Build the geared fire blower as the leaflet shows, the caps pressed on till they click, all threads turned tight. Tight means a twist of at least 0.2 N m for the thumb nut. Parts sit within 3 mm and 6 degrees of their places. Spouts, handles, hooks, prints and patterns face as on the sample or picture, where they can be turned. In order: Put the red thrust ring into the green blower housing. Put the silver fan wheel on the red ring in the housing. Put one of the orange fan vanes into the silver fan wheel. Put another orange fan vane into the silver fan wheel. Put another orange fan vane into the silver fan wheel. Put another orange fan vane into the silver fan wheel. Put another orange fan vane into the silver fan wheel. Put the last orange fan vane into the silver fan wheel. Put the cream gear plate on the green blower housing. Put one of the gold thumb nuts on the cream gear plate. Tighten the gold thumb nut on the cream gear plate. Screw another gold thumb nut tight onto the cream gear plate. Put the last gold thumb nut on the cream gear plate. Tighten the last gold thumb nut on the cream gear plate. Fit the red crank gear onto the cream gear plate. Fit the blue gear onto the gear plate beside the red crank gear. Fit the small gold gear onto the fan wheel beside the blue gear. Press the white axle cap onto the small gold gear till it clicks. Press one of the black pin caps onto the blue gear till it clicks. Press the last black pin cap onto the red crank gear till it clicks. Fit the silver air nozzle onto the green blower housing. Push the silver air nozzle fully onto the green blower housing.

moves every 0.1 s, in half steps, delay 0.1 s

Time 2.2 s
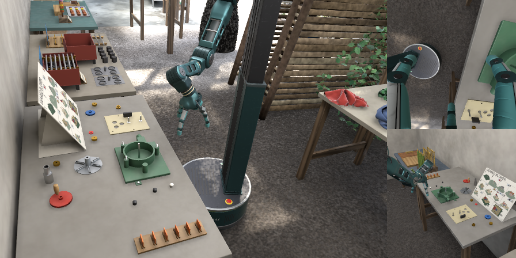C534 R510691548500600500400500494148t500416653i573542653m427542653e521634607

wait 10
R498500504492500503500t500506500i495497500m505497500
R493500510483498508500t500512500i490494500m510494500
R486502522474498513500t500511500i490494500m510494500
R476500533469496519500t500509500i491495500m509495500
R461500552464494525500t500506500i491495500m509495500
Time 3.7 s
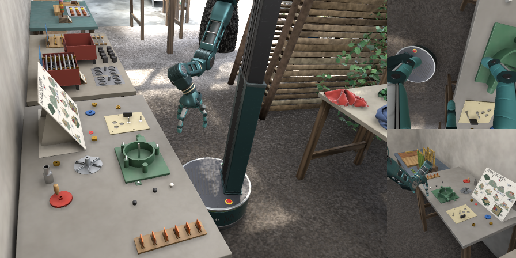C534 R509691550495599489400494494130t500427653i563537653m437537653e523640613

R444502569462492531500t500505500i491495500m509495500
R434502582465490533500t500505500i491495500m509495500
R430500587472490533500t500507500i491495500m509495500
R431500589481492533500t500508500i490494500m510494500
R431502587487492534500t500508500i490494500m510494500
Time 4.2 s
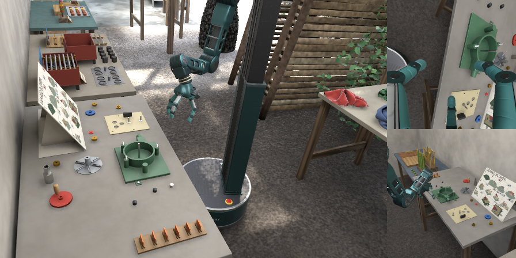C534 R494691567473587459406467492104t500436653i550529653m450529653e531653639

R431502587492492532500t500508499i490494498m510494498
R433502588495492531500t500508500i490494493m510494493
R436502592499492530500t500508500i490494488m510494488
R439502595504494530500t500510499i489494486m511494486
R443502597506494529500t500512493i490494491m510494491
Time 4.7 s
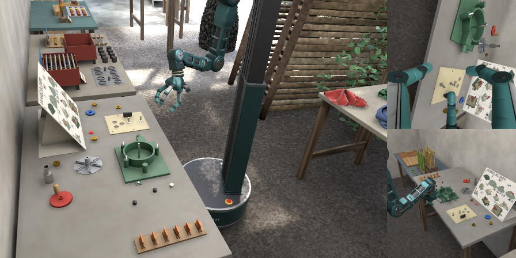C534 R476691590454573449419442489069t500449653i534519646m466519646e540656654

R445502596510492527500t500512489i492495495m508495495
R451502598513492526500t500512486i498499498m502499498
R455502603515494525500t500511490i497498499m503498499
R463500606519494522500t500509495
R471500608519492520500t500504501i498499499m502499499
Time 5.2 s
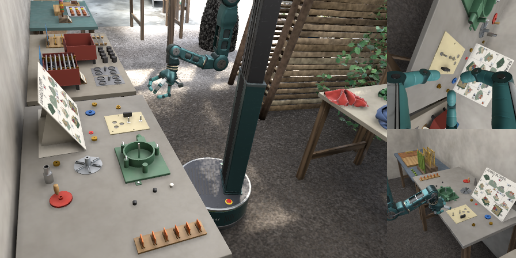C534 R462691616441565451436426478041t500469638i524514636m476514636e546657659

R480500607520490518500t500501501i491495495m509495495
R490500610524490515500t500497499i500500501m500500501
R498500611527492512500t500502499i502501502m498501502
R507500611528492511500
R516500609530490507500t500503500
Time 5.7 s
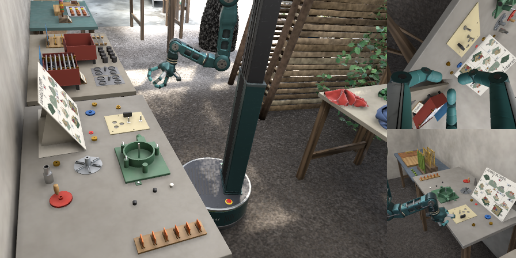C534 R458691645436564458451424458033t500472637i520512636m480512636e550657659

R525500608531490505500
R533500605530490501500
R539498602532490497500
R545498600532488493500
R550498598531488490500
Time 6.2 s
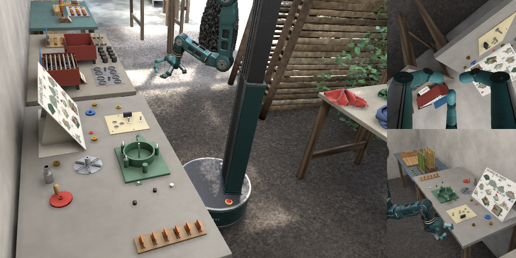C534 R465691673438572470458437435034t500475637i522513637m478513637e553656656

R555500596531488486500
R559500593532486484500
R560498591531486481500
R562498590529484476500
R563498588527484470500
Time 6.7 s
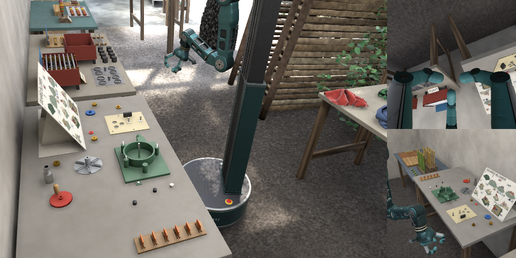C534 R481691698450585484461462416034t500475637i522513637m478513637e552656654

R563498588523484469500
R566498587520482465500
R567500585517482462500
R563500579516482461500
R555498571510484463500
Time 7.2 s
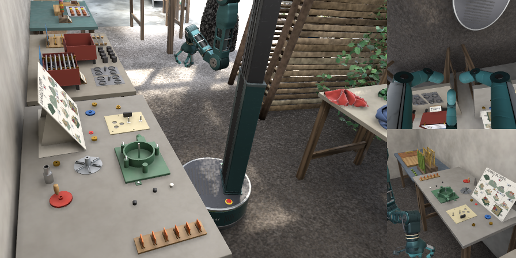C534 R499691721478598496468489406034t500475637i522513637m478513637e546657659

R538498551506488472500
R525500531504492482500
R511502514502496492500
hold
hold
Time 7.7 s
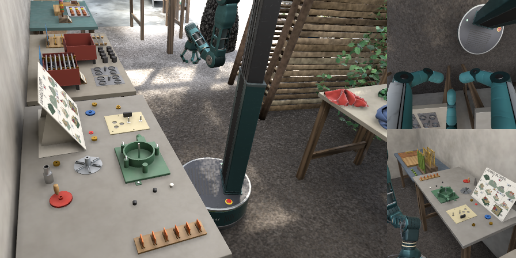C534 R509691733500600500477500403034t500475637i522513637m478513637e542656665

hold
hold
R500500500
B500500503
B501500509
B502500516
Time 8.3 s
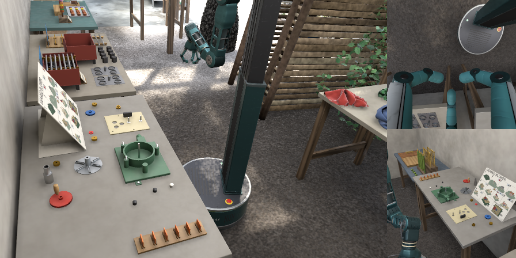C534 R509691732500600500477500403034t500475637i522513637m478513637e542656665

B502500523
B502500529
B503500535
B504500541
B505500547
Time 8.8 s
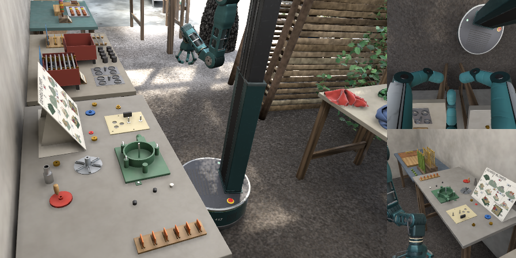C534 R501691726500600500487500401034t500475637i522513637m478513637e540656663

R499500497 B505500552
B506500557
B506500562
R500498500500498500500 B506500567
B506500571
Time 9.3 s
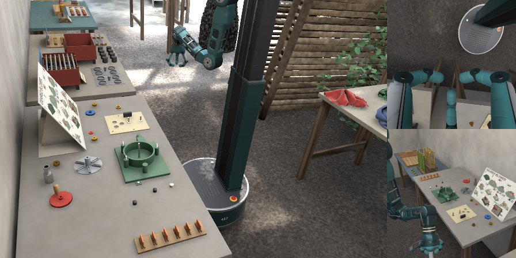C534 R486691711500600500507500400034t500475637i522513637m478513637e537656657

B507501575
R498500499 B508501578
B508501582
B508501583
B508501586
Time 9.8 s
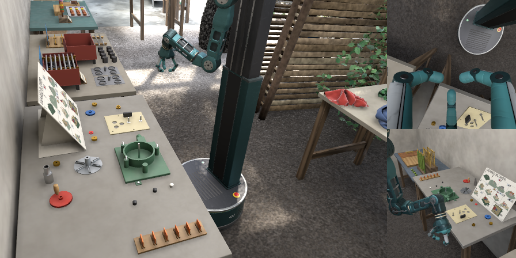C534 R472691689500600500532500405034t500475637i522513637m478513637e535656649

B508501587
B509501589
B509501590
B509501590
B508501589
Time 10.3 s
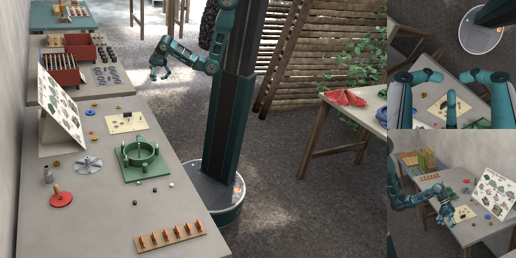C534 R463691654500600500563500422034t500475637i522513637m478513637e536656639

B508501588
B508501587
B508501585
B508501583
B508501580
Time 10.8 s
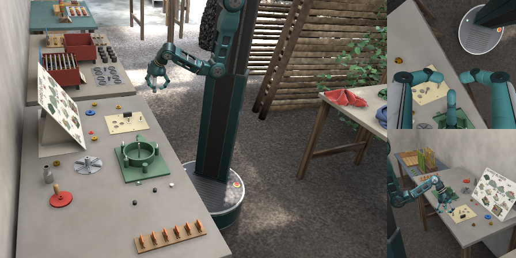C534 R466691621500600500584500446034t500475637i522513637m478513637e540656630

B507501576
B507501573
B506501569
B506501564
B505501560
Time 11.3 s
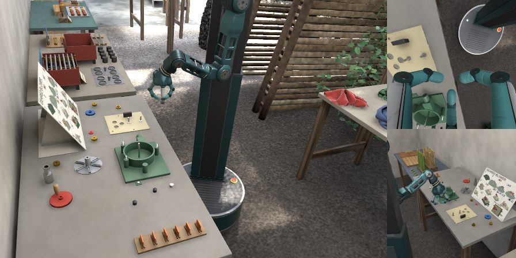C534 R476691595500600500595500470034t500475637i522513637m478513637e545656623

B505501555
R499500502 B505501550
B504501544
B503501538
B503501532
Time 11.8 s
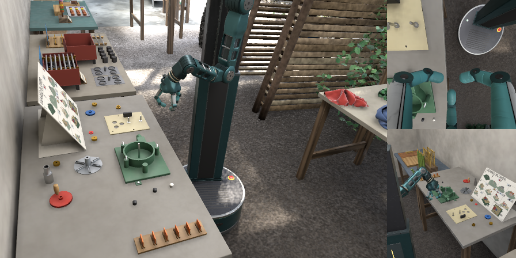C534 R486691581500600500599500486034t500475637i522513637m478513637e550656619

B502501526
B502501519
B501501513
R499500502500502500500 B501501507
B502501499
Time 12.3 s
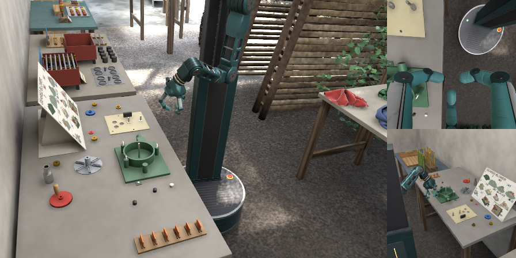C534 R492691574500600500600500495034t500475637i522513637m478513637e553656618

B509500489
B518500477
B527500464
B535499452
R499502493 B543498441
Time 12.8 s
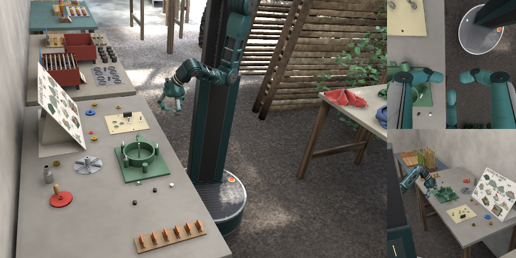C534 R491691571500600499600500490034t500475637i522513637m478513637e553656612

B550497433
B556496427
B561495421
R498500499 B565494417
B568493414
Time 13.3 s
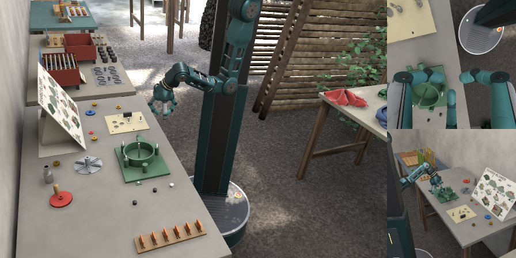C534 R479691559500600500594500466034t500475637i522513637m478513637e550656586

B570493414
B571493415
B572493416
B570493418
B568493422
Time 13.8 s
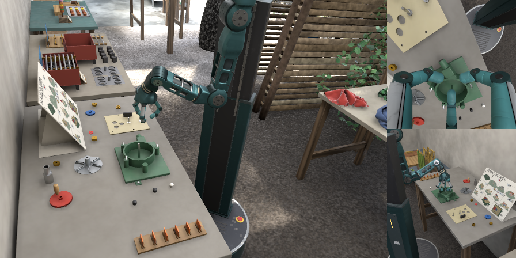C534 R460691550500600500579500439034t500475637i522513637m478513637e537656554

B563494428
B559495434
B553495441
B547496447
B539497457
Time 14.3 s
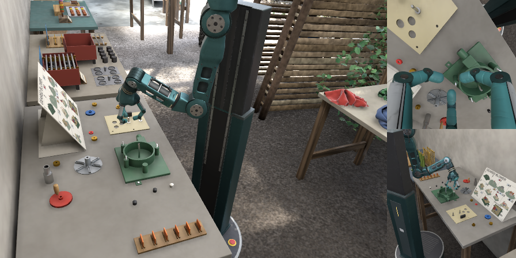C534 R442691546500600500560500420034t500475637i522513637m478513637e517656530

R502500501 B531497467
B523498476
B515498487
hold
hold
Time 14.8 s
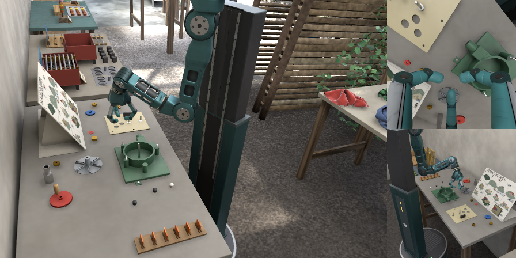C534 R435691545500600500552500415034t500475637i522513637m478513637e506656520

hold
hold
hold
R497500497
hold
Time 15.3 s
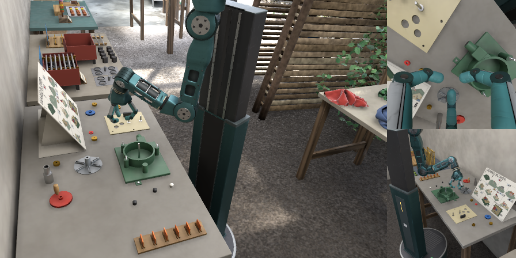C534 R435691545500600500552500415034t500475637i522513637m478513637e506656520

hold
hold
R493504506500498500500 B500500500
R481510509500496500500
R459518517500490500500
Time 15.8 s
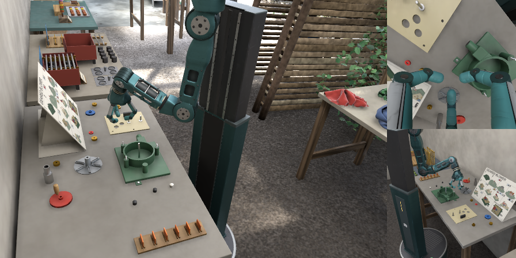C534 R434692545500600500553500415034t500475637i522513637m478513637e505656520

R443526524500486500500
R428534533500482500500
R419538538500480500500
R414540540501478503500
R415540538501478503500
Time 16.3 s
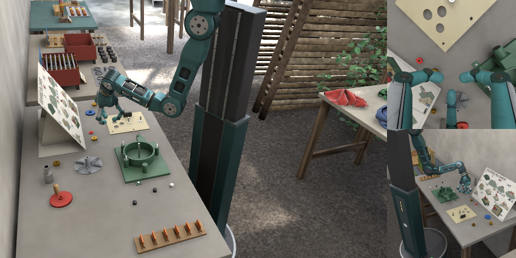C534 R417700553501600500565499424034t500475637i522513637m478513637e493654524

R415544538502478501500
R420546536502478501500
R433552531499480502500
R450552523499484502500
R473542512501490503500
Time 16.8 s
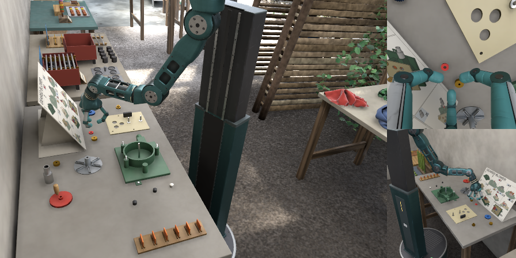C534 R397712562501600499578499437034t500475637i522513637m478513637e474646531

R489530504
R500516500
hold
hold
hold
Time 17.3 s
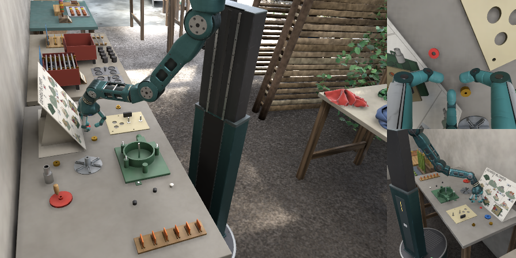C534 R395717563500600500580500439034t500475637i522513637m478513637e470644533

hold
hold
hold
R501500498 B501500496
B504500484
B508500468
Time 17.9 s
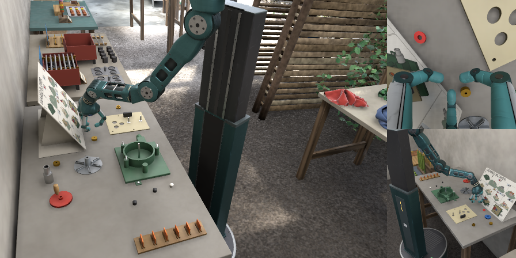C534 R395717563500600500580500439034t500475637i522513637m478513637e470644533

R499500502 B511500452
B514499441
R499502502 B516499433
B516499432
R499500502 B515499436
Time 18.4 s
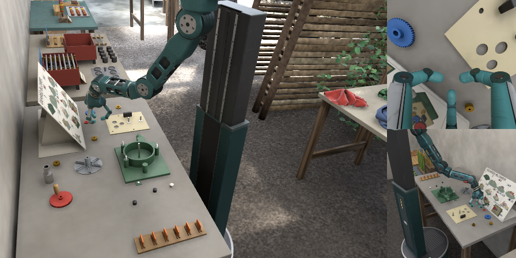C534 R398718583500600500567500426034t500475637i522513637m478513637e466644539

B513499442
B511499453
R501500498 B507500468
B503500485
R500500496
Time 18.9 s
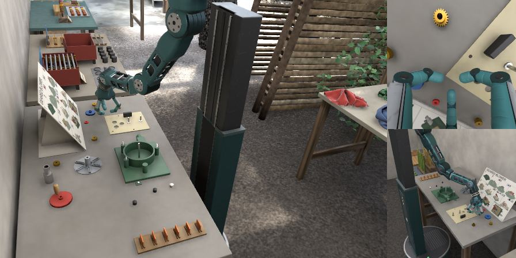C534 R405718602500600500552500414034t500475637i522513637m478513637e463644546

R501498498
hold
hold
hold
hold
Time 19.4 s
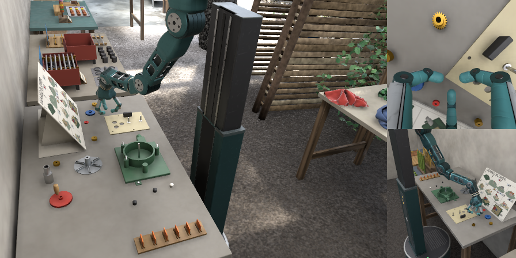C534 R405717602500600500551500414034t500475637i522513637m478513637e464644546

hold
hold
R493496490500496500500
R485494480500492500500
R469488462500484500500
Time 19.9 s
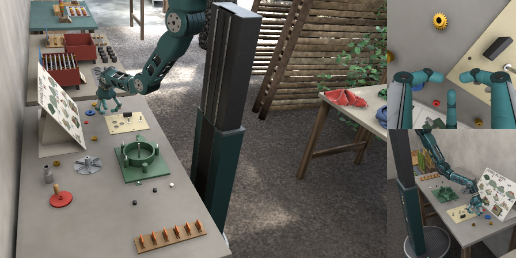C534 R405717602500600500551500414034t500475637i522513637m478513637e464644546

R455482444500476500500
R442480430500468500500
R438482423500466500500
R440496429500466500500
R452512441497472501500
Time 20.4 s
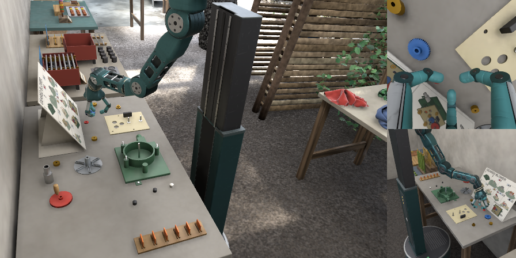C534 R394714589500600500567500426034t500475637i522513637m478513637e461644540

R472522465497482501500
R489524486499492502500
R499516497
R502506501500500500500
hold
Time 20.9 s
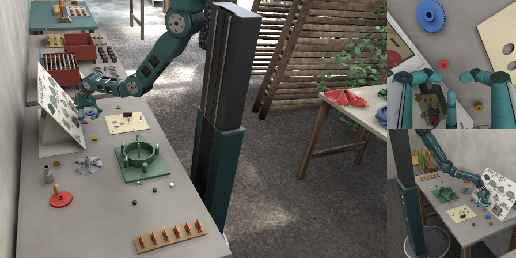C534 R386717579500600500579500439034t500475637i522513637m478513637e457643539

hold
hold
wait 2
R500492500
R500482500
R500468500
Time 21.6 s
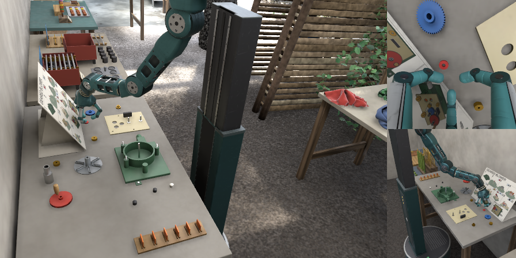C534 R386716579500600500579500439034t500475637i522513637m478513637e457643539

R501460498
R500462500
R500474500
R500486500
R500496500
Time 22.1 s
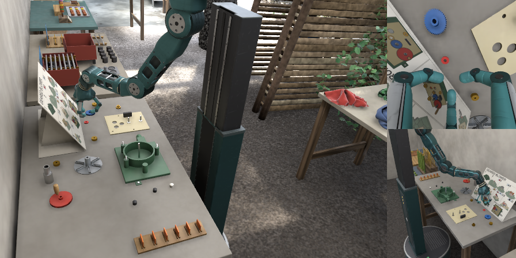C534 R386708579500600500579500439034t500475637i522513637m478513637e459644538

hold
hold
B499500499
B491500493
B477500481
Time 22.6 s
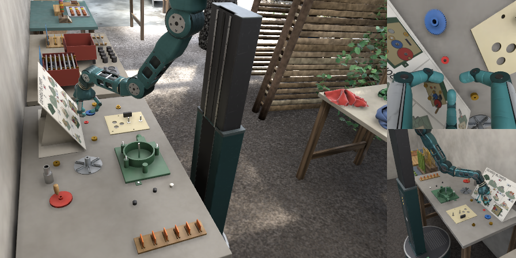C534 R386708579500600500579500439034t500475637i522513637m478513637e459644538

B461501467
R512496508 B449502455
B443503449
R508496506 B442503450
B448503456
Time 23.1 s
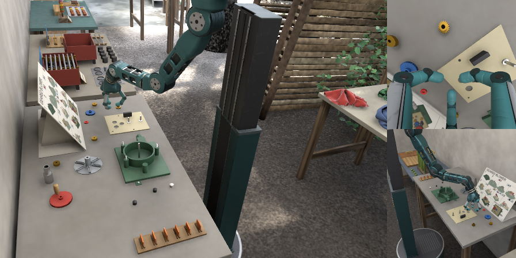C534 R416708606500600500570500429034t500475637i522513637m478513637e479644553

B458502465
R493502492 B473501477
R492502494
R491502496 B508501498
B525501498
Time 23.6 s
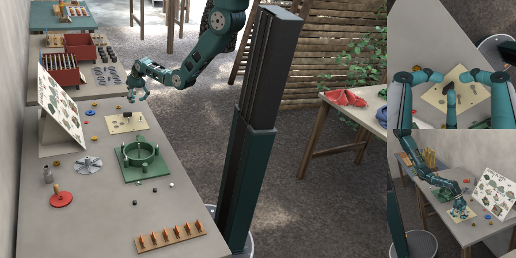C534 R439708621499600500564500423034t500475637i522513637m478513637e499644564

B540501494
B551500491
B557500489
B559500489
B556500490
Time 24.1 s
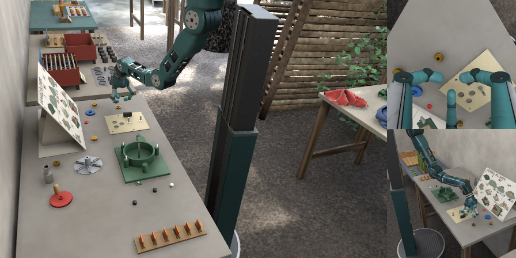C534 R416708617500600500562500422034t500475637i522513637m478513637e479644560

B549500491
B537500493
B521500496
hold
hold
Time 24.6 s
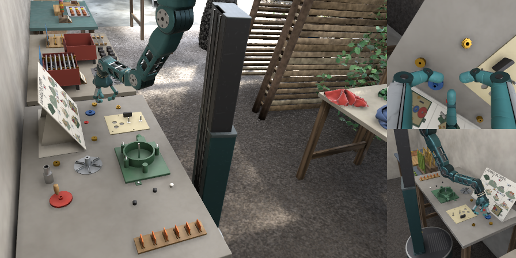C534 R398709616501600500560500420034t500475637i522513637m478513637e458644557

hold
hold
hold
hold
hold
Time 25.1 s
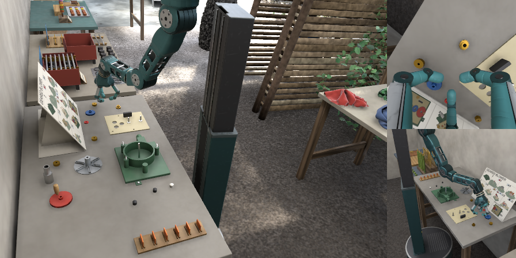C534 R400708616500600500560500420034t500475637i522513637m478513637e458644557

hold
hold
R497500488500498500500t500502499i498499499m502499499
R485502471500494500500t500504498i496497498m504497498
R470504445500486500500t500501499i499499499m501499499
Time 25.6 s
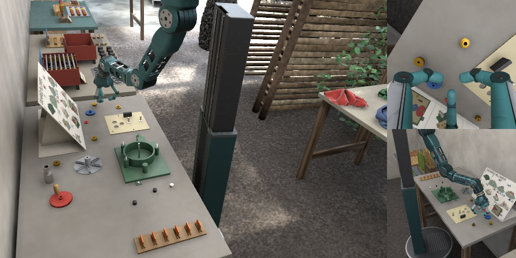C534 R399708614500600500561500421033t500476636i521512636m479512636e458644557

R458504424500480500500t500500501i500500501m500500501
R453508406500478500500t500499501
R451510401500476500500
R454522404500476500500
R457530421499480502500
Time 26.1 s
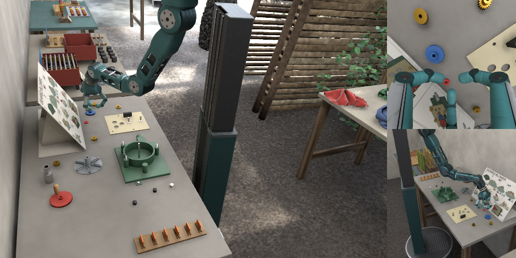C534 R389710596500600500573500432031t500476637i521512637m480512637e457647548

R474538451497488501500
R489534480497494501500
R499520497
R501506503500498500500
hold
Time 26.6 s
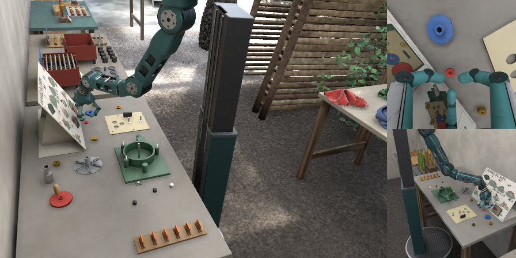C534 R383717584500600500580500440031t500476636i521512637m479512637e455647545

R500498500
hold
hold
hold
R500508500
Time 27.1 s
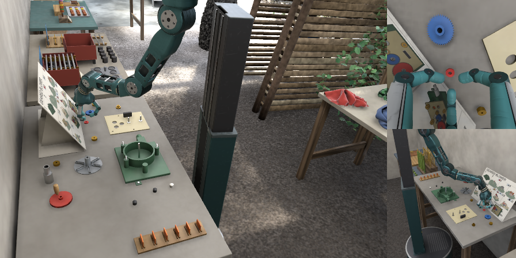C534 R383717584500600500580500440031t500476636i521512637m479512637e455646545

R498518499
R496528500
R496536500
R498532499
R500524500
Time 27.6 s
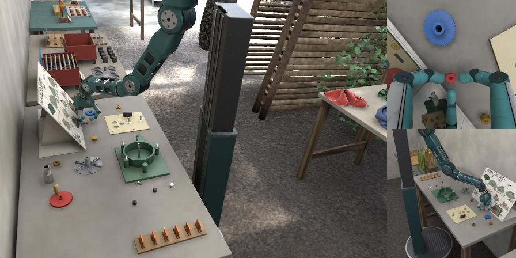C534 R383724584500600500580500440031t500476636i521512637m479512637e453645546

R500512500
hold
hold
Rt500503500i497498500m503498500
Rt500505500i495497500m505497500
Rt500505500
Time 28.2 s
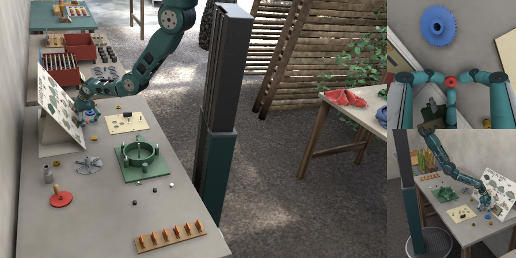C534 R382726584500600500580500440030t500477636i520512637m480512637e452644546

Rt500504500i495497500m505497500
Rt500503500i495497500m505497500
Rt500503500i495497500m505497500
Rt500500499i498499498m502499498
Rt500502498i496498496m504498496
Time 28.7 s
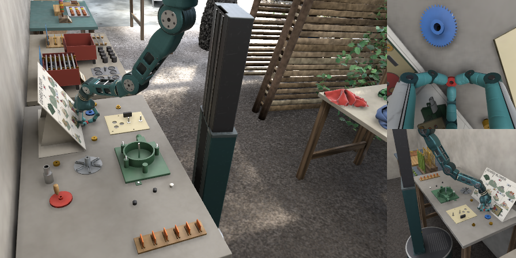C534 R382726584500600500580500440017t500483637i514508638m486508638e452644546

Rt500502498i496497496m505497496
Rm504498497
hold
hold
R500492500i497498498
R501478498500502500500
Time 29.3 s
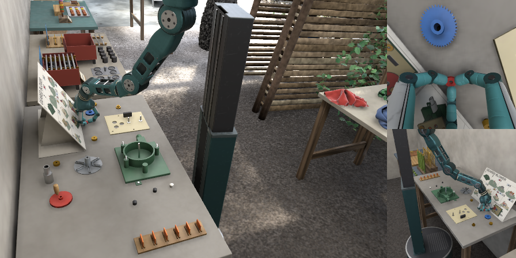C534 R382726584500600500580500440016t500483636i513508636m486508636e452644546

R508456493500506500500
R519440482500510500500
R539440463500516500500
R556448444500522500500
R568458434500524500500
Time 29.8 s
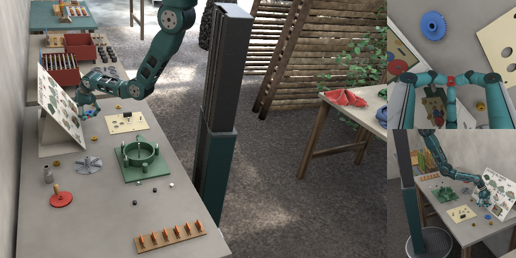C534 R386715581500600500576500435016t500482636i513508636m486508636e460649541

R571464431500524500500
R571468431499526497500
R570468433499526497500
R566472438498522499500
R555476446498518499500
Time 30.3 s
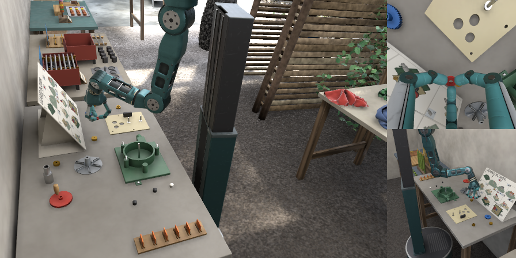C534 R404705563499600500559501420016t500482636i513508636m486508636e478656530

R540484461499514497500
R524490476501510498500
R511496490
Ri497497498m503497498
R498500499498500499500
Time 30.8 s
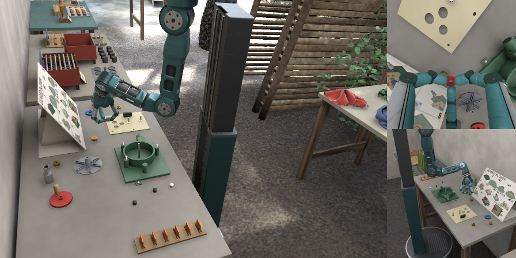C534 R414701554499600501550501413016t500482636i513508636m486508636e487657527

Ri497497498m503497498
R500500500i497497498m503497498 B499500501
Ri497497498m503497498 B494500509
Rt500503498i497497498m503497498 B483500524
Ri497497498m503497498 B471499543
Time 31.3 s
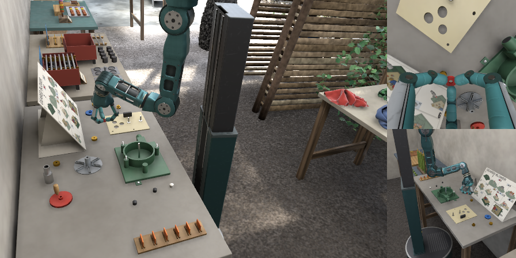C534 R414701554500600500551500414016t500482636i513508636m486508636e487657527

R507496499i498497498m503497498 B461498558
Ri498497498m503497498 B454497568
Ri498497498m503497498 B450497571
R502500501i498497498m503497498 B451497570
Ri498497498m503497498 B456497565
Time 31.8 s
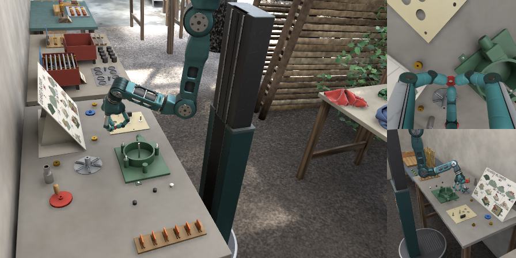C534 R431700539500600500567500426016t500483636i513508636m486508636e507657528

Ri498497498m503497498 B463498555
Ri498497498m503497498 B472498540
R496502500i498497498m503497498 B484499521
Ri498497498m503497498
R494502499i498497498m503496497
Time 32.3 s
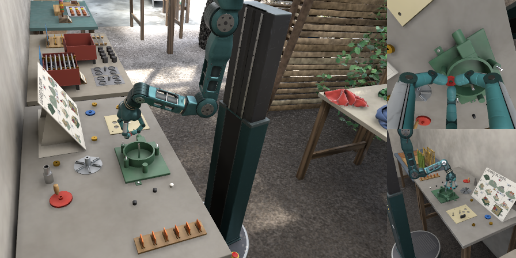C534 R448700530499600500579500439016t500483636i513508636m486508637e525657532

Ri498497498m503496497
Ri498497498m502496497
Ri498497499m502496498
Ri498497499m502496498
Ri498497498m502496498
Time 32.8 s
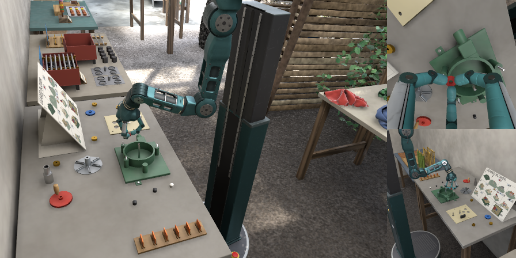C534 R447701530500600500579500438016t500483636i513508636m486508636e524657532

Ri498497498m502496498
Ri498497498m502496498
Ri498497498m502496498
Ri498497498m502496498
R509494495i498497498m502496498
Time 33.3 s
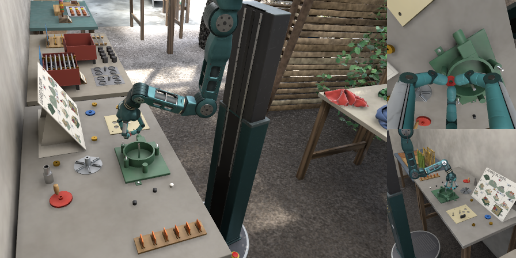C534 R447701530500600500579500438016t500483636i513508637m486508636e524657532

R517488488i498497498m502496498
R530478474i498497498m502496498
R541472464i498497498m502496498
R548478458i498497498m502496498
R546490462i498497498m502496498
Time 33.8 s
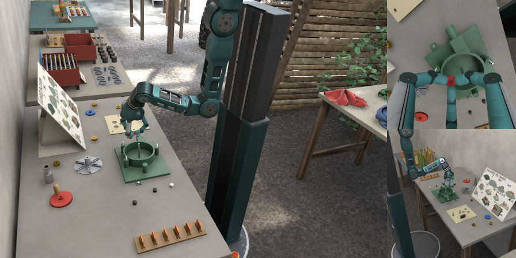C534 R451697527500600500579500438016t500483636i513508637m486508636e528657533

R530506474i498497498m502496498
R511516490i498497498m502496498
R501514498i498497498m502496498
Ri498497498m502496498
Ri498497498m502496498
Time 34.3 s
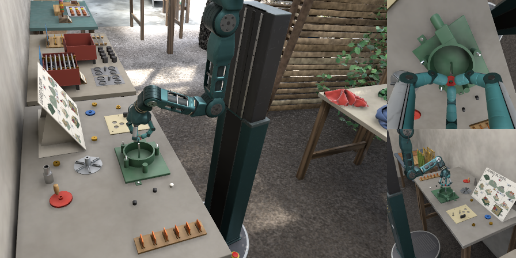C534 R459697520500600500579500438016t500483636i513508637m486508636e532657534

Ri498496497m502496498
Ri498496497m502496498
Ri498496498m502496498
Ri498496498m502496498
Ri498496498m502496498
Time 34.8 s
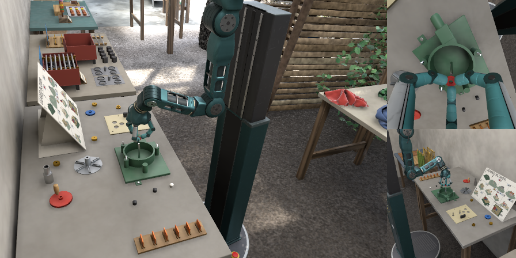C534 R459698520500600500579500438016t500483636i514508636m486508636e532657534

Ri498496498m502496498
Ri498496498m502496498
R500502500i498496498m502496498
R502512501t500503497i498496498m502496498
R502524501i498496498m502496498
R503528499t500503498i498496498m502496498
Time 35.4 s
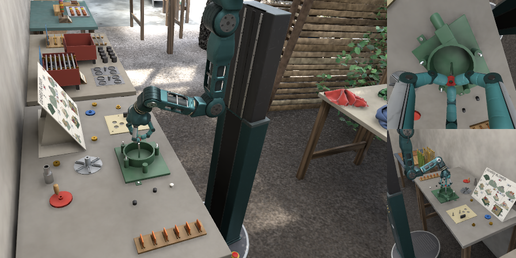C534 R459699520500600500579500438016t500483636i514508636m486508636e532657534

R503528499i498496498m502496498
R502532501i498496498m502496498
R500542500i498496498m502496498
R500560500i498496498m502496498
R500572500i498496498m502496498
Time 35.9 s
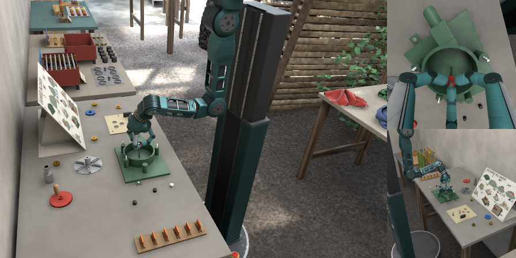C534 R459707520500600500579500438016t500483635i514508636m486508636e534657535

R500562500i498496498m502496498
R500542500i498496498m502496498
R500520500i498496498m502496498
Ri498496498m502496498
R500500500i498496498m502496498
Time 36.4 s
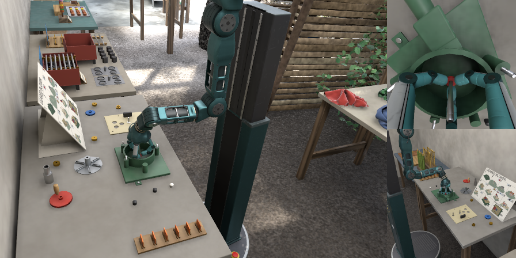C534 R459720520500600500579500438016t500483635i514508636m486508636e534657535

Ri498496498m502496498
Rt500502499i499497499m502497499
Rt500501500i499499500m501499500
Rt500499500i501500500m499500500
Rt500498500i501501500m499501500
Rt500497500i502501500m498501500
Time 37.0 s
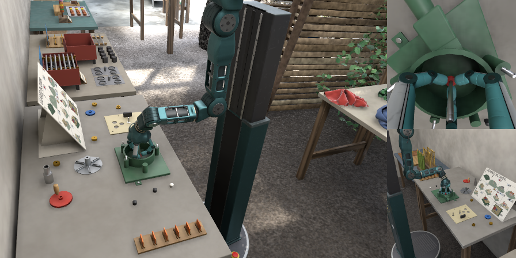C534 R459720520500600500579500438017t500482636i514508636m486508637e534657535

Rt500499500i503502500m497502500
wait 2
Ri502501500m498501500
Ri503501500
Rm498501500
R501498498i503502501
R501496498
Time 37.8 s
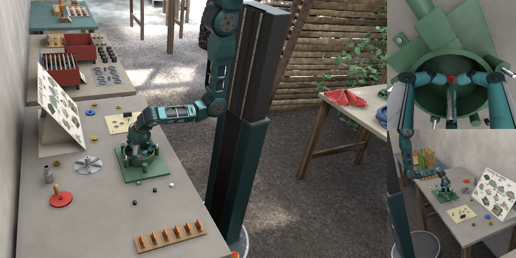C534 R459720520500600500579500438022t500481636i516509635m484509636e534657535

R500488500m498501501
R502478501
R502456501i499500500
R500436500t500499501m501500500
R498426499
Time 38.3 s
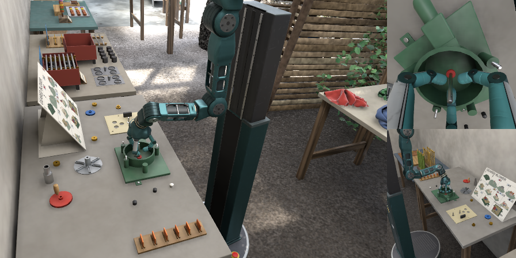C534 R460713520500600500579500438025t500481636i518511636m482511637e534657535

R498426499
R500444500
R500464500
R500484500
hold
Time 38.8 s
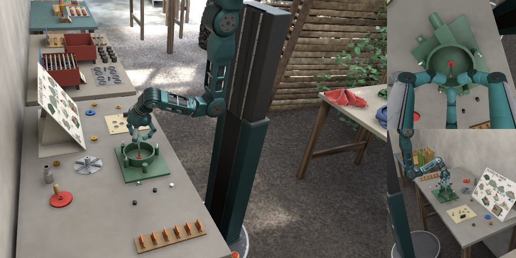C534 R459699520500600500579500438024t500480637i518510636m483510637e533657535

hold
R500500500
Rt500493507i506503507m494504507
Rt500477514i523513516m477513516
Rt500456517i539523517m461523517
Rt500450509i546526508m454527508
Rt500464502i531518501m469518501
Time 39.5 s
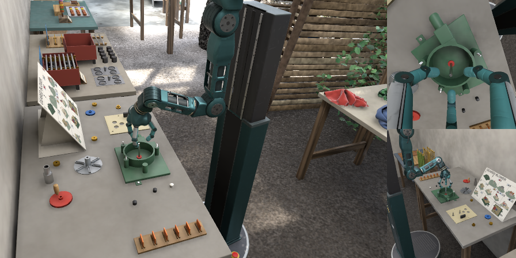C534 R459699520500600500579500438073t500456652i539522652m461522652e532657535

Rt500478497i518511497m482511497
hold
hold
Rt500498500
Rt500499500
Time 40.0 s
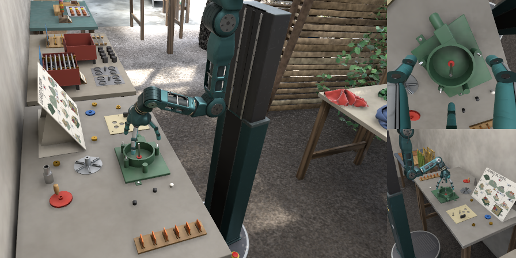C534 R459699520500600500579500438148t500416652i572542653m428542653e532657535

R496498498500498500500t500511500i496497500m504498500
R486492496t500513500i491495500m509495500
R467488490500496500500t500511500i490494500m510494500
R440488481500494500500t500507500i490494500m509495500
R415492474500492500500t500505500i490494500m509495500
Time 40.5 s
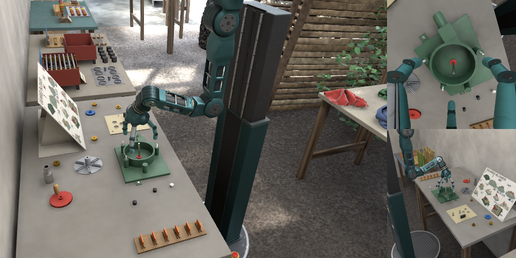C534 R457697519500600500580500440131t500427653i564537653m436537653e529657533

R400496469500492500500t500505500i490494500m509495500
R395498465500492500500t500505500i490494500m509495500
R393498464500490500500t500507500i490494500m509495500
R394502467500490500500t500507500i490494500m509495500
R394506467499490502500t500508500i490494500m510494500
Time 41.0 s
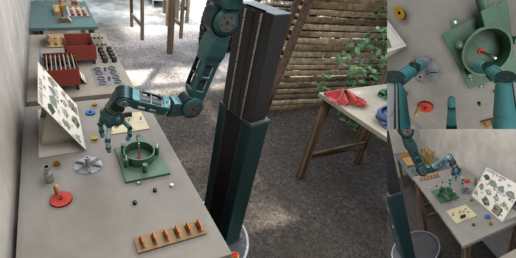C534 R432696511501600500584499446103t500436653i549528653m449529653e506653525

R404520469499490502500t500508500i490494500m510494500
R419538474499492502500t500509500i490494500m510494500
R445548481501494503500t500508500i489494500m510494500
R476542491501496503500t500509500i489494500m511494500
R495530496t500512500i489494500m511494500
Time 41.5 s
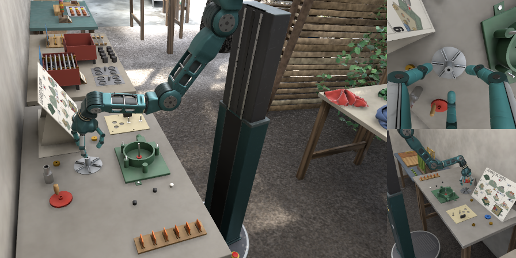C534 R409703504501600500588499452071t500449653i534520653m464521653e486643518

Rt500512500i495497500m510494500
R502504501t500513500i495497500m505497500
Rt500513500m504498500
Rt500506498i491495497m509495497
Rt500502500i499500500m502499500
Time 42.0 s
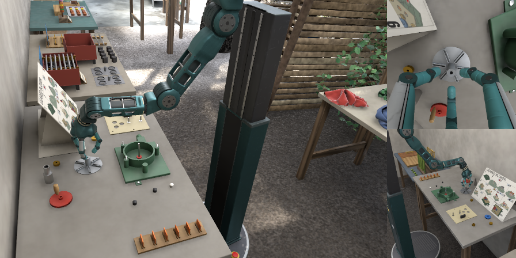C534 R408707504500600500588500453044t500466653i524514653m475514653e486643518

Rt500503500
Ri503502501m497502501
hold
hold
R500508500
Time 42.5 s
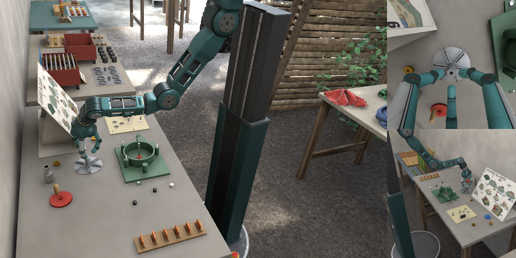C534 R408707504500600500588500453036t500474653i522513653m478513653e486643518

R500518500
R500530500
R500534500
R502532501
R500524500
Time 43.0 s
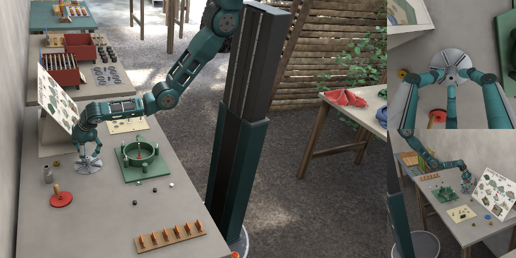C534 R409713504500600500588500453036t500474652i523513652m477513653e485642517

R500512500
hold
hold
Rt500503500i498499500m503498500
R500500500t500505500i496497500m505497500
Rt500505500
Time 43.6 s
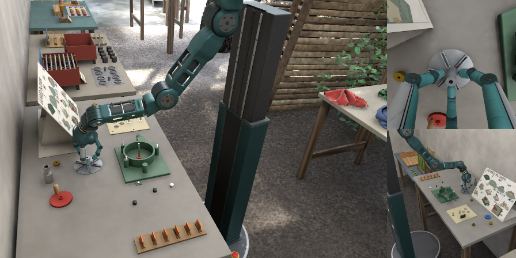C534 R409716504500600500588500453033t500476653i522513653m479512653e484642517

Rt500505500i496497500m505497500
Rt500505500i495497500m505497500
R500500500t500505500m505497500
Rt500505500i495497500m505497500
Rt500500499i495497500m501499500
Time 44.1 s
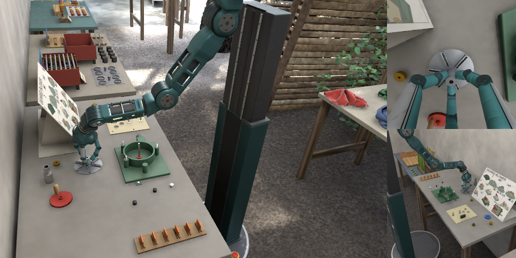C534 R408716504500600500588500453019t500482653i516509653m485509653e484642517

Rt500507497i492496496m509495495
Rt500518490i480488486m522487485
Rt500522488i476486482m526485481
hold
Ri478487484m524486483
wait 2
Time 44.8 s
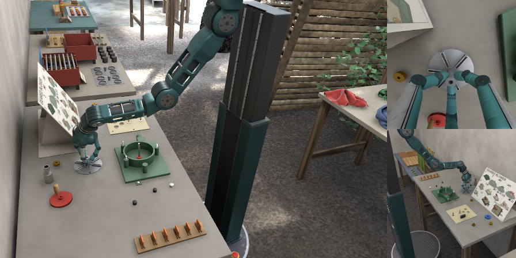C534 R408716504500600500588500453015t500483652i513507652m487508652e484642517

R500488500
R502474501
R511452505
R529436509
R556434517t500523487i475485482m527483481
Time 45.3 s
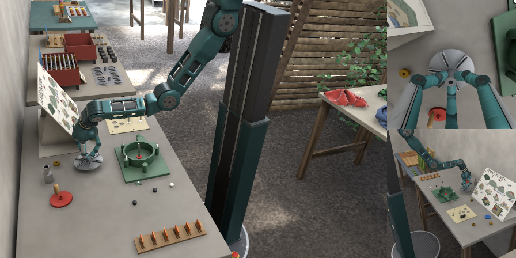C534 R410709505500600500588500453015t500483652i513507652m487508652e487644518

R579440525t500526485i472483479m530482477
R591448531t500528482i470482475m532480473
R596454531i470482475m532480474
R596458531i470482475m532480474
R596460531t500528483i470482476m532480474
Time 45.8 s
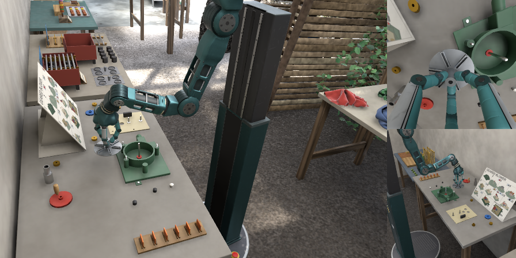C534 R431695511500600500588501453014t500484652i513507651m487507652e505653524

R595462532i470482476m531480474
R596466531i470482476m531480474
R590480530i470482476m531480474
R576496526i470482476m531480474
R546514515i470481476m531480474
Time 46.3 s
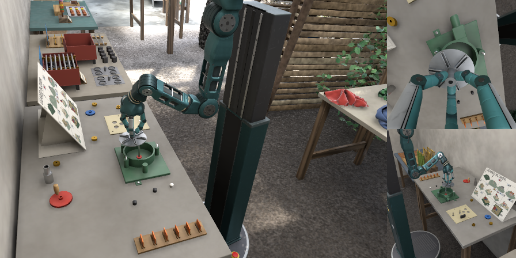C534 R455687519500600500588500453014t500484652i513507651m487507652e525657532

R517522506i470481476m531480474
R502518501i470481476m531480474
Ri470481476m531479474
Ri470481476m531479474
R500498500500498500500i471481476m531479474
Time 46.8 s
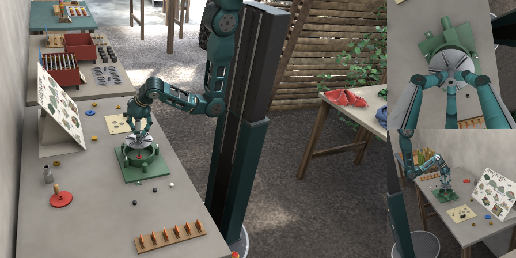C534 R459691520500600500588500453014t500484652i513507651m487507652e532657534

Ri471481476m531479474
Ri471481476m531479474
Ri471481476m531479474
Ri471481476m531479474
Ri471481476m531479474
Ri471481476m531479474
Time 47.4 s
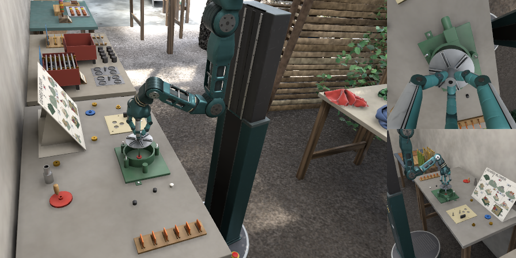C534 R459690521500600500589500454014t500484652i513507651m487507652e532657534

R500500500i471481476m531479474
R501506498498502504500i471481476m530479474
R501514498498504505500t500528482i471481476m530479474
R503518499499502506500i471481476m530478474
R502522501i471481476m530478474
R502534501i471481476m530478474
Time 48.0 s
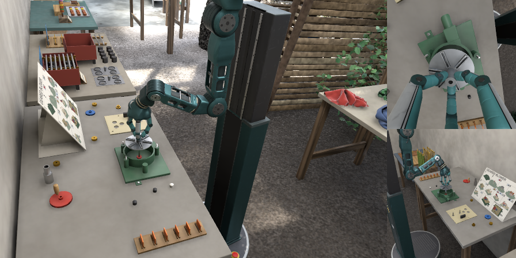C534 R459693520497600499588502453014t500484652i513507651m487507652e535657535

R500550500i471480476m530478474
R500566500i471480476m530478474
R500572500i471480476m530478474
R500558500i471480476m530478474
R500536500i471480476m530478474
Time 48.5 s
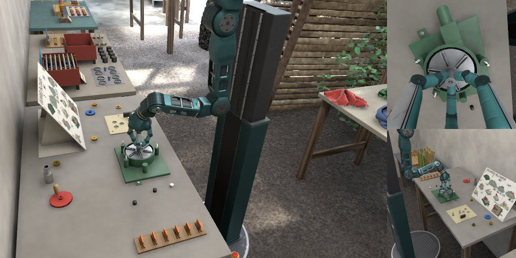C534 R459707520497600500588503453014t500484652i513507651m487507652e538656537

R500516500i471480476m530478474
Ri471480476m530478474
Ri471480476m530478474
Ri472480476m530478474
Rt500522488i478484484m524483483
Rt500508497i492494496m509493496
R500498500t500499500i501500500m499500500
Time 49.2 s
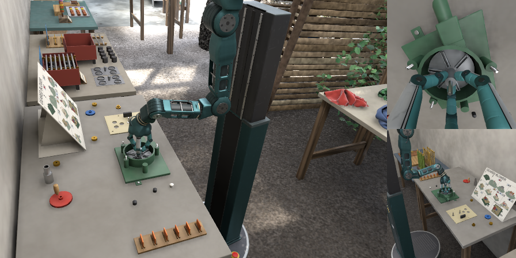C534 R459712520497600500588503453014t500483652i513507651m487507652e538656537

R500498500t500499500
R500498500t500499499i501501499m499501499
Rt500499499i501501499m499501499
Rt500497499i503502499m497501499
Ri502501500
Ri502501500m497502500
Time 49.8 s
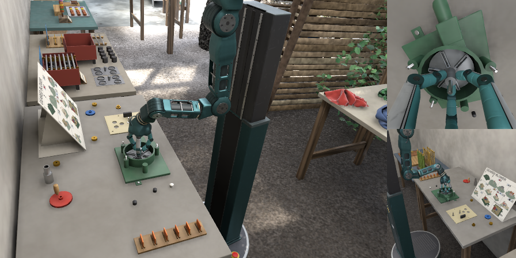C534 R460711520497600500588503453023t500479652i516509651m484509652e538656537

R500498500t500502501i500500502m501499501
R500488500t500503501i498499501
R500472500t500504501
R500446500t500503499i496498499m504498499
R502426495500498500500t500508496i491495495m510494495
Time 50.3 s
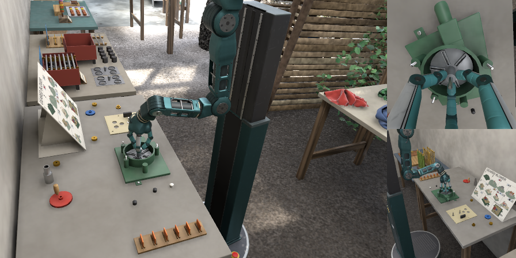C534 R460709520496600500588503453021t500481653i516509652m484509653e538656537

R523430469500490500500t500501500i500500501m501500500
R544450441501482498500
R560478422501476498500
R564496413501474498500
R568506410501474498500i501500500
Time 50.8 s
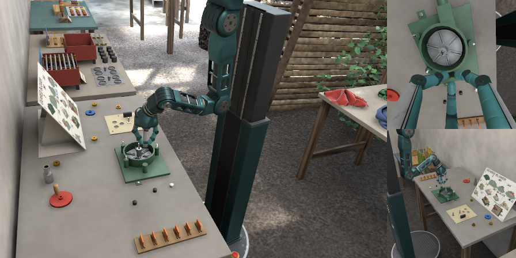C534 R469694508496600500594503465017t500483652i514508653m486508652e538656539

R568508410499474497500
R567510412499476497500
R568510410499476497500
R568510408499474497500
R568510410499474497500
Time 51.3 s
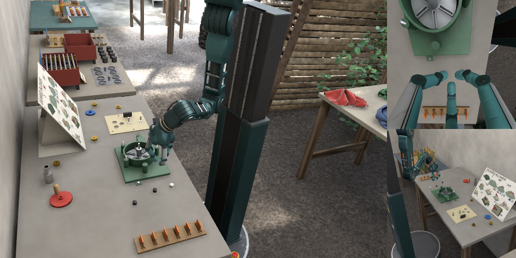C534 R486696485497600500599503487017t500483653i515509653m486508652e533656541

R568510410499474497500
R568510410501474498500
R566508409501476498500
R565508411499476497500
R567508412499474497500
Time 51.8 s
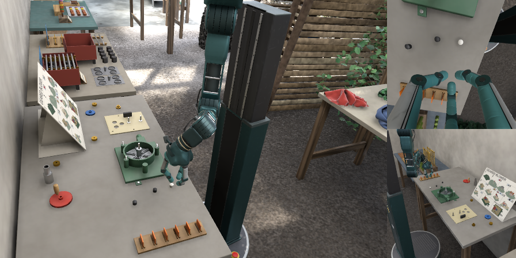C534 R504698461498600500600502509017t500483653i515509653m486508652e529657528

R568510410499474497500
R567510412499476497500
R566514414499476497500
R559524424499476497500
R547534436499480497500
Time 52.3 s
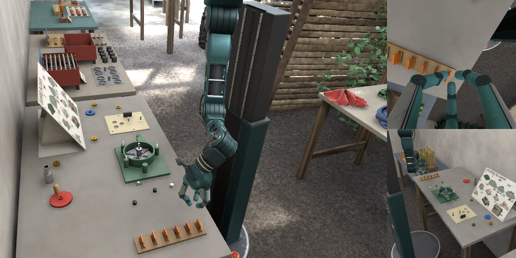C534 R521702439499600500595501532017t500483653i515509653m486508652e531654511

R527536464498486499500
R510530487
R500518500
hold
hold
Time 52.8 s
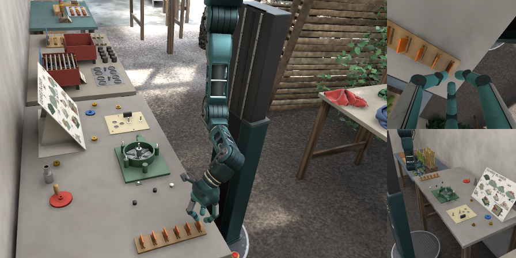C534 R526709432500600500592500539017t500483653i515509653m486508652e534652504

hold
hold
hold
hold
R500506500
R498514499
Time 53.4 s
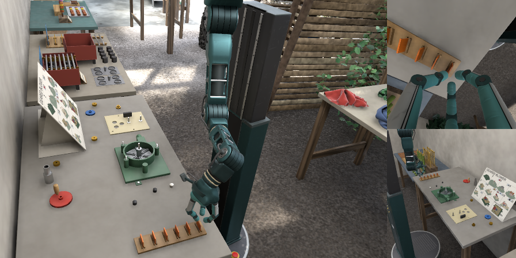C534 R526709432500600499592500539017t500483653i515509653m486508652e533652505

R498524499
R497530497500498500500
R498526499
R500518500
R499510502
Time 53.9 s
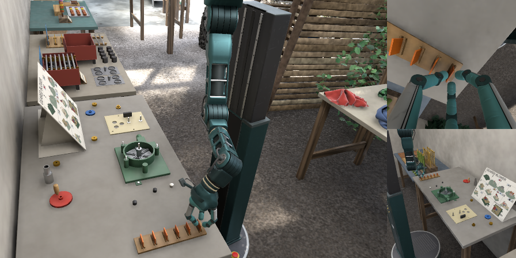C534 R525715431500600500592500540017t500483653i515509653m486508652e533651504

R500504500
hold
hold
Rt500505500i495497500m504498500
hold
Rt500505500i495497500m504498500
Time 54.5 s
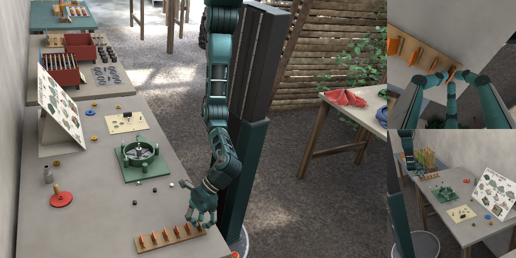C534 R525716432500600500592500540013t500485653i513507653m487507652e533651504

Rt500505500i495497500m504497500
Rt500503500i495497500m504498500
Rt500500499i499499499m505497500
Rm505497500
Rt500508496i491495495m507496496
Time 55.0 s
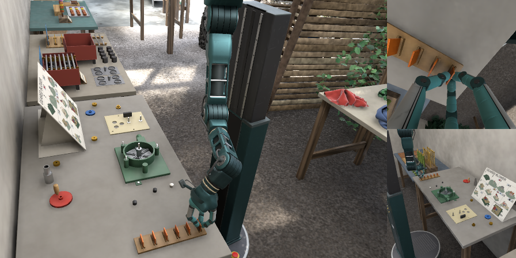C534 R525716432500600499592500540005t500487653i509505653m492505653e533651504

Rt500519491i478487486m518489486
Rt500528483i469482474m528484474
Rt500530481i468481471m531482471
hold
hold
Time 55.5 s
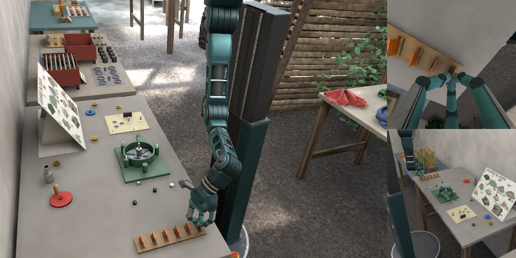C534 R525716432500600500592500540000t500490652i505503652m495503651e533651504

R500486500t500528481
R499472502500502500500
R489454515502508501500
R472446531502516501500
R451454555500522500500
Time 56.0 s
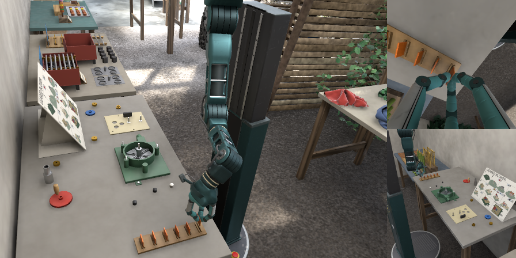C534 R525711433500600500593500538000t500490652i505503652m495503651e533652505

R435470576500528500500
R426484585502530501500
R426490585502530501500
R426494585502530501500
R427494583501532503500
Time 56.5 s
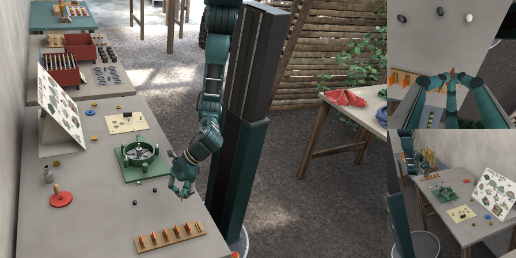C534 R507703453500600500599500512000t500490652i505503652m495503651e529655519

R427492583503532503500
R427492583503530503500
R426492585501530503500i469481472
R426494585501530503500
R427494583501530503500t500529480i468481470
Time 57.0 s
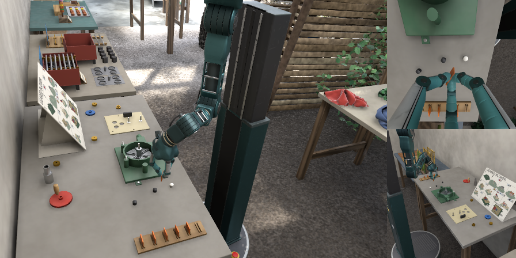C534 R488701475499600501599502484000t500490652i505503652m495503651e529657531

R427492583501530503500
R427492583501530503500
R427492583501530503500
R426494585501530503500
R425498582503530503500
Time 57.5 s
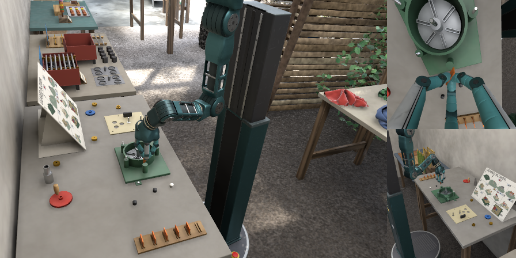C534 R469699497498600501591502458000t500490652i505503652m495503651e531657535

R433512575503528503500
R443524562501524503500
R465530537501516503500
R485528513
R497518501
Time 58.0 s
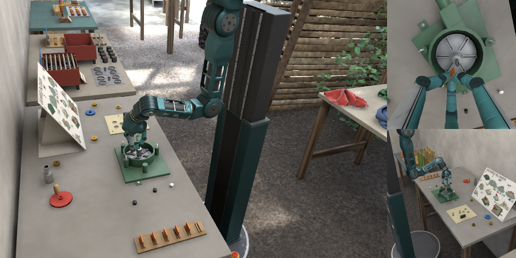C534 R455703513497600502580504441000t500490652i505503652m495503651e528657533

hold
hold
hold
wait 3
R500504500497502501500
R497510501493502501500t500528481
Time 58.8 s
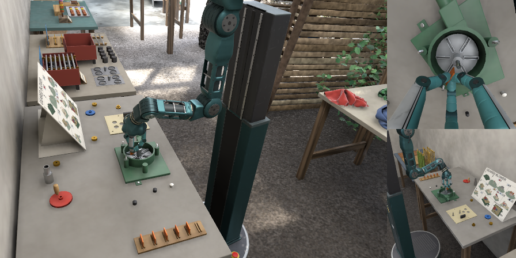C534 R455705512496600503580505441000t500490652i505503652m495503651e528657533

R497516503489500499500
R498518504488500501500
R499520502490500502500
R500520500
R500516500
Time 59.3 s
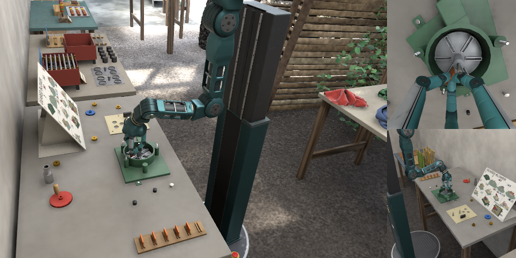C534 R455709513495600495580501440000t500490652i505503652m495503651e531657534

R500512500
R500510500
R500508500
hold
hold
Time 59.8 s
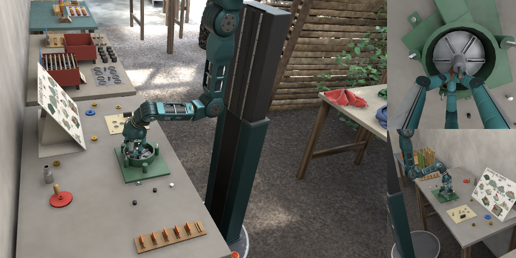C534 R455712513495600494580500440000t500490652i505503652m495503651e531657534

hold
Rt500515492i482490488m517490488
R500498500t500499500i499500500m501500500
Ri501500500m499500500
R500500500t500499499i501501499m499501499
Rt500499499i501501499m499501499
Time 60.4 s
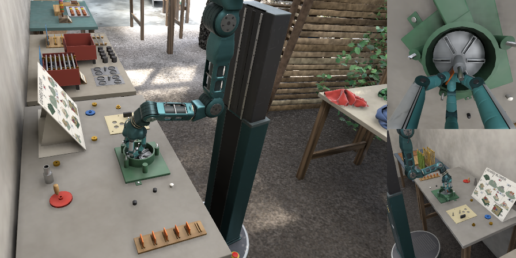C534 R455712513495600494580500440003t500487653i507504653m493504653e531657534

Rt500499499i502501499m498501499
Rt500497499i505503500m496502500
Rt500497500i505503501m496503501
Rt500499500
hold
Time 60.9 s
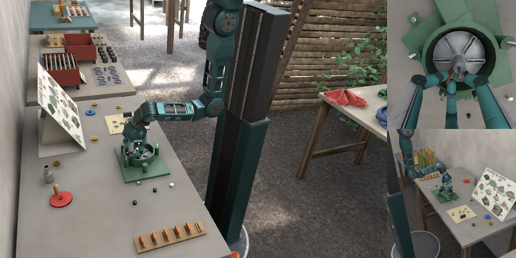C534 R455712513495600494580500440011t500484652i511506652m489506652e531657534

R500498500t500499500i503502500m496502500
R500488500
R501474498i502501500m496502500
R510456487500494500500
R523446469503486499500m500500501
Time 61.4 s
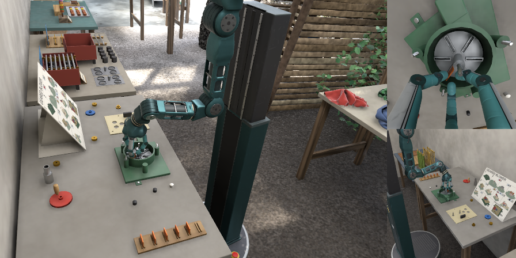C534 R455708512495600494580500440018t500483652i515509652m485509652e531657534

R541458444503476499500
R557476423503472499500
R566492414503470499500
R565498411503470499500
R564502408503468499500
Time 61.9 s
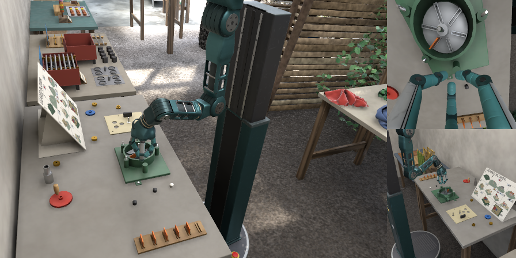C534 R468701495496600496592502460018t500483652i515509652m485509653e532657536

R564502408501470498500
R566502409501470498500
R566500409501470498500
R566500409501468498500
R566502409501468498500
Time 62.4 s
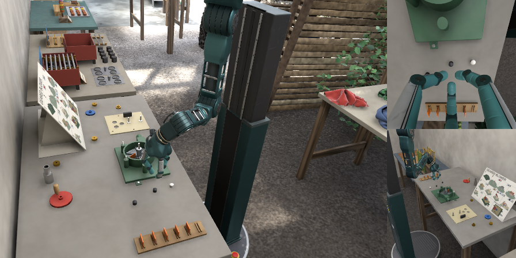C534 R483701474497600498599503483018t500483652i515509652m485509653e529657532

R567502407501470498500
R566500409501470498500
R566500409501470498500
R565502411501468498500
R566504409502468496500
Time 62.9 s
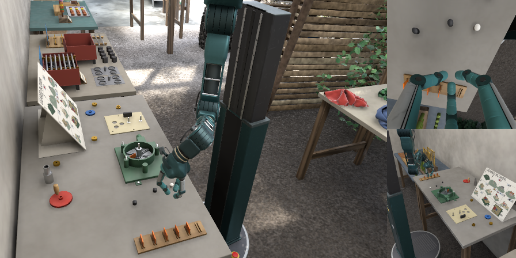C534 R502701448498600499599502514018t500483652i515509652m485509653e527655518

R564506413502470496500
R555516422501472498500
R547528436501476498500
R528534462499484497500
R511530485
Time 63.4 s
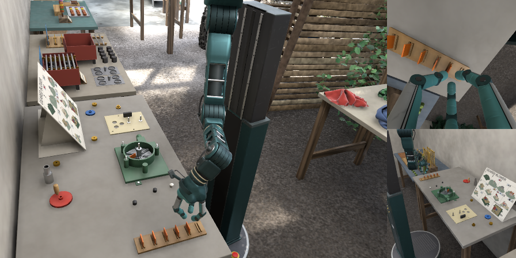C534 R516706428500600501593500538018t500483652i515509652m485509653e530651502

R500518500498498499500
hold
hold
hold
hold
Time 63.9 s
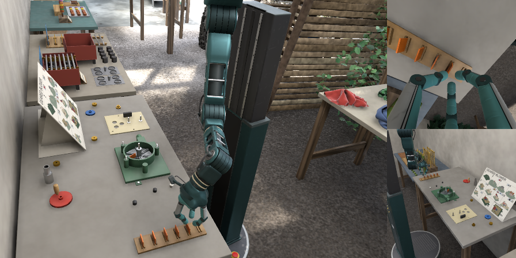C534 R517709428500600500592500540018t500483652i515509652m485509653e531650501

hold
hold
R500506500
R498514499
R498524499
R496528498
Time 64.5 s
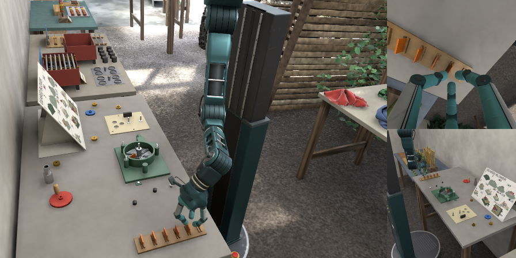C534 R517710428500600500592499540018t500483652i515509652m485509653e531650501

R498526499
R500518500
hold
R500502500
hold
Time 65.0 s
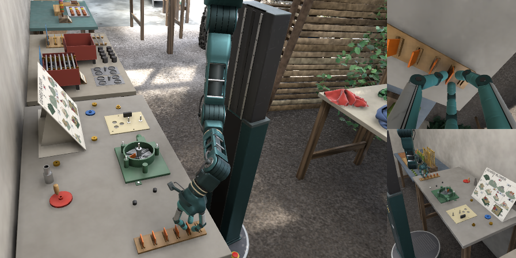C534 R516716428500600500592500539018t500483652i515509652m485509653e531650500

hold
Rt500504500i496498500m505497499
R500500500
Rt500504500i496498500m505497499
Rt500504500i496498500m504498500
Rt500504500i496498500m504498500
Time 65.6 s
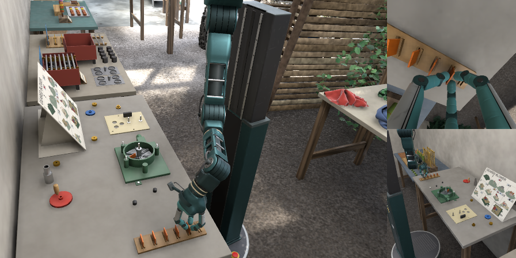C534 R516716428500600500592500539009t500487652i511507652m490506652e530650500

Rt500500501i496497500m504498500
Rt500499500i495497500m499500500
Ri495497499
Rt500508496i493496495m508495495
Rt500519490i481489485m522487485
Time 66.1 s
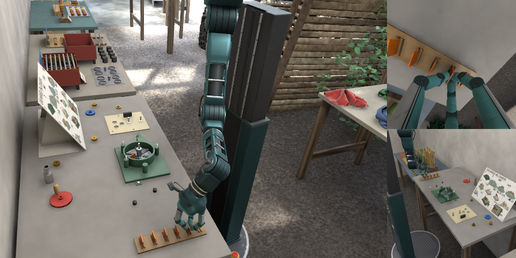C534 R516716428500600500592500539005t500486653i506504653m491505653e531650500

Rt500528483i472484474m531482474
Rt500528481i469482471m532482471
Rt500527482m531482472
hold
hold
R500486500
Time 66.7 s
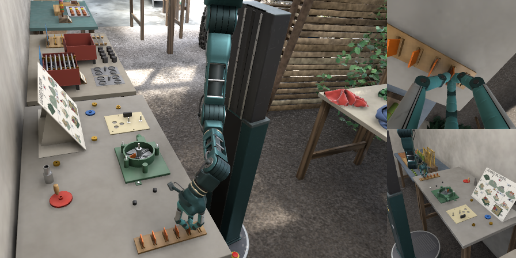C534 R516716428500600500592500539000t500490652i505503651m495503651e530650500

R498472504
R491454520500506500500
R481444542499516502500
R464454569501524503500
R451472592502528501500
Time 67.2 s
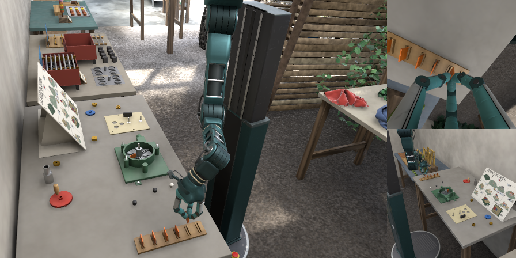C534 R514706433500600499594501533000t500490652i505503651m495503651e530652504

R446486603502530501500
R448490604502530501500
R449492602502530501500
R447494601502530501500
R446494603501530503500
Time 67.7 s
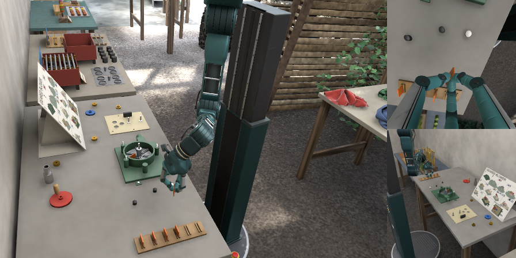C534 R500702460499600500600501507000t500490652i505503651m495503651e528656523

R448494604501530503500
R448492604503530503500
R447492601504530502500
R447492601502530501500
R447494601501530503500
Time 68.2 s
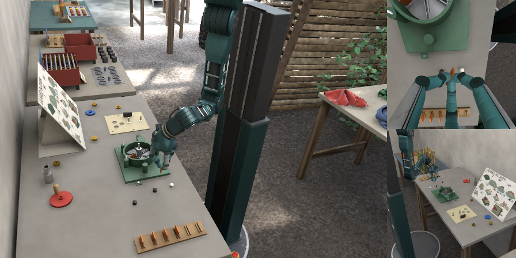C534 R486700486499600501598502479000t500490652i505503651m495503651e532657539

R447494601501530503500
R448492604501530503500
R446494603503530503500
R447498601503530503500
R449510591501528503500
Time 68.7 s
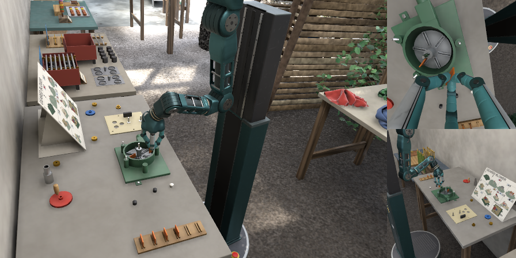C534 R473698513498600502589503454000t500490652i505503651m495503651e541655543

R458524578501526503500
R472530547503516503500
R487530518503508503500
R497520503
hold
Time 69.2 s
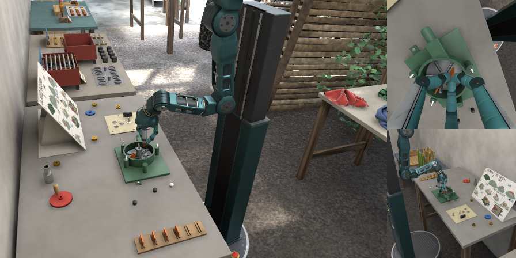C534 R466704527497600503580504440000t500490652i505503651m495503651e543656539

hold
hold
hold
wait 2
R499506502494500499500
R497514503489500499500
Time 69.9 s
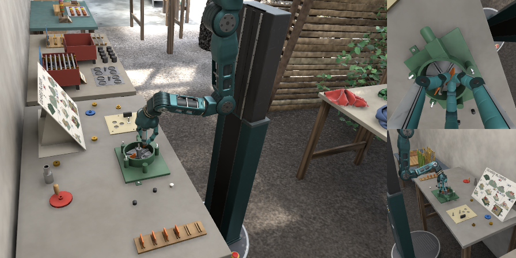C534 R466705527496600503580505440000t500490652i505503651m495503651e543655539

R498520504488500501500
R499522502490500502500
R501522503
R499518502
R500514500
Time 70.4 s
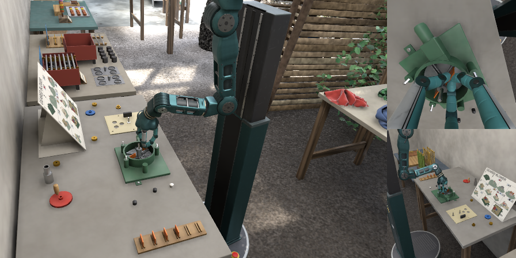C534 R465709527496600495580500440000t500490652i505503651m495503651e545655538

R498510499
R500506500
R500502500
hold
hold
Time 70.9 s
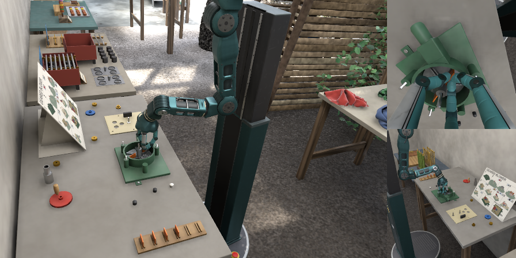C534 R465712527496600495580500440000t500490652i505503651m495503651e545655538

R498500499500496500500
R497500501500490500500
R494500504500480500500
R492500507500472500500
R490500507500466500500
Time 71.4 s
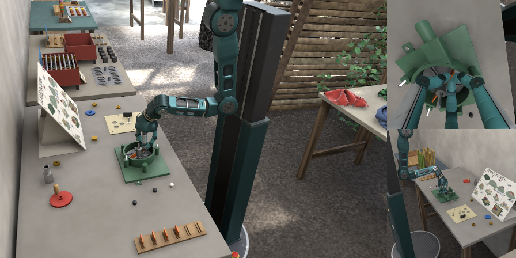C534 R465712528496600494586500449000t500490652i505503651m495503651e546655538

R490498507500464500500
R489498506499464502500
R489500506499468502500
R492500503500476500500
R495500502500484500500
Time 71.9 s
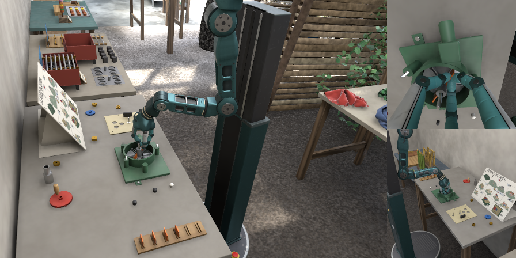C534 R462712529498600493597500476000t500490652i505503651m495503651e546655535

hold
hold
hold
Rt500514492i483490488m517490488
R500498500t500499500i499500500m501500500
Ri501500500m499500500
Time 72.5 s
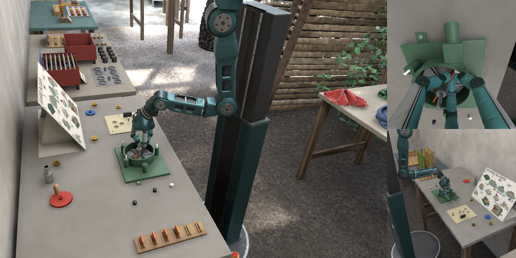C534 R462712529498600493598500481000t500490652i505503651m495503651e546655535

R500500500t500499500i501501500m499501500
Rt500499499i501501499m499501499
Rt500499499i502501499m499501499
Rt500498499m498501499
Ri503502500
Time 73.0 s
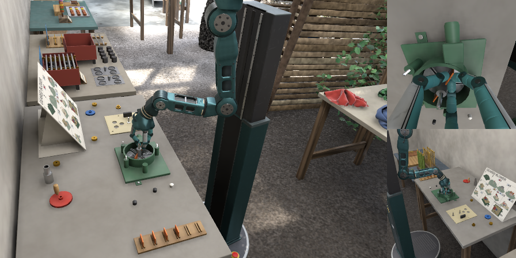C534 R462712529498600493598500481005t500486652i507504651m492505651e546655535

hold
Rt500502500
R502498501t500500501i507504502m496502501
R502488501t500499500i509505502
R502474501t500498501i510506503m496502502
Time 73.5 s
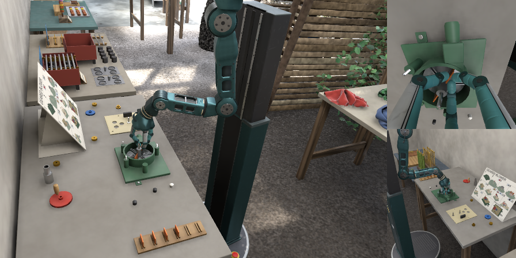C534 R462712529498600493598500481008t500485652i509505650m490506651e546655535

R501450494500496500500i509505503
R501430483500492500500i501501501m498501501
R505426456502490501500t500499500i498499500
R514438427503488499500i496498499
R519462405503486499500
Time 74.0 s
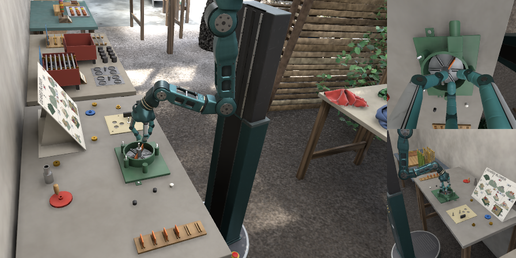C534 R462699525498600494599501485019t500483653i517510653m486508653e545655536

R521482395500486500500
R523494392500486500500
R525498393500484500500
R527500393500484500500
R531502393501486498500
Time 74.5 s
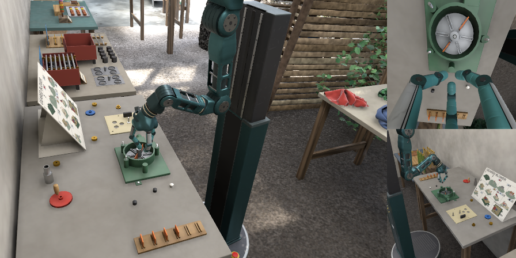C534 R468693499498600496600502498018t500483653i515509652m485509653e537656539

R536502393501486498500
R538500397501486498500
R542500398500486500500
R546500400500484500500
R549500402501484498500
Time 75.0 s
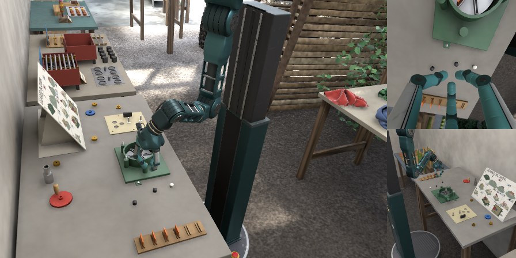C534 R477693472499600497599501511018t500483653i515509652m485509653e527657529

R551498402501486498500
R555500404501486498500
R558500408500486500500
R561500409500486500500
R562504412500486500500
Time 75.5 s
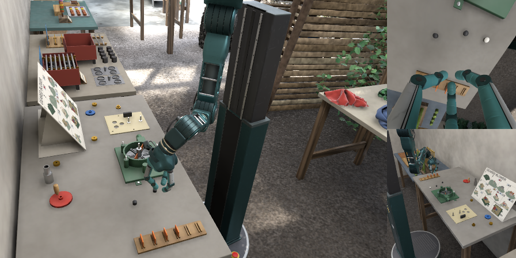C534 R490693449499600499597501523018t500483653i515509652m485509653e524654513

R561518414501486498500
R558534421501486498500
R543554440501486498500
R527566464500488500500
R511558485498492499500
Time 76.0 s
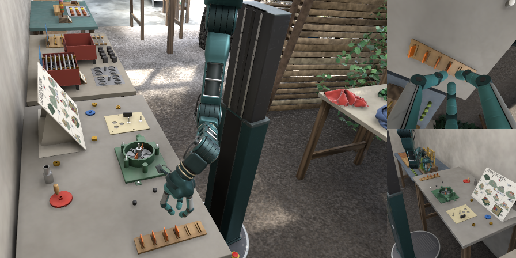C534 R506700426500600500593500536018t500483653i515509652m485509653e527649498

R503538497498496499500
R499518502
hold
hold
hold
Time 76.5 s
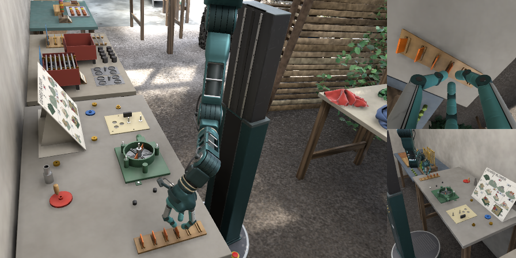C534 R508709424500600500592500539018t500483653i515509652m485509653e528648497

hold
hold
hold
R498506499
R498514499
R498524499
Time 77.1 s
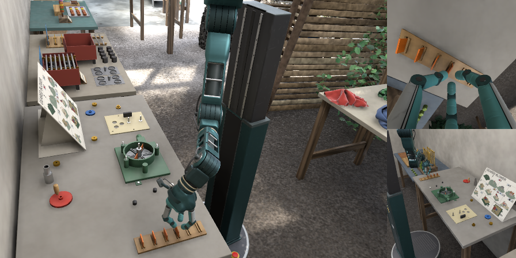C534 R507710424500600500592500539018t500483653i515509652m485509653e527648497

R498528499
R498526499500498500500
R498518499
R500510500
hold
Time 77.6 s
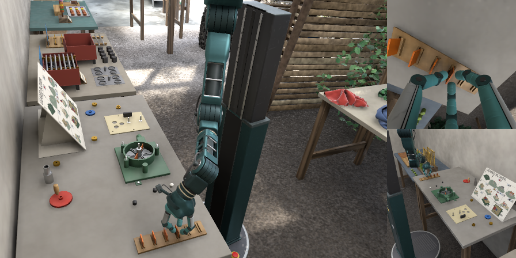C534 R507715424500600500592500540018t500483653i515509652m485509653e527648496

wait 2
Rt500505500i496498500m505497500
hold
Rt500505500i496498500m505497500
Rt500505500i496497500m506497499
Rt500505500i496497500m505497499
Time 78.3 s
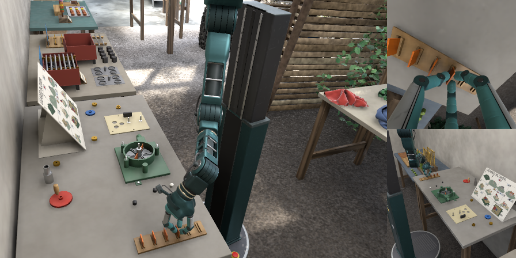C534 R507716424500600500592500540009t500487653i512507653m489506653e527648496

Rt500500499i495497500m501499500
Ri495497499m500500499
Rt500504498i498499498m503498498
Rt500516493i487493491m516491490
Rt500525487i476486481m527484480
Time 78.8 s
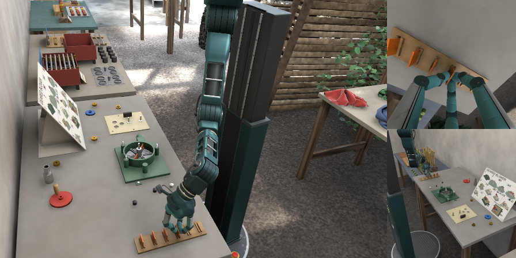C534 R507716424500600500592500540004t500487653i507504653m492505653e527648496

Rt500530480i469482472m532481471
hold
Ri470482472m530482473
Rm530482473
Rm530482473
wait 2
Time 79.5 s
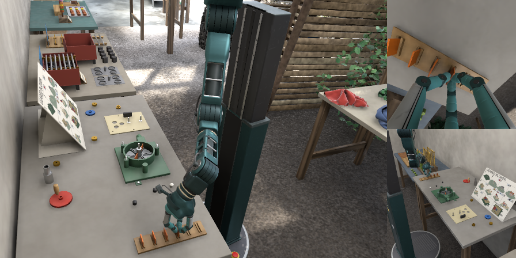C534 R507716424500600500592500540000t500490653i506503651m495503651e527648496

R500486500
R498472504500502500500
R490454517500512500500m529482473
R478446538500526500500m529481473
R462454564502538501500m529481473
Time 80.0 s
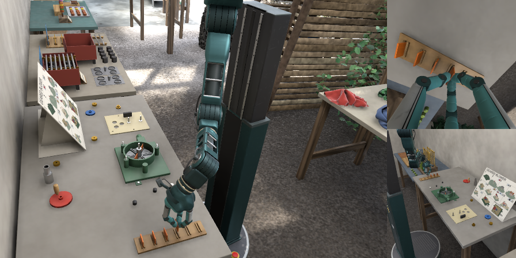C534 R506711425500600500593500537000t500490653i506503651m495503651e527649497

R448472584502544501500m529481473
R442484594502546501500m529481473
R441490596502548501500m529481473
R441492596502548501500m529481473
R441494596502548501500m529481473
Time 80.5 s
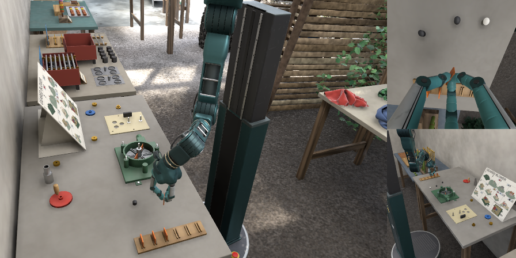C534 R492703448500600500600500495000t500490653i506503651m495503651e525653510

R441494596504548502500m529481473
R441494596504548502500m529481474
R441492596502548501500m529481474
R443492597502548501500m529481474
R441492596504548502500m529481474
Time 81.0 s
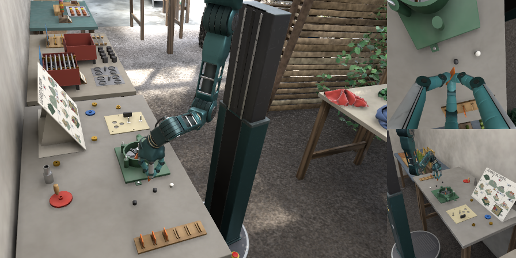C534 R477701473500600501589501454000t500490653i506503651m495503651e523656521

R441494596503548503500m528481474
R441494596503548503500m528481474
R442494594503548503500m528481474
R442494594503548503500m528481474
R442498594501548503500m528481474
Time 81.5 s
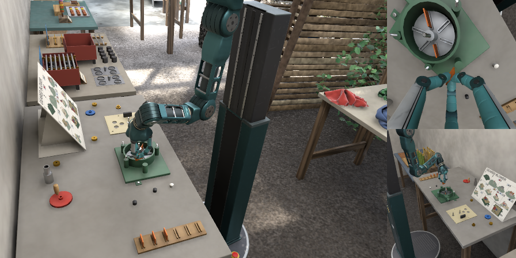C534 R462699499499600503560503420000t500490653i506503651m495503651e522656526

R448510586502544501500m528480474
R454522571504538502500m528480474
R472530542503526503500t501530480m528480474
R488530517501512503500t501530480m528480474
R499518502t501530480m528480474
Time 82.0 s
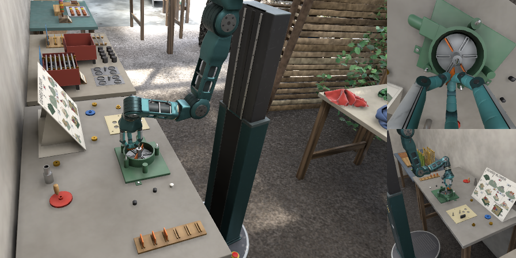C534 R451704516499600504532504405000t500490653i506503651m495503651e516655526

Rm528480474
R501500498t501530479m528480474
Rt501530479m528480474
Rt501530479m528480474
Rt501530479m527480474
Rt501530479m527480474
Rt501530479m527480474
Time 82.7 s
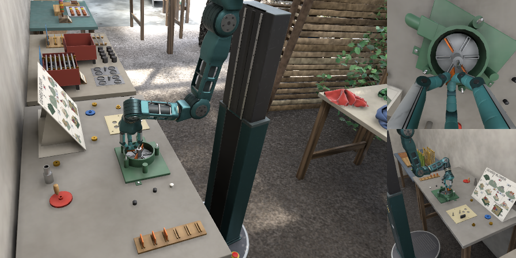C534 R451705516499600504532504405000t500490652i506503651m495503651e516655527

Rt501530480m527480475
Rt501530480m527480475
Rt501530480i470482472m527480475
R499506502497500503500t501530480m527480475
R501514503494498504500t501530479m527480475
R501520503493496506500t501530479i470482471m527480475
R502522501495496506500t501530479i470482471m527480475
R502522501t501530479i470482471m526480475
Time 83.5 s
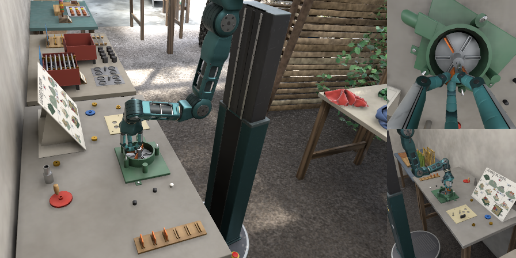C534 R451708516496600500533502406000t500490652i506503651m495503651e518656528

R500518500t501530479i470481471m526480475
R500514500t501530480i470481471m526480476
R500510500t501530480i470481471m526480476
R500506500t501530480i470481471m526480476
R500502500t501530480i470481471m526480476
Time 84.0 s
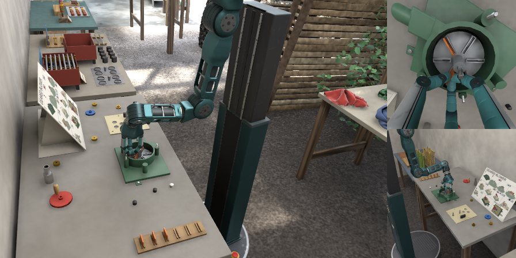C534 R451712516494600499534501406000t500490653i505503651m495503651e520656529

Rt501530479i470481470m526480476
Rt501530479i470481470m526480476
Rt501530479i470481470m526480476
Rt501519489i480487484m517487487
R500498500t500503498i496498498m503497498
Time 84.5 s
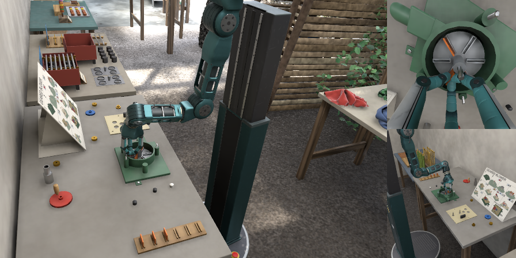C534 R451712516494600499534501406000t500490652i505503651m495503651e520656529

Rt500499500i501500500m499500500
Rt500499500i501501500m499501500
Rt500499499i501501499m499501499
Rt500499499i502501499m498501499
Rt500497499i503501499m497502499
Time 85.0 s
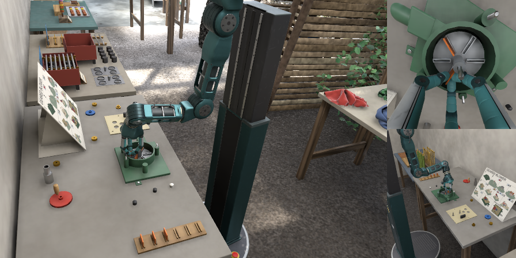C534 R451712516494600499534501406004t500487653i508504652m492504652e520656529

Ri502501500m497502500
Rt500499500i502501501
R500502500i502501501m498501501
Rt500501500i502501501m498501501
Rm497502501
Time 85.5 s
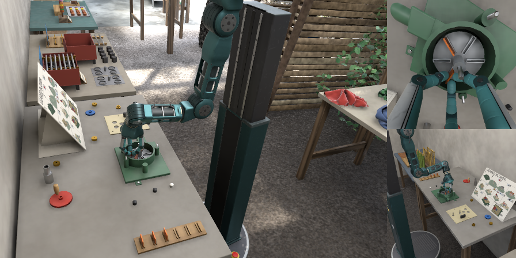C534 R451712516494600499534501406010t500484652i510506651m490506651e520656529

hold
hold
Rm496502502
R498494499t500498500i503502500m493504502
R498482499
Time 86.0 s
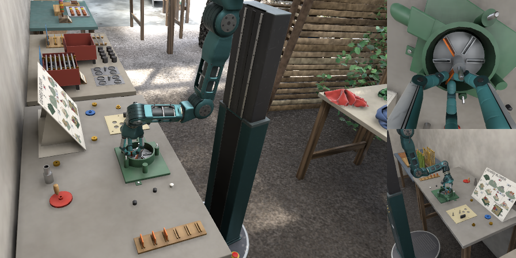C534 R451712516494600499534501406011t500485652i512507652m489506651e520656529

R502464490500494500500m493504502
R512448475501484498500i501501501m498501501
R527450451501470498500m501499500
R539466423503460499500
R548486405503454499500m502499499
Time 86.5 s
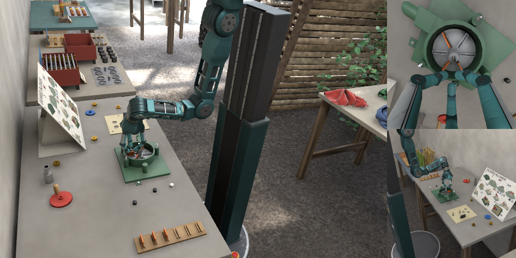C534 R453703511495600499544501410020t500483652i515509653m483510653e521656528

R548496399503454499500
R549500397501452498500
R549500397502452496500
R548502399502452496500
R549502397499452497500
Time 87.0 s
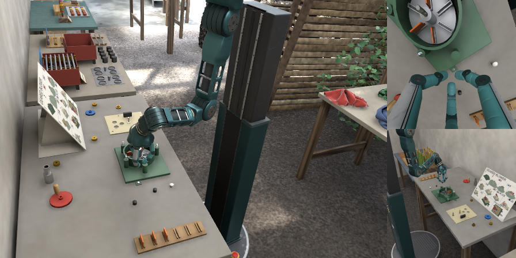C534 R466701486496600500577503436018t500483652i515509653m485509652e523656525

R551502398499452497500
R550500400499452497500
R548500399501454498500
R548500399501454498500
R548500399499452497500
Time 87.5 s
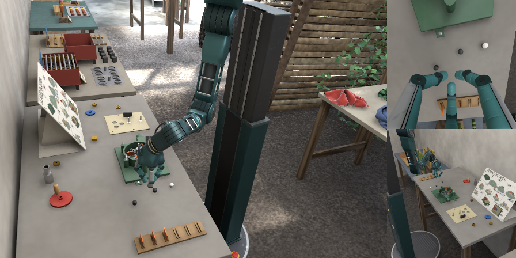C534 R479701459497600500596503474018t500483652i515509653m485509652e522654515

R550500400499452497500
R550502400499452497500
R550504400499454497500
R545512406499456497500
R540524417499458497500
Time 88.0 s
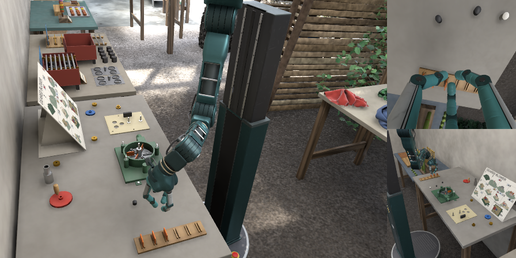C534 R492702433499600500599501516018t500483652i515509653m485509652e523650500

R529532441498468499500
R514532469498482499500
R502524492498492499500
hold
hold
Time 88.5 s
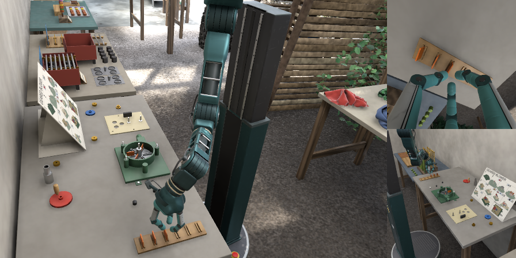C534 R498708420500600501592500540018t500483652i515508653m485509652e524646492

R499500502
hold
hold
hold
hold
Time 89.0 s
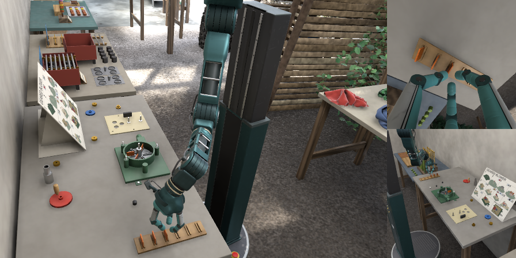C534 R498709420500600500592500540018t500483652i515508653m485509652e524646492

R499506502
R497514501
R498524499
R498528499
R498526499
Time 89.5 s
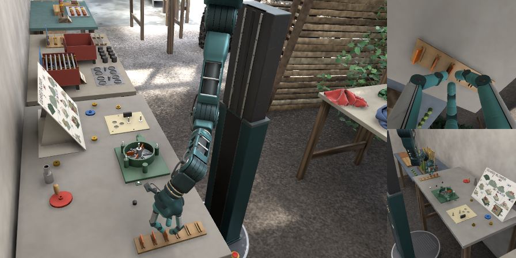C534 R498712420500600500592500540018t500483652i515508653m485509652e523646492

R498518499
R500510500
hold
hold
hold
Rt500505500i495497500m504498500
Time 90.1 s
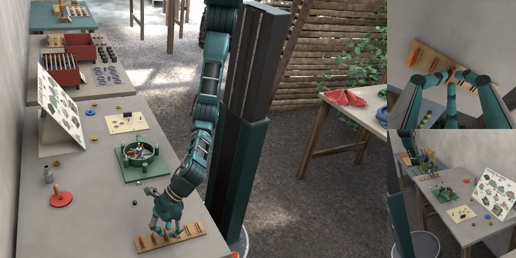C534 R498716420500600500592500540018t500483652i515508653m485509652e523645491

hold
Rt500505500i495497499m504498500
Rt500505500i495497499m504498500
Rt500505500i495497500m504498500
Rt500499500i499500500m504497500
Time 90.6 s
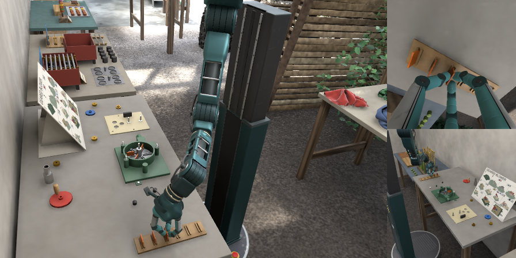C534 R498716420500600500592500540008t500488653i510506653m489506652e523645491

Rm505497499
R500500500m505497499
Rt500507497i492496496m506497497
Rt500519490i479488486m517490487
Rt500527483i469482475m527484476
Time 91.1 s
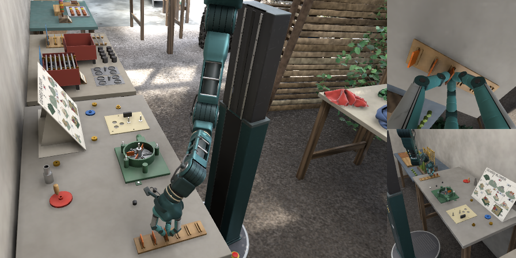C534 R498716420500600500592500540002t500488653i507504652m494504652e523645491

Rt500529481i468482471m530482472
Rt500528482m530483472
Rt500527482
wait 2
R500488500
R499472502500502500500
R496454518500512500500
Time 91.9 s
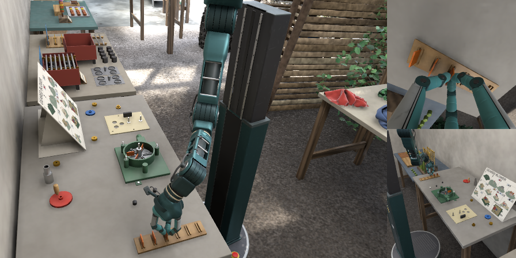C534 R498714420500600500592500540000t500490652i505503651m495503651e523645491

R488446541500522500500
R479454570502534501500
R473470593502544501500
R470484605502548501500
R468490609502548501500
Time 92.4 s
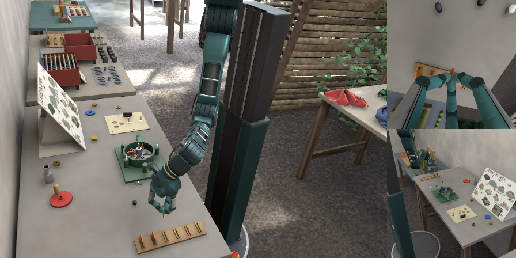C534 R493704436500600500599500513000t500490652i505503651m495503651e524650501

R468494609504548502500
R469494607504548502500
R469494607502548501500
R469494607502548501500
R468494609504548502500
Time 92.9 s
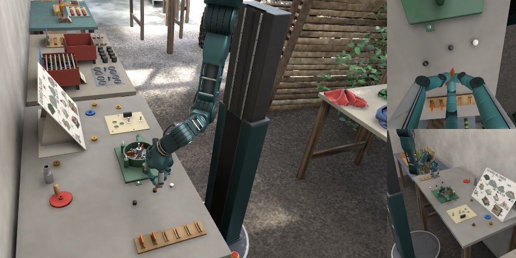C534 R485701464499600501596501471000t500490652i505503651m495503651e524655518

R468494609504548502500
R469492607502548501500
R470492605502548501500
R470494605504546502500
R469494607504546502500
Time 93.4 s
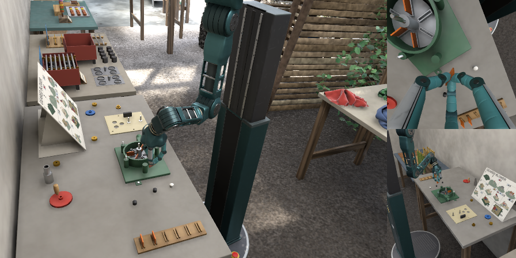C534 R477699492500600502574502433000t500490652i505503651m495503651e527657530

R466496608503548503500
R467500606503548503500
R472510595503544503500
R478524578502536501500
R485530546502524501500
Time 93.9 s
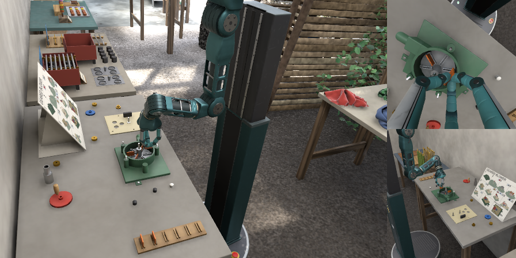C534 R470700518499600503541503409000t500490652i505503651m495503651e532657535

R492528518502512501500
R497518503
hold
hold
hold
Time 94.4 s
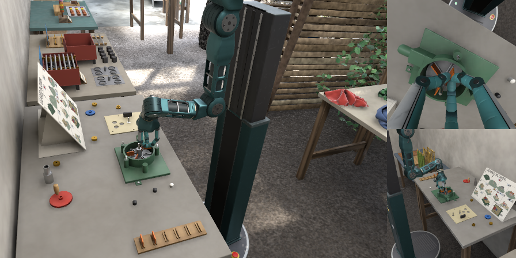C534 R468705522499600504534504406000t500490652i505503651m495503651e532657535

hold
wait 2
R502508501497500503500
R501516503493500506500
R501522503
R501524503497500503500
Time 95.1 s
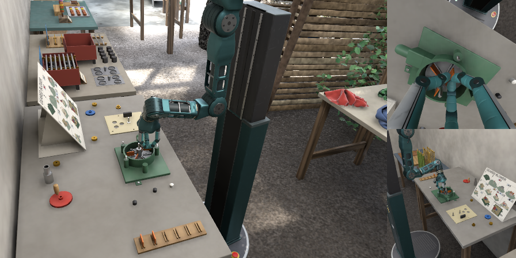C534 R468707522497600501534502406000t500490652i505503651m495503651e534657536

R501522503
R499516502
R498512499
R498510499
hold
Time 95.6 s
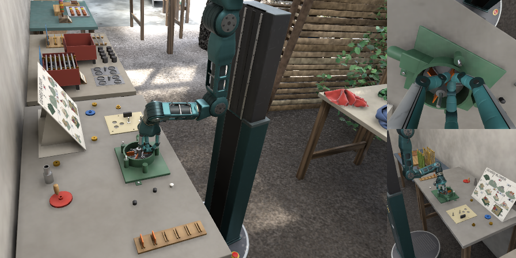C534 R468712523496600500534502406000t500490652i505503651m495503651e535656536

hold
hold
R502500501500496500500
R501500503500490500500
R499500506500480500500
R498500510499470502500
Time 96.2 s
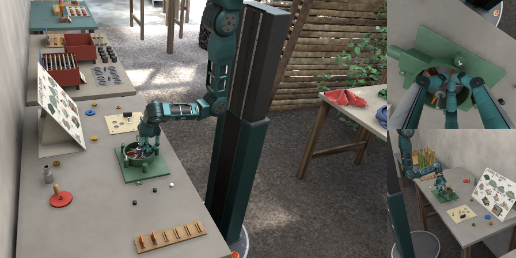C534 R468712523496600500536502407000t500490652i505503651m495503651e536656537

R495500511499464502500
R494500513500462500500
R494500513500460500500
R492500512500460500500
R491500511500460500500
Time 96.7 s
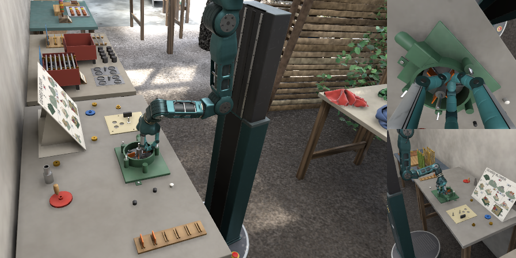C534 R467712525496600498564501423000t500490652i505503651m495503651e541656538

R491500509499460502500
R491500509499460502500
R491500509502460501500
R488500508502460501500
R488500508499460502500
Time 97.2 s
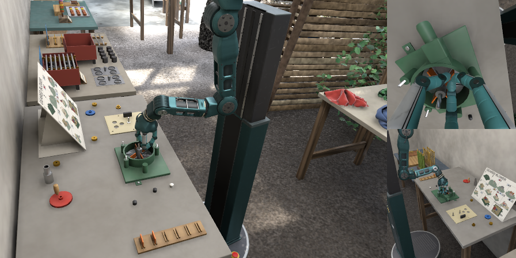C534 R465712528497600497587501451000t500490652i505503651m495503651e546655538

R489500506500462500500
R491500505500466500500
R492500503500474500500
R494500504499484502500
hold
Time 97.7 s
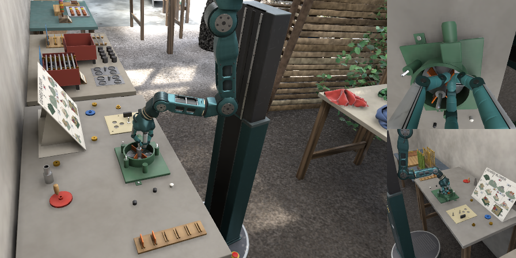C534 R462712529498600496598501480000t500490652i505503651m495503651e546655535

R500500500500498500500
hold
hold
Rt500521487i476486480m524486480
R500498500t500507497i491495495m509495495
Rt500499500i501500500m499500500
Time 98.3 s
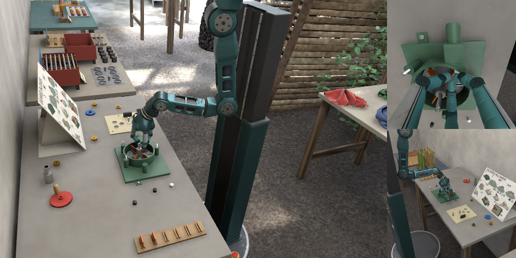C534 R462712529498600496599502483000t500490652i505503651m495503651e546655535

R500500500t500499500
Rt500499499i501501499m499501499
Rt500499499i502501499m499501499
Rt500498499i503502500m498501500
Rm498501500
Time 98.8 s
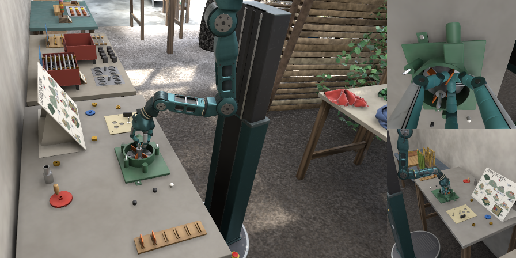C534 R462712529498600496599502483004t500486652i507504651m492505651e546655535

Ri503502501
Rt500501500i504502501
Rt500499500i508504501m496502500
R502488501i510506502
R502474501i511506503m496502501
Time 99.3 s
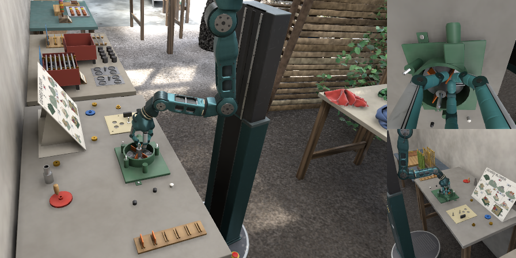C534 R462712529498600496599502483008t500485652i508505650m490506651e546655535

R502448496500496500500t500499500i509505503m497502501
R502428486500492500500i501500501
R509426456500490500500i497498500
R517438429501488498500t500499501
R523460407501486498500
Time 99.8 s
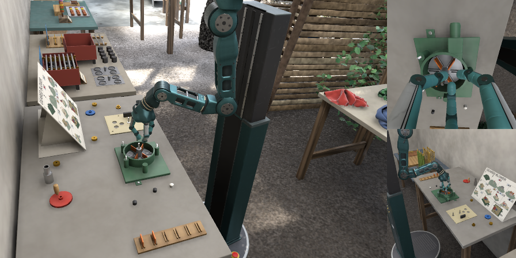C534 R463699526498600496599502488019t500483652i517510653m485508652e545655536

R523480396501486498500
R525496393500486500500
R526500391500486500500
R526500391500486500500
R526500391501486498500
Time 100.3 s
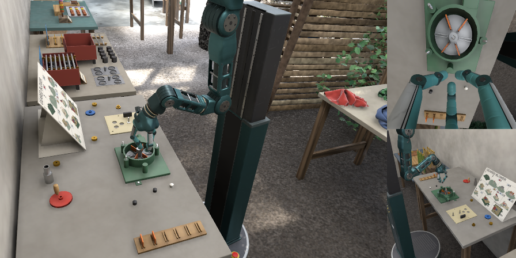C534 R469693500498600498600502500018t500482653i515509652m485509652e537656539

R528500392499486497500
R527500393499486497500
R526500395500486500500
R525500393500486500500
R526500391501486498500
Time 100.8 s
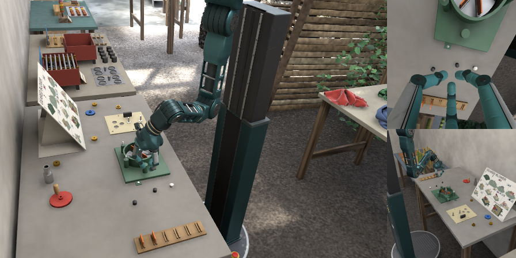C534 R476693472499600499599502512018t500482653i515509652m485509652e526657528

R526500391499486497500
R525498393498486499500
R527500393500486500500
R527500393500486500500
R526504395500486500500
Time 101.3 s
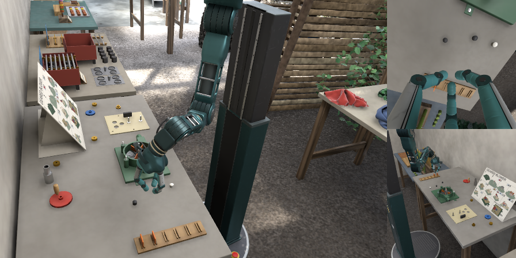C534 R482693443499600500597501525018t500482653i515509652m485509652e521653508

R525516397498486499500
R524534405498486499500
R517554429500488500500
R509566456500490500500
R504558482498492499500
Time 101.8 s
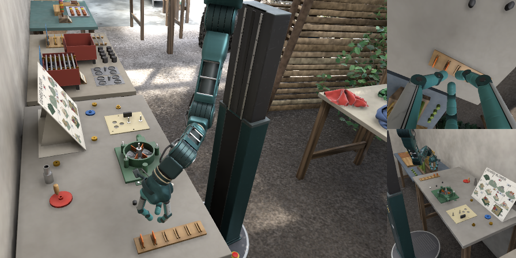C534 R489700419500600500593500536018t500482653i515509652m485509652e520644489

R502540496
R499520502
hold
hold
hold
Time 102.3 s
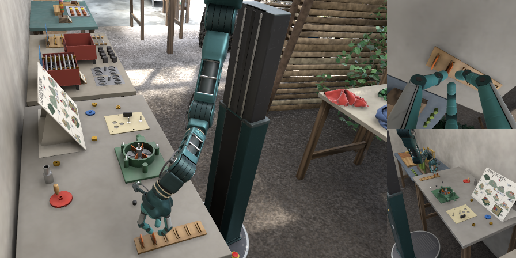C534 R489709416500600500592500540018t500482653i515509652m485509652e519642487

hold
hold
hold
R499506502
R498514499
R496524498
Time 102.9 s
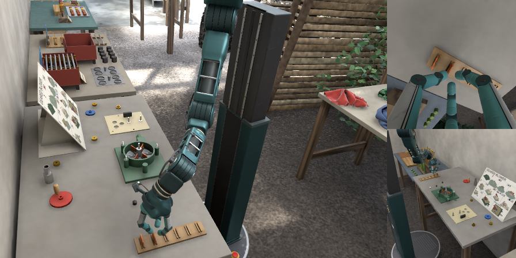C534 R489709416500600500592500540018t500482653i515509652m485509652e519643487

R496528498
R498526499
R500518500
R500508500500500500500
hold
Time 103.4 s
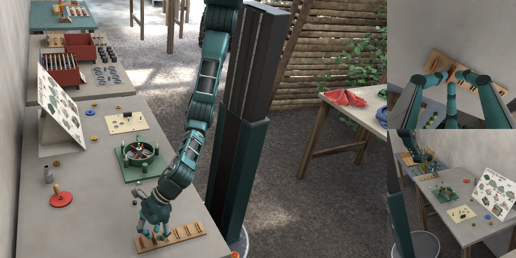C534 R489715416500600500592500540018t500482653i515509652m485509652e519641486

R500500500
hold
Rt500504499i498499500m502499500
Rt500506499i496498500m504498500
Rt500505500i496498500
Rt500504500i496497500m504498500
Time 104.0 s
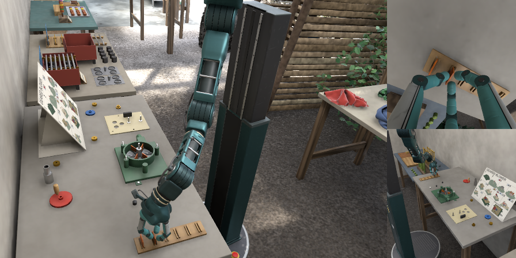C534 R489716416500600500592500540014t500486652i513508652m487508652e519641485

Rt500504500i496497500m504498500
Rt500501500i495497500m504498500
Rt500499500i495497500m500500499
Ri494497499m499500499
Rt500512494i487493491m513493492
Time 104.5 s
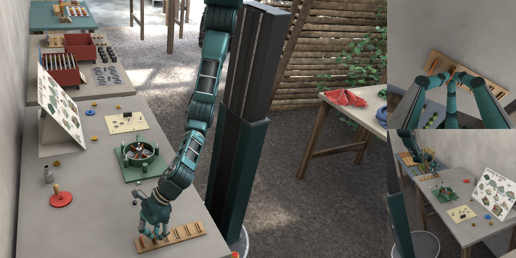C534 R489716416500600500592500540006t500488653i508505653m491505653e519641485

Rt500523487i477486481m525486483
Rt500530480i470482470m532481472
Ri470483472m530483474
Rt500528481i470483471
hold
Rt500527482
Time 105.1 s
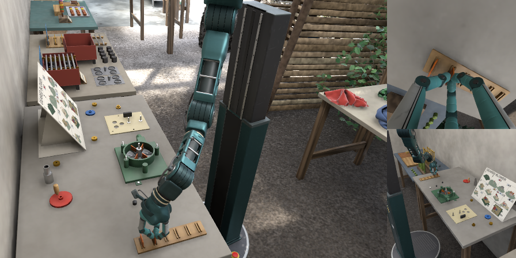C534 R489716416500600500592500540000t500490652i505503651m495503650e519641485

R500498500
R500486500
R499472502500502500500
R496450514500512500500
R488434532500524500500
R477440560502536501500
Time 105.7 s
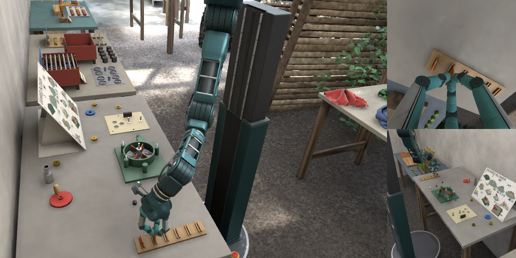C534 R488710417500600500593500536000t500490652i505503651m495503650e519642487

R466460588503544499500
R462480603503548499500
R460492607502548501500
R459496609504548502500
R458496606504548502500
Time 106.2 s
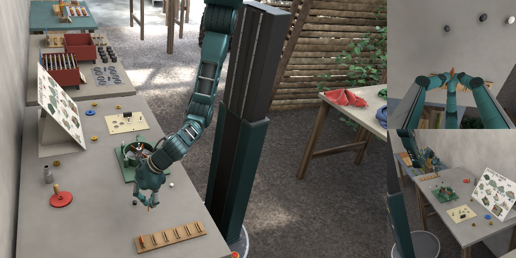C534 R481701435500600500600500504000t500490652i505503651m495503650e519649501

R458496606502546501500
R460498607502546501500
R460496607504548502500
R460496607504548502500i470483472
R460496607502548501500
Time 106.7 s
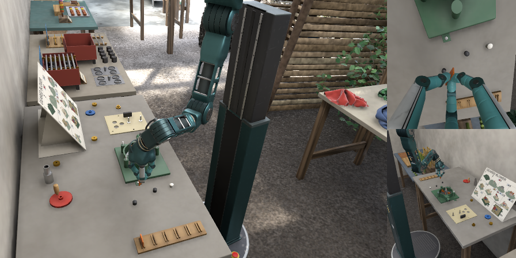C534 R470699466499600501591501458000t500490652i505503651m495503650e519654514

R461496605502546501500
R461496605503546503500
R459496604503546503500
R461498605504548502500
R460502603504546502500
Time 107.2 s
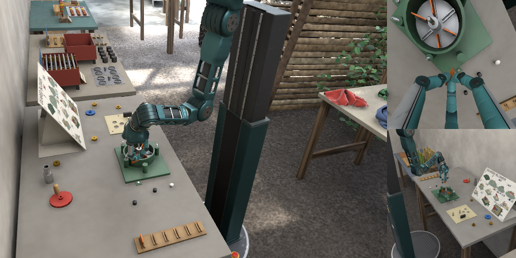C534 R460698494499600502566502425000t500490652i505503651m495503650e519655523

R463514595503544503500
R471526579501538503500
R483532547502524501500
R492528518502512501500
R497518503
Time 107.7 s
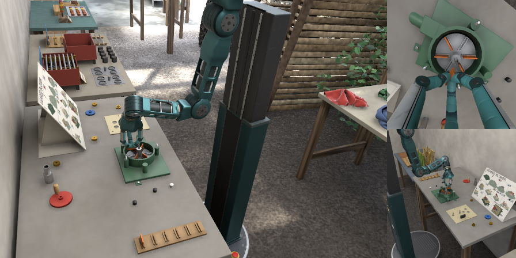C534 R452702515499600503537503407000t500490652i505503651m495503650e516655527

hold
hold
hold
hold
hold
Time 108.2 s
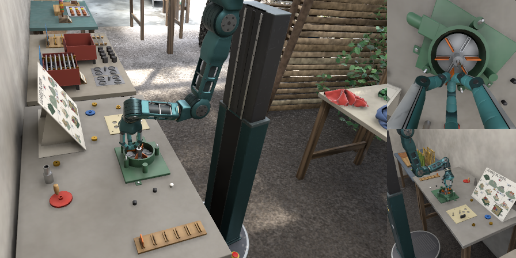C534 R451705516499600504534504406000t500490652i505503651m495503650e516655527

hold
R502508501497500503500
R504516502493500506500
R503522503493498506500
R503522503496498505500
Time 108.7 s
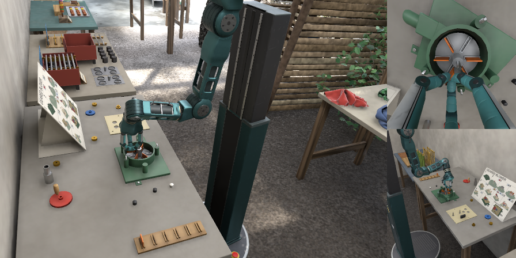C534 R451707516496600501534502406000t500490652i505503651m495503650e518656528

R501520503
R500518500
R498514499
R498510499
hold
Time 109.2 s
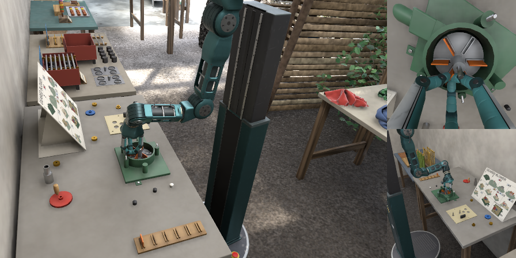C534 R451712516495600500535502406000t500490652i505503651m495503650e520656529

hold
hold
R501500498500496500500
R502500496500490500500
R504500495500482500500
R504500495500476500500
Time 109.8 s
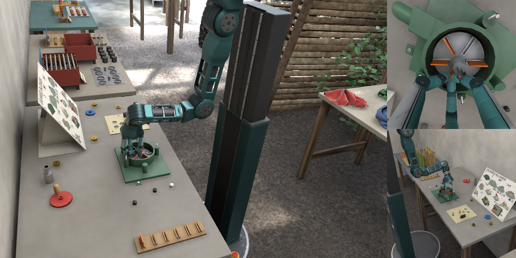C534 R451712516495600500538502407000t500490652i505503651m495503650e520656529

R504500495500478500500
R503500497500486500500
R501500498499492502500
hold
R500500500500500500500
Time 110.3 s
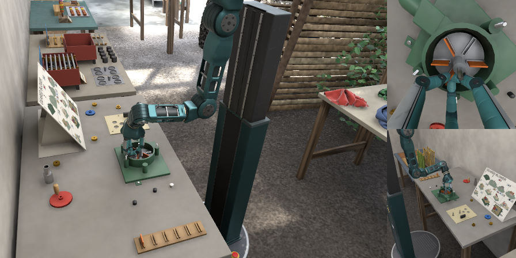C534 R452712515495600499551502414000t500490652i505503651m495503650e523656530

hold
hold
Rt500521487i476486480m523487482
R500498500t500508496i491495494m508495495
Rt500499500i501500500m499500500
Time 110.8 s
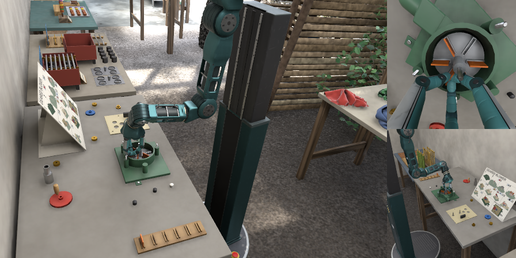C534 R452712515495600499551502414000t500489652i505503651m494503650e523656530

Rt500499500
Rt500499500i501501500m499501500
Rt500499499i501501499m499501499
Rt500498499i502501499
hold
hold
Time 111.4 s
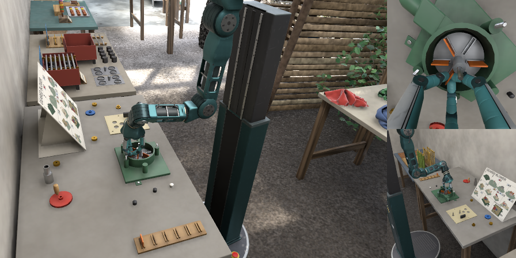C534 R452712515495600499551502414006t500486652i508505651m492505650e523656530

Rt500501500
Rt500499500i504502500m497502501
R500488500i505503501m495503502
R500474496500498500500t500498500i505503501m495503502
R504456482500490500500m496502502
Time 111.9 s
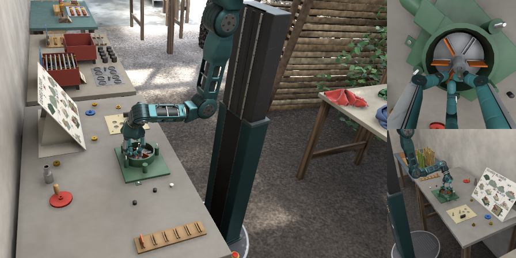C534 R452711515495600499551502414011t500484652i512507651m489506650e523656530

R511446461501480498500
R518456431503470499500
R525476406503462499500
R529492394501458498500
R530498391501458498500
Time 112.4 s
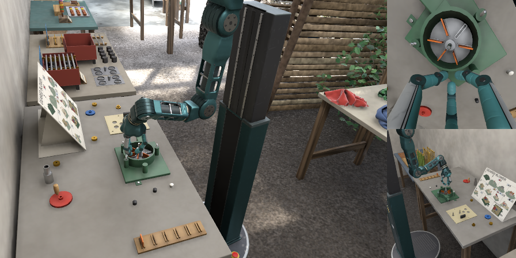C534 R456701502495600499568503426017t500483652i514508652m486508652e522656528

R530500391501458498500
R529502392501458498500
R528502392501458498500
R528502392501458498500
R529500392499458497500
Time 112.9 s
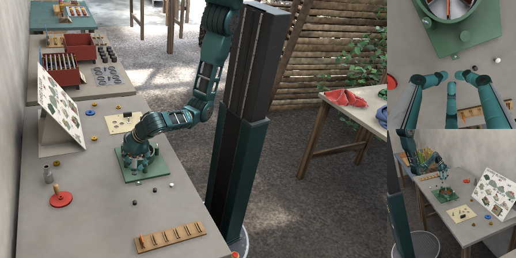C534 R463701477496600500588503453017t500483652i515508652m486508652e519655519

R529500392499458497500
R529500392499460497500
R529502392501460498500
R528500392500458500500
R528500392498458499500
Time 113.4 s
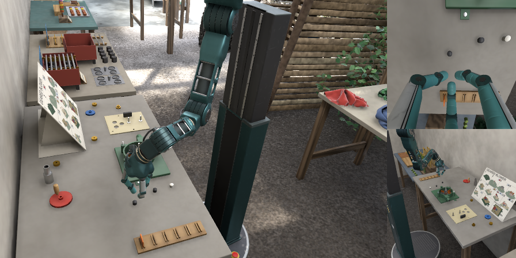C534 R471701445498600500600502493017t500483652i515508652m486508652e516650504

R529502392499458497500
R529506394499458497500
R525518406499462497500
R520530423498468499500
R512534455498478499500
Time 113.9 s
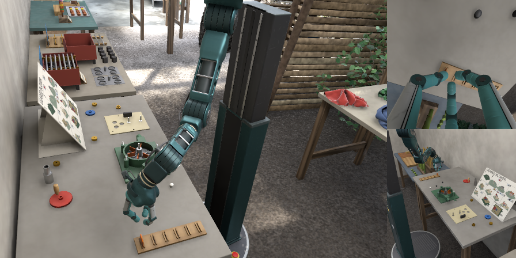C534 R478703418500600501595500530017t500483652i515508652m486508652e515641486

R504530482
R501518498498496499500
hold
hold
hold
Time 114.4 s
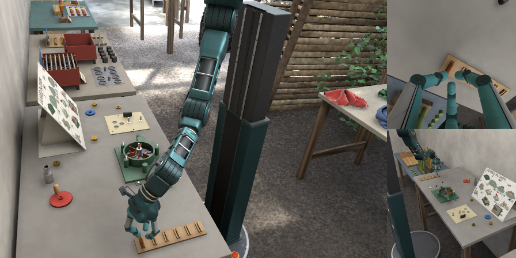C534 R480709412500600500592500540017t500483652i515508652m486508652e514637481

hold
hold
hold
R497506501
R497514501
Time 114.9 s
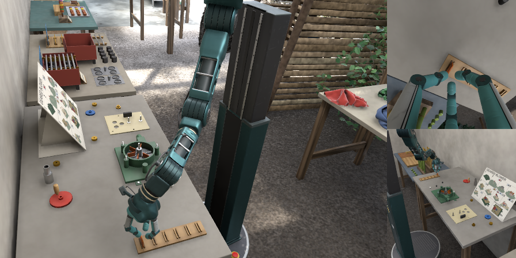C534 R480709412500600500592500540017t500483652i515508652m486508652e514637481

R496522500
R498528499
R498526499
R500518500
R500510500
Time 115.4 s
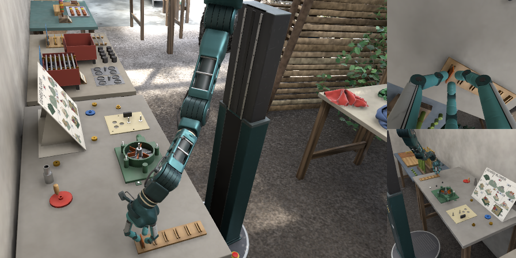C534 R479715412500600500592500540017t500483652i515508652m486508652e513635479

hold
hold
hold
Rt500504500i496498500m504498500
hold
Rt500504500m504497500
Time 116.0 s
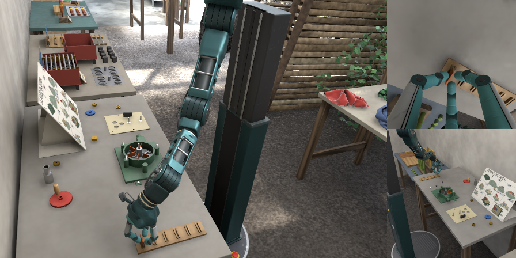C534 R479716412500600500592500540013t500485652i513508652m487507653e513635478

Rt500504500i496498500m505497500
Rt500504500i496498500
Rt500499500i496498500m501500499
Ri495497500m500500499
Ri495497500
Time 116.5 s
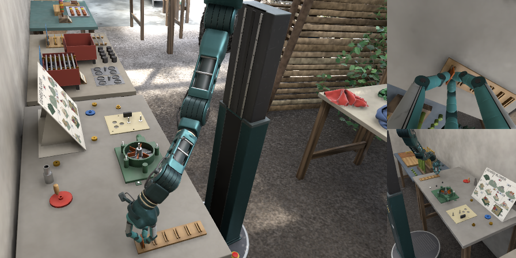C534 R479716412500600500592500540006t500487653i509505653m491505653e513635478

Rt500506497i494496496m507496496
Rt500518491i482490486m520489487
Rt500526484i472484474m530483475
Rt500527482i470482471m531482472
Rt500526483m530483473
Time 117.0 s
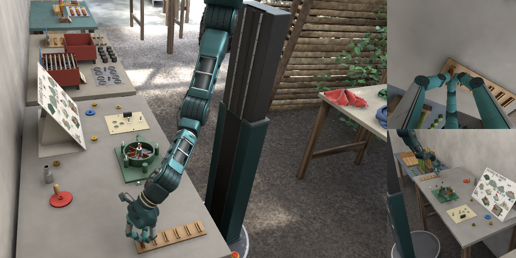C534 R479716412500600500592500540000t500489651i505503651m494503650e513635478

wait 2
R500486500
R498470504500502500500
R497452521499510502500
R495442544501520503500
R496448577502530501500
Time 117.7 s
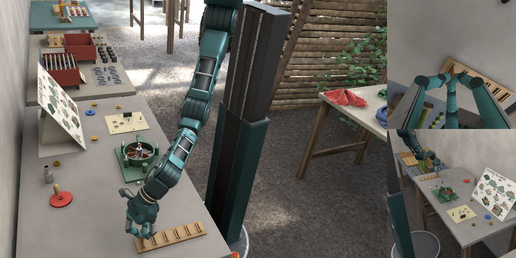C534 R479710413500600500593500537000t500490651i505503651m495503650e514638482

R492462600502536501500
R490474612502538501500
R490480614502538501500
R491482615502540501500
R491484617502540501500
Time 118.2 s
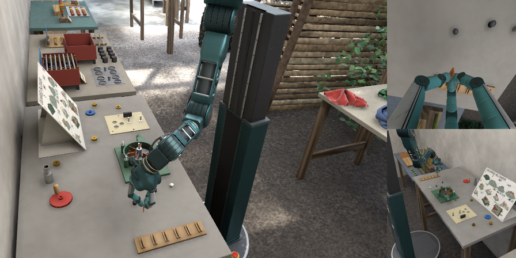C534 R477700438499600500600501508000t500490651i505503651m495503650e518649501

R489484616502540501500
R490484614502538501500
R491484606504536502500
R492486595504532502500
R493490569502524501500
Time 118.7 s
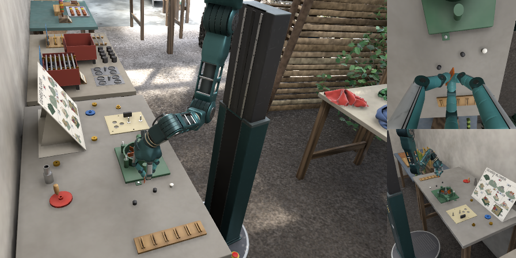C534 R475696464498600500597502477000t500490651i505503651m495503650e522655519

R495494544502516501500
R498496519502508501500
R499500506
hold
hold
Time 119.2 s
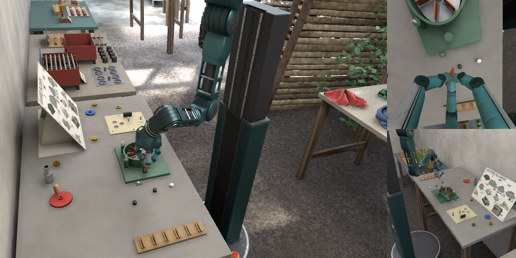C534 R474694477497600502592503462000t500490651i505503651m495503650e524656524

B500500499
B500500491
B500500476
B500500458
B500500443
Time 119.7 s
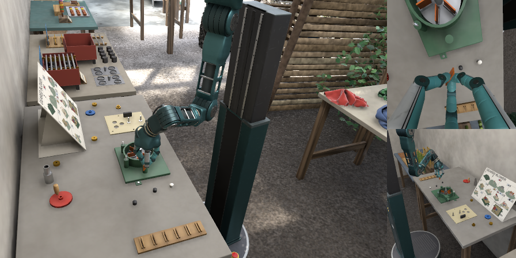C534 R472694479497600502591503460000t500490651i505503651m495503650e523656525

R498500504 B500500434
B500500429
R499500502 B499500430
B499500435
B499500445
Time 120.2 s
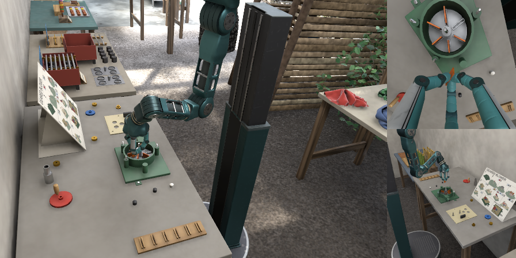C534 R459695498498600503580503440000t500490651i505503651m495503650e520656530

B499500459
B499500477
R501500498
R502498496
hold
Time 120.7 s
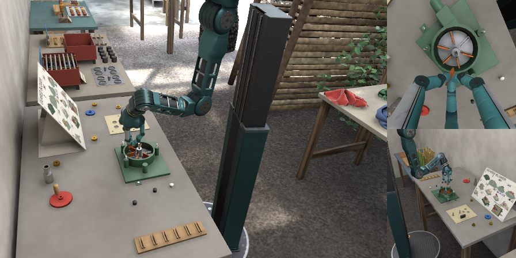C534 R454695510498600503571503430000t500490651i505503651m495503650e518656534

hold
hold
hold
R509502500500502500500
R523502497500506500500
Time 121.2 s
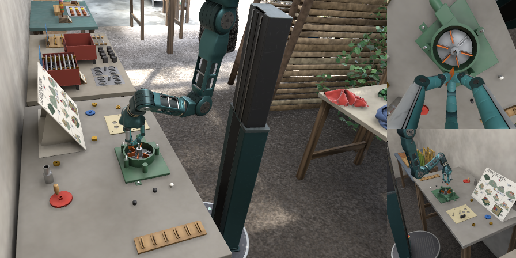C534 R454694509498600503572503430000t500490651i505503651m495503650e518656534

R547506497500512500500
R564508505500518500500
R561514535500522500500
R544520562499524502500
R520532571500524500500
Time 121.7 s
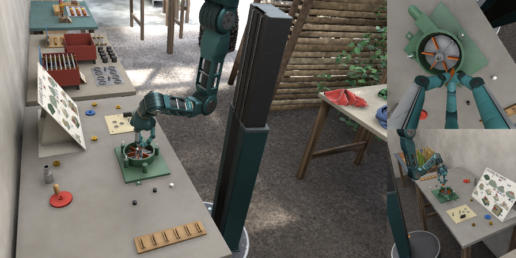C534 R466696511498600503563504422000t500490651i505503651m495503650e525657539

R500538562502520501500
R492534536502512501500
R496528514500506500500
R500516500
hold
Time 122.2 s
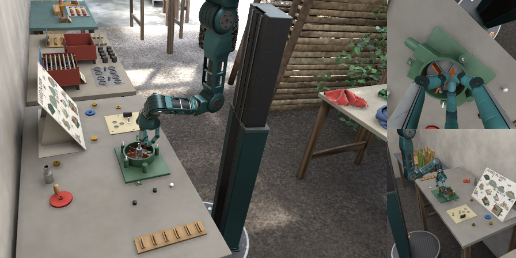C534 R468704524498600503551504414000t500490651i505503651m495503650e532657544

hold
hold
hold
hold
hold
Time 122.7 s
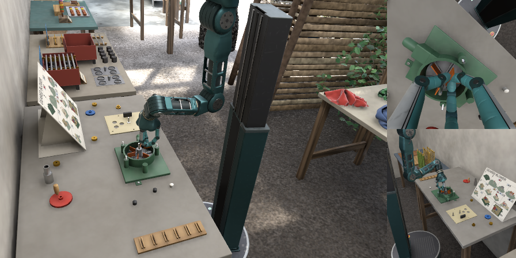C534 R468705524498600503550504414000t500490651i505503651m495503650e532657544

R499506502497500503500
R501514503494500504500
R500520504492502503500
R501524503492502503500
R501522503
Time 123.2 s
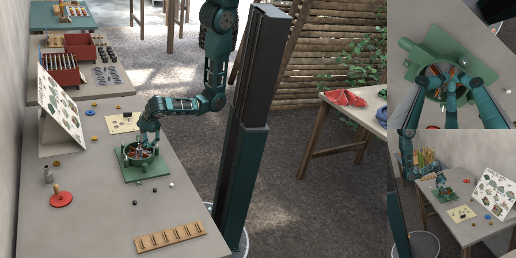C534 R468708524496600499550501413000t500490651i505503651m495503650e534656545

R500516500
R498512499
R498510499
R500506500
hold
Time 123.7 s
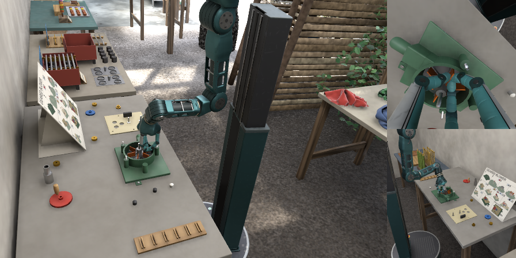C534 R468712524495600498550500413000t500490651i505503651m495503650e535656546

hold
hold
R499500502500496500500
R498500504500490500500
R498500505500482500500
R497500507500474500500
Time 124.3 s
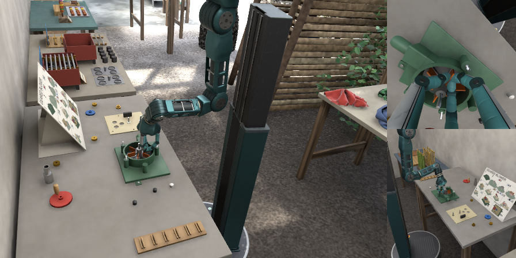C534 R468712524495600497554500416000t500490651i505503651m495503650e535656546

R494500508500468500500
R493500510499466502500
R493500510499466502500
R494500508500470500500
R495500506502478501500
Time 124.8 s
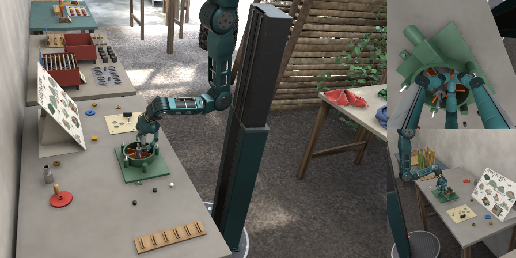C534 R466712527496600496575500434000t500490651i505503651m495503650e540655547

R497500503500486500500
hold
hold
hold
R500498500t500513493i483490488m516491489
Rt500501500i499500500m501500500
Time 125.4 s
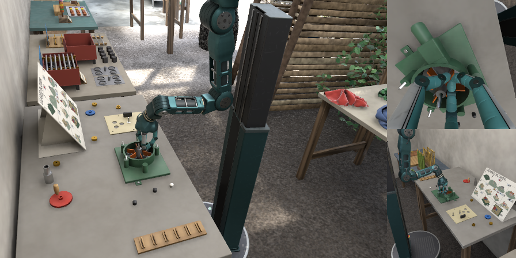C534 R465712527497600496581500441000t500490651i505503651m495503650e541655547

Rt500499500i501500500m499500500
Rt500499499i501501499m499501499
Rt500499499i501501499m499501499
Rt500499499
Ri501501500
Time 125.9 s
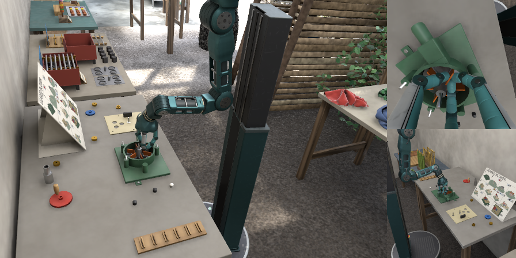C534 R465712527497600496581500441005t500486652i507504651m492505651e541655547

hold
hold
R502488501t500498500i504502500m497502500
R501474503500502500500t500491501i514508501m490506501
R498466510497512501500t500489501i515508501m488507502
R494466522495526502500t500492501i510506501m490506502
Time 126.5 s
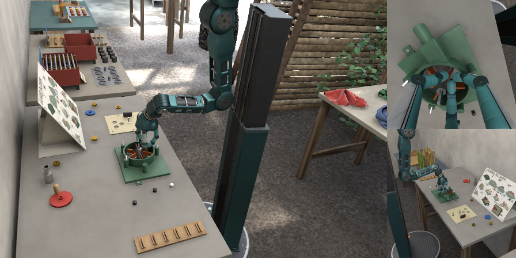C534 R466709528497600496580500440013t500482652i512507651m489507651e541655547

R490476531489540504500
R488488536487550505500
R488496536485554504500
R488500536485554504500
R487502534486554507500
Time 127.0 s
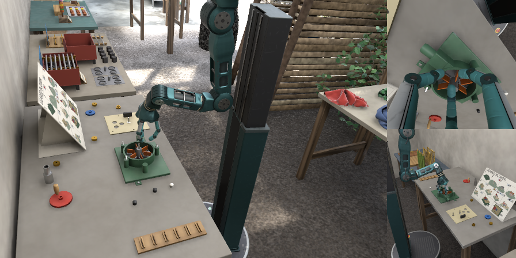C534 R463704535491599488554495416033t500475653i522512652m479512653e541655544

R486502531485554509500
R484502530485554509500
R482502529483552508500
R480502530485552509500
R480502530485552509500
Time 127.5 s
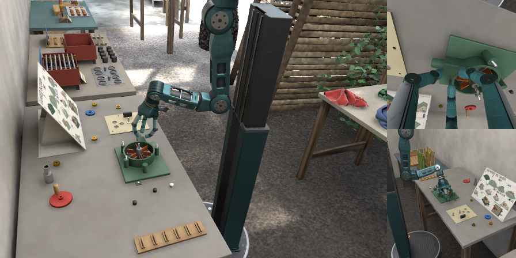C534 R459705542478596482515485402034t500475653i522512652m479512653e539656541

R480502530484552510500
R478504529484552510500
R477504531482554510500
R477504531482554510500
R474504532484552510500
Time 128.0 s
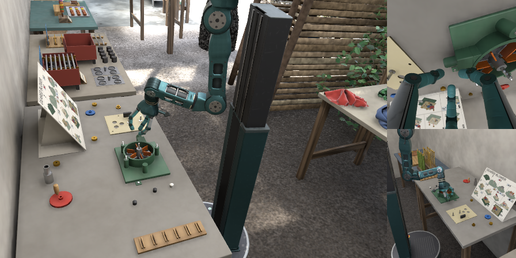C534 R453705551459590483467468411034t500475653i522512652m479512653e535656540

R475504530485552509500
R474504532484552510500
R473504534482552510500
R475504535482552510500
R473504534483552508500
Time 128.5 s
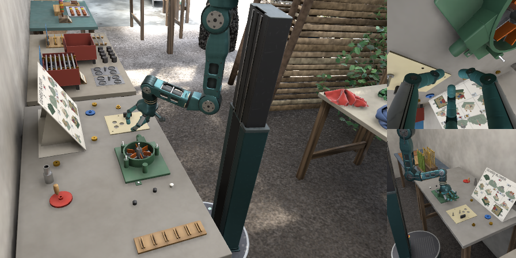C534 R446706560446584493434452442034t500475653i522512652m479512653e530657540

R476506533483554508500
R475504535483554508500
R477504536483552508500
R477504536481552507500
R478506534482552505500
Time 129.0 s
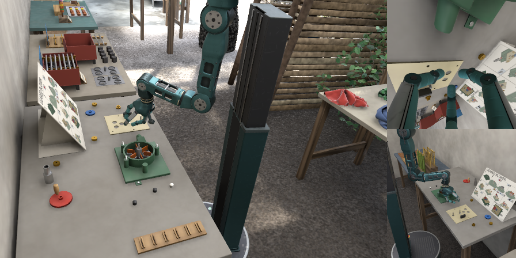C534 R439707569440579508421441486034t500475653i522512652m479512653e522657542

R478506534480554504500
R478506534480554504500
R481506533480552504500
R483504532481552502500
R485504533480552500500
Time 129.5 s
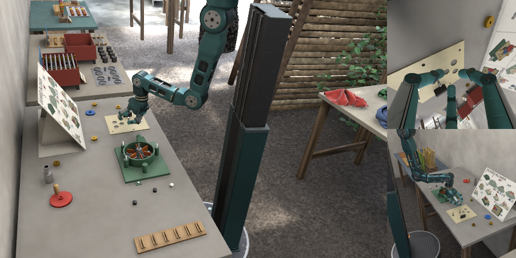C534 R434709578444579523428439533034t500475653i522512652m479512653e514656546

R486504531478552499500
R487504529478552499500
R489502528478552499500
R489500528479552497500
R492500527477552496500
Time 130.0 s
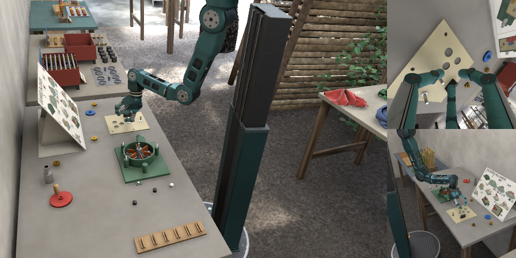C534 R430710586457585531453450573034t500475653i522512652m479512653e506653551

R493500525477552496500
R495498524477550496500
R495494524477550494500
R495492524477550494500
R495492524475550493500
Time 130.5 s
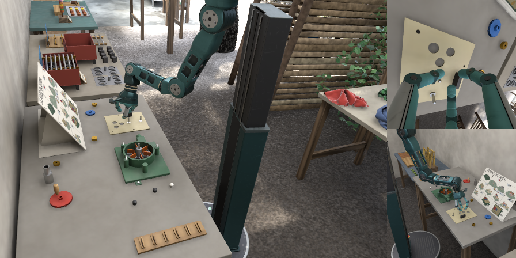C534 R429710592473592530487466593034t500475653i522512652m479512653e498650558

R498490523475550493500
R502488525476550491500
R502486525476550491500
R503486528476548491500
R505486527477546492500
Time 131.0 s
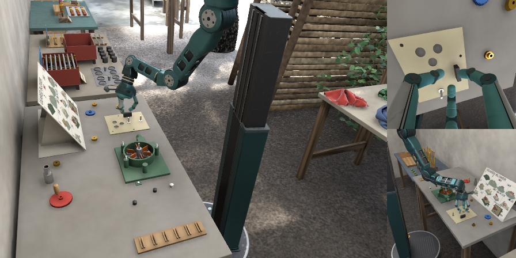C534 R429708599493599514533489594034t500475653i522512652m479512653e492645567

R506490525479540493500
R503504517486526496500
R502514510495514498500
R501512503
R500504500
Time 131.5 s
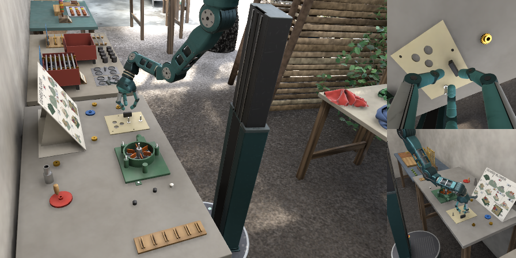C534 R431707604500600500558500581034t500475653i522512652m479512653e489640574

hold
hold
hold
hold
hold
R500494500
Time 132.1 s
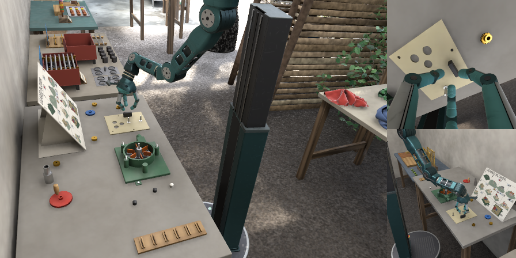C534 R431708604500600501559499580034t500475653i522512652m479512653e489640574

R500490500
R502498501
R502510501
R500510500
R497504501499500502500
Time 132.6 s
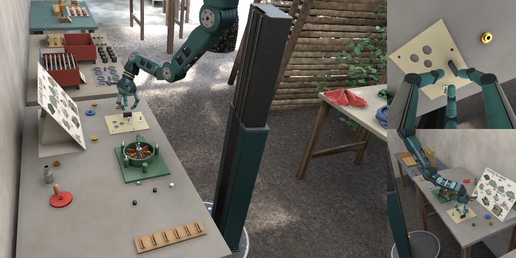C534 R431708604500600501559499581034t500475653i522512652m479512653e490641574

R500500500
hold
hold
hold
hold
R500514500
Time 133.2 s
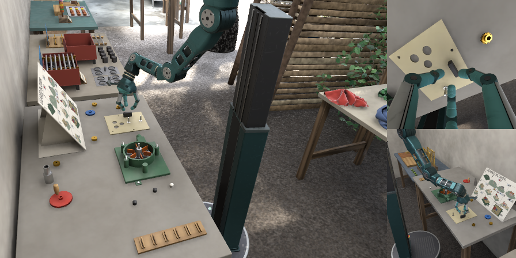C534 R431708604500600500559500581034t500475653i522512652m479512653e490641574

R500528500
R501540498
R500542500
R500540500
R500530500500500500500
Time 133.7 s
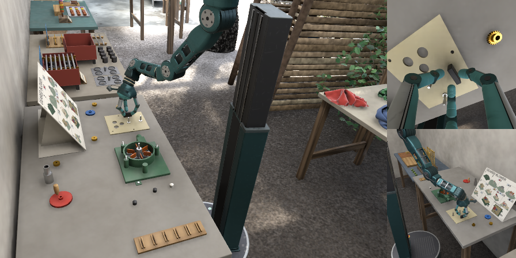C534 R431716604500600500559500581034t500475653i522512652m479512653e488639575

R500518500
hold
hold
hold
Rt500505500i496498500m505497500
hold
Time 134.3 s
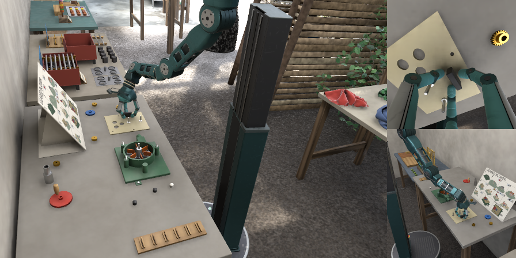C534 R431720604500600500559500581033t500475653i522512652m479512653e487637577

Rt500505500i496498500m505497500
Rt500505500i496498500m505497500
Rt500505500i496498500m505497500
Rt500505500i496498500m505497500
Rt500505500i501500500m505497500
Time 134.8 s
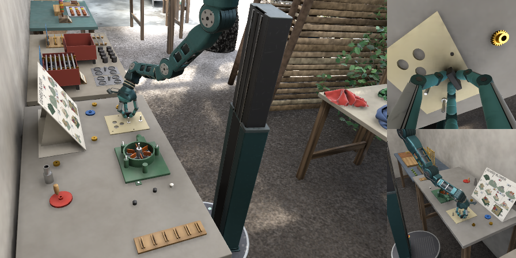C534 R431720604500600500559500581018t500483653i516509653m486508653e487637577

Rt500505500m506497500
Rt500500499m506496499
Rt500498500m507496499
Rt500506498i492496497m509495495
Rt500518492i479488488m521488485
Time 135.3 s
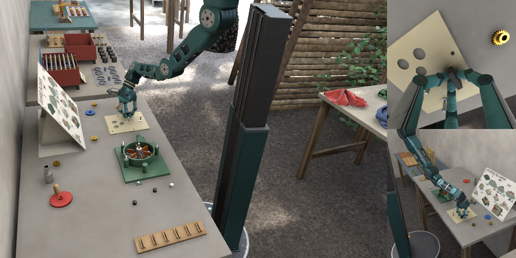C534 R431720604500600500559500581014t500486652i518511653m492505654e487637577

Rt500526485i468481477m530483473
Rt500518489i472484481m525486479
Rt500515491i474485484m522487482
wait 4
R501496498
hold
hold
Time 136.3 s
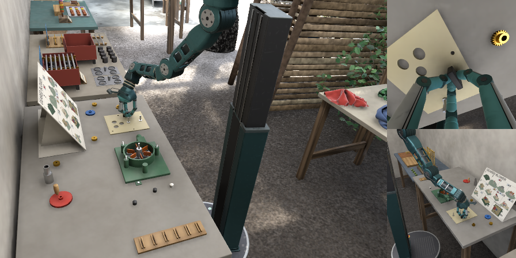C534 R431720604500600500559500581005t500493650i517510652m495503651e487638577

hold
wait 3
R500486500
R500472500
R500452500
R501440498t500516489i473484482m524486480
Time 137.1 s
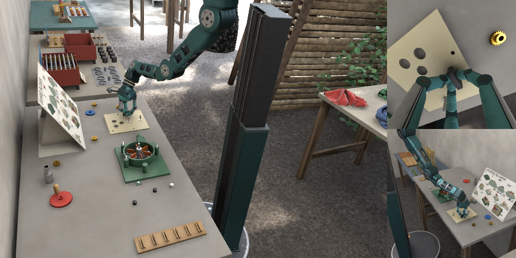C534 R431717604500600500559500581005t500493650i517510652m495503651e488639576

R500444500t500519487i470483479m526485477
R501460498t500521485i467481475m529483473
R500478500t500522484i466480474m530483471
hold
Rm530483472
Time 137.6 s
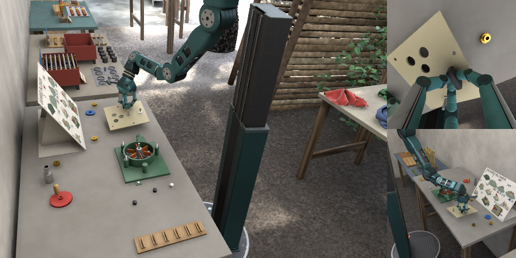C534 R431706604500600501559500581005t500493650i517510652m495503651e490641574

hold
hold
hold
hold
R500498500
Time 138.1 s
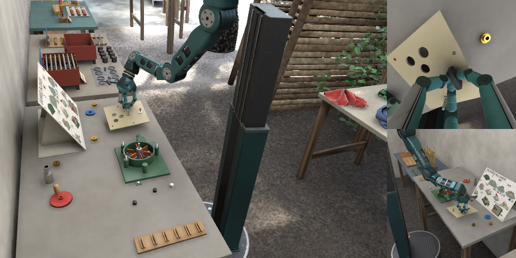C534 R431706604500600500559500581005t500493650i517510652m495503651e490641574

hold
hold
hold
R496492498502498501500
R487484499505494502500
R478474494513486506500
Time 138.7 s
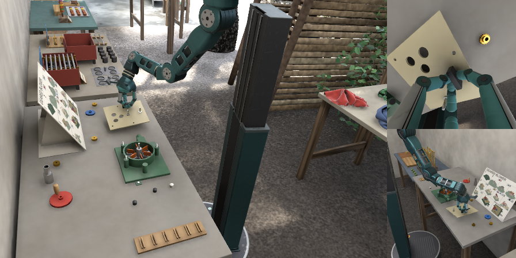C534 R430706604499600502558499581005t500493650i517510652m495503651e490641574

R472466494518480508500
R472464489523476508500
R471464487525474507500
R475468482525472507500
R478470481525470507500
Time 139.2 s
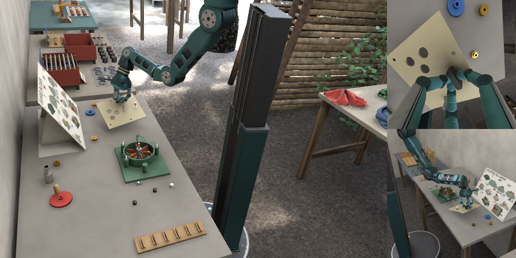C534 R422698602490597520542486590005t500493650i517510652m495503651e489643569

R483472479526470505500
R483472479526472505500
R485474475524472505500
R488476473525470503500
R491478472525470503500
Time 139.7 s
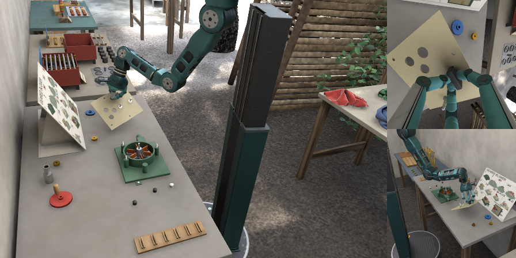C534 R417691597478590538519466592005t500493650i517510652m495503651e490646561

R493480473525470503500
R494480471523470502500
R495480467524470500500
R498482466524470500500
R500482467524470500500
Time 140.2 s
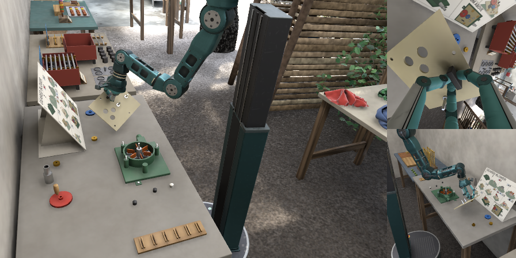C534 R415686590464579550495445584005t500494650i517510652m495503651e494649554

R500484467522468499500
R501484465522468499500
R503486464523468497500
R506486463523468497500
R506486463523468497500
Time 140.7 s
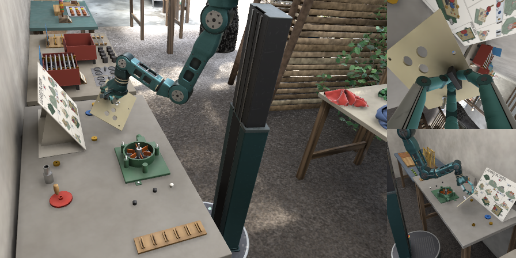C534 R415682581450568553473430566005t500494650i517510652m495503651e499652548

R507488461521468497500
R507488461522468495500
R509490460522468495500t500521485
R509490460522468495500
R512492459520466494500
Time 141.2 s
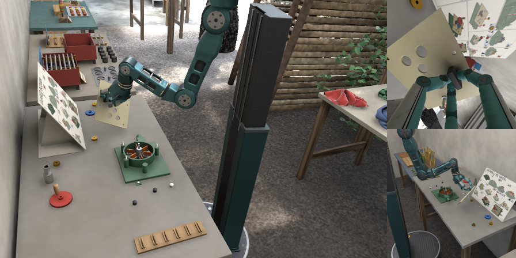C534 R416680571437560549455420540005t500494650i517510652m495503651e505654543

R514492460520466494500
R516494461520468494500
R514494460520468494500
R514494460521466492500
R516496461521466492500
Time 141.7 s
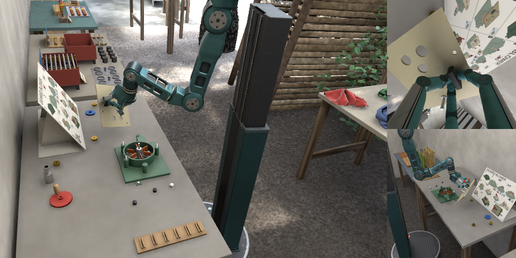C534 R419678560426556538443418510005t500494650i517510652m495503651e512655541

R518498460521468492500
R520498461519468491500
R522498462519466491500
R522500462519466491500
R521502463519466491500
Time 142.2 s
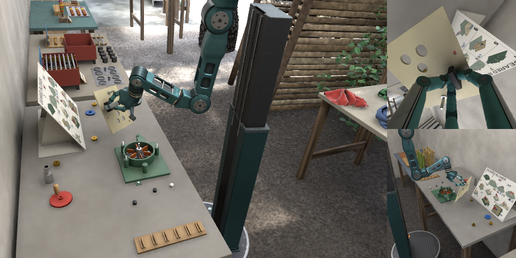C534 R424678550421556525439424477005t500494650i517510652m495503651e519656539

R523502464520468489500
R525502465520468489500
R525504465520466489500
R527504466520466489500
R528504467518468489500
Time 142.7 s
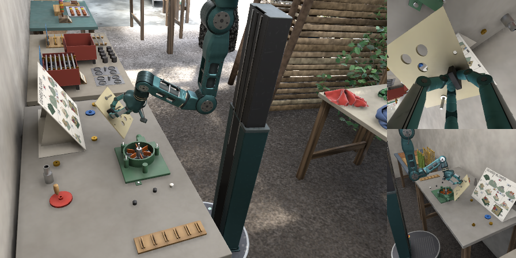C534 R429679541421560512443435450005t500494650i517510652m495503651e524657540

R529504469518468489500
R529506471520466489500
R529506471520466489500
R530506472518468489500
R531506475518468489500
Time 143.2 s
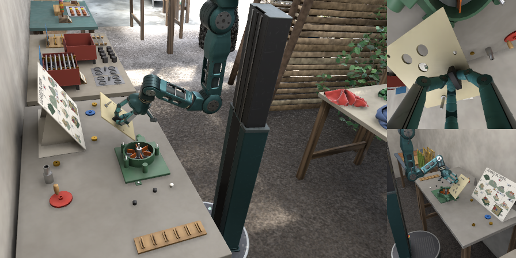C534 R437681532427568498458452423005t500494650i517510652m495503651e529657541

R531506475518468489500
R532506477520466489500
R534506478520466489500
R531506479518468489500
R533506480518468489500
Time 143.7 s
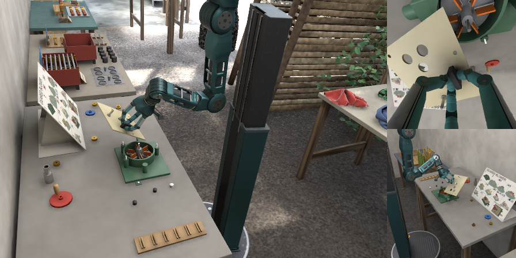C534 R445684526435575490477468408005t500494650i517510652m495503651e533656544

R532506482518468489500
R533506485520468489500
R533506485520468489500
R533506486518466489500
R532506488518466489500
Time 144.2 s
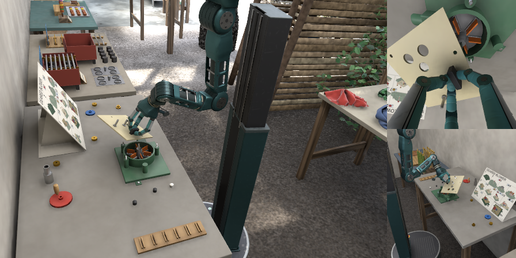C534 R454686520449585486505487401005t500494650i517510652m495503651e536656547

R532506488518468489500
R533506491520468489500
R533504491520468489500
R532504493520468489500
R530504492518468489500
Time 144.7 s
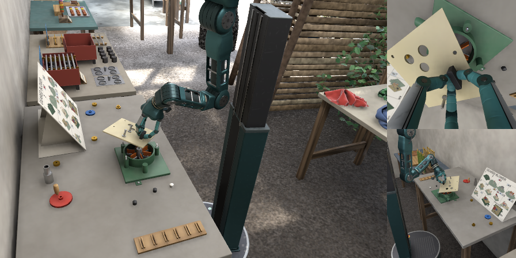C534 R463688518463592488534502406005t500494650i517510652m495503651e537656550

R529504494518466489500
R528502495518466490500
R527502495519466491500
R527504495519468491500
R525504494518468490500
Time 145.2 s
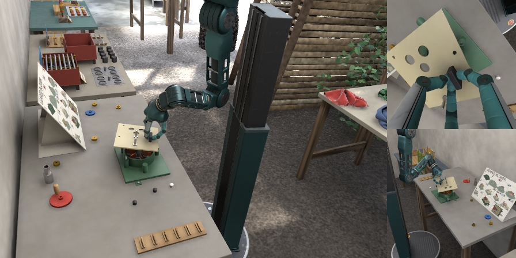C534 R471690516475597495561512422005t500494650i517510652m495503651e538655553

R522504495515470491500
R519506493514472493500
R513512495509482495500
R507516499503492497500
R504512500
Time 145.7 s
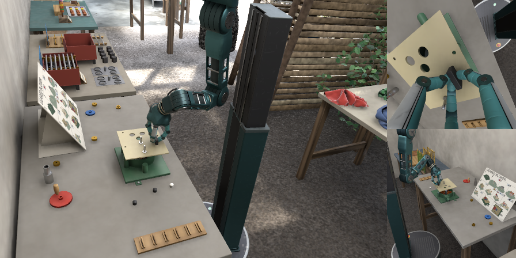C534 R475692515482598502577515438005t500494650i517510652m495503651e537655555

hold
R500498500
hold
hold
hold
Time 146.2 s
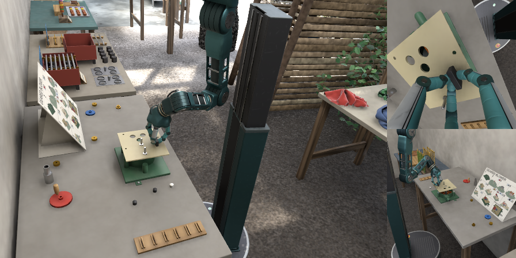C534 R476694515483598502578515439005t500494650i517510652m495503651e538655555

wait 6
R500504500501496503500
R499512497501494503500
R498522499
R498528499
R500528500
R502522501
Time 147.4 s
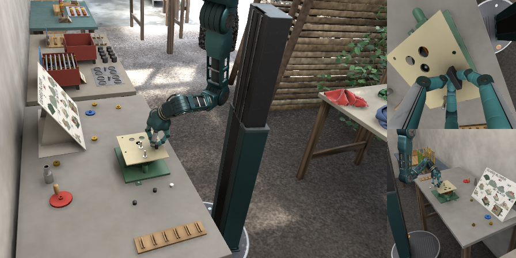C534 R475699515482598502579515441005t500494650i517510652m495503651e538655556

R502514501
R500510500
hold
hold
hold
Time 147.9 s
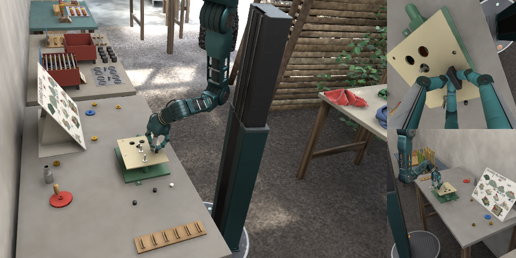C534 R475703515482598502579515441005t500494650i517510652m495503651e539654556

hold
hold
R500504500
R500510500
R500514500
R500512500
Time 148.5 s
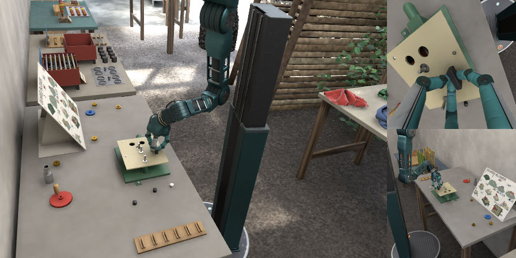C534 R475705515482598502579515441005t500494650i517510652m495503651e539654557

R500508500
hold
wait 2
R500498500t500518488i469482478m526485476
Rt500504495i482489489m511494489
R500496500t500487501i498499498m491505499
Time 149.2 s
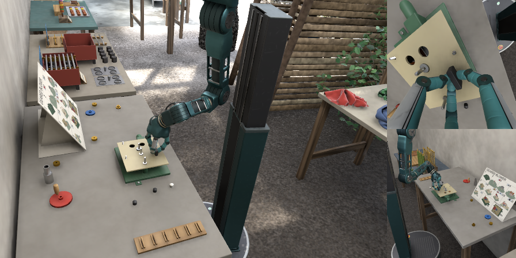C534 R475706515482598502579515441005t500493650i517510652m495503651e539654557

Rt500482503i505503501m483510502
R500496500t500481504i505503501m482510503
Rt500490502
Rt500498500i502501500m496502500
Rt500501500
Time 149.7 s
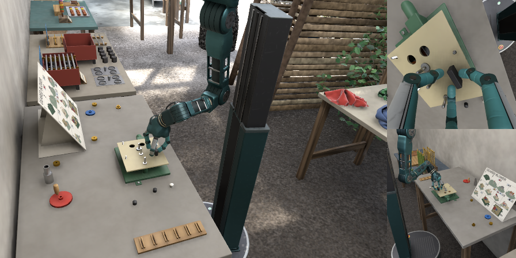C534 R475706515482598502579516441036t500473653i522513653m477513653e539654557

R500498500t500498500i502501500m499501500
R500488500
R497474501
R481460509499500497500
R459452518500500496500
R431466530500500496500
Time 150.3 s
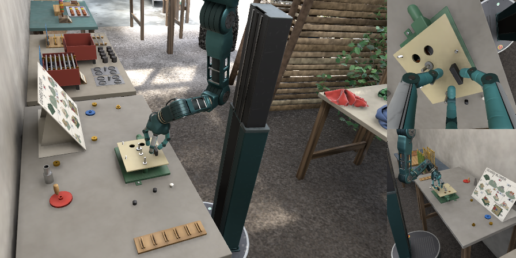C534 R474701516482598501579515441040t500472653i524514653m476514653e539655556

R409488540501502494500
R398502546501502494500
R397508547500502496500
R397512547500500496500
R398512546501500494500
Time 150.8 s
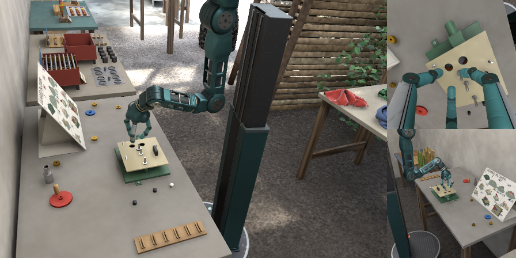C534 R452697525488599501579510440040t500472653i524514653m476514653e531657542

R398512546501502494500
R398512546500502496500
R398512546500502496500
R398512546500502496500
R400518546499500493500
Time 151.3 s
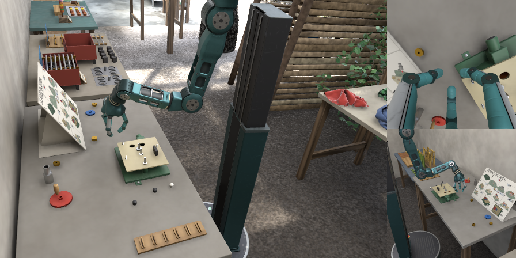C534 R428700536493600501579506439040t500472653i524514653m476514653e507654537

R403526544498500495500
R418540535500502496500
R440552525502502496500
R468550512
R490538502500500500500
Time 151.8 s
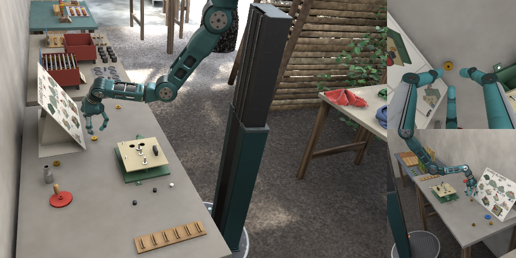C534 R403709548500600500579500438040t500471653i524514653m476514653e483645539

R501520498
hold
hold
hold
hold
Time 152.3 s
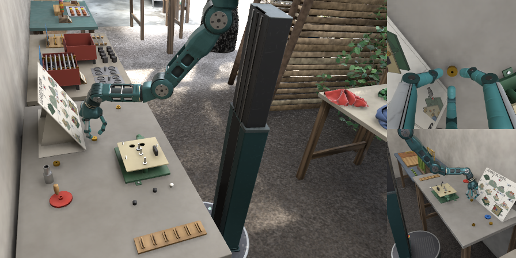C534 R402714549500600500579500438040t500471653i524514653m476514653e480643539

hold
R501500498
hold
hold
hold
R501508503
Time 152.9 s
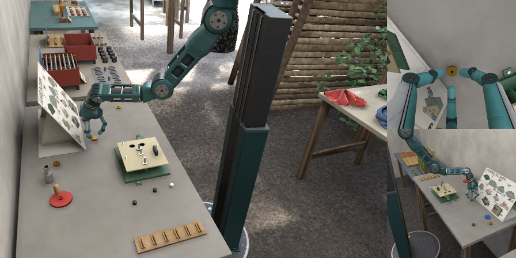C534 R402714548500600500579500438040t500471653i524514653m476514653e480643539

R503516503
R503526503
R502530501
R502528501
R500520500
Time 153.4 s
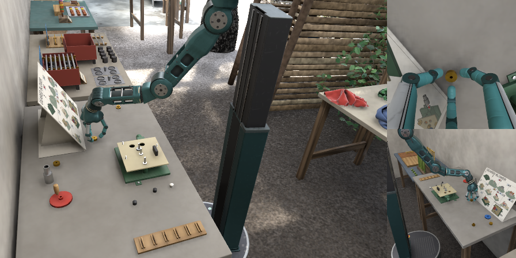C534 R403719549500600500579500438040t500471653i524514653m476514653e480643539

R498510499
R498504499
hold
R502500501
hold
hold
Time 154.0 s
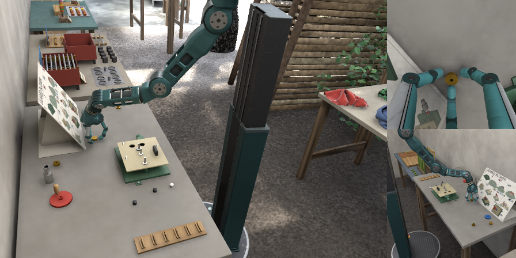C534 R402722549500600500579500438040t500471653i524514653m476514653e478642539

Rt500503500i497498500m503499500
Rt500505500i495497500m505497500
Rt500505500
Rt500505500i495497500m505497500
Rt500505500i495497500m505497500
Rt500505500i495497500m505497500
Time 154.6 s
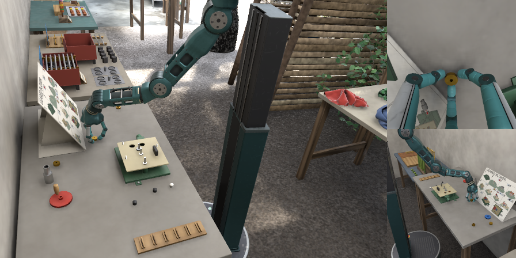C534 R403722549500600500579500438029t500477652i519511653m481511653e479642539

Rt500505500i495497500m505497500
Rt500503499i495497498m504497498
Rt500508496i489494494m511494494
Rt500512493i484491490m516491490
Rt500513493i484490490m516491490
hold
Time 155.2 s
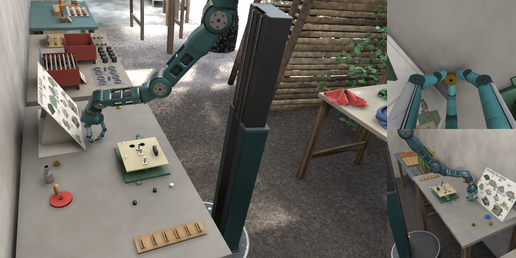C534 R403722549500600500579500438021t500481652i516509652m484509652e479642539

hold
R500488500
R501476498m515491492
R504456486500494500500
R509444471500486500500
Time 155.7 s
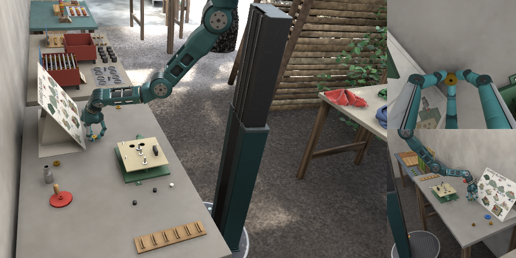C534 R403719549500600500579500438020t500481652i515509652m485509652e480643539

R518446442500476500500
R526458419500470500500
R531470404500468500500
R532478400500468500500
R534482401499468497500
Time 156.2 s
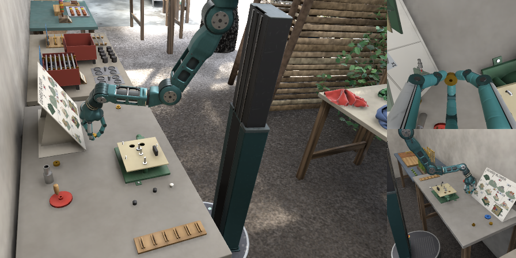C534 R407708536500600500589500454020t500481652i515509652m485509652e489648535

R532482400499466497500
R531482402498466499500
R531482404500468500500
R530484410498472499500
R525486421498474499500
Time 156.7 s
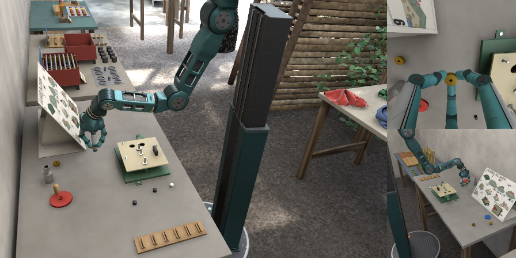C534 R416703507500600501599500484020t500481652i515509652m485509652e495650528

R519490445498482499500i486490492m514490492
R511492466500488500500i486490492m514490492
R505496485i486490491m514490492
Ri486490491m514490492
Ri486490491m514490492
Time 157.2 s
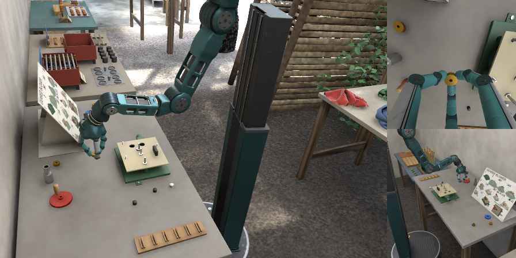C534 R420700494500600501600500499020t500481652i515509652m485509652e496649524

Ri486490492m514490492
Ri486490492m514490492 B500500499
Ri486490492m514490492 B496500491
Ri486490492m514490492 B489500476
Ri486490492m514490492 B480501457
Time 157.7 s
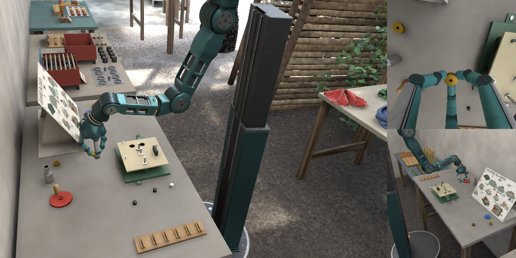C534 R420701496500600500600500498020t500481652i515509652m485509652e496649525

R505496504i486490492m514490492 B473501442
Ri486490492m514490492 B469502433
R505496504i486490492m514490492 B467502428
Ri486490492m514490492 B468502429
Ri486490492m514489492 B470502436
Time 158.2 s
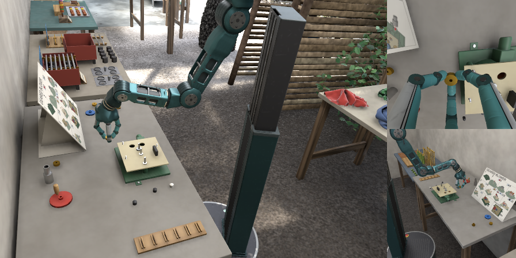C534 R428700527500600500597500476020t500481652i515509652m485509652e507649537

Rt500513494i486490492m514489492 B476501447
Ri486490492m514489492 B482501462
R499502497i486490492m514489492 B491501480
Ri486490492m514489492
R495502496i486489492m514489492
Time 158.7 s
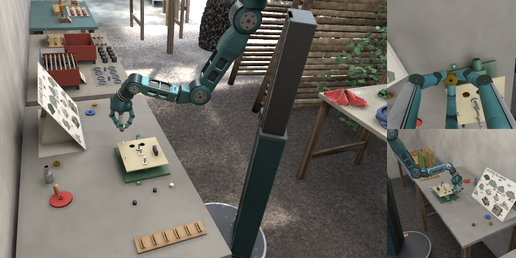C534 R437700545500600500592500462020t500481652i515509652m485509652e518649545

R495502498i486489492m514489492
Ri486489492m514489492
Ri486489492m514489492
Ri486489492m514489492
Ri486489492m513489492
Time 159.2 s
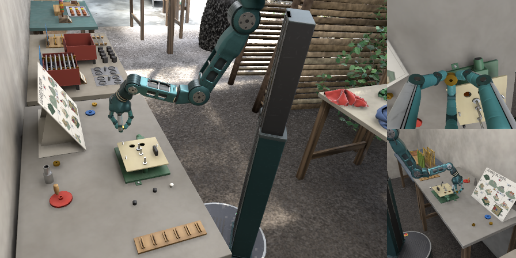C534 R436701544500600500593500462020t500481652i515509652m485509652e517649544

Ri486489492m513489492
Ri486489492m513489492
Ri486489492m513489492
R501498498i486489492m513489492
R504494491500496500500i486489492m513489492
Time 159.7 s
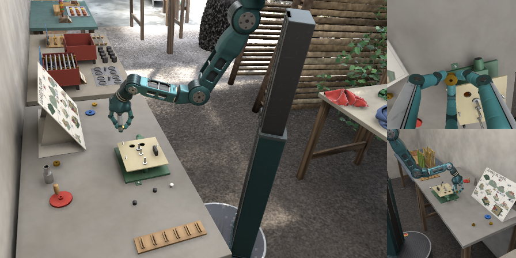C534 R436701544500600500593500462020t500481652i515509652m485509652e517649544

R508488477500492500500i486489492m513489492
R514480456500486500500i486489492m513489492
R515474439500480500500i486489492m513488492
R518482431500476500500i486489492m513488492
R518496438498478499500i486489492m513488492
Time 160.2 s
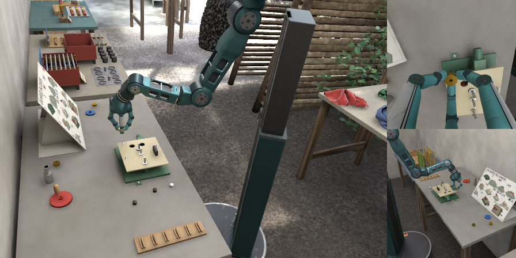C534 R438696534500600501596500473020t500481652i515509652m485509652e519650542

R513512462498486499500i487489492m513488492
R504518486i487489492m513488492
R500516500500498500500i487489492m513488492
R499506502i487489492m513488492
Ri487489492m513488492
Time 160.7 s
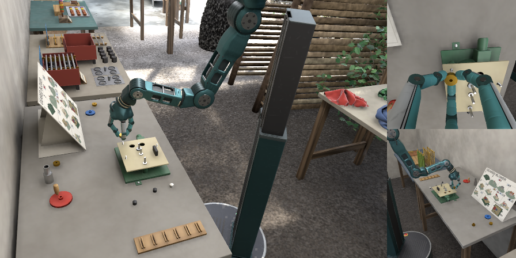C534 R440699528500600500598500482020t500481652i515509652m485509652e521651540

Ri487489492m513488492
Ri487489492m513488492
Ri487488492m513488492
Ri487488492m513488492
Ri487488492m513488492
Ri487488492m513488492
Ri487488492m513488492
R500502500i487488492m513488492
R500512500i487488492m513488492
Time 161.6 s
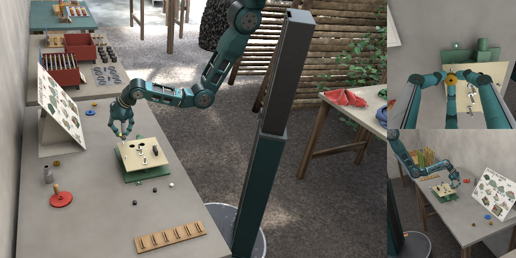C534 R440699528500600500598500482020t500481652i515509652m485509652e521651540

R502520501t500514494i487488492m513488492
R503524499i487488492m513488492
R503522499i487488492m513488492
R500518500t500513494i487488492m513488492
R500512500i487488492m513488492
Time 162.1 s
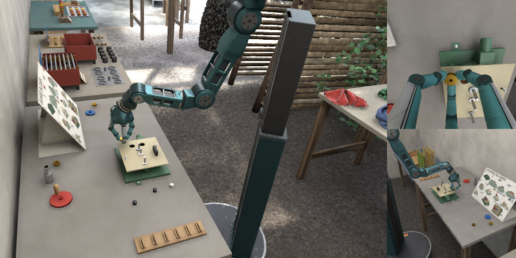C534 R441704527500600500598500482020t500481652i516509652m485509652e522651540

R500506500i487488492m513488492
R500502500t500514493i487488492m512488492
Ri487488492m512488492
Ri487488492m512488492
R500500500t500513494i487488492m513488492
R500506500i487488492m513488492
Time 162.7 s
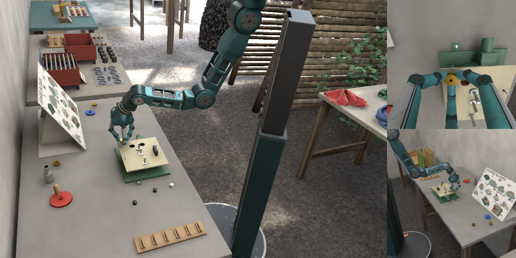C534 R441705527500600500598500482020t500481652i516509652m484509652e522651540

R500510500500504500500i487488492m512488492
R500506500500518500500i487488492m512488492
R500500500500528500500i487488492m512488492
R500500500500520500500i487488492m512488492
Ri487488492m512488492
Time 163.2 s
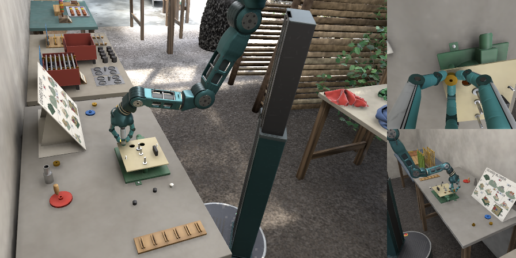C534 R441707527500600500595500470020t500481652i516509652m484509652e521651540

Ri487488492m512488492
Ri487488492m512488492
Rt500509496i491492495m509491495
R500498500t500503499i497497499m503497499
R497496501t500499500i501500500m499500500
R497498501t500499500i501501500m499501500
R497500501t500498499i501501499m499501499
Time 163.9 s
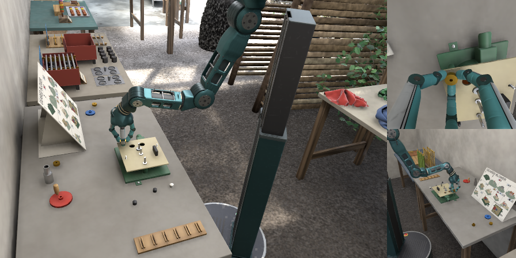C534 R441706527500600500595500469023t500480652i517510653m483510653e521651540

R499502502t500498499i501501499m499501499
R499502502t500494500i506503499m494503499
Rt500492501i510506500m490506500
Ri508504500m492505500
R500500500m496502500
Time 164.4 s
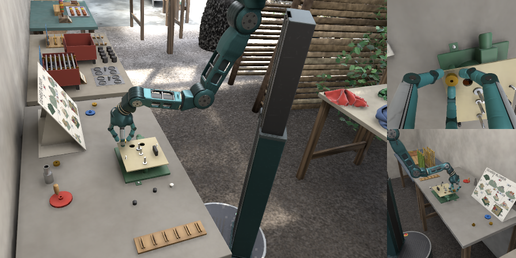C534 R440707528500600500595500469040t500472652i525514652m476514652e521651540

Rt500498500i501500500
R497500497m500500501
R486500478
R476500461
R478500457
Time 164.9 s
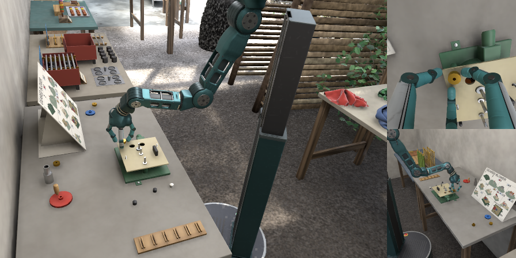C534 R439707525500600500595500469046t500470652i527516652m473516653e519650539

R492498470
R528498495i490494499
R556500521i487493498
R553502538
R531500538i499499499
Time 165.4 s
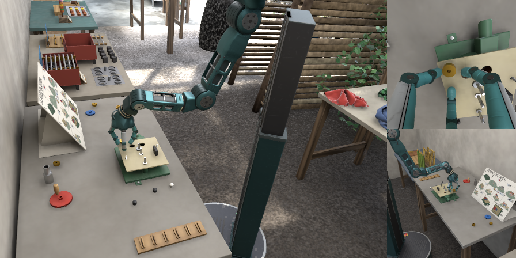C534 R444706523499600500595500469045t500467653i525515653m473515653e522651538

R530502531t500505499i502501500
R527504523t500509498
R490504531t500511498
R455502536t500512497
R443498524t500505499
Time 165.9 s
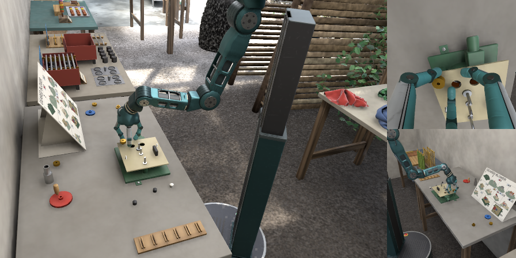C534 R445707532500600500595500469044t500470652i526515652m473515653e527653542

R453500507t500499500
R458500510t500496501m506497498
R466502511m510494497
R480500477m512493497
R494498442m513493497
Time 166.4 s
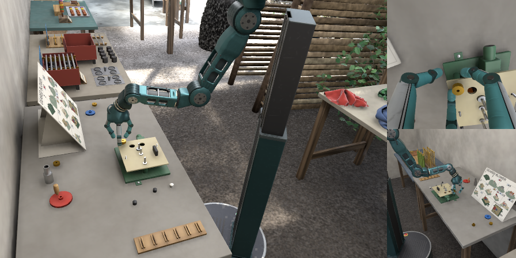C534 R435707533500600500595500469048t500470652i526515652m468519654e517649541

R509498436m507496498
R518500456m499500500
R512502459m497502501
R507500466i491495498
R531498490i489493498m498501501
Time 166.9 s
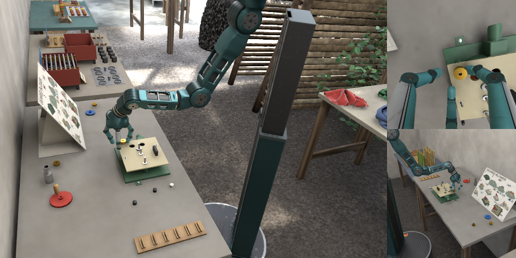C534 R437707523500600501595500469049t500470652i535520654m476514652e516648537

R555500519i486492497
R551502537
R532500541i499500500
R530502536i503502501
R526502525t500509498
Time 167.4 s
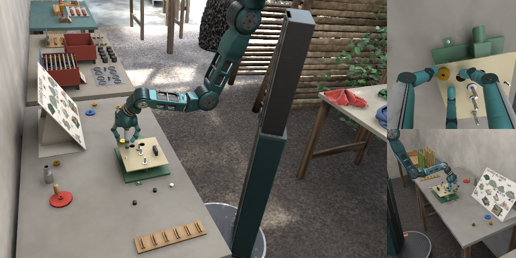C534 R446706527499600500595501469047t500462654i523513652m474515653e526652540

R490502531499502497500t500512497
R454502538t500512497
R442500526t500506499
R453500507t500499501
R458500510t500497501
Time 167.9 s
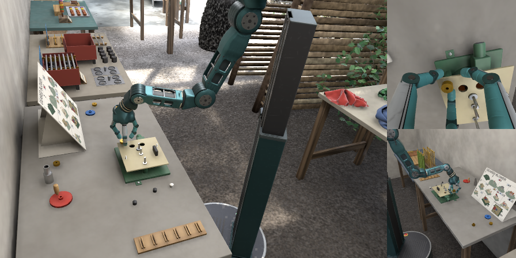C534 R441706533501600499595499469047t500473651i526515653m467519654e522651542

R466502511t500497501m509495498
R480500477t500498500m511493497
R494500442m512493497
R509498436m507496498
R519498454m499500500
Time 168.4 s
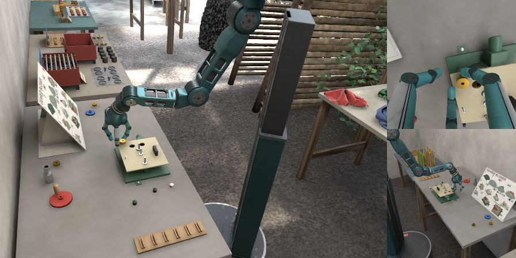C534 R435707527500600500595500468043t500470652i527516653m476514652e515648539

R512500459
R506500468i492495498m497502501
R530500492i489494497
R555500519i487492496
R551502537
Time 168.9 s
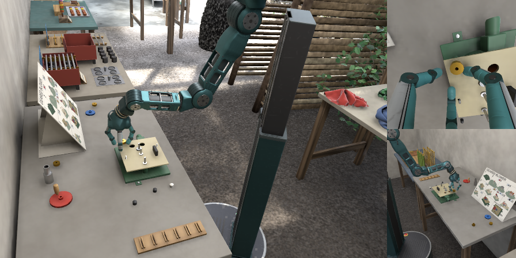C534 R441707521500600500595500468045t500470652i527516653m474515652e518649537

R530498540i499500500
R530502536i503502501
R526502525t500509498
R492502532t500512498i502501501
R455502536t500512498
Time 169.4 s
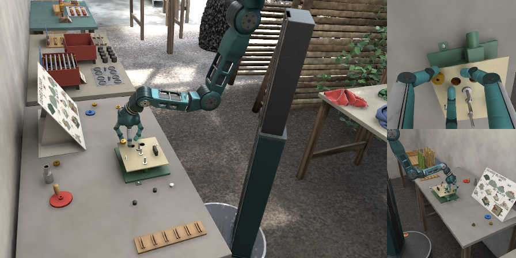C534 R448706530500600499595500468047t500465653i526515652m474515652e528653541

R443500524t500505499
R450500508t500499500
R457500511t500497500
R468502512m509495498
R480500477t500498500m512493497
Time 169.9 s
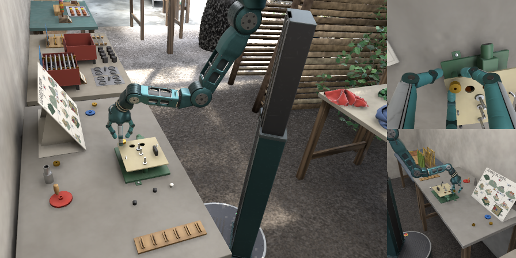C534 R437706533500600499595499469049t500472652i526515652m465520654e518650541

R493500439m513493497
R509498436m507496498
R519500454m499500500
R512500459m497502501
R507500466i491495498
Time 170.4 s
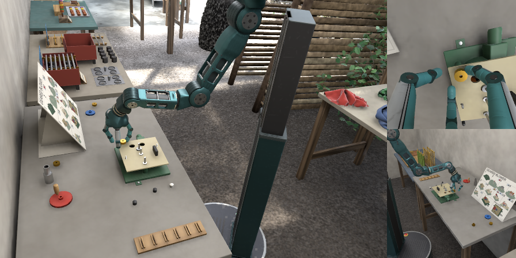C534 R436707525501600500595500468047t500470652i534519654m477513651e516648537

R530500492i488493497
R554500520i486492496
R552500539
R532498541i500500501
R529502533t500505499i503502501
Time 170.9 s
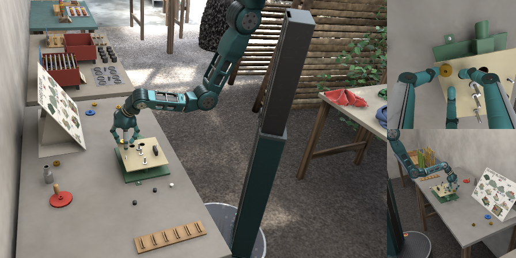C534 R445706525499600499595501469045t500463654i522513651m474515652e525652539

R527502523t500509498i504502501
R490502531t500511498
R455502536t500512497
R441500524t500505499
R452500509t500499500
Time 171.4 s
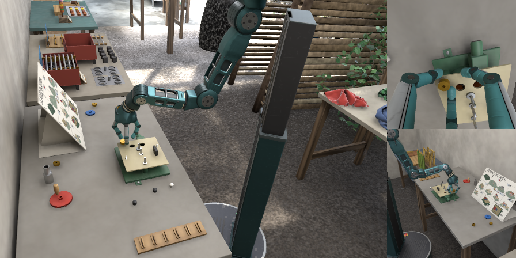C534 R443707533501600499595499468044t500473651i526515652m472516653e524652542

R457500511t500497501
R468502512t500497501m509495498
R480500477m512493497
R491498443m512493497
R497498448m507496498
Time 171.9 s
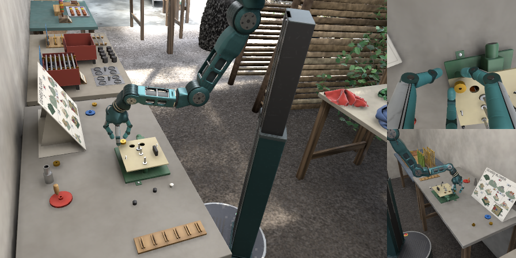C534 R434707530501600499595499468044t500470652i526515652m474515652e516649540

Rm499500500
Ri498499500m497502501
Ri496498500
R504500491
R514500480i495497499
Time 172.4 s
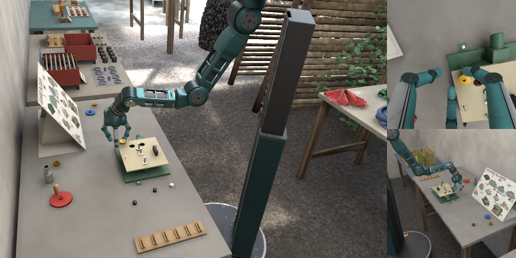C534 R434706527500600500595500469046t500470652i529517653m474515652e514648538

R521502468i494497499
R514502460i492495498
R507500466i488493497
R528498491i486492496
R554500522i485491496
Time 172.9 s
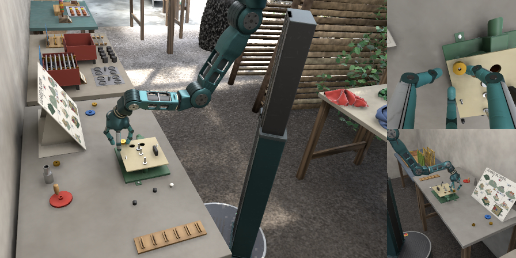C534 R438706520500600500595500469048t500470652i532518654m474515652e516648536

R550502540i491495497
R532500541i502501500
R531502534i506503502
R526502525t500509498
R491502529t500511497
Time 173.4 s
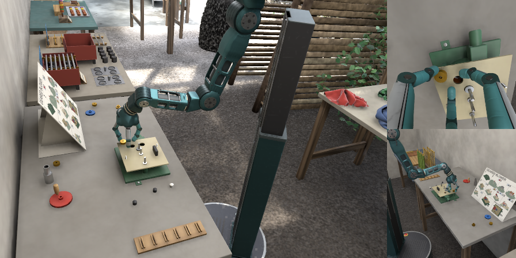C534 R447706528499600500595500469048t500462654i524514652m474515652e527653541

R453502536t500511497
R441500524t500504499
R450500508t500499501
R459500512t500497501
R470502513m510494498
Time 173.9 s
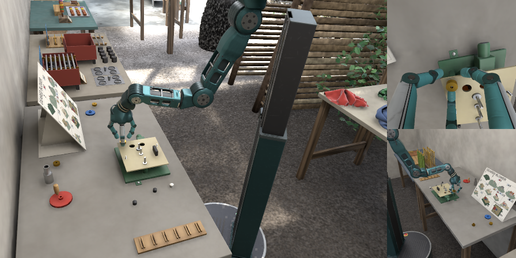C534 R438706533501600499595499469048t500472652i526515653m466520654e520650541

R482500476m512493497
R492498441m514492497
R507498437m506496498
R522500462m499500500
R531500494m497502501
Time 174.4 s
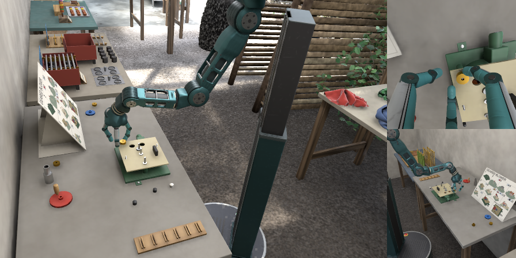C534 R435706526500600500595500468045t500470652i532518654m477513651e515648538

R529500518i492496498
R519500522i493496498m498501501
Ri498499499
R500500504
Ri501501500
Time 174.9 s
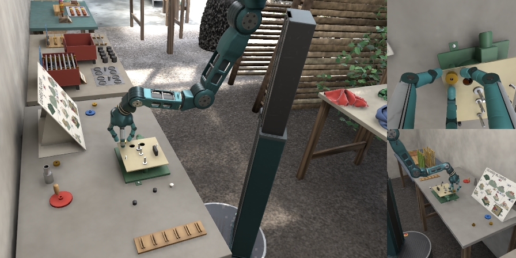C534 R440706527500600500595500468042t500470652i525514652m474515653e521650539

hold
hold
R502502501500480500500t500503500i498499500m503498500
R501504503500460500500t500503499i497498499m505497498
R501504503500452500500t500511496i486492495m515492494
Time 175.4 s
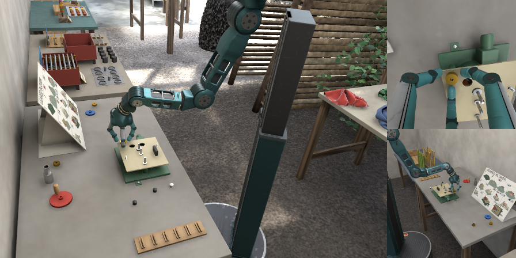C534 R440707528500600500597500477041t500472652i525514652m475514653e521651540

R499502502499456502500t500502500i498499500m501499500
R497502501499472502500t500505499i494496498m506496498
R499502502500488500500t500509497i489494495m513492494
R500500500t500497502i504502502m496502502
Rm494504503
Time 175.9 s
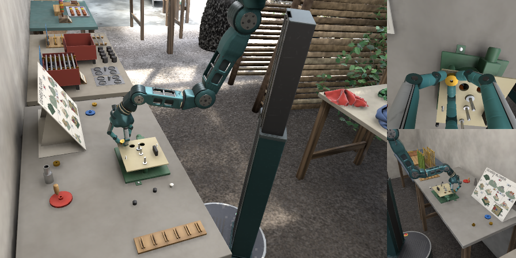C534 R440707528500600500600500503022t500480650i516509649m483510650e523651542

Rt500498501i501501501m500500501
Rt500511496i487493495m514492494
Rt500520490i476486486m525485485
Rt500501502i504502502m498501501
Rt500504498i493496497m510494495
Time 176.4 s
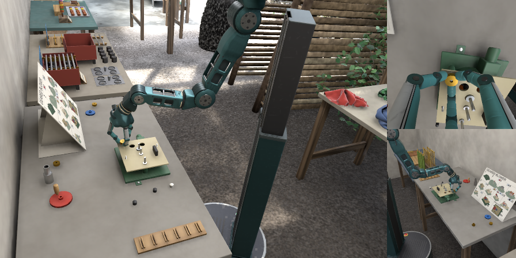C534 R440707528500600500600500503021t500482650i515509650m483510651e522651542

Rt500513494i483490490m521488488
Rt500516491i478488486m524486485
Rt500515492i480488487
Rm523487486
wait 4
R502500501
hold
hold
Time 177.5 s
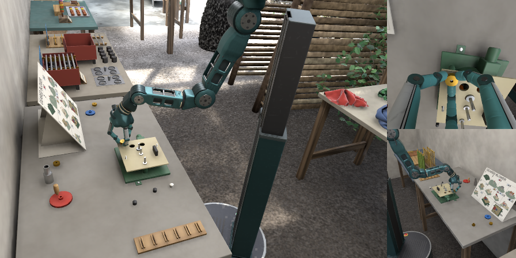C534 R440707528500600500600500503020t500482650i515509650m483510651e523651542

R502496501500524500500
R502494501500548500500
R502494501500562500500t500516492i479488487m525486485
R502494501500564500500t500519490i476487484m528485482
R500494500502564501500t500521488i473485481m531483478
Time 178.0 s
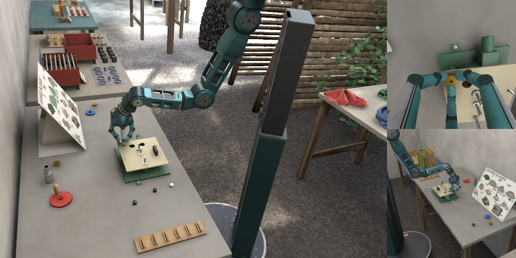C534 R440707528500600499595499470020t500482650i514508650m483510651e522651540

R500494500502558501500t500522487i472484479m532482476
R500494500500536500500i472485479m532482476
Ri472485479m532482476
R498494499500502500500
hold
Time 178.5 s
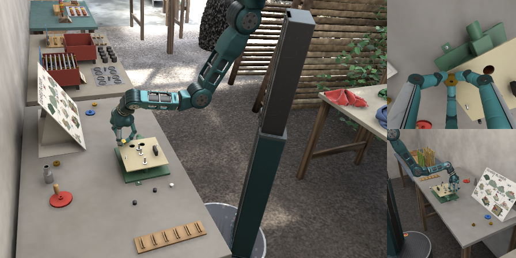C534 R441707528500600499580499441019t500483650i514508650m483510651e518649538

hold
R500494500500524500500
R500494500500548500500
R498494499500560500500
R498494499502556501500
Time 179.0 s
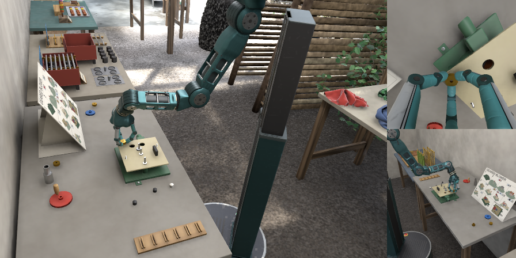C534 R441707528500600499570499428019t500483650i514508650m483510651e516648536

R498494499502536501500t500521488i472485479m532482476
R498494499500516500500i472485479m532482476
Ri471485479m532482476
Ri471485479m532482476
Ri471485479m532482476
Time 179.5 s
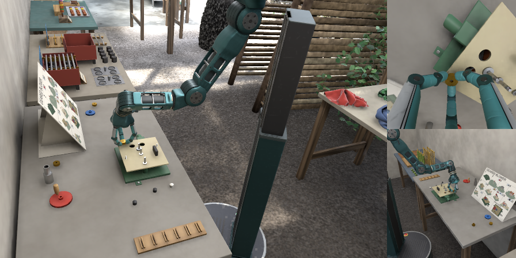C534 R441707528500600500548500412019t500483650i514508650m483510651e511645534

Ri471485479m532482476
R498494499500504500500i471485479m532482476
R498494499500524500500i471485479m532482476
R498494499500546500500i471485479m532482476
R498494499500558500500i471486479m532482476
R498494499500556500500i471486478m533482475
R497494501500538500500i471486478m533482475
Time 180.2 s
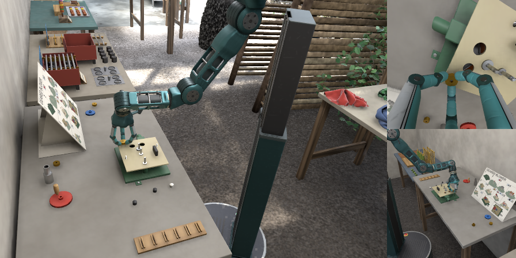C534 R441707528500600500523499403019t500483650i514508650m483510651e507642532

Ri471486478m533482475
Ri471486478m533482475
Ri471486478m533482475
Ri471486478m533482475
Ri471486479m533482475
R496494500500506500500i471486479m533483475
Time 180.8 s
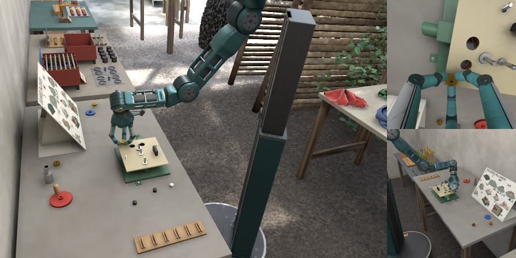C534 R441707528500600500507500400019t500484650i514508650m483510651e504640532

R496494500500526500500i471486479m533483475
R496494500500548500500i470486478m533483475
R496494500500560500500i470487479m533483475
R495496502502560501500t500520489i470487479m533483475
R497496503502540501500i470487478m533483475
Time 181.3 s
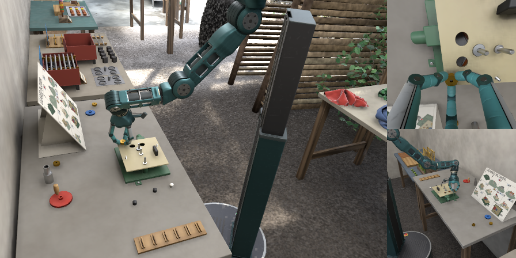C534 R441707528501600500476500403019t500484650i514508650m483510651e499636531

R497494503499518502500i470487479m533483476
Ri470487478m533483476
Ri470487478m533483475
Ri470487478m533483475
Ri470487478m533483475
Rt500515492i476490485m526487483
Rt500505498i491496496m510495496
Rt500499500i501500500m499500500
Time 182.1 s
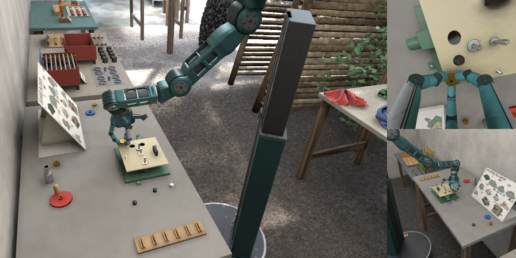C534 R441707528500600500465500406019t500483650i514508650m483510651e496634531

Rt500499500
Rt500499499i500500499m499501499
Rt500498500i500500499m498501500
Rt500498500
Rt500499500i498499498
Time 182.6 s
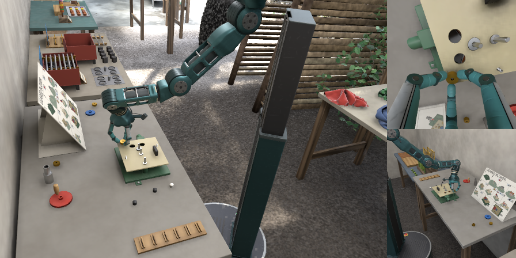C534 R440706528500600500464500407026t500480650i519511651m481511652e496634531

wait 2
Ri497498499
hold
R500502500500484500500
R500504500500456500500i497498499
R500504500500432500500
R499504502500420500500
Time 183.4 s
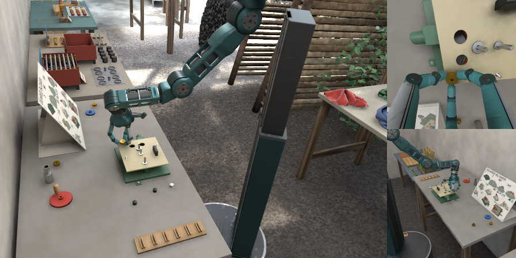C534 R441707528500600499483499401026t500480650i518510650m480512652e498636531

R499504502500414500500
R500502500500410500500
R502500501501410503500
R501500503499412502500
R499500502500416500500
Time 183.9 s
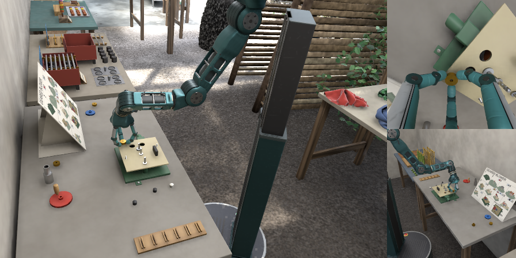C534 R441707528500600500558500418026t500479650i517510650m480512652e512645534

R499500502500422500500
R500500500499440502500
R500500500499470502500
hold
hold
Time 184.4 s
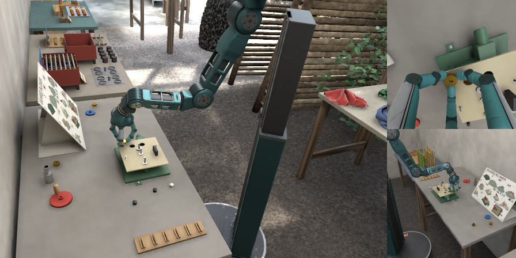C534 R441707528500600500590500456026t500480650i517510650m480512652e520650539

hold
Ri499500500
Rt500500502i504502502m503498500
hold
Rt500501502i504502502
Rt500503501m499501500
Rt500505500
Rt500503500
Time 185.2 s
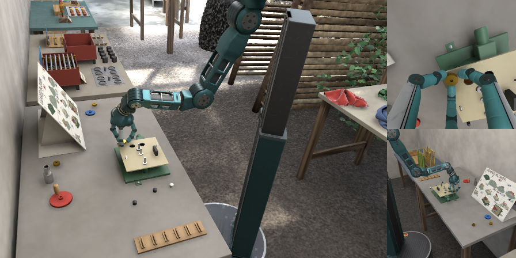C534 R441707528500600500590500456027t500480652i520512652m481511652e520650539

Rt500508496i490494495m511494495
Rt500513493i483490491m518489491
hold
Rt500515492i484491491m520489489
Rt500517490i481489489m522487487
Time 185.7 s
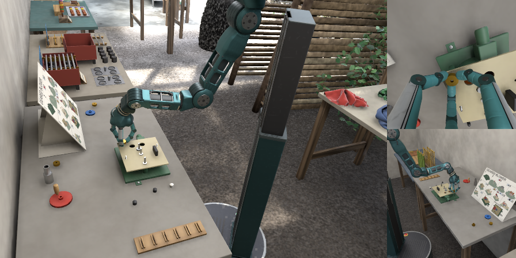C534 R440707528500600500590500455021t500483652i517510650m482510651e520650539

Rt500518490i480488488m523486486
Rt500521488i477487486m526484483
R502498501500512500500
R502494501500534500500t500518490i481488489m523486486
R502494501501554498500t500521488i478487486m526484483
R502494501501564498500t500523486i475485482m528483480
R504494502500566500500t500525484i471482478m530482477
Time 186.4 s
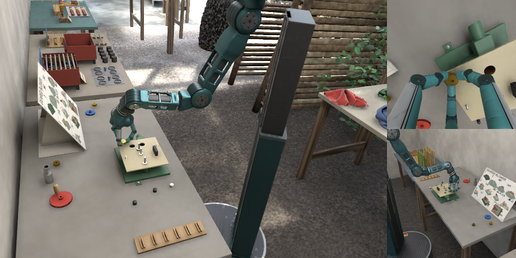C534 R440707528500600499578500438019t500484651i516510651m484509651e517649537

R505494502502564501500i470482478m529482479
R504494500500550500500i470482478m529482479
R501496498500526500500t500523486i472483479m532481476
R499496497i474484480m533480475
hold
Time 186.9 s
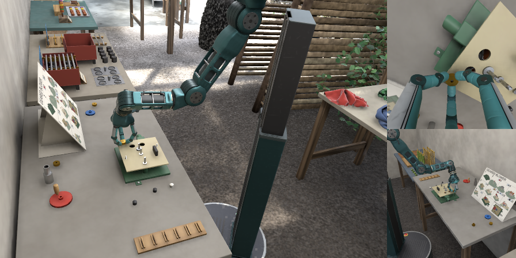C534 R441707528500600499545500411019t500485650i515508650m482510652e511645534

hold
R499496497500528500500i474484480m533480475
R499496497500552500500i474484480m533479475
R497496497500564500500i474484480m533479474
R497496497500560500500i474484480m533479474
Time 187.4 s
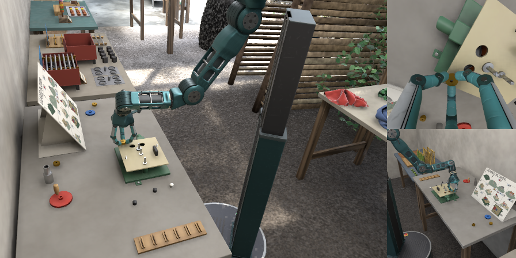C534 R441707528500600500535500406019t500485651i515508650m482510652e508643533

R496496498500540500500i474484480m533479474
R497498501501520498500i474484480m532480475
Ri473483480m530480476
Rt500526485i473483480m529480477
Ri473483479m529480476
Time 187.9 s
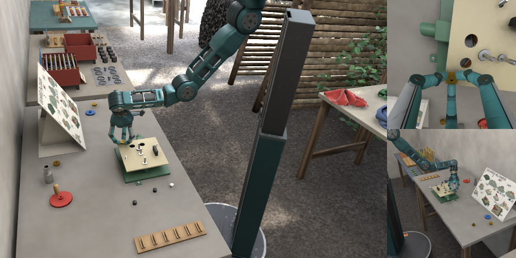C534 R440707528500600500502500400019t500483651i516509650m484509651e503639531

Ri472482479m529480476
R502498501500506500500i472482479m529480476
R502498501500524500500i472482479m529480477
R502498501500546500500t500524486i472481479m529480477
R503498499500560500500i471481478m528480477
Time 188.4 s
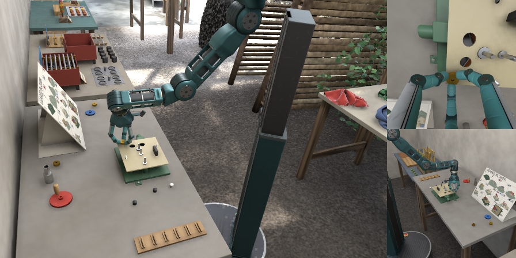C534 R440707528500600500495500400019t500485651i517510651m485509651e501638531

R503498499500558500500i470480478m528481478
R502498496500538500500i470480477m527481478
Ri470480477m528481478
Ri470480476m529480477
Rt500522487i471480478m530479477
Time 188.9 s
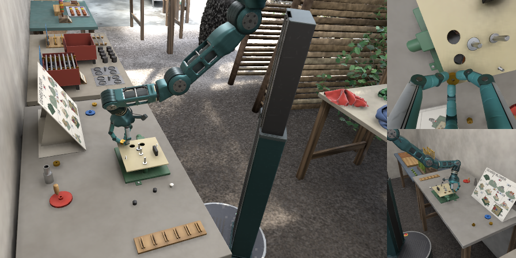C534 R441707528500600500460500408019t500485651i516509651m483510651e495633531

Ri472480478m530479477
Ri472480478m530479477
Rt500517491i478484485m524484484
Rt500506497i492494496m509494496
Rt500499500i501500500m500500501
Rt500499500m499500500
Rt500499500i501501500m499501500
Rt500499499i501501499m498501499
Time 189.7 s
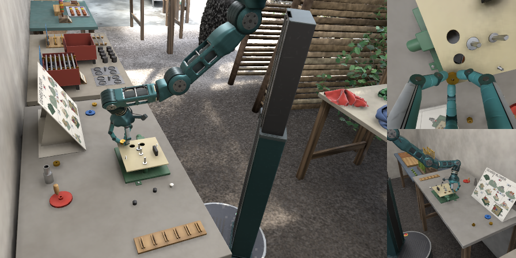C534 R441706528500600500459500409023t500483651i518510651m482510652e495632531

Rt500497499i502501499m497502499
R500500500i502501499m498501499
Rm499500500
Rt500497501i501500501m500500501
Rt500496501m499501501
Rt500496501m499501501
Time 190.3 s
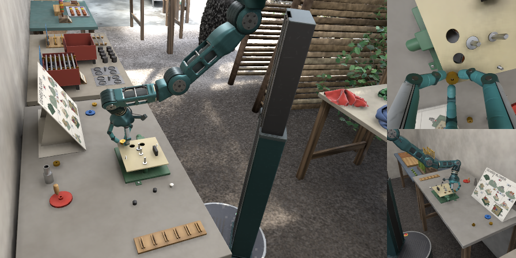C534 R440706528500600500459500409030t500479651i521512650m480512651e495632531

Ri501500501
Rm499501501
hold
R500500500500496500500
R500502500500470500500
R500504500500440500500t500499501
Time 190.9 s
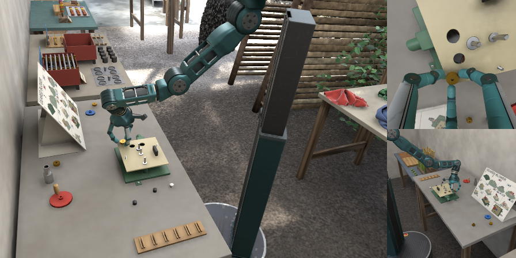C534 R440706528500600500462500408034t500475652i522513652m478513653e495633531

R503504499500420500500
R501502498500414500500
R500502500500410500500
R499502502500406500500
R502502501499408502500
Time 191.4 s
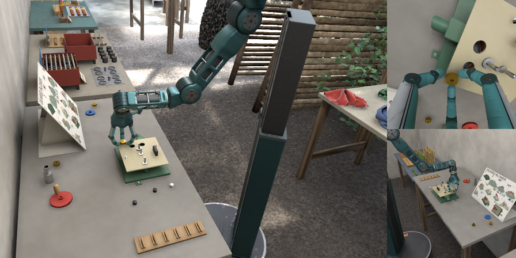C534 R440707528501600500534500406035t500474653i522513652m478513653e506642532

R502500501499412502500
R501500503499416502500
R501500503500424500500
R500500500502452501500
hold
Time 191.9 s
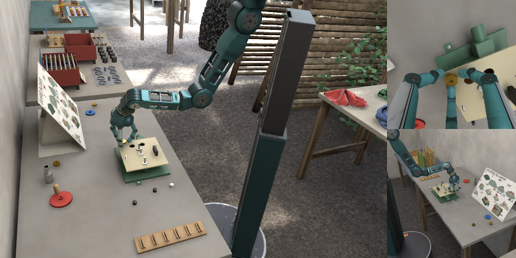C534 R441707528500600500588500453035t500474653i522513652m478513653e519649538

R500500500
hold
Rt500504500i498499501m503498500
Rt500506500i496498501m505497500
Rt500506500i496498500
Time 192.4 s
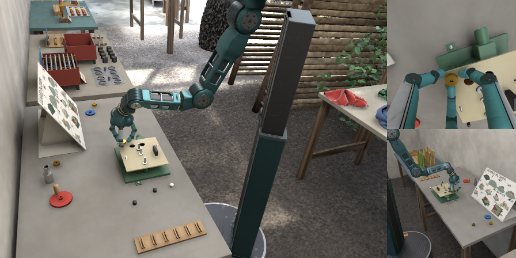C534 R440707528500600500590500456032t500476653i521512653m479512653e520650539

Rt500506500i495497500m505497500
Rt500506500i495497500m501500500
Rt500503500i495497500
Rt500506497i492496496m509495496
Rt500516491i480489487m522487487
Rt500521488i475486482m528484482
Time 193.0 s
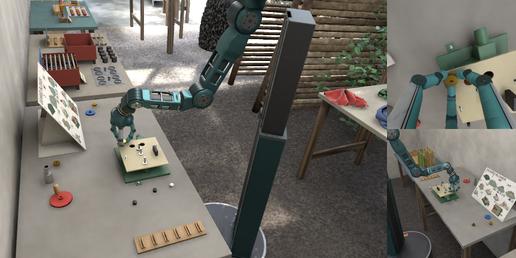C534 R440707528500600500590500456023t500482654i517510654m481511653e520650539

Ri476486484
Rt500522487i474485481m530483479
Rt500524485i471484478m533481476
Rt500526484i468482475m535479473
R501498498500504500500i468482475
R501496498500524500500i468482475
R501494498500546500500i468483476
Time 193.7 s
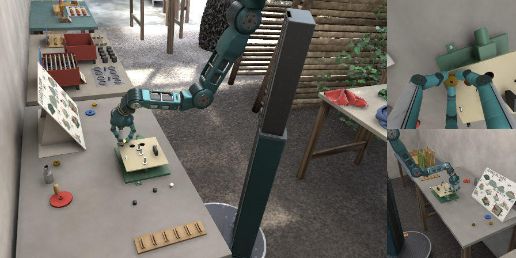C534 R440707528500600500589500455019t500484652i515508652m483510652e520650539

R501494498500560500500
R498494499500568500500
R497494501500568500500
R500496504500560500500t500529482i468482475m532481475
R504496502501538498500t500527483i466481473m531482476
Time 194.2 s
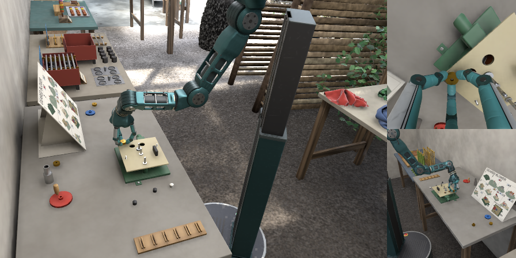C534 R440707528500600500558500418019t500483652i517510652m485508652e513646535

hold
hold
hold
Rt500525484i465480472
hold
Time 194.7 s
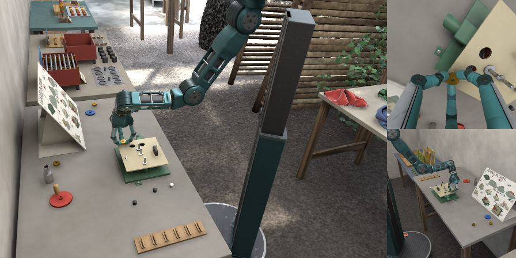C534 R440707528500600500544500410019t500485651i517510652m484509652e510645534

R504496500500506500500
R504496500500526500500
R503496499500548500500
R501496498500560500500t500524485i467482473m535481474
R499498497500560500500i468482475
R495498498500540500500
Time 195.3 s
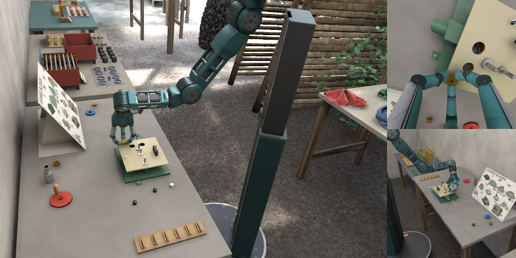C534 R441707528500600500519500402019t500485651i514508651m481511653e506642532

Ri469483476
Rt500527484i468483476
Ri469484476
R498498504i469484477
Ri469484477
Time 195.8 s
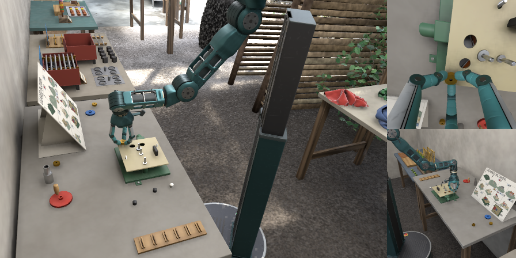C534 R441707527500600500502500400019t500482652i514508651m484509652e503639531

Ri469484477
R498498504500506500500i469484477
R498498504500526500500i469484477
R498498504500548500500
R498500505500562500500
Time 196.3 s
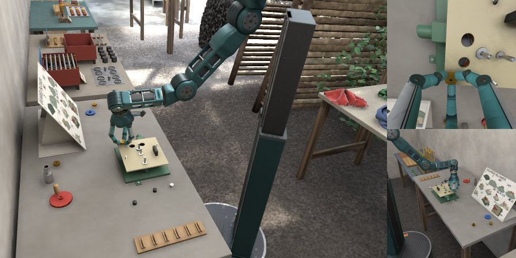C534 R441707527500600500491500400019t500482652i515508651m484509652e501638531

R501500503500560500500i467482475
R503498499500538500500
R502498496500516500500t500524485i464480473m531482475
hold
hold
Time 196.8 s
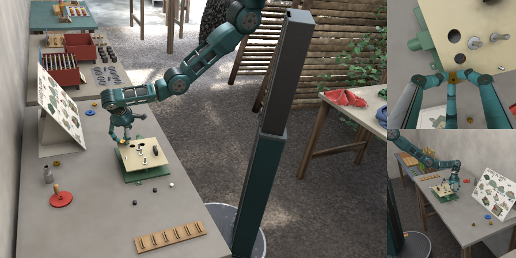C534 R440707529500600500460500409019t500485651i518510652m485509652e495633531

R500500496t500519490i472485482m526485483
Rt500507497i490494495m510494495
Rt500499500i501500500m501500500
R499500497t500499500i501501500m499500500
Rt500499499i502501500m499500499
Rt500499499i502501500m499501499
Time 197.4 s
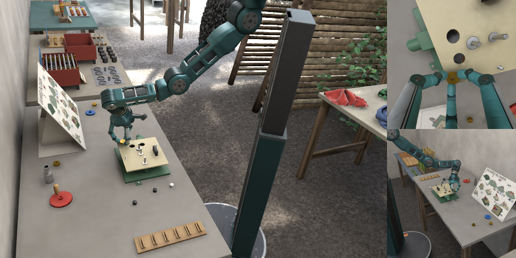C534 R441706528500600500459500409024t500482652i519511653m483510652e494632531

Rt500495500i505503500m496503500
Rt500493500i504502500m495503500
Rt500493501i501501500
Rt500497501
Rm499500501
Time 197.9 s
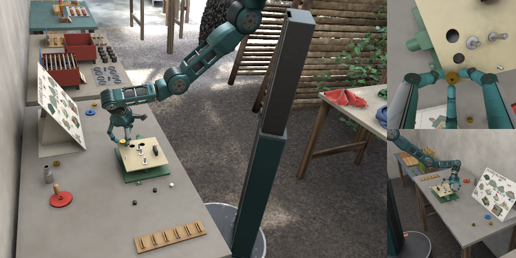C534 R440706528500600500459500409036t500474653i523513653m478513652e494632530

hold
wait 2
R500502500500470500500
R500504500500438500500
R503504499500418500500
R503502499500412500500
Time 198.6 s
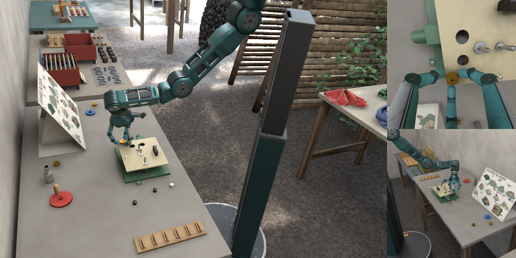C534 R440707528500600500479500402035t500474653i522513653m477513653e498635531

R502502501499410502500
R499502502499408502500
R500500500500408500500
R502500501500410500500
R502500501499416502500
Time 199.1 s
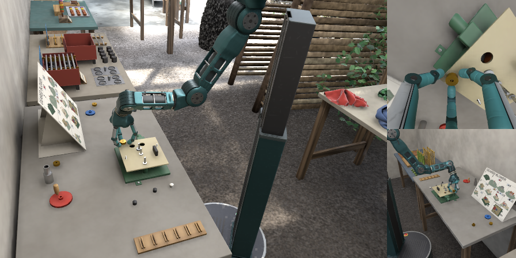C534 R440707528501600500563499422035t500474653i522513653m477513653e512646535

R501500503499426502500
R499500502502454501500
R499500502502482501500
hold
hold
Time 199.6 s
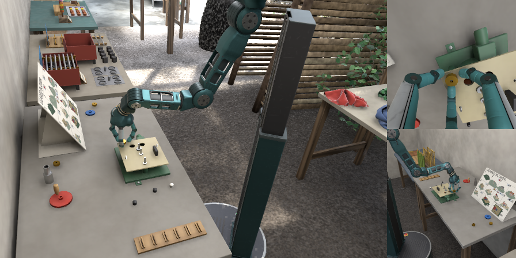C534 R440707528500600500590500456035t500474653i522513653m477513653e520650539

hold
hold
Rt500503500i498499500m502499500
Rt500506500i495497500m505497500
Rt500506500
Rt500506500i495497500m505497500
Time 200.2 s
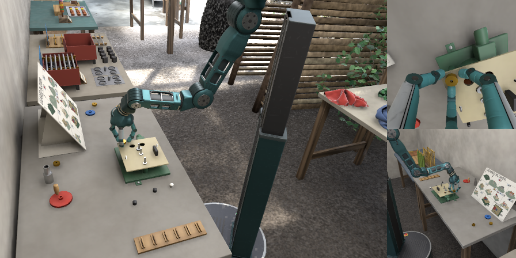C534 R440707528500600500590500455033t500476653i522512653m478513653e520650539

Rt500506500i495497500m501499500
R500500500t500506499i495497499
Rt500505498i495497497m507496497
Rt500514492i482490489m521488488
Rt500521488i475486483m529484482
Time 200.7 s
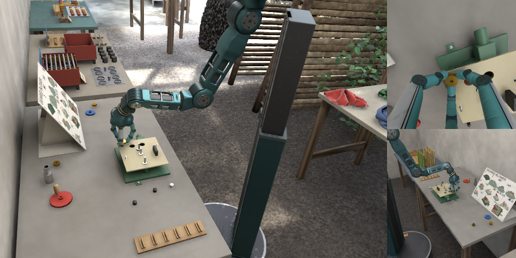C534 R440707528500600500590500455022t500483653i516509653m481511653e520650539

hold
Rt500519489m527485483
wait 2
R501496498500524500500t500520489i475486484m528484482
R501494498500548500500
R501494498500562500500t500522487i473485481m530483479
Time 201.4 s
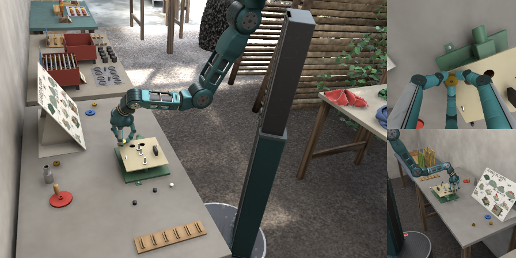C534 R440707528500600500584500446019t500484652i515509652m482510653e519650538

R501494498500566500500t500524485i470484478m534481475
R498494499500566500500t500527483i468482475m536479472
R499496502500560500500t500529482i468483476m534480474
R501496503500538500500t500528483i466481474m532481475
hold
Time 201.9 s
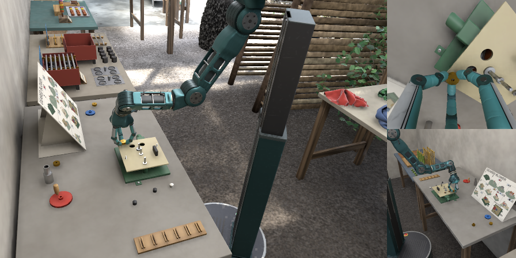C534 R440707528500600499549500413019t500484652i517510652m485508652e512645534

hold
R504496500501526498500
R504496500501550498500
R503496499500562500500
R499496497499560502500t500525485m535481474
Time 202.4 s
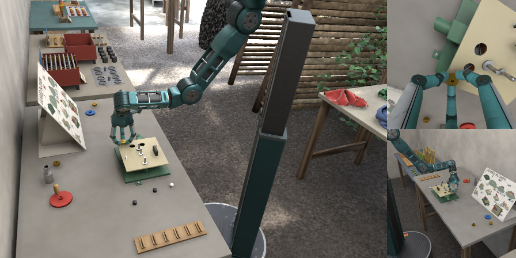C534 R441707528501600500524500403018t500485651i515508652m482510652e508643533

R496496498500540500500
R495498498500518500500i469483475m537479473
hold
Ri468483475m537479473
R494498499i468483475
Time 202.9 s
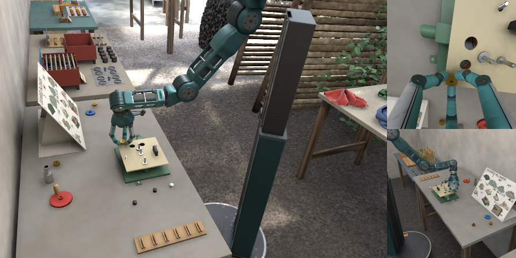C534 R441707528500600500503500400019t500485652i514508652m481511653e503640532

Ri468484475
Rt500520489i475487483m529484481
R494496499t500507497i491495496m511494496
Rt500499500i501500500m500500501
R494496499t500499500m499501500
R496496500t500499499i500500499m498501499
Rt500499499i500500499m498501499
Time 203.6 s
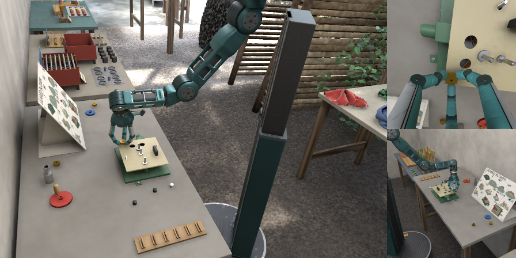C534 R441706528500600500502500400024t500482653i517510653m480511654e503639531

Rt500495500i503502499m495503500
Rt500493500i505503499m497502500
Rm499501499
Rt500497500
R502496501t500497500i503501500m499501499
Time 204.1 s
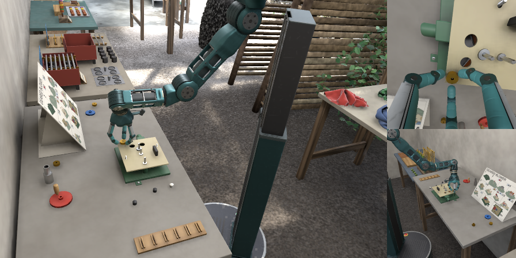C534 R440706528500600500501500400034t500476652i521512652m477513653e503639531

R502488501m498501500
R498476504500498500500
R495460511500490500500
R486458526500480500500
R471480553500468500500
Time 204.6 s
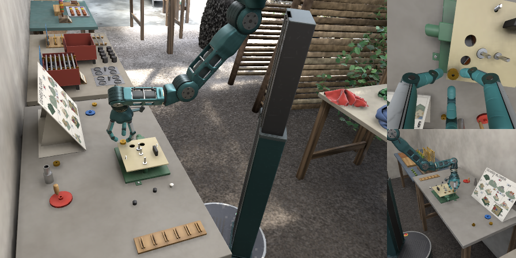C534 R440701529500600500504500400040t500472652i525514652m476514652e503640532

R461502570500460500500
R461514570500460500500
R469514554500468500500
R479510537502480501500
R488504521501488503500
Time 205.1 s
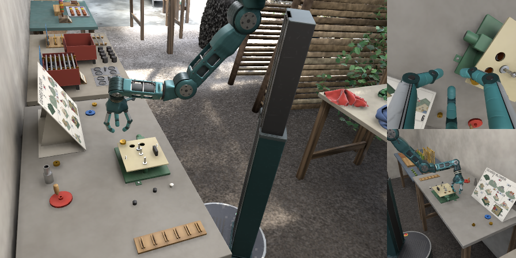C534 R432700544501600499534499406040t500472652i525514652m476514652e502640539

hold
hold
hold
hold
hold
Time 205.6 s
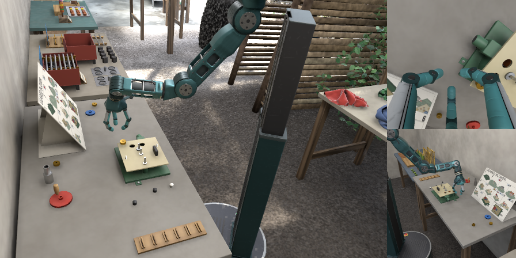C534 R430701546500600500539500408040t500472652i525514652m476514652e502641540

hold
R499502497
hold
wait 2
B501500498
B506500488
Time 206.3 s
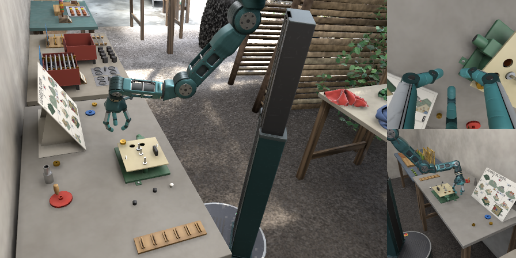C534 R430701546500600500539500408040t500472652i525514652m476514652e502641540

B514500472
R497502503 B523499452
R495504506 B530498433
R494504508 B536497420
B539496415
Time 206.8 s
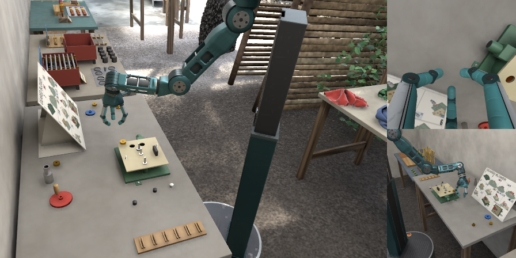C534 R423701561499600500531500405040t500472652i525514652m476514652e494641549

B539496415
B537496420
B533496429
B528496441
B521497457
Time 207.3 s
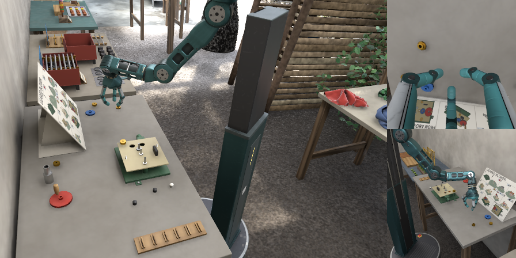C534 R414701605500600500505500400040t500472652i525514652m476514652e480641574

R502498496 B512498477
B508498498
R502496492 B516498519
B532499538
R494504499 B546500552
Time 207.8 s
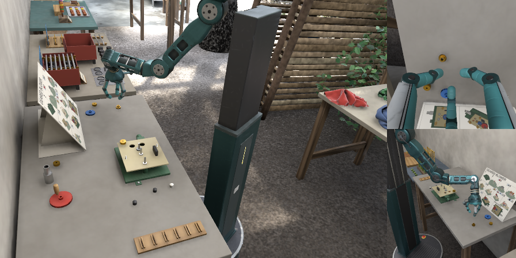C534 R412701618499600500498500400040t500472652i525514652m476514652e475641583

R486510507 B551501557
B547500552
B535500540
B517499523
hold
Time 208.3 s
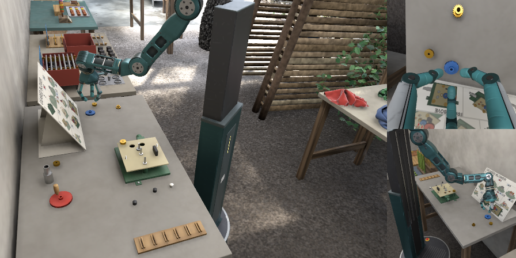C534 R381702609501600499514499401040t500472652i525514652m476514652e452640584

hold
R512492499
hold
hold
hold
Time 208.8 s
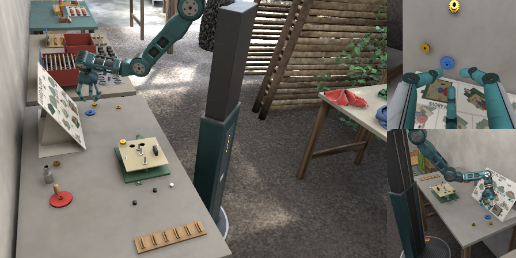C534 R383700605499600500516500401040t500472652i525514652m476514652e451641583

R500500500
hold
hold
hold
R495506515500494500500 B500500500
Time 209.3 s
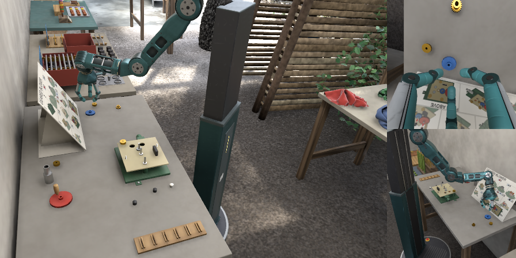C534 R382701606500600500516500401040t500472652i525514652m476514652e451641583

R494510532500486500500
R499516559500474500500
R500522581500464500500
R501536589500458500500
R498548581500460500500
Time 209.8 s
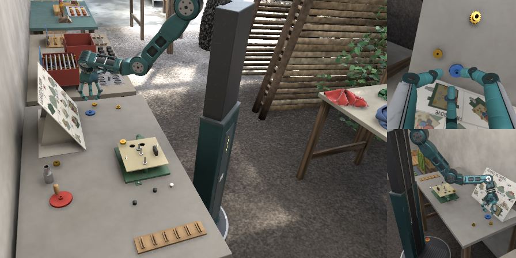C534 R382704617500600500532500405040t500472652i525514652m475514652e452641588

R497548549502472501500
R498538519502484501500
R500522500
hold
hold
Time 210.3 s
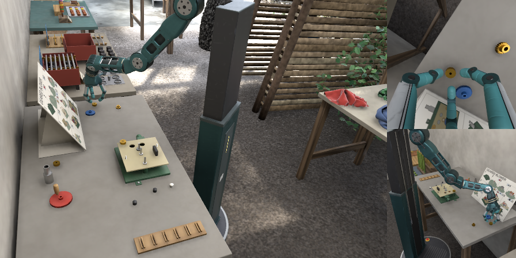C534 R381714628501600500552499415040t500472652i525514652m476514652e451639594

hold
hold
hold
hold
hold
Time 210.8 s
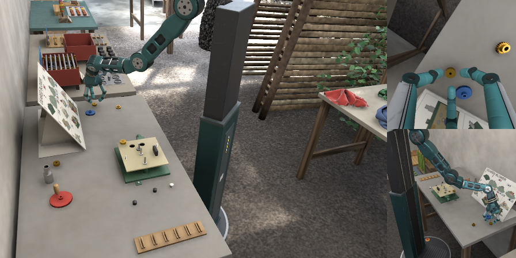C534 R381714628500600500552500415040t500472652i525514652m475514652e451639594

hold
R497506501
R497516501
R496524500
R497530501
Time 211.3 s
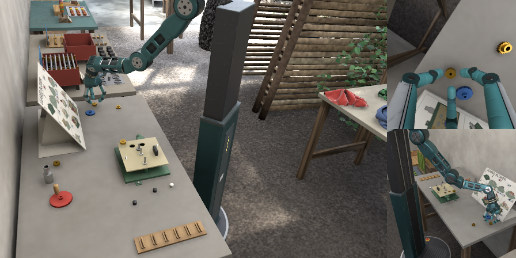C534 R381716628500600500552500415040t500472652i525514652m475514652e450639594

R498528499
R500520500
R500510500
hold
R500500500
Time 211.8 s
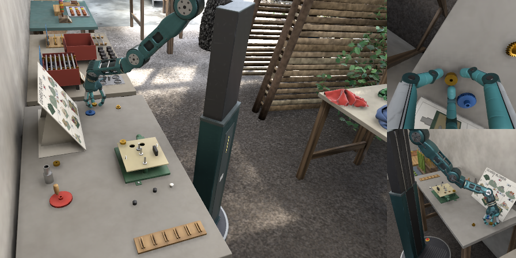C534 R381721628500600500552500415040t500472652i525514652m475514652e447636595

hold
Rt500502500i498499500m502499500
Rt500504500i496498500m504498500
hold
Rt500504500i496498500m504498500
Rt500504500i496498500m504498500
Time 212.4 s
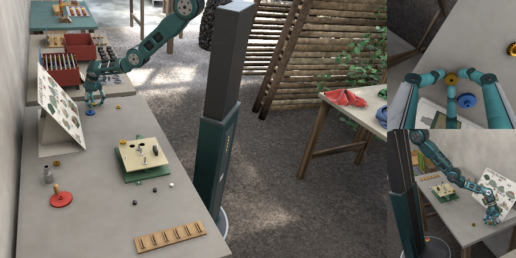C534 R381721628500600500552500415033t500475652i522513652m478513652e447636595

Rt500504500i496498500m504498500
Rt500504500i496498500m504498500
Rt500504500i496498500m504498500
Rt500499500i499500500m501500500
Rt500504498i494496497m506496497
Rt500509495i488493493m512493493
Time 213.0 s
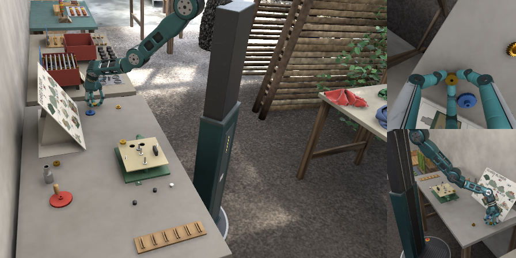C534 R381721628500600500552500415024t500480652i517510653m483510653e447636595

Rt500513494i484491491m516491491
hold
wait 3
R499500502
R498500504
hold
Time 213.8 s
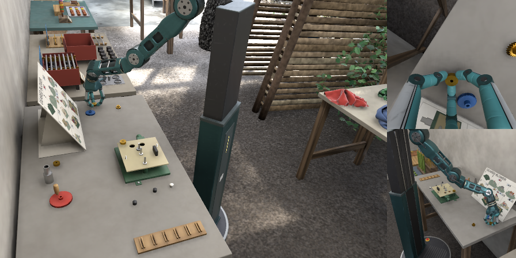C534 R381722628500600500552500415020t500482651i516509651m484509652e447635595

hold
hold
R501486498
R502470496
R513454486500496500500
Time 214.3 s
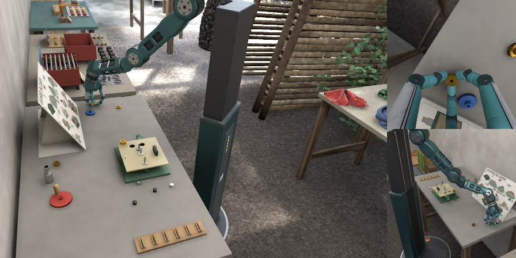C534 R381721629500600500552500415020t500482651i516509651m484509652e447636595

R529444471500494500500
R552450449500488500500
R569462430500484500500
R581476418498482499500
R582482417498480499500
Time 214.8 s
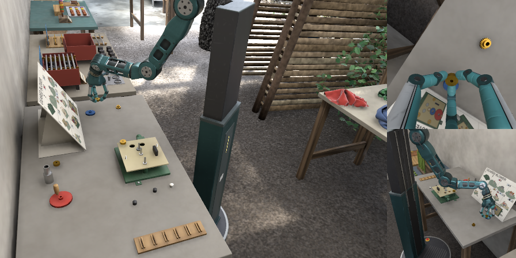C534 R388710621500600500557500418020t500482651i516509651m484509652e464648588

R582486417500478500500
R580486416501476498500
R580486416499476497500
R582484417498474499500
R581484418498470499500
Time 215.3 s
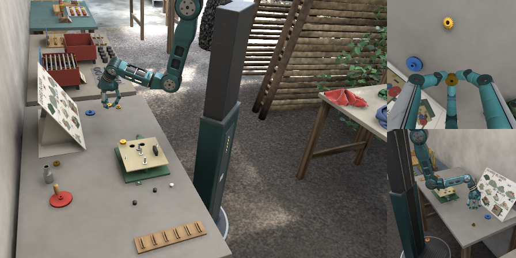C534 R411704597500600501573501432020t500482651i516509651m484509652e489656580

R581486418498466499500
R579486418499464497500
R580486416499462497500
R580484416498456499500
R582486417498452499500
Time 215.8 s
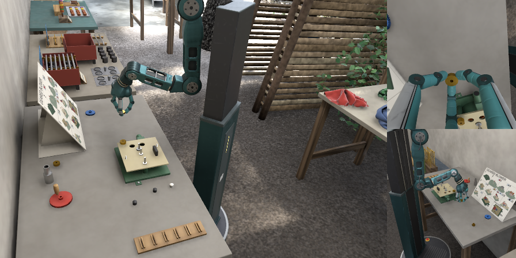C534 R432700576500600501590500457020t500482651i516509651m484509652e511656581

R579486418498448499500
R579486419498446499500t500510496i486493493m516490491
R575486422498442499500
R572488425498442499500
R566488427499442497500
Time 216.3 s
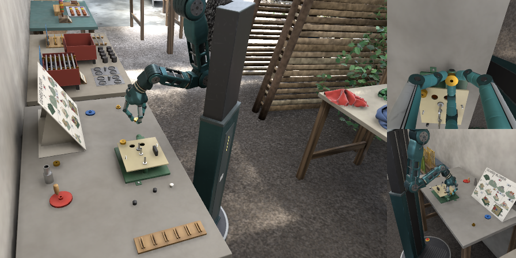C534 R453696555499600501600501502020t500482651i516509651m484509652e522653595

R566488429499442497500
R566490429498442499500
R567494430498442499500
R564504432498444499500
R560516437499450497500
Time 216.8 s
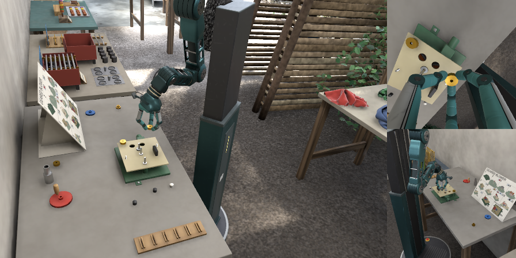C534 R470693538499600501586501551020t500482652i516509651m484509652e513652604

R540526457499466497500
R518530480
R504522495498496499500
hold
R500502500
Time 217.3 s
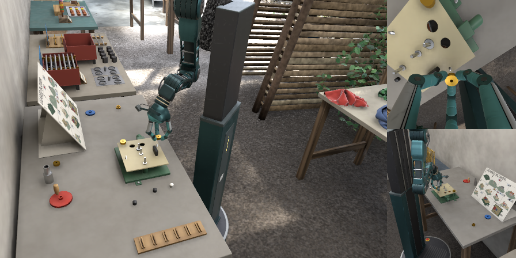C534 R478698529500600500570500571020t500482652i516509651m484509652e507653604

hold
hold
hold
hold
R496510498
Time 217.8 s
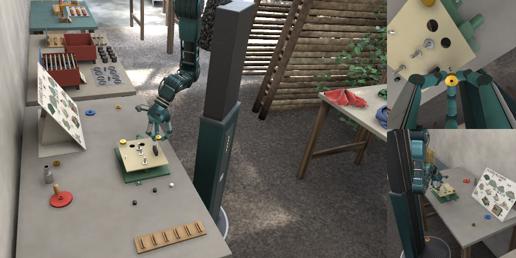C534 R478699528500600500570500571020t500482652i516509651m484509652e507653604

R495520498
R495526498
R496526498
R498522499
R498514499
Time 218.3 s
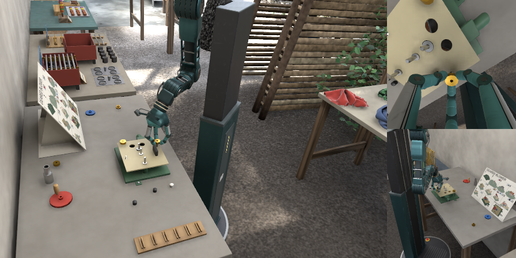C534 R477704528500600500570500571020t500482652i516509651m484509652e508653604

R500506500
R500502500i486493493m516490491
Ri486493493m516490491
Ri486493493m516490491
Ri486493493m516490491
R500506500i486493493m516490491
R500510500500506500500i486493493m516490491
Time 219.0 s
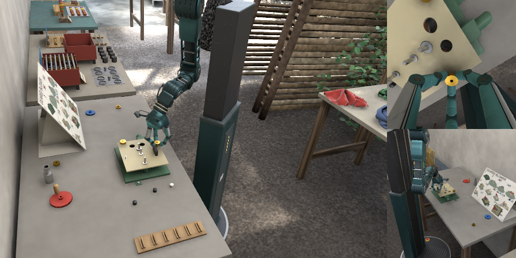C534 R477706528500600500570500571020t500482652i516509651m484509652e508653604

R500508500500532500500i486493493m516490491
R499502497500554500500i486493493m516490491
R499502497500544500500i486493493m515490491
R499502497500520500500i486493493m515490491
Ri485493493m515490491
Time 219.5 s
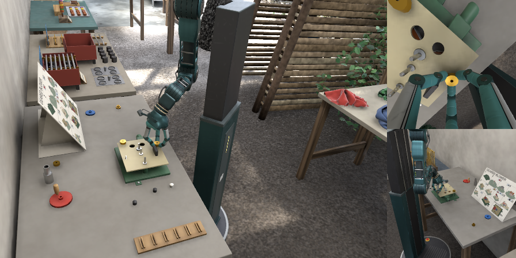C534 R477707528500600500585500552020t500482651i516509651m484509652e505653602

Ri485493493m515490491
Rt500508497i489495495m512492494
R499500497t500503499i496498498m504497498
Rt500499500i501500500m499500500
Rt500499500
R500502500t500498500i501501500m499501500
Rt500497500i501501500m498501500
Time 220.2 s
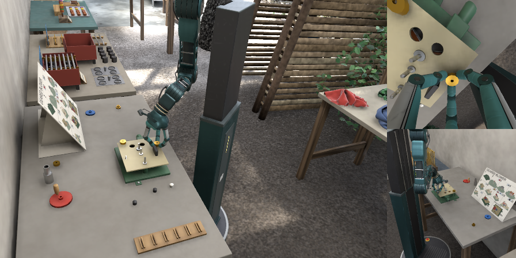C534 R477706528500600500587500549024t500481652i518510652m482510652e505654601

Rt500497500i502501500m497502500
Rm498501500
Rt500498500
Rt500498500i502501500m499501500
hold
R499500497t500498500
R499500484
R503500475
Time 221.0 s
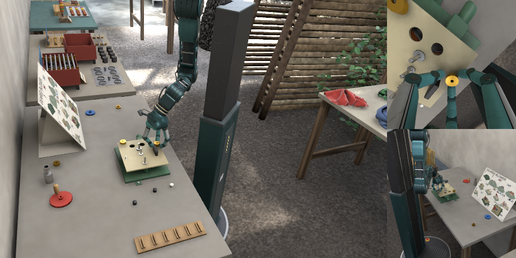C534 R477707528500600500587500549033t500476652i521512652m479512652e505654601

R520500494
R536500518500500500500
R523500532i495497499
R501500536i498499500
R498502539t500506499
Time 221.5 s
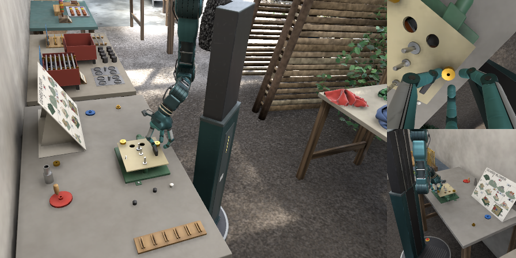C534 R481706528499600499587501549037t500470653i522513652m479512652e503653603

R503502537t500509498
R483502519t500512498
R458502496t500514497
R454500475t500510497
R466500469t500500499
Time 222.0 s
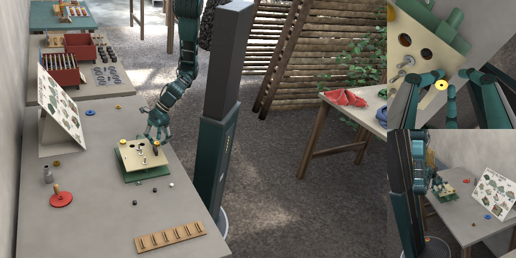C534 R477707533500600500587500549032t500477652i521512653m479512652e507652606

R462500472t500496501m505497499
R464502483m509495498
R495500478t500497501m511493497
R529500469m512493497
R541498477m509495497
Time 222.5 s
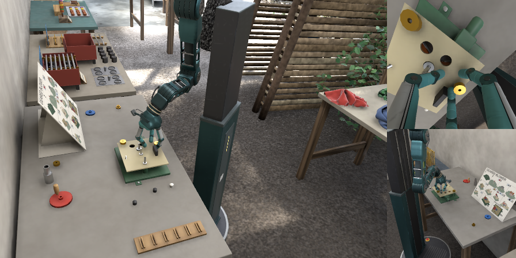C534 R471707527500600500587500549036t500475652i521512653m475515653e507654598

R534498493
R541500512m498501501
R546500525m496502502
R526500534i494496497m496503501
R500500538i498499499
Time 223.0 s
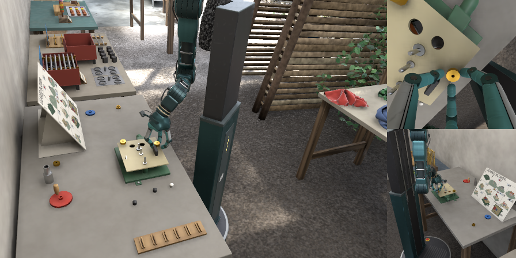C534 R481707527499600500587500549033t500474653i523513653m481511652e503654601

R497502540t500505499
R500502538t500509498
R483502519t500512497
R458502496t500514496i501500500
R454500475t500510496
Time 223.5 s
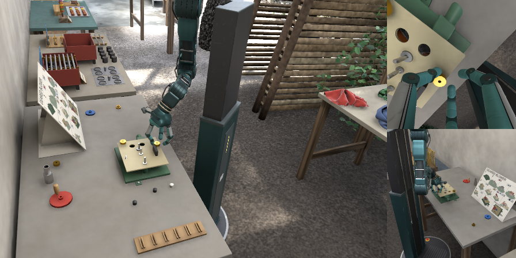C534 R479707534500600500587500549036t500471654i521512652m478512652e505652608

R466500469t500499500
R464500473
R465502486t500495502m509495498
R494500480m511494497
R529500469m512493497
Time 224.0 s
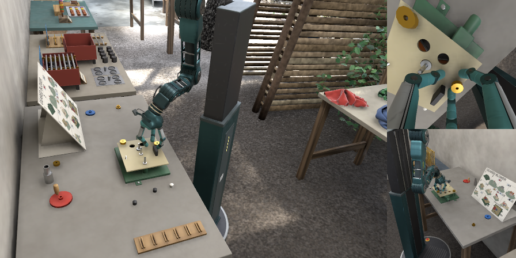C534 R472707528500600500587500549039t500476652i522513652m470517654e508654599

R541498477m509495497
R534498493
R540500514m498501501
R546500525i494497499m496502502
R526500534i494496499m496503502
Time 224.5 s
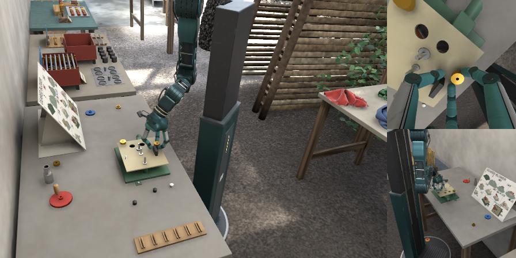C534 R478707526499600500587500549034t500475653i526515653m483510651e504654599

R500500538i498499500
R497502540t500505499
R502504538t500509498
R483504519t500512497
R458502496t500514496
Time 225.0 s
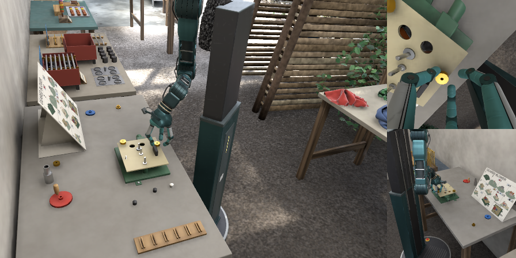C534 R480707533499600500587501549039t500466655i521512653m479512653e504652608

R454498475t500510497
R466500469t500500499
R464500473t500496501m505497498
R465502484m509495497
R494500480m511494496
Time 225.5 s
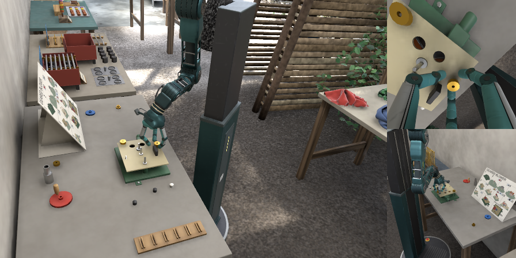C534 R473707529500600500587500549038t500477651i521512653m470517655e508654600

R529500469m512493496
R541498477m509495497
R534498493m504498499
R540500514m498501501
R546500525i494497498m496502502
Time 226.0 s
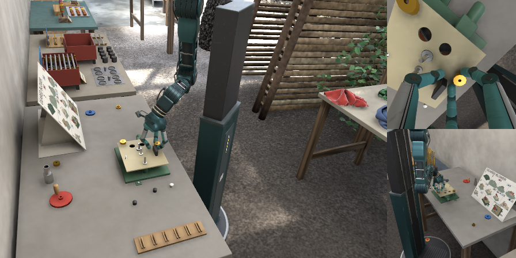C534 R476707525499600501587500549034t500475652i527515654m483510651e504655597

R526500534i494496497
R500500538i498499499m497501501
R496502542
R502504538t500508498i501501501
R483504519t500512497
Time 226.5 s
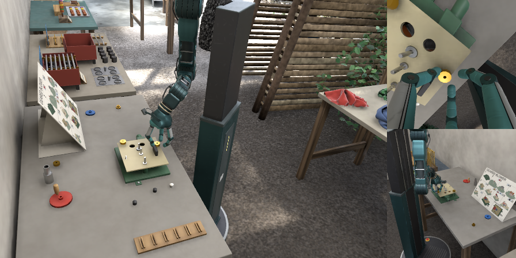C534 R481706531499600499587501549039t500466654i521512652m479512653e504652606

R458502496t500514496
R454498475t500510497
R466500469t500499500
R464500473
R465502484t500496502m509495498
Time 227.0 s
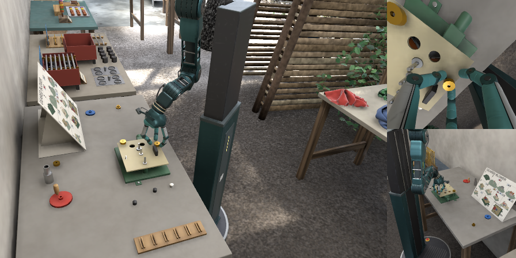C534 R474707530500600500587500549037t500479651i522513653m471517655e508653602

R496500480t500498501m511493497
R529500469m512493496
R539500476m509495496
R534498493m504498498
R540500514i496498499m498501501
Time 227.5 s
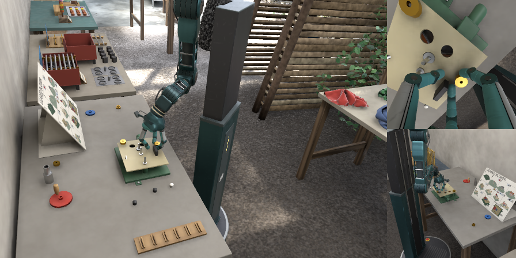C534 R475707524499600500587501549034t500475653i525515654m482511651e505655597

R545500527i494496498m496502502
R525500536i493496498m496502502
R500500538i498499499
R497502540
R506502540t500509497
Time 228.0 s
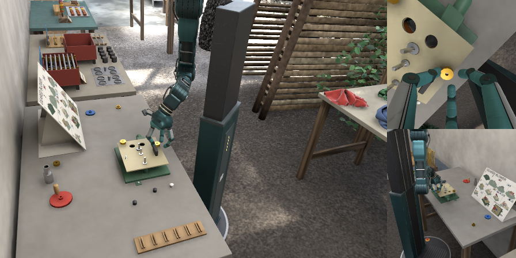C534 R481706529499600499587501549037t500469654i521512652m479512652e503653605

R512502527t500512497
Rt500515496
Rt500515496
Rt500513496i501500500
Rt500508497
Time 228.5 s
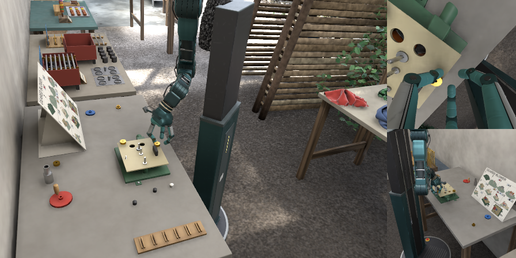C534 R481707535499600500588500548033t500475652i521512652m479512652e503651609

R489500491t500504498
R462500483t500502499
R448498474t500498501
R456498467t500493502
R466498469t500494502
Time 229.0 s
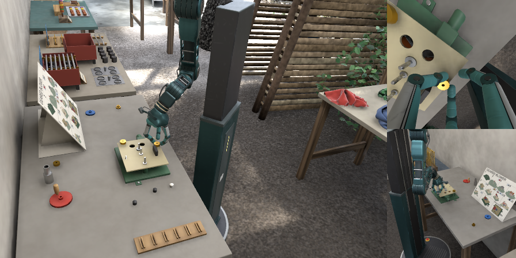C534 R476707533500600500587499549030t500483650i522513652m477513653e507652605

R463500481t500494502m507496498
R475502487m509495497
R510502474m511493496
R536500470m511494496
R536498484m507496497
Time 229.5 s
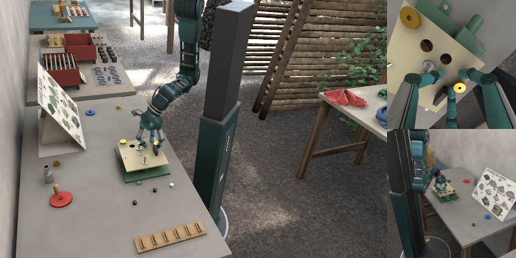C534 R472707526500600500587500549035t500475652i522513652m477513653e507654598

R535500505m501500500
R544500520i495497499m497502502
R539500531i493496498
R514500537i495497499m497502501
R496502538i499499500
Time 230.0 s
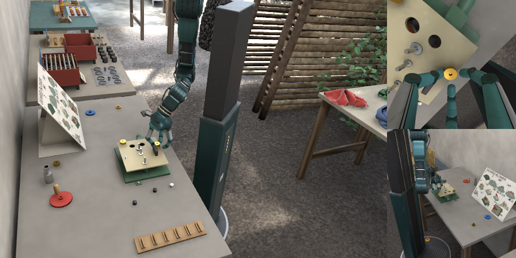C534 R481707527499600500587501549035t500473653i523513652m480512652e503653602

R499504541t500507498
R496502533t500510497i501501500
R471502511t500513497
R456500486t500513496
R459500470t500505499
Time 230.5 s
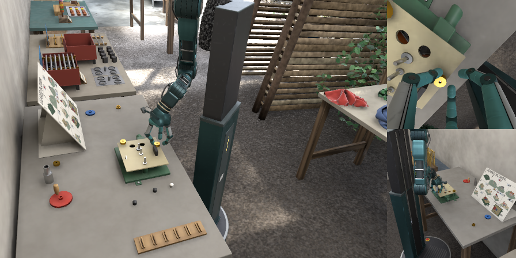C534 R478707534500600500587500549034t500474652i521512652m478513652e506652607

R466498469t500498501
R462500478t500496501m507496498
R474502484t500496501m510494498
R509502476m512493497
R537500471m511493497
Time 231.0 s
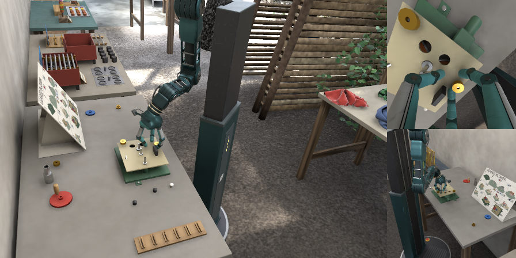C534 R471707527500600500587500549038t500475652i522513652m472516654e508654599

R539498483
R534500502m501500500
R544500520i495497499m497502501
R539500531i494496499m496502501
R514500537i495497499
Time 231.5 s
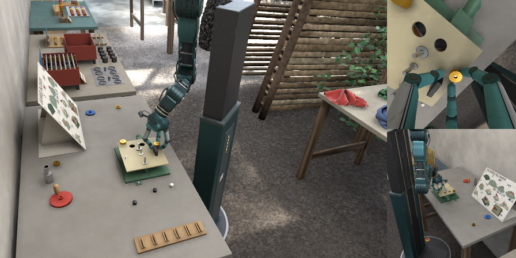C534 R479707526499600500587500549034t500475652i525514653m482511652e503654600

R498502539i499499499
R501502542t500507498i501500500
R497502531t500511497
R471502511t500514496
R453502487t500514496
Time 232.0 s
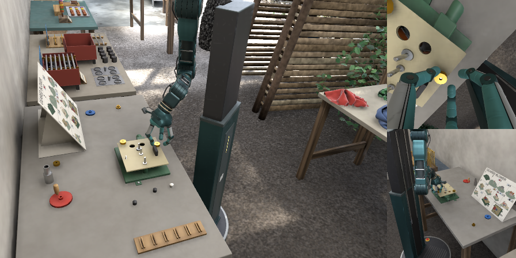C534 R480707533499600500587501549039t500466654i521512652m479512652e504651608

R459500470t500506498
R467498467t500498501
R462500476t500496502m507496498
R473500481m510494497
R508500473m512493496
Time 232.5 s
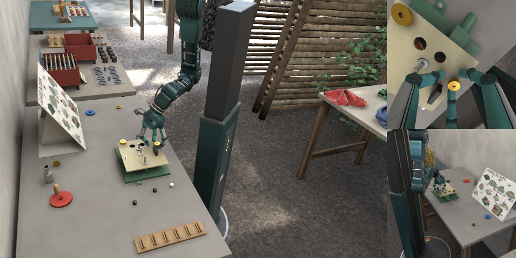C534 R472707528500600500587500549039t500477652i522513652m470518655e508654600

R536500470t500499500m512493496
R539498483m507496498
R536500503m501499500
R544500520i495497498m497502501
R539500529i493496498m495503502
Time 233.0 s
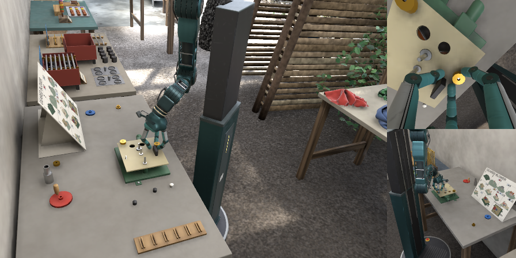C534 R477707525499600500587500549034t500475652i527516654m483510651e504654598

R514500537
R488500527i499499500
R474502508t500507498
R475502493t500508498
R485500489t500506498i501501500
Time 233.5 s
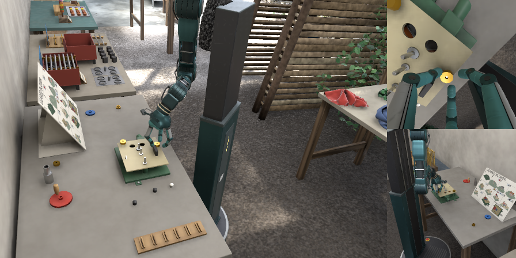C534 R479707529500600500587500549035t500472653i521512652m478513653e504653604

Rt500501500
Rt500499500
hold
hold
hold
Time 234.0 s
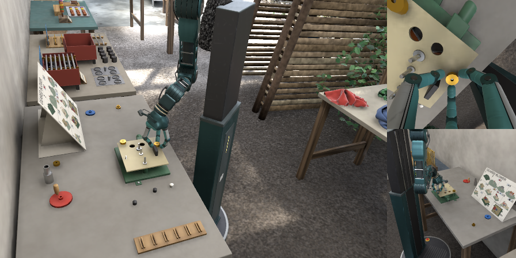C534 R477707528500600500587500549034t500475652i522513652m478513653e505654601

hold
hold
R501502498
hold
hold
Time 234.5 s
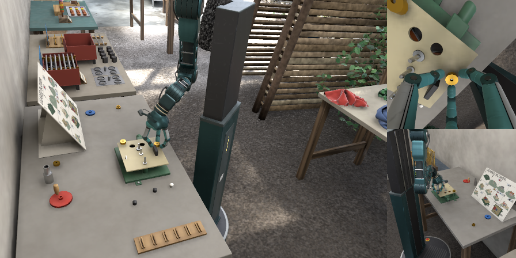C534 R477707528500600500587500549034t500475652i522513652m478513653e505653601

hold
R500500500500480500500t500499500
R500502500500462500500
R500504500500452500500
R502504501500454500500
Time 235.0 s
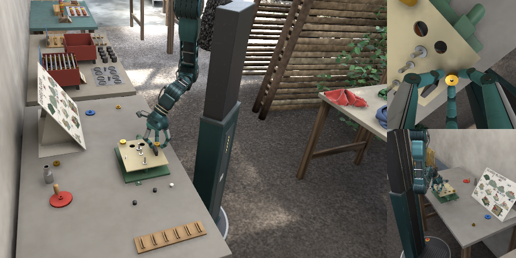C534 R477707528500600500577500563035t500474652i522513652m478513653e506653603

R500502500498470499500
hold
hold
hold
Rt500504501i497498501m505497500
hold
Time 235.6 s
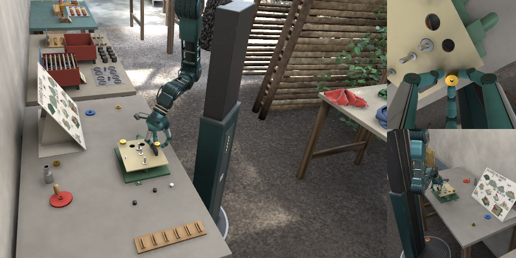C534 R477708528500600500565500576034t500474652i522513652m478513653e509652604

Rt500505500i496498500m505497500
Rt500506500i495497500m505497500
Rt500506500m501500500
Rt500503500i499500500
Rt500510495i487492493m515491492
Rt500520488i475486483m528484481
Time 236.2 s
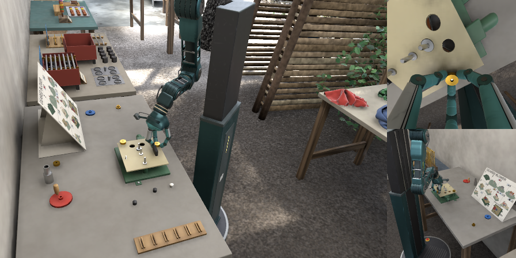C534 R477707528500600499565501576024t500481653i518510653m482511654e509652604

Rt500527482i467481474m537479471
Rt500526484i468482476
hold
hold
R500498500501526503500
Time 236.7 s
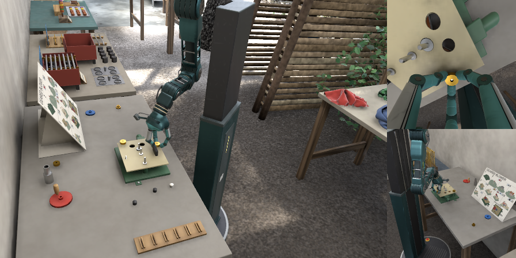C534 R478708528501600499565500576021t500483652i516509651m483510653e509652604

R500496500501550503500
R498496499501564503500
R497496497499570502500t500529483i471484479m535479472
R494496495499570502500i473485480m534479472
R491498491497564501500i476486482m534479472
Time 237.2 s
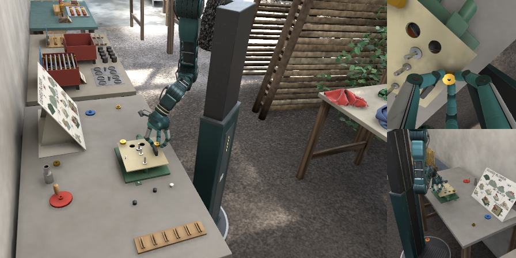C534 R479707529500600501588499548022t500476653i512507650m483510653e505653602

R491498487497542501500t500534482i480488485m536477470
R488498483498522504500i478487481m537479471
hold
hold
R485498484497530503500
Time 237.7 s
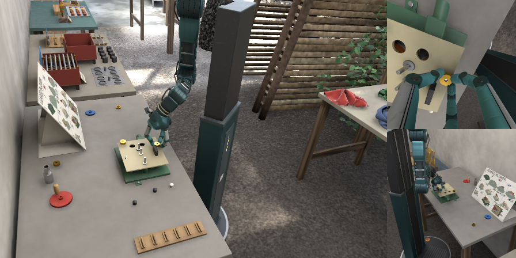C534 R480707530501600502597499523019t500474654i506504647m482510654e503654598

R485498484497554503500
R484498482497566503500
R482498476494562504500i484491487
R479498475496542505500
Ri488493490
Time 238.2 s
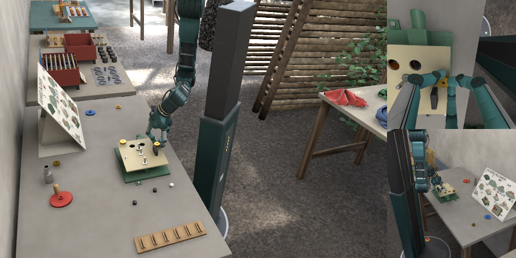C534 R481707531502600502599498487013t500477653i499499642m482510654e502656592

Rt500524485
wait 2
Rt500519488i493496493m534480474
Rt500507495i505503502m520488486
Rt500493501i519511509m503498496
Rt500488502i525514511m496502498
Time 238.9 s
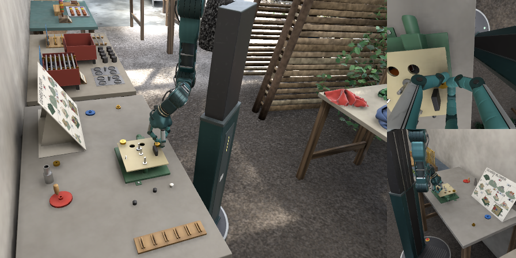C534 R481707532503600502598498479009t500486650i498499641m482511654e502656591

Rt500486504m495503499
Rt500483505
Rt500479506m496502500
Rt500492501m499501500
Rt500502499m501500500
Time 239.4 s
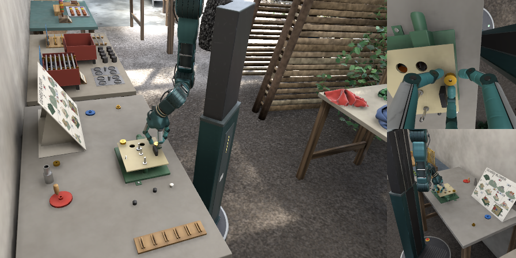C534 R477707528500600500598500478038t500471653i522513652m477513652e502656589

Rt500505499
Rt500505499
hold
R496502498t500501500
R499502497500486500500
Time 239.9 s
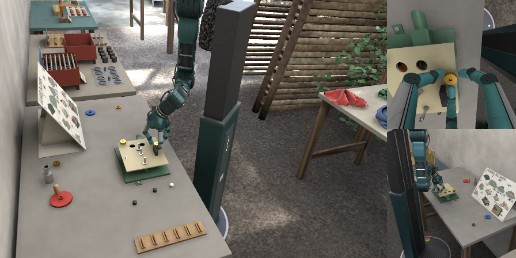C534 R478707528500600500598500478036t500474652i522513652m477513652e502656589

R500504500500460500500
R503504503500436500500
R501502503500424500500
R499502502500420500500
R498502499498420499500
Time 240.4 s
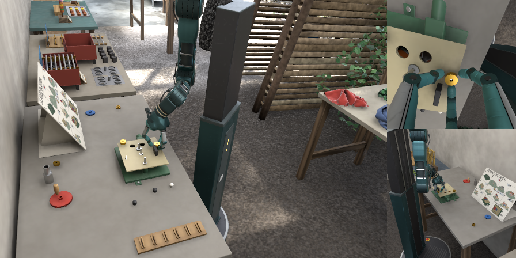C534 R478707528500600501598500518035t500474652i522513652m477513652e503655596

R500502500498422499500
R500502500500426500500
R500502500499444502500
R500502500497472501500
hold
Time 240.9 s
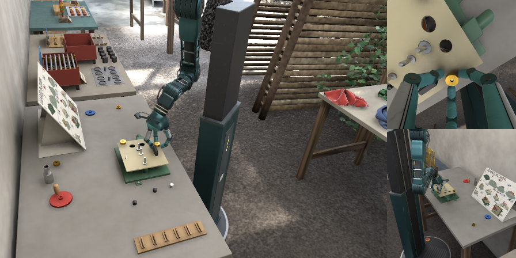C534 R477707528499600500568500573035t500474652i522513652m477513652e508653604

hold
Rt500502500i499499500m502499500
Rt500505500i497498500m504498500
hold
Rt500505500i497498500m504498500
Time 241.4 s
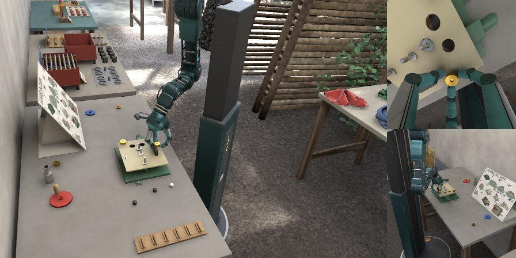C534 R477708528499600499565501576032t500476652i521512652m479512652e509652605

Rt500505500i497498500m504498500
Rt500505500i497498500m504498500
Rt500502500i501500500m499500500
Rt500510495i488493494m513493493
Rt500520489i475486485m525485484
Rt500527483i467481476m534480474
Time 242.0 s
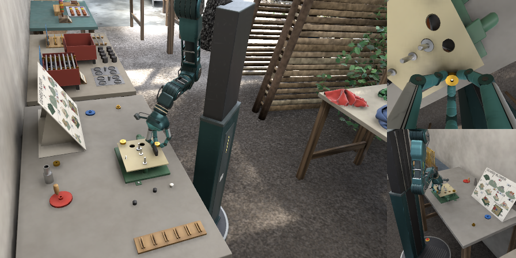C534 R478708528500600499565501576022t500483652i517510652m482510652e509652605

hold
Ri469482477m531482477
R500500500
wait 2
R500498500501522498500
R500496500501546498500
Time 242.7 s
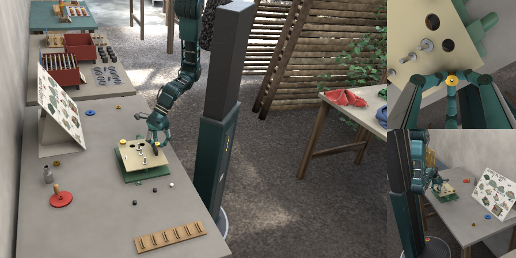C534 R478708528499600499565501576019t500483652i516509651m484509651e509652605

R500496500500562500500
R501496503502566501500
R501496503500564500500
R501496503500558500500i468481476m529483479
R503496503500538500500
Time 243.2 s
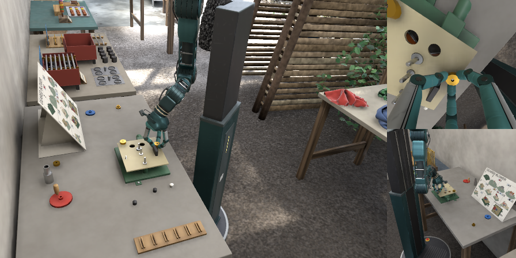C534 R477708528500600500591500541018t500484651i517510652m486508651e504654599

R503496503
hold
hold
R503496503500524500500
R503496503500548500500
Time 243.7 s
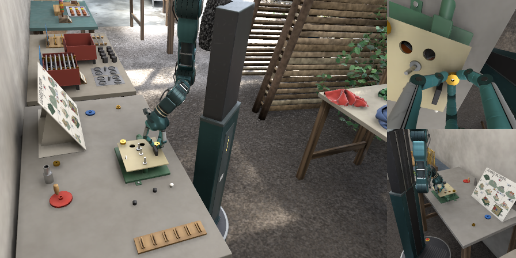C534 R477707528500600500598500520018t500484651i517510652m486508651e503655597

R503496503501560498500i468480475
R503496503501556498500i468480475
R505496502502538501500t500524485i468480475m528484479
R505496502i468480475
Ri468479474
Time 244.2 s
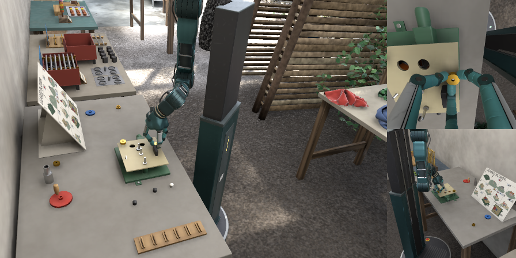C534 R477707528499600500598501480019t500484651i518510652m486508651e502656590

Ri468479474
Ri468479474
Ri468479474m528485479
Rt500519490i474483483m522488486
Rt500507497i490494495m508496496
R505494502499502497500t500499500i500500501m499500500
Rt500499500i501500500
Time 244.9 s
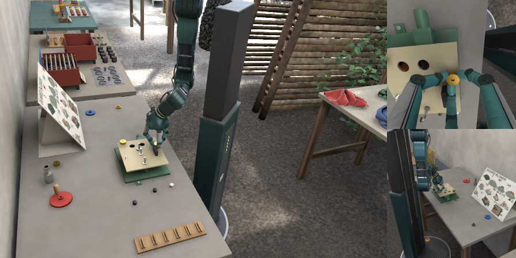C534 R477707528499600500598501479021t500483652i519511652m485508651e502656589

R504494502t500499499i501501499m499501499
R504496502t500499499i502501499m499501499
R502498501t500497499i504502500m496502500
Rt500496500i503502501m495503501
Rt500495500i501501500
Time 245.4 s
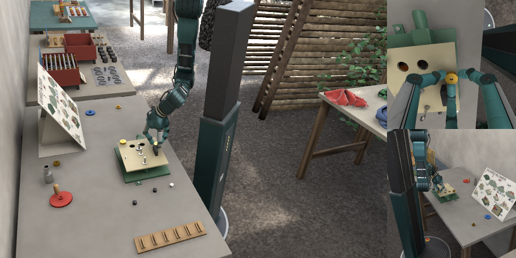C534 R478706528500600500598500478028t500478652i521512652m482510651e502656590

Rt500497501
R500494500t500496501i502501500m496502501
R500480500
R489464506500496500500
R468450518502488501500
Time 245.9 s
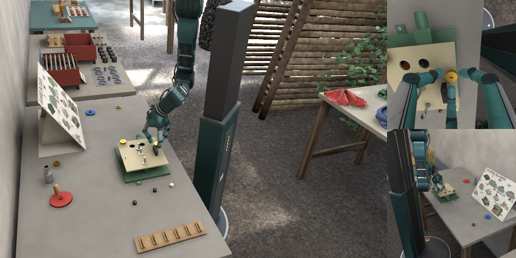C534 R478704528500600500598500478039t500472653i524514652m476514652e502656589

R443452533502478501500
R417466546500472500500
R405484553500470500500
R405492553499470502500
R420496545499474502500
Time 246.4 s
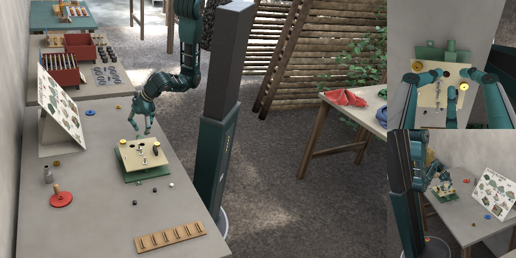C534 R459695538501600500600499500040t500472653i524514652m476514653e508655593

R444498531501482503500
R468498516501490503500
R486500507
hold
hold
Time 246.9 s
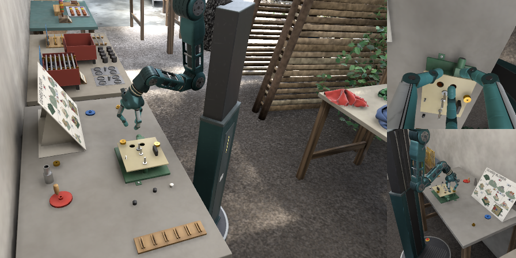C534 R449694544500600500599500511040t500472653i524514652m476514653e512655590

hold
B501500503
B505500512
B512500527
R498500499 B518501542
B523501555
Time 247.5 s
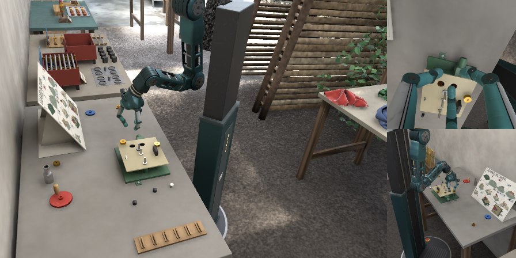C534 R448694542499600500599501514040t500472653i524514652m476514653e510655590

B527502565
R498500499 B531502572
R501500498 B533502576
B532502575
B531502573
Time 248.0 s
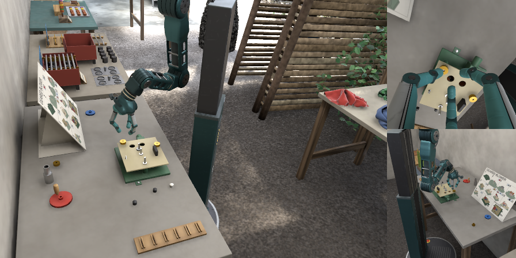C534 R443694531500600500593500537040t500472653i524514652m476514653e492655592

B528502567
B525501557
B519501545
B514501532
B507500518
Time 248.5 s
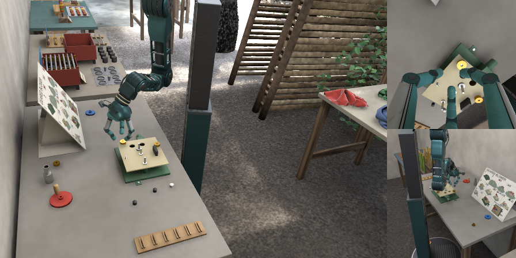C534 R440695519500600500582500557040t500472653i524514652m476514653e474655590

hold
R501500503
hold
hold
R498500499
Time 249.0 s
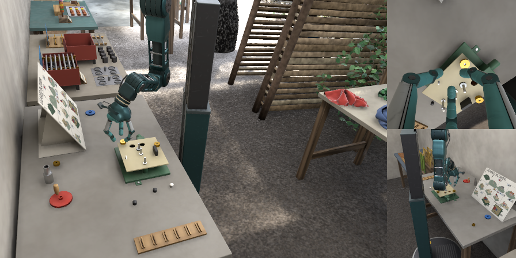C534 R440694518500600500580500559040t500472653i524514652m476514653e472655589

hold
hold
hold
R501500498
R493502490
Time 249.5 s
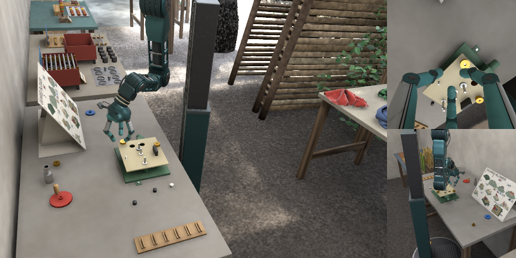C534 R440695518500600500580500559040t500472653i524514652m476514653e472655589

R484504477500502500500
R471506454500506500500
R458510433500508500500
R445514418500510500500
R435516415500510500500
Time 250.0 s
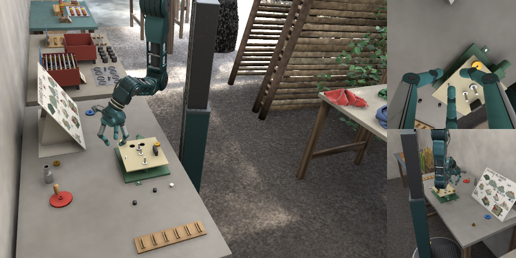C534 R435696509500600500582500557040t500472653i524514652m476514653e469657579

R424516421500510500500
R414516432499510502500
R404518454499510502500
R397518475497510501500
R393518499497512501500
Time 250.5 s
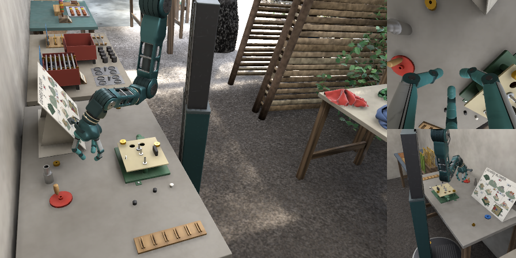C534 R414701491500600501587500549040t500472653i524514652m476514653e459655557

R392518519499512502500
R396522536499510502500
R401524543499510502500
R415532542499510502500
R429538536499508502500
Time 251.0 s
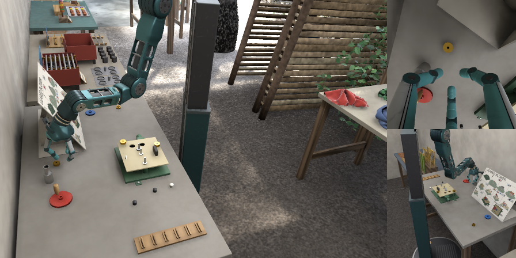C534 R389705494501600500591500541040t500472653i524514652m476514653e447651551

R457536522
R484530510502502501500
R499518502502502501500
hold
hold
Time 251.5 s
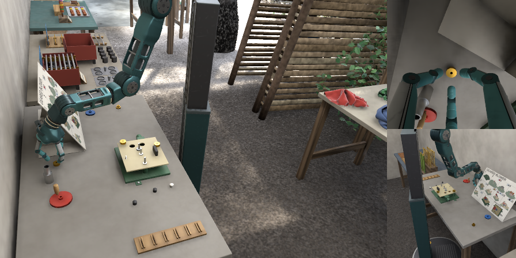C534 R377714501500600500593499536040t500472653i524514652m476514653e442650551

hold
hold
hold
hold
R499508502
R499516502
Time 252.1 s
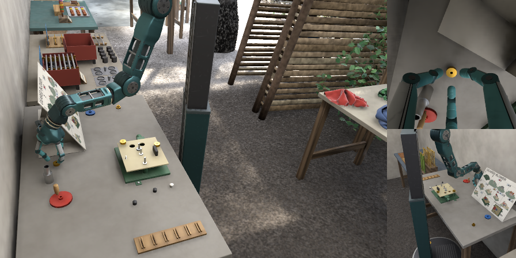C534 R377714501500600500593500536040t500472653i524514652m476514653e442650551

R497526501
R498532499
R500528500
R500520500497500501500
R500510500
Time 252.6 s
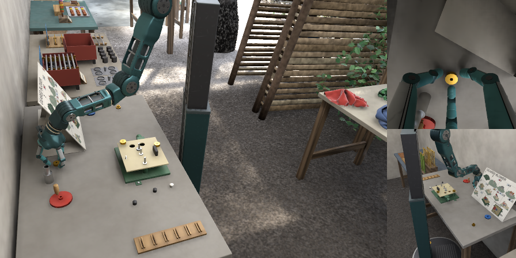C534 R377721501500600500593500536040t500472653i524514652m476514653e441649550

hold
hold
Rt500506500i496498500m504497500
hold
Rt500506500i496498500m505497500
Rt500506500i496498500m505497500
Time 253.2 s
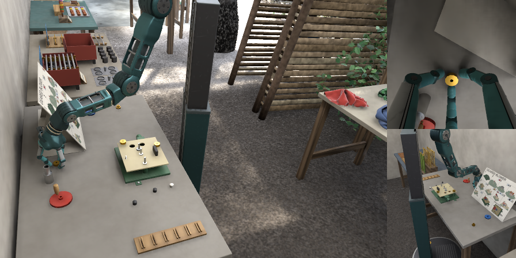C534 R377722501500600499593500536033t500476653i522513652m478513653e441649550

Rt500506500i496498500m505497500
Rt500506500i496498500m505497500
Rt500501500i496498500m501500500
Rt500505497i494497497m506496497
Rt500510495i488493494m513493493
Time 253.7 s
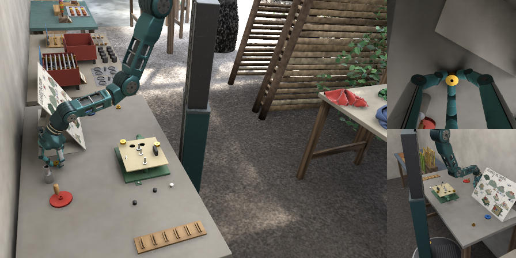C534 R377721501500600499593501536023t500481653i518510653m482510653e441649550

Rt500514493i484491491m518490490
hold
hold
R500488500
R503472499m516490491
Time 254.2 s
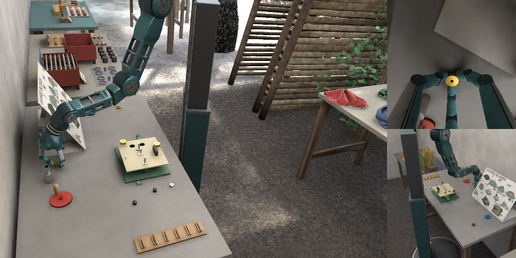C534 R377722501500600499593500536020t500483652i516509652m483510652e441649550

R519450493500492500500
R542436486502484501500
R572440478500476500500
R596452473500472500500
R608464475501470498500
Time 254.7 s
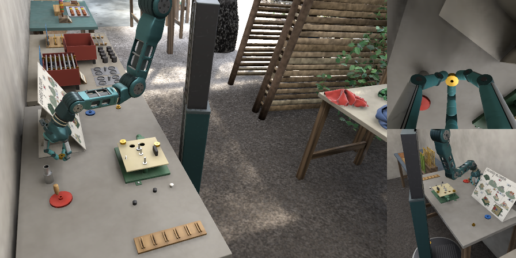C534 R387709497499600499588501548020t500483652i516509652m483510652e447652553

R611468478501470498500
R611470487501472498500
R612470496501472498500
R613470508501470498500
R613472517501470498500
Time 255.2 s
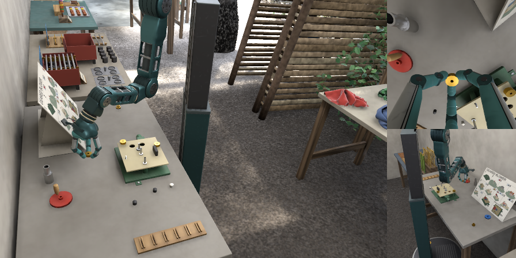C534 R416700494499600500573501569020t500483652i516509652m483510652e460655561

R611474527500472500500
R606478533500472500500
R598490536499472497500
R585504535499476497500
R554520522501484498500
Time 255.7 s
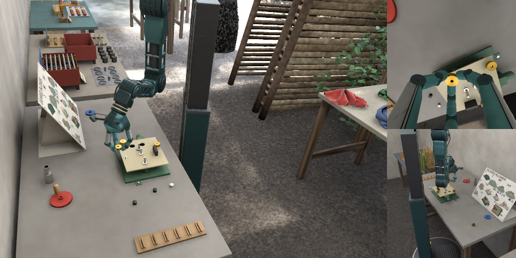C534 R444695501499600499553501585020t500483652i516509652m483510652e468657576

R523528508501492498500
R504520500
R500508500
hold
hold
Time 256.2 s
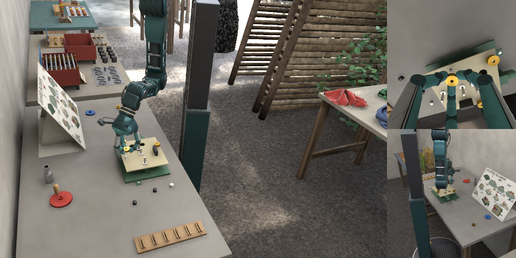C534 R448699503500600500548501588020t500483652i516509652m483510652e469656582

hold
hold
hold
R499510497i485493492m517490491
R499522497i485493492
R498526499i485493492m517490490
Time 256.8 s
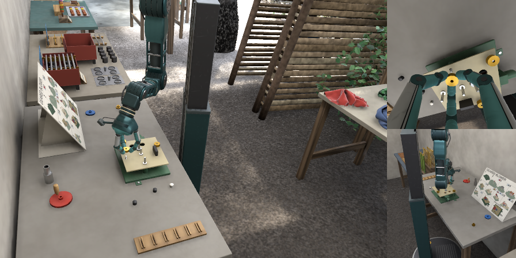C534 R448699503500600499548501588020t500483652i516509652m483510652e469656582

R498522499i485493492
R500518500i485493492
R500514500i485493492
Ri485493492
Ri485493492
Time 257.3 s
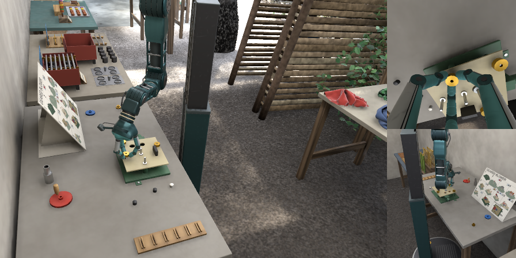C534 R448705503500600500548500588020t500483652i516509652m483510652e469656583

Ri485493492
Ri485493492
R500500500i485493492
R500506500i485493492
R500510500500504500500i485493492
R500508500500522500500i485493492m516490491
R500502500500544500500i485493492m516490491
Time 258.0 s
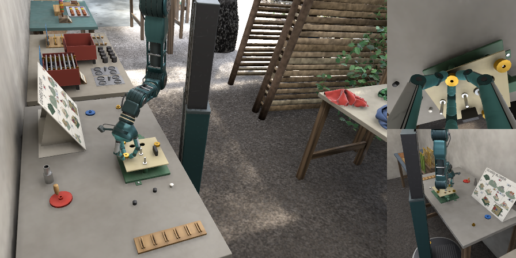C534 R448707503500600499551501586020t500483652i516509652m483510652e469656583

R499502502500556500500i484493492m516490491
R500502500500556500500i485493492m516490491
R500502500500536500500i485493492m516490491
Rt499512495i484493492m516490491
Ri484493492m516490491
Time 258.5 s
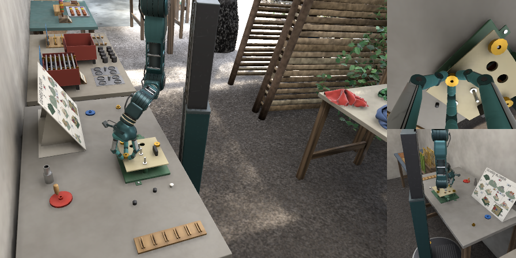C534 R448707503500600499580501561020t500483652i516509652m483510652e468656580

R500500500502500501500i484493492m516489491
Ri484493492
Ri485494492m516489491
Rt500509496i488495495m512492494
R500500500t500503499i496498498m504497498
R500498500t500499500i501500500m499500500
R500498500501500498500t500499500
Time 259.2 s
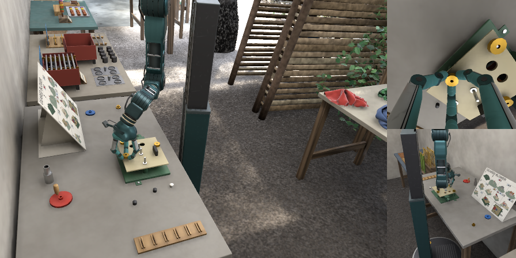C534 R448707503499600500580501560021t500483652i517510652m483510652e468657579

R500500500t500498500i501501500m499501500
R502502501t500498500i502501500m498501500
Rt500493500i505503500m495503500
Rt500490500i509505500m492505500
Ri506504500m494504500
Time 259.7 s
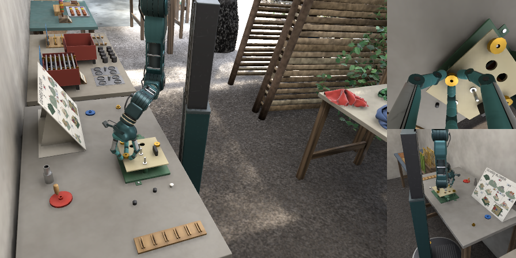C534 R448707503500600500580500560029t500478653i520512652m480512653e468657579

hold
hold
R508500477
R517500457
R522500457
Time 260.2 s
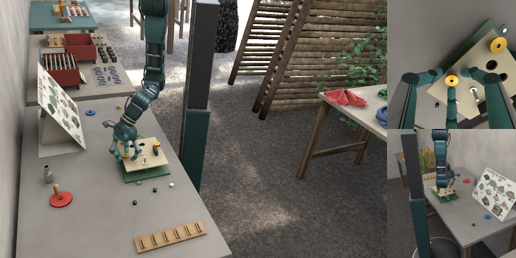C534 R449707502500600500580500560044t500470653i526515652m474515653e468657578

R521500472
R519498515i491495499
R515498558i488493498
R501500566i492495498
R486500549i499499500
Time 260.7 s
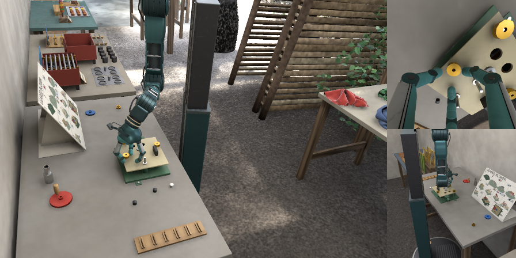C534 R454707500500600500580500560046t500470653i529517653m474515653e468657578

R489504543t500505498
R497504536t500509497i502501500
R474502513t500512497
R445500486t500513497
R445500466t500506499
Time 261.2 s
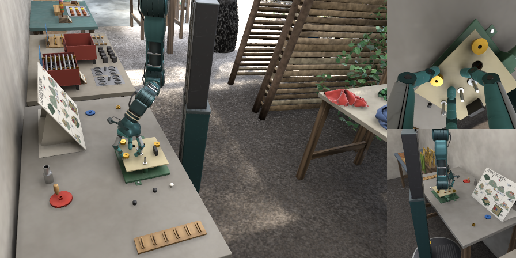C534 R450707510500600500580500560045t500468653i526515652m474515653e468656586

R465500462t500499500
R468500468t500497501m505497499
R472502480t500497501m509495498
R504500473m512493497
R544500461m513492496
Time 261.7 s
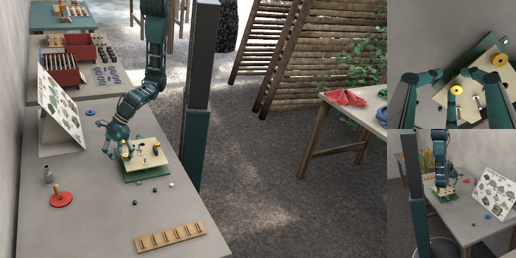C534 R441707503501600500580500561050t500471652i526515652m465520654e469657578

R558498469t500499500m508495498
R550500488m500500501
R539500487m497502501
R529500485i491495498
R523500517i489494498
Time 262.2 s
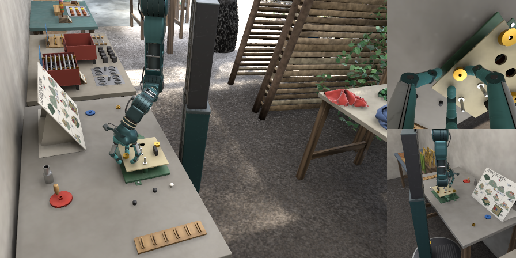C534 R451707498500600501580500561049t500470652i535520654m476514652e468657573

R516500556i486492497
R499500565i491495498
R486498549i499500500
R489502543t500505499i503502501
R497502536t500510498
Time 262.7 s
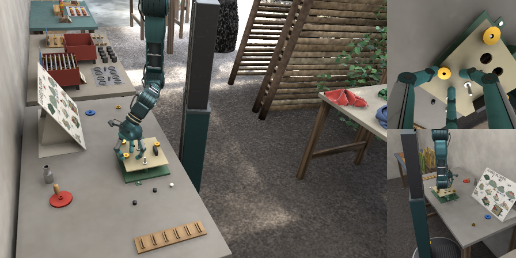C534 R453706506500600499579501561047t500462654i523513652m474515652e468656583

R472502514t500513497
R443502485t500514497
R445500466t500506498
R466500463t500499500
R468498468t500496501
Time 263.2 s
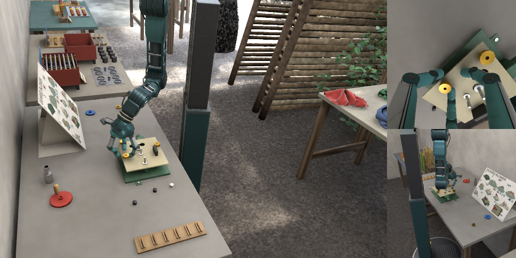C534 R445707508501600500580499561044t500474651i526515652m469518653e469656582

R470502480m509495498
R504500473m512493498
R544500461m513492497
R558498469
R549500489m499500500
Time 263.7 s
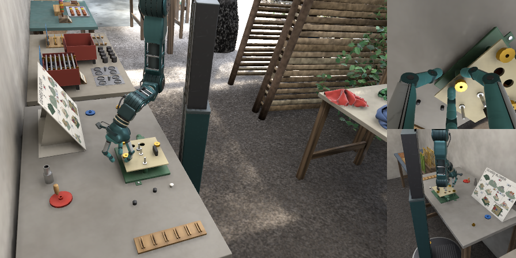C534 R443707500501600500580500560044t500470652i526515652m473516653e468657574

R541500488
R529500485i492495498
R523500517i489494497
R514500555i487492496
R499500565m499501500
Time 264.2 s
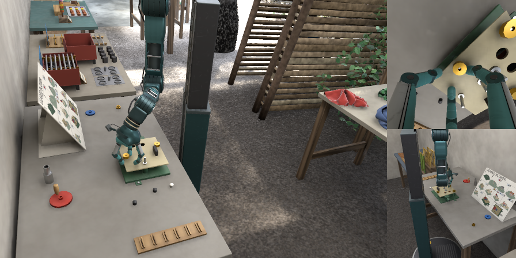C534 R453707498500600500580500560046t500470652i530518653m475515652e468657574

R486500549i500500501
R489502543
R497502536t500510498i503502501
R472502514t500512497
R445502486t500514497
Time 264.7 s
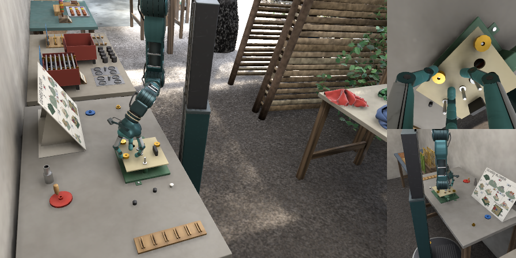C534 R452707510500600499580500560049t500461654i525514652m474515652e468656586

R447500467t500506498
R465500462t500499500
R468498470t500496501
R472500480m509495498
R504500471m512493498
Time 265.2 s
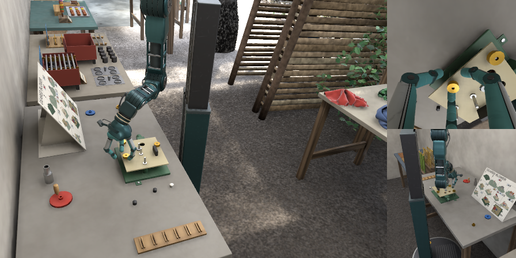C534 R442707504501600500579499561050t500471651i526515652m465520654e469657579

R542500460m514492497
R557500471m508495498
R549500489m500500501
R541500488m497502501
R529500485i492495499
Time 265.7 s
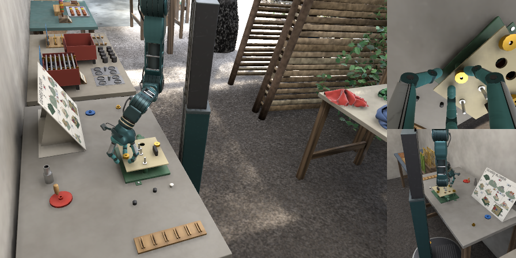C534 R449707498500600501580500561047t500470652i533519654m477513652e468657574

R523500517i489494498m498501500
R514500555i487492497
R500500564
R486500549i499500500
R489502543i503502501
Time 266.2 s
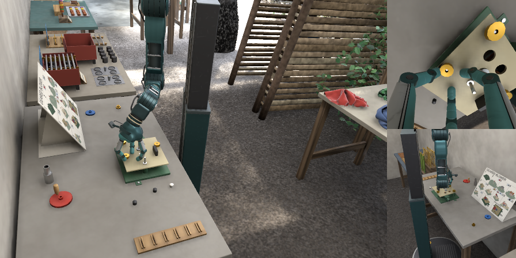C534 R454706504500600499579501561044t500466653i523513652m474515652e468656581

R496502538t500509498
R472502514t500512498
R445502486t500513497
R447500467t500506499
R465500462t500499500
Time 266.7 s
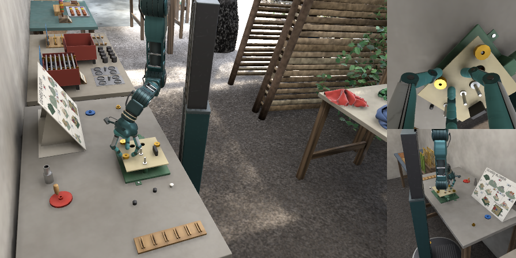C534 R446707509500600500580500560042t500472652i526515652m474515652e469656585

R468498468t500497501
R470500480t500497501m509495498
R504500473m512493497
R540500461m513492497
R542500466
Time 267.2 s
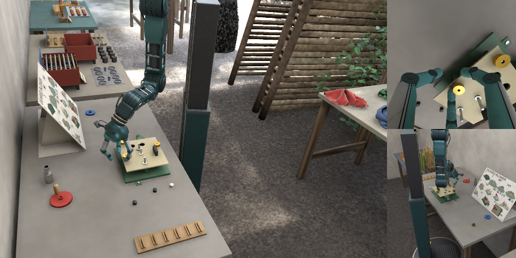C534 R441707501501600500580499560046t500470653i526515652m470517653e468657577

R522500486m500500501
Rm497502501
Ri496498499
Ri495497499
R512500499i494497499
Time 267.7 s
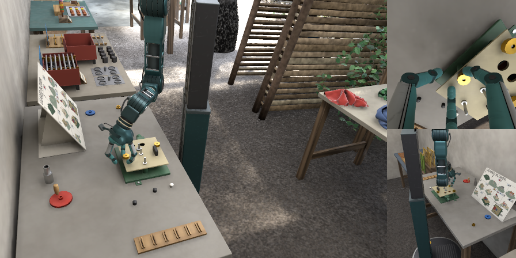C534 R446707497500600500579500561046t500470653i530517653m475515652e467657573

R526500501i493496498
R537500497
R537500486i490494497
R528500491i487493497
R522500528i485491496
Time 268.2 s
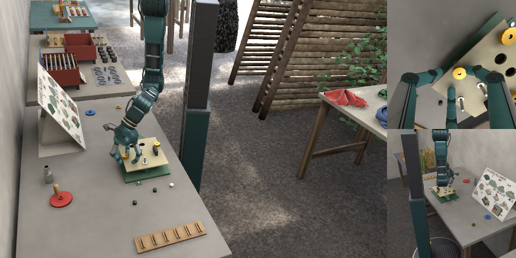C534 R451707498500600501580500561050t500470653i534520654m474515653e468657573

R510500560i485492496
R492500560i494497498
R485500546i504502501
R493502545i506504502
R492502532t500510498i506503502
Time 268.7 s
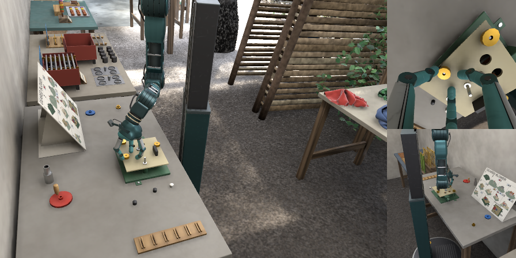C534 R452706506500600499579501561045t500462654i520512650m474515653e468656584

R463502503t500513497
R442500478t500512497
R450500464t500503499
R469500466t500498500
R468500474t500496501
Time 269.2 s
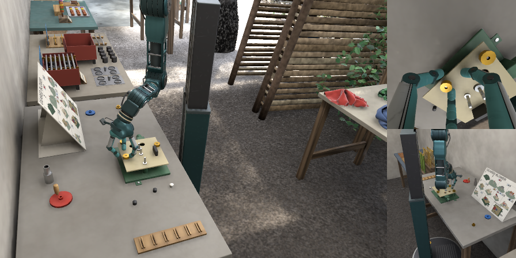C534 R444707507501600500579499561046t500474651i526515652m468519654e469656582

R479502479m510494498
R515500467m513492497
R549500461m514492496
R556498475m506497498
R539500502m499501500
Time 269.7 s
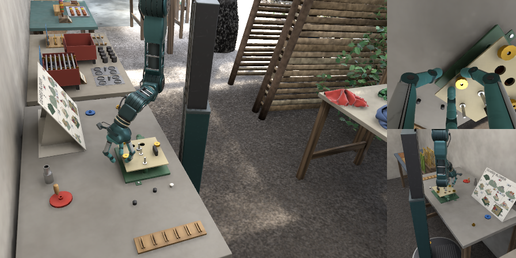C534 R445707498500600500580500560042t500470652i526515652m476514652e468657574

R514500526m496502501
R496498533i491495498
R491500524m498501501
R495500511i499499500
hold
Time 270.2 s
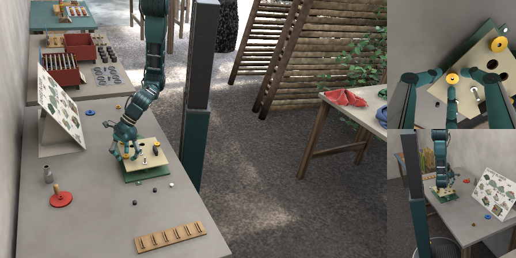C534 R449707503500600500580500560043t500470652i525515652m474515652e468657579

Ri501501500
hold
hold
R500502500500470500500t500504500i497498500m504498500
R500504500500442500500t500506498i492496497m508495497
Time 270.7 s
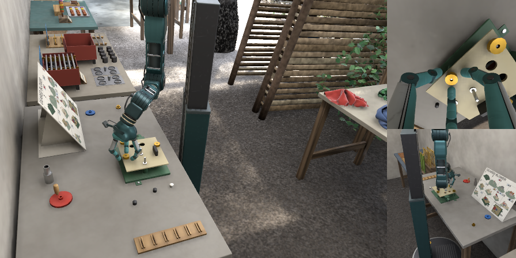C534 R448707503500600500580500560044t500470652i526515652m474515652e468657579

R498504499500428500500t500502500i499499500m502499500
R498504499499432502500t500504499i496498499m505497499
R499502497497456501500t500511497i488493495m512493495
Rt500501500i499499500m502499500
Rt500496502i504502502m496503502
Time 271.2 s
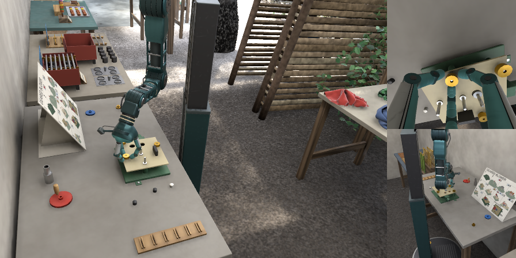C534 R448708503500600500540500592027t500478651i518511650m482511651e470656583

R500498500500500500500i506504503m494503502
hold
Rt500503500i499499501m501499501
Rt500506500i496498500m504498500
Ri496497500
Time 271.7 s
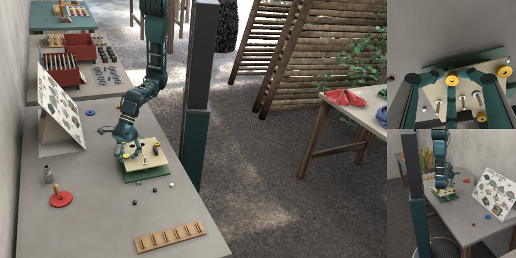C534 R448707503500600500539501592035t500475653i522513653m478513653e470656584

Rt500505500i495497500m505497500
Rt500505500i496497500m504497500
Rt500505500i495497500m504497500
Rt500506497i493496496m507496496
Rt500516491i479488487m521488487
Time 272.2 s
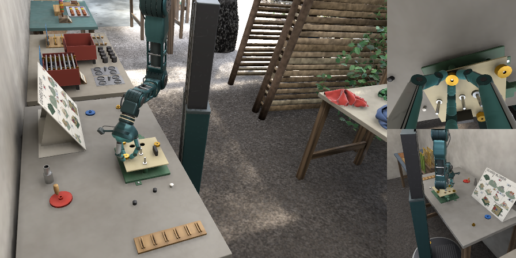C534 R448707503500600499539501592023t500482654i517510653m482510653e470656584

Rt500525484i469482476m531482476
Rt500527483i467481474m533481474
hold
Rm532482476
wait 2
R499498502500522500500
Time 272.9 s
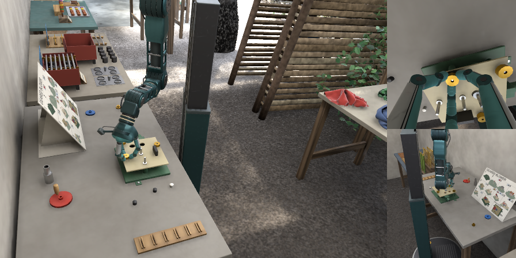C534 R448708503500600500539500592019t500484652i516509652m484509651e470656583

R499496502500546500500
R499496502500562500500
R498496504500568500500
R500496504500566500500
R501496503500560500500
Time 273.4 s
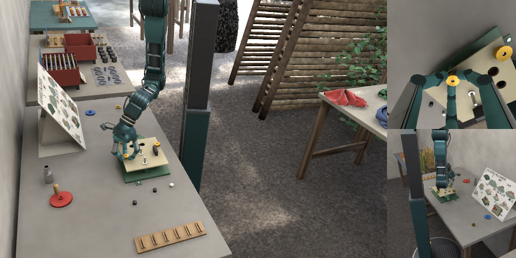C534 R448708503500600500574500567019t500484651i517510652m485509651e468656581

R501496503500540500500
hold
hold
hold
R503496503500526500500t500525485m531483477
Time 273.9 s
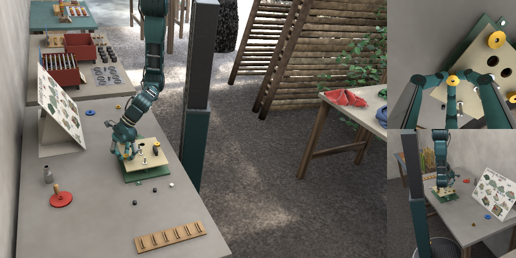C534 R448708503500600500587500550019t500484651i517510652m485509651e468657577

R503494503500550500500m531483477
R503494503500562500500m532483477
R504496502500560500500m532483477
R503496499500540500500t500524485m533483475
R502496496500518500500m534482474
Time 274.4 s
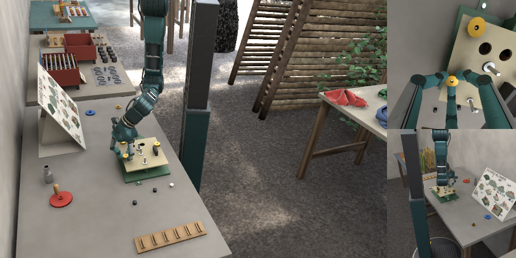C534 R448707504500600500599500512019t500484651i515509651m483510652e468657572

Rm534482474
Ri469483476m534482474
Ri469483476m534482474
Ri469483476m535482474
R502496495498506499500i469483476m535482474
R502496495498524499500i469483476m535482474
R502496495500542500500i469483476m535482474
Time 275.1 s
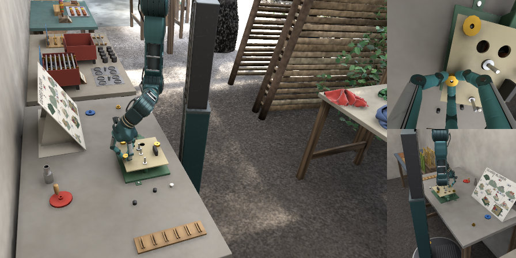C534 R448707504500600500600500509019t500484651i515508651m483510652e468657570

R502496495500552500500i469483476m535482474
R502496495499552502500i469484476m535482474
R501496494499536502500i469484476m535481474
R501496494i469484476m535481473
Ri469484476m535481473
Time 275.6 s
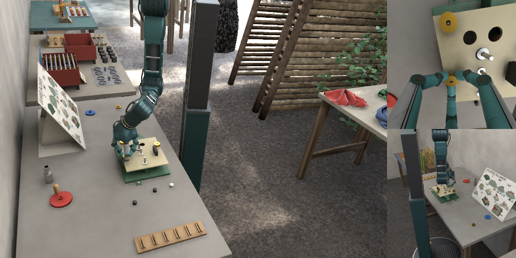C534 R448707504500600500597501474019t500484651i515508651m482510652e467656565

Ri469484476m535481473
Ri469484477m534482474
R498496495498504499500i469484477m534481474
Ri469484477m534481474
Rt500520490i475488484m527485482
Rt500507497i491495496m510495495
Rt500499500i501500500m499500500
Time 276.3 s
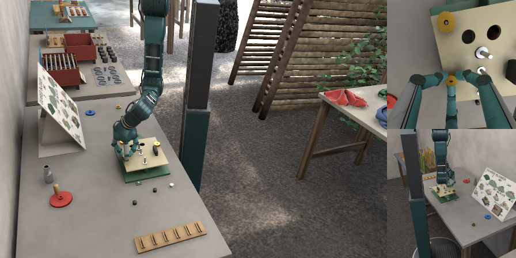C534 R448707504500600500596500473019t500483652i515508651m483510652e467656564

hold
Rt500499499i501500499m498501500
Rt500498499i500500499m498501500
Rt500495500i503502499m496502500
Rt500495501i504502500
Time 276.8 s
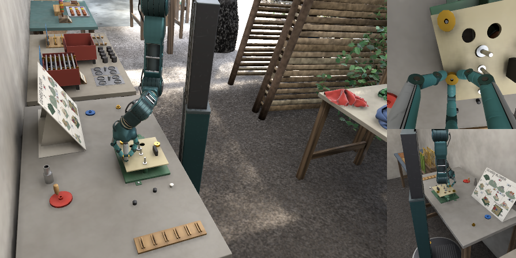C534 R448707503500600500596500471026t500480652i518511652m481511653e467656564

Rt500496501i504503500
Ri502501501
hold
Rt500499500
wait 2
R500502500500470500500
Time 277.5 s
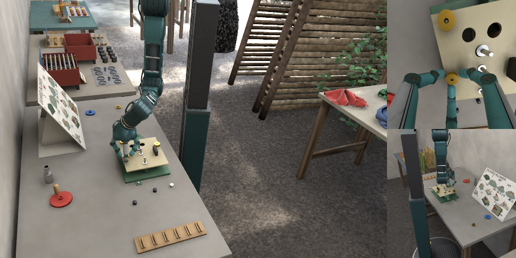C534 R448707503500600500596500471035t500474652i522513653m478513653e467656564

R500504500500440500500
R501504503500422500500
R501502503500418500500
R499502502500414500500
R500502500500412500500
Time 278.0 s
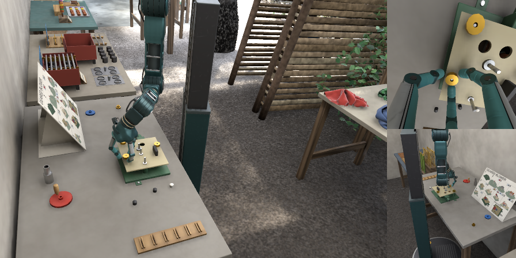C534 R448707503500600500599500513035t500474652i522513653m478513653e468657572

R500502500500412500500
R499502502498416499500
R499502502497420501500
R497500501497428501500i501501500
R498500499500456500500
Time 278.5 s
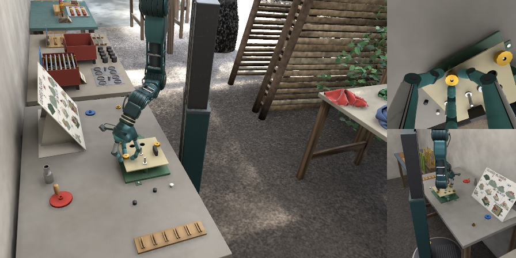C534 R448707503500600500562499579035t500474652i522513652m478513652e469656582

R498500499500482500500
hold
hold
Rt500503500i498499500m502499500
Rt500505500i496498500m504498500
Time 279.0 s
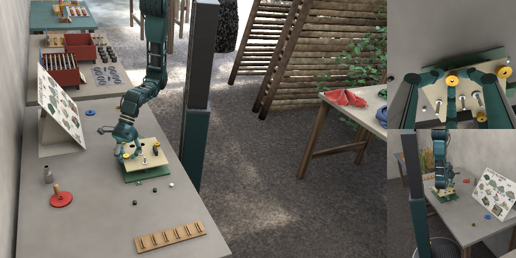C534 R448707503500600500538500592035t500474652i523513652m478513652e470656583

Rt500505500i496498500
Rt500505500i496498500m504497500
Rt500505500i496498500m504497500
Rt500505500i496498500m501500500
Rt500500499i498499500
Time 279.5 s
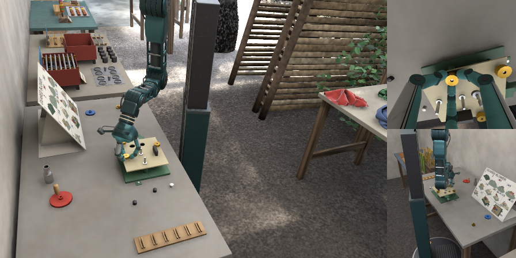C534 R448707503500600500538500592024t500482653i518510653m482511653e470656583

Rt500510495i487492493m514492493
R500502500t500520489i475486484m526485483
Rt500520489m526485483
Rt500519490m525486484
Rt500520489i475485483m526485483
Rt500522487i472484480m529483480
Rt500525485i469482476m532482477
Rt500526484i468481475m533481475
R499498502500504500500
R499498502500524500500
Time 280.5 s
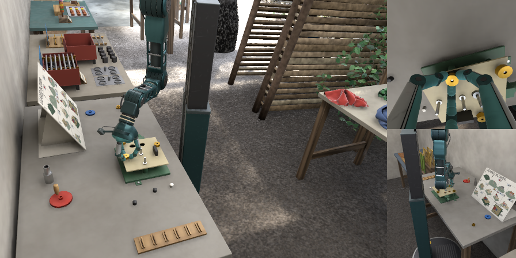C534 R448708503500600500539500592019t500484651i516509652m484509652e470656583

R499496502500544500500
R499494502500560500500
R498496504500566500500
R498496504500566500500t500525485m530483477
R500496504500560500500
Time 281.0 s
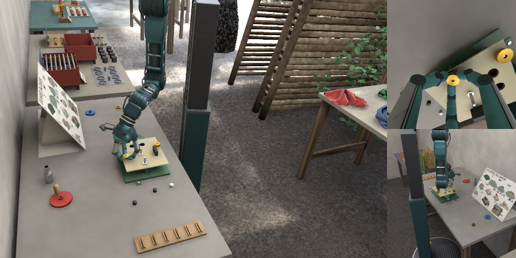C534 R448707503500600500570500572019t500484651i517510652m485509651e469656581

R503496499500538500500m533481475
R503498497500518500500
hold
hold
R504496495500528500500
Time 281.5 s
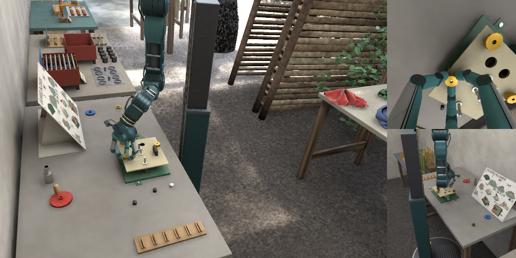C534 R448707504500600500587500550019t500484651i514508651m482510652e468657578

R504496495500552500500
R502496496500564500500i470483477m534480474
R497498497500560500500
R500498500500540500500t500527484i468482476m531482477
hold
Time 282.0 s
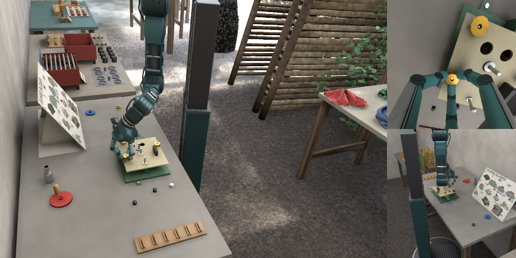C534 R448707503500600500598500519019t500483652i517510652m486508651e468657571

Ri465480474m529483478
hold
hold
Rt500513493i481489489m516491491
R502496505t500499500i499500500m501500500
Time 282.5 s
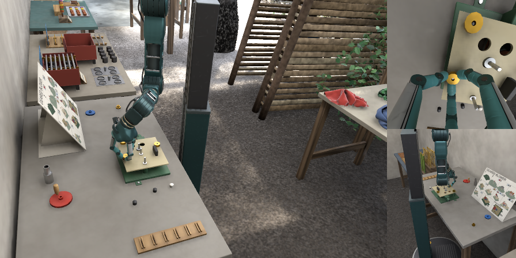C534 R448707503500600500600500509019t500484651i518510652m486508651e468657570

Ri501500500m499500500
R502496505t500499500m499501500
R501496503t500499499i501501499m499500499
Rt500499499i502501500m499501499
Rt500495499i504502500m496502499
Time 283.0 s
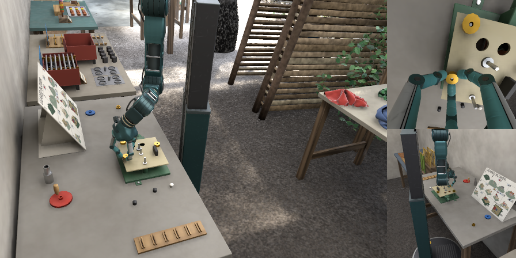C534 R448706503500600500600500507025t500480652i519511652m483510652e468657570

R500500500t500494500m495503500
R500498500t500497501i501500500m497502501
R500488500
R497474497
R484460486500496500500
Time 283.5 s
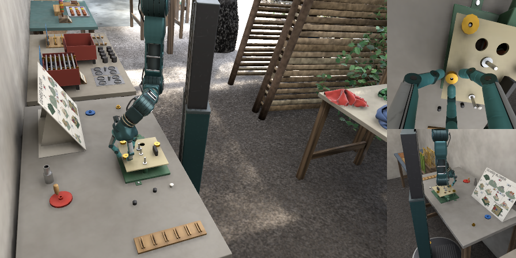C534 R448705503500600500600500507034t500475652i522513652m478512652e468657570

R466452473500494500500
R442462454500490500500
R424480439500488500500
R415494430500488500500
R413498430500488500500
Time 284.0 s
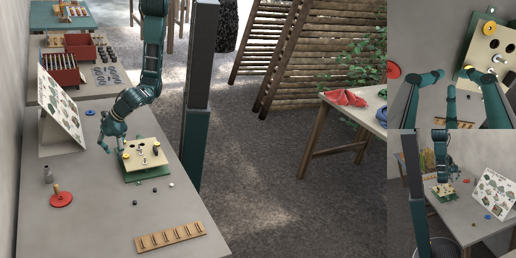C534 R440696496500600500599500513033t500476652i522512652m479512652e465656560

R413500430500488500500
R414500432499488502500
R414502432499488502500
R415502430499486502500
R415504430497486501500
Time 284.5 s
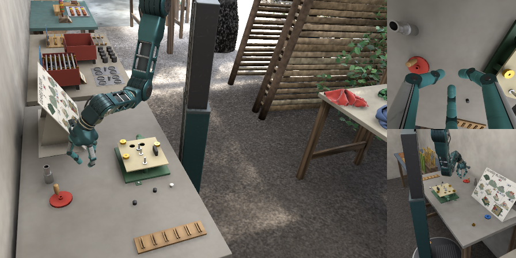C534 R415696476500600501597499524033t500476652i522512652m479512652e455649541

R417508431497488501500
R424520439499490502500
R440530448499490502500
R465534471
R488530488497496501500
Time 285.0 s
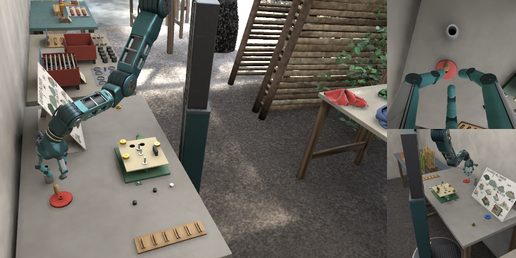C534 R395700460500600501594500535033t500476652i522512652m479512652e442636524

R501520498
hold
hold
hold
hold
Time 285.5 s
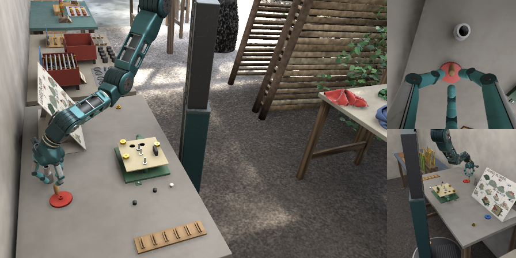C534 R393704459500600500593500536033t500476652i522512652m479512652e440634522

hold
hold
R500512500
R500524500
R500534500
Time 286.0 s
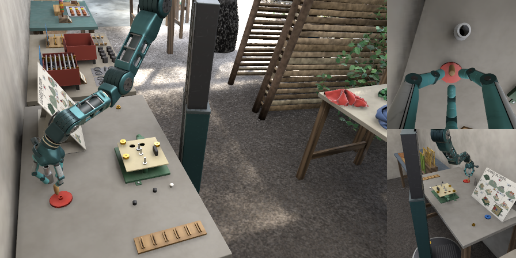C534 R393705459500600500593500536033t500476652i522512652m479512652e440634522

R500540500
R498538499
R500528500
R500514500
hold
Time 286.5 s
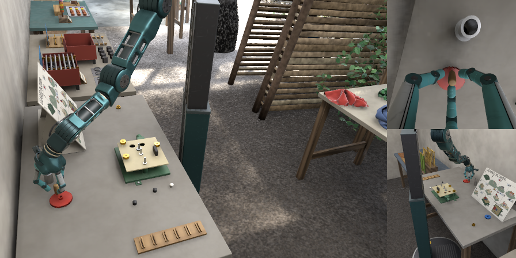C534 R393713458500600500593500536033t500476652i522512652m479512652e438629518

hold
hold
Rt500506500i496498500m504498500
Rt500511500i491495500m509495500
Rt500512500i490494500m510494500
Rt500505500i494496500m508495500
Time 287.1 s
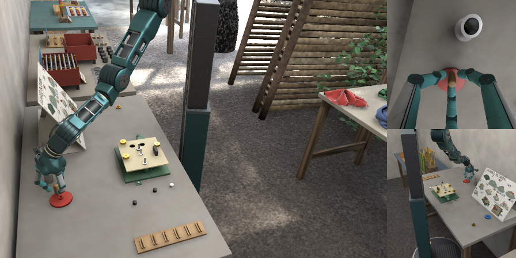C534 R393715459500600500593500536024t500481653i518511652m482510652e438628518

Ri498499500m502499500
Rt500508496i490494494m510494494
Rt500516491i481489487m518489487
Rt500519489i477487484m523487484
hold
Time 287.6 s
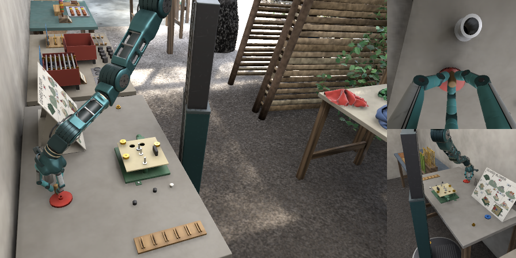C534 R393715459500600500593500536013t500487652i513508652m487508652e438628518

Rt500520488i475486482m525486482
Rt500521488i474485481m526485481
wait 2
R500488500
R502474501
R512458508500496500500
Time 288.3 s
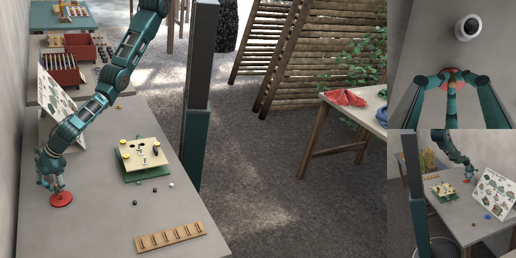C534 R393714458500600500593500536011t500488652i513507652m487507652e438629518

R523446513500490500500
R544446524500484500500
R565450536500480500500
R584460547501476498500
R589466552501474498500
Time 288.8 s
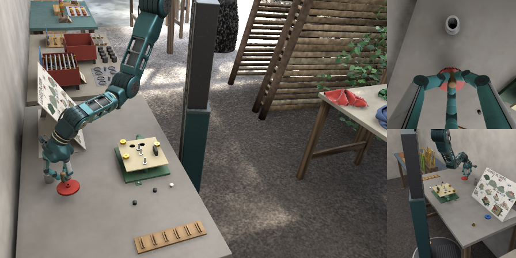C534 R401702463499600500589501545011t500488652i513507652m487507652e447642531

R592470553501474498500
R593470551500474500500
R593472551500474500500
R593472551501474498500
R593472551501474498500
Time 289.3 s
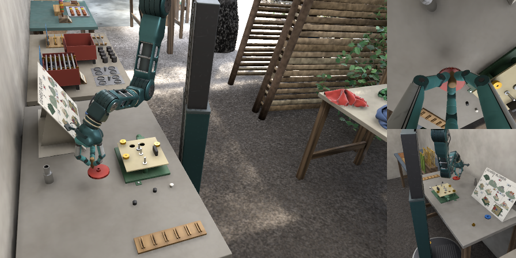C534 R425694477499600500576501565011t500488652i513507652m487507652e459653549

R593472551501474498500
R592474553501474498500
R593476551501474498500
R588484549501476498500
R579500543501478498500
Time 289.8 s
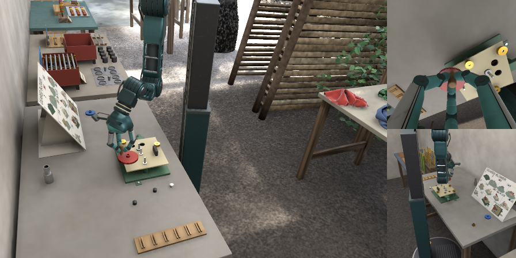C534 R449687491499600500559501581011t500488652i513507652m487507652e467656565

R558514531501484498500
R530524516501490498500
R509522504
hold
hold
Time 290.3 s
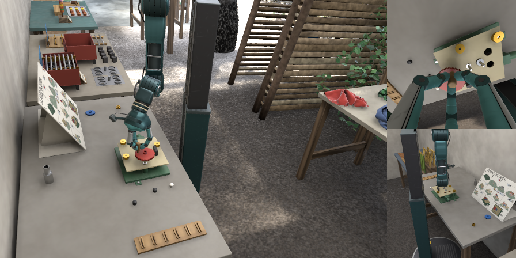C534 R462690498500600500548500588011t500488652i513507652m487507652e468657574

hold
R500500500
hold
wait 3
R498502499499500497500
R497506501497500497500
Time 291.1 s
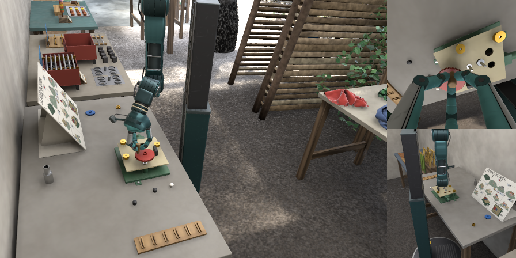C534 R462690497500600500548500588011t500488652i513507652m487507652e468657574

R497510501497500497500
R499512502t500520488m527485480
R500514500
R500512500
hold
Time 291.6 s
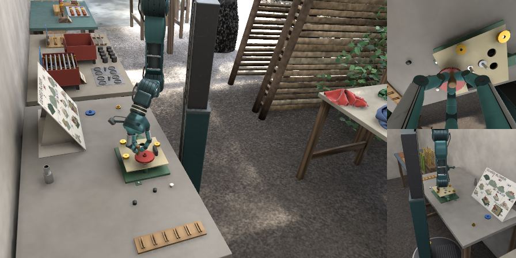C534 R461693497502600499548500588011t500488652i513507652m487507652e468657576

hold
hold
R500510500
R500520500
R500526500
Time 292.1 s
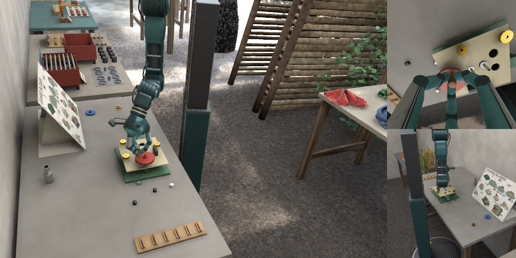C534 R461695497502600499548500588011t500488652i513507652m487507652e468657577

R500524500
R500514500
hold
R500500500
hold
Rt500518490i477487484m524486482
R499500497t500512494i483491490m518490489
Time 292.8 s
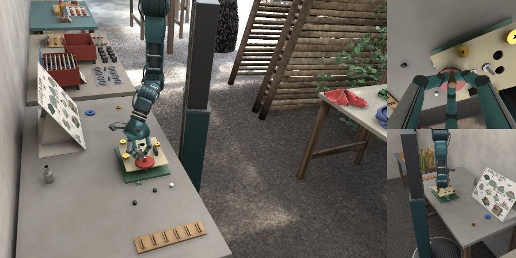C534 R461699497502600499548500588011t500488652i513507652m487507652e468657578

R500500491t500509496i488494494m514492492
R503498484t500506497i491495495m510494494
R507498475t500504498i493497497m508496496
R515498472t500503499i494497498m506497497
R524500471t500501499i495498498m505498497
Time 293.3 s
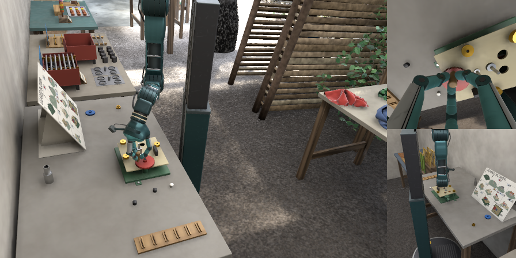C534 R462699494502600499548500588013t500488652i515509652m487507652e468657575

R532500477t500501500i495498498m504499498
R534500487t500501500i495498498m502500499
R532500497t500501500m500501500
R527500504i496498498
R519500506m500501501
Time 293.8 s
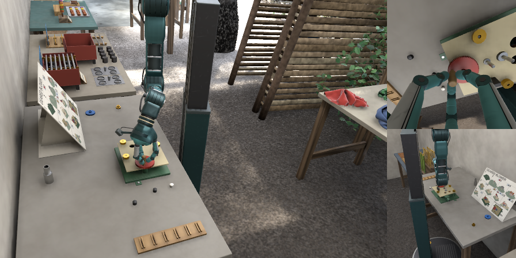C534 R470699490502600499548500588015t500485653i516509653m487507651e468657570

R513500506m500501501
Rm501500500
Ri498499499
Rm502500499
Rm502500499
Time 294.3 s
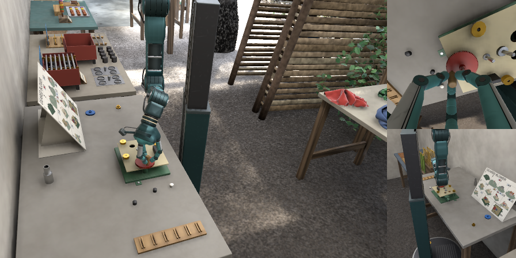C534 R472699491502600499548500588015t500486653i515509652m486508652e468657571

Rm501500499
hold
hold
R500500500500502500500
hold
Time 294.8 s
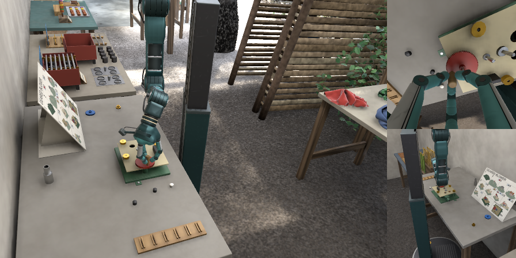C534 R472699491502600499548500588016t500486653i515508652m486508652e468657571

R500500500500504500500
R498500499500508500500
R498500499500510500500
R498500499500512500500
R498498499500512500500
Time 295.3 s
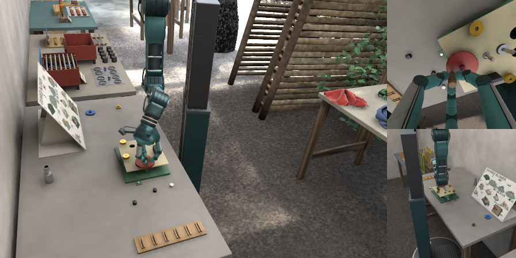C534 R472700491502600499554500584016t500486653i515508652m485508652e468657570

R496498498500514500500
R496500498500512500500
R498500499500508500500
R500500500500506500500
hold
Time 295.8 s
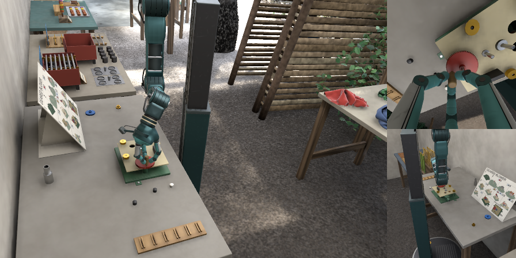C534 R471699491502600498562500579016t500486653i515508652m485508652e469657569

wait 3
R500498500t500501500i499500500m501500500
Rt500501500
R500496500t500499500i501500500m499501500
Rt500498500i502501500m498501500
Rt500497500m498501500
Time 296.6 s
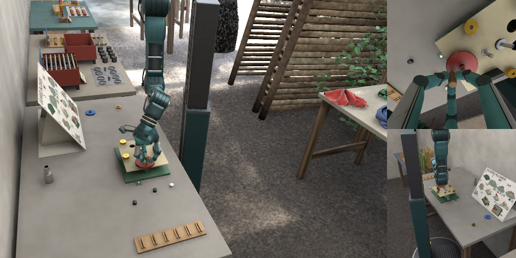C534 R471699491502600498562500578017t500485653i515509653m485509652e469657568

Rt500496500i503502500m497502500
Rt500493500i504502500m496502500
Rt500495499i502501500m498501500
hold
R500494500
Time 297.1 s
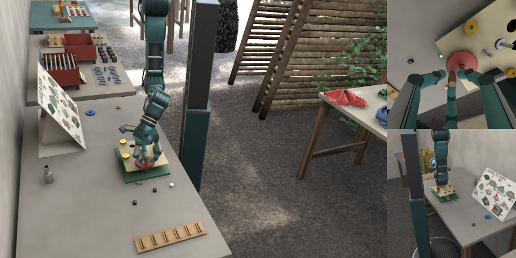C534 R471699491502600498562500578027t500478653i519511653m481511652e469657568

R500482500
R500470500
R500466500
R500472500
R500484500
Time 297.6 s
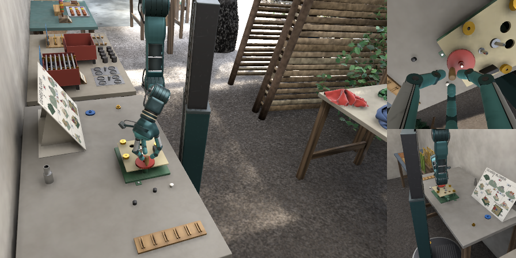C534 R471693491502600498562500578028t500478652i519511653m481511652e469656567

hold
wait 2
Rt500498501i502501501m498501501
Rt500486505i512507504m488507504
Rt500467506i531518505m469518505
Rt500454502i545526501m455526501
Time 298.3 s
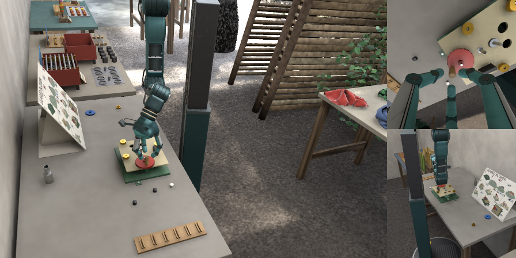C534 R471692491502600498562500578044t500469656i526515655m474515655e469656566

Rt500457496i541524496m459524496
Rt500471494i526515494
Rt500483496
Rt500492498
hold
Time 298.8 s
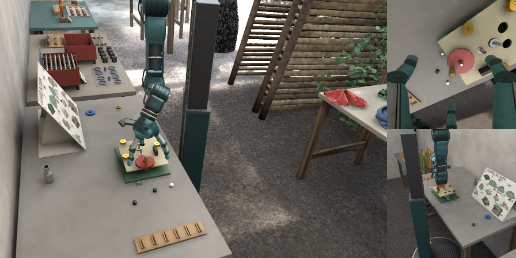C534 R471692491502600498562500578148t500417653i571541653m429541653e469656566

Rt500503500i500500499
R493498506500504500500t500513500i495497500m505497500
R484494515500508500500t500513500i490494500m510494500
R466492531500518500500t500511500i490494500
R445492548500526500500t500506499i490494499m509495499
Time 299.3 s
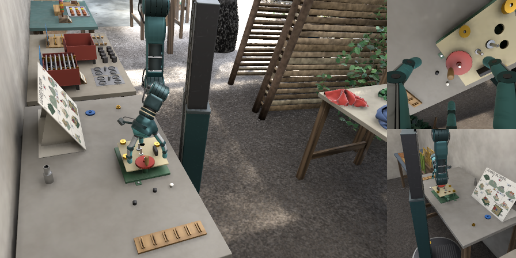C534 R469691492502600498565500576132t500427653i565537653m435537653e469656567

R428496566502534501500t500505500i490494500m509495500
R419498575502540501500t500504500i490494500m509495500
R418500579503542499500t500506500i489494500m510494500
R419500577502542501500t500507500i490494500m510494500
R418500579502540501500t500508500i490494500m510494500
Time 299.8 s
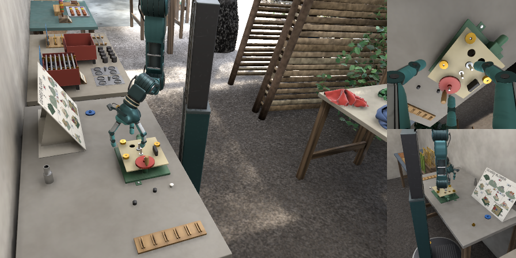C534 R450690510503600498587498550103t500436653i549528652m449529653e468657580

R420500580502540501500t500508500i489494498m510494500
R421500582502542501500t500508500i490494494m510494497
R422500583504542502500t500509500i490494490m510494492
R423500586504542502500t500508500i489494487m510494488
R425500587501540503500t500511496i490494490m510494487
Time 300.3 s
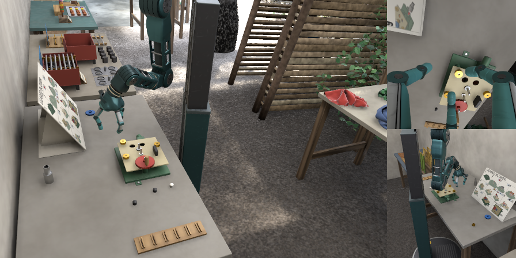C534 R429690531503600499599498515069t500449653i532519645m466520647e475655589

R427500588501540503500t500512491i491495494m509495491
R431500589504540502500t500512489i492495498m509495496
R430500591504542502500t500512488i495497499m507496499
R431502594504542502500t500510492i497498500
R433500595502542501500t500508496
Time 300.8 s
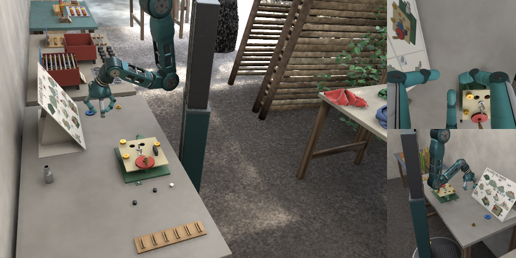C534 R413690552502600498598498482039t500466641i521512637m478513637e482655583

R436500596502540501500t500506499
R438500597504540502500t500505500
R439500600504540502500t500493502i498499499m502499499
R439500600504542502500t500502500i500500499m501500500
R441500601504542502500i501500500
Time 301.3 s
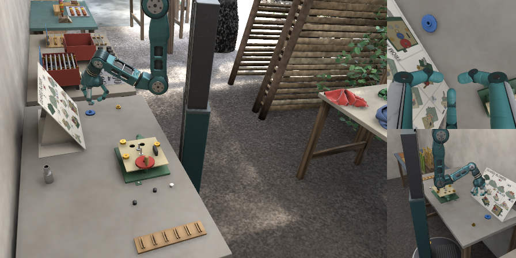C534 R396690580501600498583498444032t500472638i519511636m481511636e473657574

R444510600502542501500i501500500
R447526597502540501500
R454552580504540502500
R465578563504542502500
R475592541502540501500
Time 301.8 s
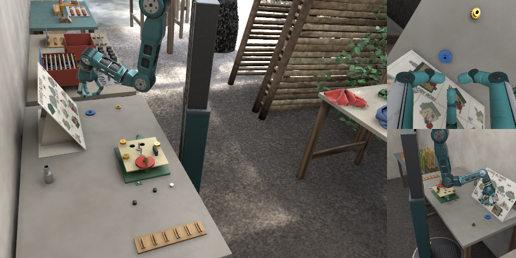C534 R383698603501600499557499418028t500477637i519511636m481511637e456656576

R486592522502536501500
R492576507502526501500
R496550500
R498526499501504503500
hold
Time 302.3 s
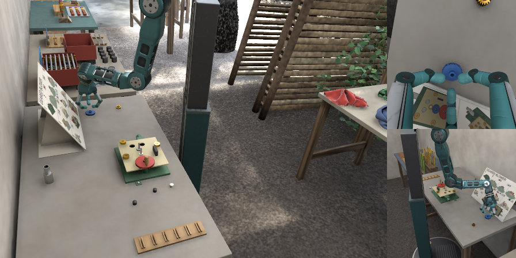C534 R380717608500600499537499407028t500477637i519511636m481511637e451655578

hold
hold
hold
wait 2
R502506501
R503514499
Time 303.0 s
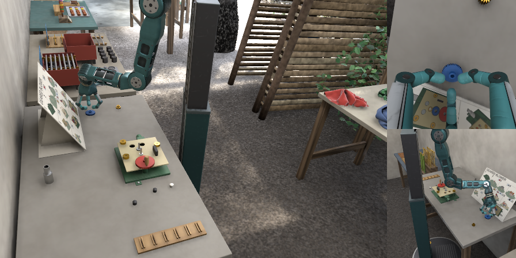C534 R380717608500600500536500407028t500477637i519511636m481511637e451655577

R503524499
R503528499
R500526500
R500518500
R500510500
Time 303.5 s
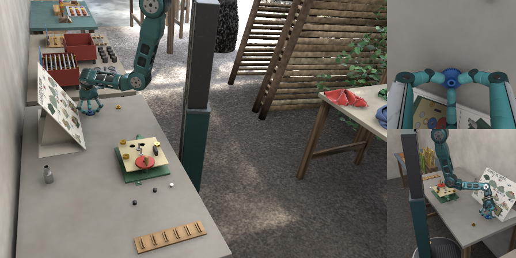C534 R381723608500600500536500407028t500477637i519511636m481511637e451655577

hold
hold
Rt500502500i498499500m503499500
Rt500504500i496498500m504497500
Rt500504500
Rt500504500i496498500m504497500
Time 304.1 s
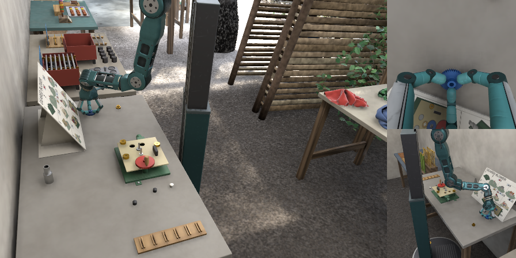C534 R381724608500600500536500407023t500480636i517510636m484509637e451655577

Rt500504500i496498500m504497500
Rt500504500i496498500m504498500
Rt500504500i496498500m501500500
Rt500504500i500500501
Rt500500499i498499498m503498498
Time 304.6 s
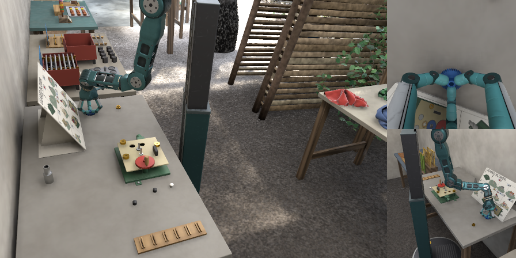C534 R381724608500600500536500407013t500486637i513507637m487507637e451655577

Rt500502497i495497496m506496496
hold
hold
hold
R500486500
R501472498
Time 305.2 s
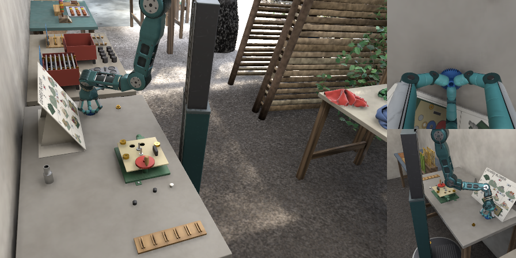C534 R381724608500600500536500407011t500485636i512507636m489507636e451655577

R509454484500492500500
R518442466501484498500
R532446440500474500500
R545460417500470500500
R554474406500466500500
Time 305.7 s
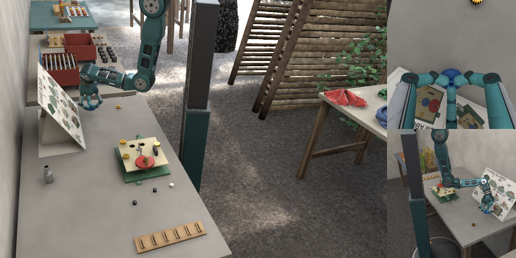C534 R384713601500600500546500411011t500485636i512507636m489507636e458656575

R555480404500466500500
R557482405498466499500
R556482407498466499500
R559484408498466499500
R561484409498466499500
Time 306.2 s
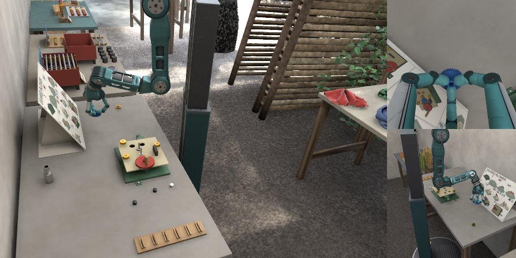C534 R399707577499600501570501429011t500485636i512507636m489507636e476656575

R566484409498466499500
R567484412499466497500
R570484415499466497500
R571482416496466498500
R575482418496468498500
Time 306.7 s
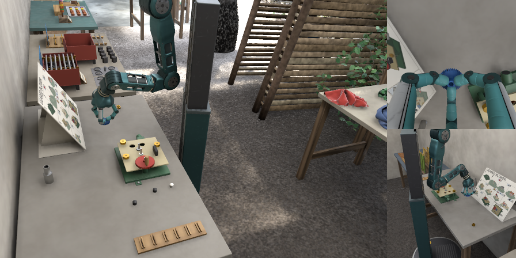C534 R416702554499600501588501453011t500485636i512507636m489507636e483655586

R577482419498468499500
R578484421499466497500
R580484422499466497500
R582484426499466497500
R584484426498466499500
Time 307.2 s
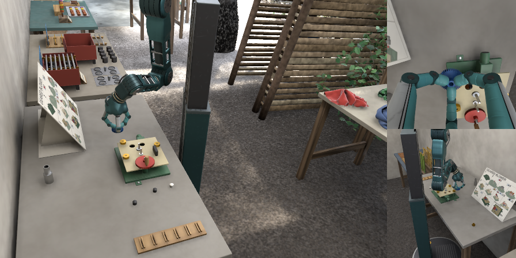C534 R435698534499600501598501481011t500485636i512507636m489507636e473655591

R586484427499466497500
R587488430499466497500
R580502435499470497500
R569516446501474498500
R542526466501482498500
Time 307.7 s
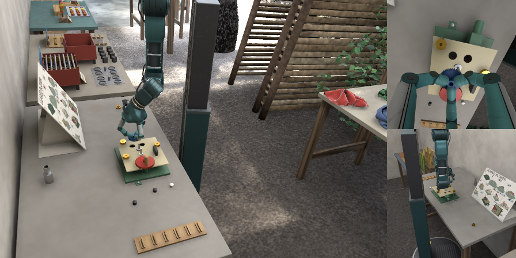C534 R457695516499600500599501511011t500485636i512507636m489507636e467656581

R517528488498490499500
R503518499
R499506502
hold
hold
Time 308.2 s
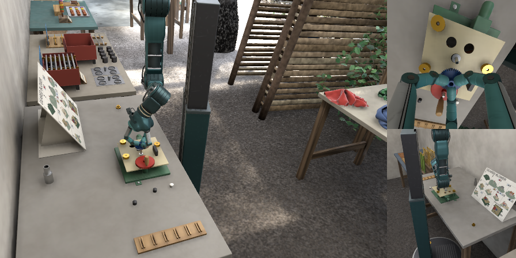C534 R462700512500600500598500520011t500485636i512507636m489507636e467657579

hold
hold
hold
hold
hold
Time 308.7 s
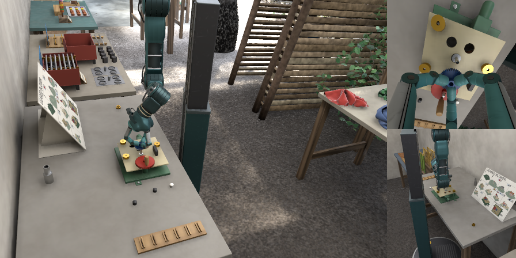C534 R462700512500600500598500520011t500485636i512507636m489507636e467657579

R501508498
R504514495
R503516497
R501514498
R500510500
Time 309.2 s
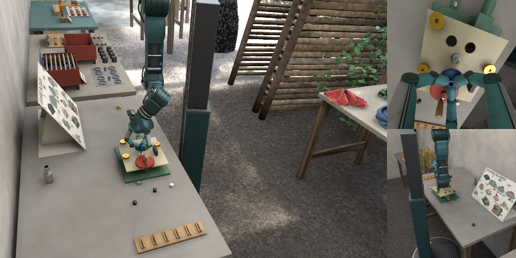C534 R463702512500600500598500520011t500485636i512507636m489507636e467657579

hold
hold
Rt500502499i496496497m503497498
R500502500i496496497m503497498
R500510500i496496497m503497498
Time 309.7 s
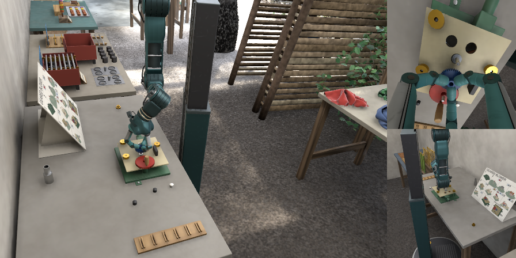C534 R463703512500600500598500520011t500485636i512507636m489507636e467657579

R499522502i496496497m504497497
R499526502i496496497m504497497
R500524500i496496497m504496497
R500516500i497497497m503497497
R500506500i497497497m503497497
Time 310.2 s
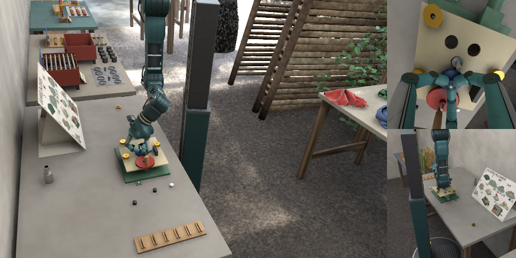C534 R463709512500600500598500520011t500485636i512507636m489507636e466657579

Ri497496497m503497497
Ri497496498m503497498
Ri498497498m502497498
Rt500501500i499499500m501499500
R500498500t500499500i501500500m499500500
R500496500t500498500i501501500m499501500
R500496500i502501499m498501499
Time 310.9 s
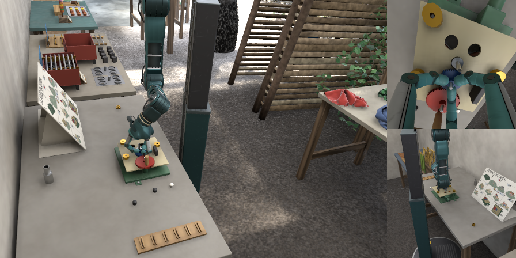C534 R463709512500600500598500520013t500485636i513507636m488507636e466657580

Rt500497499i502501499m498501499
Rt500497500i503502500m497502500
Rm496502501
Ri502501501
R500498500
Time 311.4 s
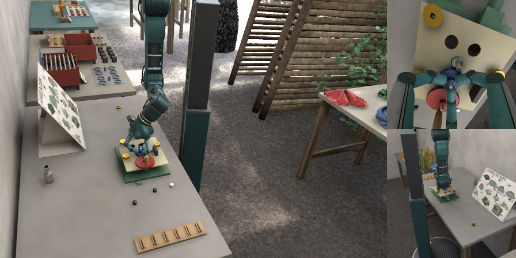C534 R463708512500600500598500520021t500481636i516509636m485509636e466657580

R500492500
R500482500i501501500
R500466500
R500454500
R500460500
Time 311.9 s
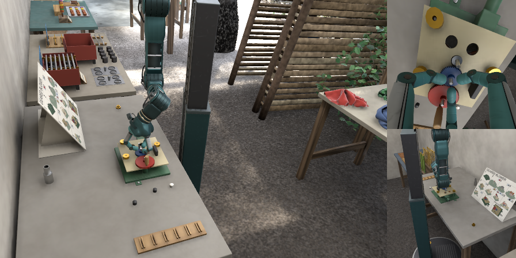C534 R463705512500600500598500520023t500480636i517510636m483510636e467657579

R500474500
R500488500
hold
hold
R500500500
Rt500499501i500500501
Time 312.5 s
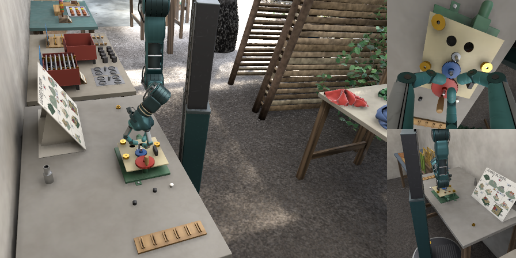C534 R463698512500600500598500520023t500480636i518510636m483510636e467657578

Rt500492507i506504507m493504507
Rt500475515i523513516m476514516
Rt500453517i539523517m460523517
Rt500450509i546527509m454526509
Rt500466501i531518501m469518501
Rt500481497i518510497m482510497
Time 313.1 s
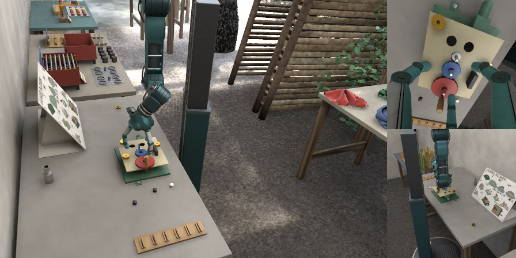C534 R463698512500600500598500520094t500444655i547527655m453527654e467657578

hold
hold
Rt500498499
R499494502t500511500i496498500m504498500
R497482501t500515500i491495500m509495500
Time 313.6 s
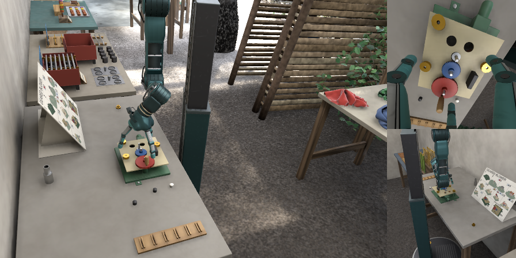C534 R463698512500600500598500520148t500416652i572542653m427542653e467657578

R487466509500502500500t500512500i491495500m510494500
R469450525500510500500t500506499i491495499m509495499
R449450545500520500500t500504500i491495500m509495500
R430462562500530500500t500504500i491495500m510494500
R419480575502540501500t500505500i490494500m510494500
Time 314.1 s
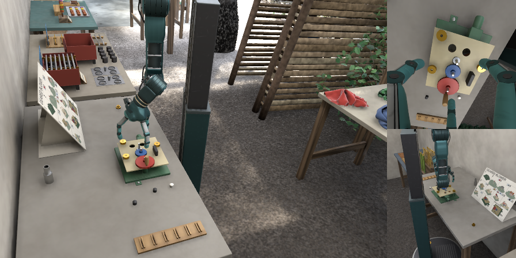C534 R457689516500600500599500513120t500432652i559534653m441534652e467657580

R417492581502548501500t500506500i491495500m510494500
R419498582502552501500t500507500i491495500m510494500
R421500582502554501500t500508500i490494500m510494500
R426502585501554503500t500508500i490494500m510494500
R431502589501556503500t500508500i490494500m510494500
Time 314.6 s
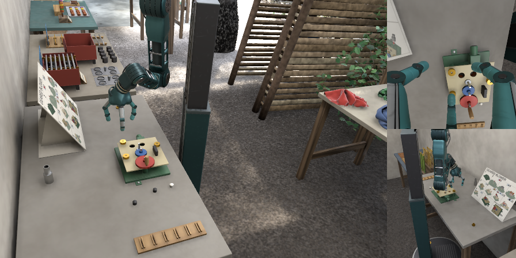C534 R436686537501600500596499471091t500442652i545526653m456525653e473655589

R435500594501558503500t500508500i489494500m510494500
R439500600502558501500t500510500i489494500m511494500
R446502603502556501500t500512500i489494500m511494500
R454502605502554501500t500512500i489494500m510494500
R462500608502552501500t500512500i495497500m505497500
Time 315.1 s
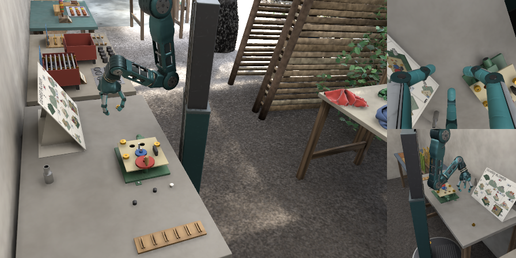C534 R420686562501600499570499428057t500456653i529517653m472516653e482655584

R470500614504550502500t500512500i495497500m504498500
R476500614504548502500t500509500i498499499m501499499
R483502615502546501500t500505498i489494496m510494496
R487502615502542501500t500501500i499499500m501499500
R493502616502538501500t500503499i498499499m502499499
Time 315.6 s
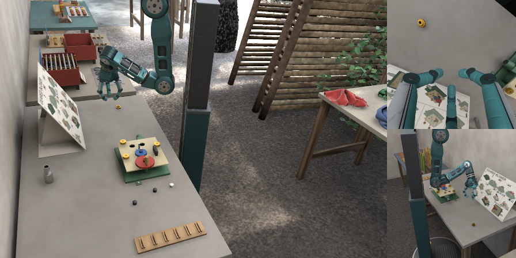C534 R414686587500600499536499407036t500472652i522513652m478513652e479656574

R498508616504536502500t500510497i491495496m508495496
R500522615503532499500t500502501i502501501m498501501
R502544602503524499500t500501500i498499500m502499500
R502570582503514499500t500497502i507504503m493504503
R500588557502506501500
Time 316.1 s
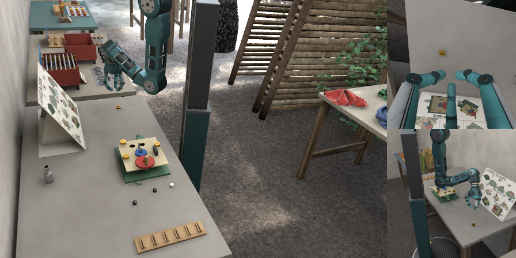C534 R413691619500600499503499400024t500477652i516510651m483510651e468657574

R499594535
R499584517504498502500
R498562504502496501500
R498536499
R498516499
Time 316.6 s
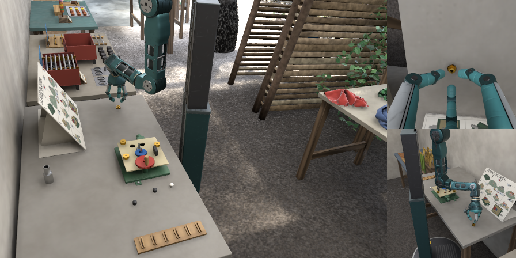C534 R413711628500600500502500400032t500476652i521512653m479512652e468657574

hold
hold
hold
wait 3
R500506500
R503514499
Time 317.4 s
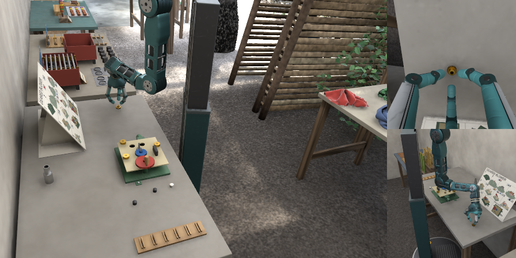C534 R413713628500600500502500400032t500476652i521512653m479512652e468657573

R503524499
R503530499
R500526500
R500518500
R500510500
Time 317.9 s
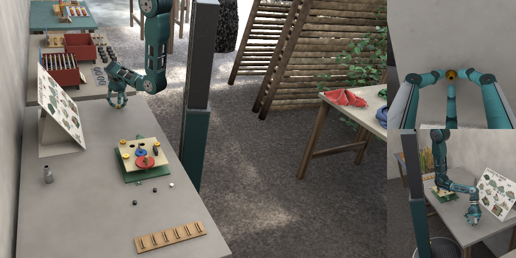C534 R414719628500600500502500400032t500476652i521512653m479512652e469657573

hold
hold
hold
Rt500505500i495497500m504498500
hold
Rt500505500i495497500m504498500
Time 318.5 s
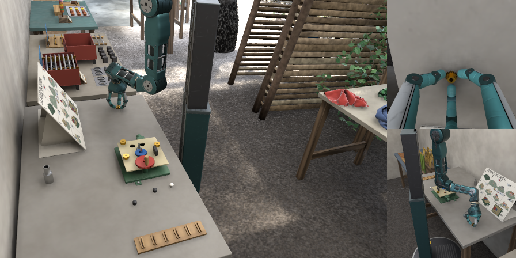C534 R414720628500600500502500400028t500479652i519511653m480511652e468657573

Rt500505500i495497500m504498500
Rt500505500i495497500m504498500
Rt500505500i495497500m504498500
Rt500505500i495497500m504497500
Rt500499500i499500499m504497500
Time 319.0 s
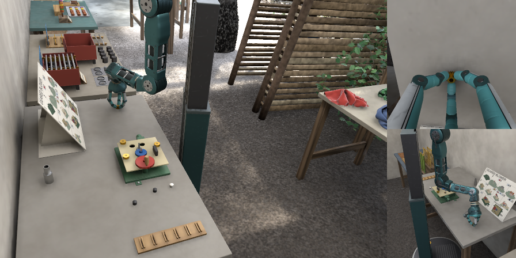C534 R414720628500600500502500400015t500485653i513507653m485508653e469657573

Rt500504498i494497496m505497497
Rt500507496i491495494m508496495
Rt500508496i490494495
Rt500509496i490494495m508495495
hold
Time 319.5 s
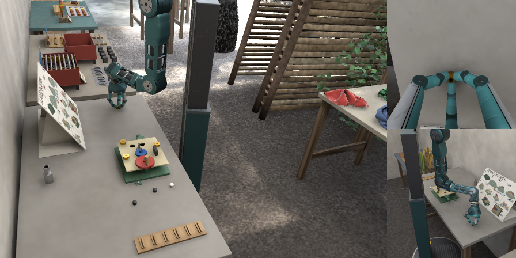C534 R414720628500600500502500400011t500486652i511506652m487507652e468657573

hold
R500488500m508495496
R499474497500498500500
R492456483500488500500
R486444463500478500500
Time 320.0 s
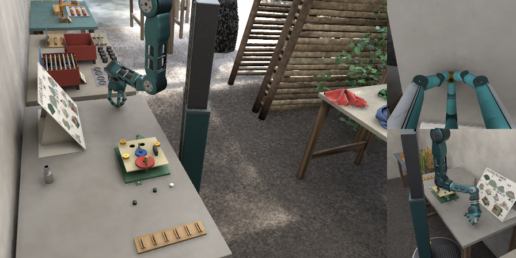C534 R414718627500600500503500400011t500487652i511506652m487507652e469657573

R477450435500466500500
R468464411500458500500t500509496i489493494m510494495
R465476398500454500500t500510495i488492493m511493494
R467480395500454500500t500511494i487491492m512492493
R471484395498454499500i487491492m512492493
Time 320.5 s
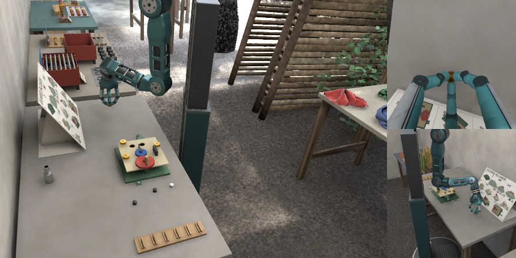C534 R407707610500600501533501405011t500487652i511506652m487507652e475656571

R474484394497454501500i487491492m512492493
R478484393497454501500t500511495i487491493m512492493
R486484390498454499500
R495482390498454499500
R506482391497452501500
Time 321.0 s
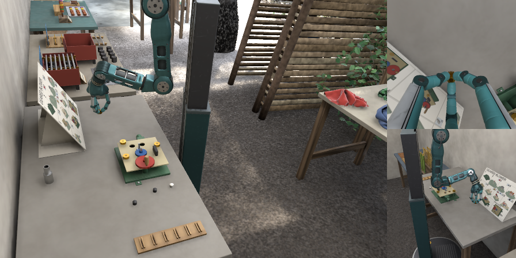C534 R401702579500600501571501430010t500487652i511506653m487507652e478656575

R520482395497452501500
R534482397498454499500
R547480403498454499500i487491492m512492493
R558482408498454499500
R569482417498454499500
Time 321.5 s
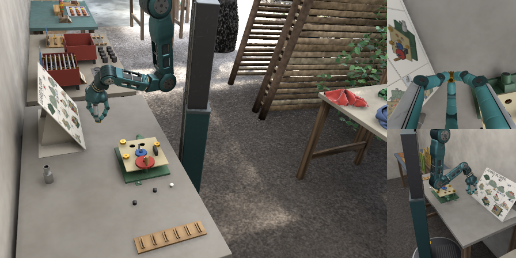C534 R409697553500600501594501465010t500487652i511506653m487507652e479656581

R579482424498454499500i487491492m512492493
R586484432498452499500i487491492m512492493
R591484436498452499500i487491492m512492493
R595484442499454497500i487491492m512492493
R596486445497454497500i487491492m512492493
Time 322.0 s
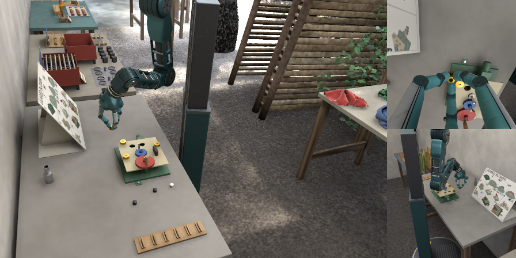C534 R430692535499600501600501506010t500487652i511506653m487507652e477654591

R598490450499454497500i487491492m512492493
R599494453499454497500i487491492m512492493
R592506458499458497500i487491492m512492493
R578518463499464497500i487491492m512491493
R548526476499476497500i487491492m512491493
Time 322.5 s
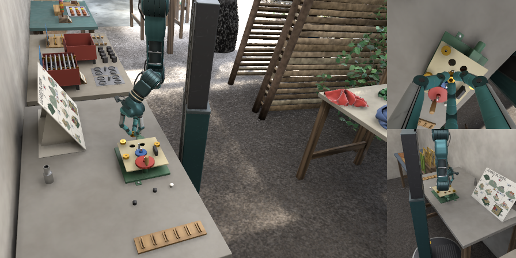C534 R452691524499600500591501541010t500487652i511506653m487507652e467655593

R520526489499488497500i487491492m512491493
R504518500i488491492m512491493
Ri488491492m512491493
Ri488491492m512491493
Ri488491492m512491493
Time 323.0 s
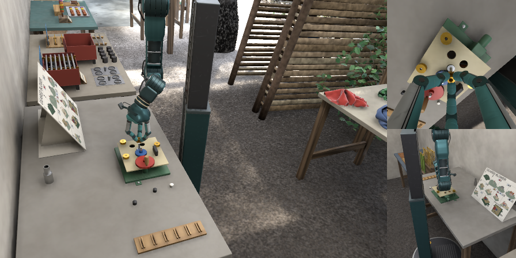C534 R459696521500600500586500552010t500487652i511506653m487507652e465654593

Ri488491492m512491493
Ri488491492m512491493
Ri488491492m511491493
Ri488491492m511491493
Ri488491492m511491493
Ri488491492m511491493
R500502500t500511494i488491492m511491493
R500508500i488491492m511491493
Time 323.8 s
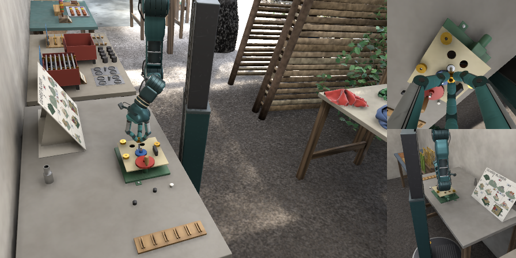C534 R459696521500600500586500552010t500487652i511506652m487507652e465654593

R499514502i488491492m511491493
R499516502i488491492m511491493
R500514500i488491492m511491493
R500510500i488491492m511491493
Ri488491492m511491493
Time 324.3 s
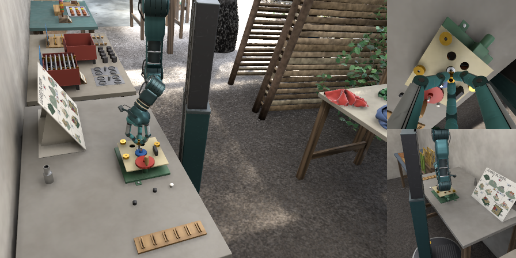C534 R459699521500600500586500552010t500487652i511506652m487507652e465654594

Ri488491492m511491493
Ri488491493m511491493
R500500500i488491493m511491493
R500510500i488491493m511490493
R500522500i488490492m511490493
R500528500i488490492m511490493
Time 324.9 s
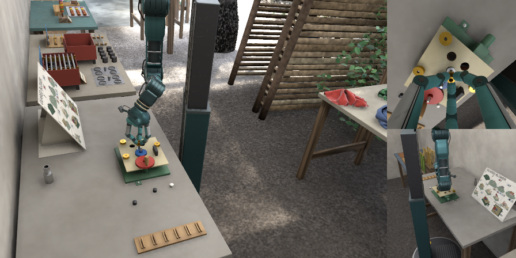C534 R459700521500600500586500552010t500487652i511506653m487507652e465654594

R500526500i488490492m511490493
R500516500i488490492m511490493
Ri488490492m511490493
Ri488490492m511490493
Ri488490493m511490493
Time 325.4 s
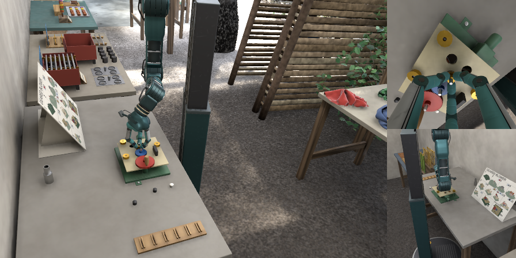C534 R459705521500600500586500552010t500487652i511506652m487507652e465654595

Rt500508496i491493495m508493495
R500500500t500503499i497497499m503497499
R500498500t500499500i501500500m499500500
Rt500499500i501501500m499501500
R500496500t500499499i501501499m498501499
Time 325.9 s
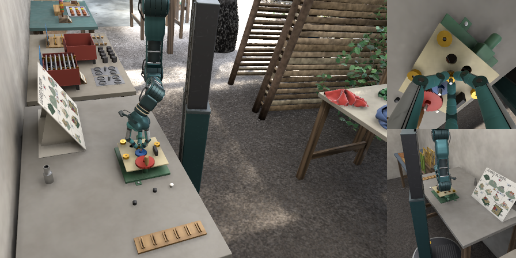C534 R459705521500600500586500552013t500485653i512507653m486508652e465654595

Rt500498499i502501499
Rt500496500i505503500m496502500
Ri505503500
Rt500497500m498501500
R500498500t500497500i503502500m498501500
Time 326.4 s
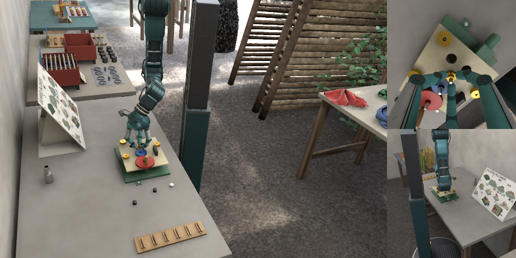C534 R459704521500600500586500552022t500481652i517510652m482510652e465654595

R500488500t500497500
R504474500500498500500
R526460492500492500500
R550454481500486500500
R577468467500480500500
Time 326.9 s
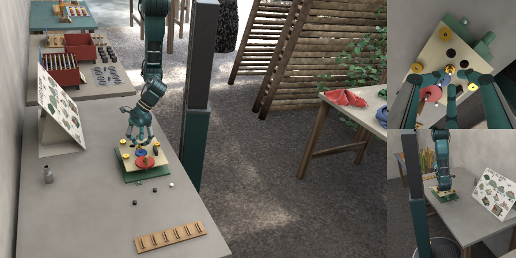C534 R462698520500600500584500555027t500478652i519511653m481511652e464654594

R594488457502476501500
R598502444502474501500
R593506431501474498500
R581510418501474498500
R568512410499474497500
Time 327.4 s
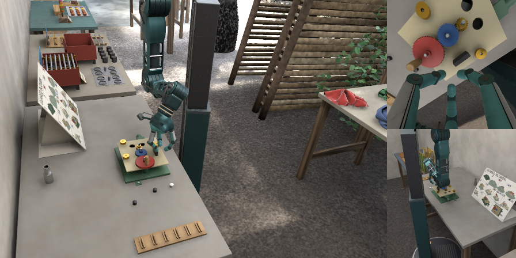C534 R485696506499600500570500572027t500478652i519511653m481511652e466657576

R552524405498474499500
R541538406498476499500
R528558425498476499500
R516572450499480497500
R506564477499486497500
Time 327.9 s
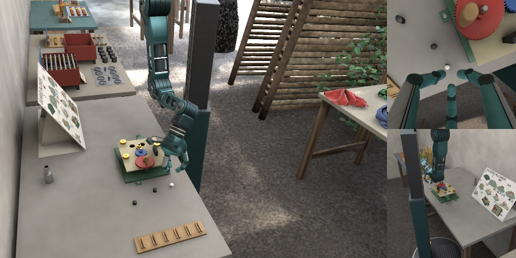C534 R497706484499600501552500585027t500478652i519511653m481511652e476655558

R499542493498494499500
R497522501
hold
hold
hold
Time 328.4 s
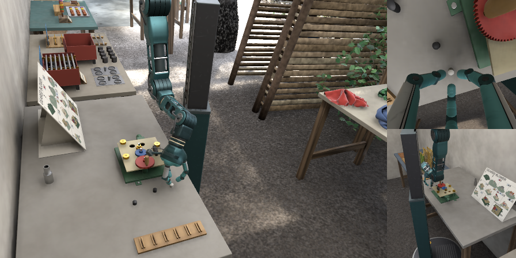C534 R498714482500600500548500587027t500478652i519511653m481511652e477654556

hold
hold
hold
R498506499
R498514499
R499526497
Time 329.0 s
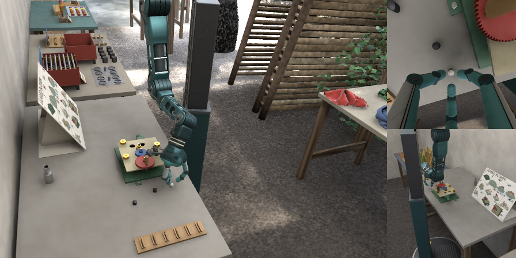C534 R497715482500600500549500587027t500478652i519511653m481511652e476654556

R499532497
R498528499
R500520500
hold
hold
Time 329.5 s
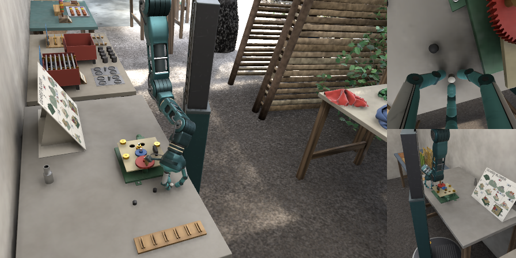C534 R497722482500600500549500587027t500478652i519511652m481511652e477654556

R500500500
hold
Rt500502500i498499500m501499500
Rt500504500i496498500m503498500
Rt500504500
Rt500504500i496497500m503498500
Rt500504500i496497500m504498500
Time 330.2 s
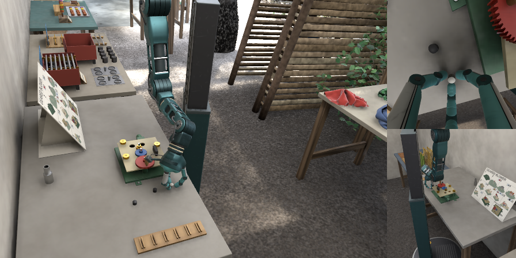C534 R497722482500600500549500587021t500481652i516509652m483510652e477654556

Rt500504500i496497500
Rt500504500i495497500m504498500
Rt500504500i498499500m504498500
Rt500509495i487493492m512493493
Rt500519488i475486481m524486482
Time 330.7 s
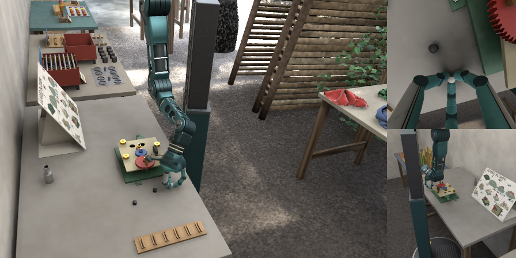C534 R497721482500600500549500587013t500486653i512507653m487508653e477654556

Rt500526482i467481471m532481472
Ri469482473m531482474
Ri469482474
hold
Rt500524484
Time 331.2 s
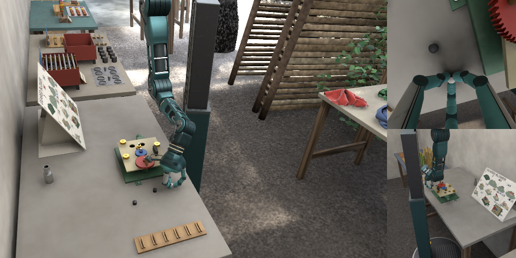C534 R497722482500600500549500587009t500488651i510506651m488507651e477654556

R500498500
R500486500
R499470502
R496448514500504500500
R491430529500508500500
R481428557500512500500
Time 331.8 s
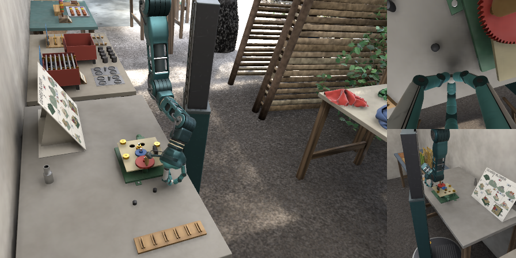C534 R497716482500600500549500587009t500488651i510506651m488507651e476655557

R468438580500516500500
R455452594502518501500
R446460594502518501500
R436464587502518501500
R425466578502518501500
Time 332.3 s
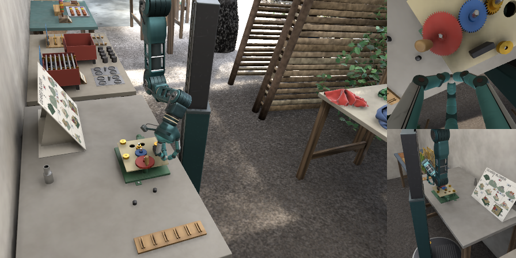C534 R488700502500600499561501579009t500488651i510506651m488507651e468657573

R412470563502518501500
R405474553502516501500
R406486543502516501500
R416502534500514500500
R447518520500510500500
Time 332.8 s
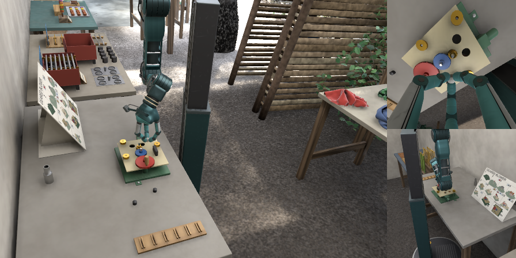C534 R466693518500600500572500569009t500488651i510506651m488507651e463655591

R479524508
R496518498
hold
R501500498499500502500
hold
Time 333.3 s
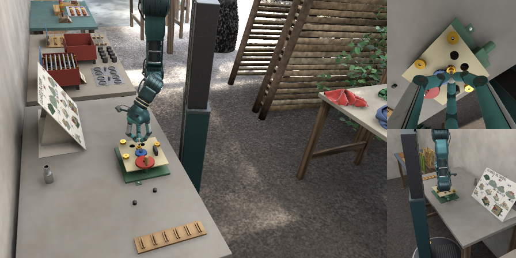C534 R459697520501600500575499566009t500488651i510506651m488507651e465654596

hold
hold
hold
R499506502
R499512502
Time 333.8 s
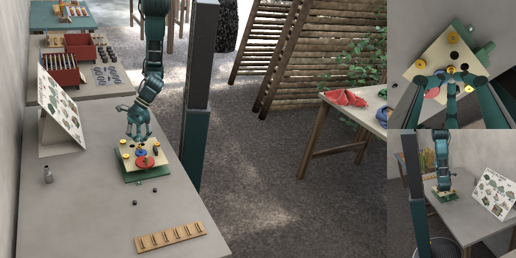C534 R459697520500600500575500566009t500488651i510506651m488507651e465654596

R499516502
R499514502
R500512500i470483475m531482474
R500510500
R500506500
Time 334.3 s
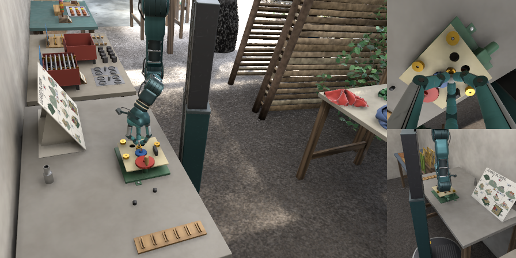C534 R459700521500600500575500566009t500488651i510506651m488507651e465653597

hold
hold
R500504500
R500510500
R499516502
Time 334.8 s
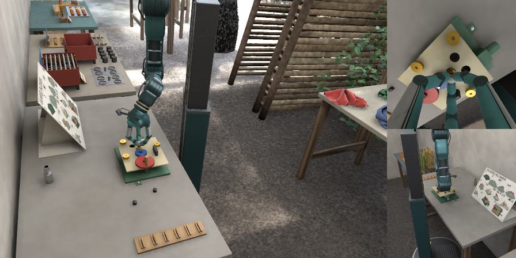C534 R459702521500600500575500566009t500488651i510506651m488507651e465653597

R499518502
R499518502
Ri471483477m530482475
Rt500525484m529482476
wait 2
R499516502
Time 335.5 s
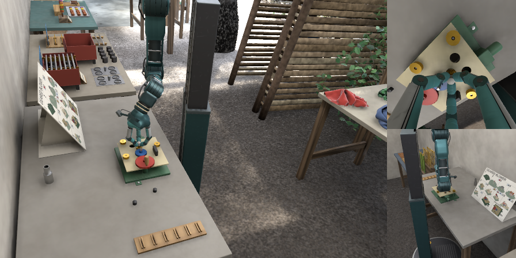C534 R459703521500600499575501566008t500487651i510506650m489506650e465653598

R499518502
R499518502i470483475
hold
hold
R498508499
R498500499
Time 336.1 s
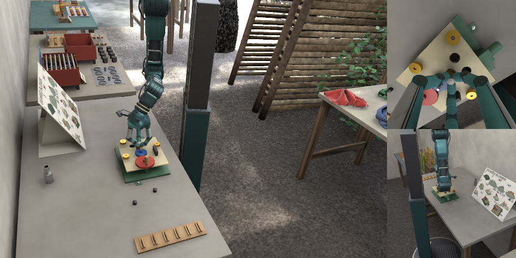C534 R459703521500600499575501566008t500487651i509505650m489506650e465653598

R498496499
R500494500
R500494500
hold
hold
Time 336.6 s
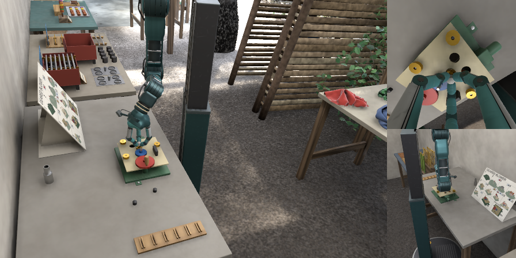C534 R459703521500600500575500566008t500487651i510506650m489506650e465653597

R500496500t500513493i483490489m517490490
R500498500t500501500i499500500m501500500
R500500500t500499500i501500500m499500500
Rt500499499i501500499m499501499
Rt500499499i501500499m499501499
Rt500498499i501501499m499501499
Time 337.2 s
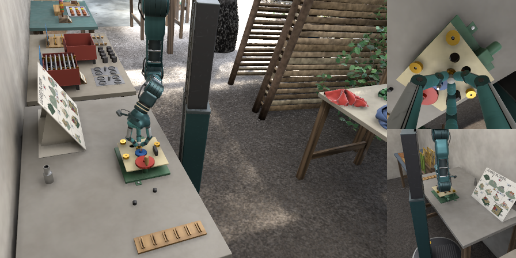C534 R459702521500600500575500566013t500485652i512507651m487508651e465653597

Rt500497500i503501500m498501500
Rm498501500
R499498502t500498500i503502500m498501500
R499488502t500497501i504502501m498501501
R499476497i504502501m497502501
R494462480t500498501m497502502
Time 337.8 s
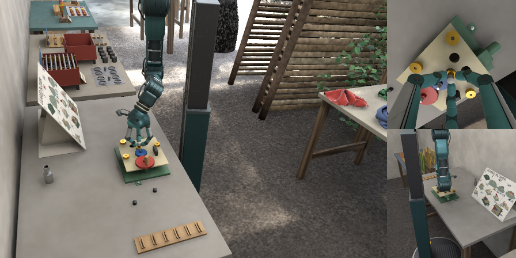C534 R459702521500600500575500566020t500481651i515509651m484509651e465653598

R488458459i502501501
R480474429t500499500
R477498406
R478514393
R484520391
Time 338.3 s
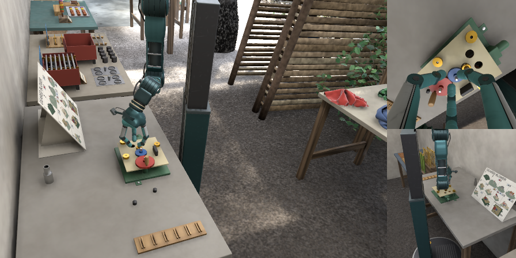C534 R455695508500600500575500566027t500478652i519511652m481511653e468656582

R495522395
R505522397
R518524398
R527524398
R535526399
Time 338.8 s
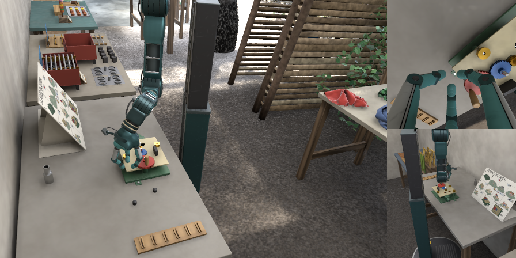C534 R455701480500600501575500566027t500478652i519511652m481511653e468655556

R541530405
R539538419
R533544438
R519540467
R507532490
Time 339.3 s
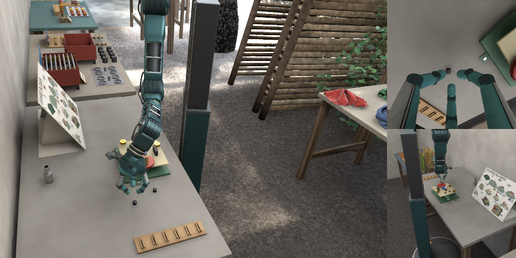C534 R464710457500600500575500566027t500478652i519511652m481511653e471647534

R500518500
hold
hold
hold
hold
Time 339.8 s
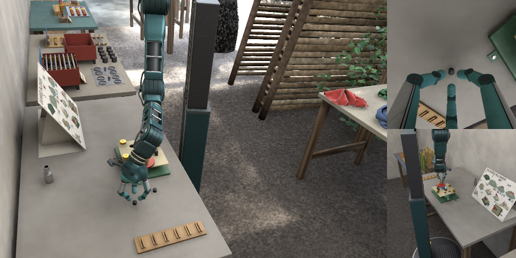C534 R465714456500600500575500566027t500478652i519511652m481511653e472646532

hold
hold
R500508500
R500516500
R500526500
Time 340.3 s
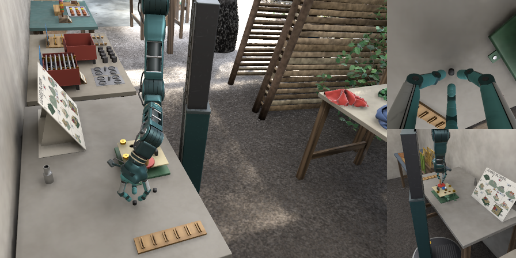C534 R465715456500600500575500566027t500478652i519511652m481511653e472646532

R498530499
R498528499
R500520500
R500510500
hold
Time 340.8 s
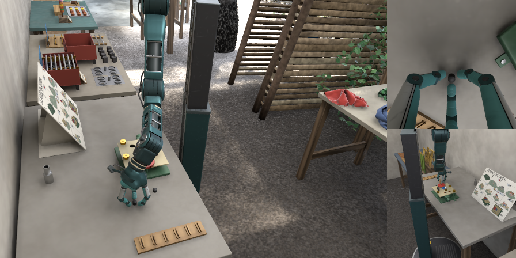C534 R465721456500600500575500566027t500478652i519511652m481511653e472645530

R500500500
hold
Rt500502500i498499500m503498500
Rt500504500i496498500m505497500
Rt500504500
Rt500504500i496498500m505497500
Rt500504500i496498500m505497500
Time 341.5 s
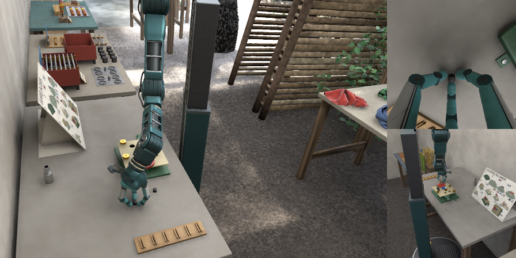C534 R465722456500600500575500566020t500482652i516509652m485509653e472645530

Rt500504500i496498500m505497500
Rt500504500i496498500m505497499
Rt500504498i493496497m507496496
Rt500515492i480489487m520488486
Rt500524484i470483475m530482474
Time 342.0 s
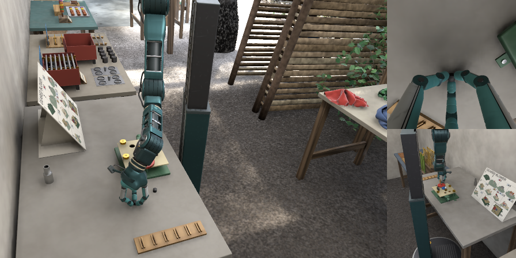C534 R465721456500600500575500566012t500485653i513507653m489507653e472645530

Rt500526483i467481472m532481472
Ri468482473
hold
hold
R500486500
R499470502
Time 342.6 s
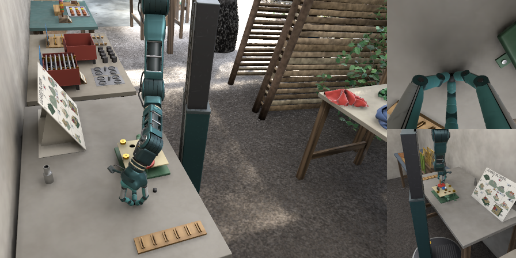C534 R465721456500600500575500566009t500487651i512507652m490506651e472645530

R490450517
R481436537
R468438565
R463446586
R463454600
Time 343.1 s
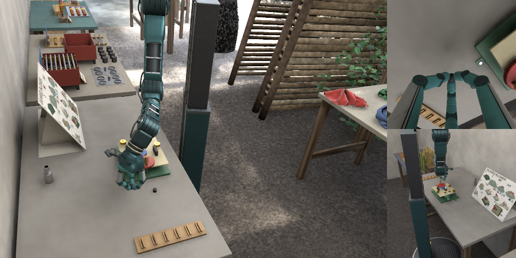C534 R460708465500600499575501566009t500487651i512507652m490506651e470650540

R470458605
R484462607
R498462609
R514464610
R524468606m531483474
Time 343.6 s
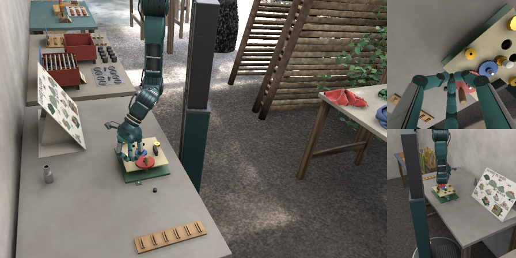C534 R456697492500600499575501566009t500487651i512507652m490506651e468656565

R532482598
R532498585
R522516554
R510524522
R503520503
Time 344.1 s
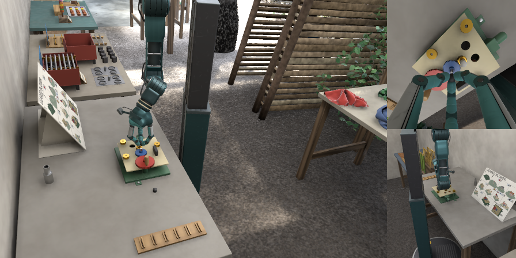C534 R463695512500600499575501566009t500487651i512507652m490506652e466656586

hold
hold
hold
hold
Ri468481472m531483474
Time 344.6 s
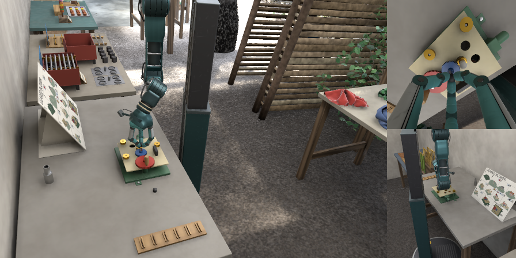C534 R463697512500600500575500566009t500487651i512507652m490506652e465656587

hold
hold
R500506496
R500510496
R502514496
R500514500
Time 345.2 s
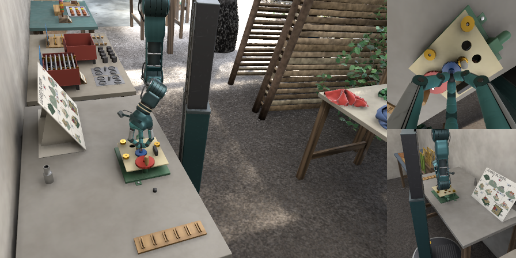C534 R463698512500600500575500566009t500487651i512507652m490506652e466656587

R500512500
R500510500
hold
hold
Rt500524485m531483475
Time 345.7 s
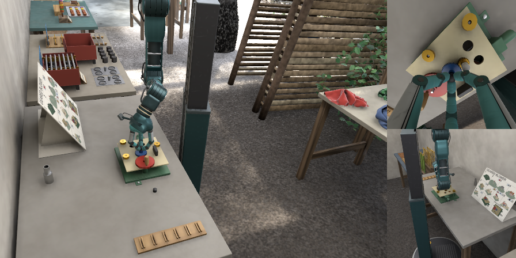C534 R463701512500600500575500566009t500487651i512507652m490506652e465656587

Rm531483475
Rm531483475
R500504500m531483475
R500506500m531483475
R500510500m531484475
R500512500m531484475
R500518500m531484475
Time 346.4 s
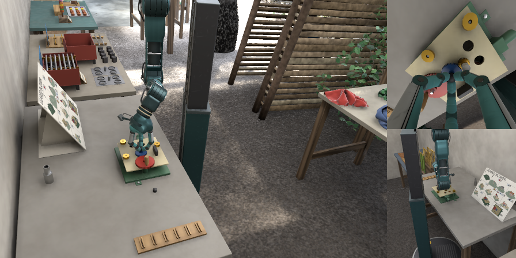C534 R463702512500600500575500566009t500487651i512507652m490506652e465656587

R499522502m531484475
R499520502m531484475
Rt500524484i469482474m531482473
hold
hold
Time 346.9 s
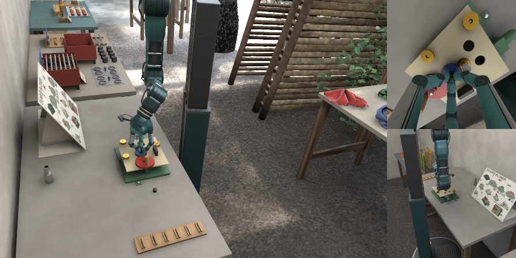C534 R463703511499600500575501566008t500488651i511507651m490505651e465656587

R499524502
R498526504
R498528504
hold
hold
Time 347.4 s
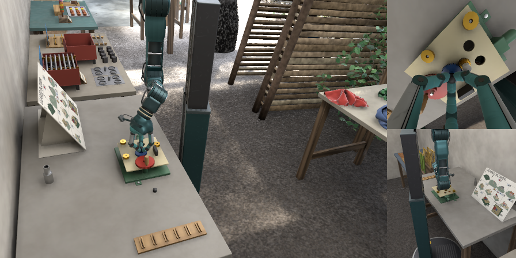C534 R463703511499600500575501566008t500488650i512507651m491505651e466656586

R498530504
R498534504
hold
hold
R498536504
R498538504
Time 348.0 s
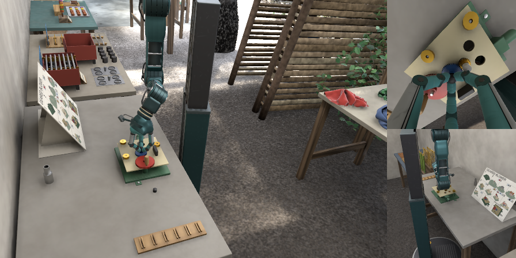C534 R463703511499600501575500566008t500488650i512507651m491505651e466656586

R498540504
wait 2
R498522504
R499506502
R499496502
R499492502
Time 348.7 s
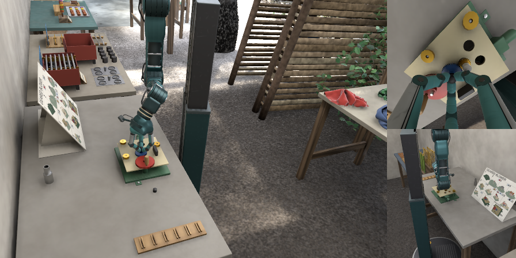C534 R463703511499600502575500566008t500488650i512507651m491505651e466656586

R499492502
hold
hold
R500500500
hold
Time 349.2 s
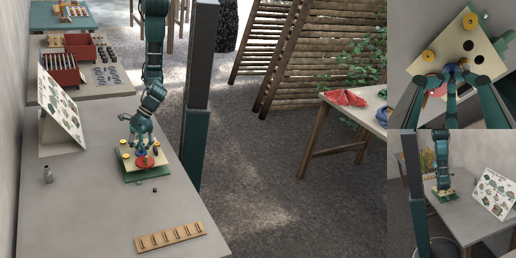C534 R463701511500600500575500566008t500488650i512507651m491505651e465656587

R500498500
R500496500
R500496500
R500498500
hold
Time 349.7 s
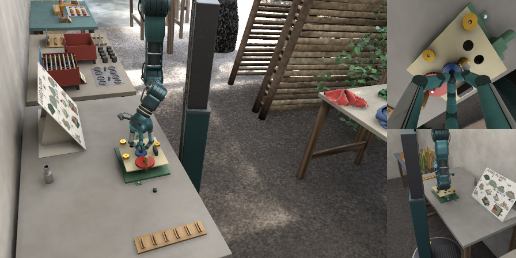C534 R463701511500600500575500566008t500488650i512507651m491505651e465656587

hold
R499504502
R499506502
R499508502
hold
R499506502
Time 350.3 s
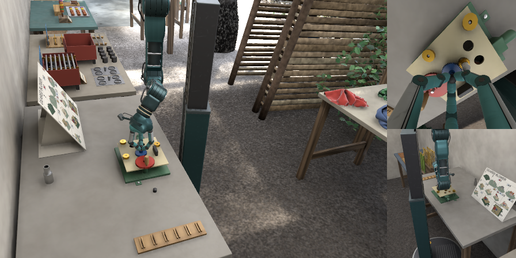C534 R463701511500600500575500566008t500488650i512507651m491505651e465656587

hold
hold
hold
Rt500512494i482490490m517490489
R501502503t500501500i499500500m501500500
Rt500499500i501500500m499500500
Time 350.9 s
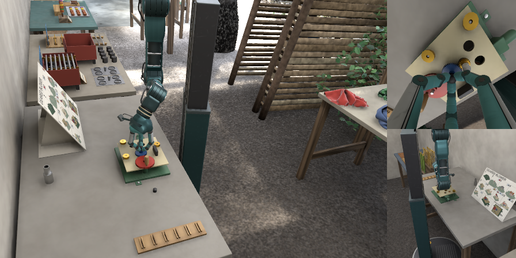C534 R463702511500600500575500566008t500488650i512507651m491505651e465656587

Rt500499499m499500499
Rt500499499i502501500m500500499
Rt500499499m500500499
Ri503502500m500500499
hold
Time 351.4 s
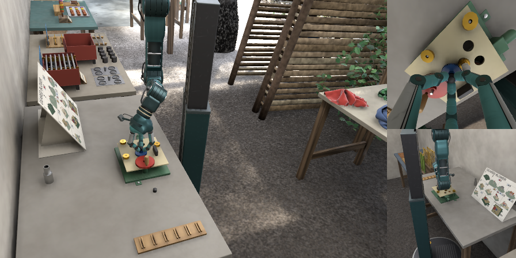C534 R463702512500600500575500566014t500484650i513508651m488507651e465656588

hold
Ri504502501
R500498500t500495502i503502503m499500502
R499486502i501501503m501499502
R501474503i500500502m502499501
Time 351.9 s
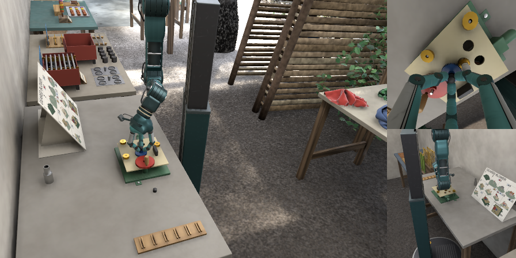C534 R463702512500600500575500566015t500484650i514508650m488507651e465656587

R502474501i497498501m504498500
R501482498i496497500m505497500
Ri495497500
Ri495497500m505497500
Ri495497500m504497500
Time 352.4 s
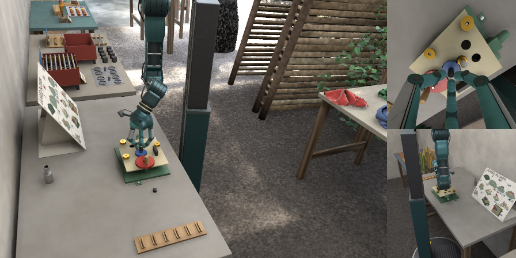C534 R463697512500600500575500566013t500479652i512507653m492505653e465656587

Ri495497500
Ri496498499
Rt500511496i486492490m515492490
R500504500t500502501i496498499m502499499
R500510500t500503501
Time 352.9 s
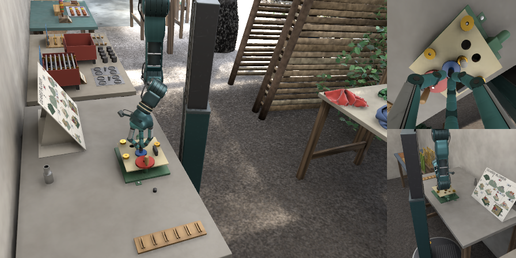C534 R463697512500600500575500566005t500482651i507504653m495503653e465656587

R499514502t500501502
R499516502t500504500i498499498
R500520500t500505500
R500524500t500505500i498499499
R498526499t500505497i492495495m508495495
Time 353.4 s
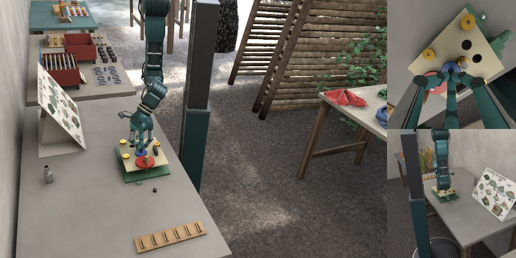C534 R463699512500600499575501566003t500487652i508505653m494503653e465656587

R498530499i491495495m509495495
R498532499t500504497
hold
R498520499
R497508501
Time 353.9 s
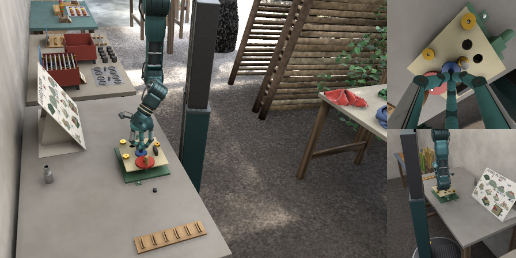C534 R463700512500600498575501566003t500488652i509505652m494503652e465656587

R497496501
R497488501
R497488501t500503499i490494495
Rt500503499
Rm509495495
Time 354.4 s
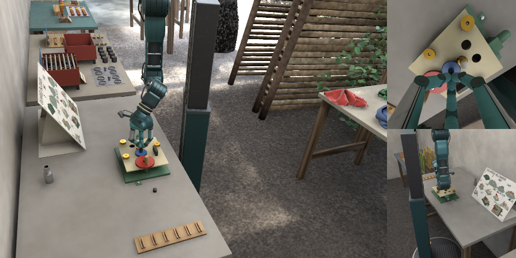C534 R463698512500600500575500566000t500490651i507504652m495503653e465656587

Rt500499502i498499500m501499500
R501500498t500502502i497498500
Rt500503501
R501500498t500505500
Rt500505498i493496496m507496496
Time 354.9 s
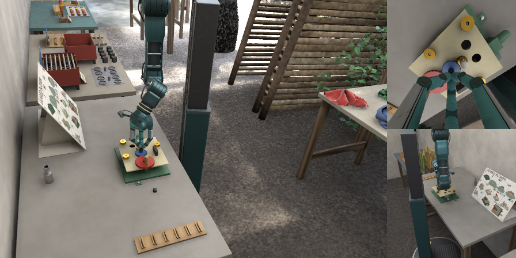C534 R463698512500600500575500566000t500491653i507504654m494504654e465656587

Ri492495496
R500500500
hold
R500498500
R500494500
R500488500i493496496
R500482500
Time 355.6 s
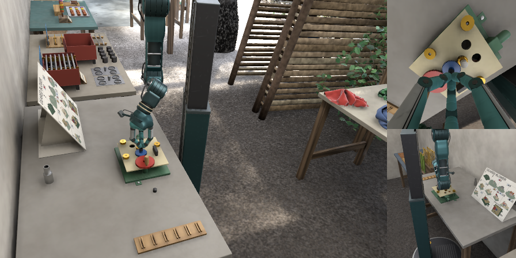C534 R463697512500600500575500566000t500492653i507504654m494504654e465656586

R500480500
R500480500m506496496
R500482500
R500488500i494496496
R500492500
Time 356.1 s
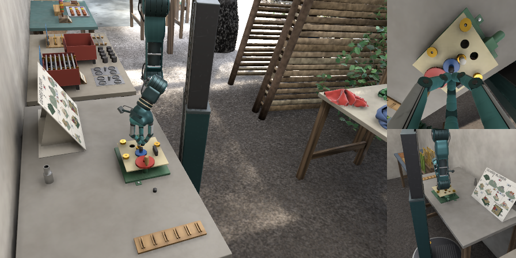C534 R463692512500600500575500566000t500492653i507504654m494504654e466656585

hold
Rm506497496
hold
hold
Rt500504498
hold
Rm505497497
Ri495497497
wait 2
R499526502
R499546502
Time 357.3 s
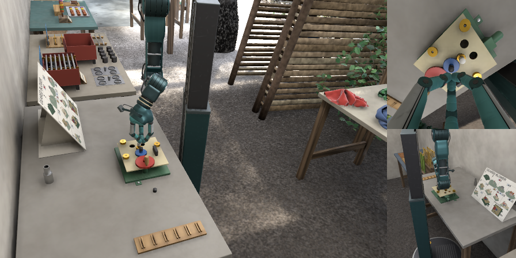C534 R463691512500600500575500566000t500492653i507504653m493504653e466656585

R499536502
hold
R500502500
hold
R500500500t500503498
R500498500t500500499i499500498m501500498
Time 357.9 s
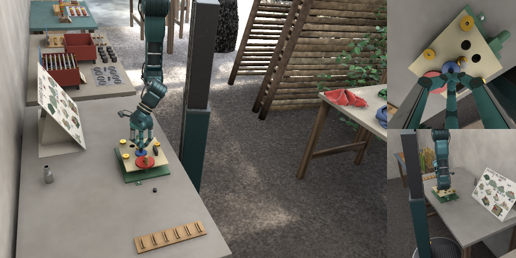C534 R463698512500600500575500566000t500492653i507504653m493504653e465656587

Rt500493500i507504499m493504499
R500498500t500488500i512507499m488507499
hold
hold
R500502500
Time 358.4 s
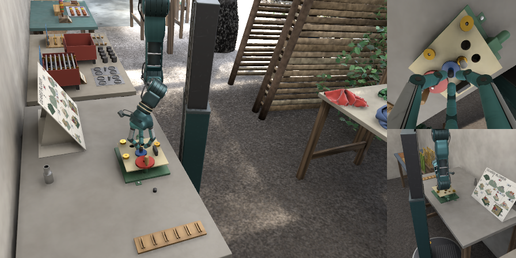C534 R463698512500600500575500566023t500480653i517510652m483510652e465656587

R500504500
R500508500
R500510500i499500500
R500514500m501500500
R498514499
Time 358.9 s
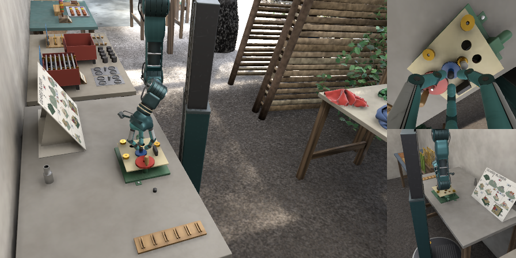C534 R463699512500600500575500566026t500480653i519511652m481511652e465656587

R498514499
R498510499
R498508499i500500501
hold
Ri502501502
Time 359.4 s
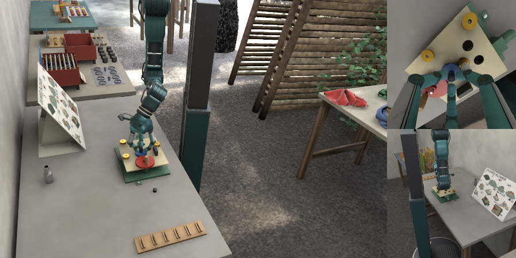C534 R463702512500600500575500566023t500480653i516509651m482510652e465656587

Ri503502502
hold
Rt500503500i500500501m502499500
Rt500505500i497498501m503498501
Rt500505500
Rt500505500i496498500m504498500
Ri501500500m505497500
Rt500500499m505497500
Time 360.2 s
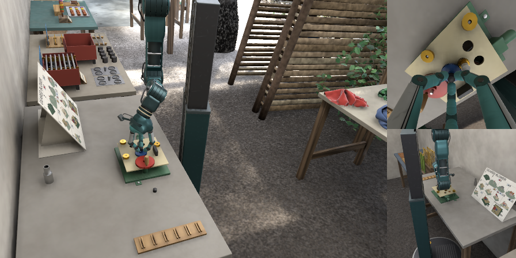C534 R463702512500600500575500566015t500484653i513507653m485509653e465656587

R500502500m505497499
Rt500503499i498499499m502499499
Rt500507498i494496497m505497497
Rt500510497i490494495m509495495
Rt500510495i488493494m511493493
Ri489493494
Rt500507497i493495497m507496496
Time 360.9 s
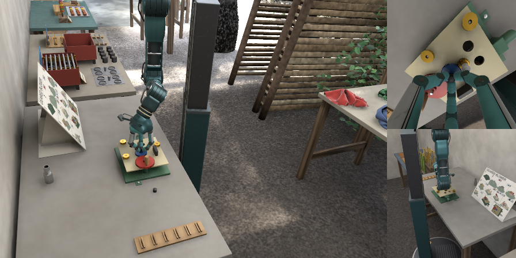C534 R463702512500600500575500566010t500486652i512507652m489506652e465656588

hold
Ri493495496
Ri493495496
R500498500
R500496500
hold
R500496500
Rt500509496i491494495m509495495
Rt500510495i490493494m510494494
Ri489493494
Ri490493494
Ri490493494
R500496500i490493494
R500494500
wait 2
Ri489493494m510494494
hold
Ri489492493
Ri489492493
Rt500507497i492494496m508495496
R500498500t500503499i497498499m503498499
Rt500499500i501500500m499500500
R499500502t500499500m499501500
Rt500498499i501501499m498501499
Rt500498499i502501499m498501499
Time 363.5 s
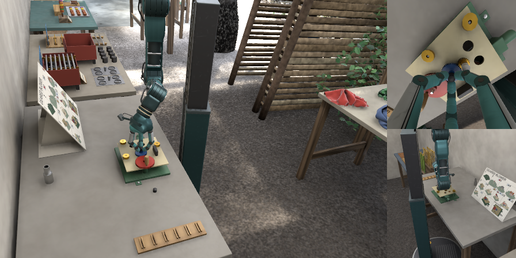C534 R463702512500600500575500566014t500484653i514508653m488507653e465656588

Rt500495500i505503500m495503500
Rt500495500i506504500m495503500
Ri507504501
R499500502i507504501
R499490502t500499500i508505502m498501500
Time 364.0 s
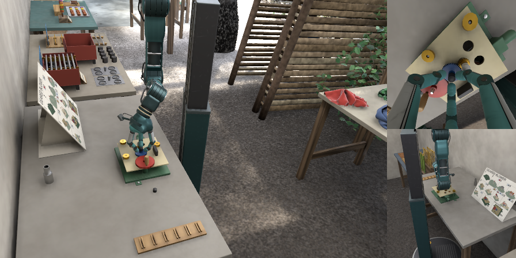C534 R463702512500600500575500566023t500479653i515509651m483510652e465656588

R500474500
R504450491i506504502
R513434475i501500501
R528442444i497498500
R542462418
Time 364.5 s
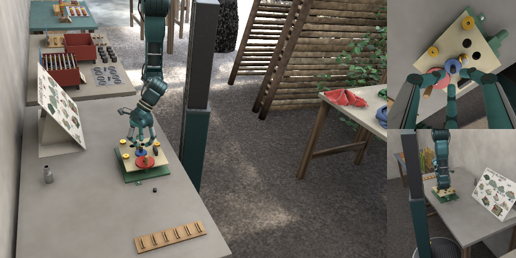C534 R464692510500600499575500566032t500478653i524514653m481511652e466656583

R549482403i497498499
R549496402
R548516405
R544536413
R537562429
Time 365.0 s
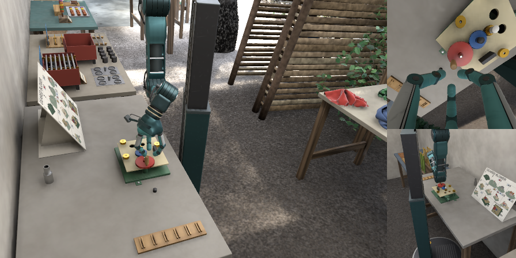C534 R475689486500600500575500566029t500478653i520511652m481511652e472655557

R527584446
R516594470
R508590486
R502566496
R499542502
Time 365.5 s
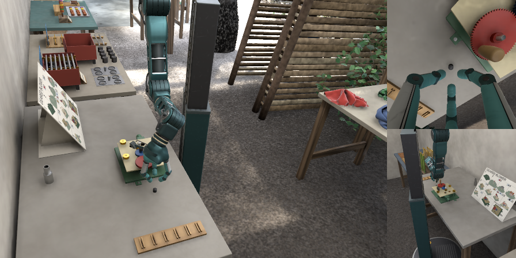C534 R482709474500600501575500566029t500478653i520511652m481511652e476652548

R499520502
hold
hold
hold
hold
hold
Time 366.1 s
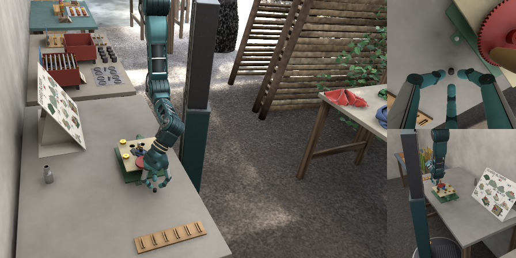C534 R482714474500600500575500566029t500478653i520511652m481511652e476652548

hold
R498506499
R498516499
R498526499
R500530500
R500526500
R500520500
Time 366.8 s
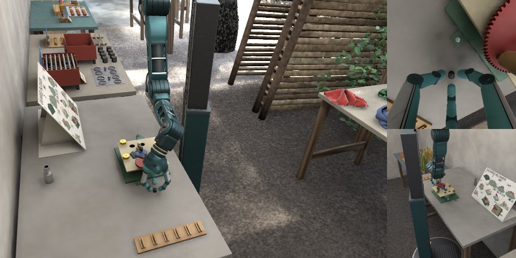C534 R482718474500600500575500566029t500478653i520511652m481511652e476652548

hold
R499504502
hold
hold
Rt500503500i498499500m502499500
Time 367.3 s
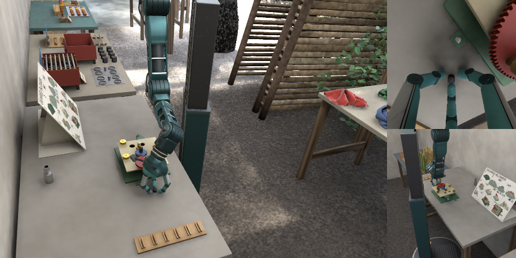C534 R481722474500600500575500566029t500478653i520511652m481511652e476652548

Rt500505500i496498500m504498500
Rt500505500i496498500
Rt500505500i496498500m504498500
Rt500505500i496498500m504498500
Rt500505500i496498500m504498500
Rt500505500i496498500m504498500
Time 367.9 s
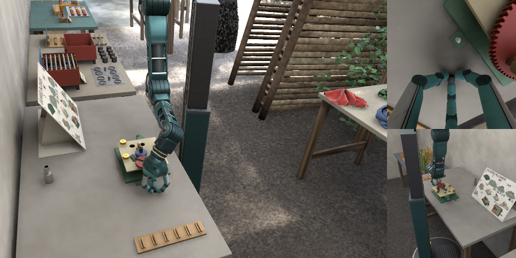C534 R482722474500600500575500566016t500485653i515509652m485509652e476652548

Rt500501499i499499499m501499499
R500500500t500511494i486492492m514492492
Rt500521487i474485481m526485481
Rt500527482i467481473m533481473
hold
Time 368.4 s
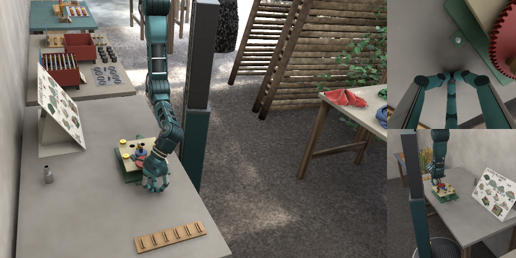C534 R481722474500600500575500566010t500489652i512507652m488507652e476652548

hold
R500488500t500524484
R500474500
R500452500500498500500
R499430502500496500500
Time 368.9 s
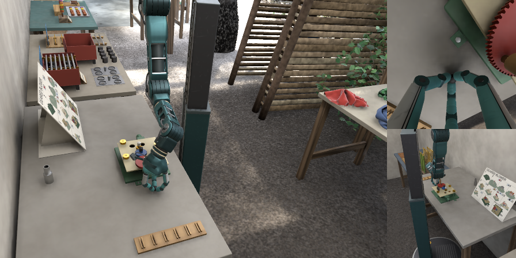C534 R481719474500600500575500566009t500490651i512507651m488507652e476652548

R498410505500494500500
R493400510500492500500
R490398517502490501500
R485404528502490501500
R474420547503492499500
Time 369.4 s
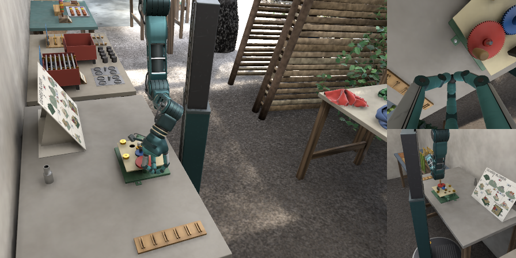C534 R480696476500600499571501570009t500490651i512507651m488507652e475653550

R465444567501492498500
R456482581500490500500
R455516585502490501500
R466546566502492501500
R480560539500494500500
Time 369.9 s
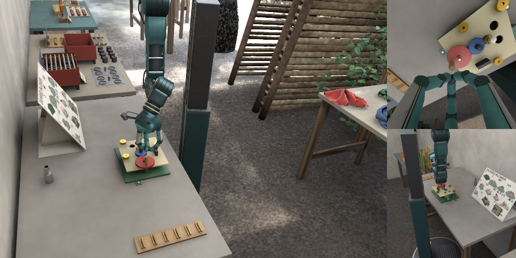C534 R471686493500600500565500576009t500490651i512507652m488507652e470656565

R493556516
R498538504
R500518500
Rt500523485i468483473m533482472
Ri468483473m533482472
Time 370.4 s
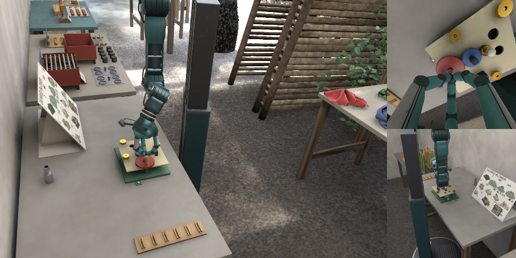C534 R469697498500600500563500578009t500490651i512507652m488507652e468657575

Ri468483473m533482472
Ri468483474m533482473
R501500498i468483474m533482473
Ri468483473m533482472
Ri468483473m533482472
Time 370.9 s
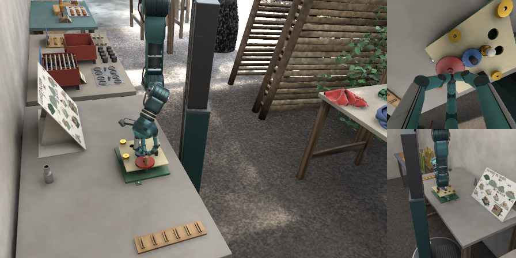C534 R469697498500600500563500578009t500490651i512507651m488507652e468657575

Ri467483473m533482472
Rt500523486i467483474m533482473
R498500499i467483474m533483473
R497504497i467483473m533483472
R496510494i467484473m533483472
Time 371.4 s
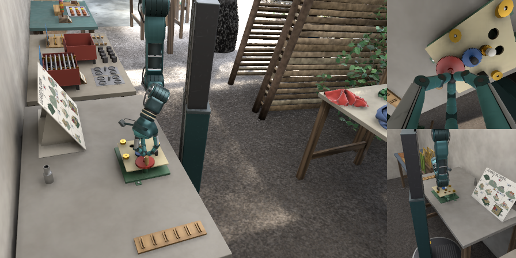C534 R469697498500600500563500578009t500490651i512507651m488507652e468657574

R498514495i467484473m533483472
R499514497t500523485i467484473m533483472
R500512500i467484474m533483473
R500510500i467484473m533483473
Ri467484473m533483473
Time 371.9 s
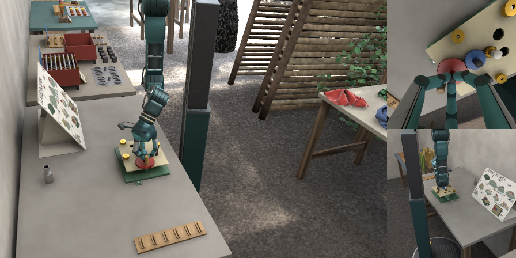C534 R468700497500600500563500578009t500489651i512507651m488507651e468657574

Ri467484473m533483472
Ri467484473m533483472
Ri467484473m533483472
Ri467484473m533483473
R499502502i467484473m533483473
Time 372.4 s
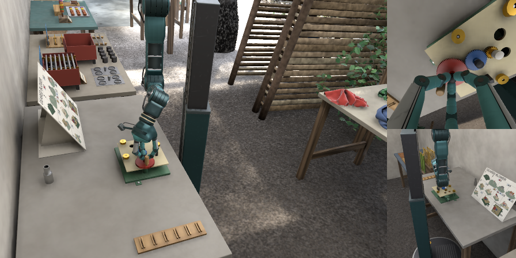C534 R468701497500600500563500578009t500489651i512507651m488507651e468657574

R500506500i467484473m533483473
R500512500i467484473m533483472
R500514500i467484473m533483472
R499520502i467484474m533483473
R499526502i467484473m533483473
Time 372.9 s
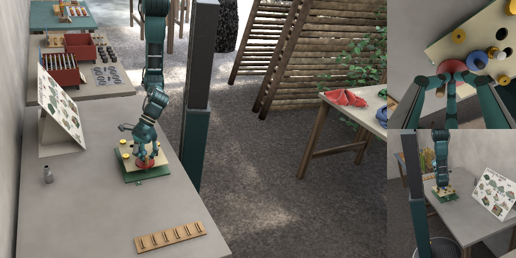C534 R468702497500600499563500578008t500490651i512507651m488507651e467657575

R499528502t500522486i468484474m533483473
Rt500524485i470483476m531482475
hold
R502522501
R502522501
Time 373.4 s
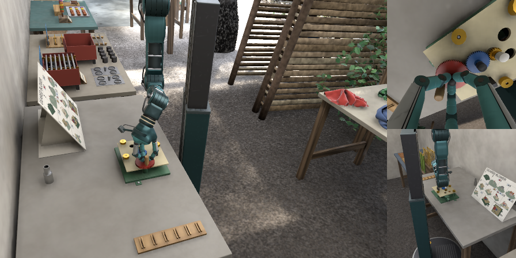C534 R468703497500600498563501578007t500491650i510506649m487507651e467657575

hold
R502514501
R500504500
R500498500
R500494500
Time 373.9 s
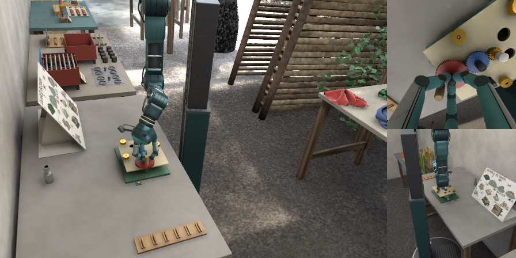C534 R468703497500600499563501578007t500491650i510506649m487507651e467657575

R500494500
hold
hold
R500496500t500516490i479488486m523487485
R500498500t500504498i495497497m506497497
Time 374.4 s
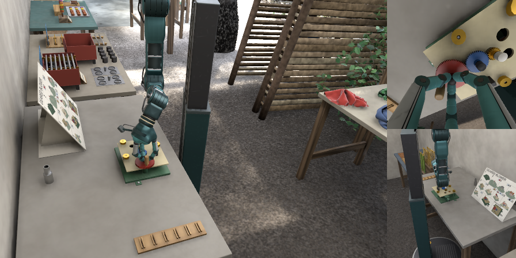C534 R468703497500600500563500578008t500490651i511506651m487507652e467657575

R500500500t500499500i501500500m499500500
Rt500499500
Rt500499499i501500499m499501499
Rt500498499i501501499m499501499
Rt500493500i505503500m496502500
Rt500491501i507504501m495503501
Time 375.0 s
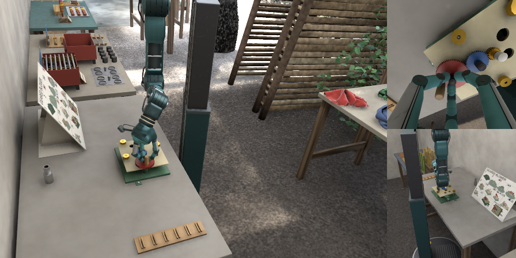C534 R468703497500600500563500578015t500487651i513508650m484509651e467657575

R500498500i505503502m496502501
R500486500t500491501i508504501m493504500
R499474502498500499500t500488501i511506501m490506500
R497462501492508490500t500489500
R493458501483518479500i505503500
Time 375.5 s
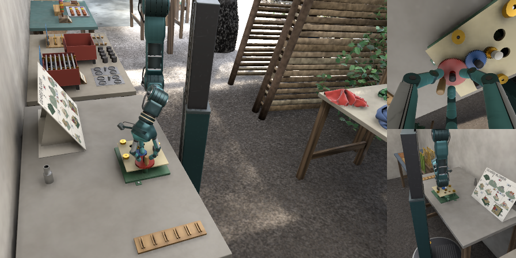C534 R468699497501600498563501578042t500471652i525515652m474515652e467657575

R487460499476526471500i502501500
R479466497474532466500t500499500
R472472494476538465500
R469478490478540466500
R466484489480540467500
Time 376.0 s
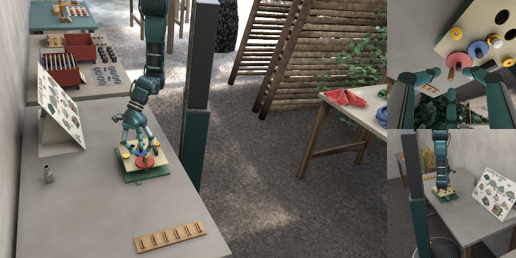C534 R464690495524594475581494558050t500467652i529517652m471517652e468656582

R462488487481542465500
R462492487483542466500
R461496489484540464500
R461498489484540464500
R459500488484540464500
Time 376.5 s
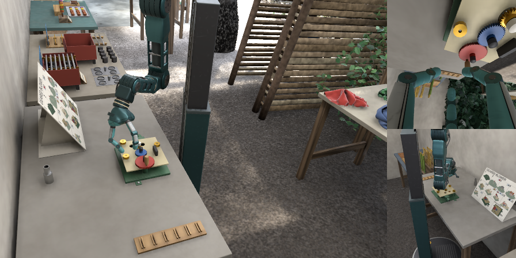C534 R454687491538577448592473528050t500467652i529517652m471517652e472656585

R461502489484540464500
R461502489484540464500
R460504491484540462500
R460504491484538462500
R462502491484538462500
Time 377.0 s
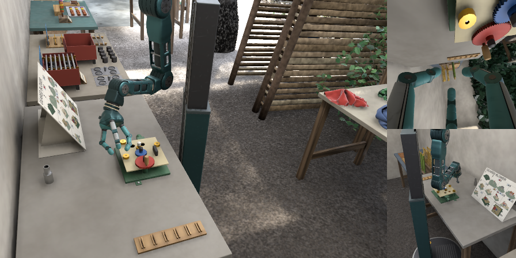C534 R445687488538556427585447504050t500467652i529517652m471517652e475656585

R461502493483538461500
R460504495483538461500
R460504495483538461500
R460502495481536460500
R460502495481536460500
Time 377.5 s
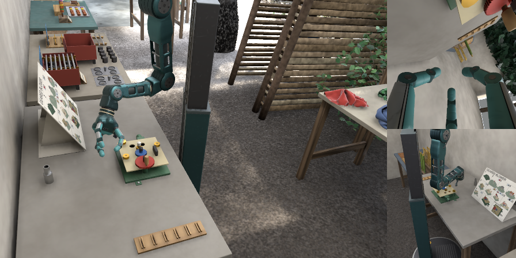C534 R433687485523529407557418488050t500467652i529517652m471517652e477656583

R460502497481536460500
R461502498481534460500
R461502500481534460500
R459502499479534460500
R460504501479532460500
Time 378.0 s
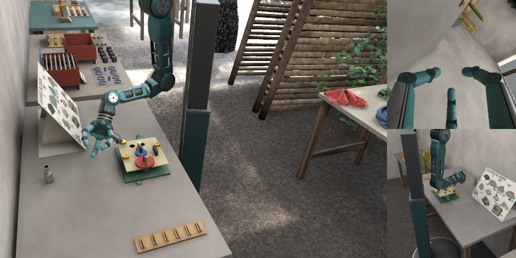C534 R422687485499507400520402493050t500467652i529517652m471517652e477656582

R460502501479532460500
R457502502480532458500
R457500502478532457500
R458502505477532459500
R460502506477532459500
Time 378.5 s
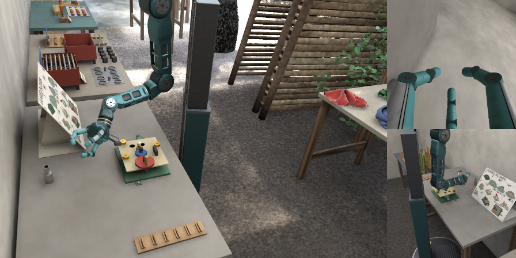C534 R410687485470493405483402512050t500467652i529517652m471517652e476656580

R459504508477530459500
R457506507477530459500
R457512507478530457500
R462516507479528455500
R466522507479526455500
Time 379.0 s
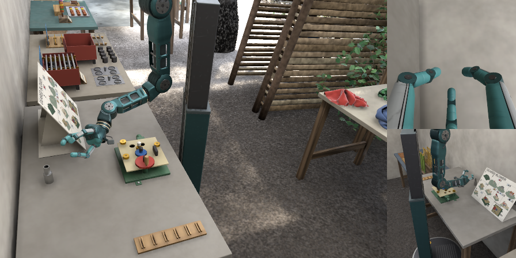C534 R400688487445491417458417537050t500467652i529517652m471517652e474656579

R469526506479526455500
R472532505480526453500
R476536504480526453500
R483540503480524453500
R486540502480524451500
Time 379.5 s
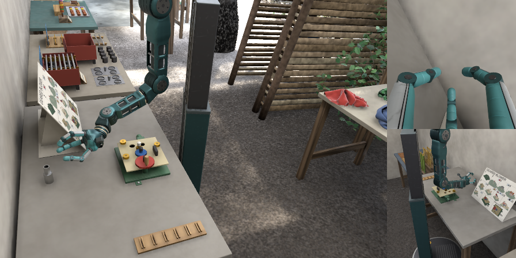C534 R391697489424506435440452565050t500467652i529517652m471517652e471657576

R488542501482524452500
R491542500482524452500
R496540500483522455500
R496536498485520460500
R498528499489514471500
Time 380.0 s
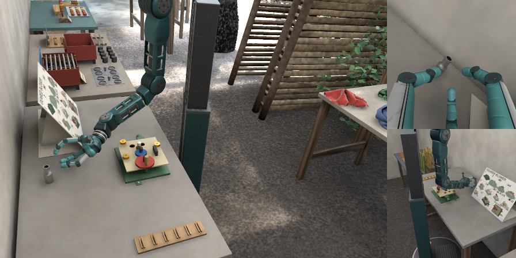C534 R388708490420530449444490582050t500467652i529517652m471517652e467657573

R500516500493508481500
R499506502497504492500
R500502500
R500500500500500500500
hold
hold
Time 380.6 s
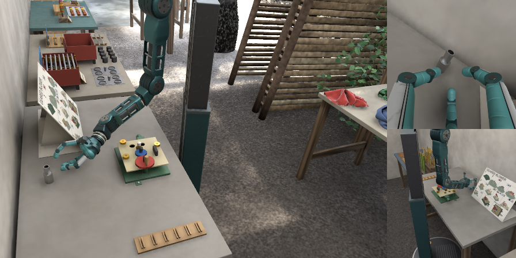C534 R388712490421538452448500585050t500467652i529517652m471517652e466657572

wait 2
Rt500477501i493496502m507496502
hold
Rt500481500i493496502m507496502
Ri492496501m508496501
Ri491495500m508495500
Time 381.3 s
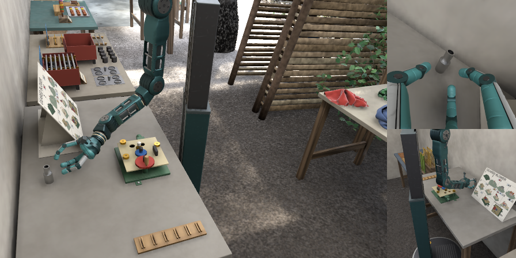C534 R388712490421538452448500585055t500444653i522513655m477513655e466657572

Ri490494499m510494499
Ri489494498m511494498
Ri492495498m509495498
hold
hold
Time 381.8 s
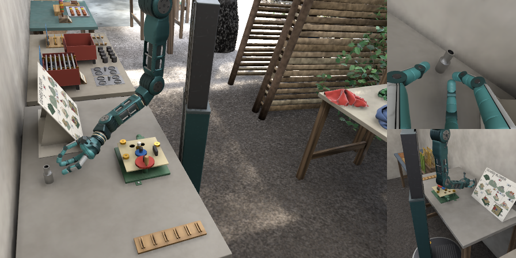C534 R388712490421538452448500585035t500443653i508505653m491505653e466657572

hold
R490506493
R478510486
R462518476
R452524469
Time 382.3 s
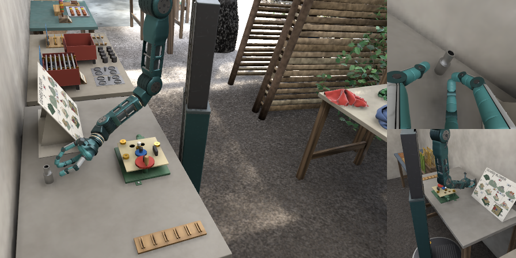C534 R385713488421537452448500585034t500443653i508504653m492504653e463657570

R456522471
R468516479
R485510484
R495504487
hold
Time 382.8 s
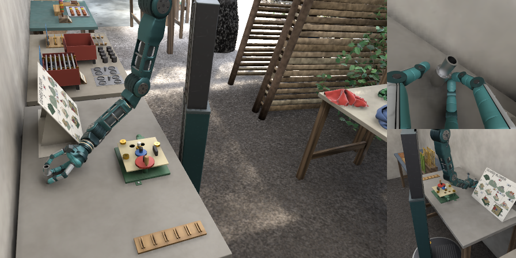C534 R377717482421537452448500585034t500443653i508504653m492504653e452654560

hold
R501500498
hold
Rt500503500i497498500m503498500
R500500500t500505500i496498500m504498500
Ri496498499
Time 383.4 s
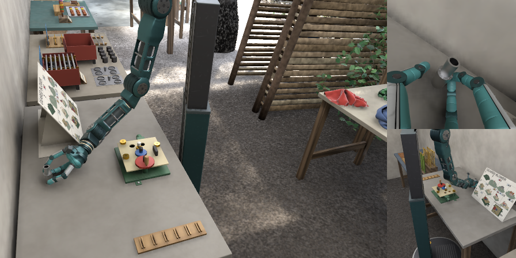C534 R377718481421538452448500585033t500443653i507504653m492504653e451654559

Rt500505500
Rt500505499
Rm503498498
Rt500505500
Rt500505500
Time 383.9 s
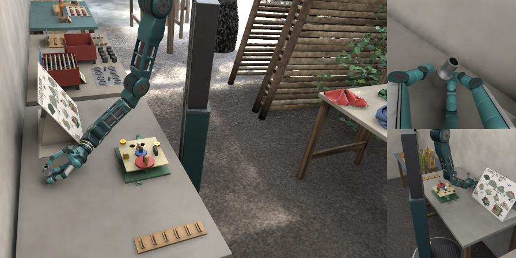C534 R377718481421538452448500585027t500451652i507504654m493504654e451654558

hold
Rt500505500
Rt500504500
Rt500504500
Rt500505499i490494494m510494494
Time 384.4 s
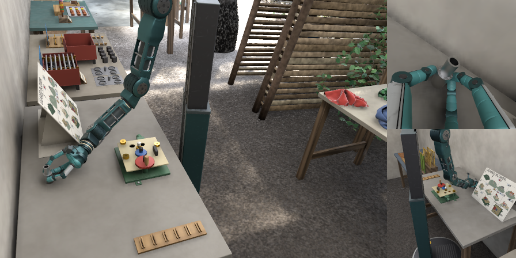C534 R377718481421538452448500585022t500458652i507504654m493504654e451654558

Rt500516496i477487483m523487483
Rt500527491i467481470m533481470
Rt500528490i465480467m535480467
Rt500528489i465480467m535480467
Ri465480467
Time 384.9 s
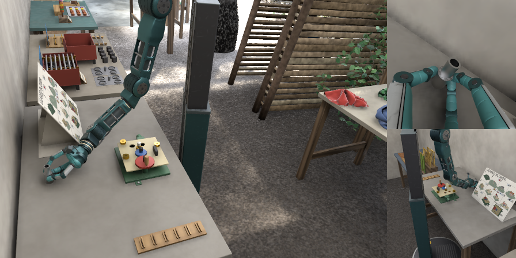C534 R377718481421538452448500585017t500461652i505503653m495503653e451654558

Rt500528490m535480467
hold
hold
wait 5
R500486500
R502472501498500499500
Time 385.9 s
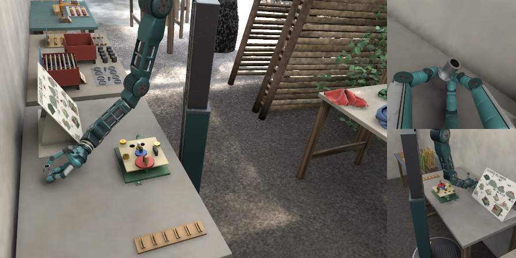C534 R377717481421538452448500585017t500461651i505503653m495503653e451654558

R515464505492494490500
R534466511485488480500
R547478526478484466500
R552490539476484456500
R553494553477486450500
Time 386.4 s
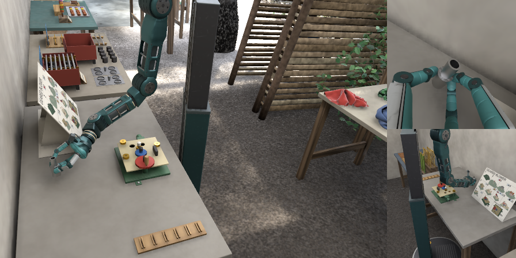C534 R385711484433545441443520579017t500461651i505503653m495503653e458656566

R551494563478490448500
R547494574481494445500
R545496584486498443500
R545496593493502444500
R545498600497506444500
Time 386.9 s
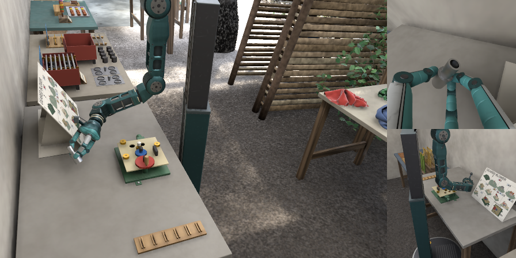C534 R398710503463560429457557570017t500461651i505503653m495503653e468657574

R546500602502510444500
R546502602506516443500
R546502600510520445500
R546502596511524448500
R549502590512528450500
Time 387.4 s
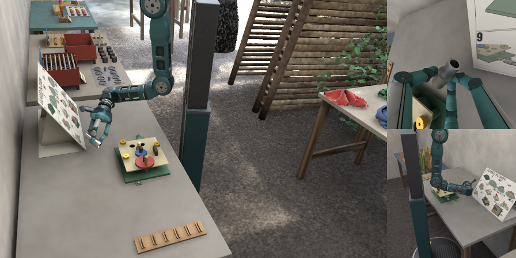C534 R412710529488574434497566575017t500461651i505503653m495503653e478656573

R549502584514532451500
R548502577515534454500
R549502571514536456500
R552502564513538457500
R553502557515540458500
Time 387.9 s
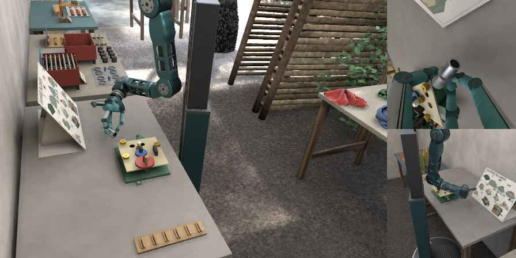C534 R425710550503582443544550574017t500461651i505503653m495503653e485654564

R554500551514542460500
R554500546515544463500
R559500540517544464500
R564502534519544467500
R568508524522538471500
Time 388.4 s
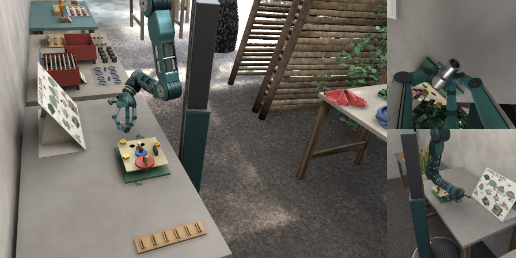C534 R441710562512586451582520554017t500461651i505503653m495503653e487651550

R568516516525530474500
R549522509518516484500
R524526505511506494500
R507520503505500498500
hold
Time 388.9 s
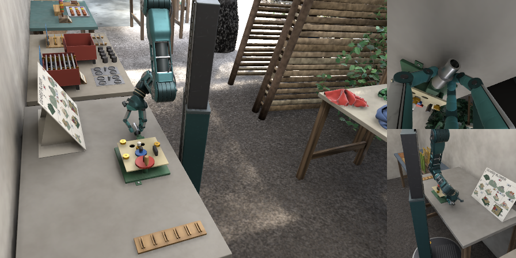C534 R453715565516590461592500539017t500461651i505503653m495503653e482646535

hold
hold
hold
hold
hold
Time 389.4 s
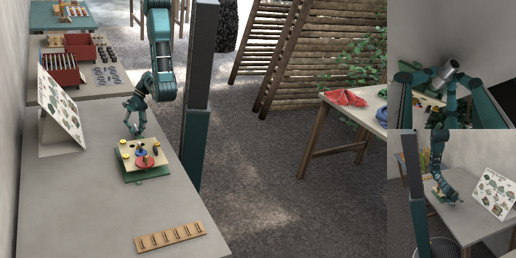C534 R453716565517591461592500539017t500461651i505503653m495503653e483646535

R502504495
R505510489
R507508484500498500500
R507504484
R507500484
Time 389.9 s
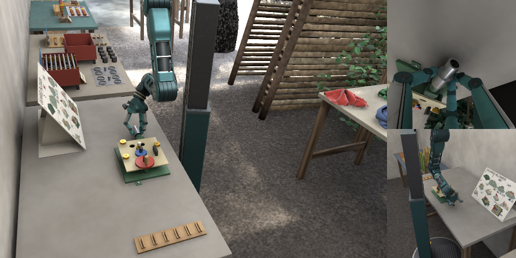C534 R454717563517591461592500540017t500461651i505503653m495503653e483645534

R507500485
R507500485
R507500484
R507500484
hold
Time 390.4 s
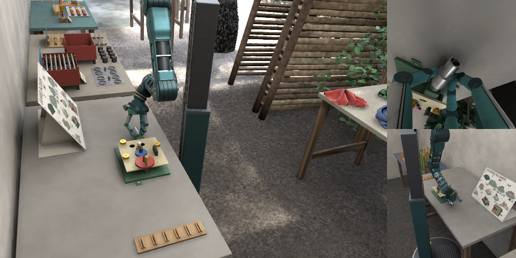C534 R455717561517591462592500540017t500461651i505503653m495503653e484643531

hold
R502498495
R499498502
R499500502
hold
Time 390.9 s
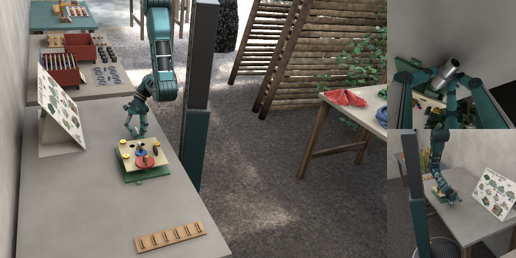C534 R455717561517591461592500540017t500461651i505503653m495503653e484644531

hold
Rt500481500i499499498m501500498
Rt500473500i502501500m498501500
Rt500471500
Rt500484499
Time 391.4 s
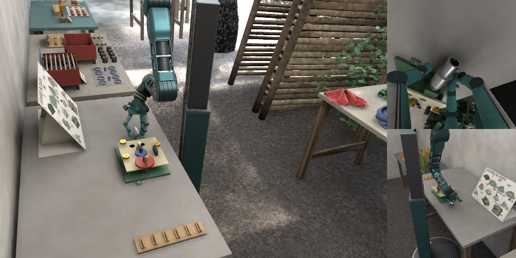C534 R455717561517591461592500540034t500442652i507504653m493504653e484644532

Rt500502500
Rt500508501
Rt500508501
Rt500505500m501499498
Rm502499498
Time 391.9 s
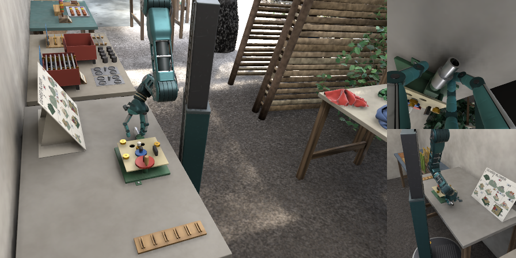C534 R455717561517591461592500540035t500441652i508504653m492505653e484644532

Rt500501500m501499499
hold
Rm501500500
Rm501499500
R501500503m502499501
R501500507
R498500519
R490500533m500500499
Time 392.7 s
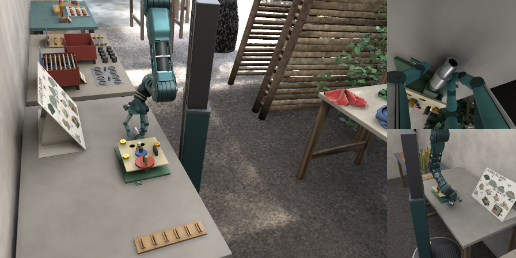C534 R455717561517591461592500540034t500442652i508504653m493504654e483644532

R483500547
R478500554
R475500555
R478500549
R482500534
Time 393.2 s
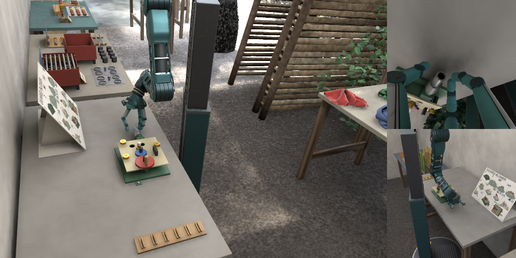C534 R450717574517591461592500540034t500442652i508504653m492504653e479650542

R489500519
hold
hold
hold
hold
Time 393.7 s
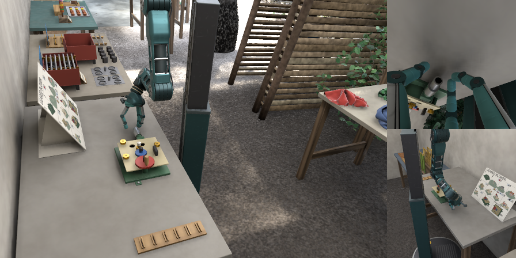C534 R448717578517591461592500540034t500442652i508504653m492505653e478652547

Rt500501501
Rt500514504i500500501m500500501
Rt500538506i506503505m496503505
Rt500560499i503502505m494503507
Rt500571483i509505507m494503506
Rt500552480i505503504m499500503
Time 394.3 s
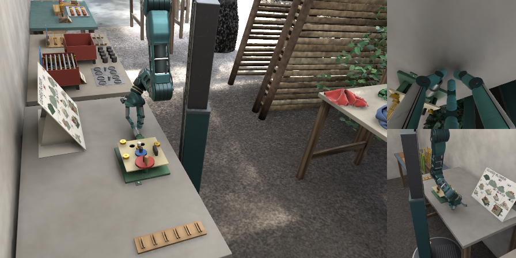C534 R448717578517591461592500540010t500491657i512507658m487508659e478652547

Ri501501502m502499500
Ri497498500m500500501
Rt500500499i495497496m501500498
Rt500491506i494497485m503498486
Rt500476513i499499466m501499466
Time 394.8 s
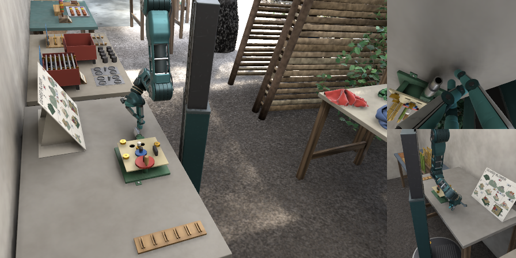C534 R448717578517591461592500540022t500529639i512507659m488507660e478652547

Rt500474512i507504459m494504458
Rt500479509i509505468m491505468
Rt500481509i504502480
Rt500492503i503502496m497502496
Rt500497500i502501498m499501497
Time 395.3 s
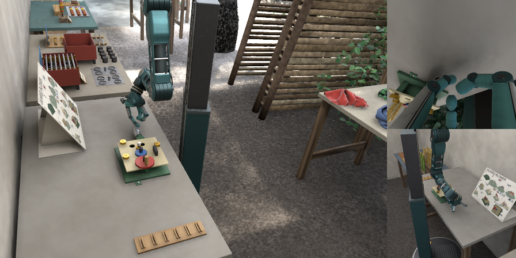C534 R448717578517591461592500540010t500503652i516509615m484509615e478652547

R500500500500502500500t500498501
R497500501500506500500
R497498501501510498500i500500499
R497498503500520496500
R495500502501528494500
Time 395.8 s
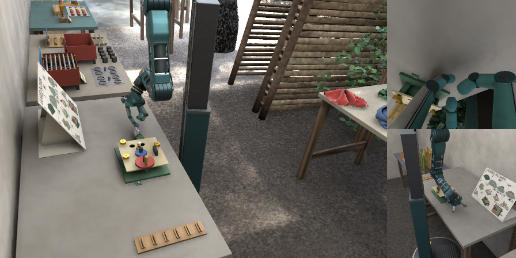C534 R448717578516591461594499535010t500500653i517510613m483510612e478652546

R493500501501534494500
R493498501502536492500
R494498499500538491500
R494500499500540491500
R495500498502540492500
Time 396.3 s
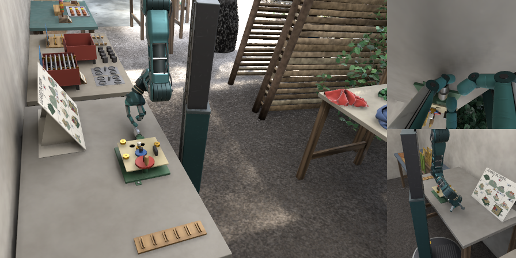C534 R446717578510590457599493508010t500500653i517510613m483510612e477650543

R495498496502538492500
R496498494502538492500
R497498492500540491500
R498500490500540491500
R499500488502538492500
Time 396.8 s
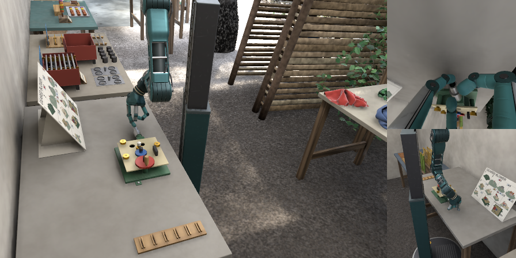C534 R445716577501589455595485472010t500500653i517510613m483510612e478647536

R499498488502534492500
R498498490501530494500
R499500493500524496500
R501500494500516496500
R503500488
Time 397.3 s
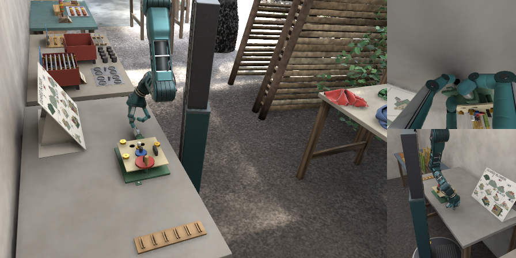C534 R444716574493590456581479445010t500500653i517510613m483510612e482643530

R506498483500502500500
R509500480
R507500484
R506500487
R505500489
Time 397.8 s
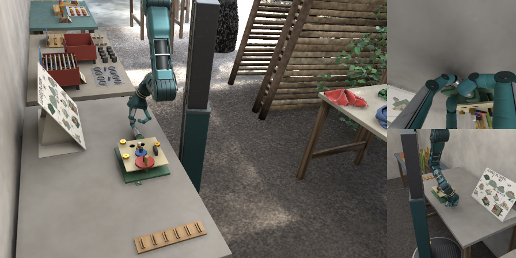C534 R446716571492590457579479443011t500499653i517510613m483510612e483640526

R505498489
R507496490t500504498
R508496488t500505497
R508496488
R507498485t500508495
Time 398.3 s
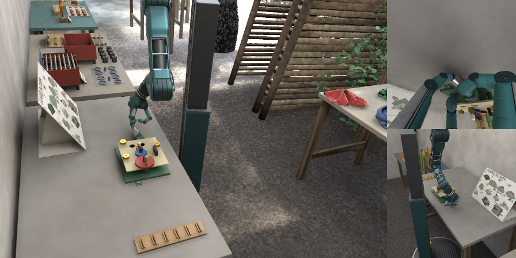C534 R446715570492590457579480443014t500494656i517510613m483510612e480639523

R507500484t500510494
R509500480
R510500478
R509502476
R510502474t500515492
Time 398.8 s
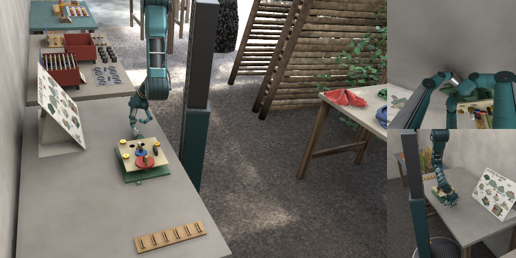C534 R447715569492590458579480442016t500490656i517510613m483510612e477638521

Rt500517491
R508502482496498498500t500518491
R507502484t500519490
Rt500520489
Rt500520489
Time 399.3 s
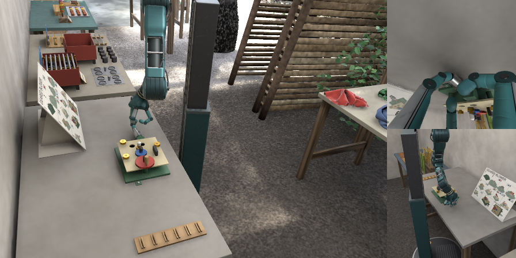C534 R448715568492590458579480442015t500493656i517510613m483510612e475637520

R506504481t500520488
R509506480t500520488
R510508478t500520488
R509506476t500518488
Rt500513491
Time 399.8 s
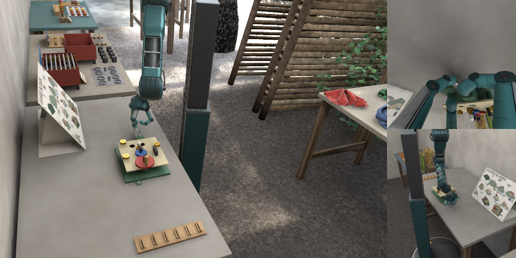C534 R448716567492590458579480442013t500504650i517510613m483510612e471637519

R508502482t500512492
Rt500511493
Rt500510493
Rt500510494
R506504481t500509494
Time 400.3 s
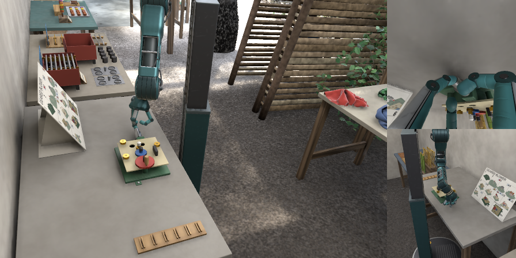C534 R448716567492590457579480442012t500504650i517510613m483510612e468637519

R506504478t500509495
R505504474
R504504471t500508496
R505504469t500508496
R507504470t500507496e470490489
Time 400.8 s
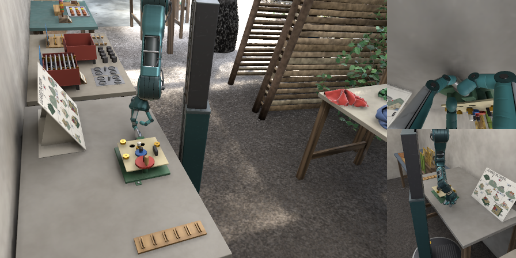C534 R449716565492590457579480443012t500503651i517510613m483510612e470636518

R507504475t500506497e454492490
Re470494493
Rt500507497
Rt500506497
hold
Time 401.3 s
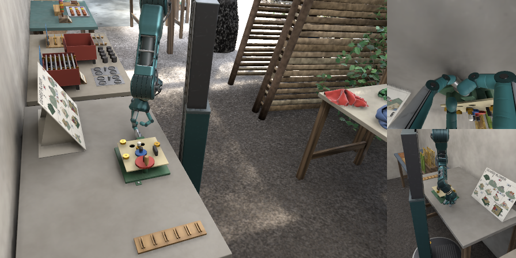C534 R449716565492590457579479442011t500502651i517510613m483510612e465635517

R504504477t500506497
R503506475t500506498
R504506473e477490492
R505506469e433490498
R505506469t500507497e407490506
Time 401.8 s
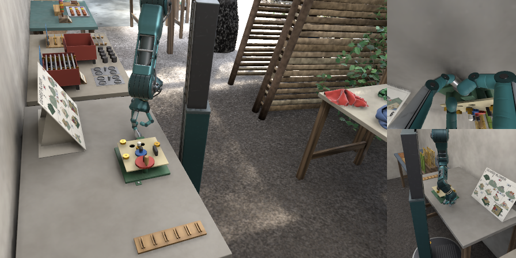C534 R449716564492590458579480442010t500500653i517510613m483510612e463635517

Re434492505
Rt500509496
hold
Rt500509496
R504508473t500510495e523496488
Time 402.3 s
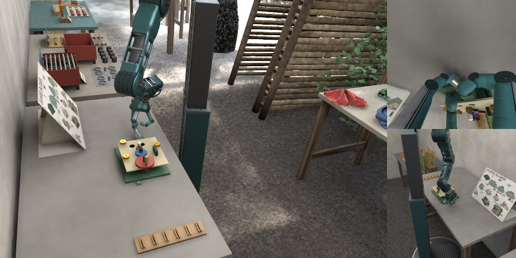C534 R450716564492590458579480442011t500498653i517510613m483510612e451634519

R502508481496498498500t500511495e590500482
R499508488e639504489
R497506497t500511495e629508506
R495504506499498502500
R491502516
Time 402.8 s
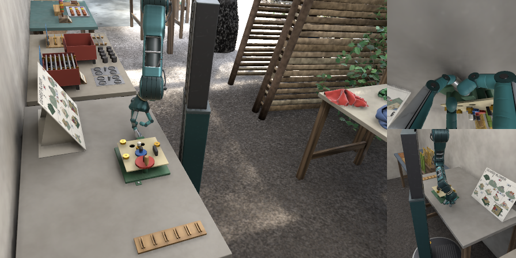C534 R449716565492590457579479443012t500503652i517510613m483510612e472636518

R489498524t500506497
R491486533t500505497
R494470537t500498501
R493458543t500492503
R494454546t500491504
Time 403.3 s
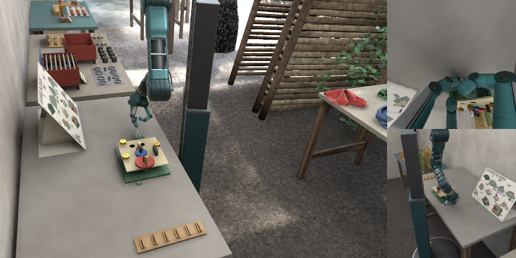C534 R447712572492590457579479443015t500508649i517510613m483510612e478640523

R494456546
R494462537
R496476523
R499490513
hold
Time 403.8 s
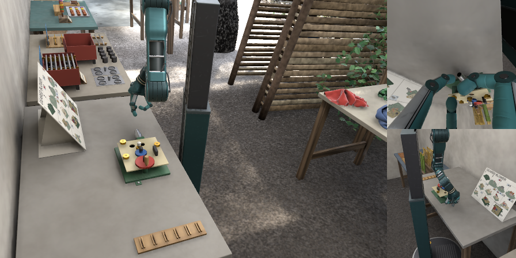C534 R445703581493590457580479443010t500500652i517510613m483510612e475644530

R500500500
hold
hold
hold
Rt500498501i500500501m499500502
Rt500483506i505503515m495503515
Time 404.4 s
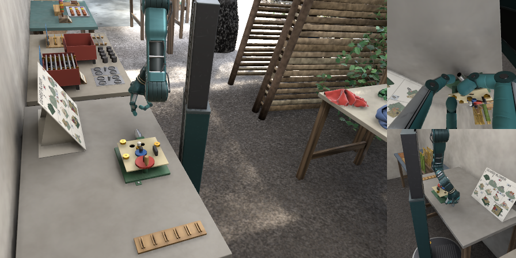C534 R445703581493590457579479443010t500500652i517510613m483510612e475645531

Rt500455509i522513535m477513535
Rt500436504i544526537m455526537
Rt500435494i546526523m454527523
hold
hold
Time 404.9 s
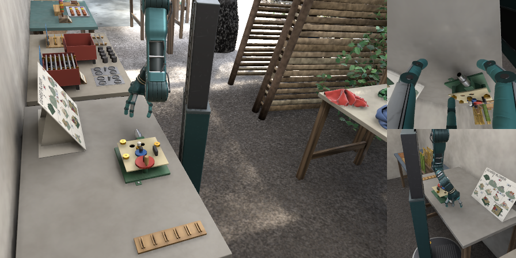C534 R445703581493590457580479443114t500435659i557533654m443533654e475645531

Ri507504498m493504498
Rm495503499
Rt500499499
hold
hold
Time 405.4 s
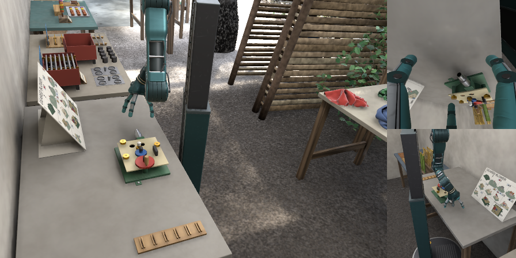C534 R445703581493590457580479443148t500416653i572542652m427542652e475645531

hold
hold
hold
hold
hold
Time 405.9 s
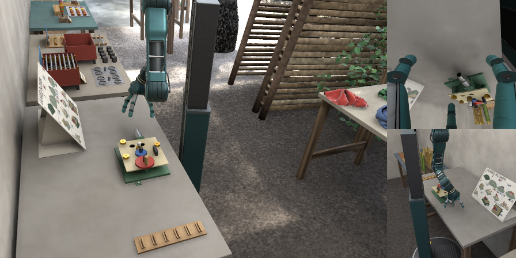C534 R445703581492590457580479443148t500415652i572542652m426542652e475645531

hold
hold
hold
hold
hold
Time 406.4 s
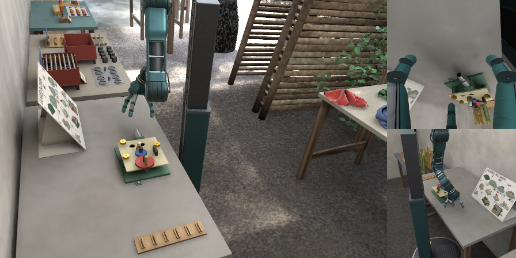C534 R445703581492590457580479443148t500415652i572542652m426542652e475645531

done
